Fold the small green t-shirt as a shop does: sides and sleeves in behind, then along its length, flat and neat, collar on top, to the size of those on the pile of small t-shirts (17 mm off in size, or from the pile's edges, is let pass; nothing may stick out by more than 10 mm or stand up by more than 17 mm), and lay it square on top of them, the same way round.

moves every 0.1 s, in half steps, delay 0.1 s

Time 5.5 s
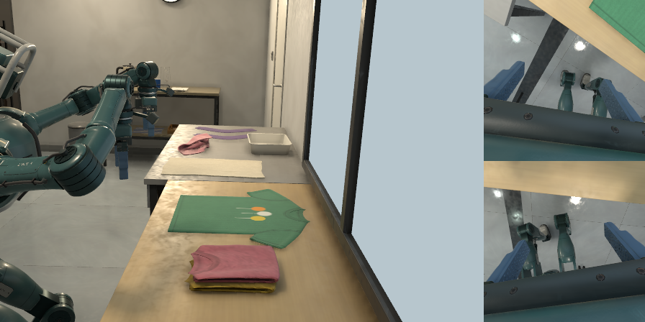C515 R423583531500600499533500406110e420562463 L419581649500600500532500405110e354559670

hold
B504500504
B513500515
B525500529
B538501544
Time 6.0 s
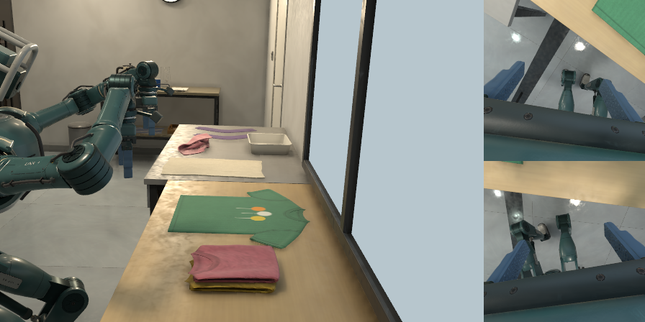C515 R429583537500600500537500407110e428562470 L419581655500600501536500407110e354559673

B548502555
B556502564
B561503570
B562503572
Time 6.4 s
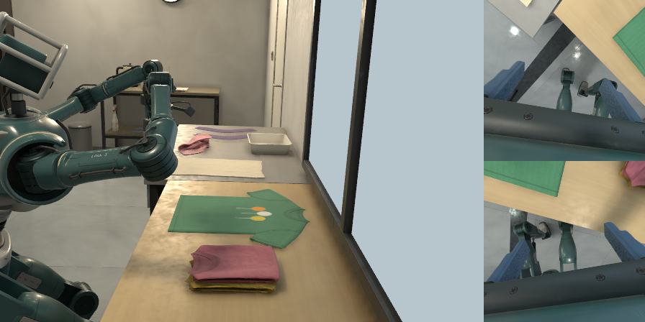C515 R451583566500600499554500416110e462562500 L419581681500600501553500415110e351559686

B561503572
B559503570
B553502562
B545502552
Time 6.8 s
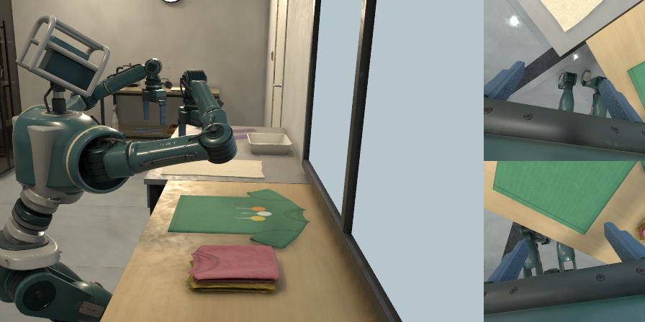C515 R467583603500600499570499428110e492562540 L413581708500600500569500428110e346559699

B534501540
B522500525
B509500511
hold
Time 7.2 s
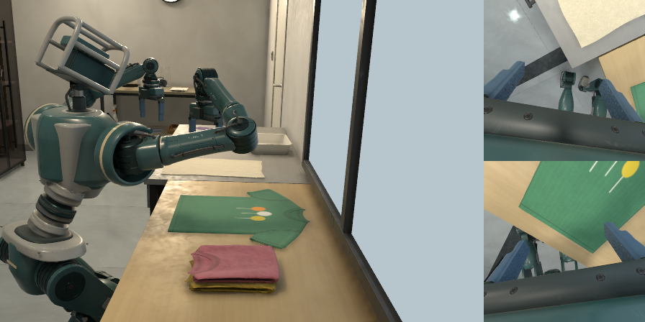C515 R472583619500600499576499435110e502562559 L409581720500600500575500434110e343559705

hold
hold
hold
hold
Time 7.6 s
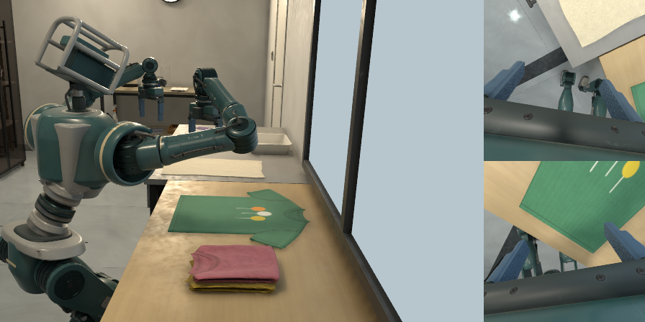C515 R471583618500600499576499434110e502562558 L408581719500600500575500434110e342559705

hold
R500496500 L500496500
R500484500e500484500 L500484500e500484500
R500468500e500466500 L500468500e500466500
R500454500e500456500 L500454500e500456500
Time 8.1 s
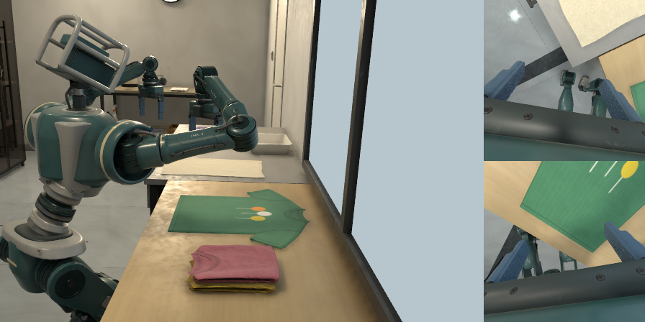C515 R472579619500600499576499434110e502558559 L408577719500600500575500434110e343556705

R500448500e500454502 L500448500e502454500
R500450500e500454502 L500450500e502454500
R500454500e500454500 L500454500e500454500
R500462500e500458498 L500464500e498458500
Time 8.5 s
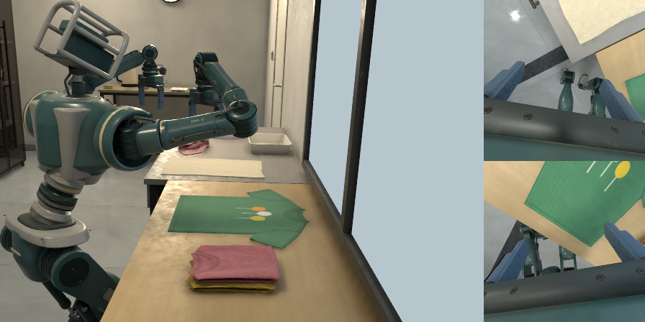C515 R472569619500600499576499434110e502548559 L408566719500600500575500434110e343546704

R500478500e500470496 L500478500e496470502
hold
R500500500
hold
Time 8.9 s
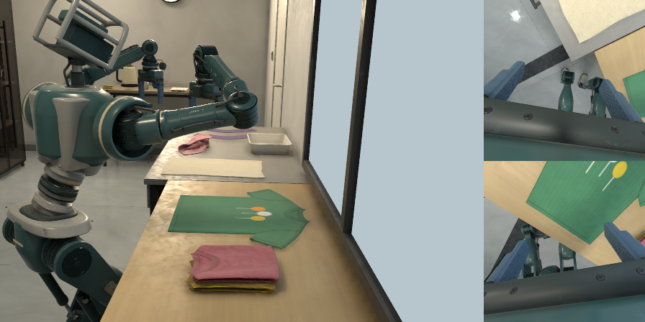C515 R472566619500600499576499434110e502544558 L408564719500600500575500434110e342542705

hold
hold
R506504502500502500460 L504504492500502500460
R514512502500504500460e500498488 L508510482500504500460e498496500
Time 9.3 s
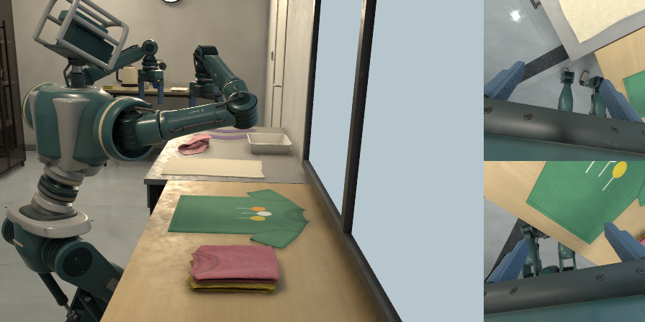C515 R472566619500600499575499434108e502544558 L409564718500600500575500433104e342542705

R524518502500508500460e500492478 L512518472500508500460e496490498
R530522504500510500460e498490476 L516522464500510500460e496488496
R538526506500512500460e498490474 L520530456500512500460e500486496
R544532508500514500460e498492474 L523534448500514500463e502482496
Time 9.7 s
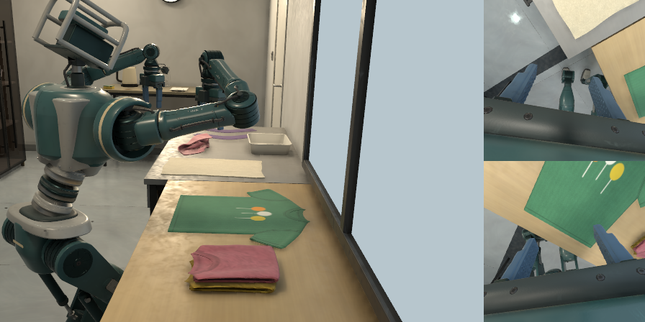C515 R478571620500600499570499429072e502543553 L412569711500600501570501428068e342540704

R552538505502516500468e500502478 L527538438498516500500e510488496
R556542505502516498500 L529542432498516500500e520504500
R558544507500518498500 L531546432500518500500e526514502
R558544509500518500500 L531546432500518498500e528516502
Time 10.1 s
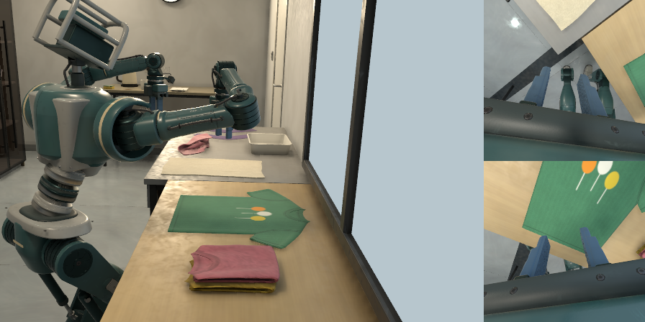C515 R490580621500600499561499421040e502545550 L419578697500600501560501420040e346539704

R558544507500518500500 L531544432498518498500e534514500
R558542505500518500500 L531544430498518500500e538512498
R558542507500518498500 L531544430500518500500
R556542507500518498500 L529544432500518500500
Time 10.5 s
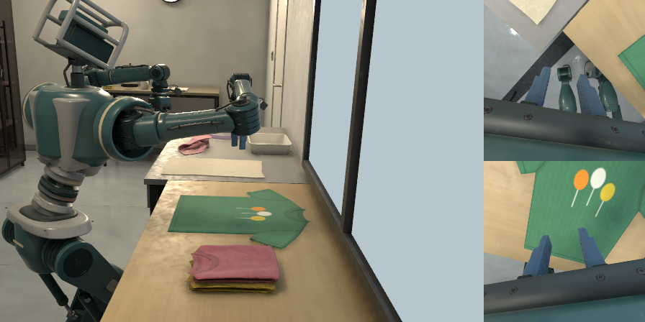C515 R502589623500600499549499413040e503549550 L426588682500600501549501413040e354542703

R556542507502518498500 L529544432498518500500
R556544507502518500500 L529546432498518500500
R558544507500518500500 L531546432500518500500
R558544507500518498500 L531544432500518500500
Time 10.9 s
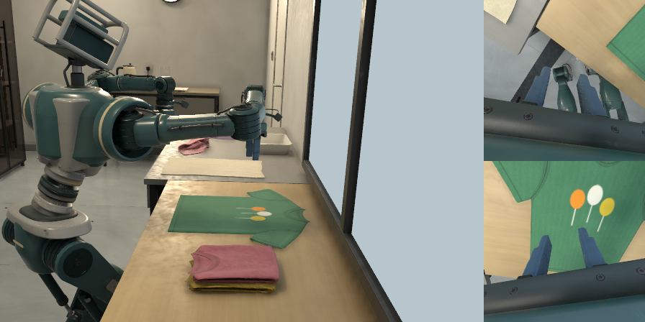C515 R513597625499600500539500408040e503551550 L431596669500600500538500408040e362545702

R558542507500518498500 L531544432500518500500
R556542507502518500500 L529544434500516498500
R556544507502518500500 L529544432498518498500
R556542507500518498500 L531544432498518500500
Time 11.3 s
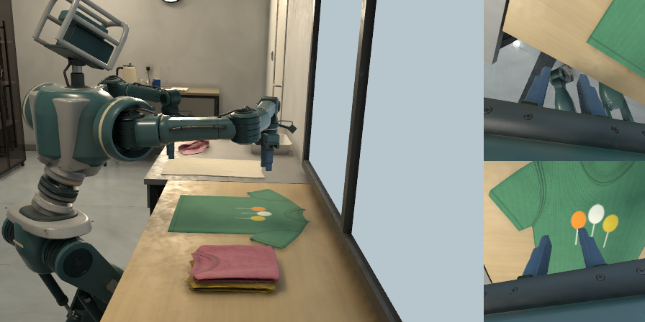C515 R527608627499600500524500403040e503556555 L439607653500600500524500403040e378551696

R558542507500518498500 L531546432500518500500
R556542505500518500500 L529544432500518500500
R552540505500516500500 L527540436500516498500
R546536507500514498500 L525536444500514498500
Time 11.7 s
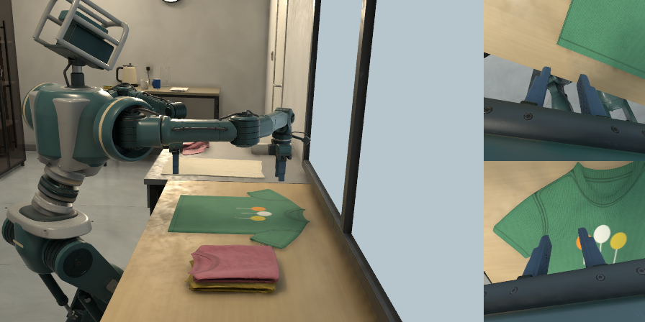C515 R539617628499600499511500401040e503560563 L446617638500600500511500401040e390556688

R540530506500512498500 L521532452500512500500
R532524504500510498500 L518526460498510500500
R526518504502508498500 L514520472500508498500
R518512504502506500500 L510514480500506498500
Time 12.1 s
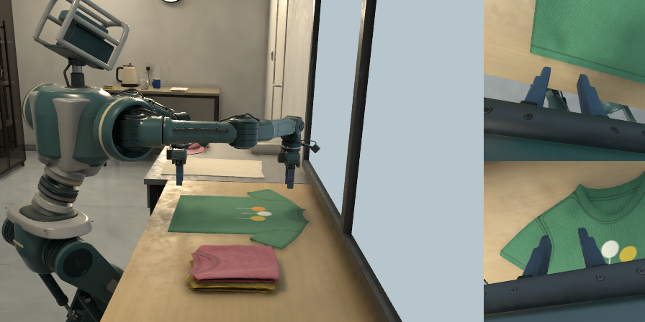C515 R546623630500600500503500400040e502562569 L450623630500600500503500400040e396560682

R510506502500504500500 L506506488
R502502500 L502502496
hold
hold
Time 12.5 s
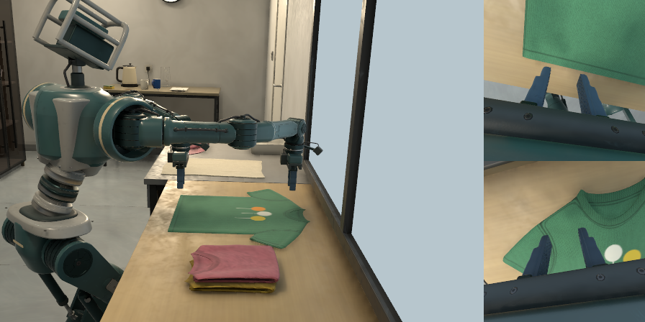C515 R548624630500600500501500400040e502563570 L451624628500600500502500400040e397561681

hold
hold
R504508500 L502506502
R506516498 L504516502
R508526498 L506526502
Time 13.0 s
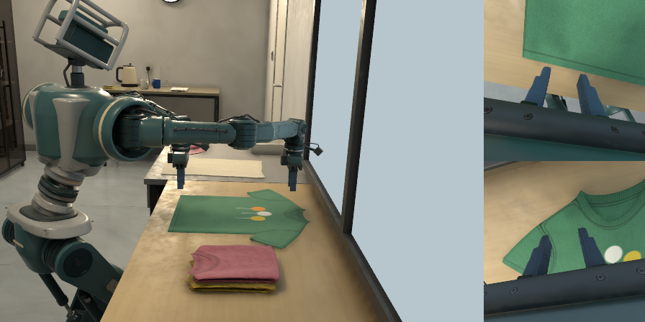C515 R548625630500600500501500400040e502564571 L451625628500600500502500400040e398562681

R508530498 L506530502500502502500
R506534498 L506532504
R506534498 L504534502e502514496
R504534498 L502534502e500514498
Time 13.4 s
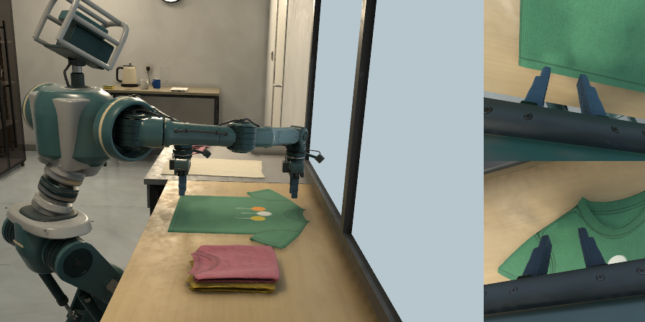C515 R550632629500600500502500400040e501567573 L452632629499600500501500400040e398565680

R502534500 L500534500e500514498
R500528500 L500528500
R500520500 L500520500
R500510500 L500510500
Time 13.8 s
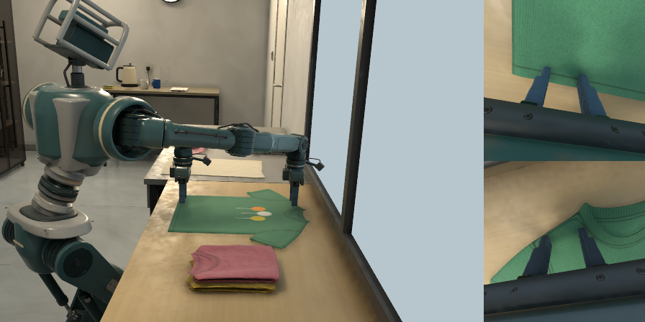C515 R550638629500600500501500400040e500570574 L453638629499600500501500400040e399568679

R500504500
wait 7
R500502498 L500504500
R500504498 L500506500
R500504500
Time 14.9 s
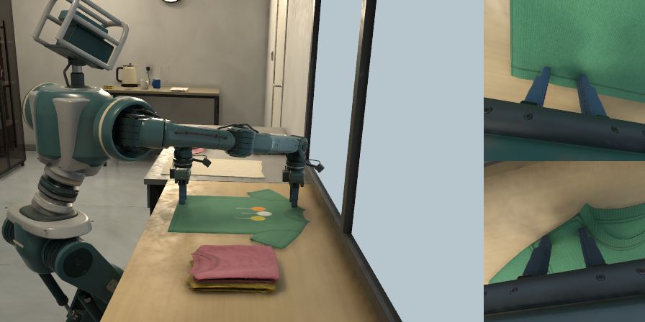C515 R550639629500600500501500400040e500570574 L453639629500600500501500400040e399569679

hold
hold
hold
R500504500 L500508500
L500510500
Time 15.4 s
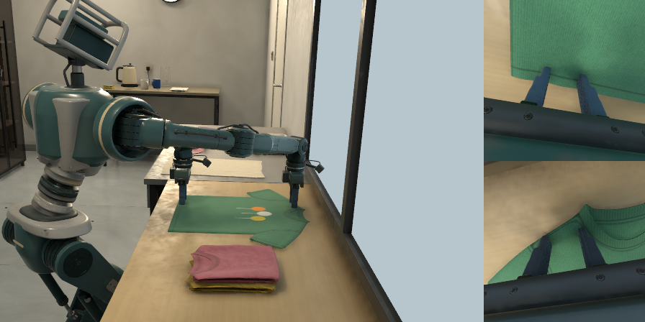C515 R550640629500600500501500400040e500570574 L453639629500600500501500400040e399569679

R500504500
hold
hold
R500504500 L500508500
R500506500 L500506500
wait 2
R500506500500498500497 L500506500498500500497
R500506500500498500496 L500506500498500500508
R500506500500500500497 L500506500500500500497
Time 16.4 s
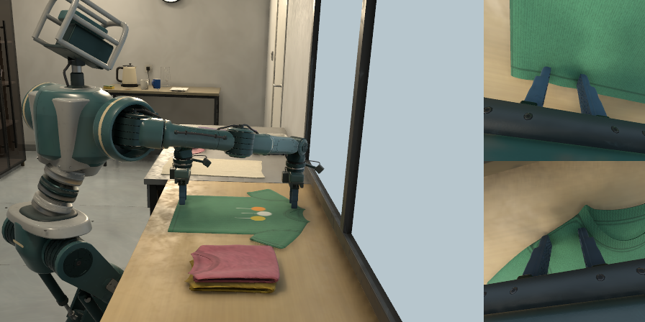C515 R550640629500600500502500400036e500571574 L453639629500600500501500400037e398569679

hold
R500506500500500500497 L500506500500500500497
hold
R502506500500500500497 L500506500498500500497
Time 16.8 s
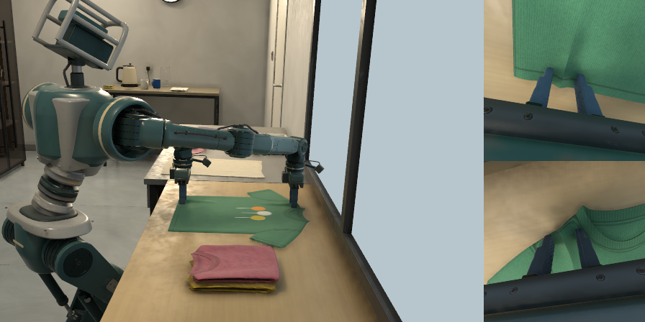C515 R550640629501600500502500400032e500571574 L453639629500600500501500400032e399569679

hold
R500506500500500500497 L500506500500500502497
hold
R500506500500500500497 L500506500500500500497
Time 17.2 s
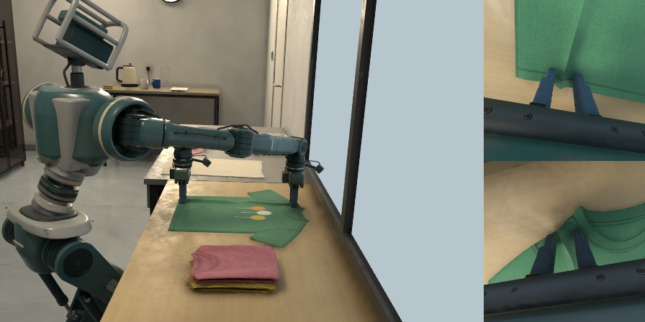C515 R550640629501600500502500400026e500571574 L453639629500600500501500400027e399569679

hold
R500506500500500502497 L500506500498500500497
hold
R500506500500500500497 L500506500500500500497
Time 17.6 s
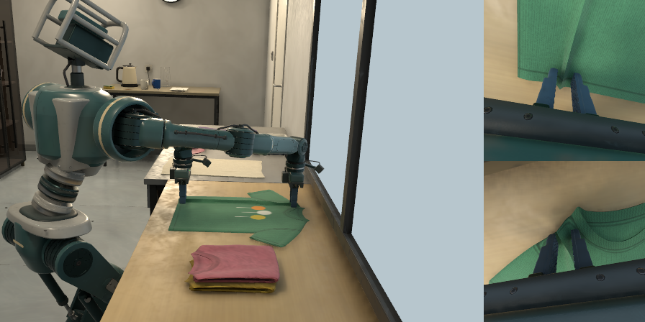C515 R550640629500600500502500400021e500571574 L453639629500600500501500400022e398569679

hold
R502506500500500500497 L500506500500500500497
hold
R500506500500500500497 L500506500500500502497
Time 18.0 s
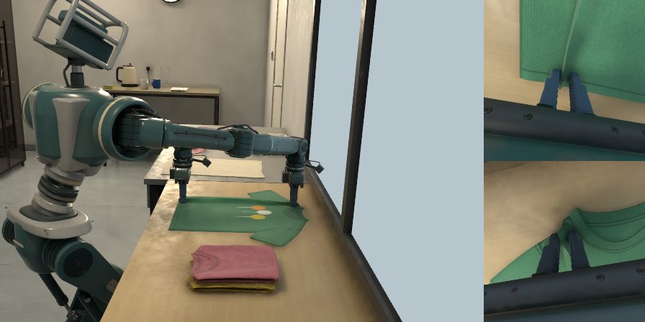C515 R550640629500600500502500400015e500571574 L453639629500600500501500400016e398569679

hold
R502506500500500500497 L500506500498500500497
hold
R500506500500500500497 L498506500500500500497
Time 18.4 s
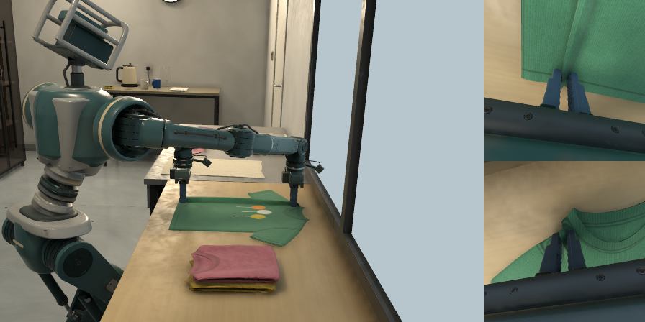C515 R550640629500600500502500400009e500571574 L453639629500600500501500400011e398569679

hold
L500506500500500502497
hold
hold
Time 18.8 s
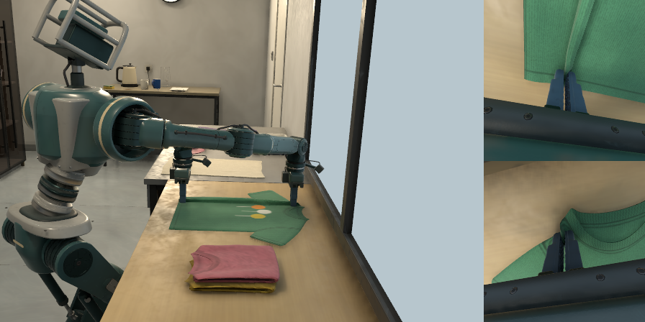C515 R550640629500600500502500400005e500571574 L453639629500600500501500400004e399569679

hold
hold
L500506500500500500508
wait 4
R502500500 L500498500500500500490
R502490500500502500500 L500490502
R502478500500504500500 L500480504500502500500
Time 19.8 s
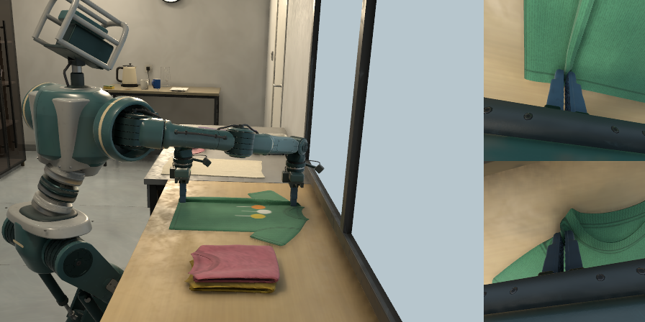C515 R550639629500600500502500400004e500570574 L453638629500600500501500400004e398568679

R504468500500504500500 L500468504500504500500
R504462504502504500500 L500462508
R506458506502504500500 L502460510502504500500
R506458506504504500500 L502458512506504500500
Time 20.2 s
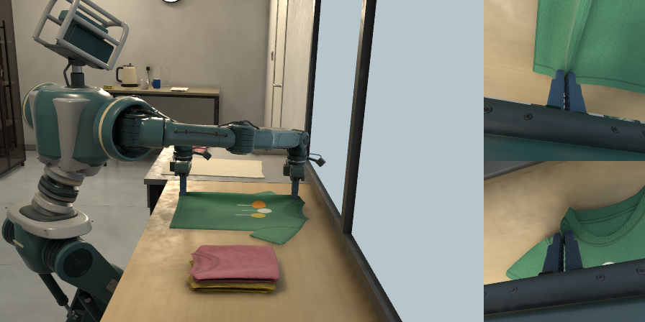C515 R551631629500600501499501400004e501567573 L453630631500600500499500400004e398564681

R506458506508504500500 L504458514508504500500e504466500
R506460504508504500500 L506460516508504500500e504466496
R508460506508506500500 L508460518510504500500
R508460508510506500500 L508462522510504500500
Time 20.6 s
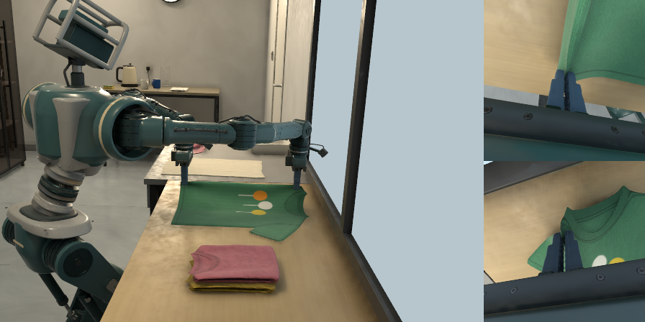C515 R552622631500600507495507400004e502563572 L454621634500600507495507400004e398557680

R510462508510504500500 L508464524508506500500
R510462510508504498500 L510462526508504500500
R510464512508504498500 L512462528510504498500
R510464512508504500500 L512464532510504498500
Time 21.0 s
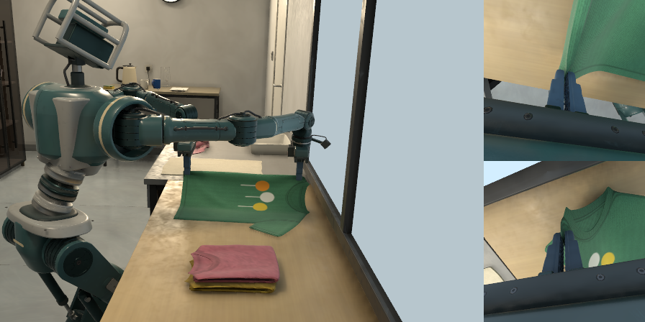C515 R554614633501599513492513401004e502560571 L456613640501599513492513401004e398552680

R510466510508506500500 L514466532510504500500
R508472510508504500500 L512472530508504500500
R510476508508504498500 L512476526508504500500
R508480508 L510482522506504500500
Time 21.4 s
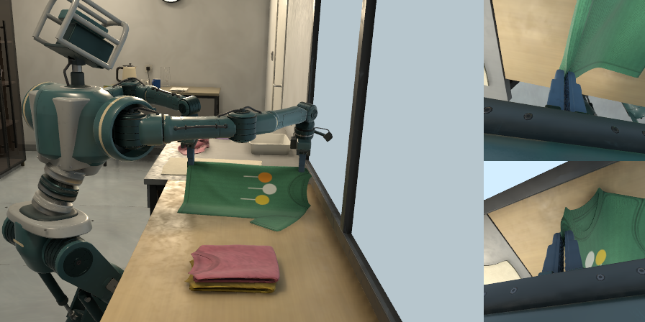C515 R556607635502598519489519403004e501557572 L459606646502598519489519402004e397548680

R506486506504502500500 L508486514
R502494504 L504494508
L500498502502500500500
hold
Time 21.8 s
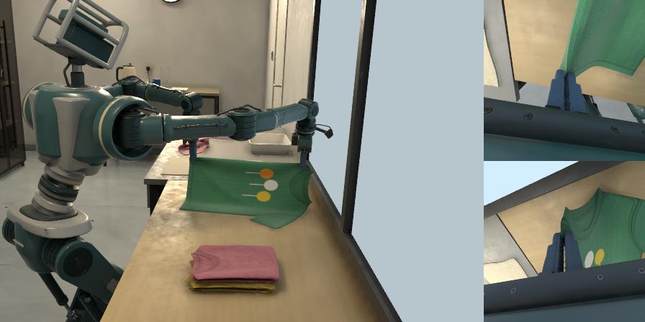C515 R557606636502598521488521403004e501557573 L460605648502598520488520403004e397547680

hold
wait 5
R502494502 L500494504
R504486504502502498500 L504488510502502498500
R504476506506504498500 L506478516506504498500
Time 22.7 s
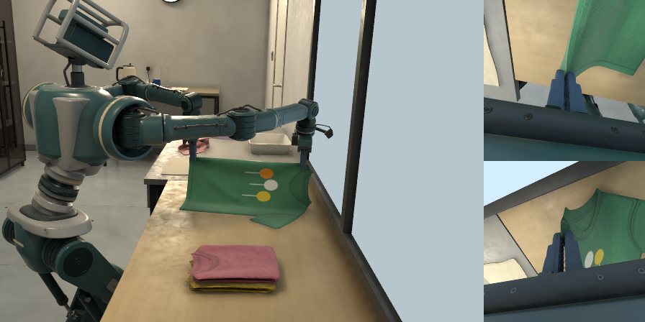C515 R557605636502598521488521403004e501556573 L460604649502598521488521403004e397547680

R506470506508504498500 L508472522508504498500
R508464508508506498500 L510462528510506498500e494470496
R510458510510506498500 L514458532510506498500
R510454512510506498500 L516454534510506498500
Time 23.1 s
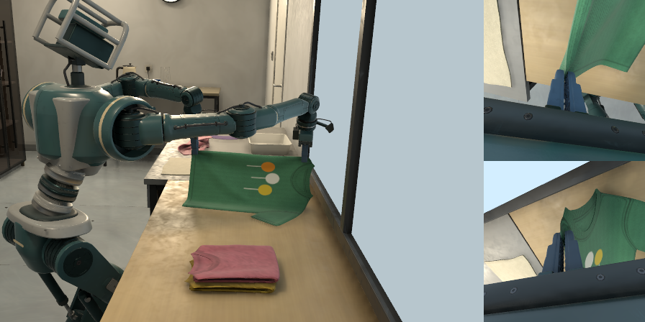C515 R559598638505596526484527405004e501554573 L462597654505596526484527405004e396541680

R510452514512508498500 L516452536512508498500
R510452516512508496500 L514452538514508498500
R512452514510506496500 L516452538512508496500
R510452514510506498500 L518452540512508496500
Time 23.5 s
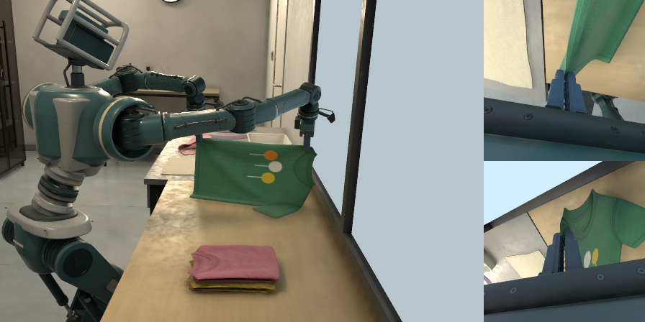C515 R561588641508594534480535409004e500550574 L465587661508594534480535408004e394536679

R510452514512508498500 L518454540512506498500
R512454514512508496500 L518454538512506498500
R512454514512506496500 L518454538512508496500
R510454514512506496500 L516454540512508496500e492474494
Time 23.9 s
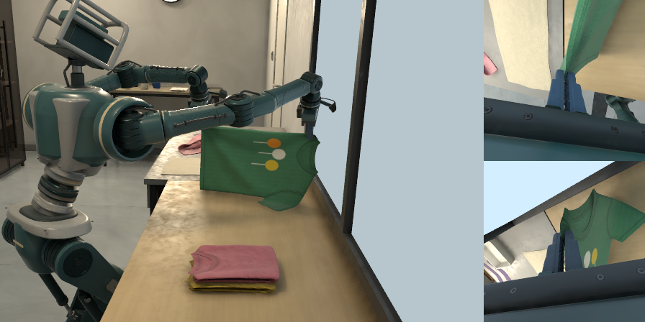C515 R563577644512590541476543413004e499546577 L469577670512590541476543413004e394532678

R510454516512508496500 L516454540514508496500
R510456516514508496500 L518454538516508496500
R512456516514508494500 L520456540516508494500
R512454514514508494500 L520456540514508494500
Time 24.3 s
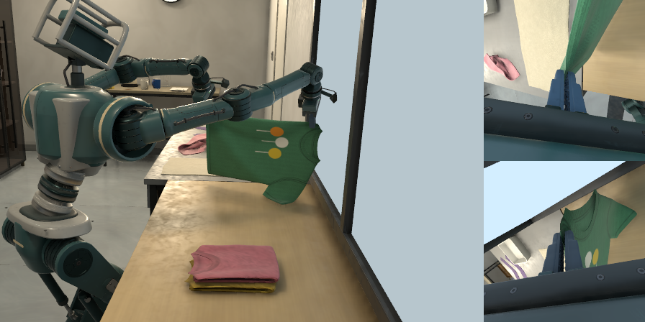C515 R565569647516586548473551418004e498543578 L472568677516586548473551418004e393529676

R510456516514508494500 L520454540514506494500
R510458516514506494500 L518458538514506494500
R512460514514506494500 L518460536514508494500
R508466514512506496500 L516466534512506496500
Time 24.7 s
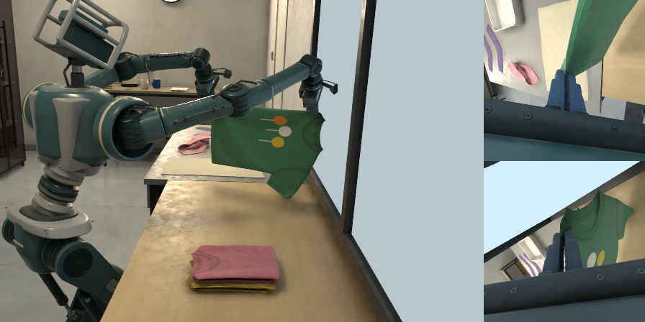C515 R568558650523579557471561426004e497539579 L477557687523579556471561426004e392525675

R506472512510506496500 L514472528510504496500
R506478508506504498500 L512480520508504496500
R506484504504502498500 L506486514506504498500
L502492508
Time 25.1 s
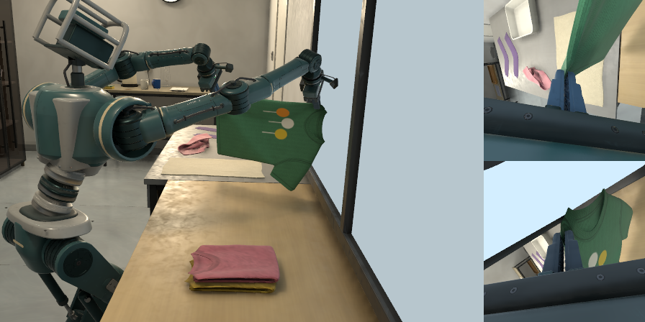C515 R569552652527575560470566431004e495537581 L480552692527575560470566431004e392525674

hold
hold
hold
hold
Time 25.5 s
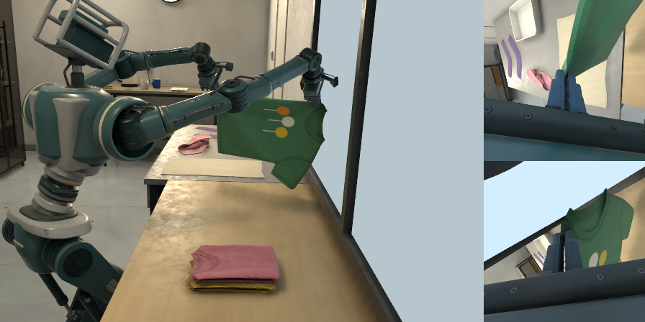C515 R569552653527574561470567432004e495537581 L480551693527575561469567432004e392524674

hold
hold
hold
hold
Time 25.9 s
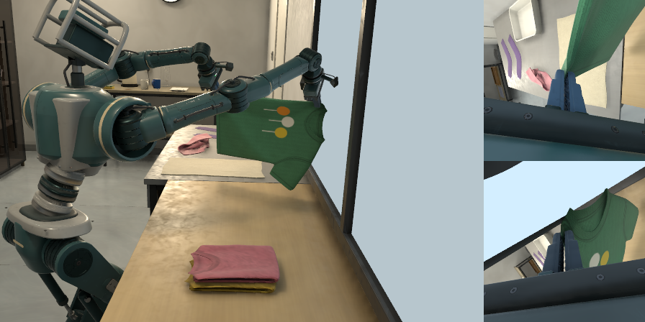C515 R569552653527575561470567432004e495537581 L480551693527575561469567432004e392524674

hold
hold
hold
hold
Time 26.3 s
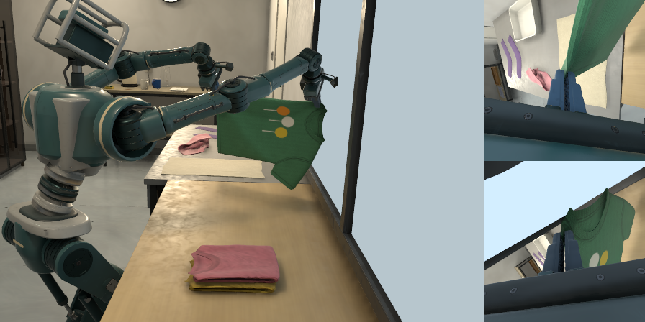C515 R569552653527575561470567432004e495537581 L480551693527575561469567432004e392525674

hold
hold
hold
hold
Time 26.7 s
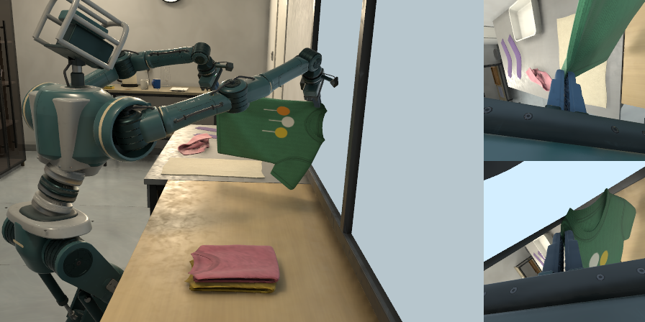C515 R569552653527575561470567432004e495537581 L480551693527575561469567432004e392525674

hold
hold
hold
R498502492 L496502492
R492506482 L492506480
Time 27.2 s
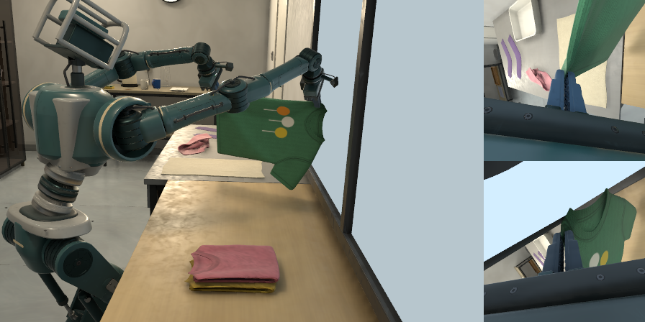C515 R569552652527575561470567432004e496538579 L479551692527575561469567432004e392524674

R486514466500502502500 L486512466500500500500e492488500
R479520454 L482518456498498502500
R477522450498500502500 L477522452496498502500
R477524452496500504500 L477526452494500502500
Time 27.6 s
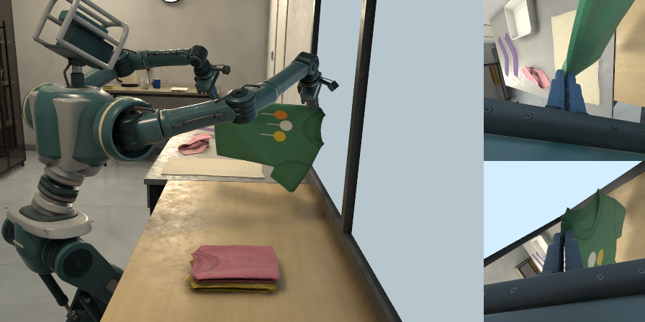C515 R565556644527575560469566431004e501543561 L476555683527575560470566431004e390523675

R477528454494500504500 L477528454494500502500
R477530454 L479530454496500504500
R480534456496498502500 L479534454496500502500
R482536458 L482536456
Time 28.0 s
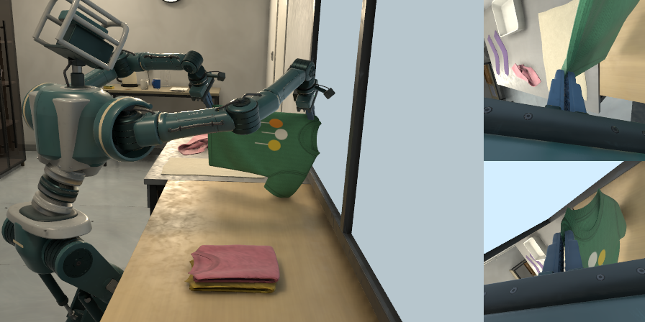C515 R561563634526578557468563429004e502548548 L471562673526578557469563429004e390524676

R482538462498500502500 L482538462498500502500
R482538462498500502500 L484540462498500504500
R482542462496500502500 L484542462496500502500e506506498
R482542462 L482542462
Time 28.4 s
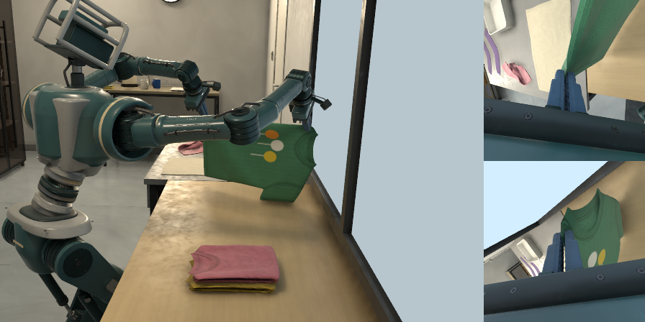C515 R557571625525579556468561428004e501552537 L468570665525579556468561428004e391526676

R484542462498500502500 L482540462498500502500
R484540462498500502500 L484542462498500502500
R484542464496500502500 L484542464496500502500
R482542464496500502500 L482542464496500502500
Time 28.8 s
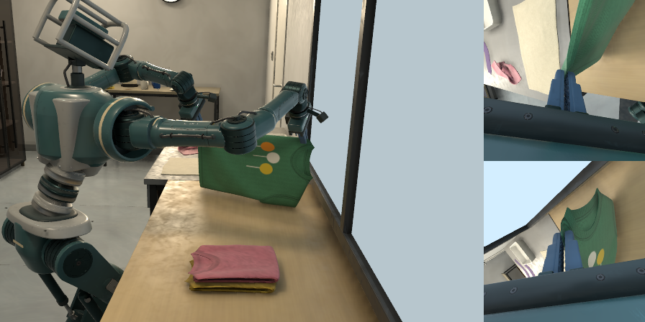C515 R553580617525580554467560427004e499556527 L464579657524580554468560426004e393529675

R482542464496500502500 L482542462496500502500
R484542462 L484544462496500502500
R484544464498498502500 L484542464
R484542466496498502500 L484540466498500502500
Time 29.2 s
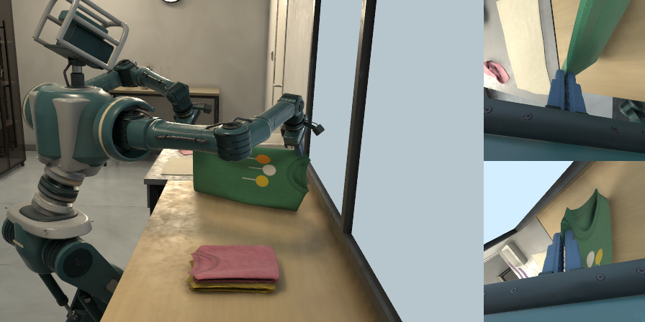C515 R550590609523582553466558426004e495558519 L461589649523582553467558425004e397532674

R488532474 L488532472498500502500
R492522482 L492522482e506504494
L496512492498502500500e502498496
R500502498
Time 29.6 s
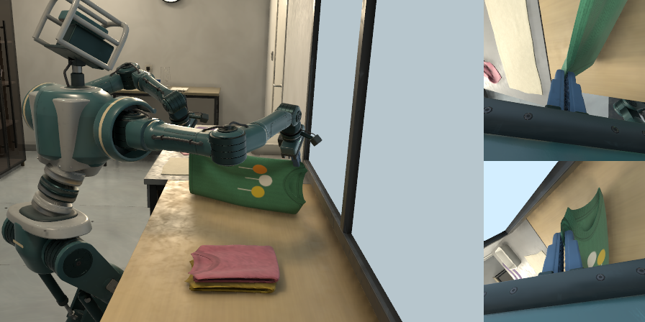C515 R548595605523583552466556425004e493559515 L459594645523583551467556425004e398534673

hold
R500500500
hold
hold
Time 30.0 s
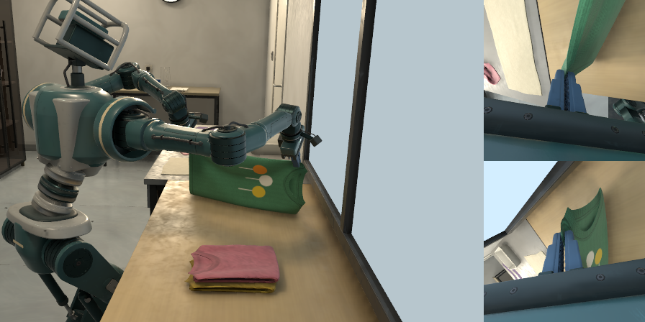C515 R548595605523583552466556425004e493559515 L459594645523583551466556424004e398534673

hold
hold
hold
hold
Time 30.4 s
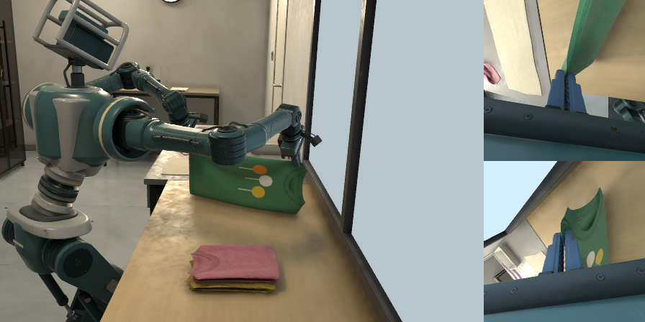C515 R548595605523583552466556425004e493559515 L459594645523583551466556424004e398534673

hold
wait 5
B496497500
B487489500
B478481500
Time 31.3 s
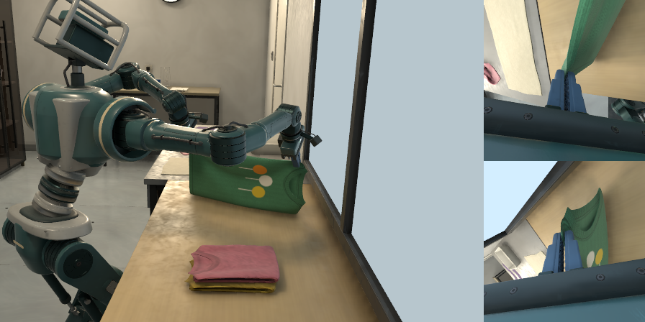C515 R548595605523583551466556424004e493559514 L459594645523583551466556424004e398534672

L500498494 B473476500
B472475501
B476478501
B484486500
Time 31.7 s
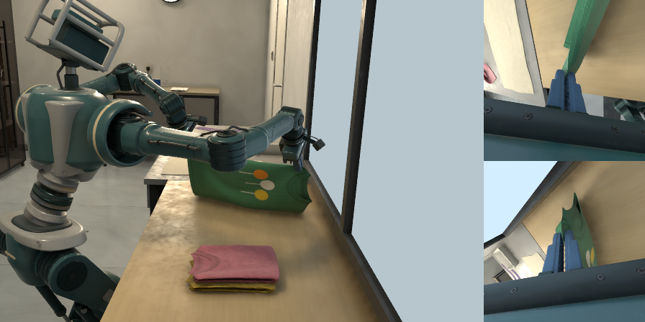C515 R548595588523583552466556425004e493559497 L459594628523583551466556424004e398534655

hold
hold
hold
hold
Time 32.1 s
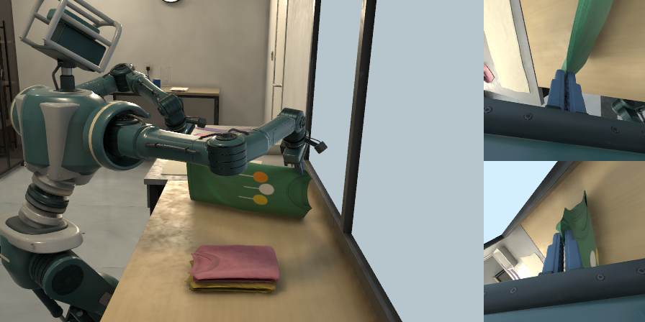C515 R548595585523583552466556425004e493559495 L459594625523583551467556424004e398534653

hold
hold
hold
hold
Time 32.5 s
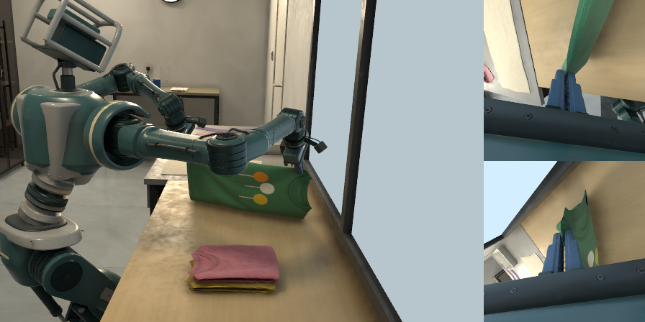C515 R548595585523583552466556425004e493559495 L459594625523583551466556424004e398534653

hold
hold
hold
hold
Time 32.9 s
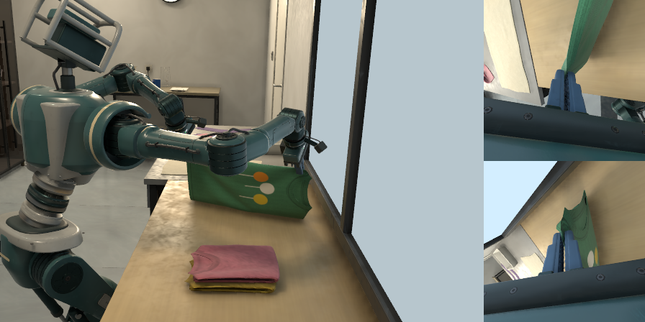C515 R548595585523583552466556425004e493559495 L459594625523583551466556424004e398534653

hold
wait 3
R498504494 L496504494
R494510486498500500500 L492510486498500500500
R490518474496500502500 L488518476498500502500
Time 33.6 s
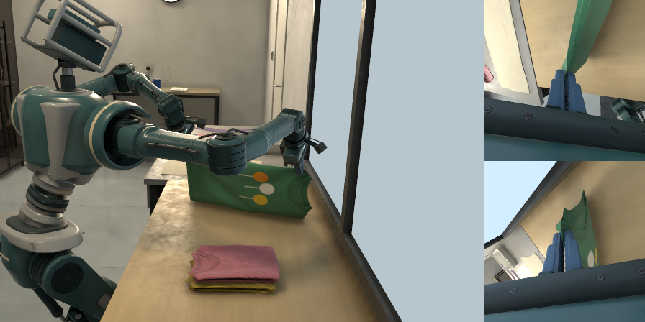C515 R547596584523583551466556424004e492559493 L458595623523583551467556424004e398534653

R486524468496500502500 L486524470496500502500
R486528466496500502500 L484528466496500502500
R486528466496500502500 L484528466496500504500
R486528468496500502500 L486528470
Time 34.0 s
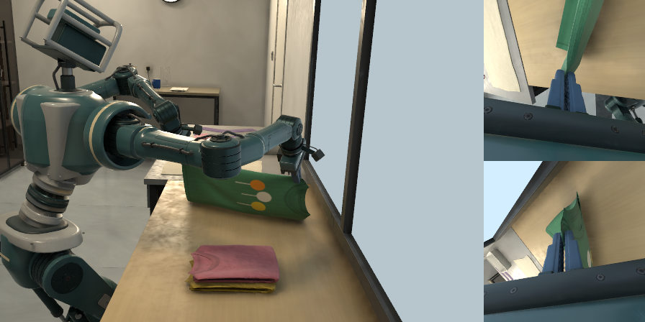C515 R544601576522585549466553423004e489560488 L455600616522585549466553423004e401537650

R486530470 L486530470496500502500
R488530470496500502500 L486530470
R488530470 L486532470498500502500
R488532470498500502500 L486532470496500502500
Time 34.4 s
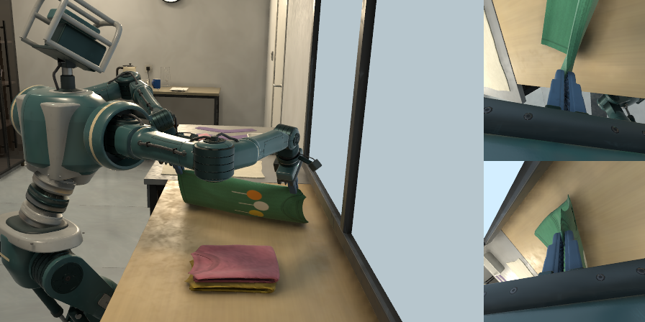C515 R542607571521586547465551421004e486560485 L452606611521586547465552422004e403540648

R486532470496500502500 L486532470
R486532472 L486532472496500502500
R488534472 L488532474
R490526480498500500500 L492526478
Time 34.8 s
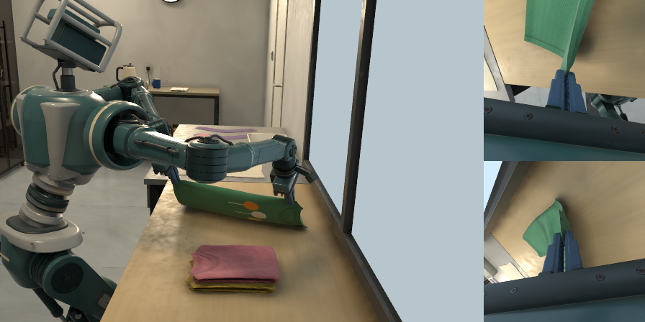C515 R539615564520587545465550421004e482559480 L449614604520587545465549420004e407545644

R492520486 L494520484498500500500e506504490
R498510494498500502500
L498502500
R500498500
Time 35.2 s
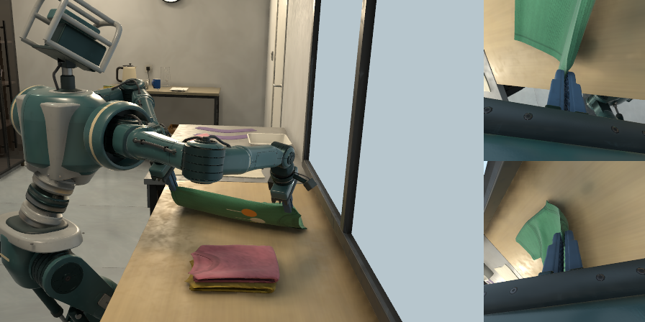C515 R538618562519588544464548420004e481559479 L448617602520587544465548420004e408546643

L500500500
hold
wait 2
R502500502 L500500502
hold
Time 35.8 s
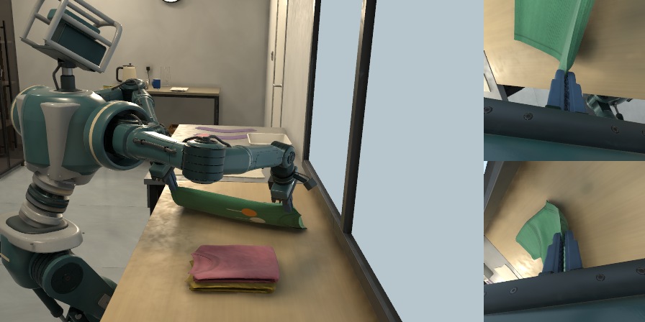C515 R538618562519588544464548420004e481559479 L448617602520587544465548420004e408546643

hold
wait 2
R498504496 L498502494
R494508488 L496506488498502502500
R492514480498500500500 L492512482
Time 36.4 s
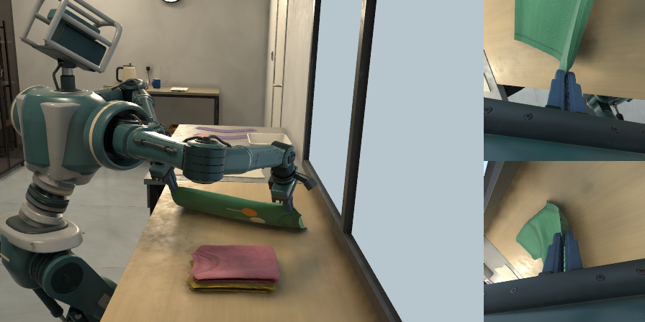C515 R538618562519588544464548420004e480559478 L448617601520588544465548420004e408546642

R490518478496500500500 L490518478498500502500
R488520478 L488520476496500502500
R490522478498500500500 L490522478496500502500
R490522478496502502500 L490522480496500502500
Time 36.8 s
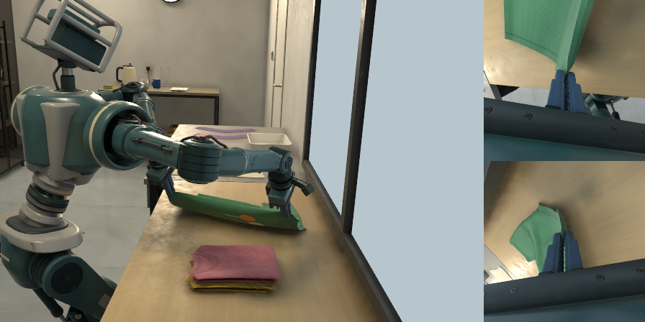C515 R535622557519588542464547419004e478559476 L446621597519589542464546419004e410549640

R492524480 L490524480496500502500
R492526480496500502500 L490526480
R492528482 L492528482496500502500e506534494
R494528484496500502500e496504496 L494528484e504548502
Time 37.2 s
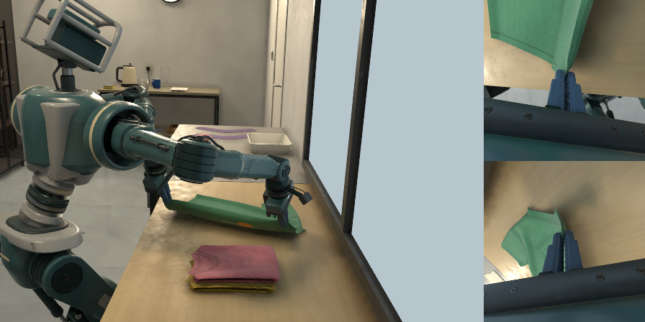C515 R534628553518590540463544418004e476558475 L444626593518590540463544418004e411554638

R494530486 L494528488496500502500e502550502
R496530490498500500500e500506498 L494530488e500546500
R496530490496500500500e504500504 L494530490e500538498
R498524496 L496526492498502500500e498528502
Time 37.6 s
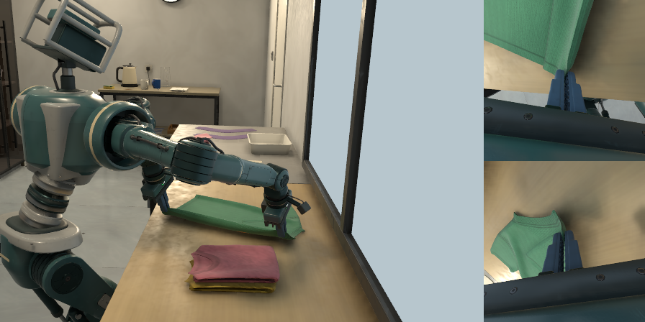C515 R532633550518591538463542417004e476559475 L443632590517591538463542417004e412562638

R498518496 L498518496e498520502
L500508500498500502500
R500502498 L500502500
hold
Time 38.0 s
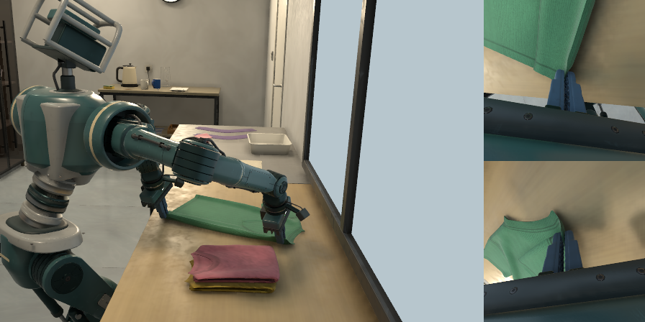C515 R532637549518591537463541417004e477559475 L443636589516591537462541417004e411567638

hold
hold
R500500500500500502525 L500498500500500500526
R500498500
hold
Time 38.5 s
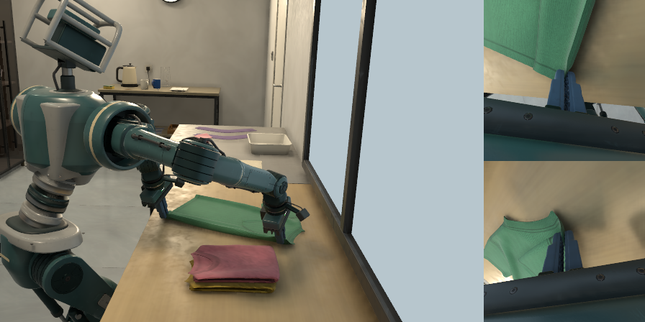C515 R532637549517591537463541417012e477559475 L443636589516591537462540417011e411566638

hold
hold
hold
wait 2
R498492496498500500500 L498492496498500500500
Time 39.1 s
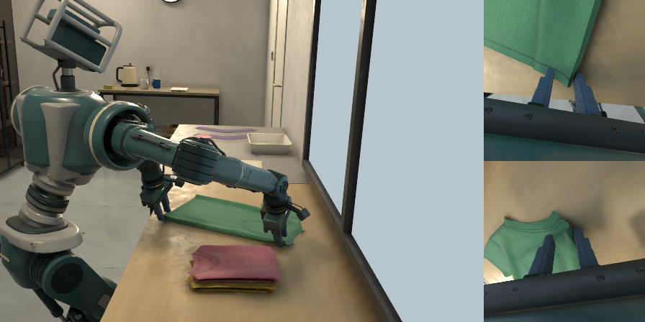C515 R532637549517591537462541417029e477559475 L443636589516591537462540417030e411566638

R496484492496500502500 L496484492496500500500
R496476492494500502500 L496478490494500502500
R496472494492498504500 L498474492492498502500
R498470498490498504500 L498470498492498504500
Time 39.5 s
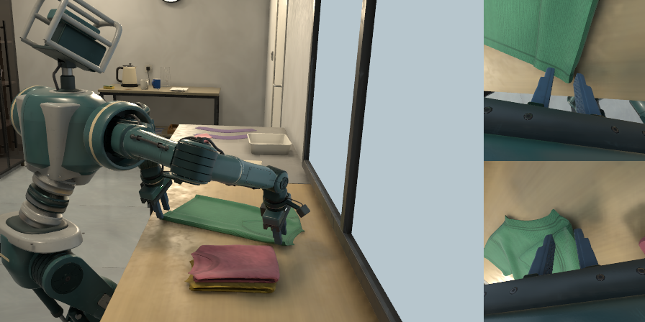C515 R531633548516593534462538415029e476559474 L442632587515593534462537415030e411565639

R500470500490500504500 L500470500490500504500
R500474502492500504500 L502474502490502504500
R500480502494500504500 L502478502494500502500
R500488502496500502500 L500488502496500502500
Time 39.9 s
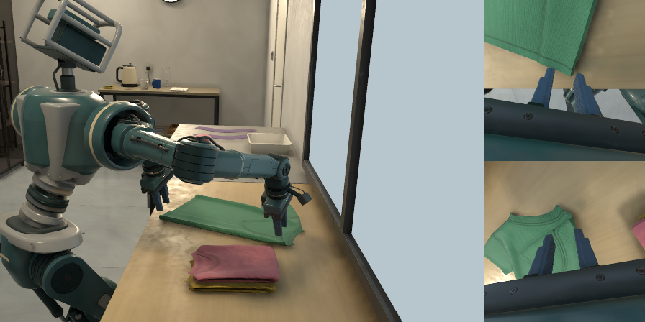C515 R531627548513595528462531413029e477559475 L442626588513595527461530413030e409564643

hold
L500500500500500500500
hold
R502500502500500500504 L500500502500500500504
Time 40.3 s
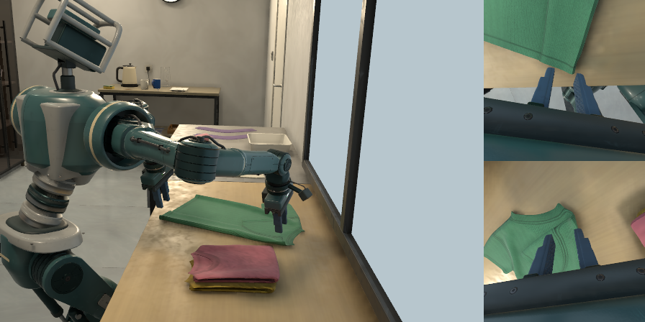C515 R531626548512596527462530413029e477559476 L442625588512596526461529413030e409564643

R502500510498500500500 L504500506
R502500522498500502500 L508498514498500502500
R504500536496500502500 L512498522496500502500
R507498546494502502500 L514498530496500502500
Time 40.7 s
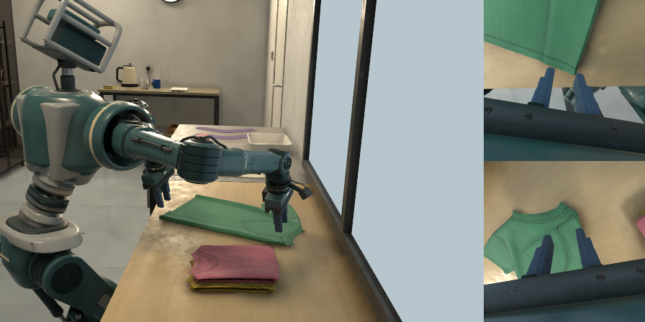C515 R532626551512596526461528412033e481559479 L443625590512596526461528412030e408564646

R509496558494500502500 L516498538494500502500
R509496568494500504500 L521496546492500504500
R511498572492500504500 L523498548492500504500
R511498574492500504500 L525498548492500504500
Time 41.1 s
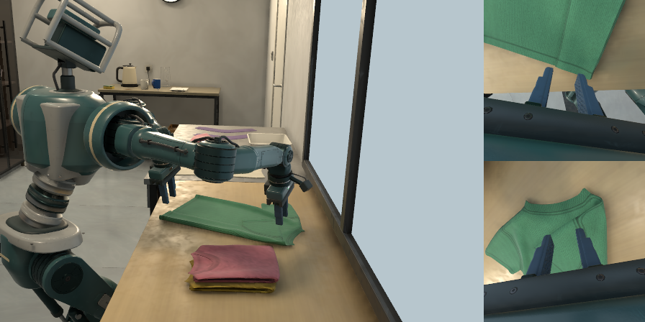C515 R533625564509597521460523411033e490562490 L447624598509597521460523411034e404564653

R511498574492500504500 L525498548492498504500
R511498572492500504500e539504574 L523498548492500502500
R513500570492500504500e533498574 L521500546494500502500
R513500572492500502500e529500578 L521500546494500504500
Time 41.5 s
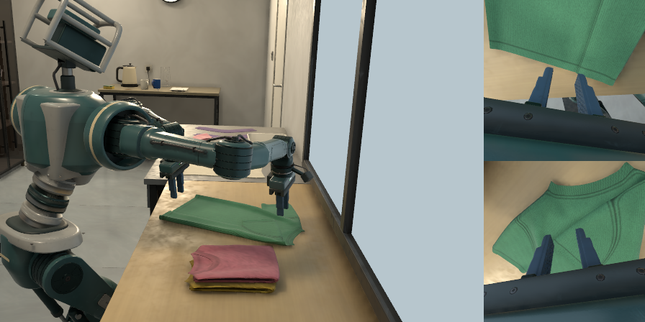C515 R535625580506599515460516410033e499563507 L452624609507599515460516410034e399565659

R513500572492500502500e525504582 L522500544492500504500
R513500570492500504500 L522500544492500502500
R511502570494500502500 L521502546494500502500
R511504568494502500500 L518504544494500504500
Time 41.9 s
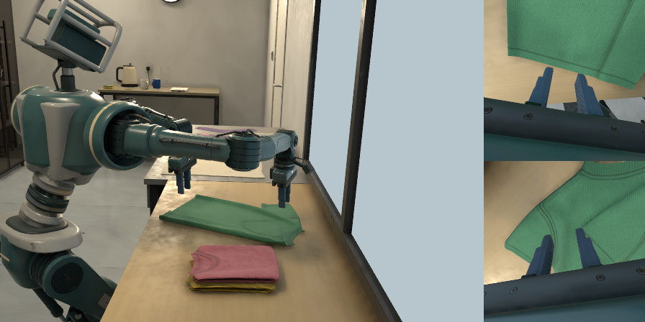C515 R538625593504600509460510409033e503564521 L456624617505599510459511409034e397565661

R513510568492502500500 L520510542494500504500
R515518568492500500500 L520518542494500502500
R515526566492500498500 L518524542494500502500e496508504
R515528564494500498500 L518526540494500502500
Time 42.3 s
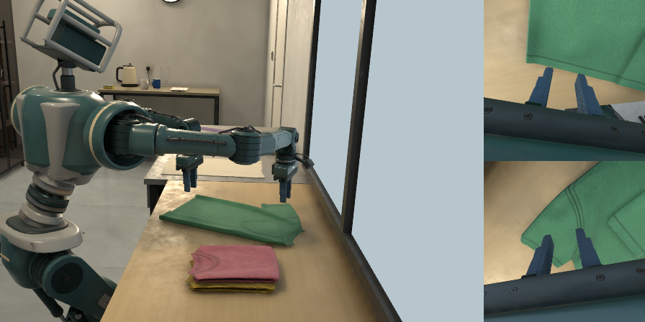C515 R541628610503600503459504409033e503566545 L460627628502600504459505409034e395568663

R513528556494500498500 L516526534
R511524546496500498500 L512524530496498500500
R508516534496500498500 L508518522
R506512524 L506512514498500500500
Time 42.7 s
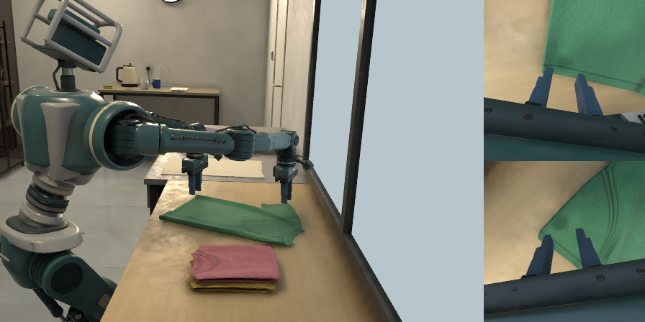C515 R543633621504600499459500409033e498569562 L463632635501600501460501408034e394571664

R504508512 L504506506
hold
hold
hold
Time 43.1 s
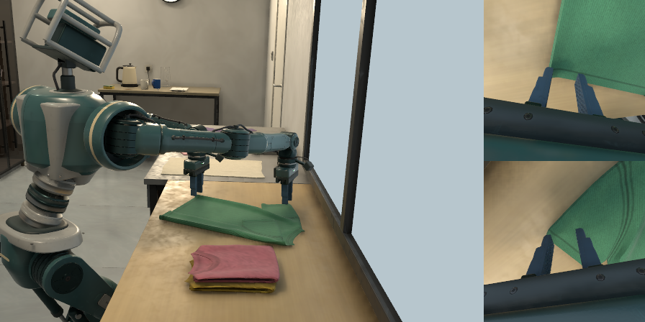C515 R543635624504600498459500409033e497569565 L464633636501600500459500409034e394571663

R498506500 L500510500
R498514498500498500500 L500518500500500502500
R498520496500498502500 L500522498
R498518496 L500520498
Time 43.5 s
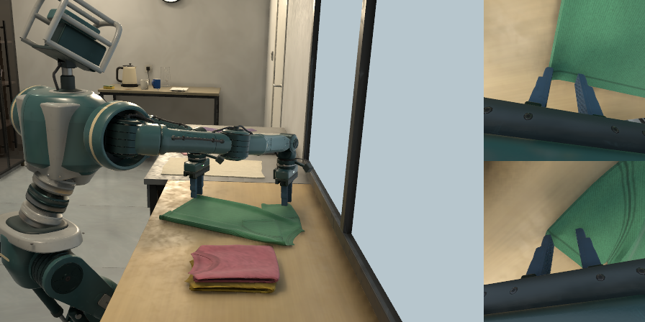C515 R543637623504600498459500409033e496571565 L464636636500600500459500409034e394573663

R498510500 L500514500
R500504500
hold
hold
R500506500 L500504500
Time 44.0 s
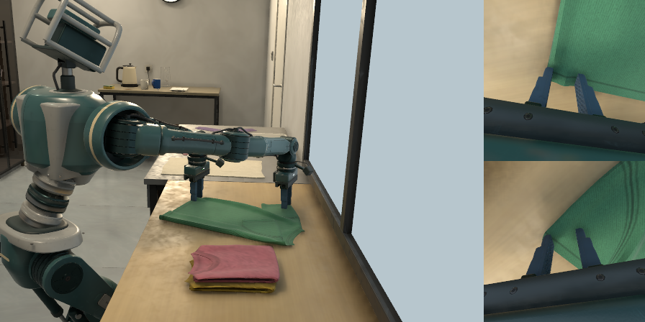C515 R543639623504600498460500409033e496571565 L464638636500600500459500409034e394574662

R500510500 L500510500
hold
hold
hold
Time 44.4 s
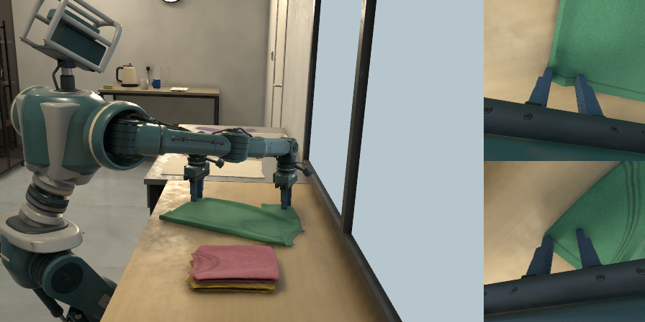C515 R543640623504600498459500409033e496572565 L464639636500600500459500409034e394574662

R500504500
R500506500
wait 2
R500506500500500500497 L500506500500500500497
R500506500500500500496
R500506498500500500497 L500506500500500500497
hold
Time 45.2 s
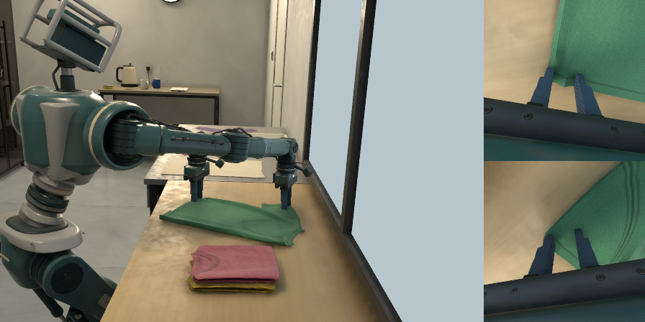C515 R543640623504600499459500409028e496572565 L464639636500600500459500409029e394574662

R500506500500500502497 L500506500500500500497
hold
R500506500500500500497 L500506502500500500497
hold
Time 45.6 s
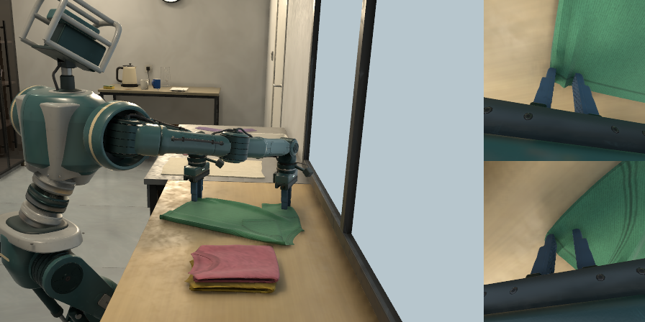C515 R543640623503600499459500409022e496572565 L464639636500600500459500409023e394574662

R500506500498500500497 L500506500500500502497
hold
R502506500500500500497 L500506500500500500497
hold
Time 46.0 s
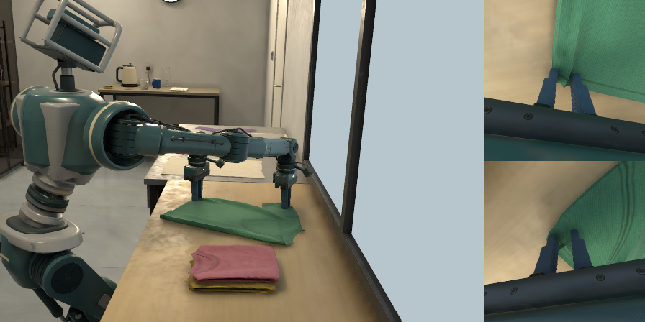C515 R543640623504600498459500409017e496572565 L464639636500600500459500409018e395574662

R500506498500500500497 L500506500500500500497
hold
R500506500498500500497 L500506500500500500497
hold
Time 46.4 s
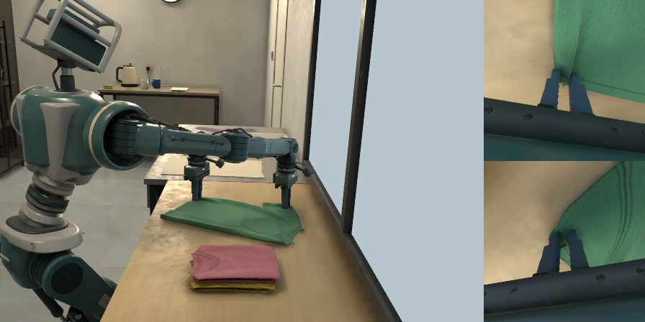C515 R543640623504600499459501409011e496572565 L464639636500600500459500409012e394574662

R500506500500500500497 L500506502500500502497
hold
R502506498500500500497 L500506500500500500497
hold
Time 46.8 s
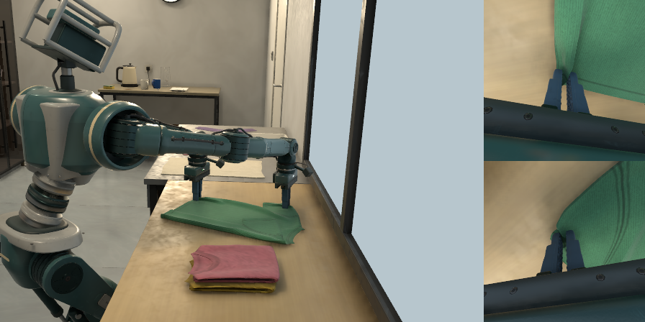C515 R543640623504600499459501409003e496572565 L464639636500600500459500409005e395574662

hold
hold
hold
R500506500498500500496
hold
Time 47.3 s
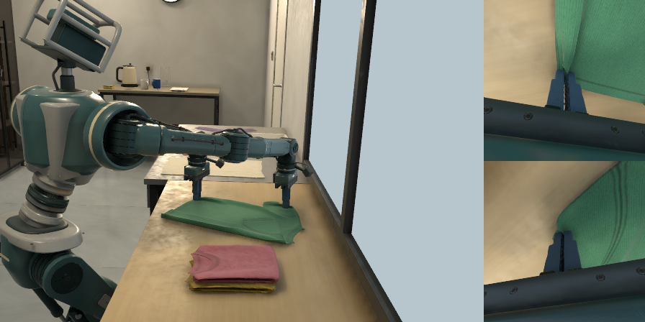C515 R543640623504600499459501409002e496572565 L464639636500600500459500409004e395574662

hold
R500500498502500500500 L498502500
R500494496 L498498500502500500500
R500486494504500500500 L498492498504500498500
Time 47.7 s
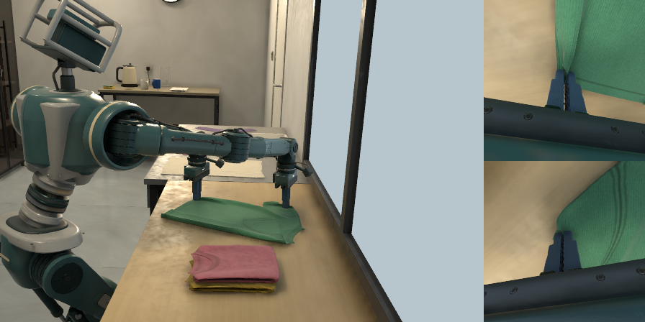C515 R543639623504600499460501409002e497571563 L464638636500600501459501409004e394574662

R498478492506500498500 L498488498506502498500
R496470490508500498500 L498486498508502496500
R496466488510500496500 L500486496510500496500
R494462484514500496500 L498486494512500494500
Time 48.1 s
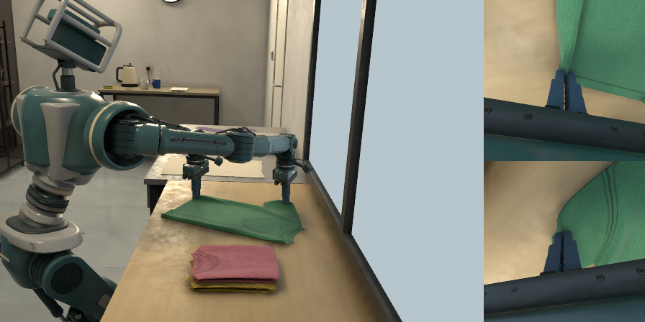C515 R542633621506600505460507409002e501569554 L464635635503600507459507409004e394572663

R492462480514500494500 L496486492514500494500
R490464478514500494500 L496488494514500494500e506480498
R488464476514500494500 L498490494514500494500
R488468474514500496500 L498492494514500494500
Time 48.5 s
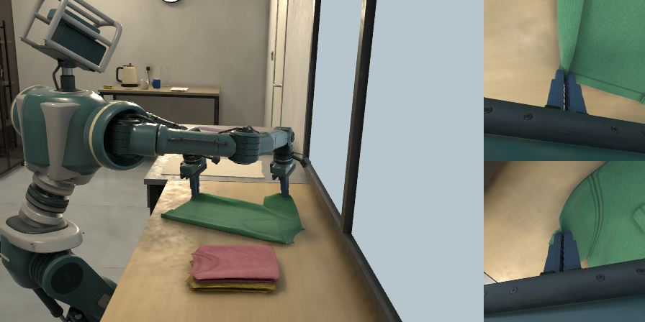C515 R540625616511598516460519410002e503565539 L463633634508598517460519410004e395568663

R486472472514500496500 L496492492512500496500
R486474468512500496500 L496492492512500496500
R484472464512498496500 L496492490512500494500
R484474464512498496500 L496492490512500494500
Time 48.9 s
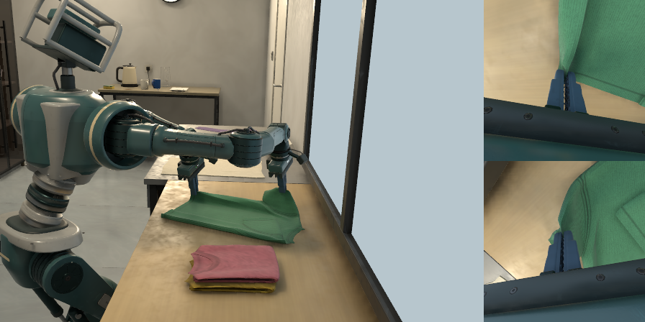C515 R537619609514596525461529412002e503564524 L463631632511596526461529413004e396566662

R484478462512500496500 L496492492512500496500
R484484462512500496500 L496494492512500496500
R482488462512500496500 L496496490512500494500
R482492462512500496500 L496498490510500494500
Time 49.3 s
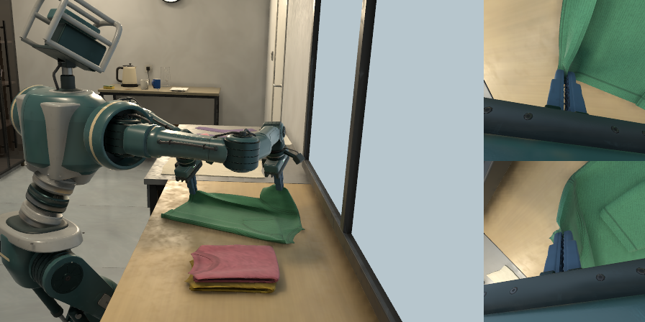C515 R533615601517592534463538415002e500563511 L462630630515593535462538416004e398564660

R482498462512500496500 L496500492512500494500
R484506462512498496500 L494500490512500496500
R484510460512498496500 L494502488512500496500
R482514460512500496500 L496502490512500494500
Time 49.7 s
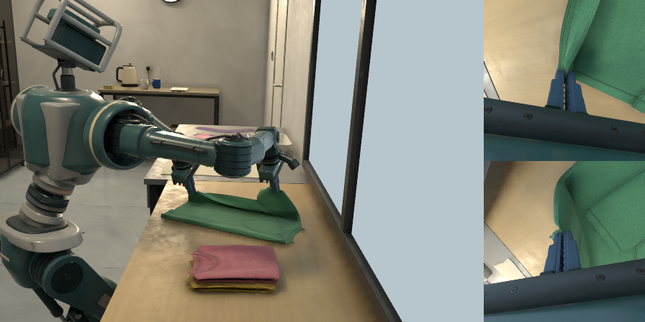C515 R530616592520588542465547419002e495562498 L461630628519588543464547419004e400564658

R482518460512500496500 L496504490512500494500
R482520462514498496500 L496504490512500496500
R482520462514498496500 L496506490512500496500
R484520464512500496500 L496506490512500494500
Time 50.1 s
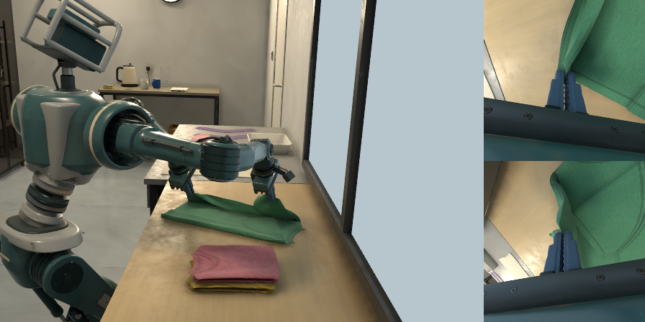C515 R526620584523583551466556424002e487561486 L460631626522583551466555424004e402564654

R486522468510500496500 L494506492510502494500e510498486
R486526470510500496500 L496506494510500496500e510492486
R488530472510500496500 L498506494510500496500
R488530474510500496500 L498508494510500496500
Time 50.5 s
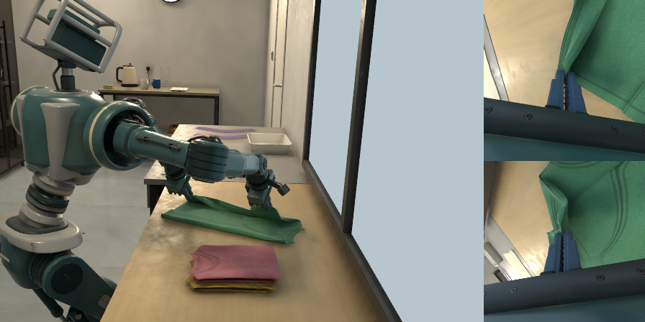C515 R523625577525578557468562429002e481559479 L459632624525578557468562429004e405563651

R490530478508500496500 L498508494508500496500
R492528482506500498500 L498508496506500498500
R494524486506500498500 L498506496506500498500
R496520490504500498500 L498504498
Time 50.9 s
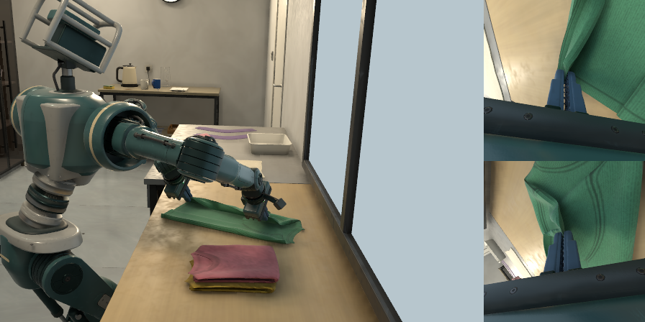C515 R521631573527574561469567432002e479558477 L459633623527574561469567432004e406564649

R496514492504500498500 L498504498502500500500
L498504500502500500500
hold
L500500500
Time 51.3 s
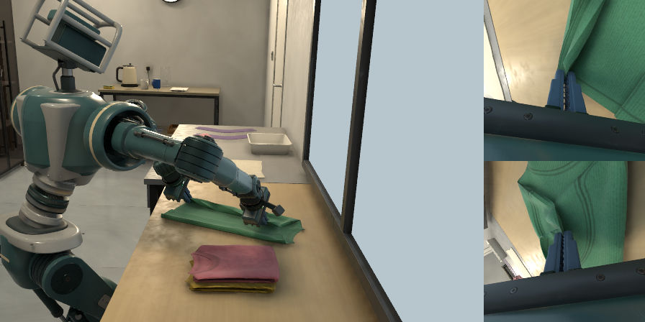C515 R521633572528573562470568433002e478558477 L458634623528573562469568433004e407565648

hold
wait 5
R498504496504500498500 L500500498504500498500
R494508492508500496500 L498502494508500494500
R492510488510500494500 L498502492510500494500
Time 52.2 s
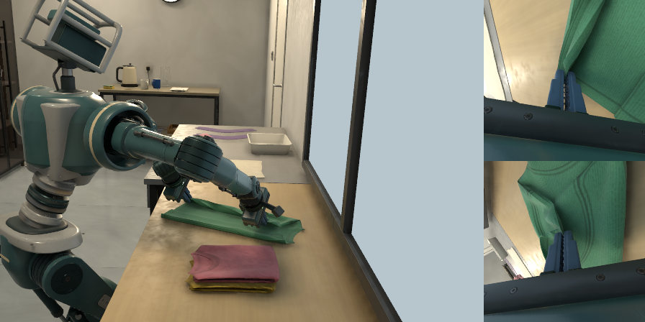C515 R520634571529571564471570435002e478558476 L458634623529571564471570435004e407565647

R494508490510500494500 L498502492510498494500
R496504494 L498502496508498496500
R498500498504500500500
hold
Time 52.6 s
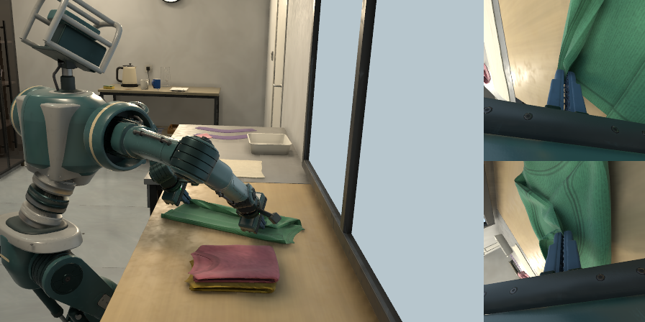C515 R519635570530567568472574439002e476558475 L458634621530567568473575439004e409566644

hold
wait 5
R500500500500500500522 L500500500500500500520
hold
hold
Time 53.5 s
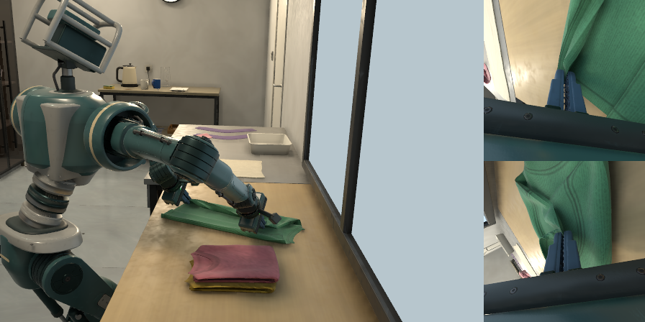C515 R519635570530567568472574439006e476557475 L458634621530567568473575439006e409566644

hold
hold
L500500498
hold
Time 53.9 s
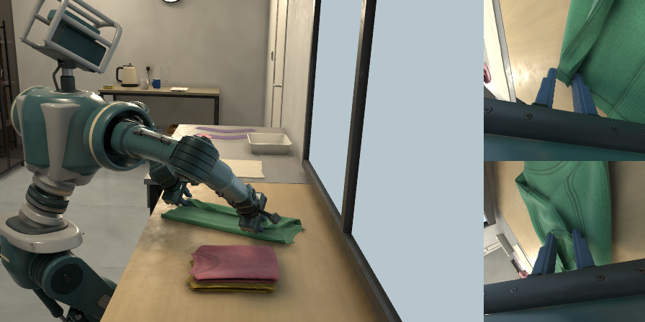C515 R519635570530567568472574439024e476557475 L458634621530567568473575439024e409566644

hold
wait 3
R498498492498500500500 L498500496498500502500
R494496486 L494498488
R490494480496498500500 L492494482498500502500
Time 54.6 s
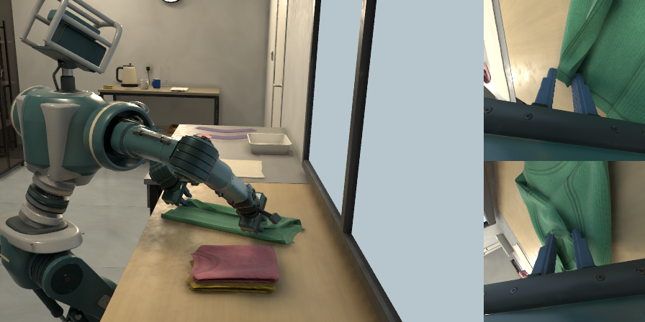C515 R519634569530567567472574439024e475556474 L458634621530567568473574438024e409566644

R490490476496498502500e480484484 L490490478496502502500
R488488474494500504500e478484484 L490488478494500504500
R490484476492500502500e482482490 L490488478492500504500
R490486478488500504500 L492486480488500506500
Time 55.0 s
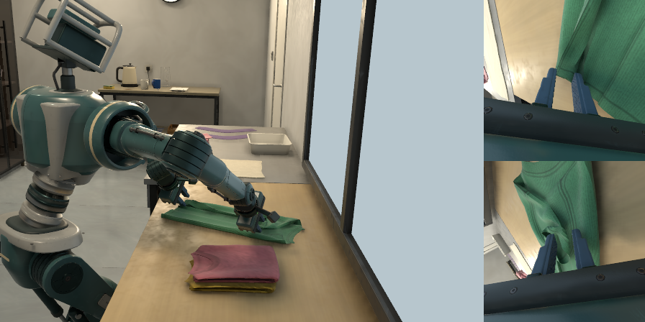C515 R516632564529570565472571436024e471553471 L456632616529570565471571436024e409565643

R490482480484500508500 L492482484484500506500
R490478480484500508500 L492476484484500506500
R490478482484500508500 L494476484484500508500
R494482484486500506500 L496480488488500506500
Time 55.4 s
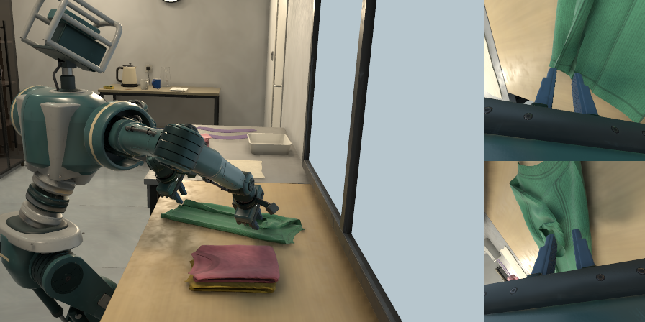C515 R514628559525578557469562428024e468550469 L454628612525578557468562429024e408564646

R496486490490500504500 L498484494490500504500
R498492496
hold
hold
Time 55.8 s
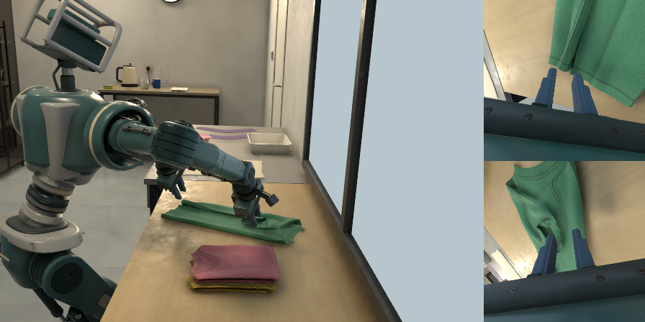C515 R513625557523582552467557425024e467549469 L453625611523582552466557425024e407563648

R504500508498500500476 L500500502498500502476
R508500516494500502500 L502500508494500502500
R510500526490502506500 L506500514490498504500
R512500534488502506500 L508500518488500506500
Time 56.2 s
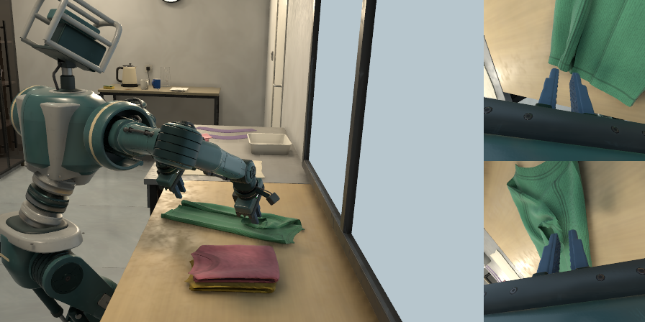C515 R515625560522584549466554423005e471551471 L454625612522584549465554423009e406564650

R516500538486500506500 L510502520486500506500
R516500540486500508500 L510502522484500506500
R516500540486502508500 L510502522484500506500
R516502540484500506500 L508502520486500506500
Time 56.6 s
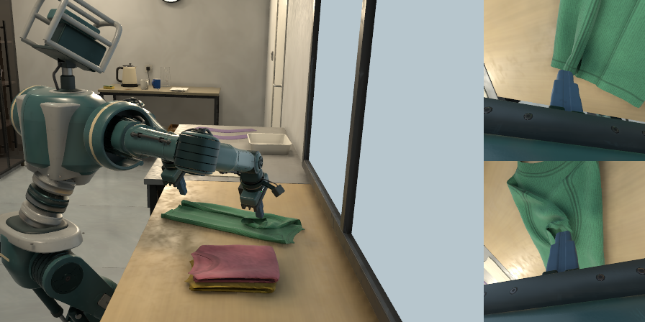C515 R518625568518590540463544418000e482557480 L456625616518590540463544418000e402565655

R518502540484500506500 L508502518486498506500
R518500540484502506500 L508504518484498506500
R518502544484500508500 L508508518484500506500
R521508546484500508500 L508512522486500506500
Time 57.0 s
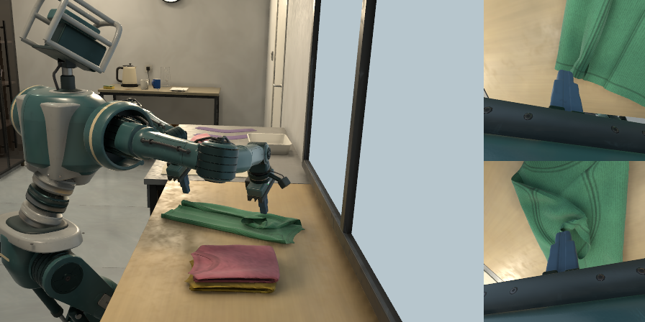C515 R521625577513595529461532414000e491564492 L457626620513595529462532413000e398567659

R520514544484500508500 L510514520486500506500
R520516540484500506500e533516568 L508518516486500506500
R512520528484500506500e525512558 L504522510488500506500
R506524514484500506500 L500524504488500506500
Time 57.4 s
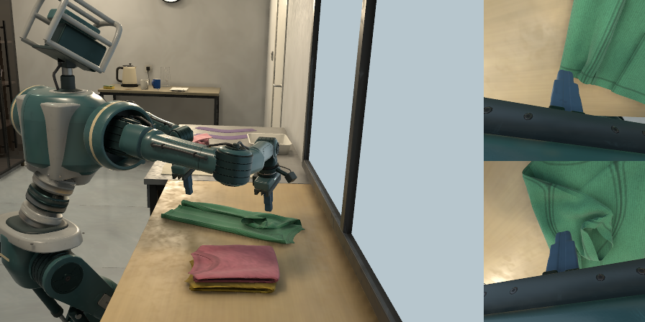C515 R526628586507598517460519410000e498568506 L459630624509598519461521411000e396570661

R500532498486500506500 L498528494490500504500
R496534488490500504500 L494530486494500502500
R490524474 L490522476
R484512464 L488512470
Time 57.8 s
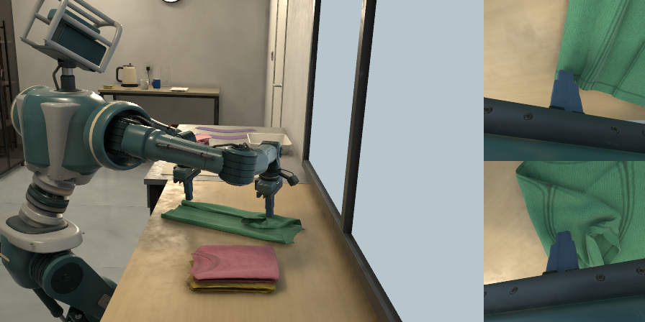C515 R525635585504600508459509409000e499570508 L458636623506599513460514409000e396574661

R482504460502500498500 L488504472e508496492
R484504460504500498500 L488502476502500500500
R486502462506500498500 L490500478
R486500464 L492500482504500498500
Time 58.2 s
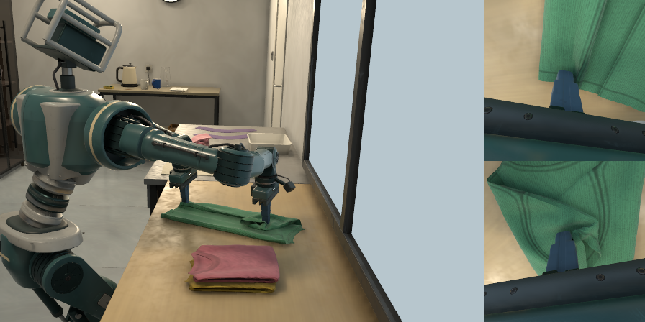C515 R522636578505599510459511409000e496568501 L456637617506599514460515410000e397573660

R488500472504500500500 L494500488
R492500480 L496500492
R496500490
R498500496500500500500
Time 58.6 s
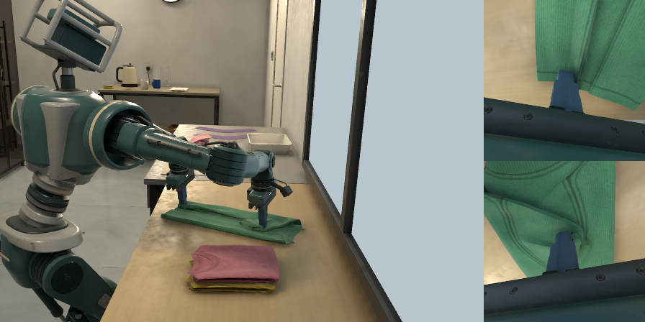C515 R520636571505599513459514410000e492565494 L455637614507598516460517410000e398574659

hold
R500500500
hold
hold
R498496496504500496500 L502500506498500502500
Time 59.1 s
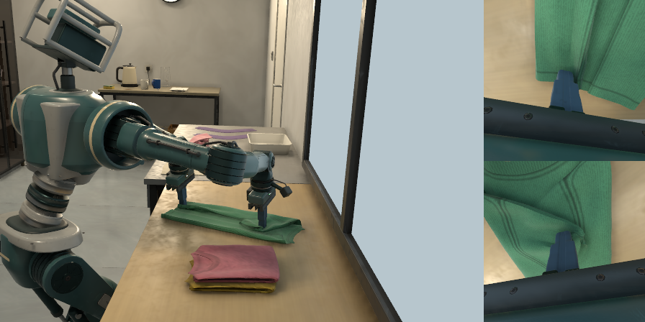C515 R519636571505599513459514410000e492565494 L455637614507599516460517410000e398574659

R496492490510500494500 L506502512496500502500
R494492484512500494500 L506502514496500502500
R492494482512500494500 L506500514494502502500
R492496480514500494500 L506500514494502502500
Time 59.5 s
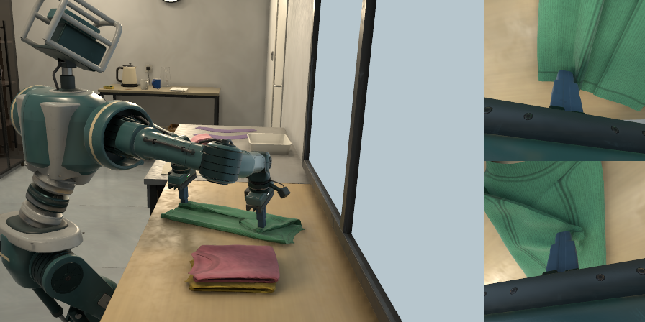C515 R518635568510597521460523411000e488562488 L456637617505599512459513410000e397574660

R492498480514500494500 L506500512496500502500
R492498478510500494500 L506500510496500502500
R492500478508498496500 L506500510496500502500
R492500480508498498500 L504500510
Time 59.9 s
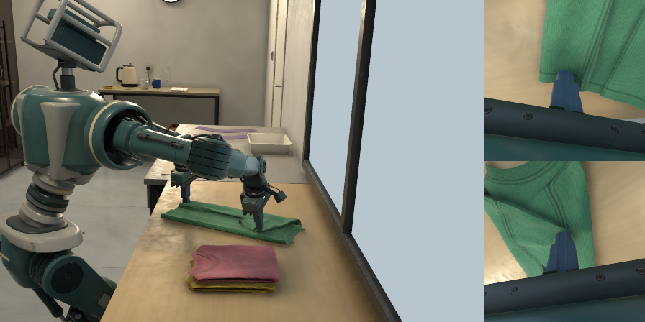C515 R516634563514595529462532413000e483558481 L457637619504600509459510409000e396574661

R492500480508500498500 L504500510498500502500
R492500482506500496500 L504500508496500502500
R494502486504500498500 L502500506
R496502492
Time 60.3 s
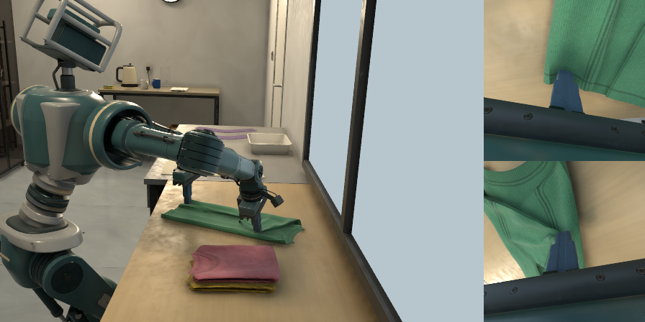C515 R515634560515593533462537415000e479555477 L458637621503600507459507409000e395575661

R498502498502500500500
hold
hold
R500488496500500500530 L500488500500500500530
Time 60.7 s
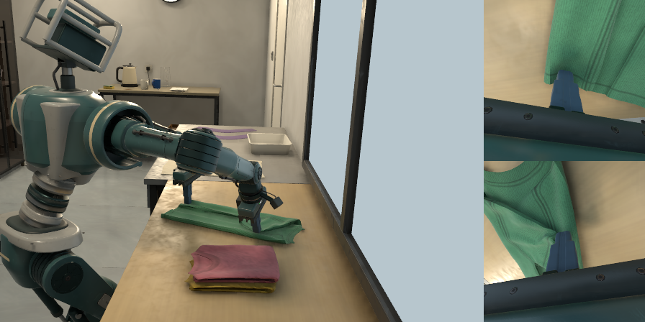C515 R515635559515593534462538415000e478554477 L458637621503600507459507409000e395575661

R500476492 L500476500
R500464490 L500466500
R500458492 L500460500
R496462498498502502500 L498460502498506500500
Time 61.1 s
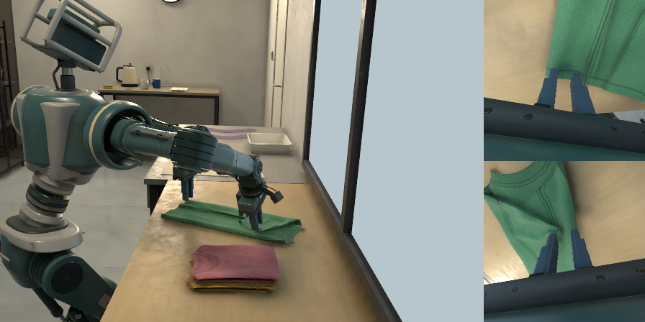C515 R515628557516593534462538415029e475552474 L458630621503600507459507409029e395571662

R490470506494506504500 L492466502496514500500
R476474518492508506500 L480470506494520498500
R458478528492508508500 L468472508494522498500
R442480539490510508500 L456474510494524498500
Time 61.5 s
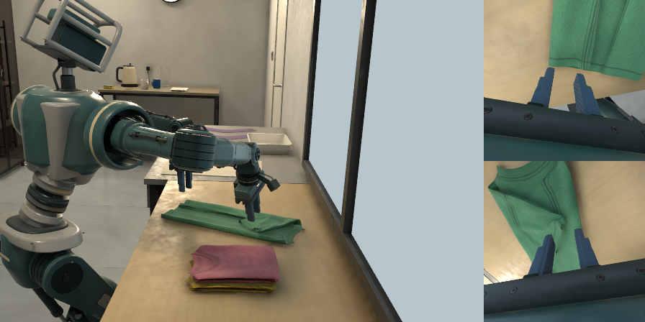C515 R509622561513595529457532416030e477553476 L454623622505600503447505415030e391569666

R433482547490510506500 L448478513494524500500
R425486553492510506500 L444480515494524500500e452488539
R419488555492510508500 L444484517494526498500
R421492555490508508500 L446490515494526498500
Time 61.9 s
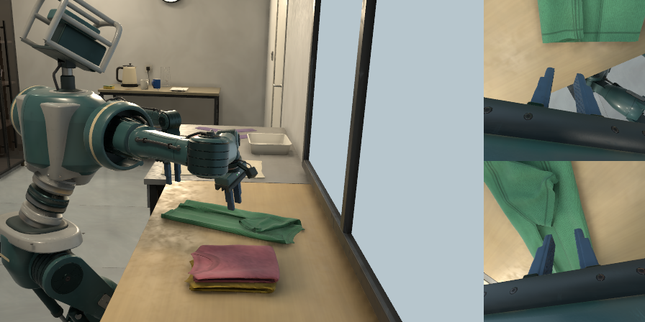C515 R493618571510597521449523417030e486560484 L442619625506600498432502427030e380567675

R423496553490508508500e557538577 L448494513492522500500
R427500549494510510500e547530577 L454498511494516500500
R432500543496512508500 L460500510498508500500
R432502541498510508500 L462500508
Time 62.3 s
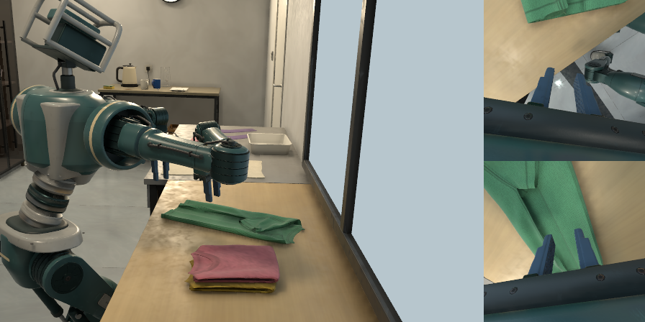C515 R477617581506599515442516420030e496567501 L432618628506600493424500435030e371568680

R432500543498510510500 L462500510
R432502543498512510500 L464500510
R430502543498512508500 L464500508
R428502543498510508500 L466500508
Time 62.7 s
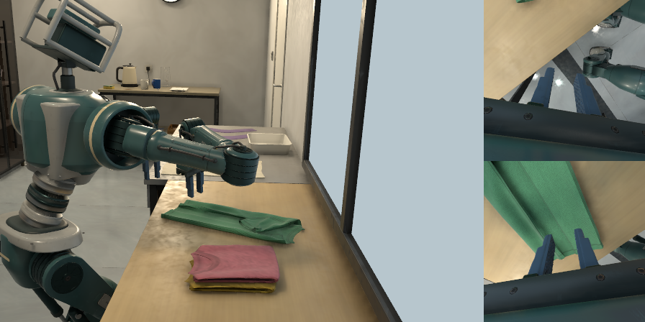C515 R462618590501599513435511425030e501573520 L424618630506600493424500435030e363568682

R430502543498510510500e505520596 L466502508
R430504543498510510500e501518592 L468502508
R430506543498510508500 L470502508
R434506539498510508500 L472502508
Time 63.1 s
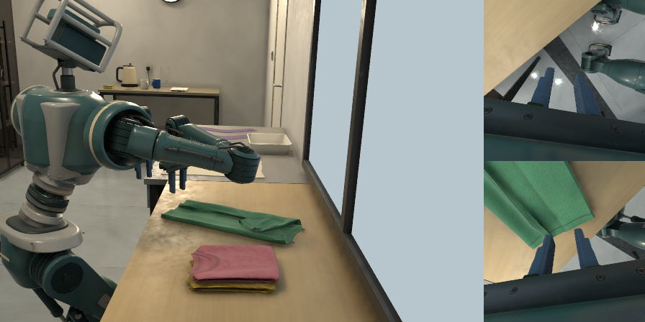C515 R447618599496599511429505430030e501578541 L417618631506600493424500435030e357568684

R440506535500510508500 L474502506
R448506529500508506500 L480502504
R458506524500506504500 L484502504
R468504520500504504500 L488502504
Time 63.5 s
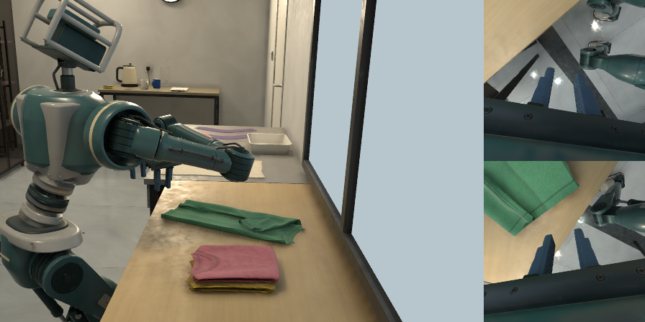C515 R436620606493599511424501435030e498582555 L412619632506600493424500435030e352568685

R478502514500504504500 L492502502
R488500506
R496500502 L498500500
hold
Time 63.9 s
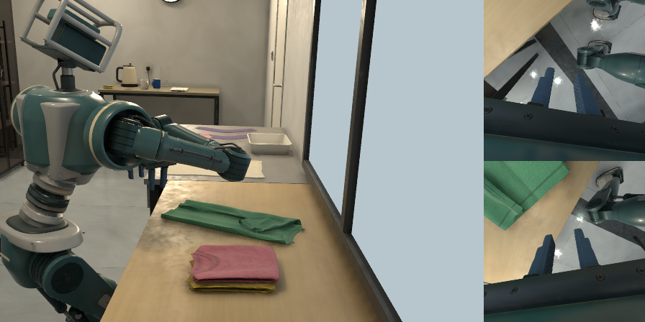C515 R432620607491599511423500436030e496583558 L411619633506600493424500435030e351568685

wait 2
B501502495
B502505487
B504509478
B505512470
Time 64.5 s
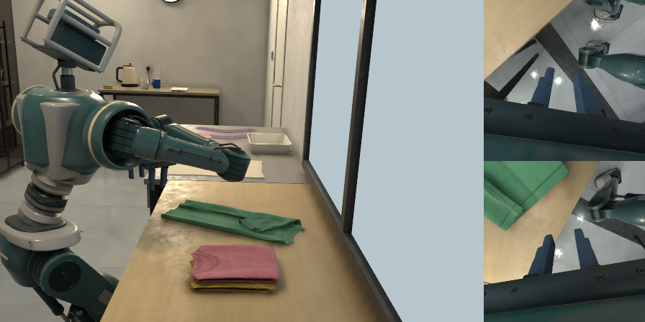C515 R433620607492599511422500438030e495583555 L412619633506600493422500437030e354568688

B507515461
B508518453
B509522445
B510524439
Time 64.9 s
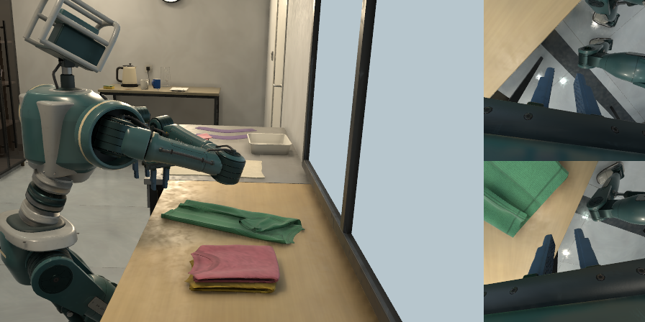C515 R435620607493599512414500448030e490583547 L418619635505600493415500448030e368568697

B512526434
B513527429
B514529424
B514530421
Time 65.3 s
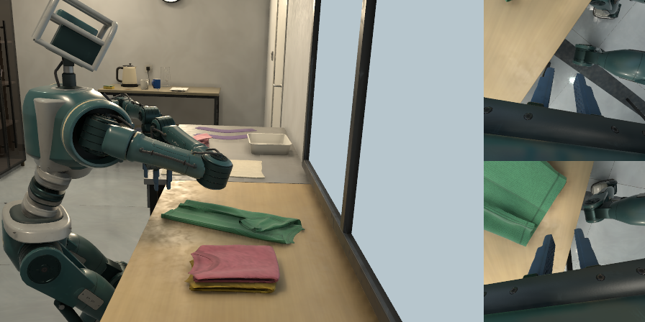C515 R438620605496599513406500467030e479583535 L427619636503600492406500466030e392568708

B515531418
B515531419
B515531418
B514531419
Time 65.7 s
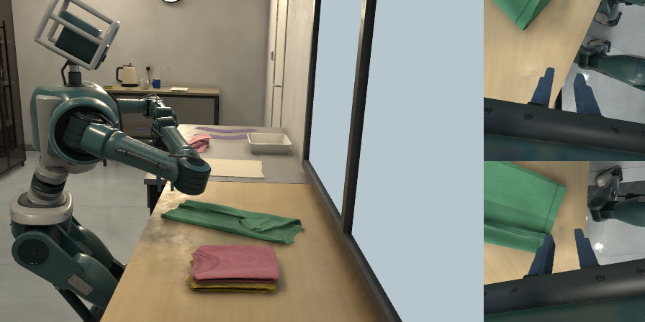C515 R441620602499599514400500491030e464583524 L438619635501600491400500490030e422568713

B514530421
B514529425
B513527429
B512526432
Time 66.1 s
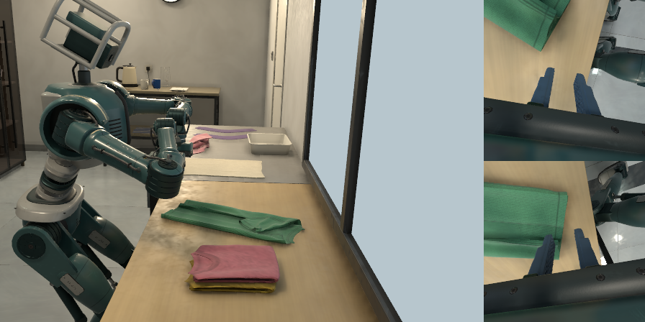C515 R444620599502599514401500514030e448583518 L448619632499600491401500514030e450568711

B510523439
B509521446
B508518454
B507515461
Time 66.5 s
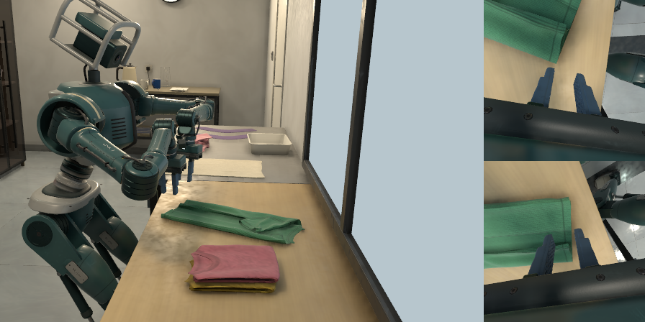C515 R445620596505599513405500532030e435583515 L455619628497600492405500531030e470568706

B505512470
B503509478
B502505487
hold
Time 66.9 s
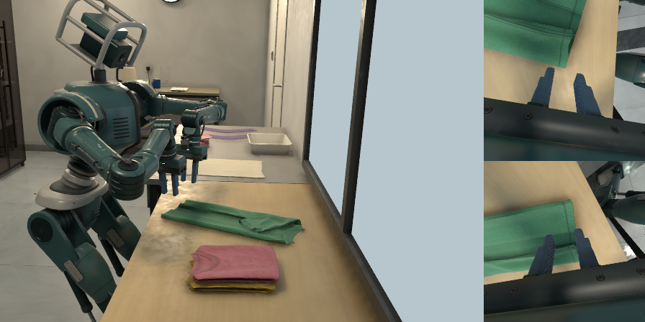C515 R445620595506599513408500540030e430583515 L458619625497600492408500539030e478568703

hold
hold
hold
hold
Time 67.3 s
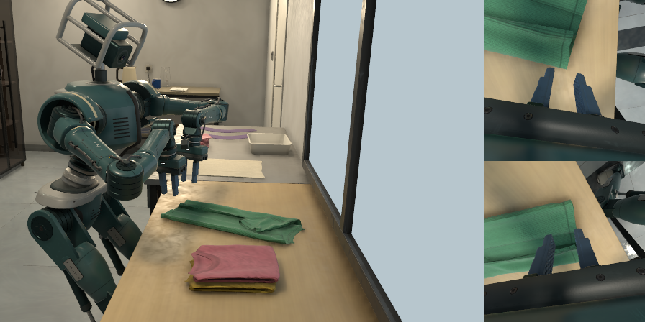C515 R445620594506599513408500540030e430583515 L458619625497600492408500539030e478568703

R498508496 L502510498
R496518494 L504520496
R494530492 L504530494500502500500
R494538490500502500500 L504536492
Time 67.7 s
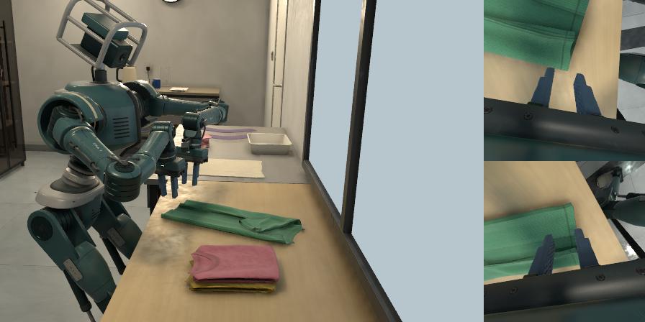C515 R445624593506599513408500540030e428585514 L459623624497600492408500540030e478570702

R496540490 L504538494500502500500
R496540494 L504538496
R498538498 L502540498
R500538500 L500538500
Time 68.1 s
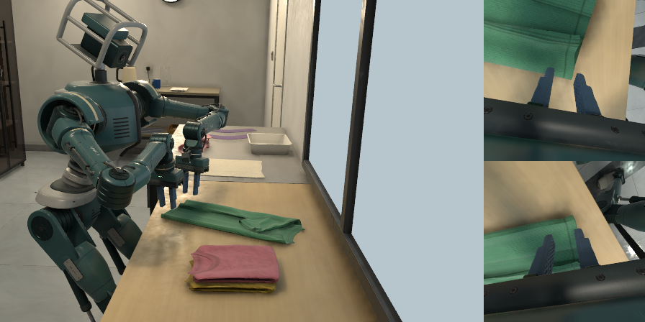C515 R444632592506599513409500541030e424589512 L460631623496600492409500541030e478575701

R502532500 L498532500
R500524500 L500524500
R500512500 L500514500
hold
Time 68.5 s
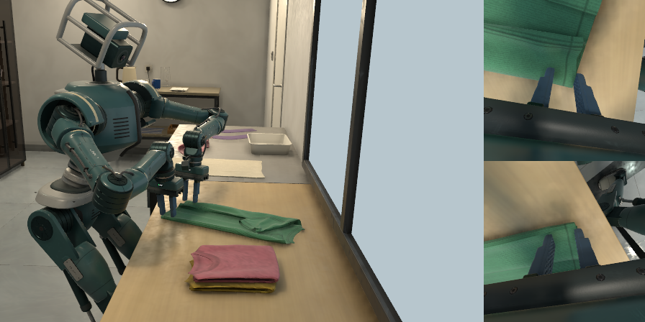C515 R444637592506599513409500541030e422591512 L460637623496600492409500541030e477578701

hold
hold
R500506500 L500504500
R500510500 L500508500
hold
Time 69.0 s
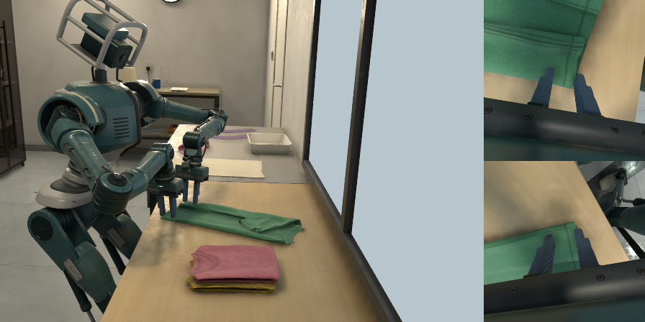C515 R444639592506599513409500541030e422592512 L460637623497600492409500541030e477578701

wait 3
R500502498 L500498500
L502494498
R498504498
L504500498
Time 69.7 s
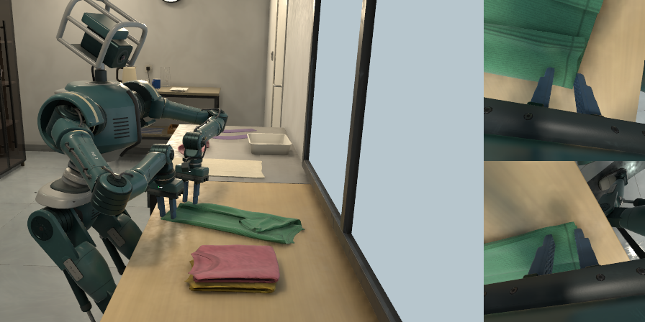C515 R444639592506599513409500541030e422592512 L460637623497600492409500541030e477578701

R500506500 L502504498
L502506498
R498508498 L500506500
L500506500
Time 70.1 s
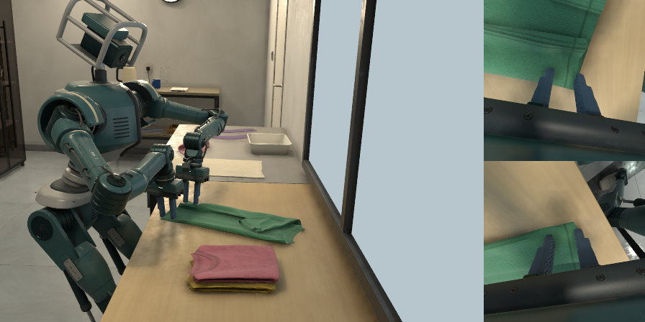C515 R444639592506599513409500541030e422592512 L461638623497600492409500541030e477578701

L500504500
hold
hold
L500504500
L500506500
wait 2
R500506498500500502497 L500504500502502502497
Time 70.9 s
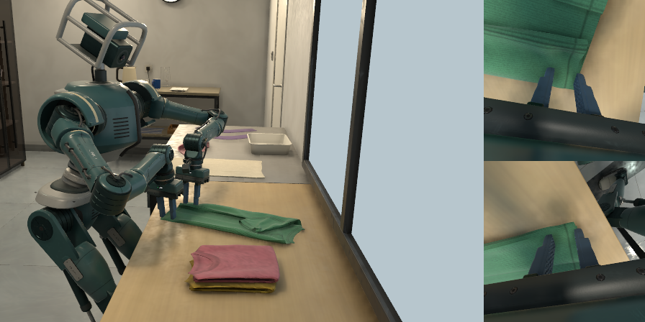C515 R444639592506599513409500541030e422592512 L460638623497600492409500541030e477579701

L500504500502502502496
R500506500500500500497 L500504500500500500500
L500504500500498500497
R500506500500500500497
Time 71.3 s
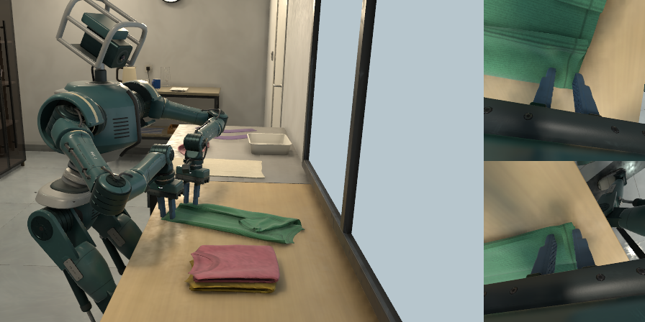C515 R444639592506599513409500541024e422592512 L460638623496600492409500541024e477579701

L500504500500500500497
R500506498500502500497
L500504500500500500497
R500508500500500500497
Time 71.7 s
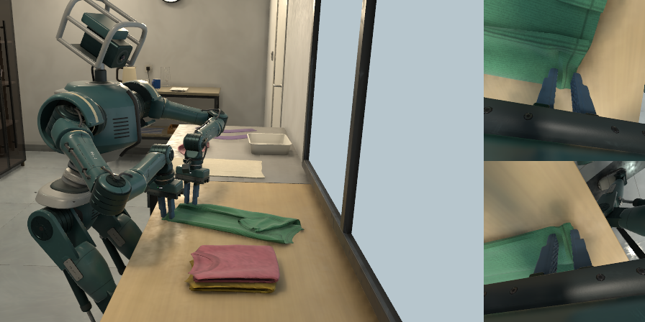C515 R444639592506599513409500541019e421592512 L460638623496600492409500541019e477579701

L500506500502500500497
R500506500498500500497
L502504502500500502497
R502506498500500500497
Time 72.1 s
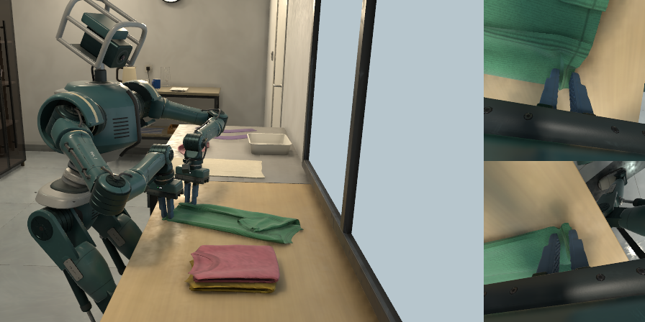C515 R444639592506599513409500541014e422592512 L460638623496600492409500541014e477579701

L500506500500500500497
R502506500500500502497
hold
R500506500500500500497
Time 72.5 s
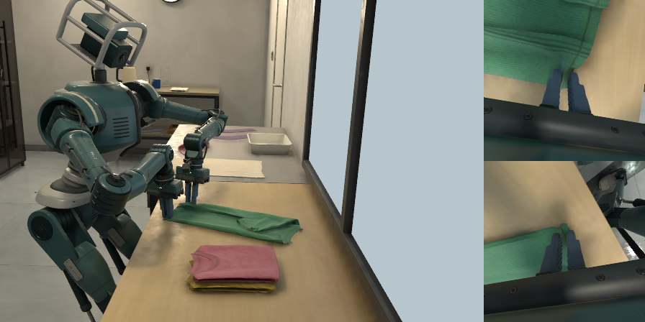C515 R444639592505599513409500541008e422592512 L460638623496600492409500541012e477579701

hold
hold
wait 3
L500506500502500500494
L500506500500500500494
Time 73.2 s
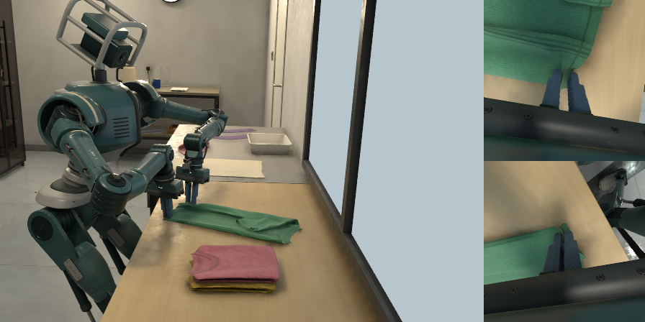C515 R444639592506599513409500540003e422592512 L460638623496600492409500541012e477579701

L500506500500500500495
hold
hold
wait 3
R500500500 L500498502
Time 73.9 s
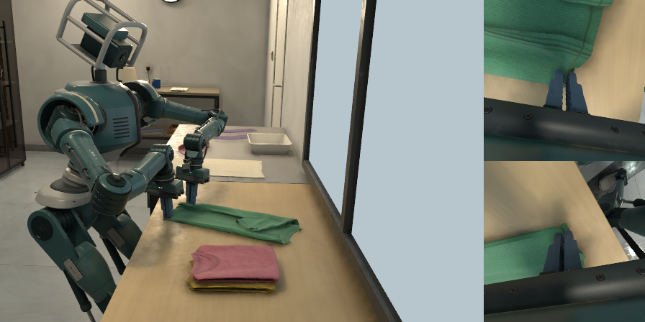C515 R444639592506599513409500540003e422592512 L461638623496600492409500541007e477579701

R500494500 L500492502
R500482500500502500500 L500482500
R500472500 L498472500500498500500
R500464502 L498462500
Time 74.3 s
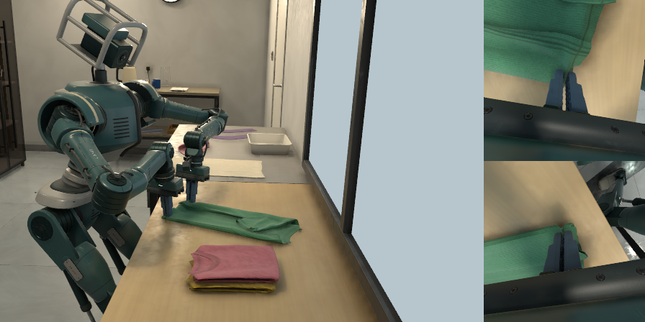C515 R444635591506599513409500541002e423590512 L460635623496600492409500541006e477577701

R498456502 L498458502
R498456502 L498456502500500500490
R498456502 L498454500e506468498
R496456502 L498456502
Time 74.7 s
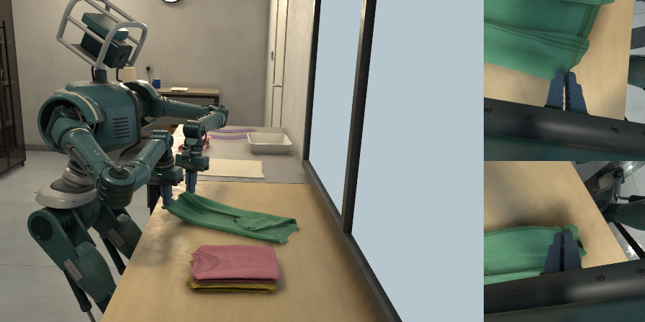C515 R444627592506599513409500541002e425587512 L460626623497600492409500540005e478574701

R496454502 L498456500502500502500
R498456502 L496456500
R498456502500500502500 L496456500
R496456502502500504500 L498456502500500502500
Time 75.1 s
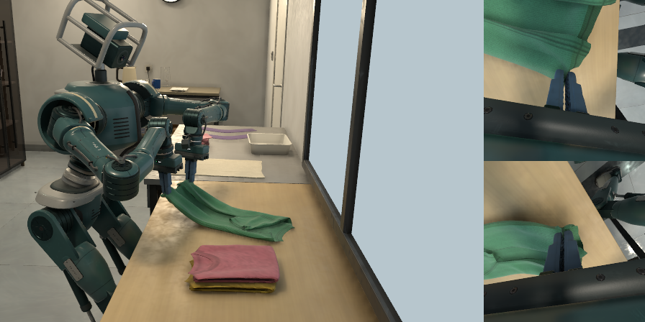C515 R443616592505599513409500541002e429581513 L459615623496600493408499540005e479566700

R496456502502500504500 L498456502502500504500
R498456500502500504500 L498456500502500504500
R498456502502500504500e510458496 L498456500502500504500
R498456502502500504500e508446494 L498456500502500504500
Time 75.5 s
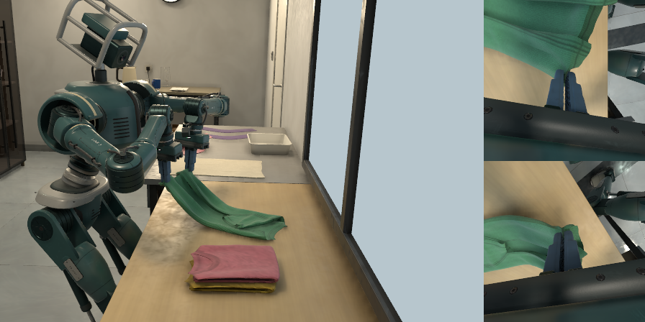C515 R442606592503599514409497541002e431575513 L459606624494600494409497540005e480562700

R498458502502500504500e506456496 L498458500502500504500
R498462500502500504500 L498462500502502504500
R498468500 L500468500502502504500
R498476502500500502500 L500476500
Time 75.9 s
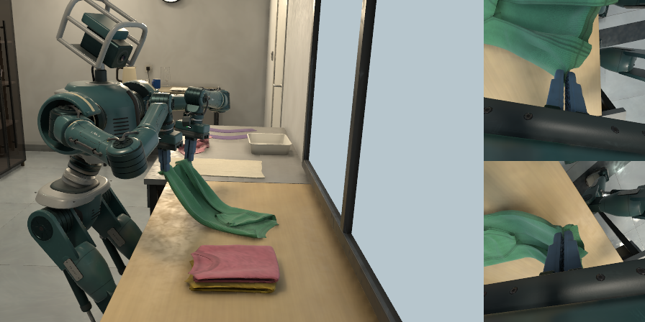C515 R442598593500599515409494541002e432568513 L458597624491599495409493541005e480557698

R500484502500500502500 L498484500500500502500
R500490500 L500492502
hold
L500500500
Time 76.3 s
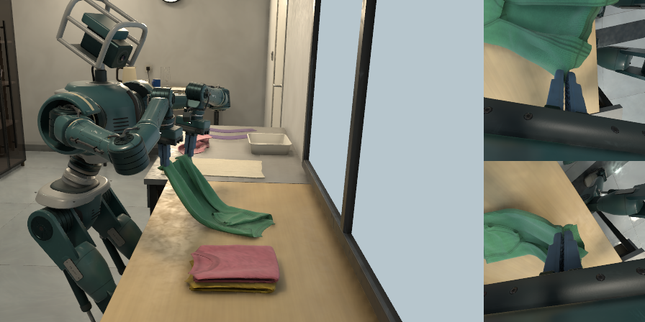C515 R442595593500599515409493541002e433566514 L458595624490599495409493541005e480556698

hold
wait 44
R500490500 L500490500
R498478502e502474500 L498478500
R498466502500498500500e500454496 L498466500
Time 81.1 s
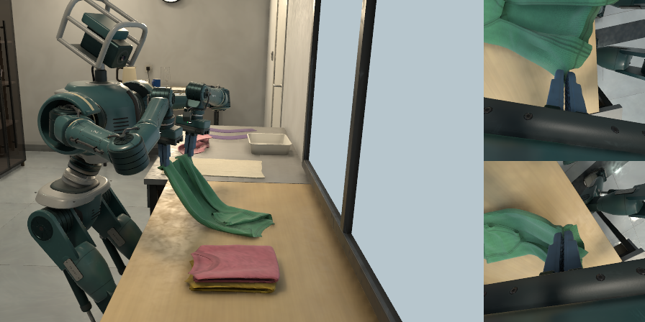C515 R442594593499599515409493541002e433564514 L458594624490599495409493541005e480555698

R498460502e500456498 L498458500e502488498
R498456500 L498456500e498474496
R500456500 L498458500
R500466500 L500466500
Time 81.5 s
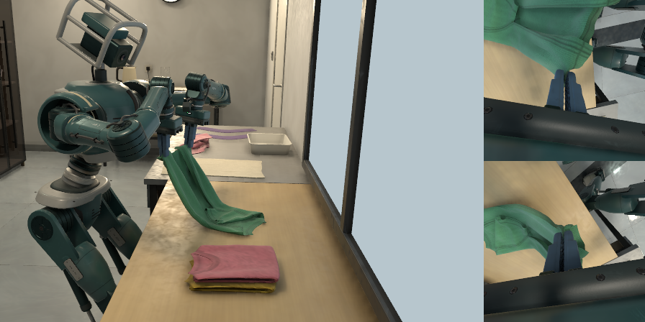C515 R441585593499599515409493540002e434556514 L458585624490599495409493541005e480550697

R502478500502498502500 L502478500
R510492496502498504500e494494492 L510492496500500502500
R520502490502500504500e490496490 L520502490502500504500
R534508484502500506500e486494486 L534510484502500504500
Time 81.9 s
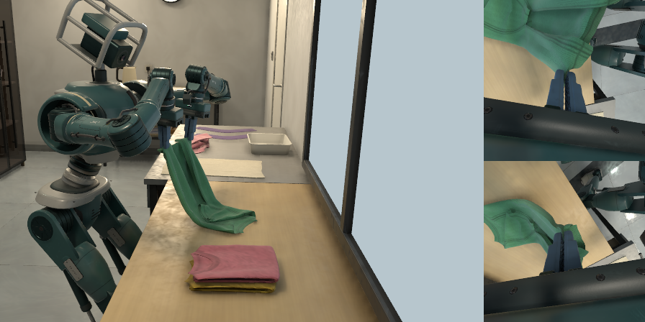C515 R443581592497599516409491539002e433554513 L459581623489599495409492541005e480549696

R544512478502500506500e488502488 L544512480502500504500
R548512475502500504500 L548512477502500506500e504500482
R546514477502500504500 L546514477502500506500e502490482
R542516480502500506500 L542516482502500504500e502494482
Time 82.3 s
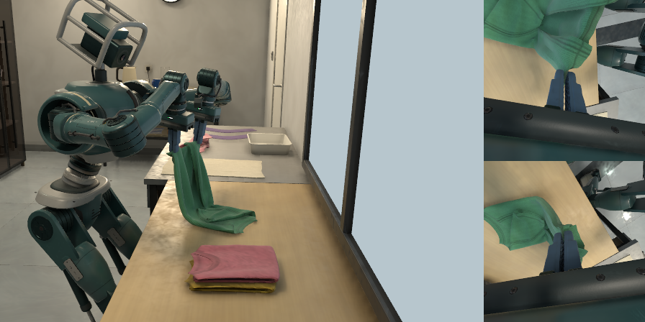C515 R452584588493598518409487539002e431556511 L468583619484599497410486541005e481549693

R536518482502500506500 L538516484502500504500e504504480
R534520484502500504500 L534520484502500504500e504508480
R532522484504500504500 L532522484502500504500e504510480
R532526484504498506500 L532526484502500506500e504512480
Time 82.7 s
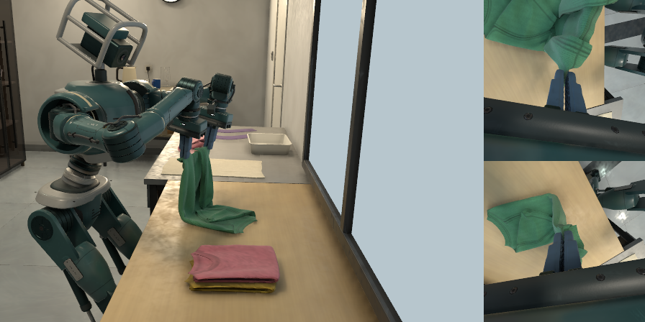C515 R460588585489597520410482539002e431560511 L476587615481598499410483541005e482551689

R532526484502498506500 L532526486502500506500
R530530486502500506500 L530530486502500506500
R528532486502500504500 L528532486502500504500
R524530488502500504500 L526530488502500504500
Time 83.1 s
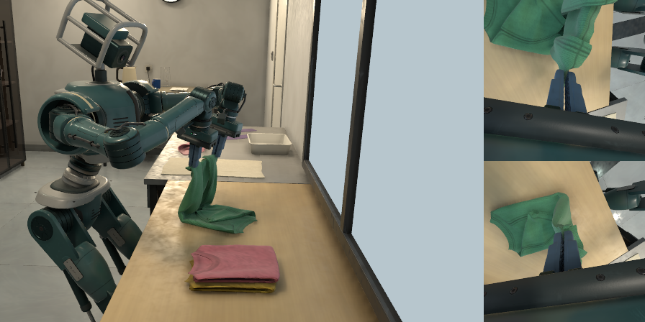C515 R467594581484596522410477538002e431563512 L483593612476597501411477540005e482554684

R520526490502500504500 L522526490502500504500
R516520494 L516522494
R512514496 L510514496502500502500
R506508498500500500500 L504506498
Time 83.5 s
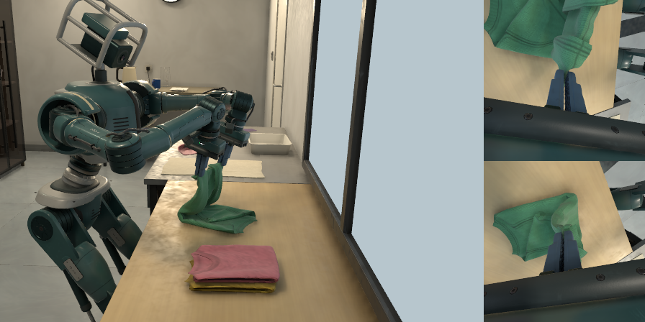C515 R471599579482596523411474537002e432566512 L487598610473596502412475540005e483556681

hold
hold
L500500500
hold
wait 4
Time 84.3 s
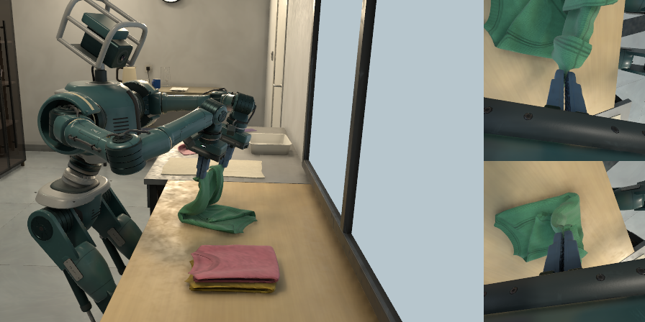C515 R471600579482596523411474537002e432566512 L487599610473596503412474540005e483557681

hold
R504504498500500502500 L504504498
R510508494 L510508494500500502500
R516514490502500502500 L518516490498500504500
R522518488502500504500 L522520490498500506500
R524524488502500504500 L524524488498500506500
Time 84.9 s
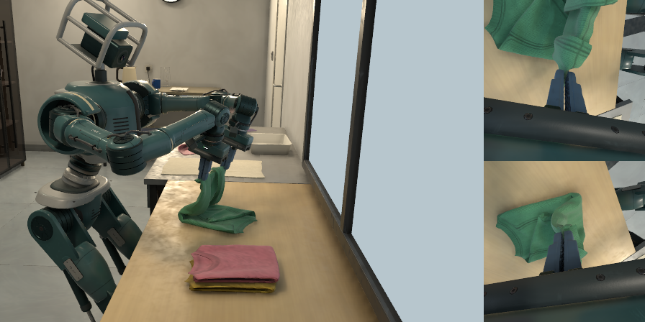C515 R474602578481595524411472537002e432567513 L490601609471596502413473540005e483559678

R526526486502500504500 L526528486496500506500
R526528486502500504500 L526530486496500506500
R526528488 L526528488498500504500
R524530488502498504500 L524530488498500504500
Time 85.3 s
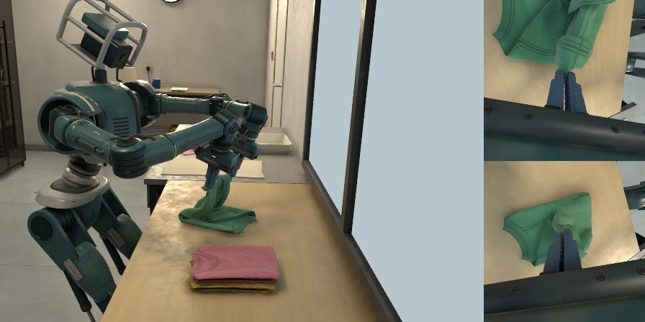C515 R479608575477594525412469537002e434570515 L496607606466594500414469541004e483562673

R522530486502500504500 L524530488498500506500
R522530488502500504500 L524532488498500506500
R522530490 L520532490498500504500
R520532490500500504500 L520532490500500504500
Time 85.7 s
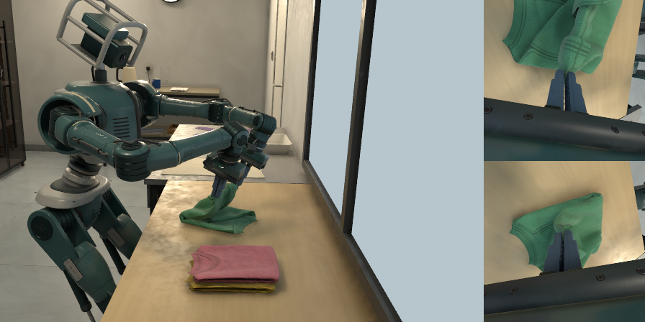C515 R484614572474593527413465536002e436572518 L501614603462592499416466541004e482566668

R520534490500500504500 L520534490
R520534490502500504500 L520536490502502502500
R520534490 L520534492502500502500
R516536492502500502500 L518534492502500504500
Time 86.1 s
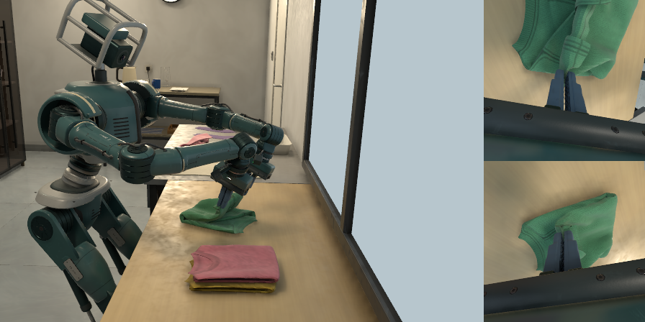C515 R489621570471592528414462535002e438575521 L505621601460591500417463541004e480569659

R514538492502500504500 L516536492
R512536494 L512536494502500502500
R508532496500500502500 L508532496502500502500
R506526498500500502500 L506526498
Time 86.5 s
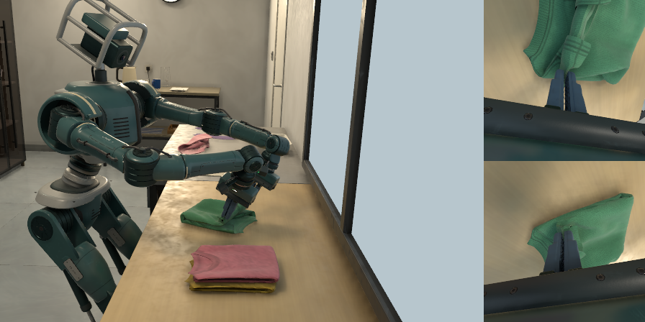C515 R492629569469591529415460535002e439578524 L508629600457590501418461541004e477572650

R504518498 L504518498
hold
R500502500500500500500
L500500500500500502500
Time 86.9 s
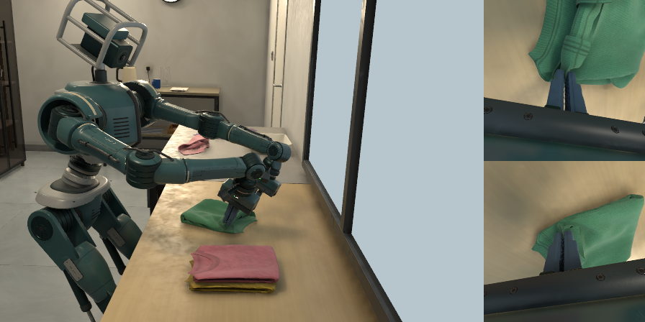C515 R492632569468590529415459535002e440579525 L509632599457590501418460541004e475573647

hold
hold
hold
hold
R500494500 L500494500
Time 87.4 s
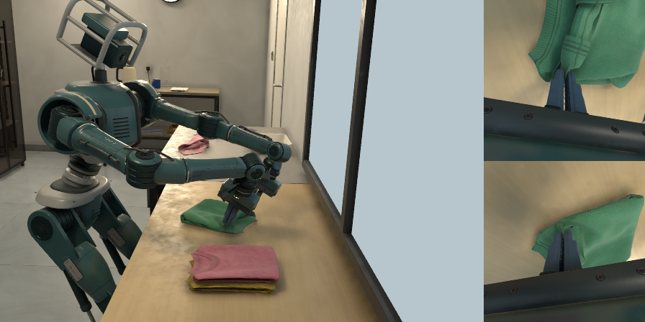C515 R492632569468590529416459535002e440579525 L509632599456590501418460541004e475573646

R500486500 L500486502500500498500
R500476500500500498500 L500476504
R498468502500500496500 L498468506500500498500
R496462502498500496500 L496462504498500498500e516478536
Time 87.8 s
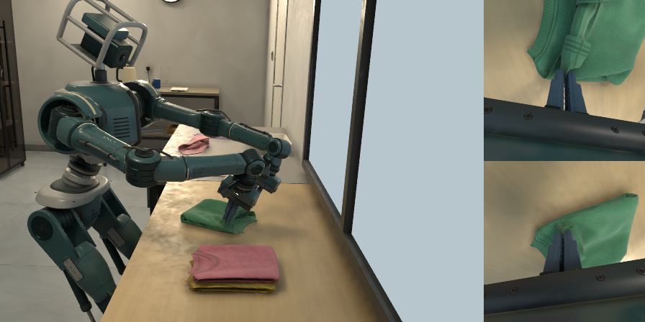C515 R492628569470591529415461535002e439577524 L509627600458591501417461541004e477571651

R494460504 L494460504498500498500
R494458504498500498500 L494458506498500496500
R492460504498500496500 L492458508
R490460506498500496500 L490458508498500498500
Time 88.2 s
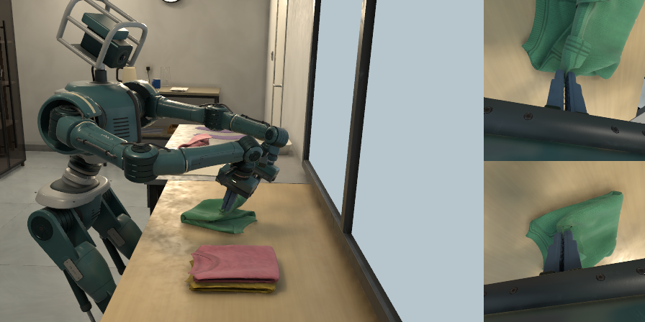C515 R491620569472592527414463536002e439574522 L508619601460592500416464541004e480567657

R486458506500500496500 L486460508498500498500
R484460506500500496500 L484460508498500496500
R482460508498500496500 L482460508498500496500
R480460510498500496500 L480462508498500496500
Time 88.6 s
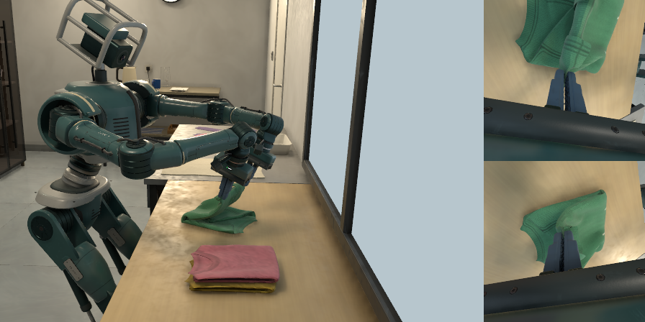C515 R487610571475593526413467536002e437570518 L504610603463593498415467542004e482563666

R480462510498500496500 L480462508e504478530
R480466510498500496500 L480464510498498498500
R478466510498500496500 L478466510498498496500
R476466510498500496500 L478466510498500496500
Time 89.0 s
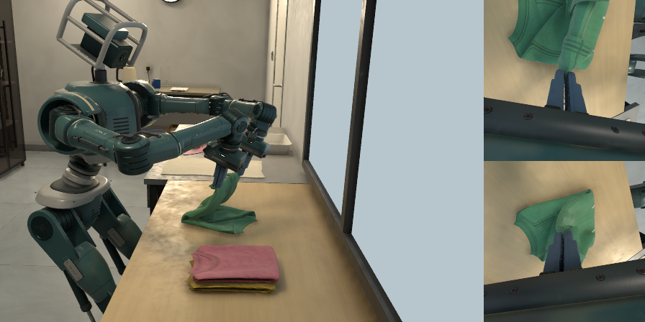C515 R483602573479595525412471537002e435567516 L499602605466594496414471541004e483559673

R476466510498500496500 L476466512498500496500
R474468510498500496500 L474468514498500494500
R472470512498502496500 L474470512498500494500
R474472512498502496500 L474472510498500496500
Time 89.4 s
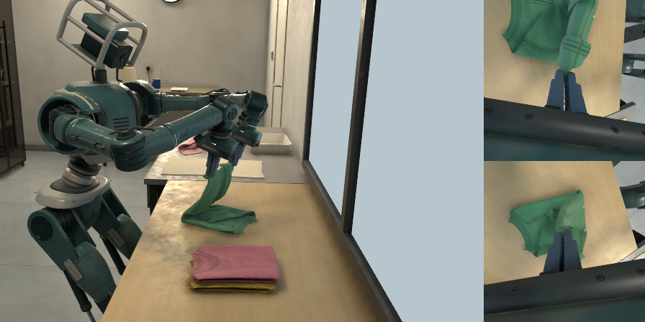C515 R477595575482596523411474538002e433564514 L494595608471595495413475542004e483556679

R476476510498500496500 L476476510498500498500
R482484508 L482482510498500498500
R488488506500500498500 L488488506
R494494502 L494494502
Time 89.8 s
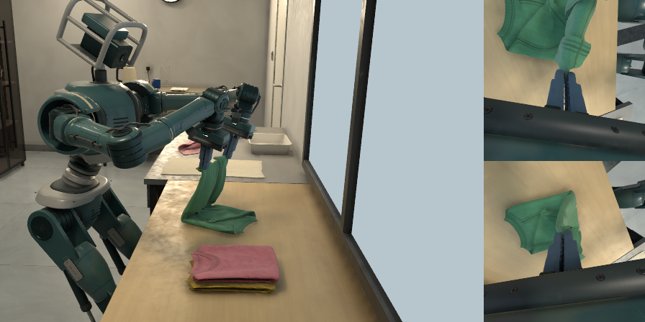C515 R473591577485596522410477538002e432562513 L490591610472596494412477542004e483555683

R498498500
hold
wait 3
L500500500500500498500
hold
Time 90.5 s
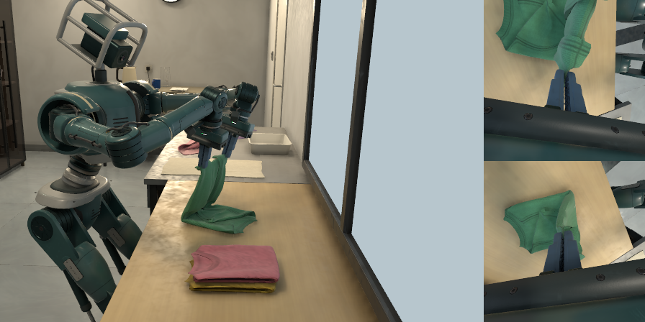C515 R473591577485596522410477538002e432562512 L490591610472596494412477542004e482555683

hold
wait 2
L498500502
R494496504 L494496504
R488492506498500498500 L488492506500500498500
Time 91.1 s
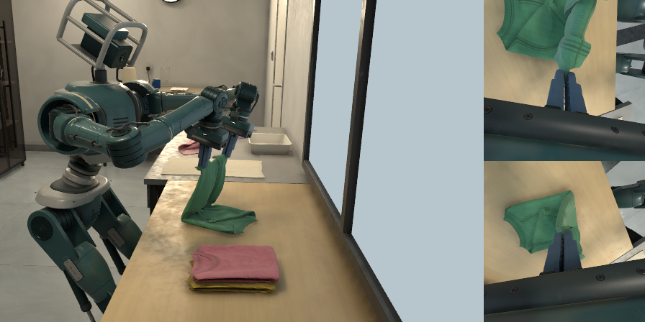C515 R473591577485596522410477538002e432562512 L489590610473596494412478542004e482555684

R478486510498500496500 L480486510500500496500e498486514
R472482514498500496500 L472482512500500496500e496482522
R466480518498500496500 L464480514502500494500
R462480520498500496500 L460480518502500494500
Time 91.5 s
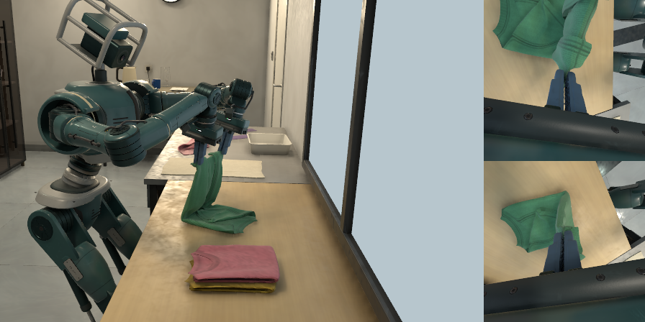C515 R468588580487597521410480538002e431560512 L484587612476597494411480542004e482551688

R460482520498500494500 L460482518500500494500
R460484520498500494500 L460484518500500494500
R460488520498500496500e498482500 L460488518502500494500
R458492520498500496500 L458492520500500494500
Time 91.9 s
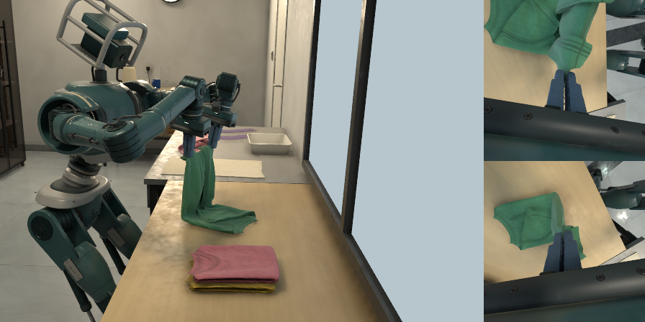C515 R459584584492598519409485539002e431557511 L476584616481598495410485541004e481549692

R456494520498502496500 L456494520
R456496522498500496500 L454496521500500496500
R456498520498500496500 L456498520498500496500
R456498520498500496500 L456498520498500496500
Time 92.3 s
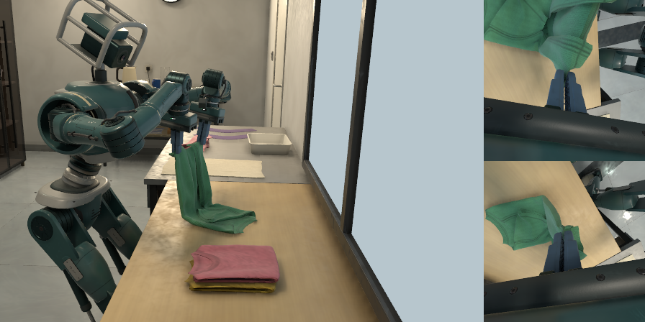C515 R449583588495598517409489539002e431554511 L466583620485599494410489541004e480548697

R456498520 L456498520498498496500
R458502520498500498500 L458500518
R460510518 L460510518498500498500e494496518
R462520518500500498500 L462520518e494498516
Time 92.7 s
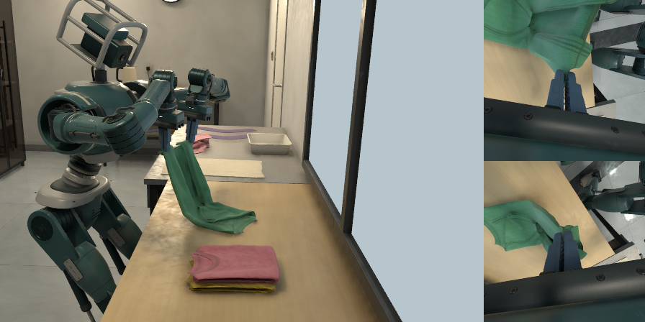C515 R440583592498599516409492540002e432552513 L457583624488599492409492541004e478547701

R466532516500500498500 L466530514500500498500
R472538512500500498500 L472538512500500498500
R482538508 L482538508
R488534506 L488534506
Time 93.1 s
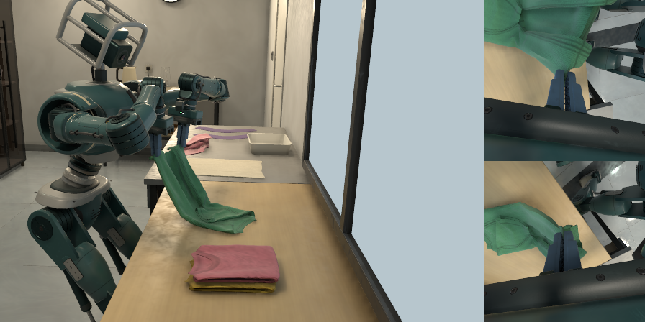C515 R433590595499599516409493540002e433555514 L450590627489599492409494541004e478550703

R494528504 L492528504
R496520502 L496520502
R498512500 L500510500
hold
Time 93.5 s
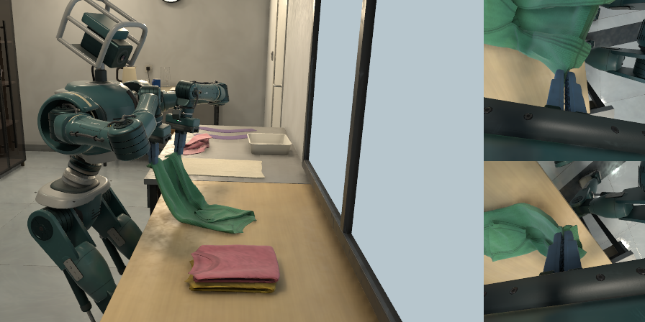C515 R432596596499599516409493540002e433558514 L449595628489599492409493541004e478552703

hold
hold
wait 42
R498510502 L498510500
R498520502 L496522502500500502500
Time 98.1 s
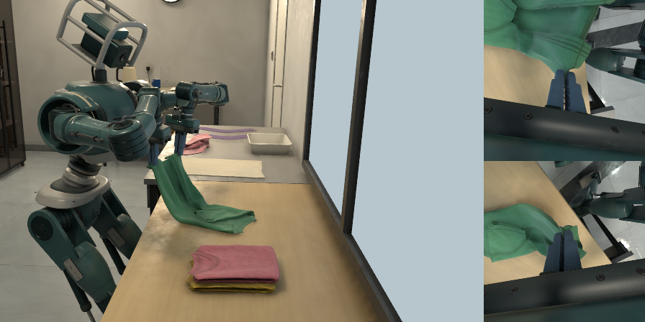C515 R432596596499599516409493540002e433558514 L449596628489599492409494541004e478553703

R498528502 L496530502
R498532500500500502500 L498532502500500502500
R498536500 L498536502
R498538500500500502500 L500536500502502504500
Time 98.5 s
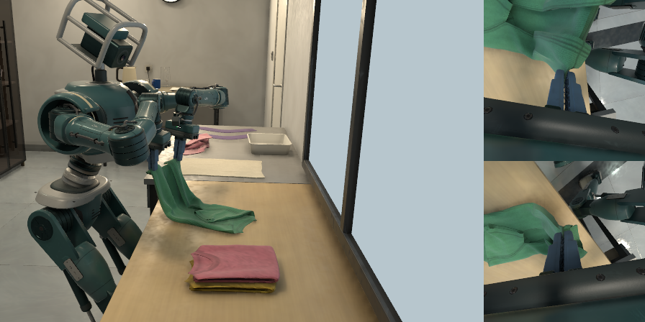C515 R432603596498599516409492540002e433563514 L448602628488599492409492541004e478557704

R500536498502500504500 L502536498
R504534498502500504500 L504534498502500504500
R504530498502500504500 L504530498
R504524498 L504524500500500502500
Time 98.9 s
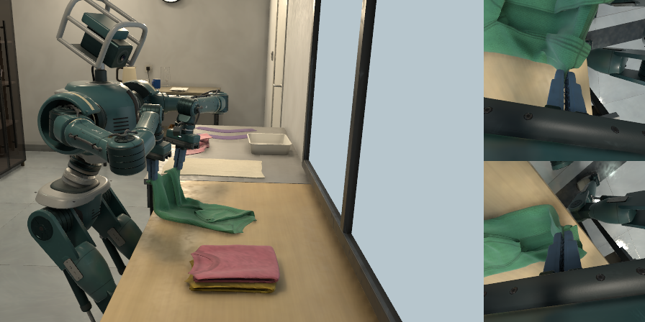C515 R432610596496598517409489540002e431568512 L449610628485599494410489541004e479562704

R504514498 L502514500
hold
R500500500
hold
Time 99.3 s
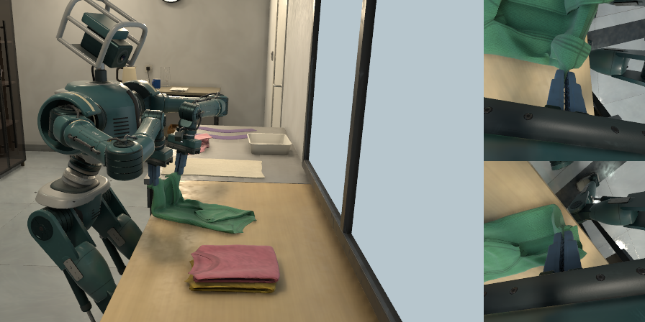C515 R432613596495598517409488540002e431569512 L449612628484599493410488541004e478563704

hold
R504496498e500490500 L504496498
R510492496500500502500 L508492494500500502500
R516486492 L516486492
R522484490502500502500 L522482490500500502500
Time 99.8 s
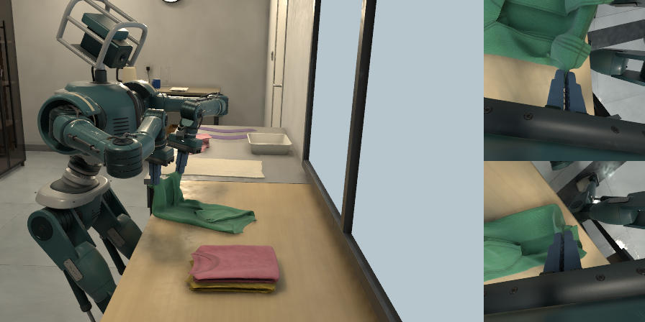C515 R434611595494598517409488540002e430568511 L451611627483598493410487541004e479563703

R526482488502500502500 L526480488500500504500
R530480486 L530480486498500504500e502486496
R532482484502500502500 L532482484498500504500
R534484484502500504500 L534486484498500504500
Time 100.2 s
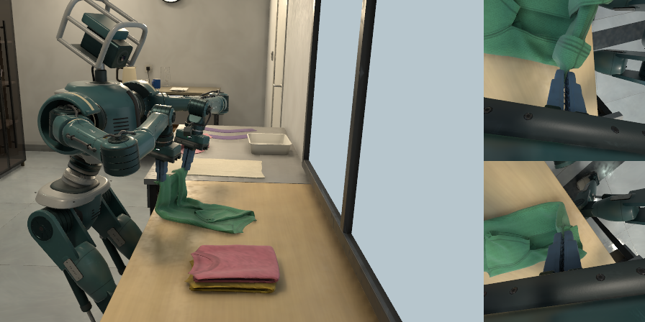C515 R440607592493598519409486540002e428566509 L457607624480598493410485541004e479560702

R534488484 L534488484500500504500
R534490484500498504500 L536490484502500504500
R534492484502498504500 L536492484502500504500
R536492482502500504500 L536494482
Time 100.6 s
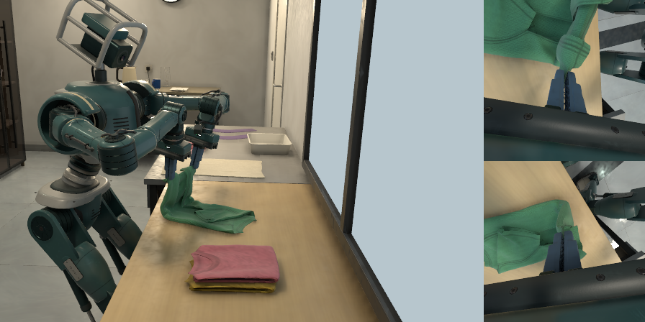C515 R448605589489597520410482539002e428566509 L465604621477597493411482541004e480560699

R536494482502500504500 L536494484502500504500
R538494482502500504500 L538494484502500504500
R536496482502500504500 L538496482502500504500
R536498484502500504500 L536500482502500504500
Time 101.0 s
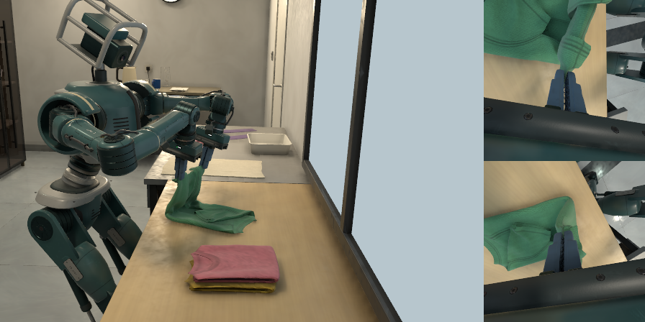C515 R456603585486597522410478538002e428566509 L473603617474596495411478541004e481560694

R536502484502500504500 L536502484502500504500
R536504484502500504500 L536504486502500504500
R536506484502500504500 L536508484502500504500
R534510484502500506500 L534510484502502504500e504498474
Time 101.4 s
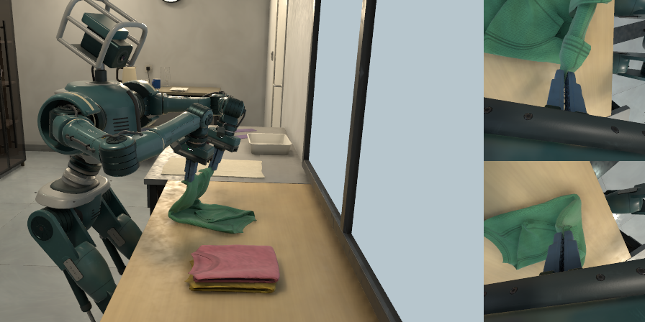C515 R464604582483596523411475538002e429566510 L480604613470595496412474541004e482561689

R534514482 L536514484502502504500
R534514484502500504500 L534514484502500504500
R530514486502498504500 L530516486502500504500
R526514488502500504500 L526514488502500504500
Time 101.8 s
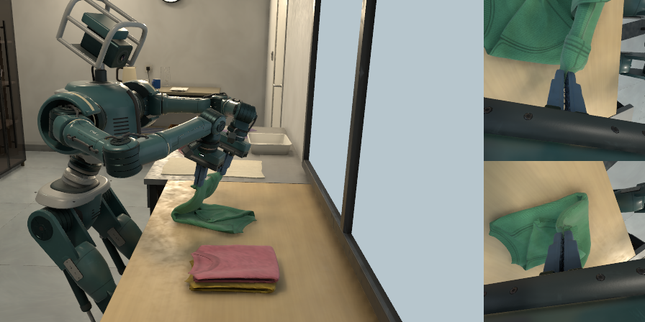C515 R471607578479595525412471537002e431568512 L488607610467594498414470541004e483562683

R520512492500500502500 L520512492
R514508494500500502500 L514508494
L506504498500500500500
R502502498
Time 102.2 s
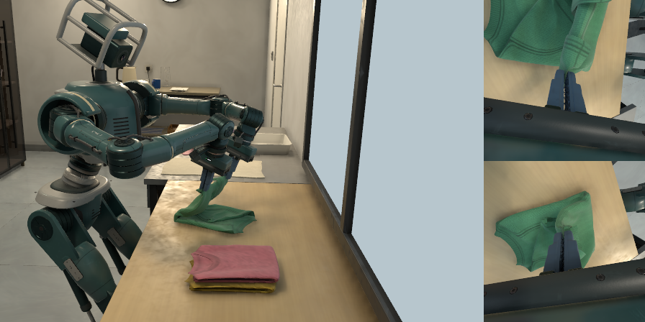C515 R474609577477594525412469537002e432569513 L491609609466594499414469541004e483563680

L500500500
hold
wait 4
R506502498 L506504498500500502500
R512508496502500502500 L512508496500500504500
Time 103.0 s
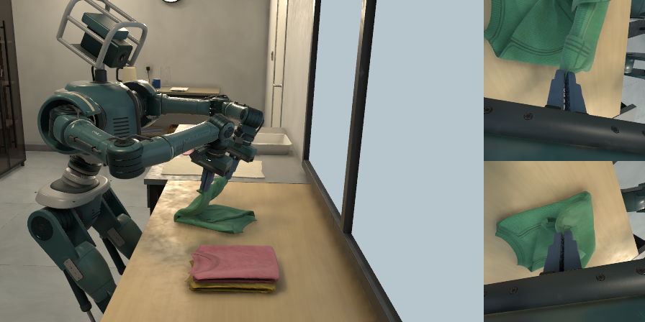C515 R474609577477594525412469537002e432569513 L491609609466594499414469541004e483563679

R518516492502500504500 L518514492502500504500
R522520488502500504500 L524520490502500504500
R524522488502498504500 L526524488502502506500
R524524490502498506500 L524524490500502506500
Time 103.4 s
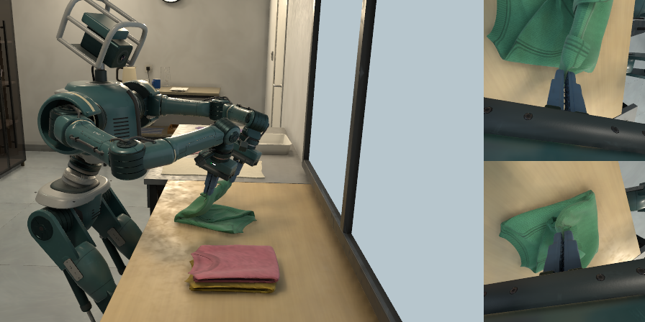C515 R478612575475593527413466536002e433570515 L495612607462593500415466541004e483565673

R524526490502500506500 L522524490500500506500
R522526490502500504500 L522526490502500506500
R520526490502500504500 L520528490502500504500
R520528490502500504500 L520528490502500504500
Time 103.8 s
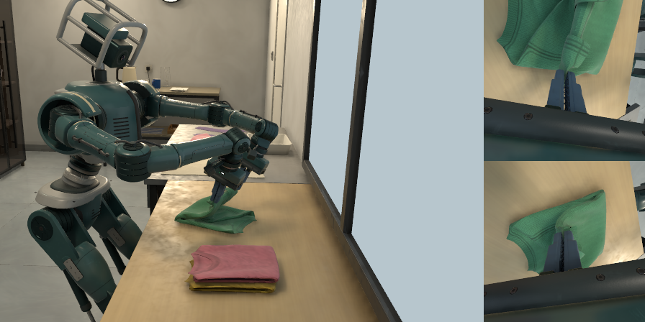C515 R483618573471591528414462535002e436573518 L500617605457590501418461541004e482568666

R520530492502500504500 L520530490502500504500
R518530492502500504500 L518530490502500504500
R516532492502500504500 L516532492502500504500
R514532494502500504500 L514532492502500504500
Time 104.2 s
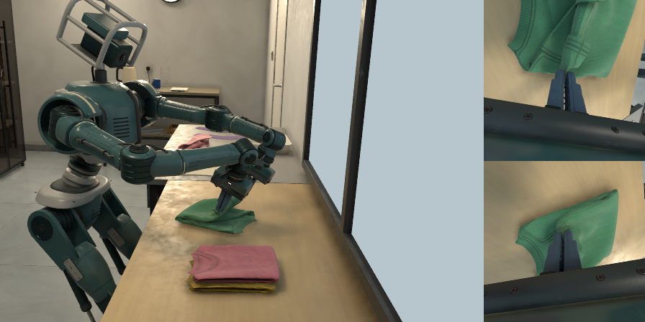C515 R488624571467590530416458534002e438575522 L504624603454589502419457540004e479570657

R510532496502500504500 L510532494
R508532496 L506532498502502502500
R504526498500500502500 L504526500
R502518500 L502518498
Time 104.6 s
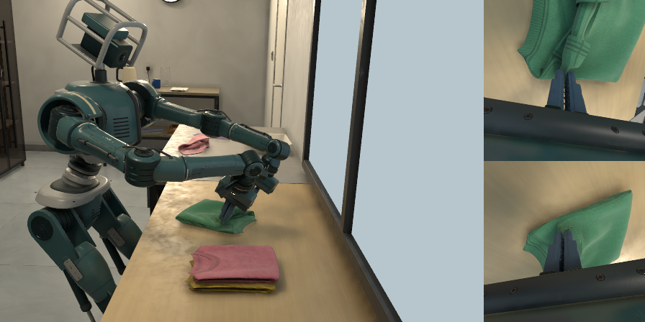C515 R490631570465589531417456534002e439578525 L506631602452588503420455540004e476573648

R502510500 L502510500
hold
hold
hold
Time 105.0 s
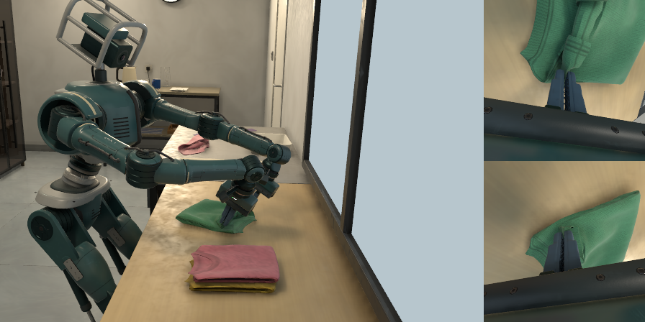C515 R490633570465588531417455534002e440579525 L506633601452588503420455541004e475574647

R498502500502500502500 L498504500502500502500
R496504500 L496506500502498504500
R494508500502500504500 L496508502
R496508502 L496506502500500502500
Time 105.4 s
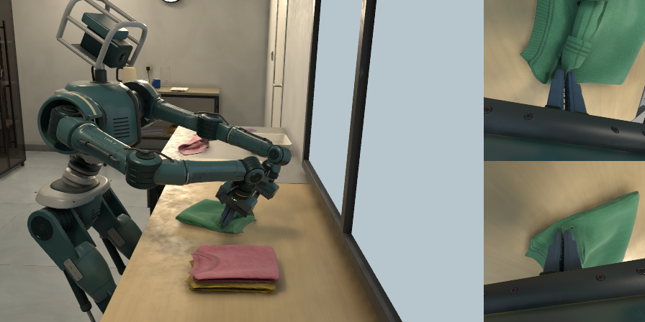C515 R489634570463587532418453533002e439579525 L506634602451587504421453539004e474574645

R498504502 L498504502
hold
L500502500
hold
hold
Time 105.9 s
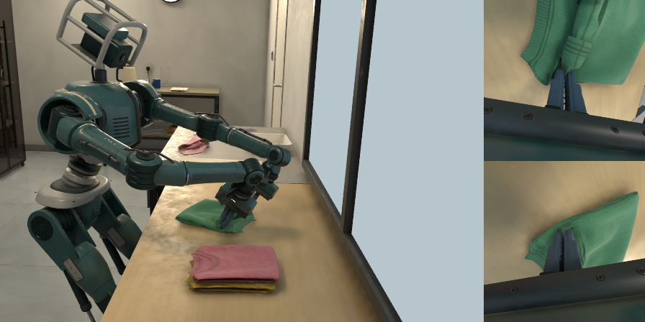C515 R489634570463587532418453533002e439580525 L505634602450587504421453540004e474575645

R500500500500500500519 L500500500500500500518
hold
hold
hold
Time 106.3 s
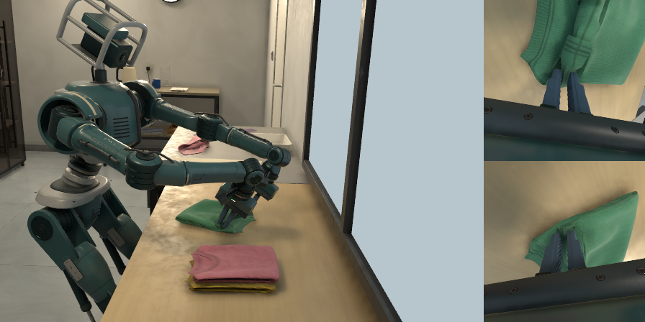C515 R489634570463587532418453533018e439580525 L505634602450587504421453540020e474575645

hold
hold
hold
R506498496498500496500 L506496498498500496500
R514496494496500492500 L514494494496500490500
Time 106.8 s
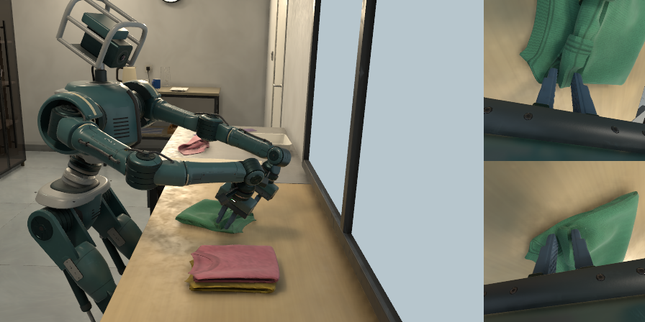C515 R489634570464588531418454533021e439579525 L506634602451587503421454540022e475574646

R518492492494500488500 L520492492494498486500
R522488490492500484500 L522490490494498484500
R524484488492500482500 L522484490494498484500
R522482490492500484500 L520482490494500486500
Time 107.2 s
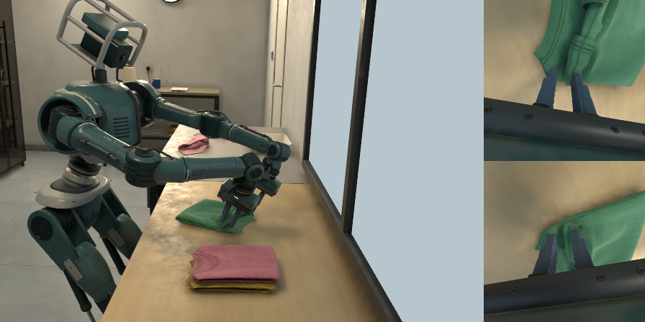C515 R493632568472592527414464535021e439578524 L510632600460592500416464541022e477573650

R518482492494502488500 L518480492494500486500e512480522
R514478496496502488500 L514478494494498488500e512476528
R508476496496500490500 L510476498496498492500e508482524
R504474498496500494500 L504474498496500494500
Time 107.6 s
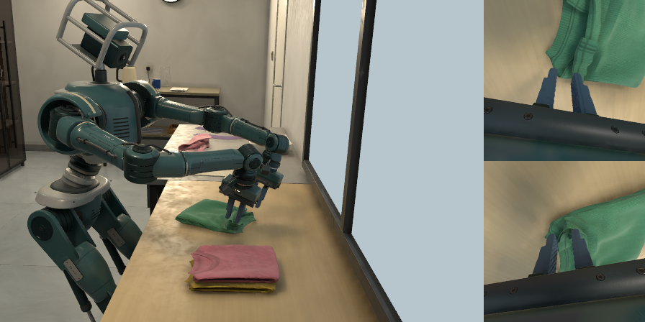C515 R497627567482596523411474537021e439574522 L513627598469595495413474541022e479568656

R502476498498500496500 L502476498496500494500
R502480500498500496500 L502480498
R500490500
L500498500500500500500
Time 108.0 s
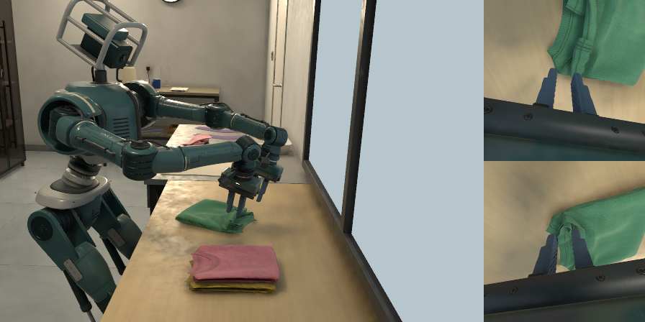C515 R497623567485596521410477538021e438572521 L514623598472596494412477542022e480566659

hold
L500500500
R500500500500500500478 L500500500500500500478
R498500506500502498500 L494500502500500498500
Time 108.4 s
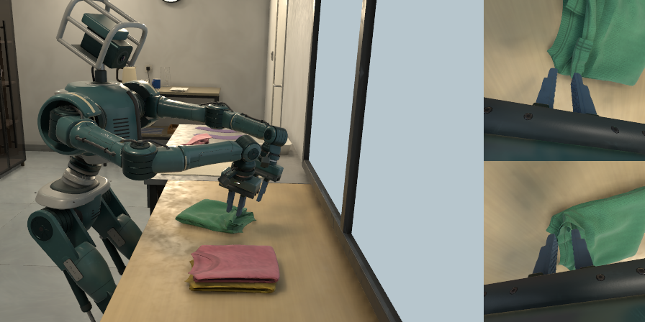C515 R497623567485596521410477538021e438572521 L514623598472596493412477541022e480566659

R496500512500502496500 L488500504498500496500
R492500518500502492500 L482502508498500492500
R488502522500502490500 L478504510498498492500
R486504524500502488500e486500484 L474504510498498492500
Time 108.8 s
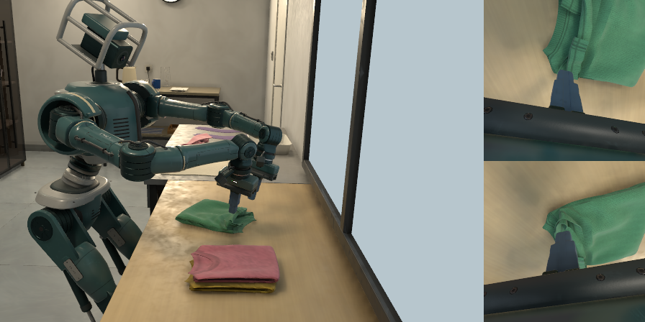C515 R496623570490597522410482539000e437573519 L510623600477597492411482541000e482567667

R486504522500502488500e486498484 L472504510496500490500
R484504518500500490500 L474506510496500490500
R482506516500500490500 L476508510496500492500
R478508514498502490500 L474510512496500492500
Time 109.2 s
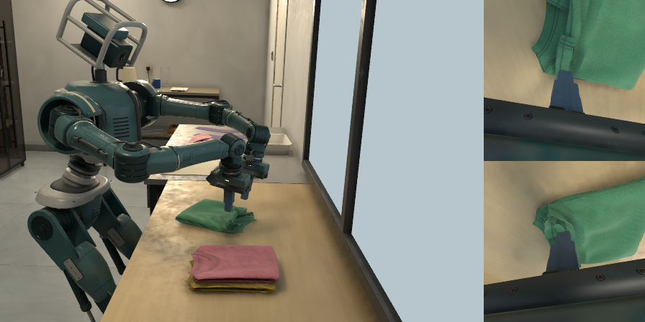C515 R492624574499598521409490540000e434573516 L505624602485598490410490541000e483566676

R474510514496502490500 L472512512496498492500
R474512512496500490500 L474514510496498492500
R476516510496500492500 L478518510496500492500
R486518506498502494500 L486520506498500492500
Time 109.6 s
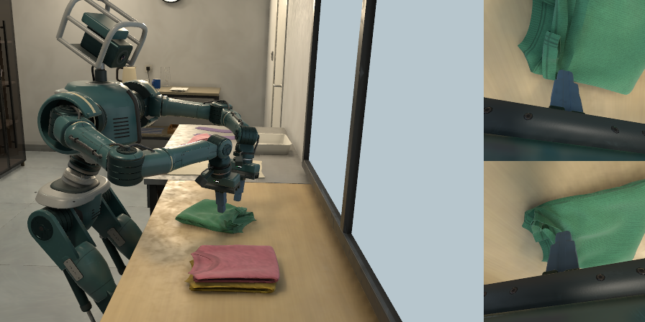C515 R487627577506598518409498541000e430574513 L499628604491599486409498541000e482568683

R494520504498500496500 L494524502498500494500
R498522500 L500528502
R502522500 L502528500
R510516496 L508516496
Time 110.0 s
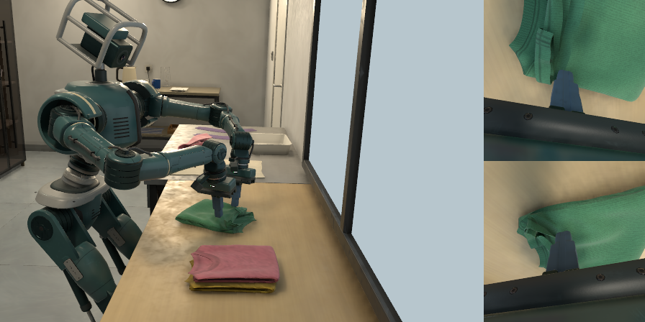C515 R486632577508598517409500541000e430576513 L499633605494599486409500541000e482571684

R516508492 L514504492
R522504488 L518492492
R524500488 L520486492
R524500490502500502500 L524486490502500502500
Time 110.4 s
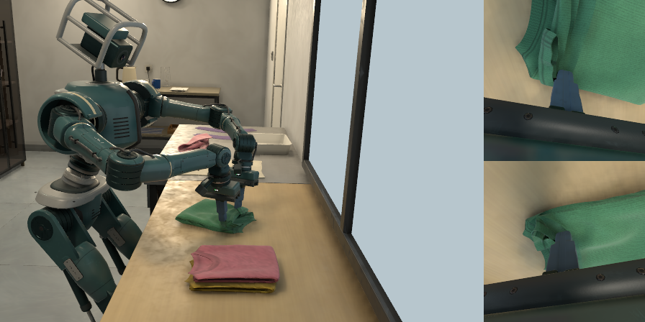C515 R490633575508598518409500541000e431576514 L502632603494599486409500541000e482570682

R524500490502500506500 L524490490502500506500
R526502488504500508500 L524496488504500510500
R526500488504500510500 L526502490506500510500
R524504488504500510500 L524508488504502510500
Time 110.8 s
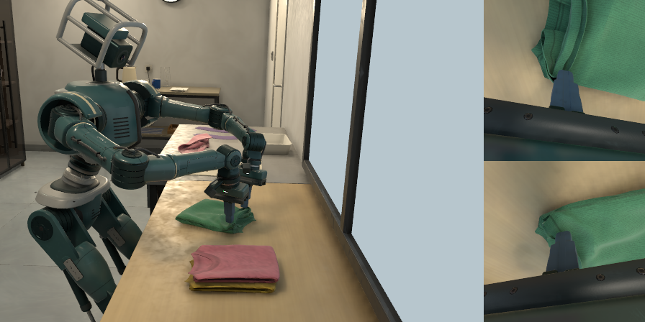C515 R496633573502598520409493541000e434576517 L508631601487599489409493541000e482570674

R522504490504498510500 L522512490504502510500
R516504492504498508500 L516512494504500508500
R510502496504500504500 L510510494502500504500
R504502498502500502500
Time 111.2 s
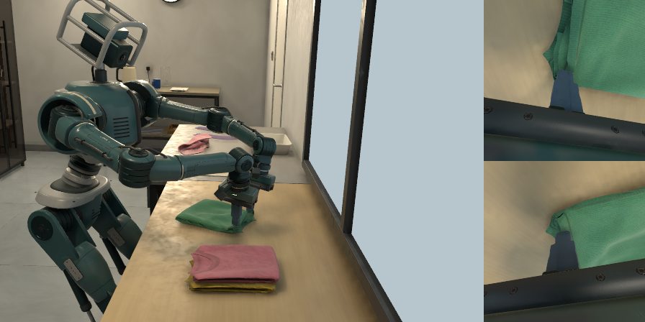C515 R499634571496597523409487540000e436577520 L511634599481598491410487541000e481572667

hold
hold
hold
R500488500500500500540 L502488500500500500540
R500476500500500500540 L502476500500500500540e504478500
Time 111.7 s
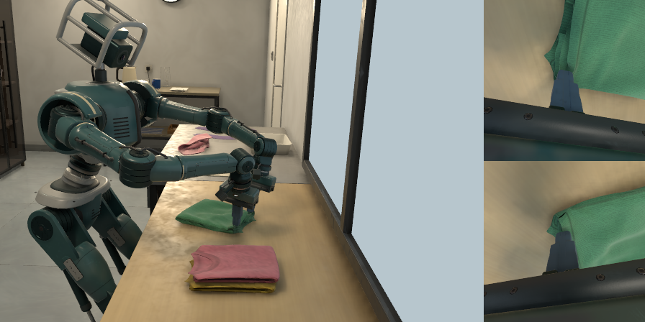C515 R499634571495597524409486539000e437577520 L511634599481598491410487541000e481572667

R500464500498500498539 L500466500500500498540e506474502
R496462500496500498500 L498462502500500496500
R484464502490500492500 L488464508502500488500
R468472504484502486500 L474470514502498480500
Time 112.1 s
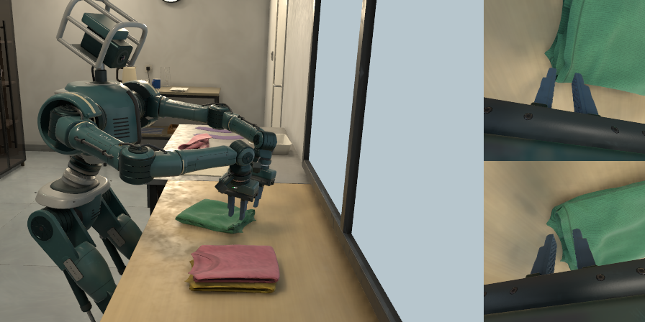C515 R499626571497598521409488540034e436573518 L511626599484598491410489541034e482566670

R450478507482502482500 L458476518500498476500
R440484509482500482500 L450482525500500474500
R440490509484500482500 L446490525498500476500
R444496511486500480500 L448496523494500478500
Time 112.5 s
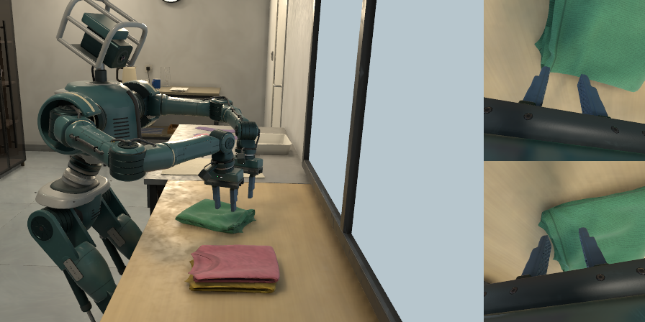C515 R488622572511599508409507541042e430570511 L502622603503600492409506541042e483562683

R448500517488500478500 L448500525492500478500
R448500523488500478500e490494490 L446498525490500478500e494488544
R446500527490500478500e496494496 L446498525490500478500
R448500527490500478500 L446500525490500478500
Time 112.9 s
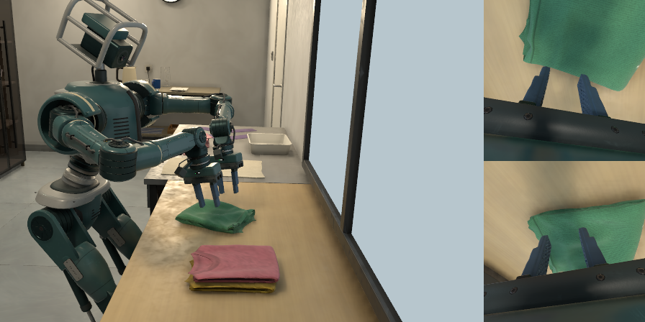C515 R476622576528596499412526539042e427569509 L491621609521597485411525539042e481560693

R448502527490500478500 L446502525490500478500
R450502529490500478500 L448502523490500476500
R452504527488500478500 L450504523492500476500
R454508525488500478500 L452508523492500478500
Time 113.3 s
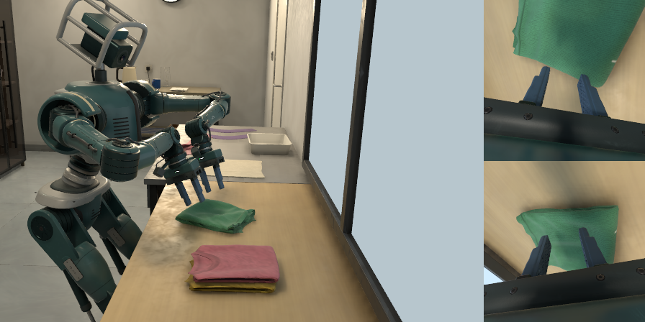C515 R465622581544589492418544537042e431571512 L480621614538590478418544536042e480562697

R456516522490500478500e532518540 L456516520490500478500
R458526520490500478500e541506548 L458526518490500478500
R466532514490500482500e541498550 L466532514492502482500
R476534510494500486500e533500546 L476534510494502486500
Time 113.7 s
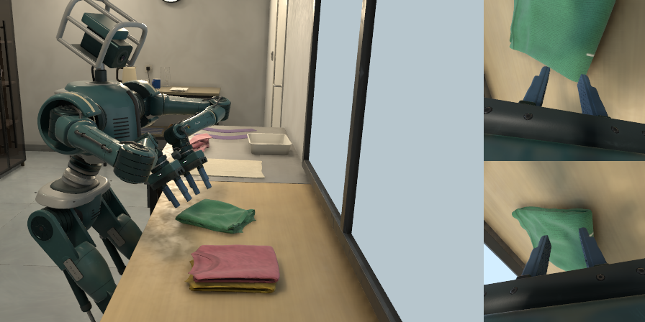C515 R456626586558580485427560533042e439573522 L470626618552581471426559533042e480568696

R484532508496500492500e524502534 L484532508496500492500
R492526504e514500522 L492526504500500496500
R498514500e504500510 L496514502500500498500
R500506500500500500500e502498502
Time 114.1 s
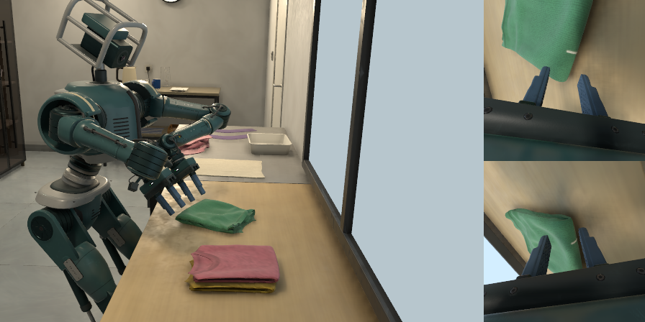C515 R453632587562576483430564531042e442573527 L467632619556577469430564532042e480574695

L500500500
R500500500
hold
R500502498 L504502498
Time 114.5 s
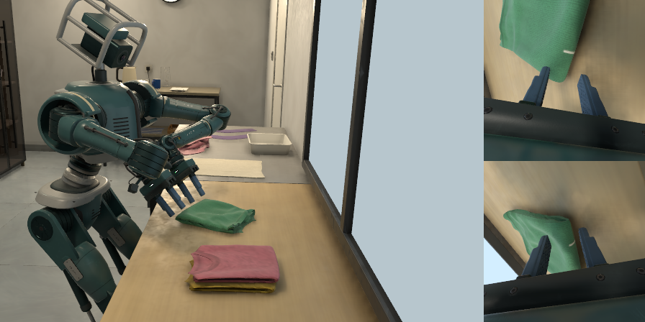C515 R453632587563576483430564531042e442573527 L467632619556577469430564531042e480574695

R502504498e504488502 L506504498
R504506498e508478506 L508506496
R506506498e506482504 L508506496
R506506498e502492500 L508506496
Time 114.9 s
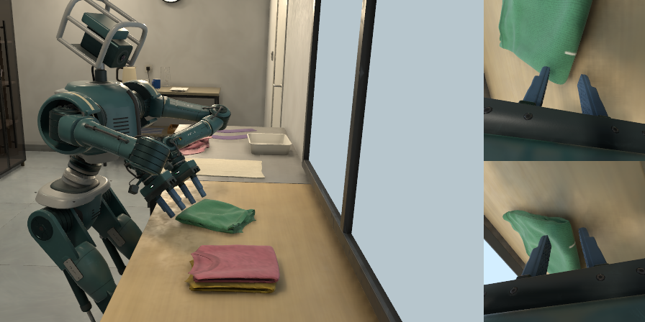C515 R454634587563576483430564531042e443570528 L469633618556577469430564531042e480574695

R504506498e500498498 L506506498
L504504498
hold
L500500500
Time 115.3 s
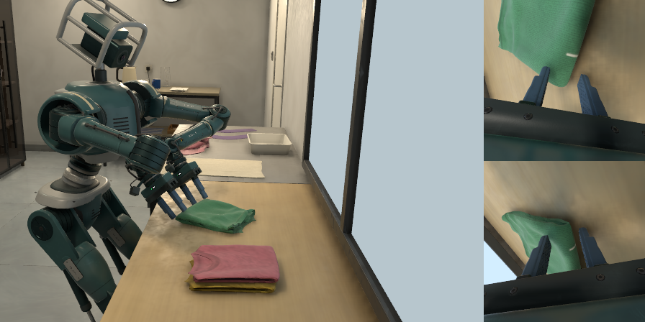C515 R454634586563576483430564531042e443570528 L470634618556577469430564531042e480574695

R500500500
hold
R500502500 L500502500
R500506500 L500506500
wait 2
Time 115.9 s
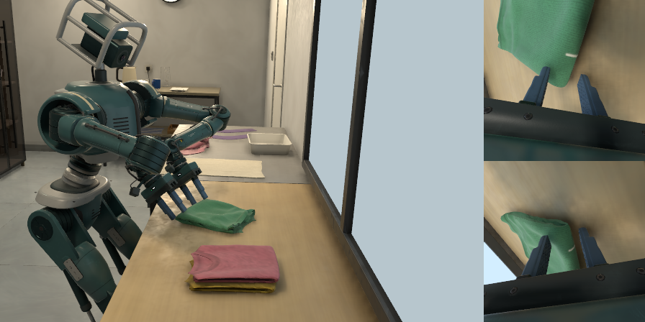C515 R454635586563576483430564531042e443570528 L470634618557576469430564531042e480574695

hold
R504502498 L504500498
R508502496 L506498496
R512502494 L510498496
R514502494 L512500496
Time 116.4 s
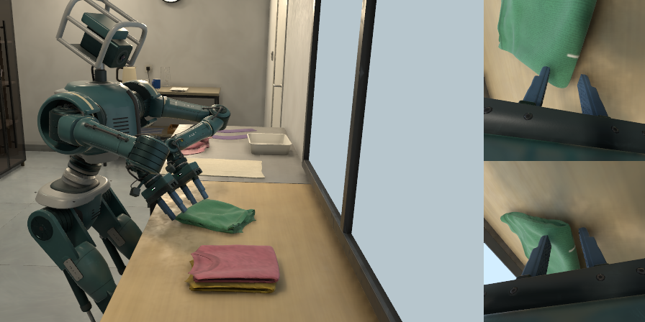C515 R455635586562577483430564531042e443570527 L471634617556577469430564531042e480574695

R514502494 L512500496
R514502494 L510500494
R512502494 L508500496
R512502496 L508500496
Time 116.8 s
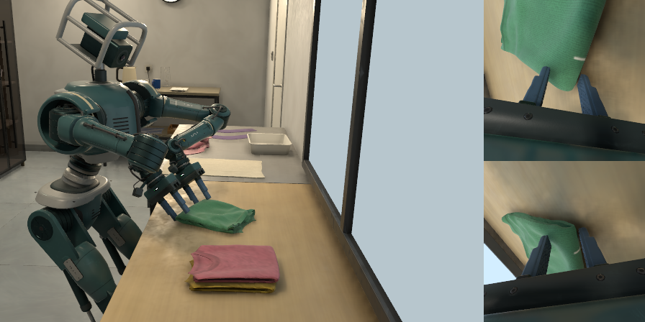C515 R457635585562577483430564531042e442568525 L473634616556577469430564531042e480573696

hold
R506502498
hold
hold
R502502498496500490491 L500502500496500492490
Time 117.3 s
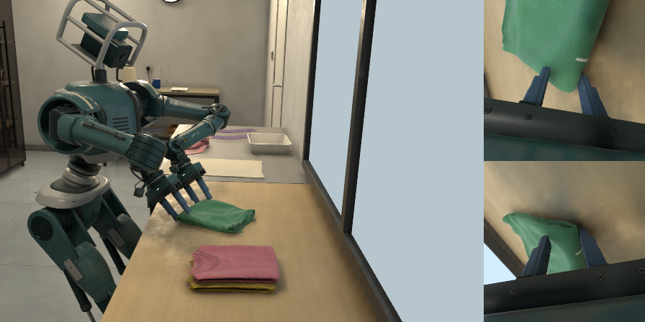C515 R458635585562577483430564531042e442568525 L474634616556577469430564531042e480573696

R502504500494500482500 L500502500492500484500e500512494
R502504500496500484500 L498502500494500488500
hold
hold
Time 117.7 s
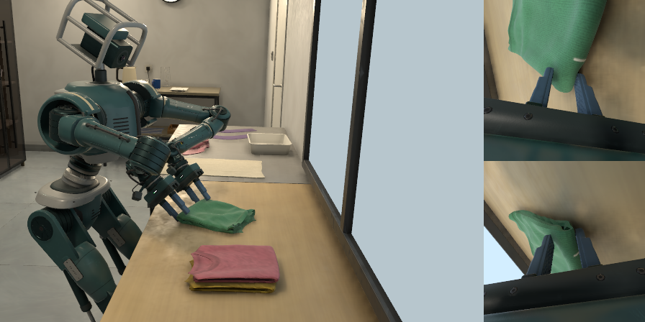C515 R458635585569570481436571529033e443571528 L473634616562571466435571529032e480575695

hold
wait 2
R498504502496500494490e512500520 L502502502496500492490
R498506502492500490500e518502534 L502504502494500486490
R500504502494500492500 L500504502496500490500
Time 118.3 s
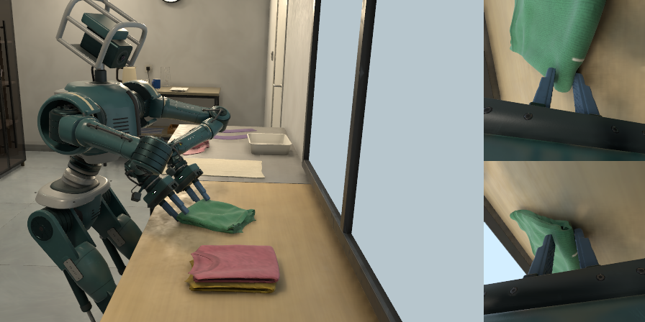C515 R458636585572567479439574527023e445571532 L473635616566567465439574527022e479577694

L500500500
hold
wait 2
R500500500500500500504 L500500500500500500505
hold
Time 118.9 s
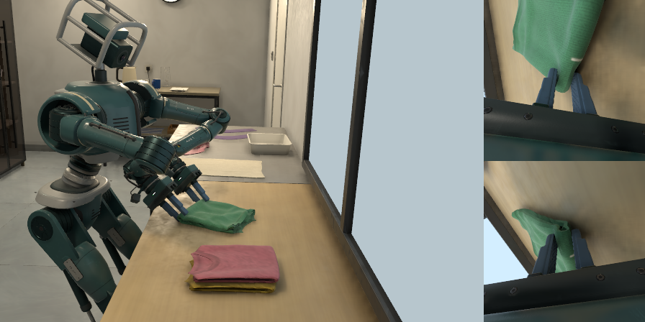C515 R458636585573565479440575527023e446571533 L473635616567566465440575527022e479577694

R498502500
R498504500500500500497 L500500500500500500496
hold
hold
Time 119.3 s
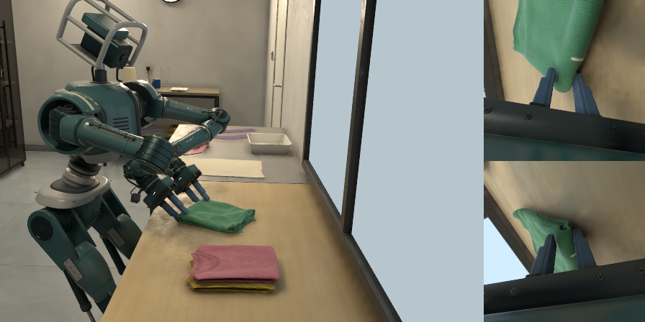C515 R458636585573565479440576526023e446572533 L473635616567566465440575527023e479577694

hold
R498504500502500502490e502492504 L500502498500500500490
R496506500502500502490e504490506 L498504498500502500490
R498504502e506492508 L498504500
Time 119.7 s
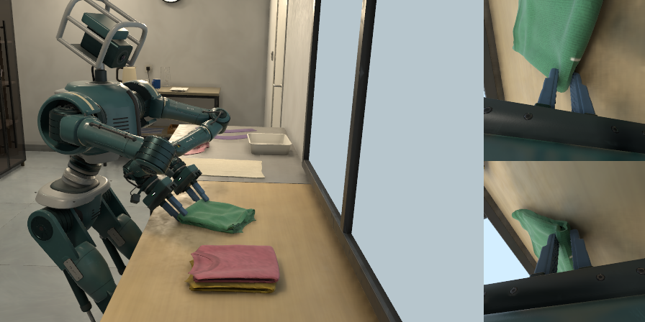C515 R457636585573565479440575527014e446571533 L473635616567566465440575527015e479577694

hold
R500500500
hold
R500500500500500500504 L500500500500500500504
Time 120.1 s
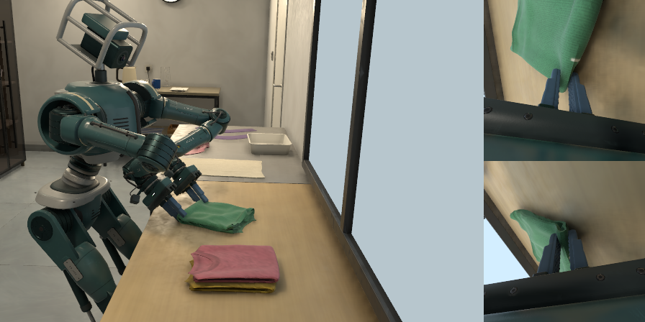C515 R457637585572566479440575527013e447570534 L473635616566566464440575527014e479578694

hold
R498502500500500500491 L500502500500500500491
R498502500500500500491 L500502500500500500491
R500502500500500500493 L500500500500500500492
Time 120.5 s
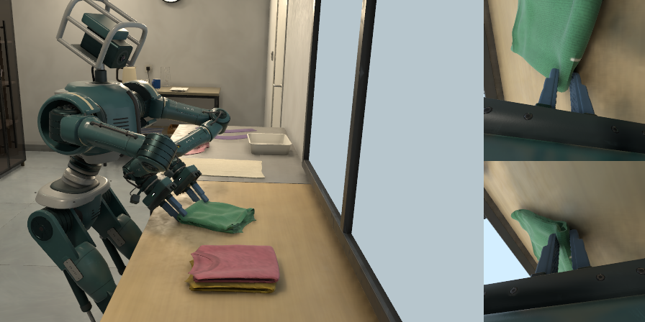C515 R457637585573565479440575527009e447570534 L473635616566565464440576527012e479578694

L500500500500500500495
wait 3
R500500500
hold
hold
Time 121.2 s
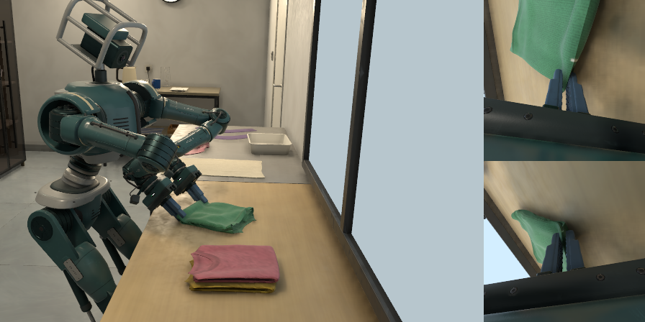C515 R457637585573565479440575527007e447570534 L473635616567565464440576527007e479578694

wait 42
R500494500500500502500 L500496500
R502488500 L500490500502498502500
R502480500502498504500 L500482500
R502472498502498504500 L498476500502498504500
R502464498502498504500 L500468500502498506500
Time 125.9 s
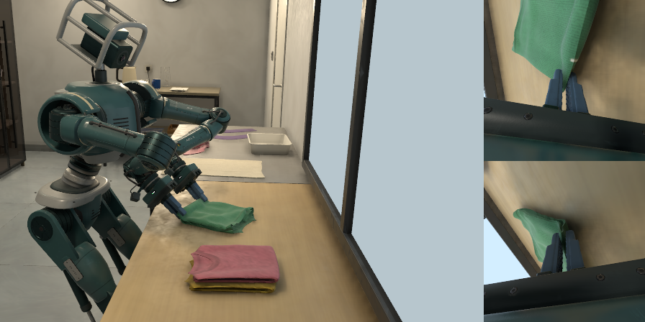C515 R457634585571567480438574527007e446566532 L473633616566567465439575527007e480576694

R504460498502498506500 L502462500504498506500
R504456498504500510500 L502460500506498510500
R506456498506500514500 L504458498506498514500
R506456498506500516500 L504456498506500516500e502452508
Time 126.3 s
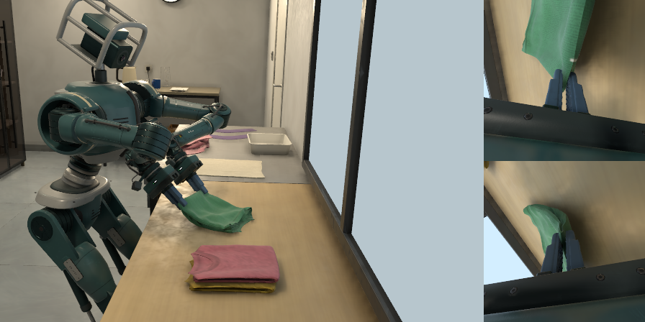C515 R458625585567572482434569529007e443558526 L473624616562572468434569529007e480569695

R506456498506500516500 L504458498506500516500
R504456498508500516500 L504458496506498516500
R504456498508498516500 L506458498506498516500
R506456498506498516500 L506456498508500516500
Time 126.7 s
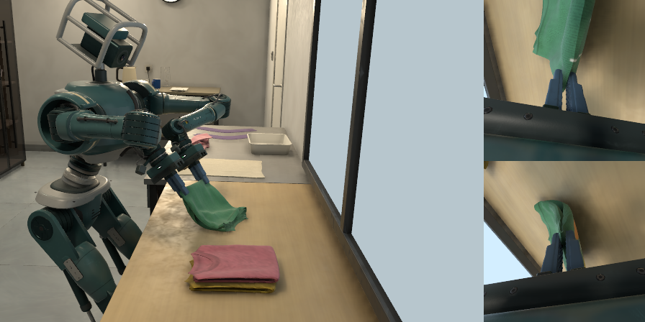C515 R459615584558581486426559532007e437550519 L474615616553580472426559531007e481560697

R506456498506500516500 L504458498508500516500
R506456498508500516500 L502458498506498516500
R506456498508498516500 L500456500506498518500
R506456498506496516500 L500456500508496518500
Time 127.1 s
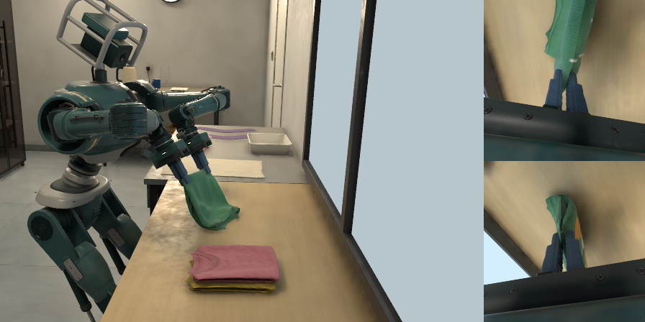C515 R460606584548587491419548534007e431544514 L475606615543587477419548534007e480553698

R506456498506496518500 L502456500508496518500
R506456496508496518500e476478486 L500458498506496518500
R506456496508496518500 L500458500506496518500
R506456498506496516500 L500456500508496516500
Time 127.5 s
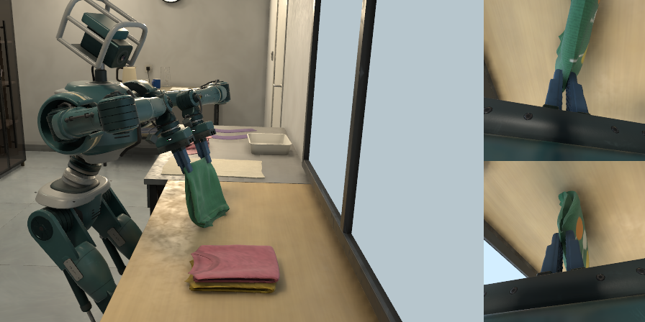C515 R462596583536593497412535533007e426540511 L474596616531594483413535534007e480548697

R504456498506496516500 L500458500508496516500
R504456498506496516500 L500458500506494516500
R504456498506494516500 L498456500504494516500
R506456498504494516500 L496456500504494516500e496476492
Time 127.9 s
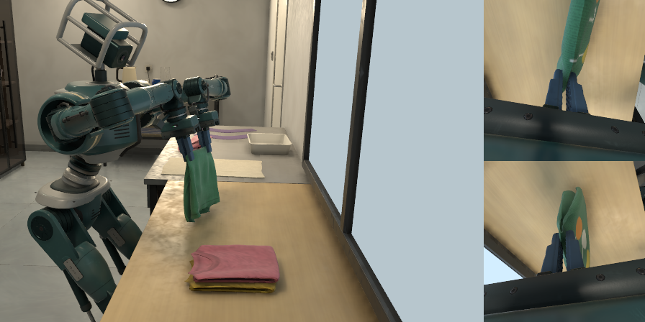C515 R462587583526597502408524532007e425538510 L474588616521597488408524532007e479545695

R506458498504494514500 L496458500504494514500
R504464500504496512500 L498464502504494512500
R502470500504496510500 L496470502504496510500
R502476500502496508500 L498478502504496508500
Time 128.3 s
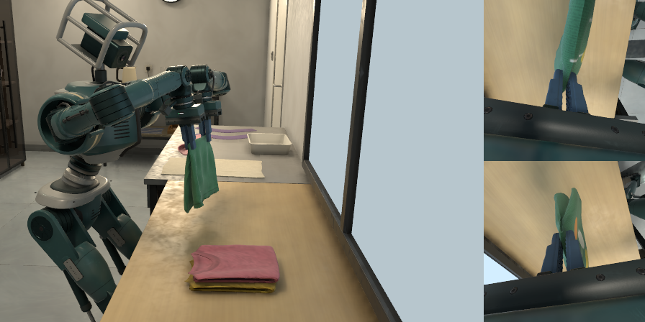C515 R463578583514599506405512529007e425536511 L473578616510599492405512528007e479540693

R502484500 L498484500502498506500
R500492500500500502500
L500498500
hold
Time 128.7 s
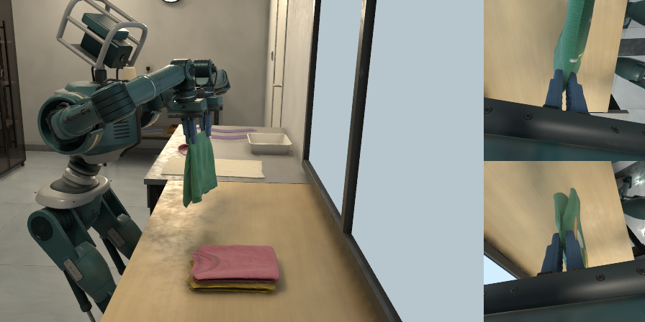C515 R464575583511599507404509527007e426535512 L473575616507599493404509528007e479539692

hold
hold
hold
hold
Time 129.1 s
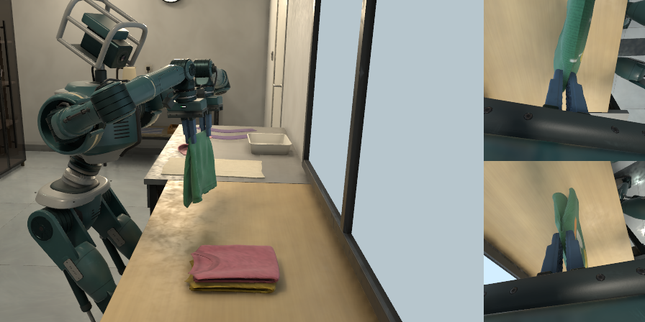C515 R464575583511599507404509528007e425535512 L473575616507599493404509528007e479539692

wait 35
B500499500
B501497501
B501494502
B502490503
B503487503
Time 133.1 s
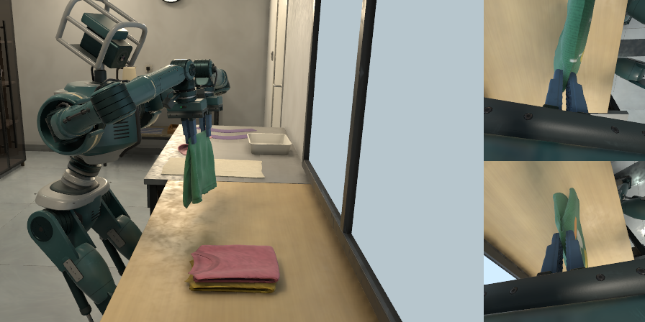C515 R464575581511599507404509527007e426535510 L473575614507599493404509527007e478539690

B503485504
B504482505
R500500500 B504479506
B505476506
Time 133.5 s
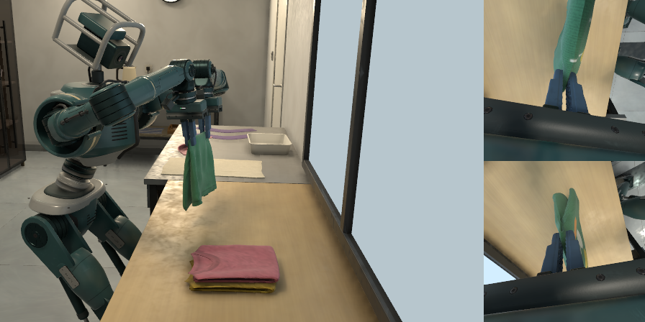C515 R464575574511599507404509526007e427535503 L473575608507599493404509526007e477539684

B505474507
B506472508
B507470509
B507468509
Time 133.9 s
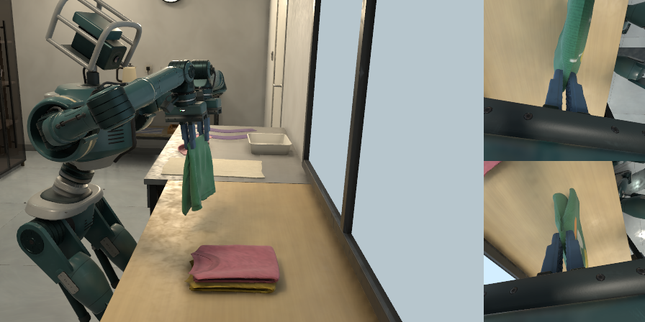C515 R465575564511599508403509523007e430535491 L473575597508599493403509524007e475539674

B507466509
B507465509
B508463510
B508462510
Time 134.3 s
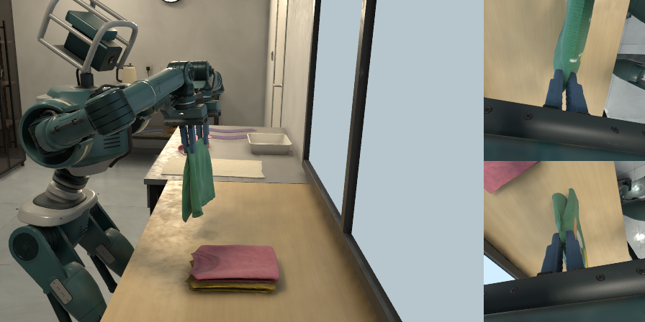C515 R466575551511599508403509521007e433535477 L473575584508599493403509521007e473539661

B508461511
B509461511
B509461511
B508461510
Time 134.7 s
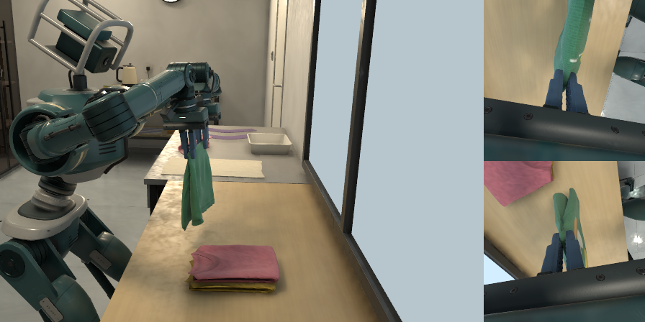C515 R468575536510599508402509517007e437535462 L474575570508599494402509518007e471539647

B508460511
B509460511
B509462511
B508463510
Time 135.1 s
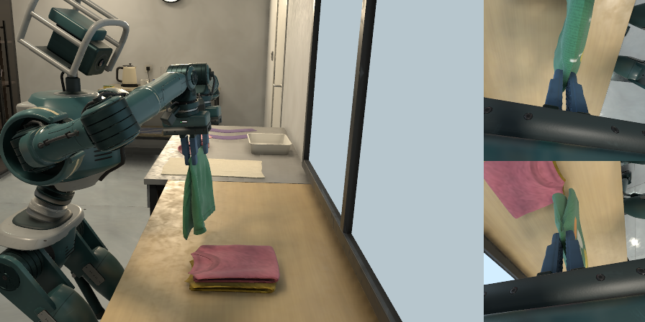C515 R470575521510599509401509514007e442535446 L475575556508599494401509515007e470539632

B507464510
B507465509
B507466509
B507468509
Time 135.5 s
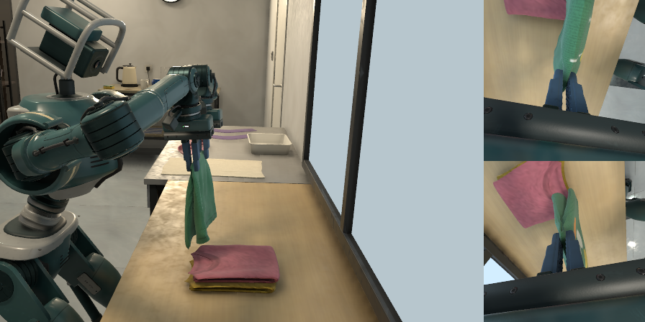C515 R473575508510599509401509511007e446535433 L476575543508599494401509512007e469539619

L500500500500498500500 B506471508
B506473507
B505475507
B505478506
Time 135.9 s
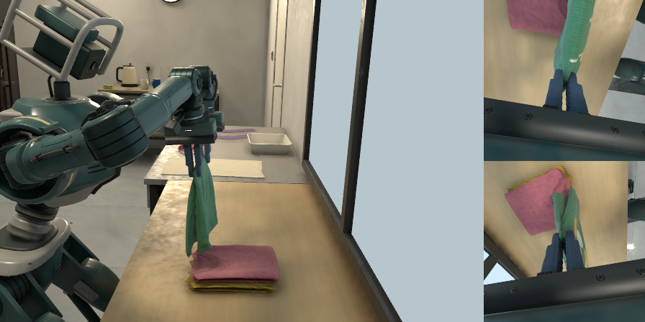C515 R475575498510599509401509509007e451535422 L478575533508599494401509509007e469539609

B504480505
B504483505
B503486504
B502489503
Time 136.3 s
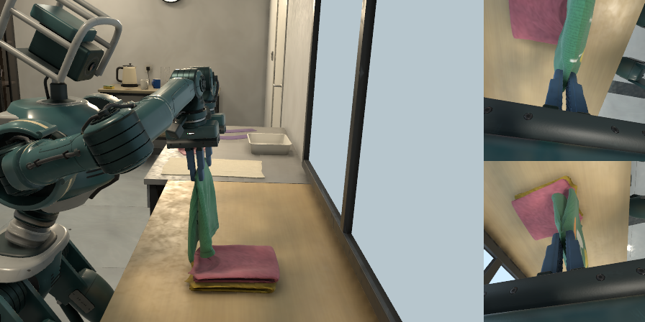C515 R476575492509599509401509508007e453535415 L479575526509599495401509507007e469539602

B501492502
B501495502
hold
hold
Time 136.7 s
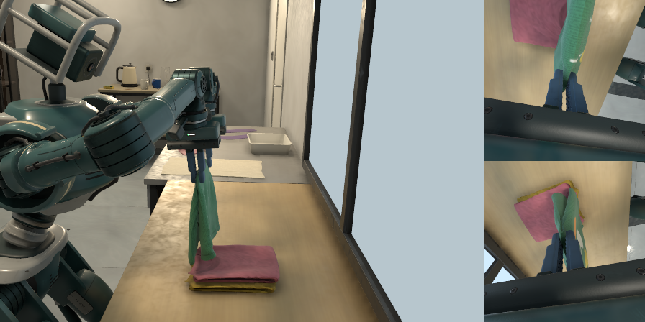C515 R477575490509599509401509507007e454535413 L479575525509599495401509507007e469539600

hold
hold
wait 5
R496500498 L496500500
R494500498500498502500 L490500498500498502500
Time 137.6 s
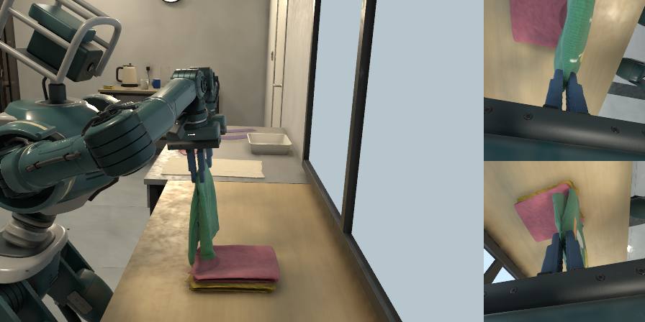C515 R477575490509599509401509507007e454535413 L479575525509599495401509507007e469539601

R490500496500496502500 L484500496500496502500
R486500494500496502500 L482500496500496504500
R482502494500496504500 L478500494500496504500
R480502494502494504500 L474500494500494504500
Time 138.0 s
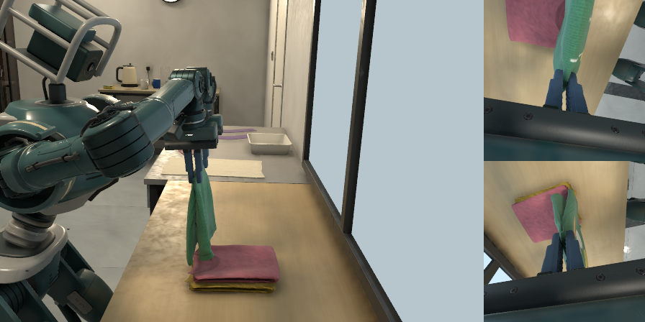C515 R474575489508599509400507505007e453536412 L476575524507600495400507504007e469539600

R480504494502494504500 L474500494500494504500
R480504494500494504500 L474502496500494506500
R480504494500494504500 L474504496
R480506496500496504500 L476504496500496504500
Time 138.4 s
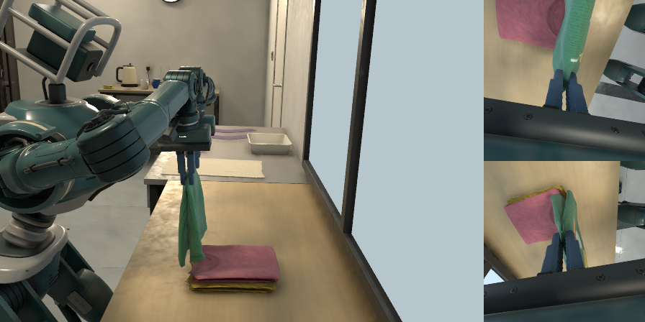C515 R470576488504599510400504501006e452537410 L470576523504600495400504500007e469538599

R480510496500496504500 L478506496500496504500
R482512496500496504500 L478510498500496504500
R484512496500498504500 L478514498500498504500
R484512498500498504500 L482514496500498504500
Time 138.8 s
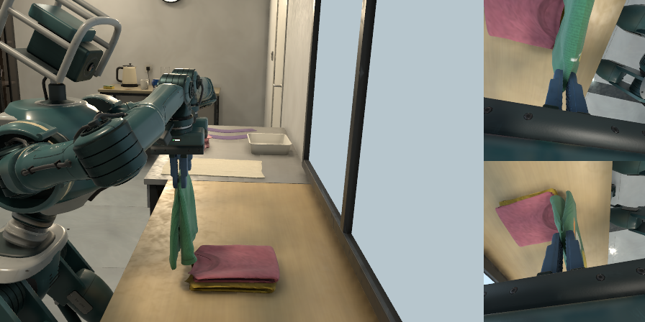C515 R466578487502599511400502498006e451538409 L466577522502600495400502498007e469539598

R488510498 L486510498
R492506498 L492508500500498502500
R496504500 L496504500
hold
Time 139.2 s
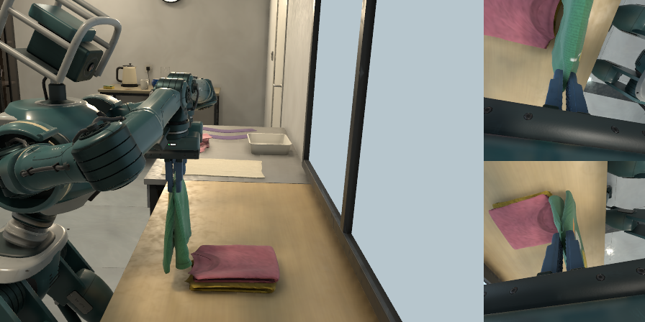C515 R464580487500599511400500497006e451539408 L463580522500600495400500497007e470539598

R500500500
hold
hold
hold
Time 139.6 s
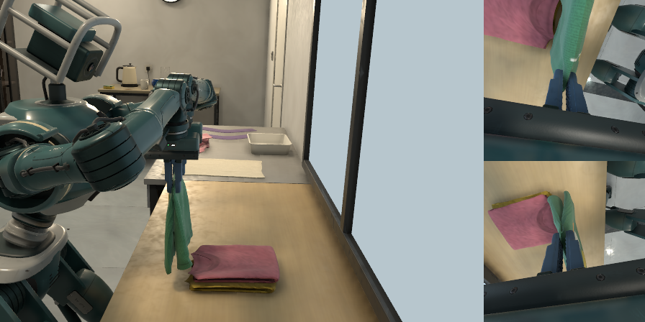C515 R463580487500599511400500497006e451539408 L462580522500600495400500497007e470540598

hold
hold
hold
hold
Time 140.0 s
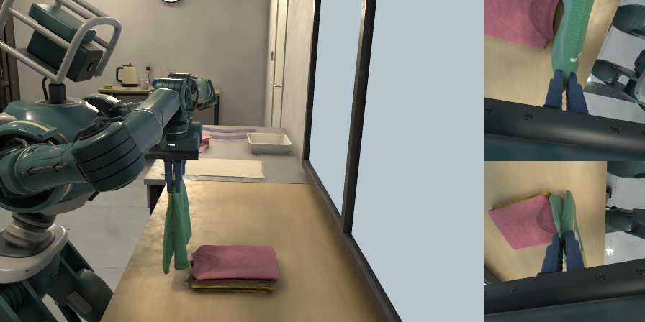C515 R463580487500599511400500497006e451539408 L462580522500600495400500497007e470540598

hold
hold
hold
R502504500500498502500 L502506500
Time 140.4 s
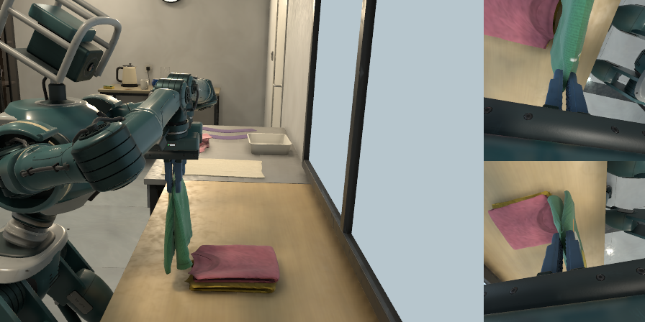C515 R463580487500599511400500497006e451539408 L462580522500600495400500497007e470540598

R506510502 L506512500500500502500
R514516502500500504500 L512516502500500504500
R518520502500500506500 L518518502500498506500
R522518502500500508500 L522518500500498508500
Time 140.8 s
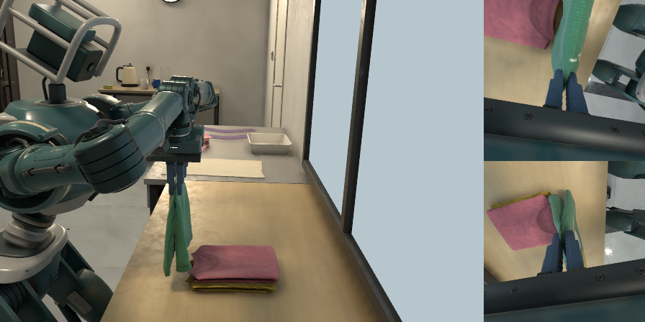C515 R465582487498599511400498497006e452541408 L464582522498600495400498497007e470542599

R524512502500500508500 L524514500500500508500
R526510500500500508500 L526510502500500508500
R528508500500500508500 L528506502500500508500
R528506500500500508500 L528506502498500506500
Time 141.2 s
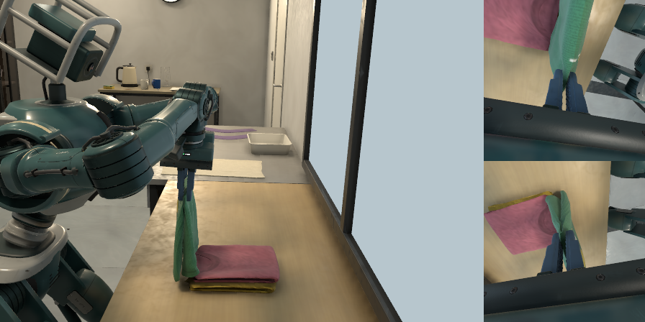C515 R471585487491599511400492497006e455544410 L470585522492600495400492497007e471546599

R528504500498500506500 L526506500498500506500e500504502
R528504500498500506500 L528504500498498506500
R528504500500500506500 L528502500498498506500
R528506500500500506500e508500510 L528506500498500506500
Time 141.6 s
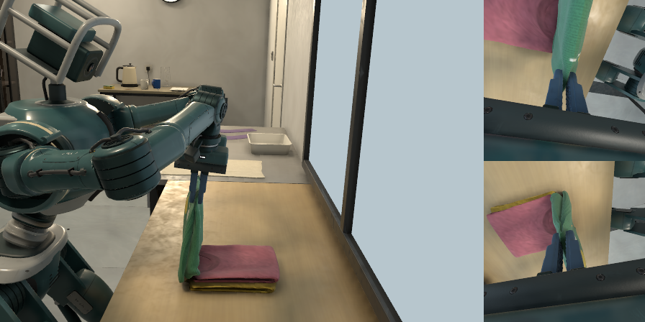C515 R477586487486599510401486497006e457545413 L476586522487599493401487497007e471547599

R528506500500500504500 L526506500498500506500
R528506500502500504500 L526508502
R526508500502500504500 L526508500500500504500
R526510500500500506500 L528508500500500506500
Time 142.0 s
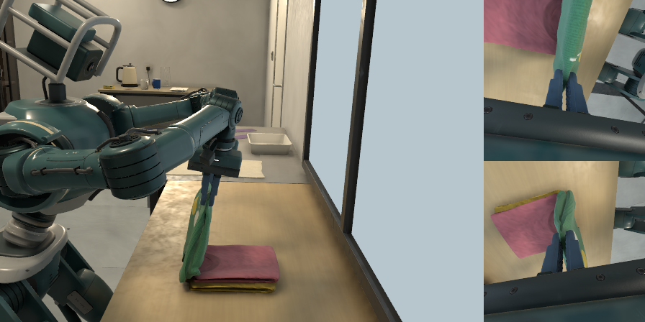C515 R483587487482598511402483497006e459546415 L481588522484598492401483497007e472549598

R526510500500500506500 L528510500498500506500
R526510500 L526512500498498504500
R526512500502500504500 L524512500498498504500
R520510500 L520508500
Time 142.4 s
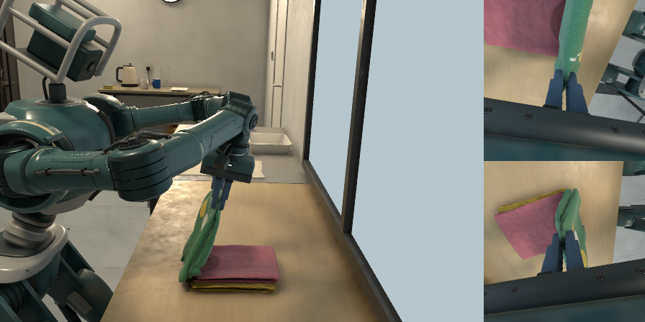C515 R488589487479597511402479497006e461547418 L487590522480598491402480497007e473551596

R514506500500500502500 L514506500500500502500
R506502500
hold
L500500500
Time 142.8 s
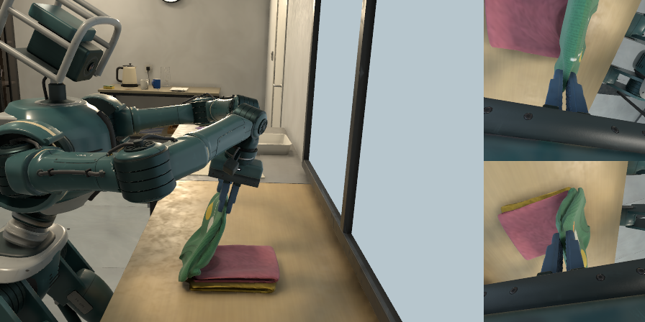C515 R491591488477597511403478497006e462548419 L490591522478597491403478497007e473552595

hold
R502500500
R504500500500500502500 L504500500500500502500
R508502500 L510502500
R514502500500500504500 L514502500498500504500
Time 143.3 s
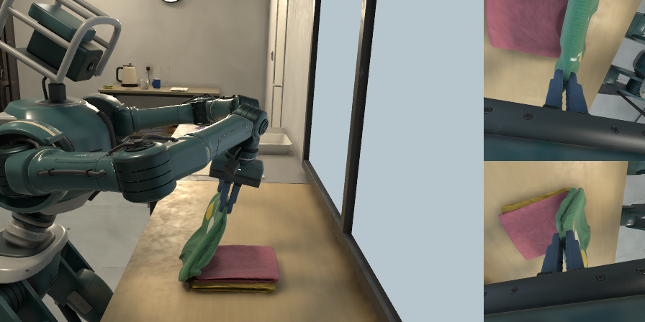C515 R492591488477597511403477497006e462548420 L491591522478597491403477497007e473552595

R520504498502500504500 L518504500498500504500
R524506498502500504500 L524506500498500504500
R528508500500500504500 L528508500498500506500
R528508500500500506500 L530508500498500506500
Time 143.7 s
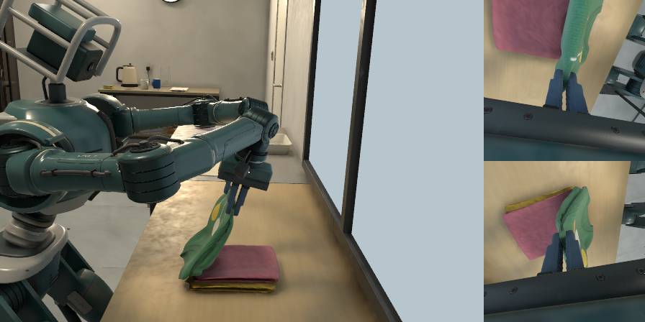C515 R497592487474596512404474497006e464549423 L496592522474596489404474497007e474554593

R528510500502500506500 L528510500498498504500
R528512500502500504500 L526512500498498504500
R528512500500502504500 L526512502498500506500
R526514500500502504500 L526512502498500506500
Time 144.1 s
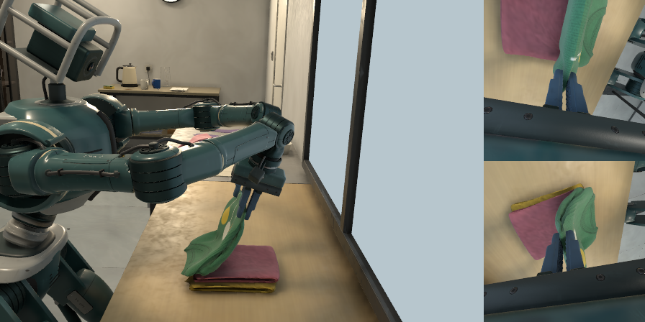C515 R503594488470594513405470497006e466551428 L502595522470595488405470497007e475555590

R524514500500500504500 L524514500498500504500
R522516498500500504500 L524518500498498502500
R522518500 L524520500498498502500
R524522500502500502500 L522520500498500504500e502504486
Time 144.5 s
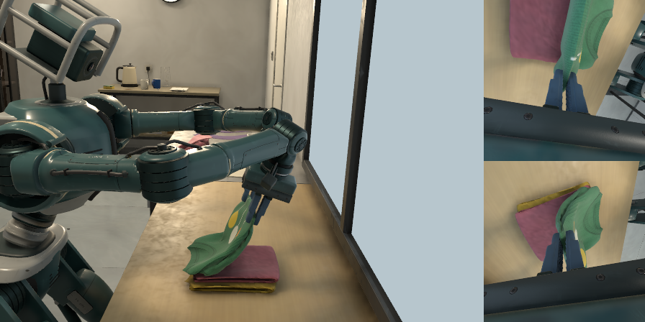C515 R508598488467594513406467497006e468553432 L507598522468594486406467497007e476558587

R524524500502500504500 L522522502
R520524498 L522522502498498502500
R520524500500500502500 L520524500498498502500
R518524500500500502500 L518524500498500502500
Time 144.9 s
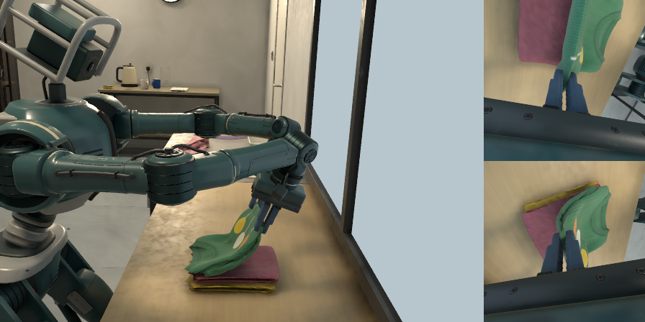C515 R513603488465593514406465497006e470556437 L512603522466593484406465497007e477559583

R518524500500500504500 L516524500498500504500
R518524500 L516524500
R516526500502502502500 L516526500
R514526500 L514526500500498502500
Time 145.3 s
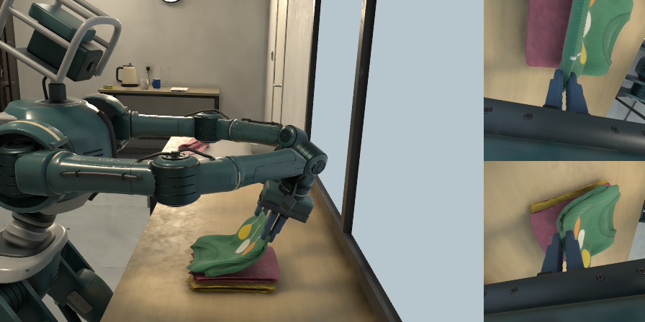C515 R517608488463592515407463497006e471559442 L515608522464592483407463498007e477562580

R514526500500500502500 L514526500
R514528500500500502500 L514526502498500502500
R512528500 L512526502498500502500
R510524498502500502500 L508524500
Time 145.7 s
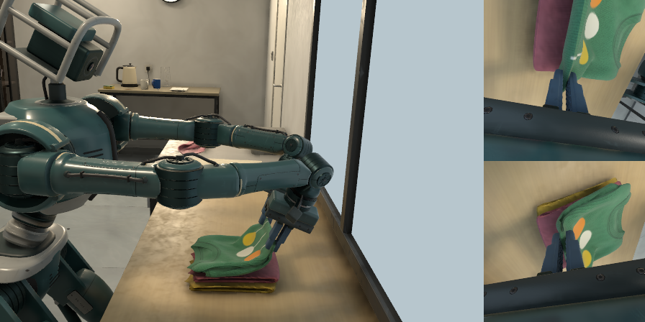C515 R519614488462591516408462497006e472561446 L518613522463591482408462498007e477564577

R508520500 L506520500500500502500
R504516500500500502500 L506514500
R504510500 L504510500
hold
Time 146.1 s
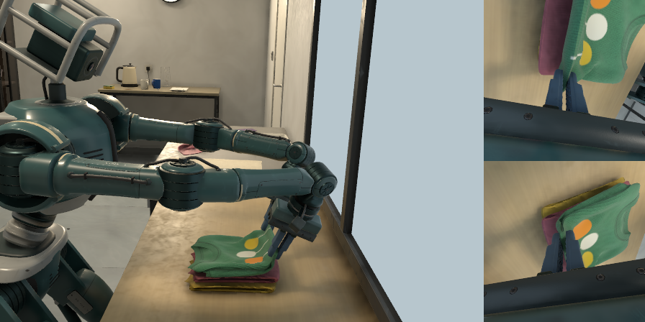C515 R521618488461590516408461497006e472564451 L519617522462591482408461498007e477567574

R500502500 L500502502
hold
hold
hold
R502504500 L502504500
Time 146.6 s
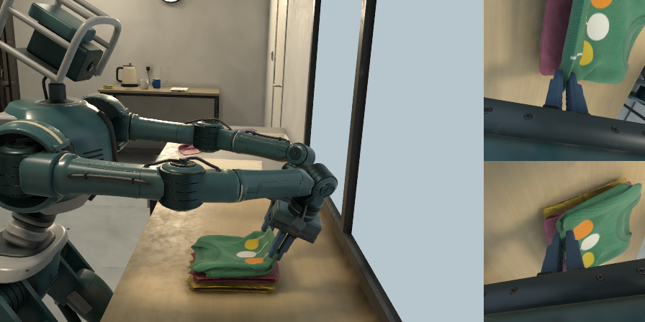C515 R521618488461591516408461497006e472564451 L519618522462591482408461498007e477567574

R506508500 L504508502
R506514502502502500500 L506514502
R506516502 L506516502
R506518500 L506516502498498500500
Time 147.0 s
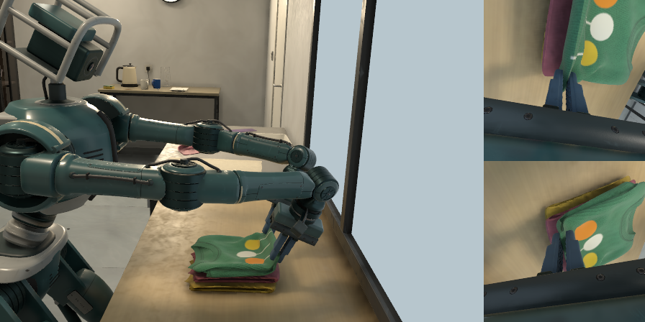C515 R522621488461590518408461498006e473565454 L520620523462591482408461498007e477568572

R504518502502500500500 L504516502
R504518500 L504518504
R504516500 L502518500
R502516500502502498500 L502516500
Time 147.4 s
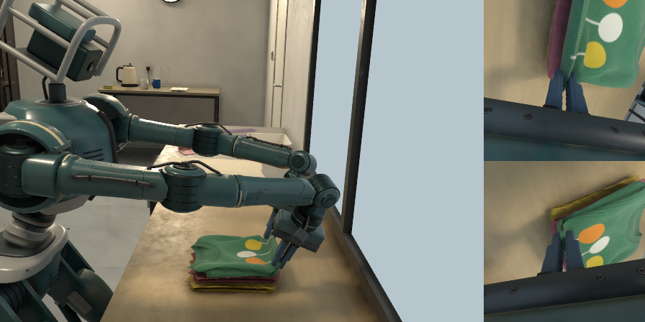C515 R523624488461590519408461497006e472567457 L521623523462591481408461497007e477569572

R500514500 L500512502
L500508500
hold
hold
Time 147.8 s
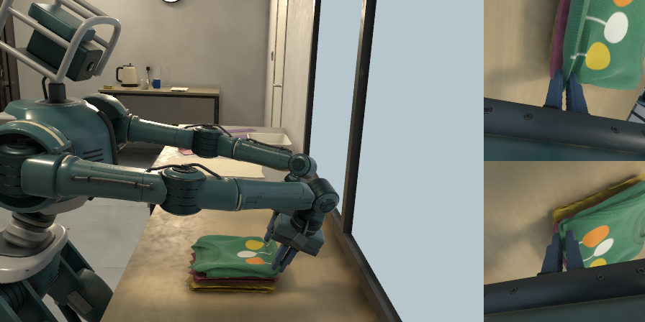C515 R523626488462590520408462498007e472568456 L522625523462591480408461497007e477570571

hold
R502502500500500500523 L498502500502500498523
R502500500
R500500500 L500502500
hold
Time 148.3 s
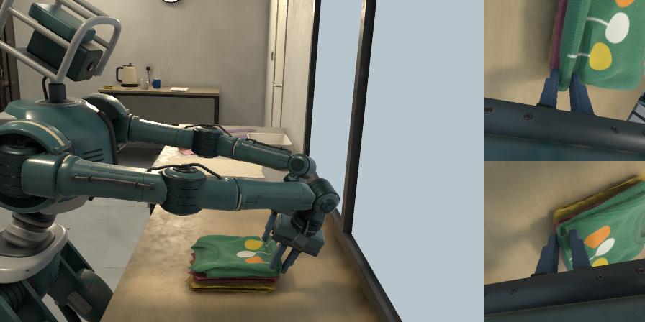C515 R523626488462590520408462498026e472568456 L521625523463591481408462497026e477571571

hold
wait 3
R504494500500498498500 L504494498500502498500
R510488500500498494500 L510486498500502494500
R514482500500500490500 L514480500500500490500
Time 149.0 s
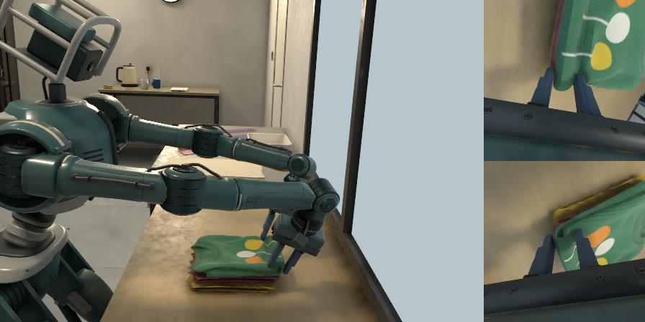C515 R524625488463591520407463497030e472567456 L522625523464591482407463497030e477570571

R516478500500500488500 L516478500500500486500
R520476500500500486500 L518476500500500486500e502476516
R520474502502500486500 L520474500500500488500
R516474500502500488500 L518474500500500488500
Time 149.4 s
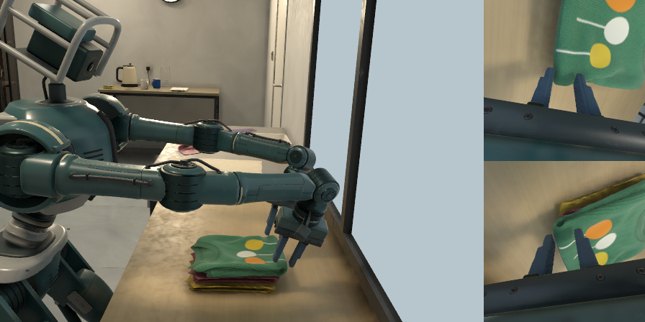C515 R528620489472594520404472497030e472564452 L526620523473595482404472497030e477565574

R514474498500500490500 L514474500500500488500
R512474498500500492500 L510474504500500492500
R508472494500500494500 L508472508500500494500
R504476492500500496500 L504476508
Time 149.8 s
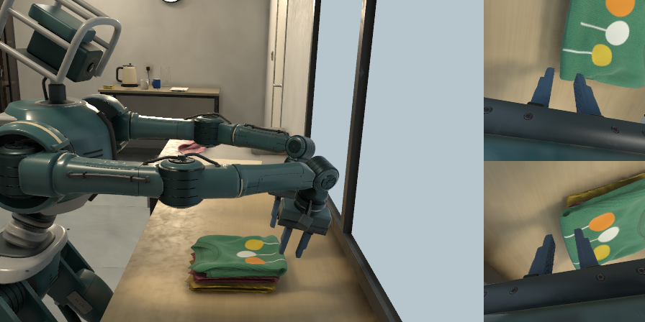C515 R530615488478595520402478497030e472561450 L528615523479596482402478497030e477563576

R502480494 L502482506500500498500
R500490496500500498500 L500490504
hold
hold
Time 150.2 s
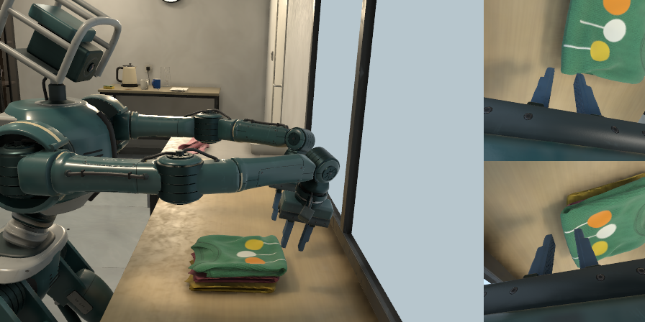C515 R531611487481596520402481497030e472559447 L529610525481597482402480497030e477561578

hold
R502502504500500498470 L504504498500500496470
R506506506500500494500 L506506494502500492500
R510510506498500490500 L508508492502502490500
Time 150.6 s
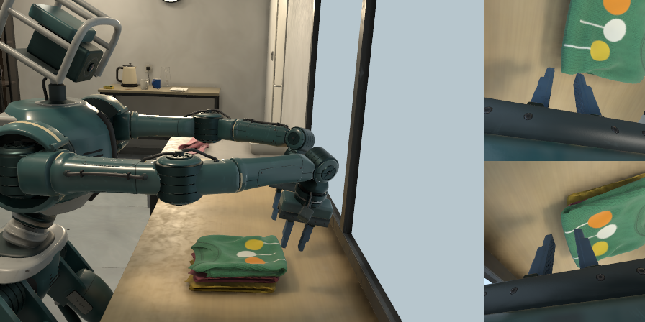C515 R531612487482596520402482497023e472559446 L529611524483597482402482497023e477561578

R512512508498500486500 L510510492504502486500
R514514508498502484500 L512516492504502484500
R514516508498502482500 L512518492504502482500
R512516506498500480500 L510518494504500480500
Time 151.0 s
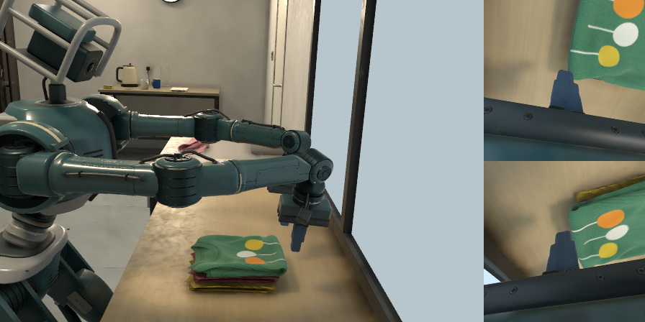C515 R534614489492598519400492498000e471560443 L532614523493599485400493498000e477561579

R508518504498500480500 L508518496504500480500
R506520502500502482500e494500472 L506520498504500482500
R508522500500502484500e494500476 L506524498502500484500
R506522500500500484500 L504524500500500486500
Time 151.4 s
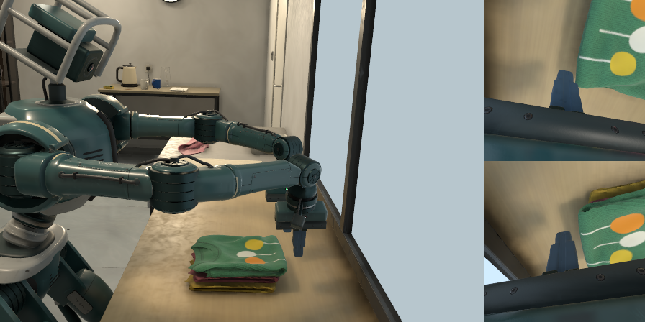C515 R536619490506598518400506498000e470560437 L533618522507599488400507498000e477562583

R504524500500500484500 L502524500500500486500e494504522
R502524500500500484500 L502522500500500484500e496500520
R502522500500500486500 L502524500500500486500
R500526500500500490500 L498526500500500490500
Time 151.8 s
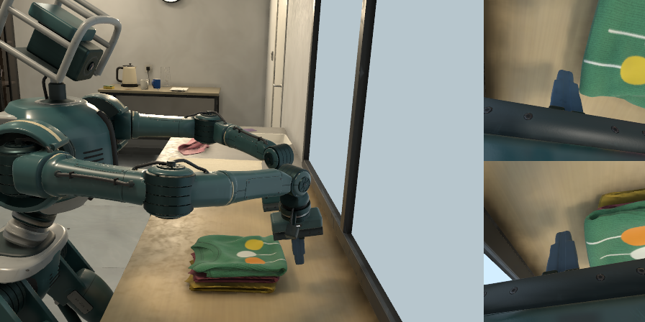C515 R536624490518597517402518498000e469562432 L534623522519598488402519498000e476564586

R496524500500500494500 L496524500500500492500
R492520500500498496500 L492520500500500494500
R490514500502500496500 L490514500
R484508500 L484508500
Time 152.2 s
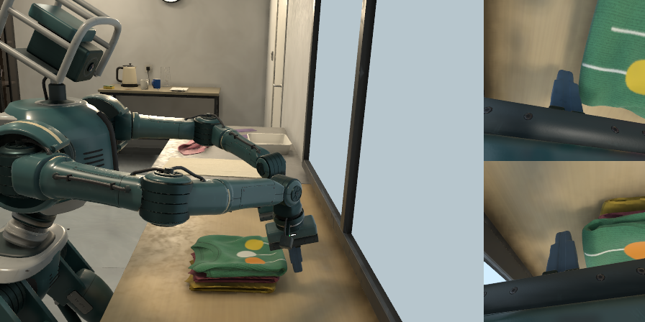C515 R536628490522596518403523498000e468563430 L533628522524596488403524498000e475566589

R478504500500500498500 L482504500
R478500500 L482502500
R480500500 L486500500
R486500500 L490500500
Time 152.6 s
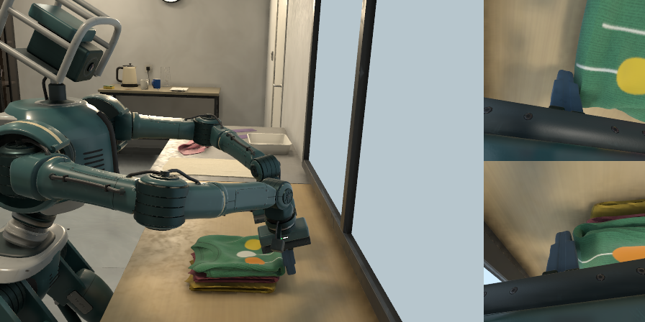C515 R531629490523596518403524498000e466563426 L529629522524596488403524498000e475566591

R492500500 L494500500
R496500500 L496500500
hold
hold
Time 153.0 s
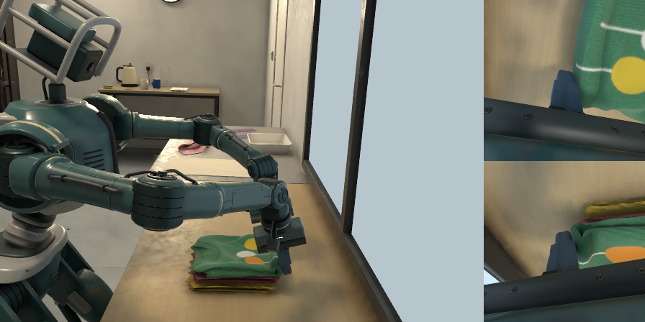C515 R530629490523596518403524498000e466563425 L528629522524596488403524498000e475566591

hold
R506498500 L508498500500500498500
R512496500 L514494500
R514490500 L514488500500502500500
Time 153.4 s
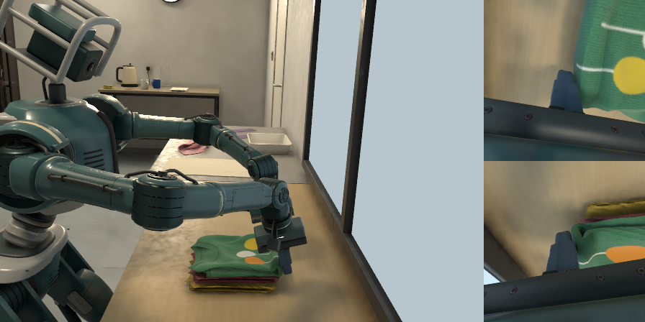C515 R531629490523596518403524498000e466563426 L530628522525596488403525498000e475566591

R510484500500500502500 L510482500500502502500
R506474500500500504500 L506474500500500504500
R502468500500500504500 L502470500500500504500
R500468500500500504500 L500468500500500506500
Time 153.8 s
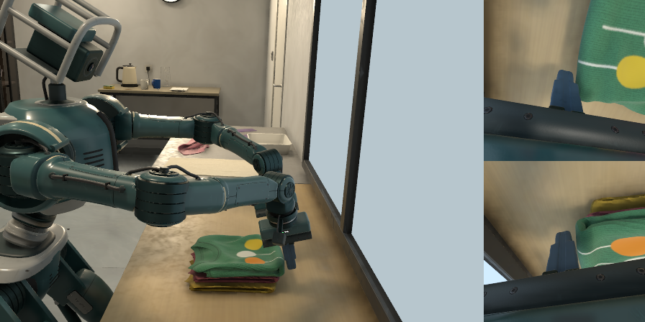C515 R532624490521596518402522498000e467561428 L531623522522597488403522499000e475564590

R498470500500500506500 L498470500500500506500
R494472500500500508500 L494472500500500508500
R490474500500500510500 L490474500500500508500e502482498
R488480500500500508500 L490480500500500508500
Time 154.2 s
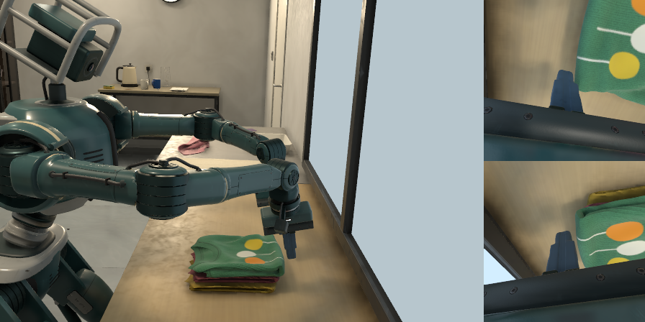C515 R531618490516597518401516498000e467558428 L530617522517598488401517499000e476560589

R490484500500500506500 L492486500
L496494500
hold
hold
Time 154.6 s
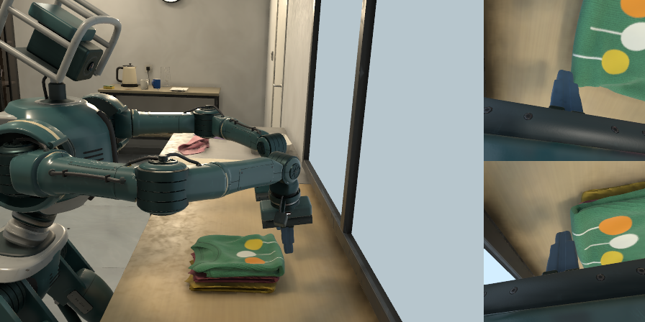C515 R530615490513598518401514498000e467557428 L529615522515598488401515499000e476559589

R498500500 L496500498500500502500
R494500498500500502500 L490500496500500504500
R492500496 L484498494498498504500
R490502496500500504500 L478498494498498506500
R490502496502500506500 L474500494498500506500
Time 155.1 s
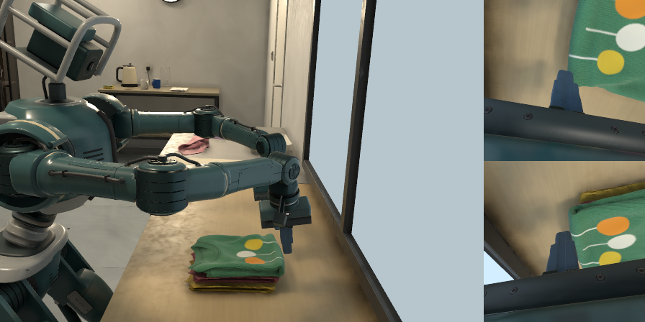C515 R528616489512598518401512498000e467557428 L526614521513598487401512498000e475559589

R490504494502500506500 L474500492498500506500
R488506494500500506500 L472502490498500508500
R488506496500500506500 L470502488500500508500
R488506494500500506500 L470506488500500506500
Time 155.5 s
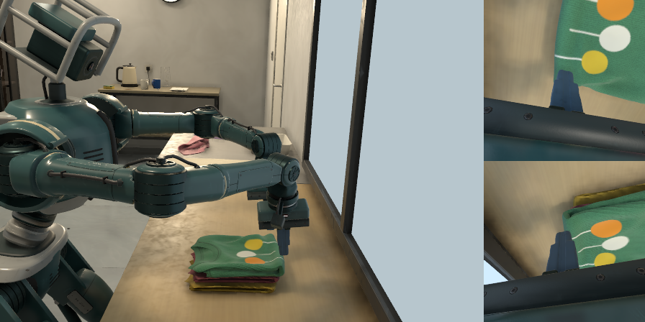C515 R526616488507598519400508498000e467558427 L520615519507599486400507498000e475560590

R490508494500500506500 L474508490500500506500
R492514496500500506500 L480512494
R496518500 L488516496500500504500
R498522500 L494524498
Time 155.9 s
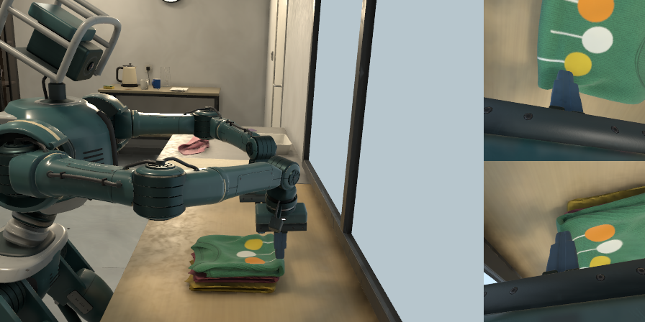C515 R524619487503598519400504498000e466559426 L515617517504599486400504498000e475562590

R498526500 L498530500e500506500
R498526500 L502528500
R500520500 L504522500
R502512500 L506516500
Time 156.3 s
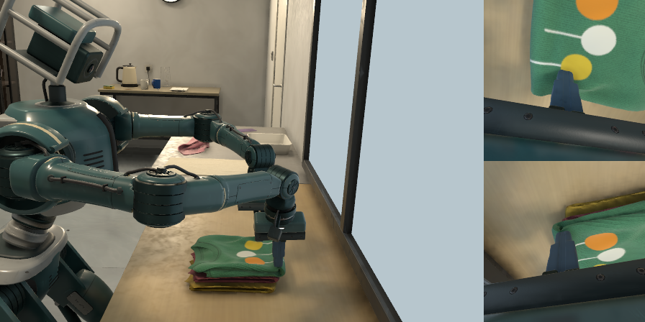C515 R524624487503598519400504498000e466562426 L515622517503599486400503498000e475563589

R500510500e500496500 L506512500
R500506500 L502506500
hold
hold
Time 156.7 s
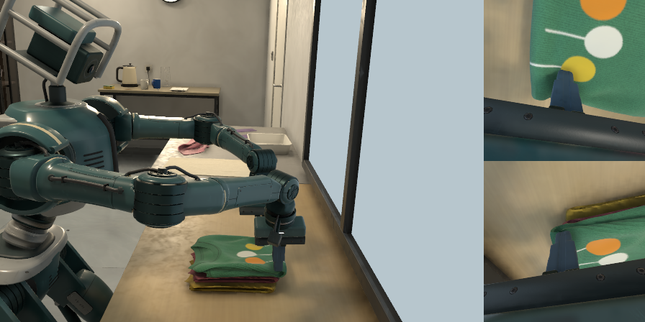C515 R524626487503598519400504498000e467562426 L516625517503599486400503498000e475564589

hold
R500502500 L502504500
R500506500 L500506500
hold
L500502500
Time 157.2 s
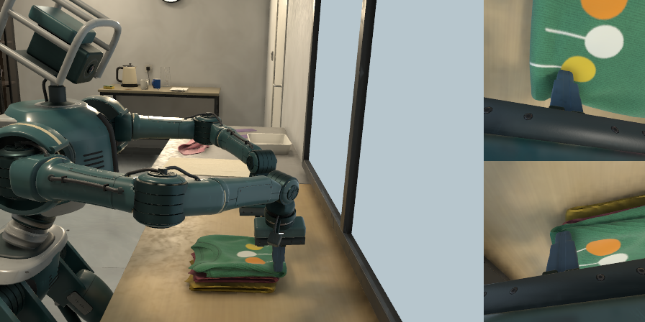C515 R524626487503598519400504498000e467562427 L516625517503599486400503498000e475565589

hold
hold
R500502500 L500504500
R500506500 L500506500
hold
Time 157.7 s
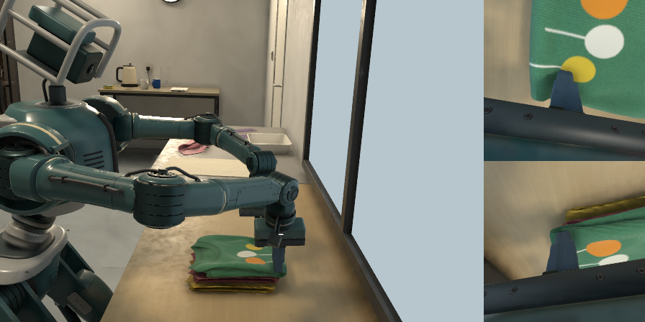C515 R524627487503598519400504498000e467562427 L516626517503599486400503498000e475565589

hold
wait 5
R500504500 L500506500
R500506500 L500508500
hold
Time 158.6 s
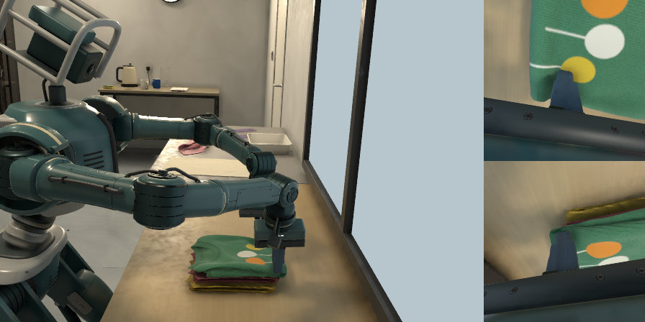C515 R524628487503598519400504498000e467563427 L516626517503599486400503498000e475565589

hold
R500494500 L500498500
R500486500 L500490500
R500478500 L502482500
R500474500 L504474500500502498500
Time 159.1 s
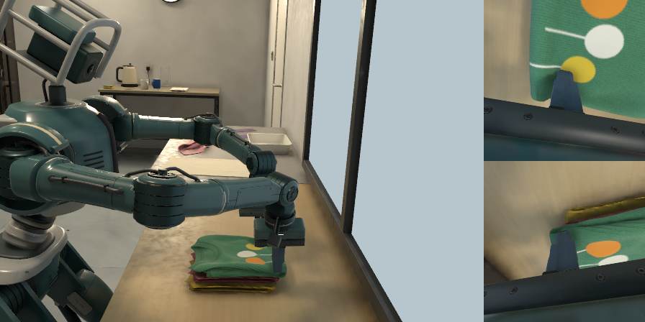C515 R524626487503598519400504498000e466562426 L516625517503599486400503498000e475564589

R502472500 L510470500
R502476500502500502500 L516472500
R502480502 L522480500
R502486502502500500500 L524490500
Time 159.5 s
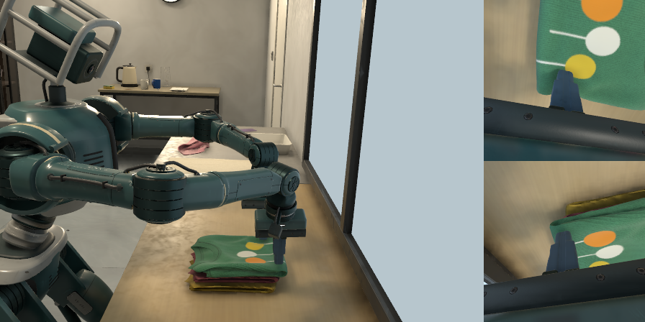C515 R524620487503598520400503498000e466559426 L518619517504599486400503499000e476562588

R502490506 L524496500
R500496506502500500500 L520500500
L512500502
hold
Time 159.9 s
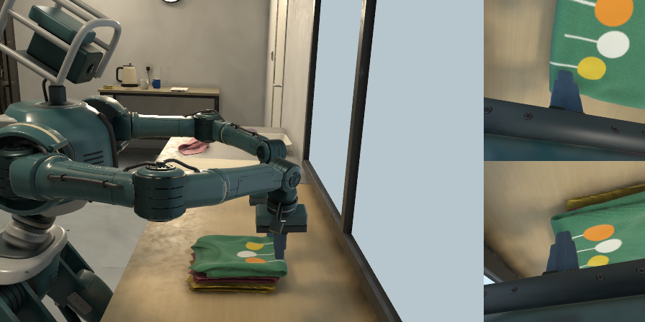C515 R524618488503598521400503498000e466559426 L523618517503599486400503499000e476562585

hold
hold
R502500500500500504538 L502500502500498504538
R502500500498500508500 L502500504502498508500
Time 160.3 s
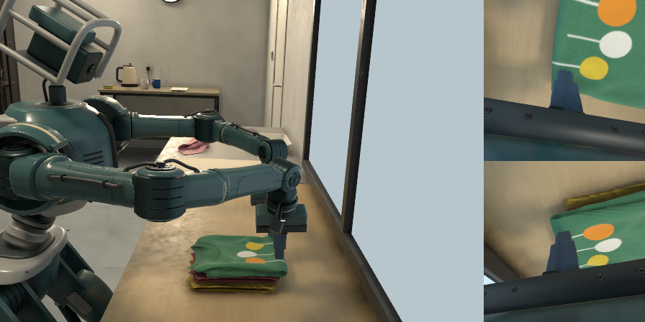C515 R524618488502598521400502498002e467559427 L523618518503599486400502498003e476562585

R502502500496500512500 L502500506502500512500
R502502500494500516500 L504500510502500516500
R504502500494500518500 L504500512502500518500
R504502500496498518500 L502500510504500518500
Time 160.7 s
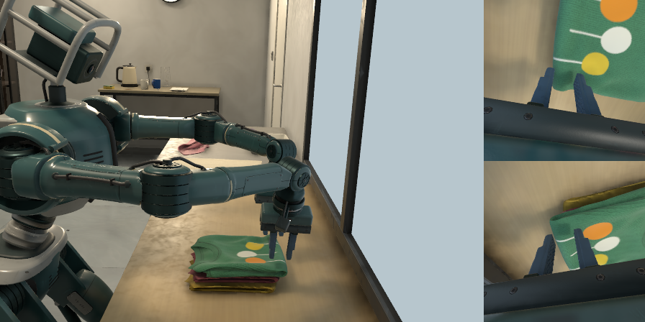C515 R525619488491598517400491499038e469560434 L524618520491599488400491498038e477563581

R502502500496498520500 L502502508504500518500
R502506500494500518500 L502506508502500518500
R504512500494500518500 L502510508502500518500
R502514500496500518500 L502514508502500518500
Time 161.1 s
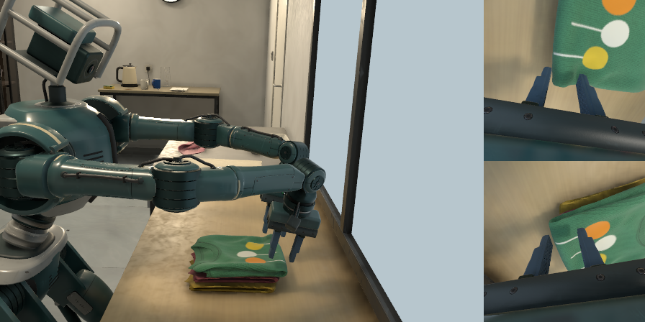C515 R526620488477596514403477498038e472562445 L524619522478597490403477498038e477564574

R500512500496500514500 L500514504502502514500
R500510498496498510500 L500510504502500510500
hold
L500502500500500502500
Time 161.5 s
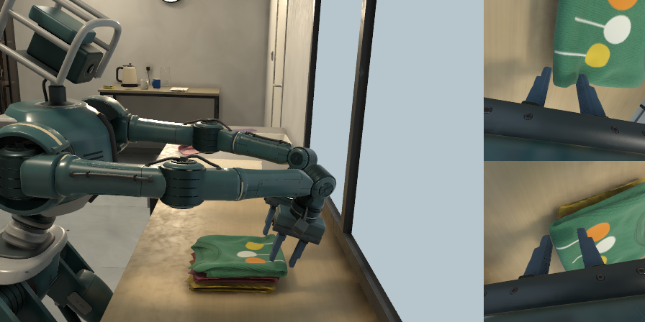C515 R526622488469594512405469498038e473564455 L524621522470595491405469498038e477566568

hold
L500500500
hold
R502504502 L498504500
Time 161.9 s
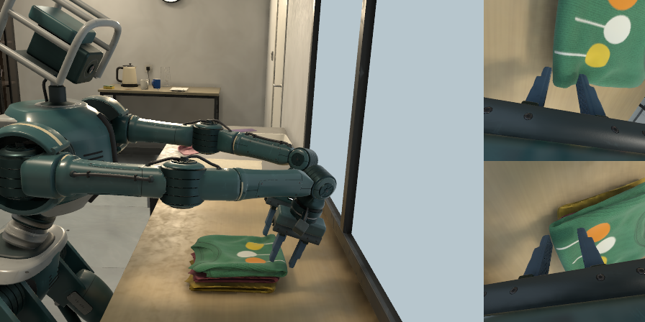C515 R526622488469594511405469498038e473564454 L524621522469595491405469498038e477566567

R502510502500502500500 L496510498
R500516500 L496514498
R500516500 L498516498500500498500
R500516500 L498518498
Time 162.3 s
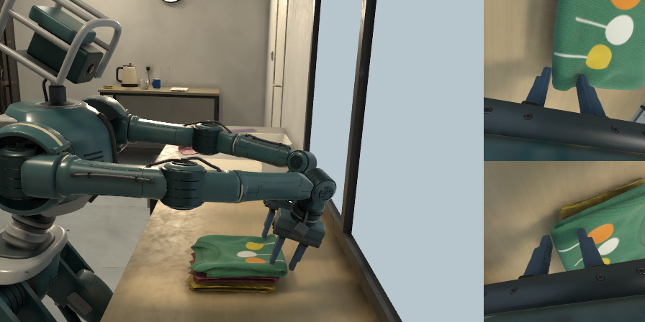C515 R526625488469594512405469499038e473565455 L523624522470595491405470498038e477568568

R500516500 L500518500
R502516500 L500516500
R502514500 L500512500
hold
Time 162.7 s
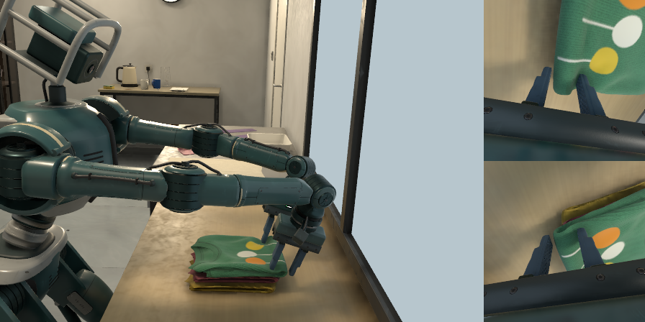C515 R526628488469594512405469499038e473567457 L523627522470595491405470498038e477569568

L500502500
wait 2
R500502500 L500504500
R500504500 L500506500
L500506500
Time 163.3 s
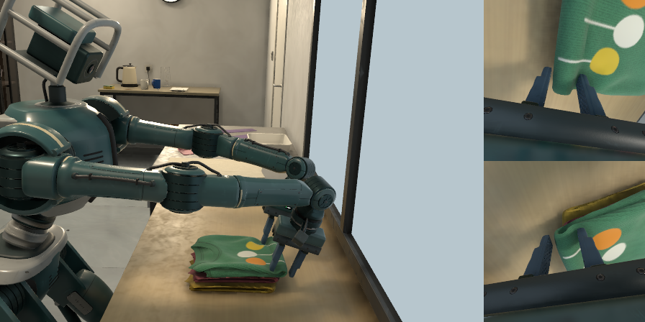C515 R526628488469594512405469499038e472568457 L523628522470595491405470498038e477570568

hold
hold
R500502500500500500491 L500504498500502500491
hold
L500502500500500500500
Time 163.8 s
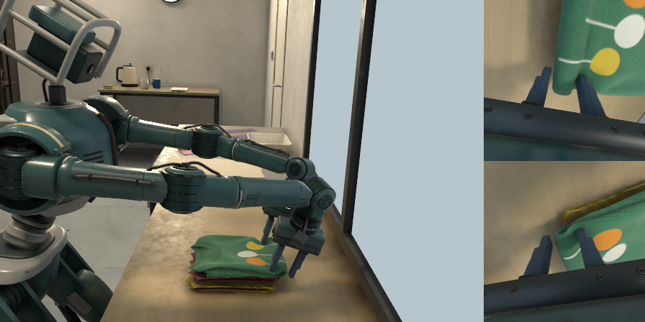C515 R526629488469594512405469499030e472568457 L523628522470595491405470499033e477570568

R502500500500500500491 L502504502500498500491
hold
R502502500500500500491 L502506500500500498491
hold
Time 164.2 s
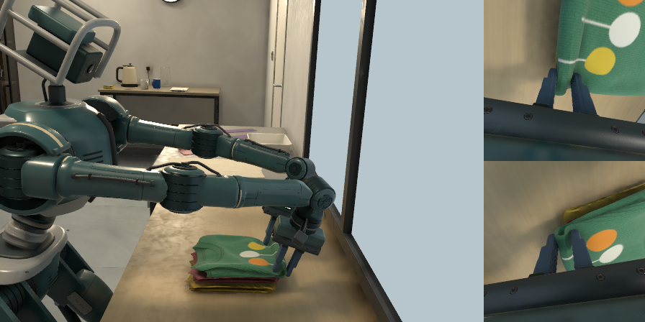C515 R526628488469594512405469499016e472568457 L523627522469595490405469499018e477570568

R500504500500500500494 L504508500500500500493
hold
R502506500500500500497 L502510500502500498496
hold
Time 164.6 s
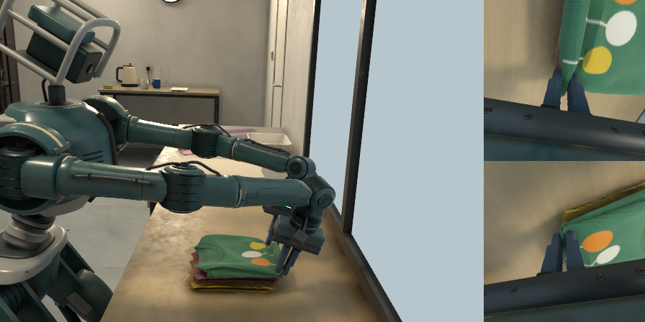C515 R526628488469594512405469499006e472567457 L523627522469595490405469499009e477569567

hold
hold
R500504500500500500497 L502510500500500500497
L502510500500500500497
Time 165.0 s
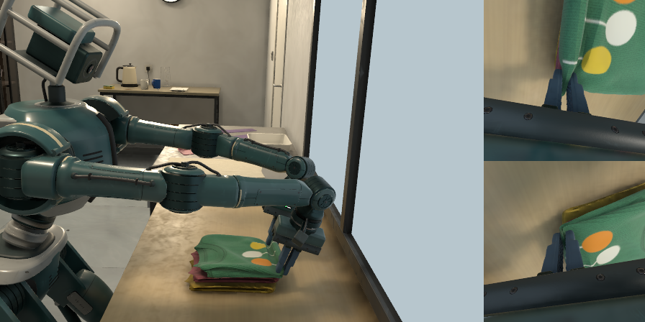C515 R526628488469594512405469499006e472567456 L523627522470595491405469499008e477569567

L502512500500500500497
hold
L502510500500498498497
L502510500500498498497
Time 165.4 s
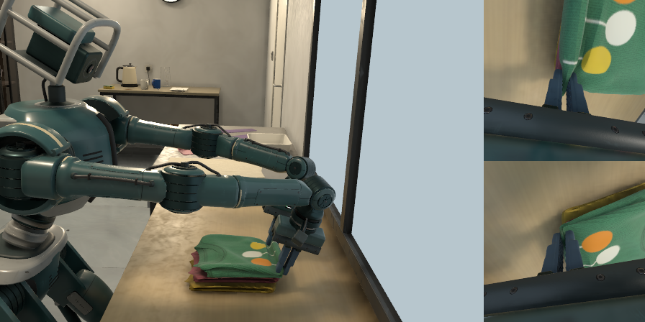C515 R526628488470594512405469499006e472567456 L523627522470595491405469499008e477569568

L502510500500500500497
hold
L502512500500500500497
hold
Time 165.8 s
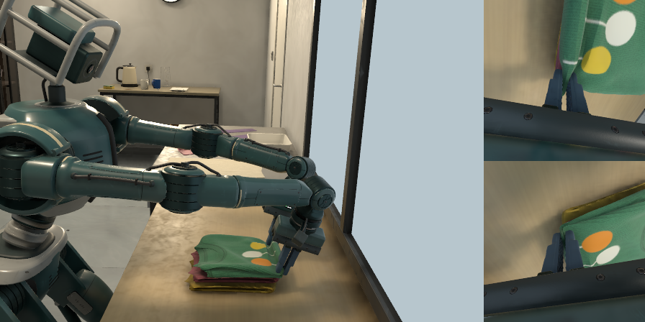C515 R526628488469594512405469499006e472567456 L523627522469595490405469499008e477570567

hold
R500498502 L502504500e500492504
R500490502 L500496500502500498500
R498478500 L498484500502500498497
R494466500 L496472500
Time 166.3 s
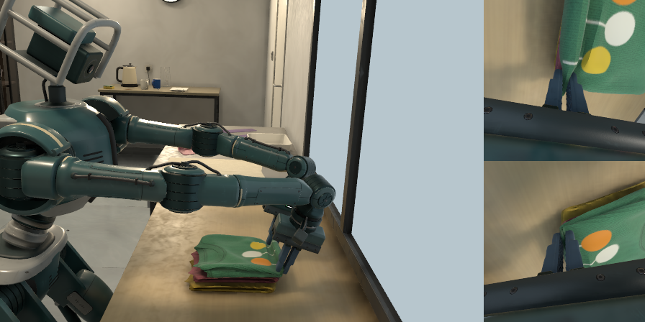C515 R526626488469594512405469499006e473566455 L523626522470595491405469498008e477567568

R490462500 L492464500
R488462500 L490462500
R486464500 L488462500
R484464500 L486464498
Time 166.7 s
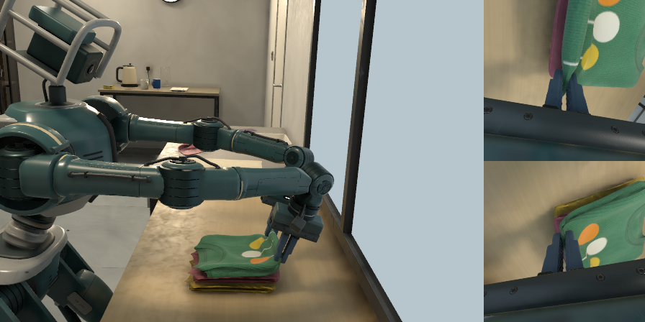C515 R524618488470595512405469499005e472561449 L521618522470595492405470498008e478564572

R482464500 L484464500
R484464500 L484464500
R484464500 L484464500
R484466500 L484466500
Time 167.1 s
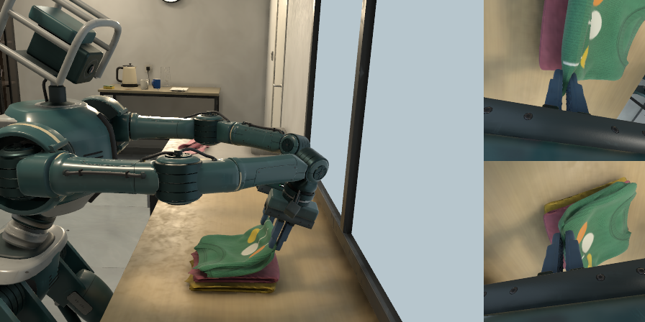C515 R520611488469594512405469499005e471557443 L518610522470595491405470498008e477560576

R486474500 L488474500
R490482500 L492482500
L496492500
hold
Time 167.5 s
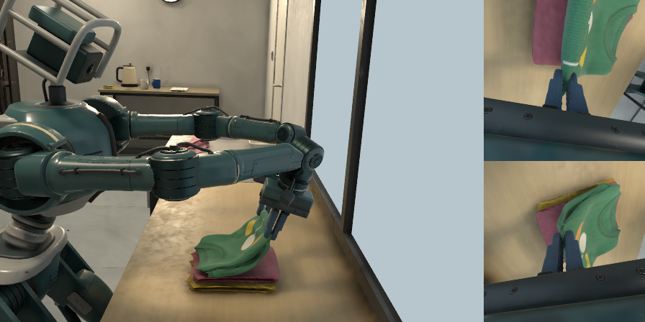C515 R518605488469594512405469499005e471555441 L515605521470595492405470498008e477559578

R500500500
hold
L498500498
R498494500 L496494498
R494488498 L494486500
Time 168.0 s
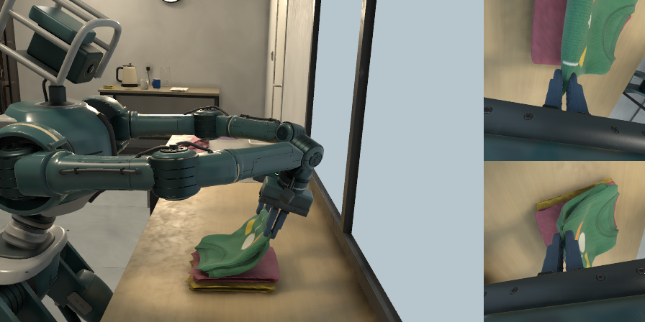C515 R517605488469594512405469499005e471555441 L515605521470595492405470498008e477558578

R488480498 L488478500498500500500e500484510
R482476500500498500500 L484474500e498480514
R478468500500498498500 L480468500
R472462500 L474462500
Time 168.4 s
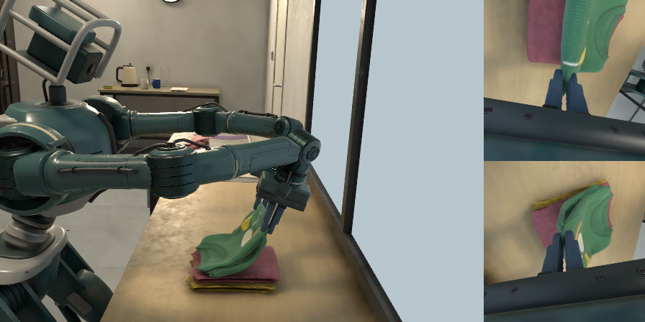C515 R514601488470595511405470498005e470552437 L513600521470595491405470499008e477555581

R468460498502500498500e486470468 L468458498500500498500
R466462500502500496500e484472466 L466460500500500496500
R462464500500500494500 L462462500500500494500
R460466500500500494500 L460464500500500494500
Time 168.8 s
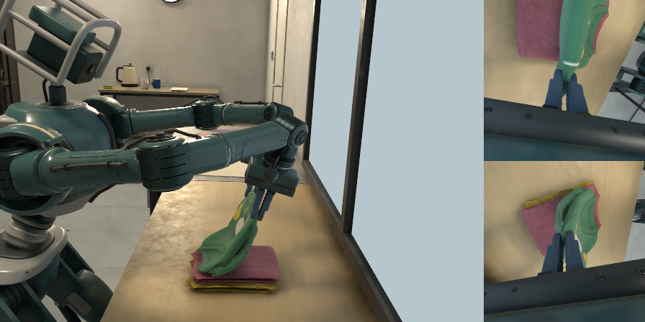C515 R507592488473595512404473498005e466547430 L506592521473596491404473498008e475551586

R458466500500500492500 L458466498500500494500
R458468500500500492500 L458468498500500494500
R458468498500500492500 L458468500500500492500
R456470498500500492500 L456470500498500490500
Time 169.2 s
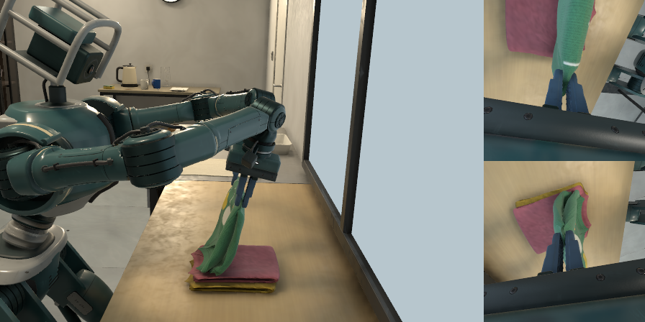C515 R498585488479597512402479498005e462542422 L496584521478597491402478498008e473547592

R454472501500500492500 L456472500500500490500
R454474501502500490500 L454474501500500492500e490476516
R454474501502500490500 L452474501500500490500
R450476501500500490500 L450476499500500490500
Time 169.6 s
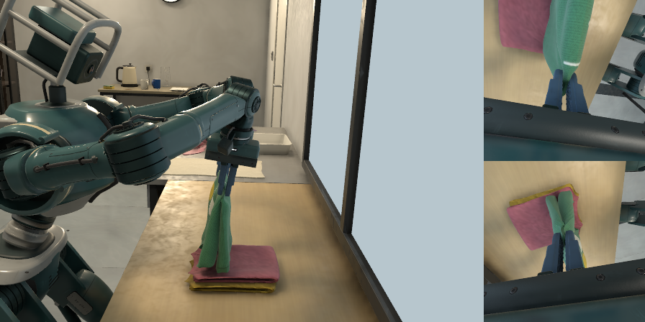C515 R489579487486598512401486498005e457539416 L487578521486599491401486498008e471542596

R450482501500498488500 L450480499500500490500
R450488501500498488500 L450488501500500490500
R450492499500500490500 L450492501500502490500
R452496501500500492500 L452498501500502492497
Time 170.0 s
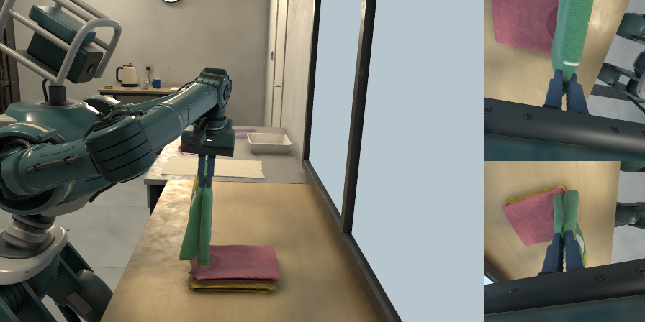C515 R477576487495599512400495498005e453537411 L476575521495599491400495498008e469539599

R460500500500500496500 L458500498500500494500
R466500500500500496500 L466500498500500496500e494486502
R474500500 L474498500500500498500
R480500500500500498500e490490494 L482498500500500498500
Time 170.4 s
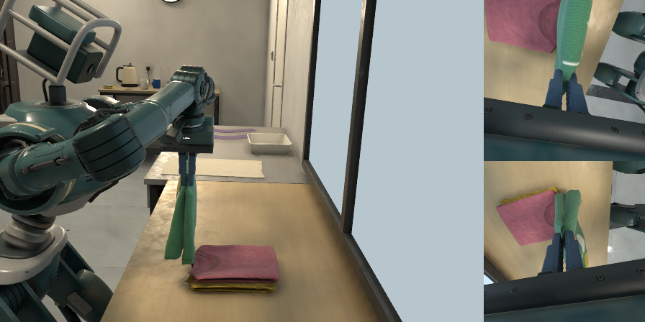C515 R469576487499599512400499498005e450536409 L467575521499600491400499498008e468537599

L490500500
hold
hold
hold
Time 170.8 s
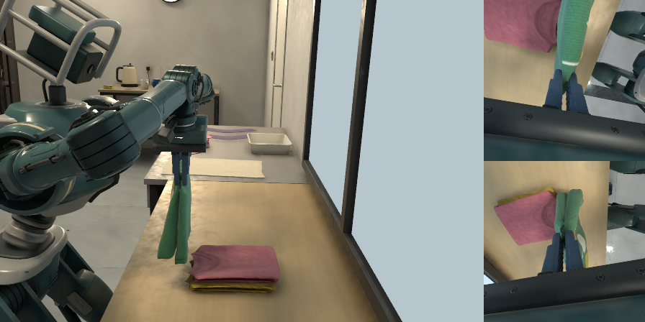C515 R467576487499599512400499498005e449535408 L465575521500600491400500498008e468536599

hold
hold
hold
hold
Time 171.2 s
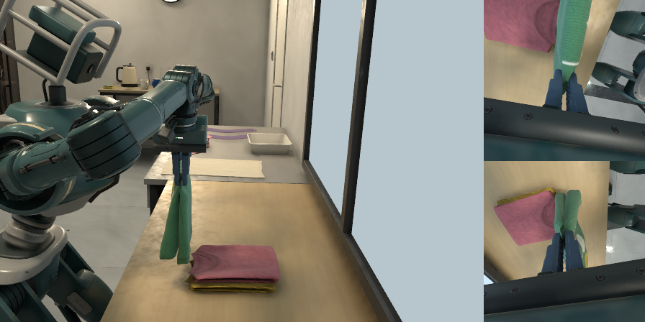C515 R467576487499599512400499498005e449535408 L465575521500600491400499498008e468536599

hold
hold
R500500500500500498500
hold
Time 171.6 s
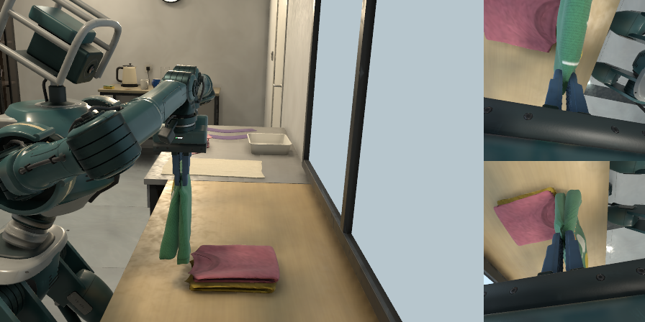C515 R467576487499599512400499498005e449535408 L465575521500600491400499498008e468536599

hold
hold
hold
hold
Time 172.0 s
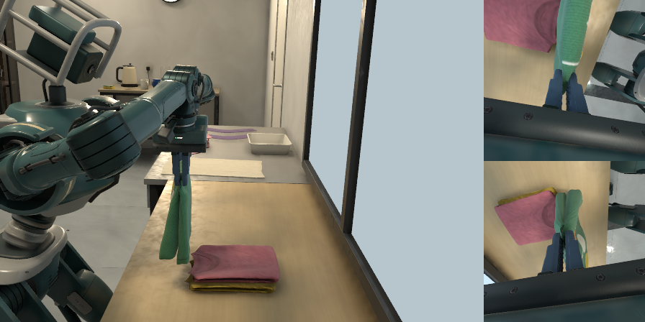C515 R467576487500599512400500498005e449535408 L465575521500600491400499498008e468536599

hold
hold
hold
hold
R500502500 L502504500
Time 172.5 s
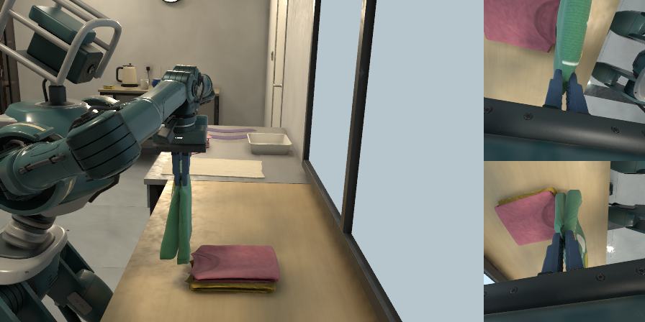C515 R467576487500599512400500498005e449535408 L465575521500600491400499498008e468536599

R504506500 L504508500
R508510500500500502500 L508512500
R510514502 L512516502500500500500
R514516502 L516520502500500502500
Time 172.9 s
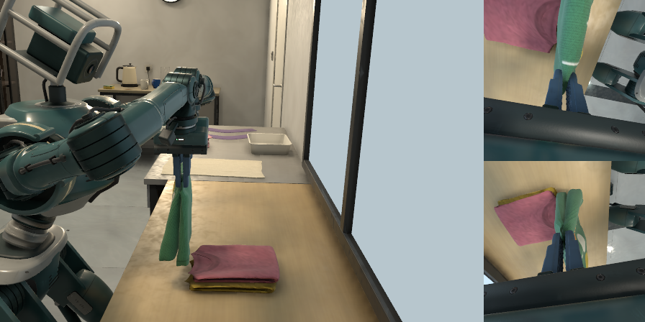C515 R468577487499599512400499498005e450536408 L467577521499600491400499498008e468538600

R516518500500500502500 L518522500
R518520500500500504500 L520522500500500504500
R520520500500500504500 L522522500500500506500
R524518502500500506500 L522520500500500506500
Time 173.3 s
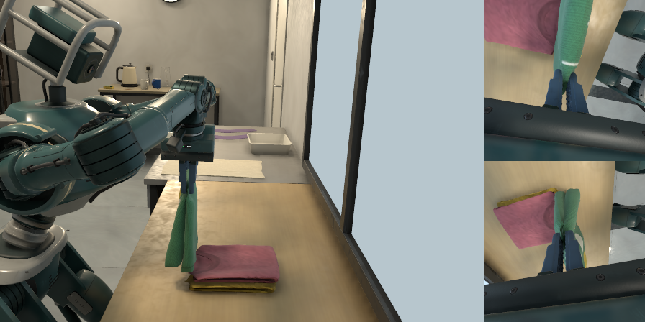C515 R472581487497599512400497498005e452538409 L471582521496600491400496498008e469542600

R526516500500500506500 L524516500500500506500
R526512500500500506500 L526512500500500506500
R528510500500502508500 L528510500500500506500
R528510500500500508500 L526510502500500508500
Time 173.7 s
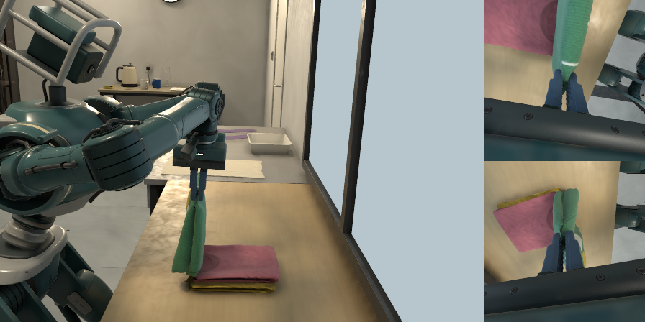C515 R477584487492599512400492498005e455541412 L476585521491599491400491498008e471545599

R528512500500500506500 L526510502500500508500
R528510500500500506500 L528510500500500506500
R526508500500500506500 L528510500500500506500
R524508500500500506500 L524510500500500506500
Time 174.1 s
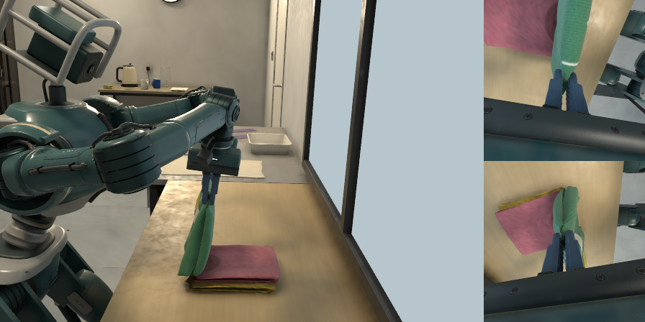C515 R484587487486598512401486498005e457543415 L482587521486599491401485499008e472548597

R522508500500500506500 L520508500500500506500
R516506500500500504500 L516506500
R510504500500500502500 L512504500500500502500e500496498
R506502500500500502500
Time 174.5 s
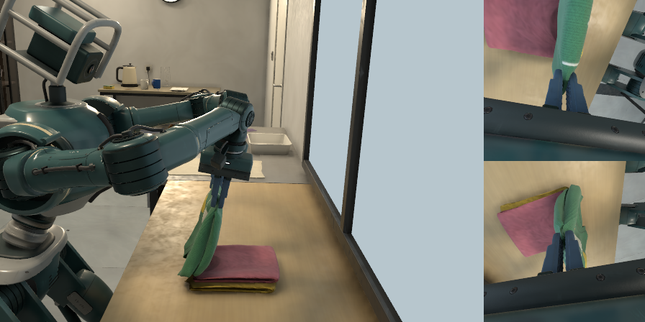C515 R488588487482598512402482498005e459544417 L486589521482598491402482499008e472548596

hold
hold
hold
hold
hold
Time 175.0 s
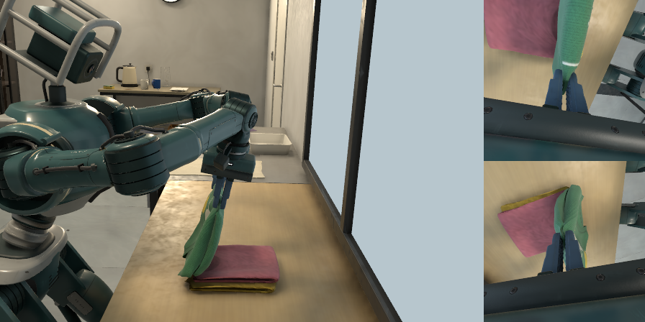C515 R488588487481597512402481498005e459544417 L486589521482598491402481498008e472548596

L500500502500500502500
hold
R502500500 L502500500
R506502500500500502500 L508502500
R512506500500500504500 L514504500500500502500
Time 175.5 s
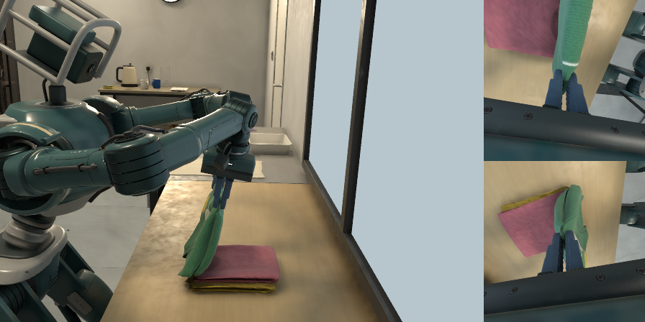C515 R489588487481597512402481498005e460544417 L487589521481598491402481498008e472548596

R518508500500500504500 L518508500500500504500
R524510500500500504500 L522510500500500506500
R530512500500500506500 L528514500500500506500
R532516502500500508500 L532516500500500508500
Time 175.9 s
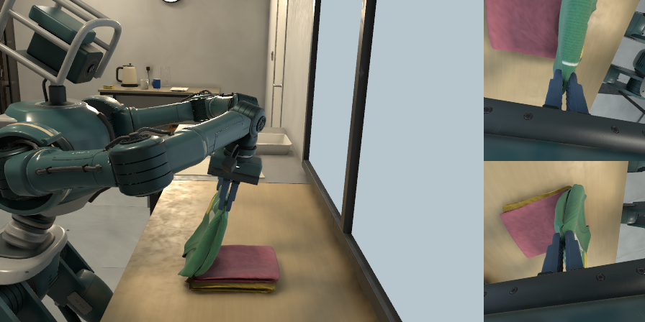C515 R493590488478597512402478499005e462546420 L491590521478597491403477498008e473550594

R534518500498500506500 L532518502500500508500
R534518500498500506500 L532518500500500506500
R532520500500500506500 L532520500500500504500
R530522500500500506500 L532522500500500504500
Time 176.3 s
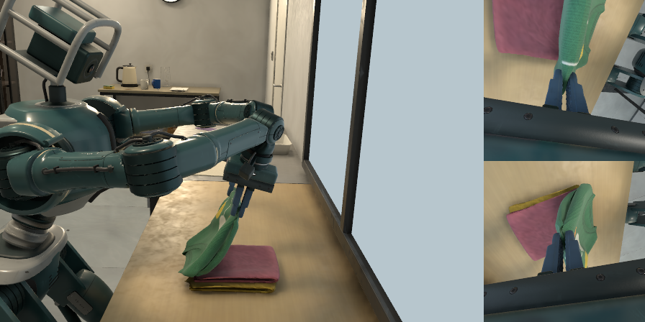C515 R500594488473595512404473499005e465549426 L498594521472596491404472498008e475553590

R532524500500500504500 L530524500500500506500
R532524500500500504500 L530524502500500506500
R530526500500500506500 L530524502500500504500
R528526500 L528526500500500504500
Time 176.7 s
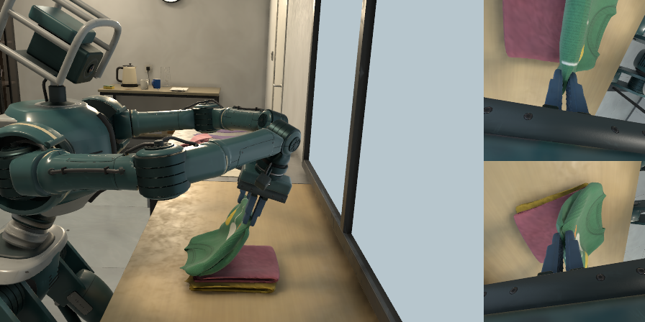C515 R507599488469594512405469499005e468552432 L505599521468594491405468499008e476556585

R526528500500500502500 L526526500
R524528500 L524528502
R522530500500500502500 L524530502500500502500
R522532500 L522530500
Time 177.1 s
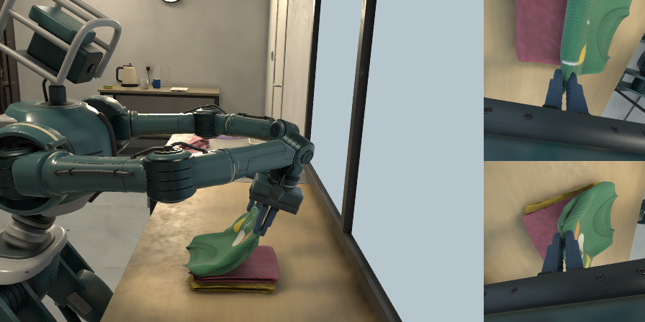C515 R512605488467594512406467498005e470555437 L510605522467594491406466499008e477560580

R522532500 L522530500e502508480
R522532500 L520532500e504508480
R520532500 L518532500
R516530500500500502500 L514528500
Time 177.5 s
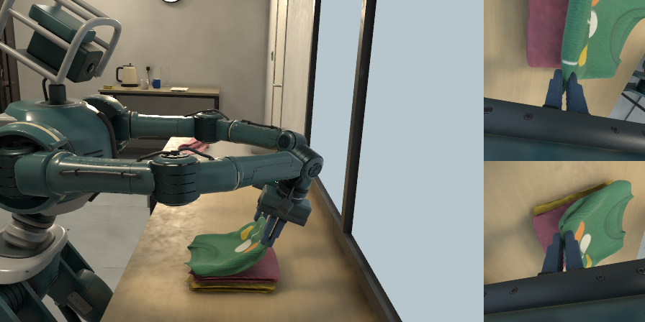C515 R517612488466593512406466499005e471559443 L515612522466593491406465499008e477562576

R512524500 L512522502
R508518500 L510518500
R506514500 L508514500
R504510500 L504510500
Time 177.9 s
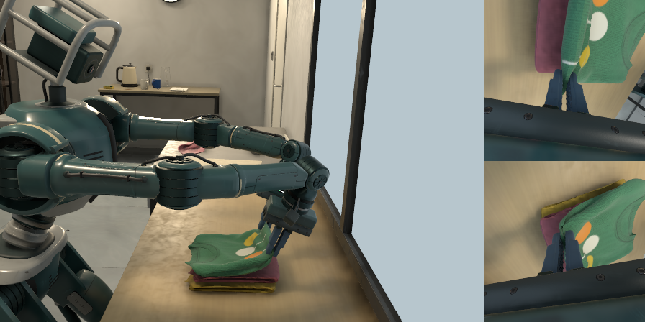C515 R520617488466593512406466498005e472562446 L518617522466594491406466499008e477564574

hold
hold
hold
R502502500 L502502500
R506506500 L506504500
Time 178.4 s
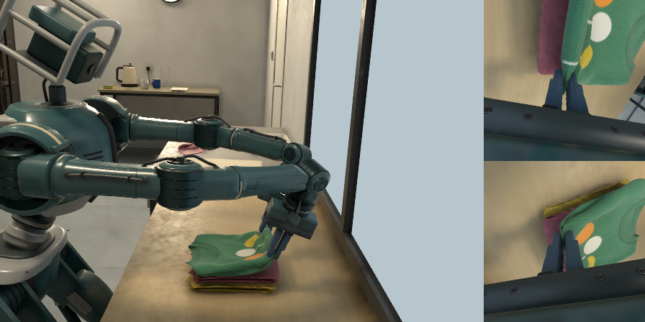C515 R520618488466593512406466498005e472562447 L518618522466594491406466499008e477565573

R508512502 L508510500
R508514502498500500500 L508512500
R506516502 L508514500
R506516500 L506514502
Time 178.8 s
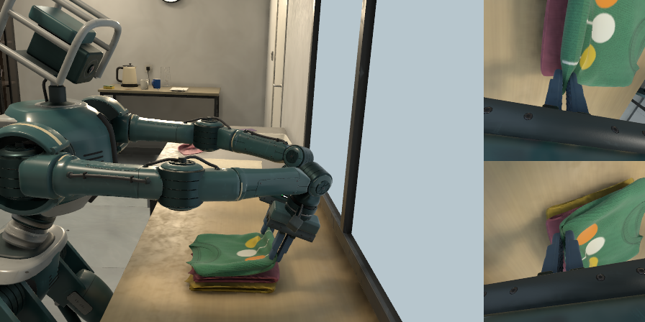C515 R522620489466593511406466499005e472564451 L520620522466594491406466499008e477566571

R504516500 L504516502
R504516502 L504516500
R502514502 L504514500
R502510500 L502510502
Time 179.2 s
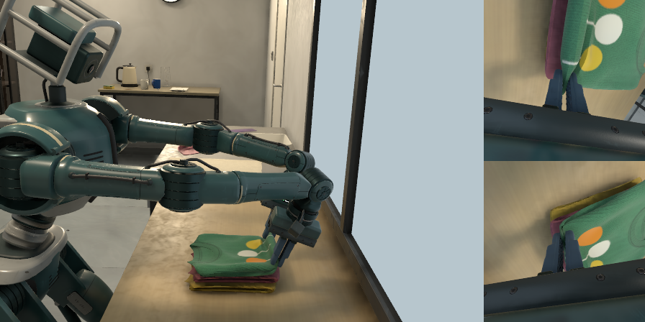C515 R523624489466593511406466499005e473566453 L521623522466594491406466499008e477567569

R500506500 L500506502
hold
hold
hold
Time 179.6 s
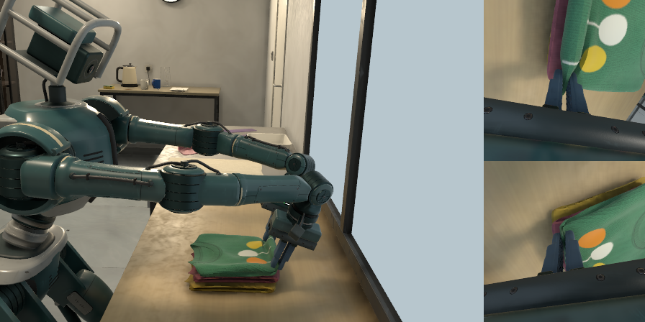C515 R523625489466593511406466499005e473566453 L521624522466594491406466499008e477568569

R506498498500498498520 L504498500500500498519
R512496498502498496500 L510498500500500496500
R514494500502500496500 L514496500500500494500
R514494500500500494500 L516494500502500494500
R514494500500500492500 L516494500502500494500
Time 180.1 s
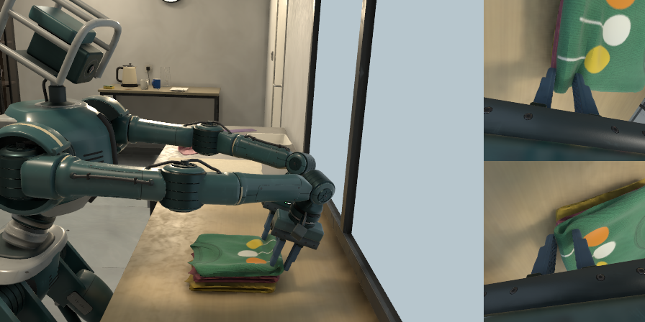C515 R525624489468594512405468498025e473565455 L523624522469595491405469498027e477567568

R514496498500500492500 L514494500500500492500
R512496500500500494500 L512496500
R508496502500500496500 L508496500500500496500
L504498498500500496500
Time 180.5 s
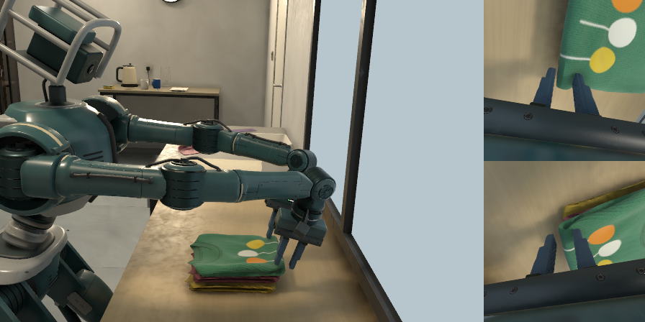C515 R528623489473596512404473498025e473564455 L526623522473596491404473498027e477566568

hold
R502500500
hold
hold
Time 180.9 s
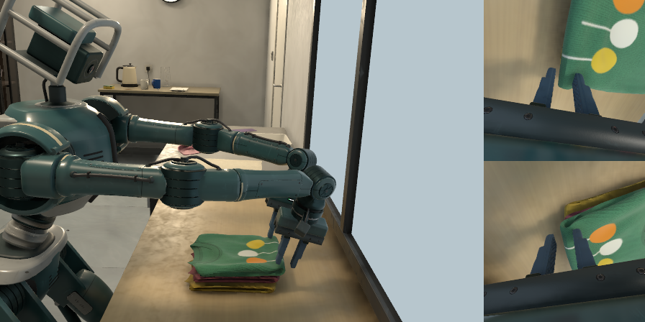C515 R528623489474596512404474498025e473564455 L526622522475596491403474498027e477566568

hold
hold
R498500500
hold
hold
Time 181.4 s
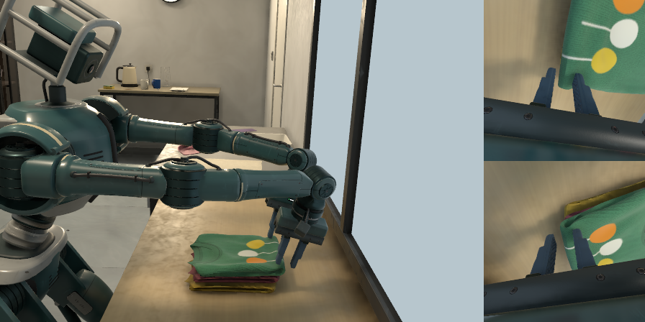C515 R528623489474596512404474498025e473564454 L526622522474596491403474498027e477566568

R500500500
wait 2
R500490500500500496512 L500490502500500498512
R500478498500502494500 L498478502500500496500
R496466492500502492500 L496466506498500494500e502474532
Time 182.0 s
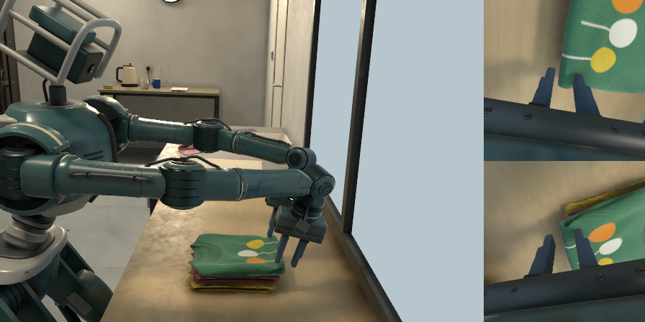C515 R528621488476596512403476498037e473563451 L526620522476597491403476498037e477565570

R488464488502500490500 L488462510496500492500
R470466478504500488500e481468408 L472466516496498490500
R454472471506502488500 L456472520496498488500
R444484469506502490500 L446484523496500490500
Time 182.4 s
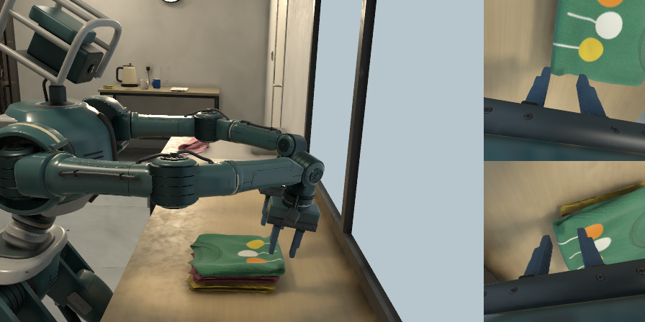C515 R522614484485598514401485499037e469557433 L520613526484598489401484498039e476560585

R444496473506500492500 L444496521496500492500
R444502475504500492500 L444502519496500492500
R442504475504500492500 L442504519496500492500
R440506477504500492500 L442504517496500494500
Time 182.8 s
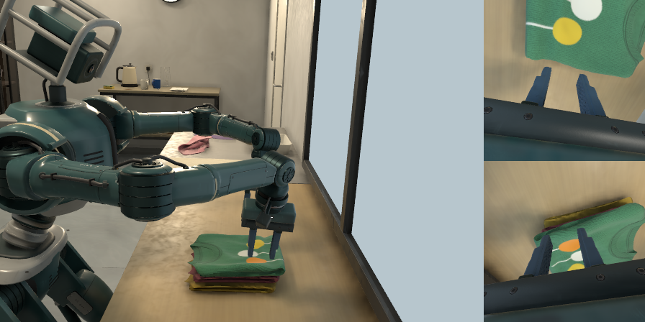C515 R511614479491598517400491499037e463556419 L510613529490599486401490498039e473560597

R440508479502500494500 L442508515496500494500
R444512483502500494500 L444512513498500494500
R446518485502500494500 L446516513498500494500e480502538
R450524487502500494500 L450522509498500494500e482500532
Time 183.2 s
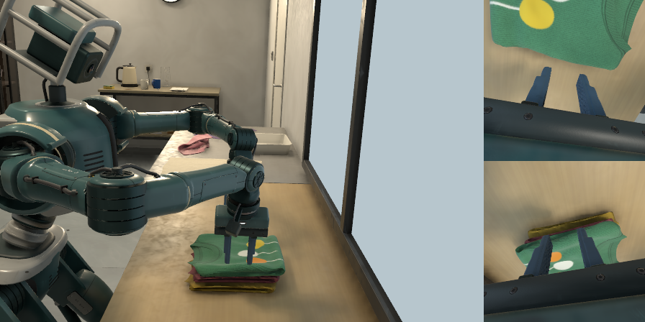C515 R497616473497598519400497499037e452557404 L496615533497599484400496498039e467561610

R456526490502500496500 L456524506498500496500
R466522492502500498500 L468522504498500498500
R478516496502500498500 L478516502500500498500
R488510498 L488508502500500498500
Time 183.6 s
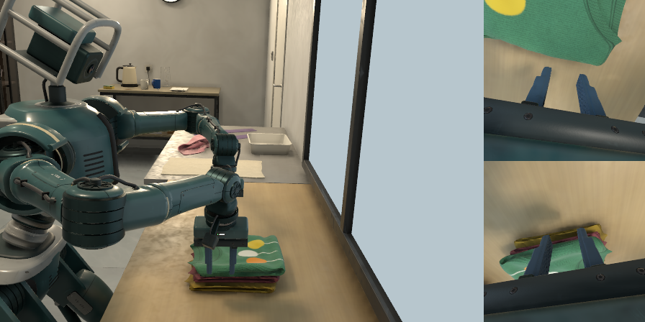C515 R490621472500598521400501499037e447559399 L489620533500598483400499498039e465562614

hold
L500500500
hold
hold
hold
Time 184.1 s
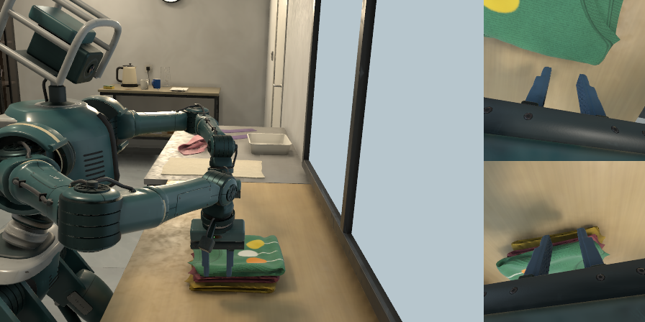C515 R489622472500598521400500499037e446559399 L488620533500598483400500498039e464562615

R500502500498500500500 L500504500
R500506502e506496506 L500508500502500500500
R500512504496500500500e510494510 L500512500
R500516504494500500500 L498514498504500500500
R498516506494500500500 L498516498
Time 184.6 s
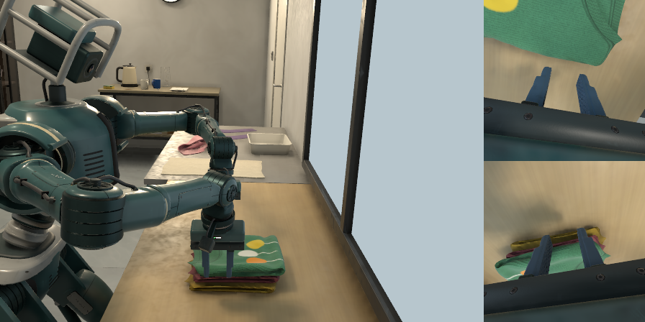C515 R489623472500598518400500499037e448558400 L488622533500599484400500498039e465563614

R498516508494500500500 L498514496504500500500
R498518510492500500500 L498516494
R498516510492500500500 L498514492504502500500
R498510512494500500500 L498512492
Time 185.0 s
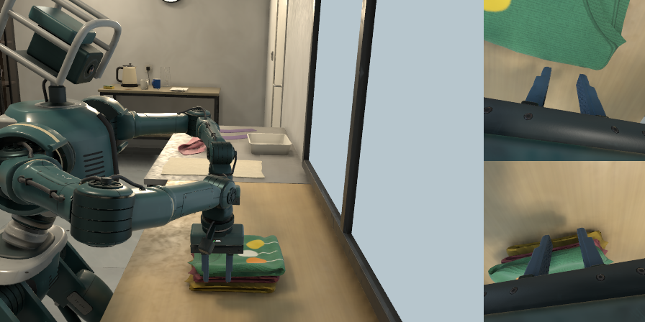C515 R489627474500599513400500499037e451559403 L488625532500599486400500498039e466564611

R498508514496500500500 L498508492502500500500
R498504516 L500504492
R500502518 L500500492
R500500518 L500500492
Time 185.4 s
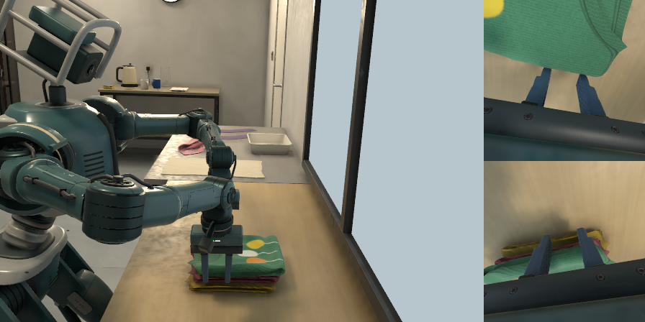C515 R488628477500599511400500499037e454559406 L487627531500599488400500499039e468565609

R500500516 L500500492
R500498514 L500500494
R500500510 L500500496
R500500506
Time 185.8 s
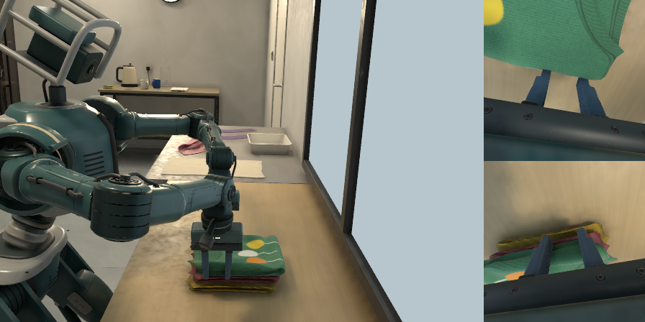C515 R488628480500599511400500499037e455559408 L487627529500599488400500498039e468565608

R500500502 L500500498
hold
hold
R500500496 L500500502
R500500490 L500500506
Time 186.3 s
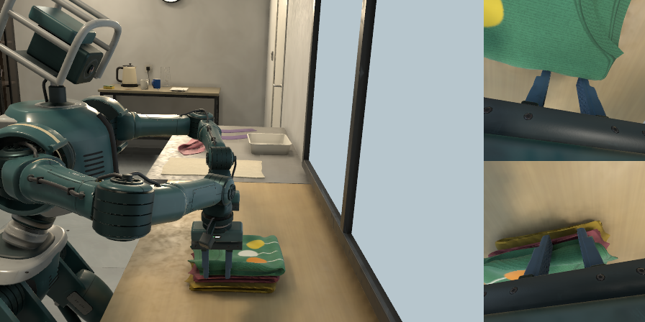C515 R488628481500599511400500499037e455559408 L487627529500599488400500499039e468565608

R500500484 L500498508
R500500482502498502500 L500498510
R500498484 L502498510
R500498484502500500500 L502498510
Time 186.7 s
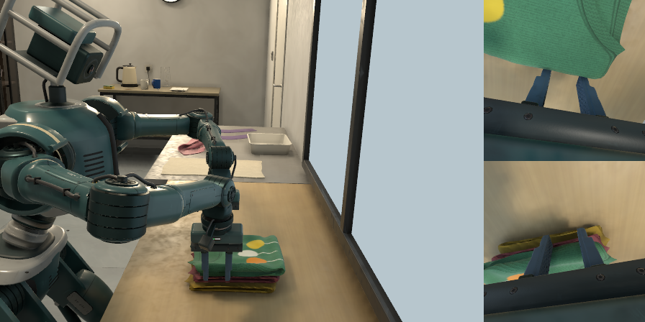C515 R488628477499599512400500498037e453560406 L487627531500599488400500499039e467565610

R500494486504500500500 L500494508
R500490488506500500500 L500492506498500498500
R500486490508500500500 L500488506496500498500
R500484492508500500500 L500486506496500500500
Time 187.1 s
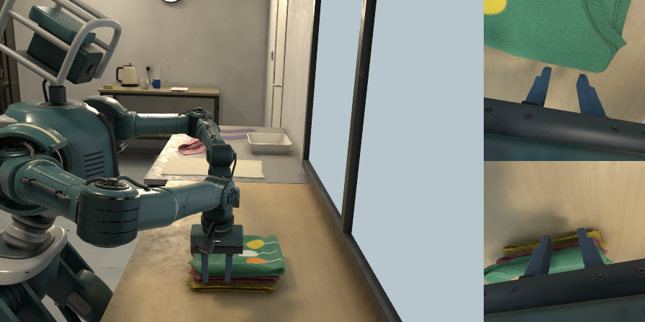C515 R488627475499599515400500498037e450560402 L488625532501599487400500499039e466564612

R500484494506500500500 L500488504
R500488498 L500490502498500500500
R500492498
hold
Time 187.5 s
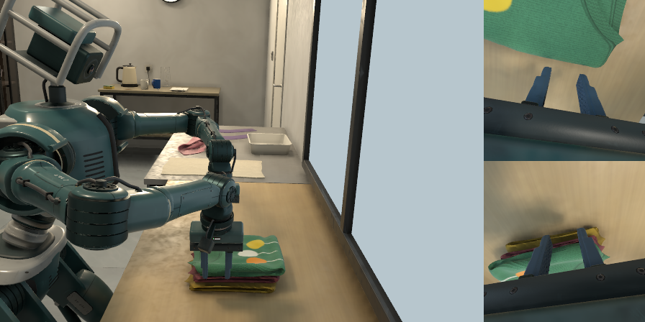C515 R488624474499598518400500498037e448559400 L488623533501599485400501499039e465564613

hold
hold
R498490496502500500540 L498490506500500502540
R496476492502500500540 L494476512500500502540
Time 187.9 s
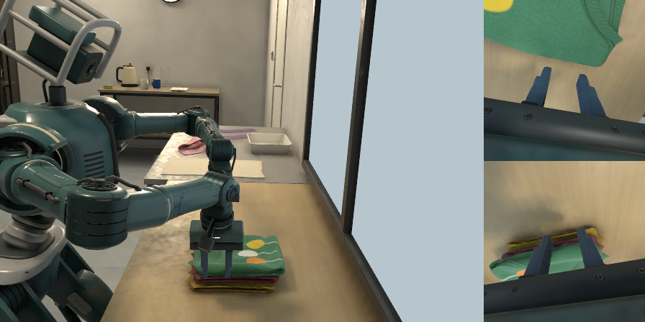C515 R488623473499598519400500498043e448559400 L487622534500599485400500499042e465563614

R492460486500502500540 L490458522500500500540
R486450480500502500540 L486448532500500500540e478470528
R484448478500500500540e474476480 L484448538500498500540e474466532
R482452476500500500540e474476482 L480452540502500502540e472476534
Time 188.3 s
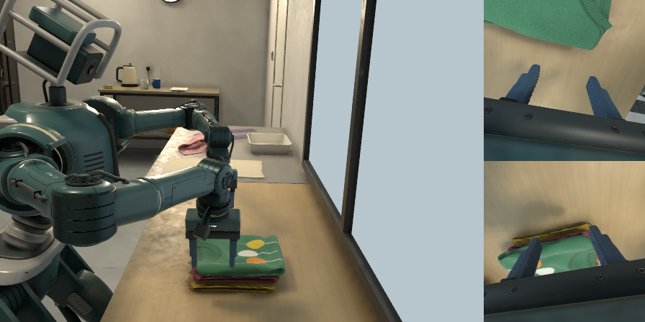C515 R486613469500598519400500499079e443555396 L485612540500599485400500498078e460558620

R482454476 L480452544502500502532
R480456476 L479456548
R478458474498500500500 L477458550
R474460472 L477460552
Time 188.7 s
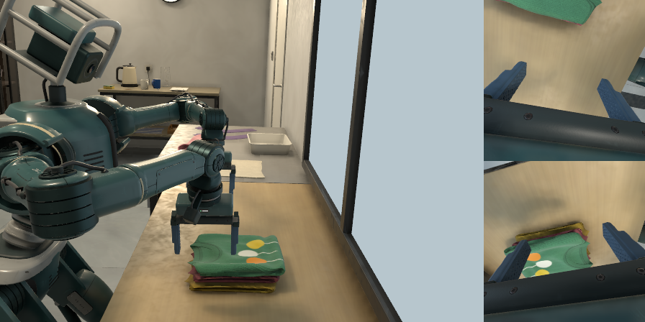C515 R481603464500598519400500499110e437552392 L480602550500599485400499498110e453555628

R474464472 L475462556502500500500
R474468474 L475468554
R478476478498500502500 L479476546
R486486486 L486486532
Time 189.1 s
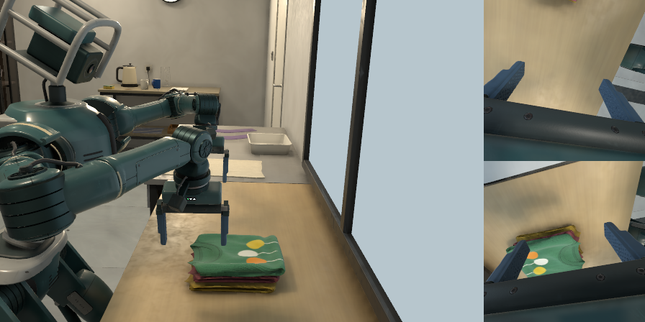C515 R476596458500598518400500499110e430551389 L474595561500599486400500498110e442554636

R494494494 L494494516
hold
R500500498
L500500500
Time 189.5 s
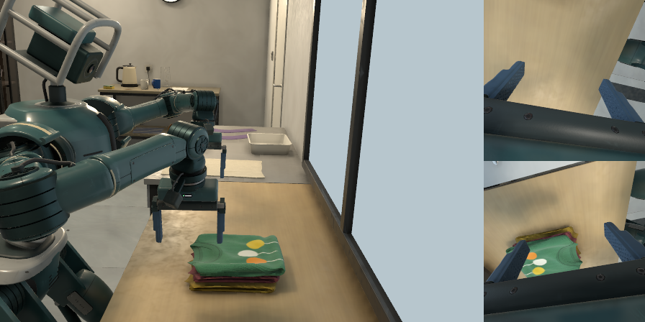C515 R475595457500598518400500499110e430551388 L473594563500599486400499498110e440554637

hold
hold
hold
hold
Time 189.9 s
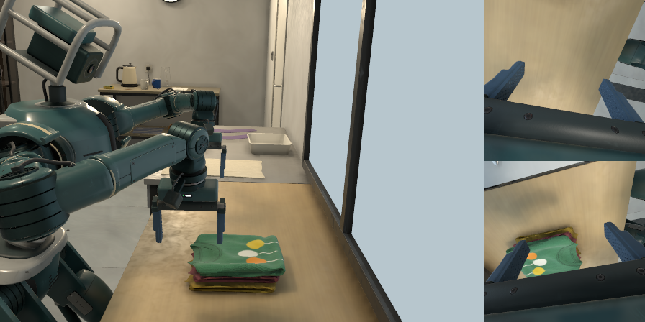C515 R475595457500598518400500499110e430551388 L473594563500599486400499498110e440554637

hold
hold
hold
hold
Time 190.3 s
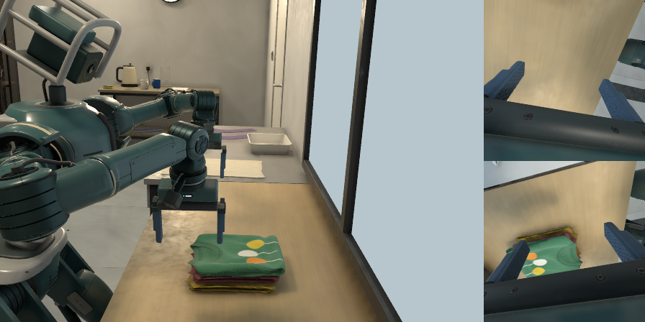C515 R475595457500598518400500499110e430551388 L473594563500599486400499498110e440554637

done
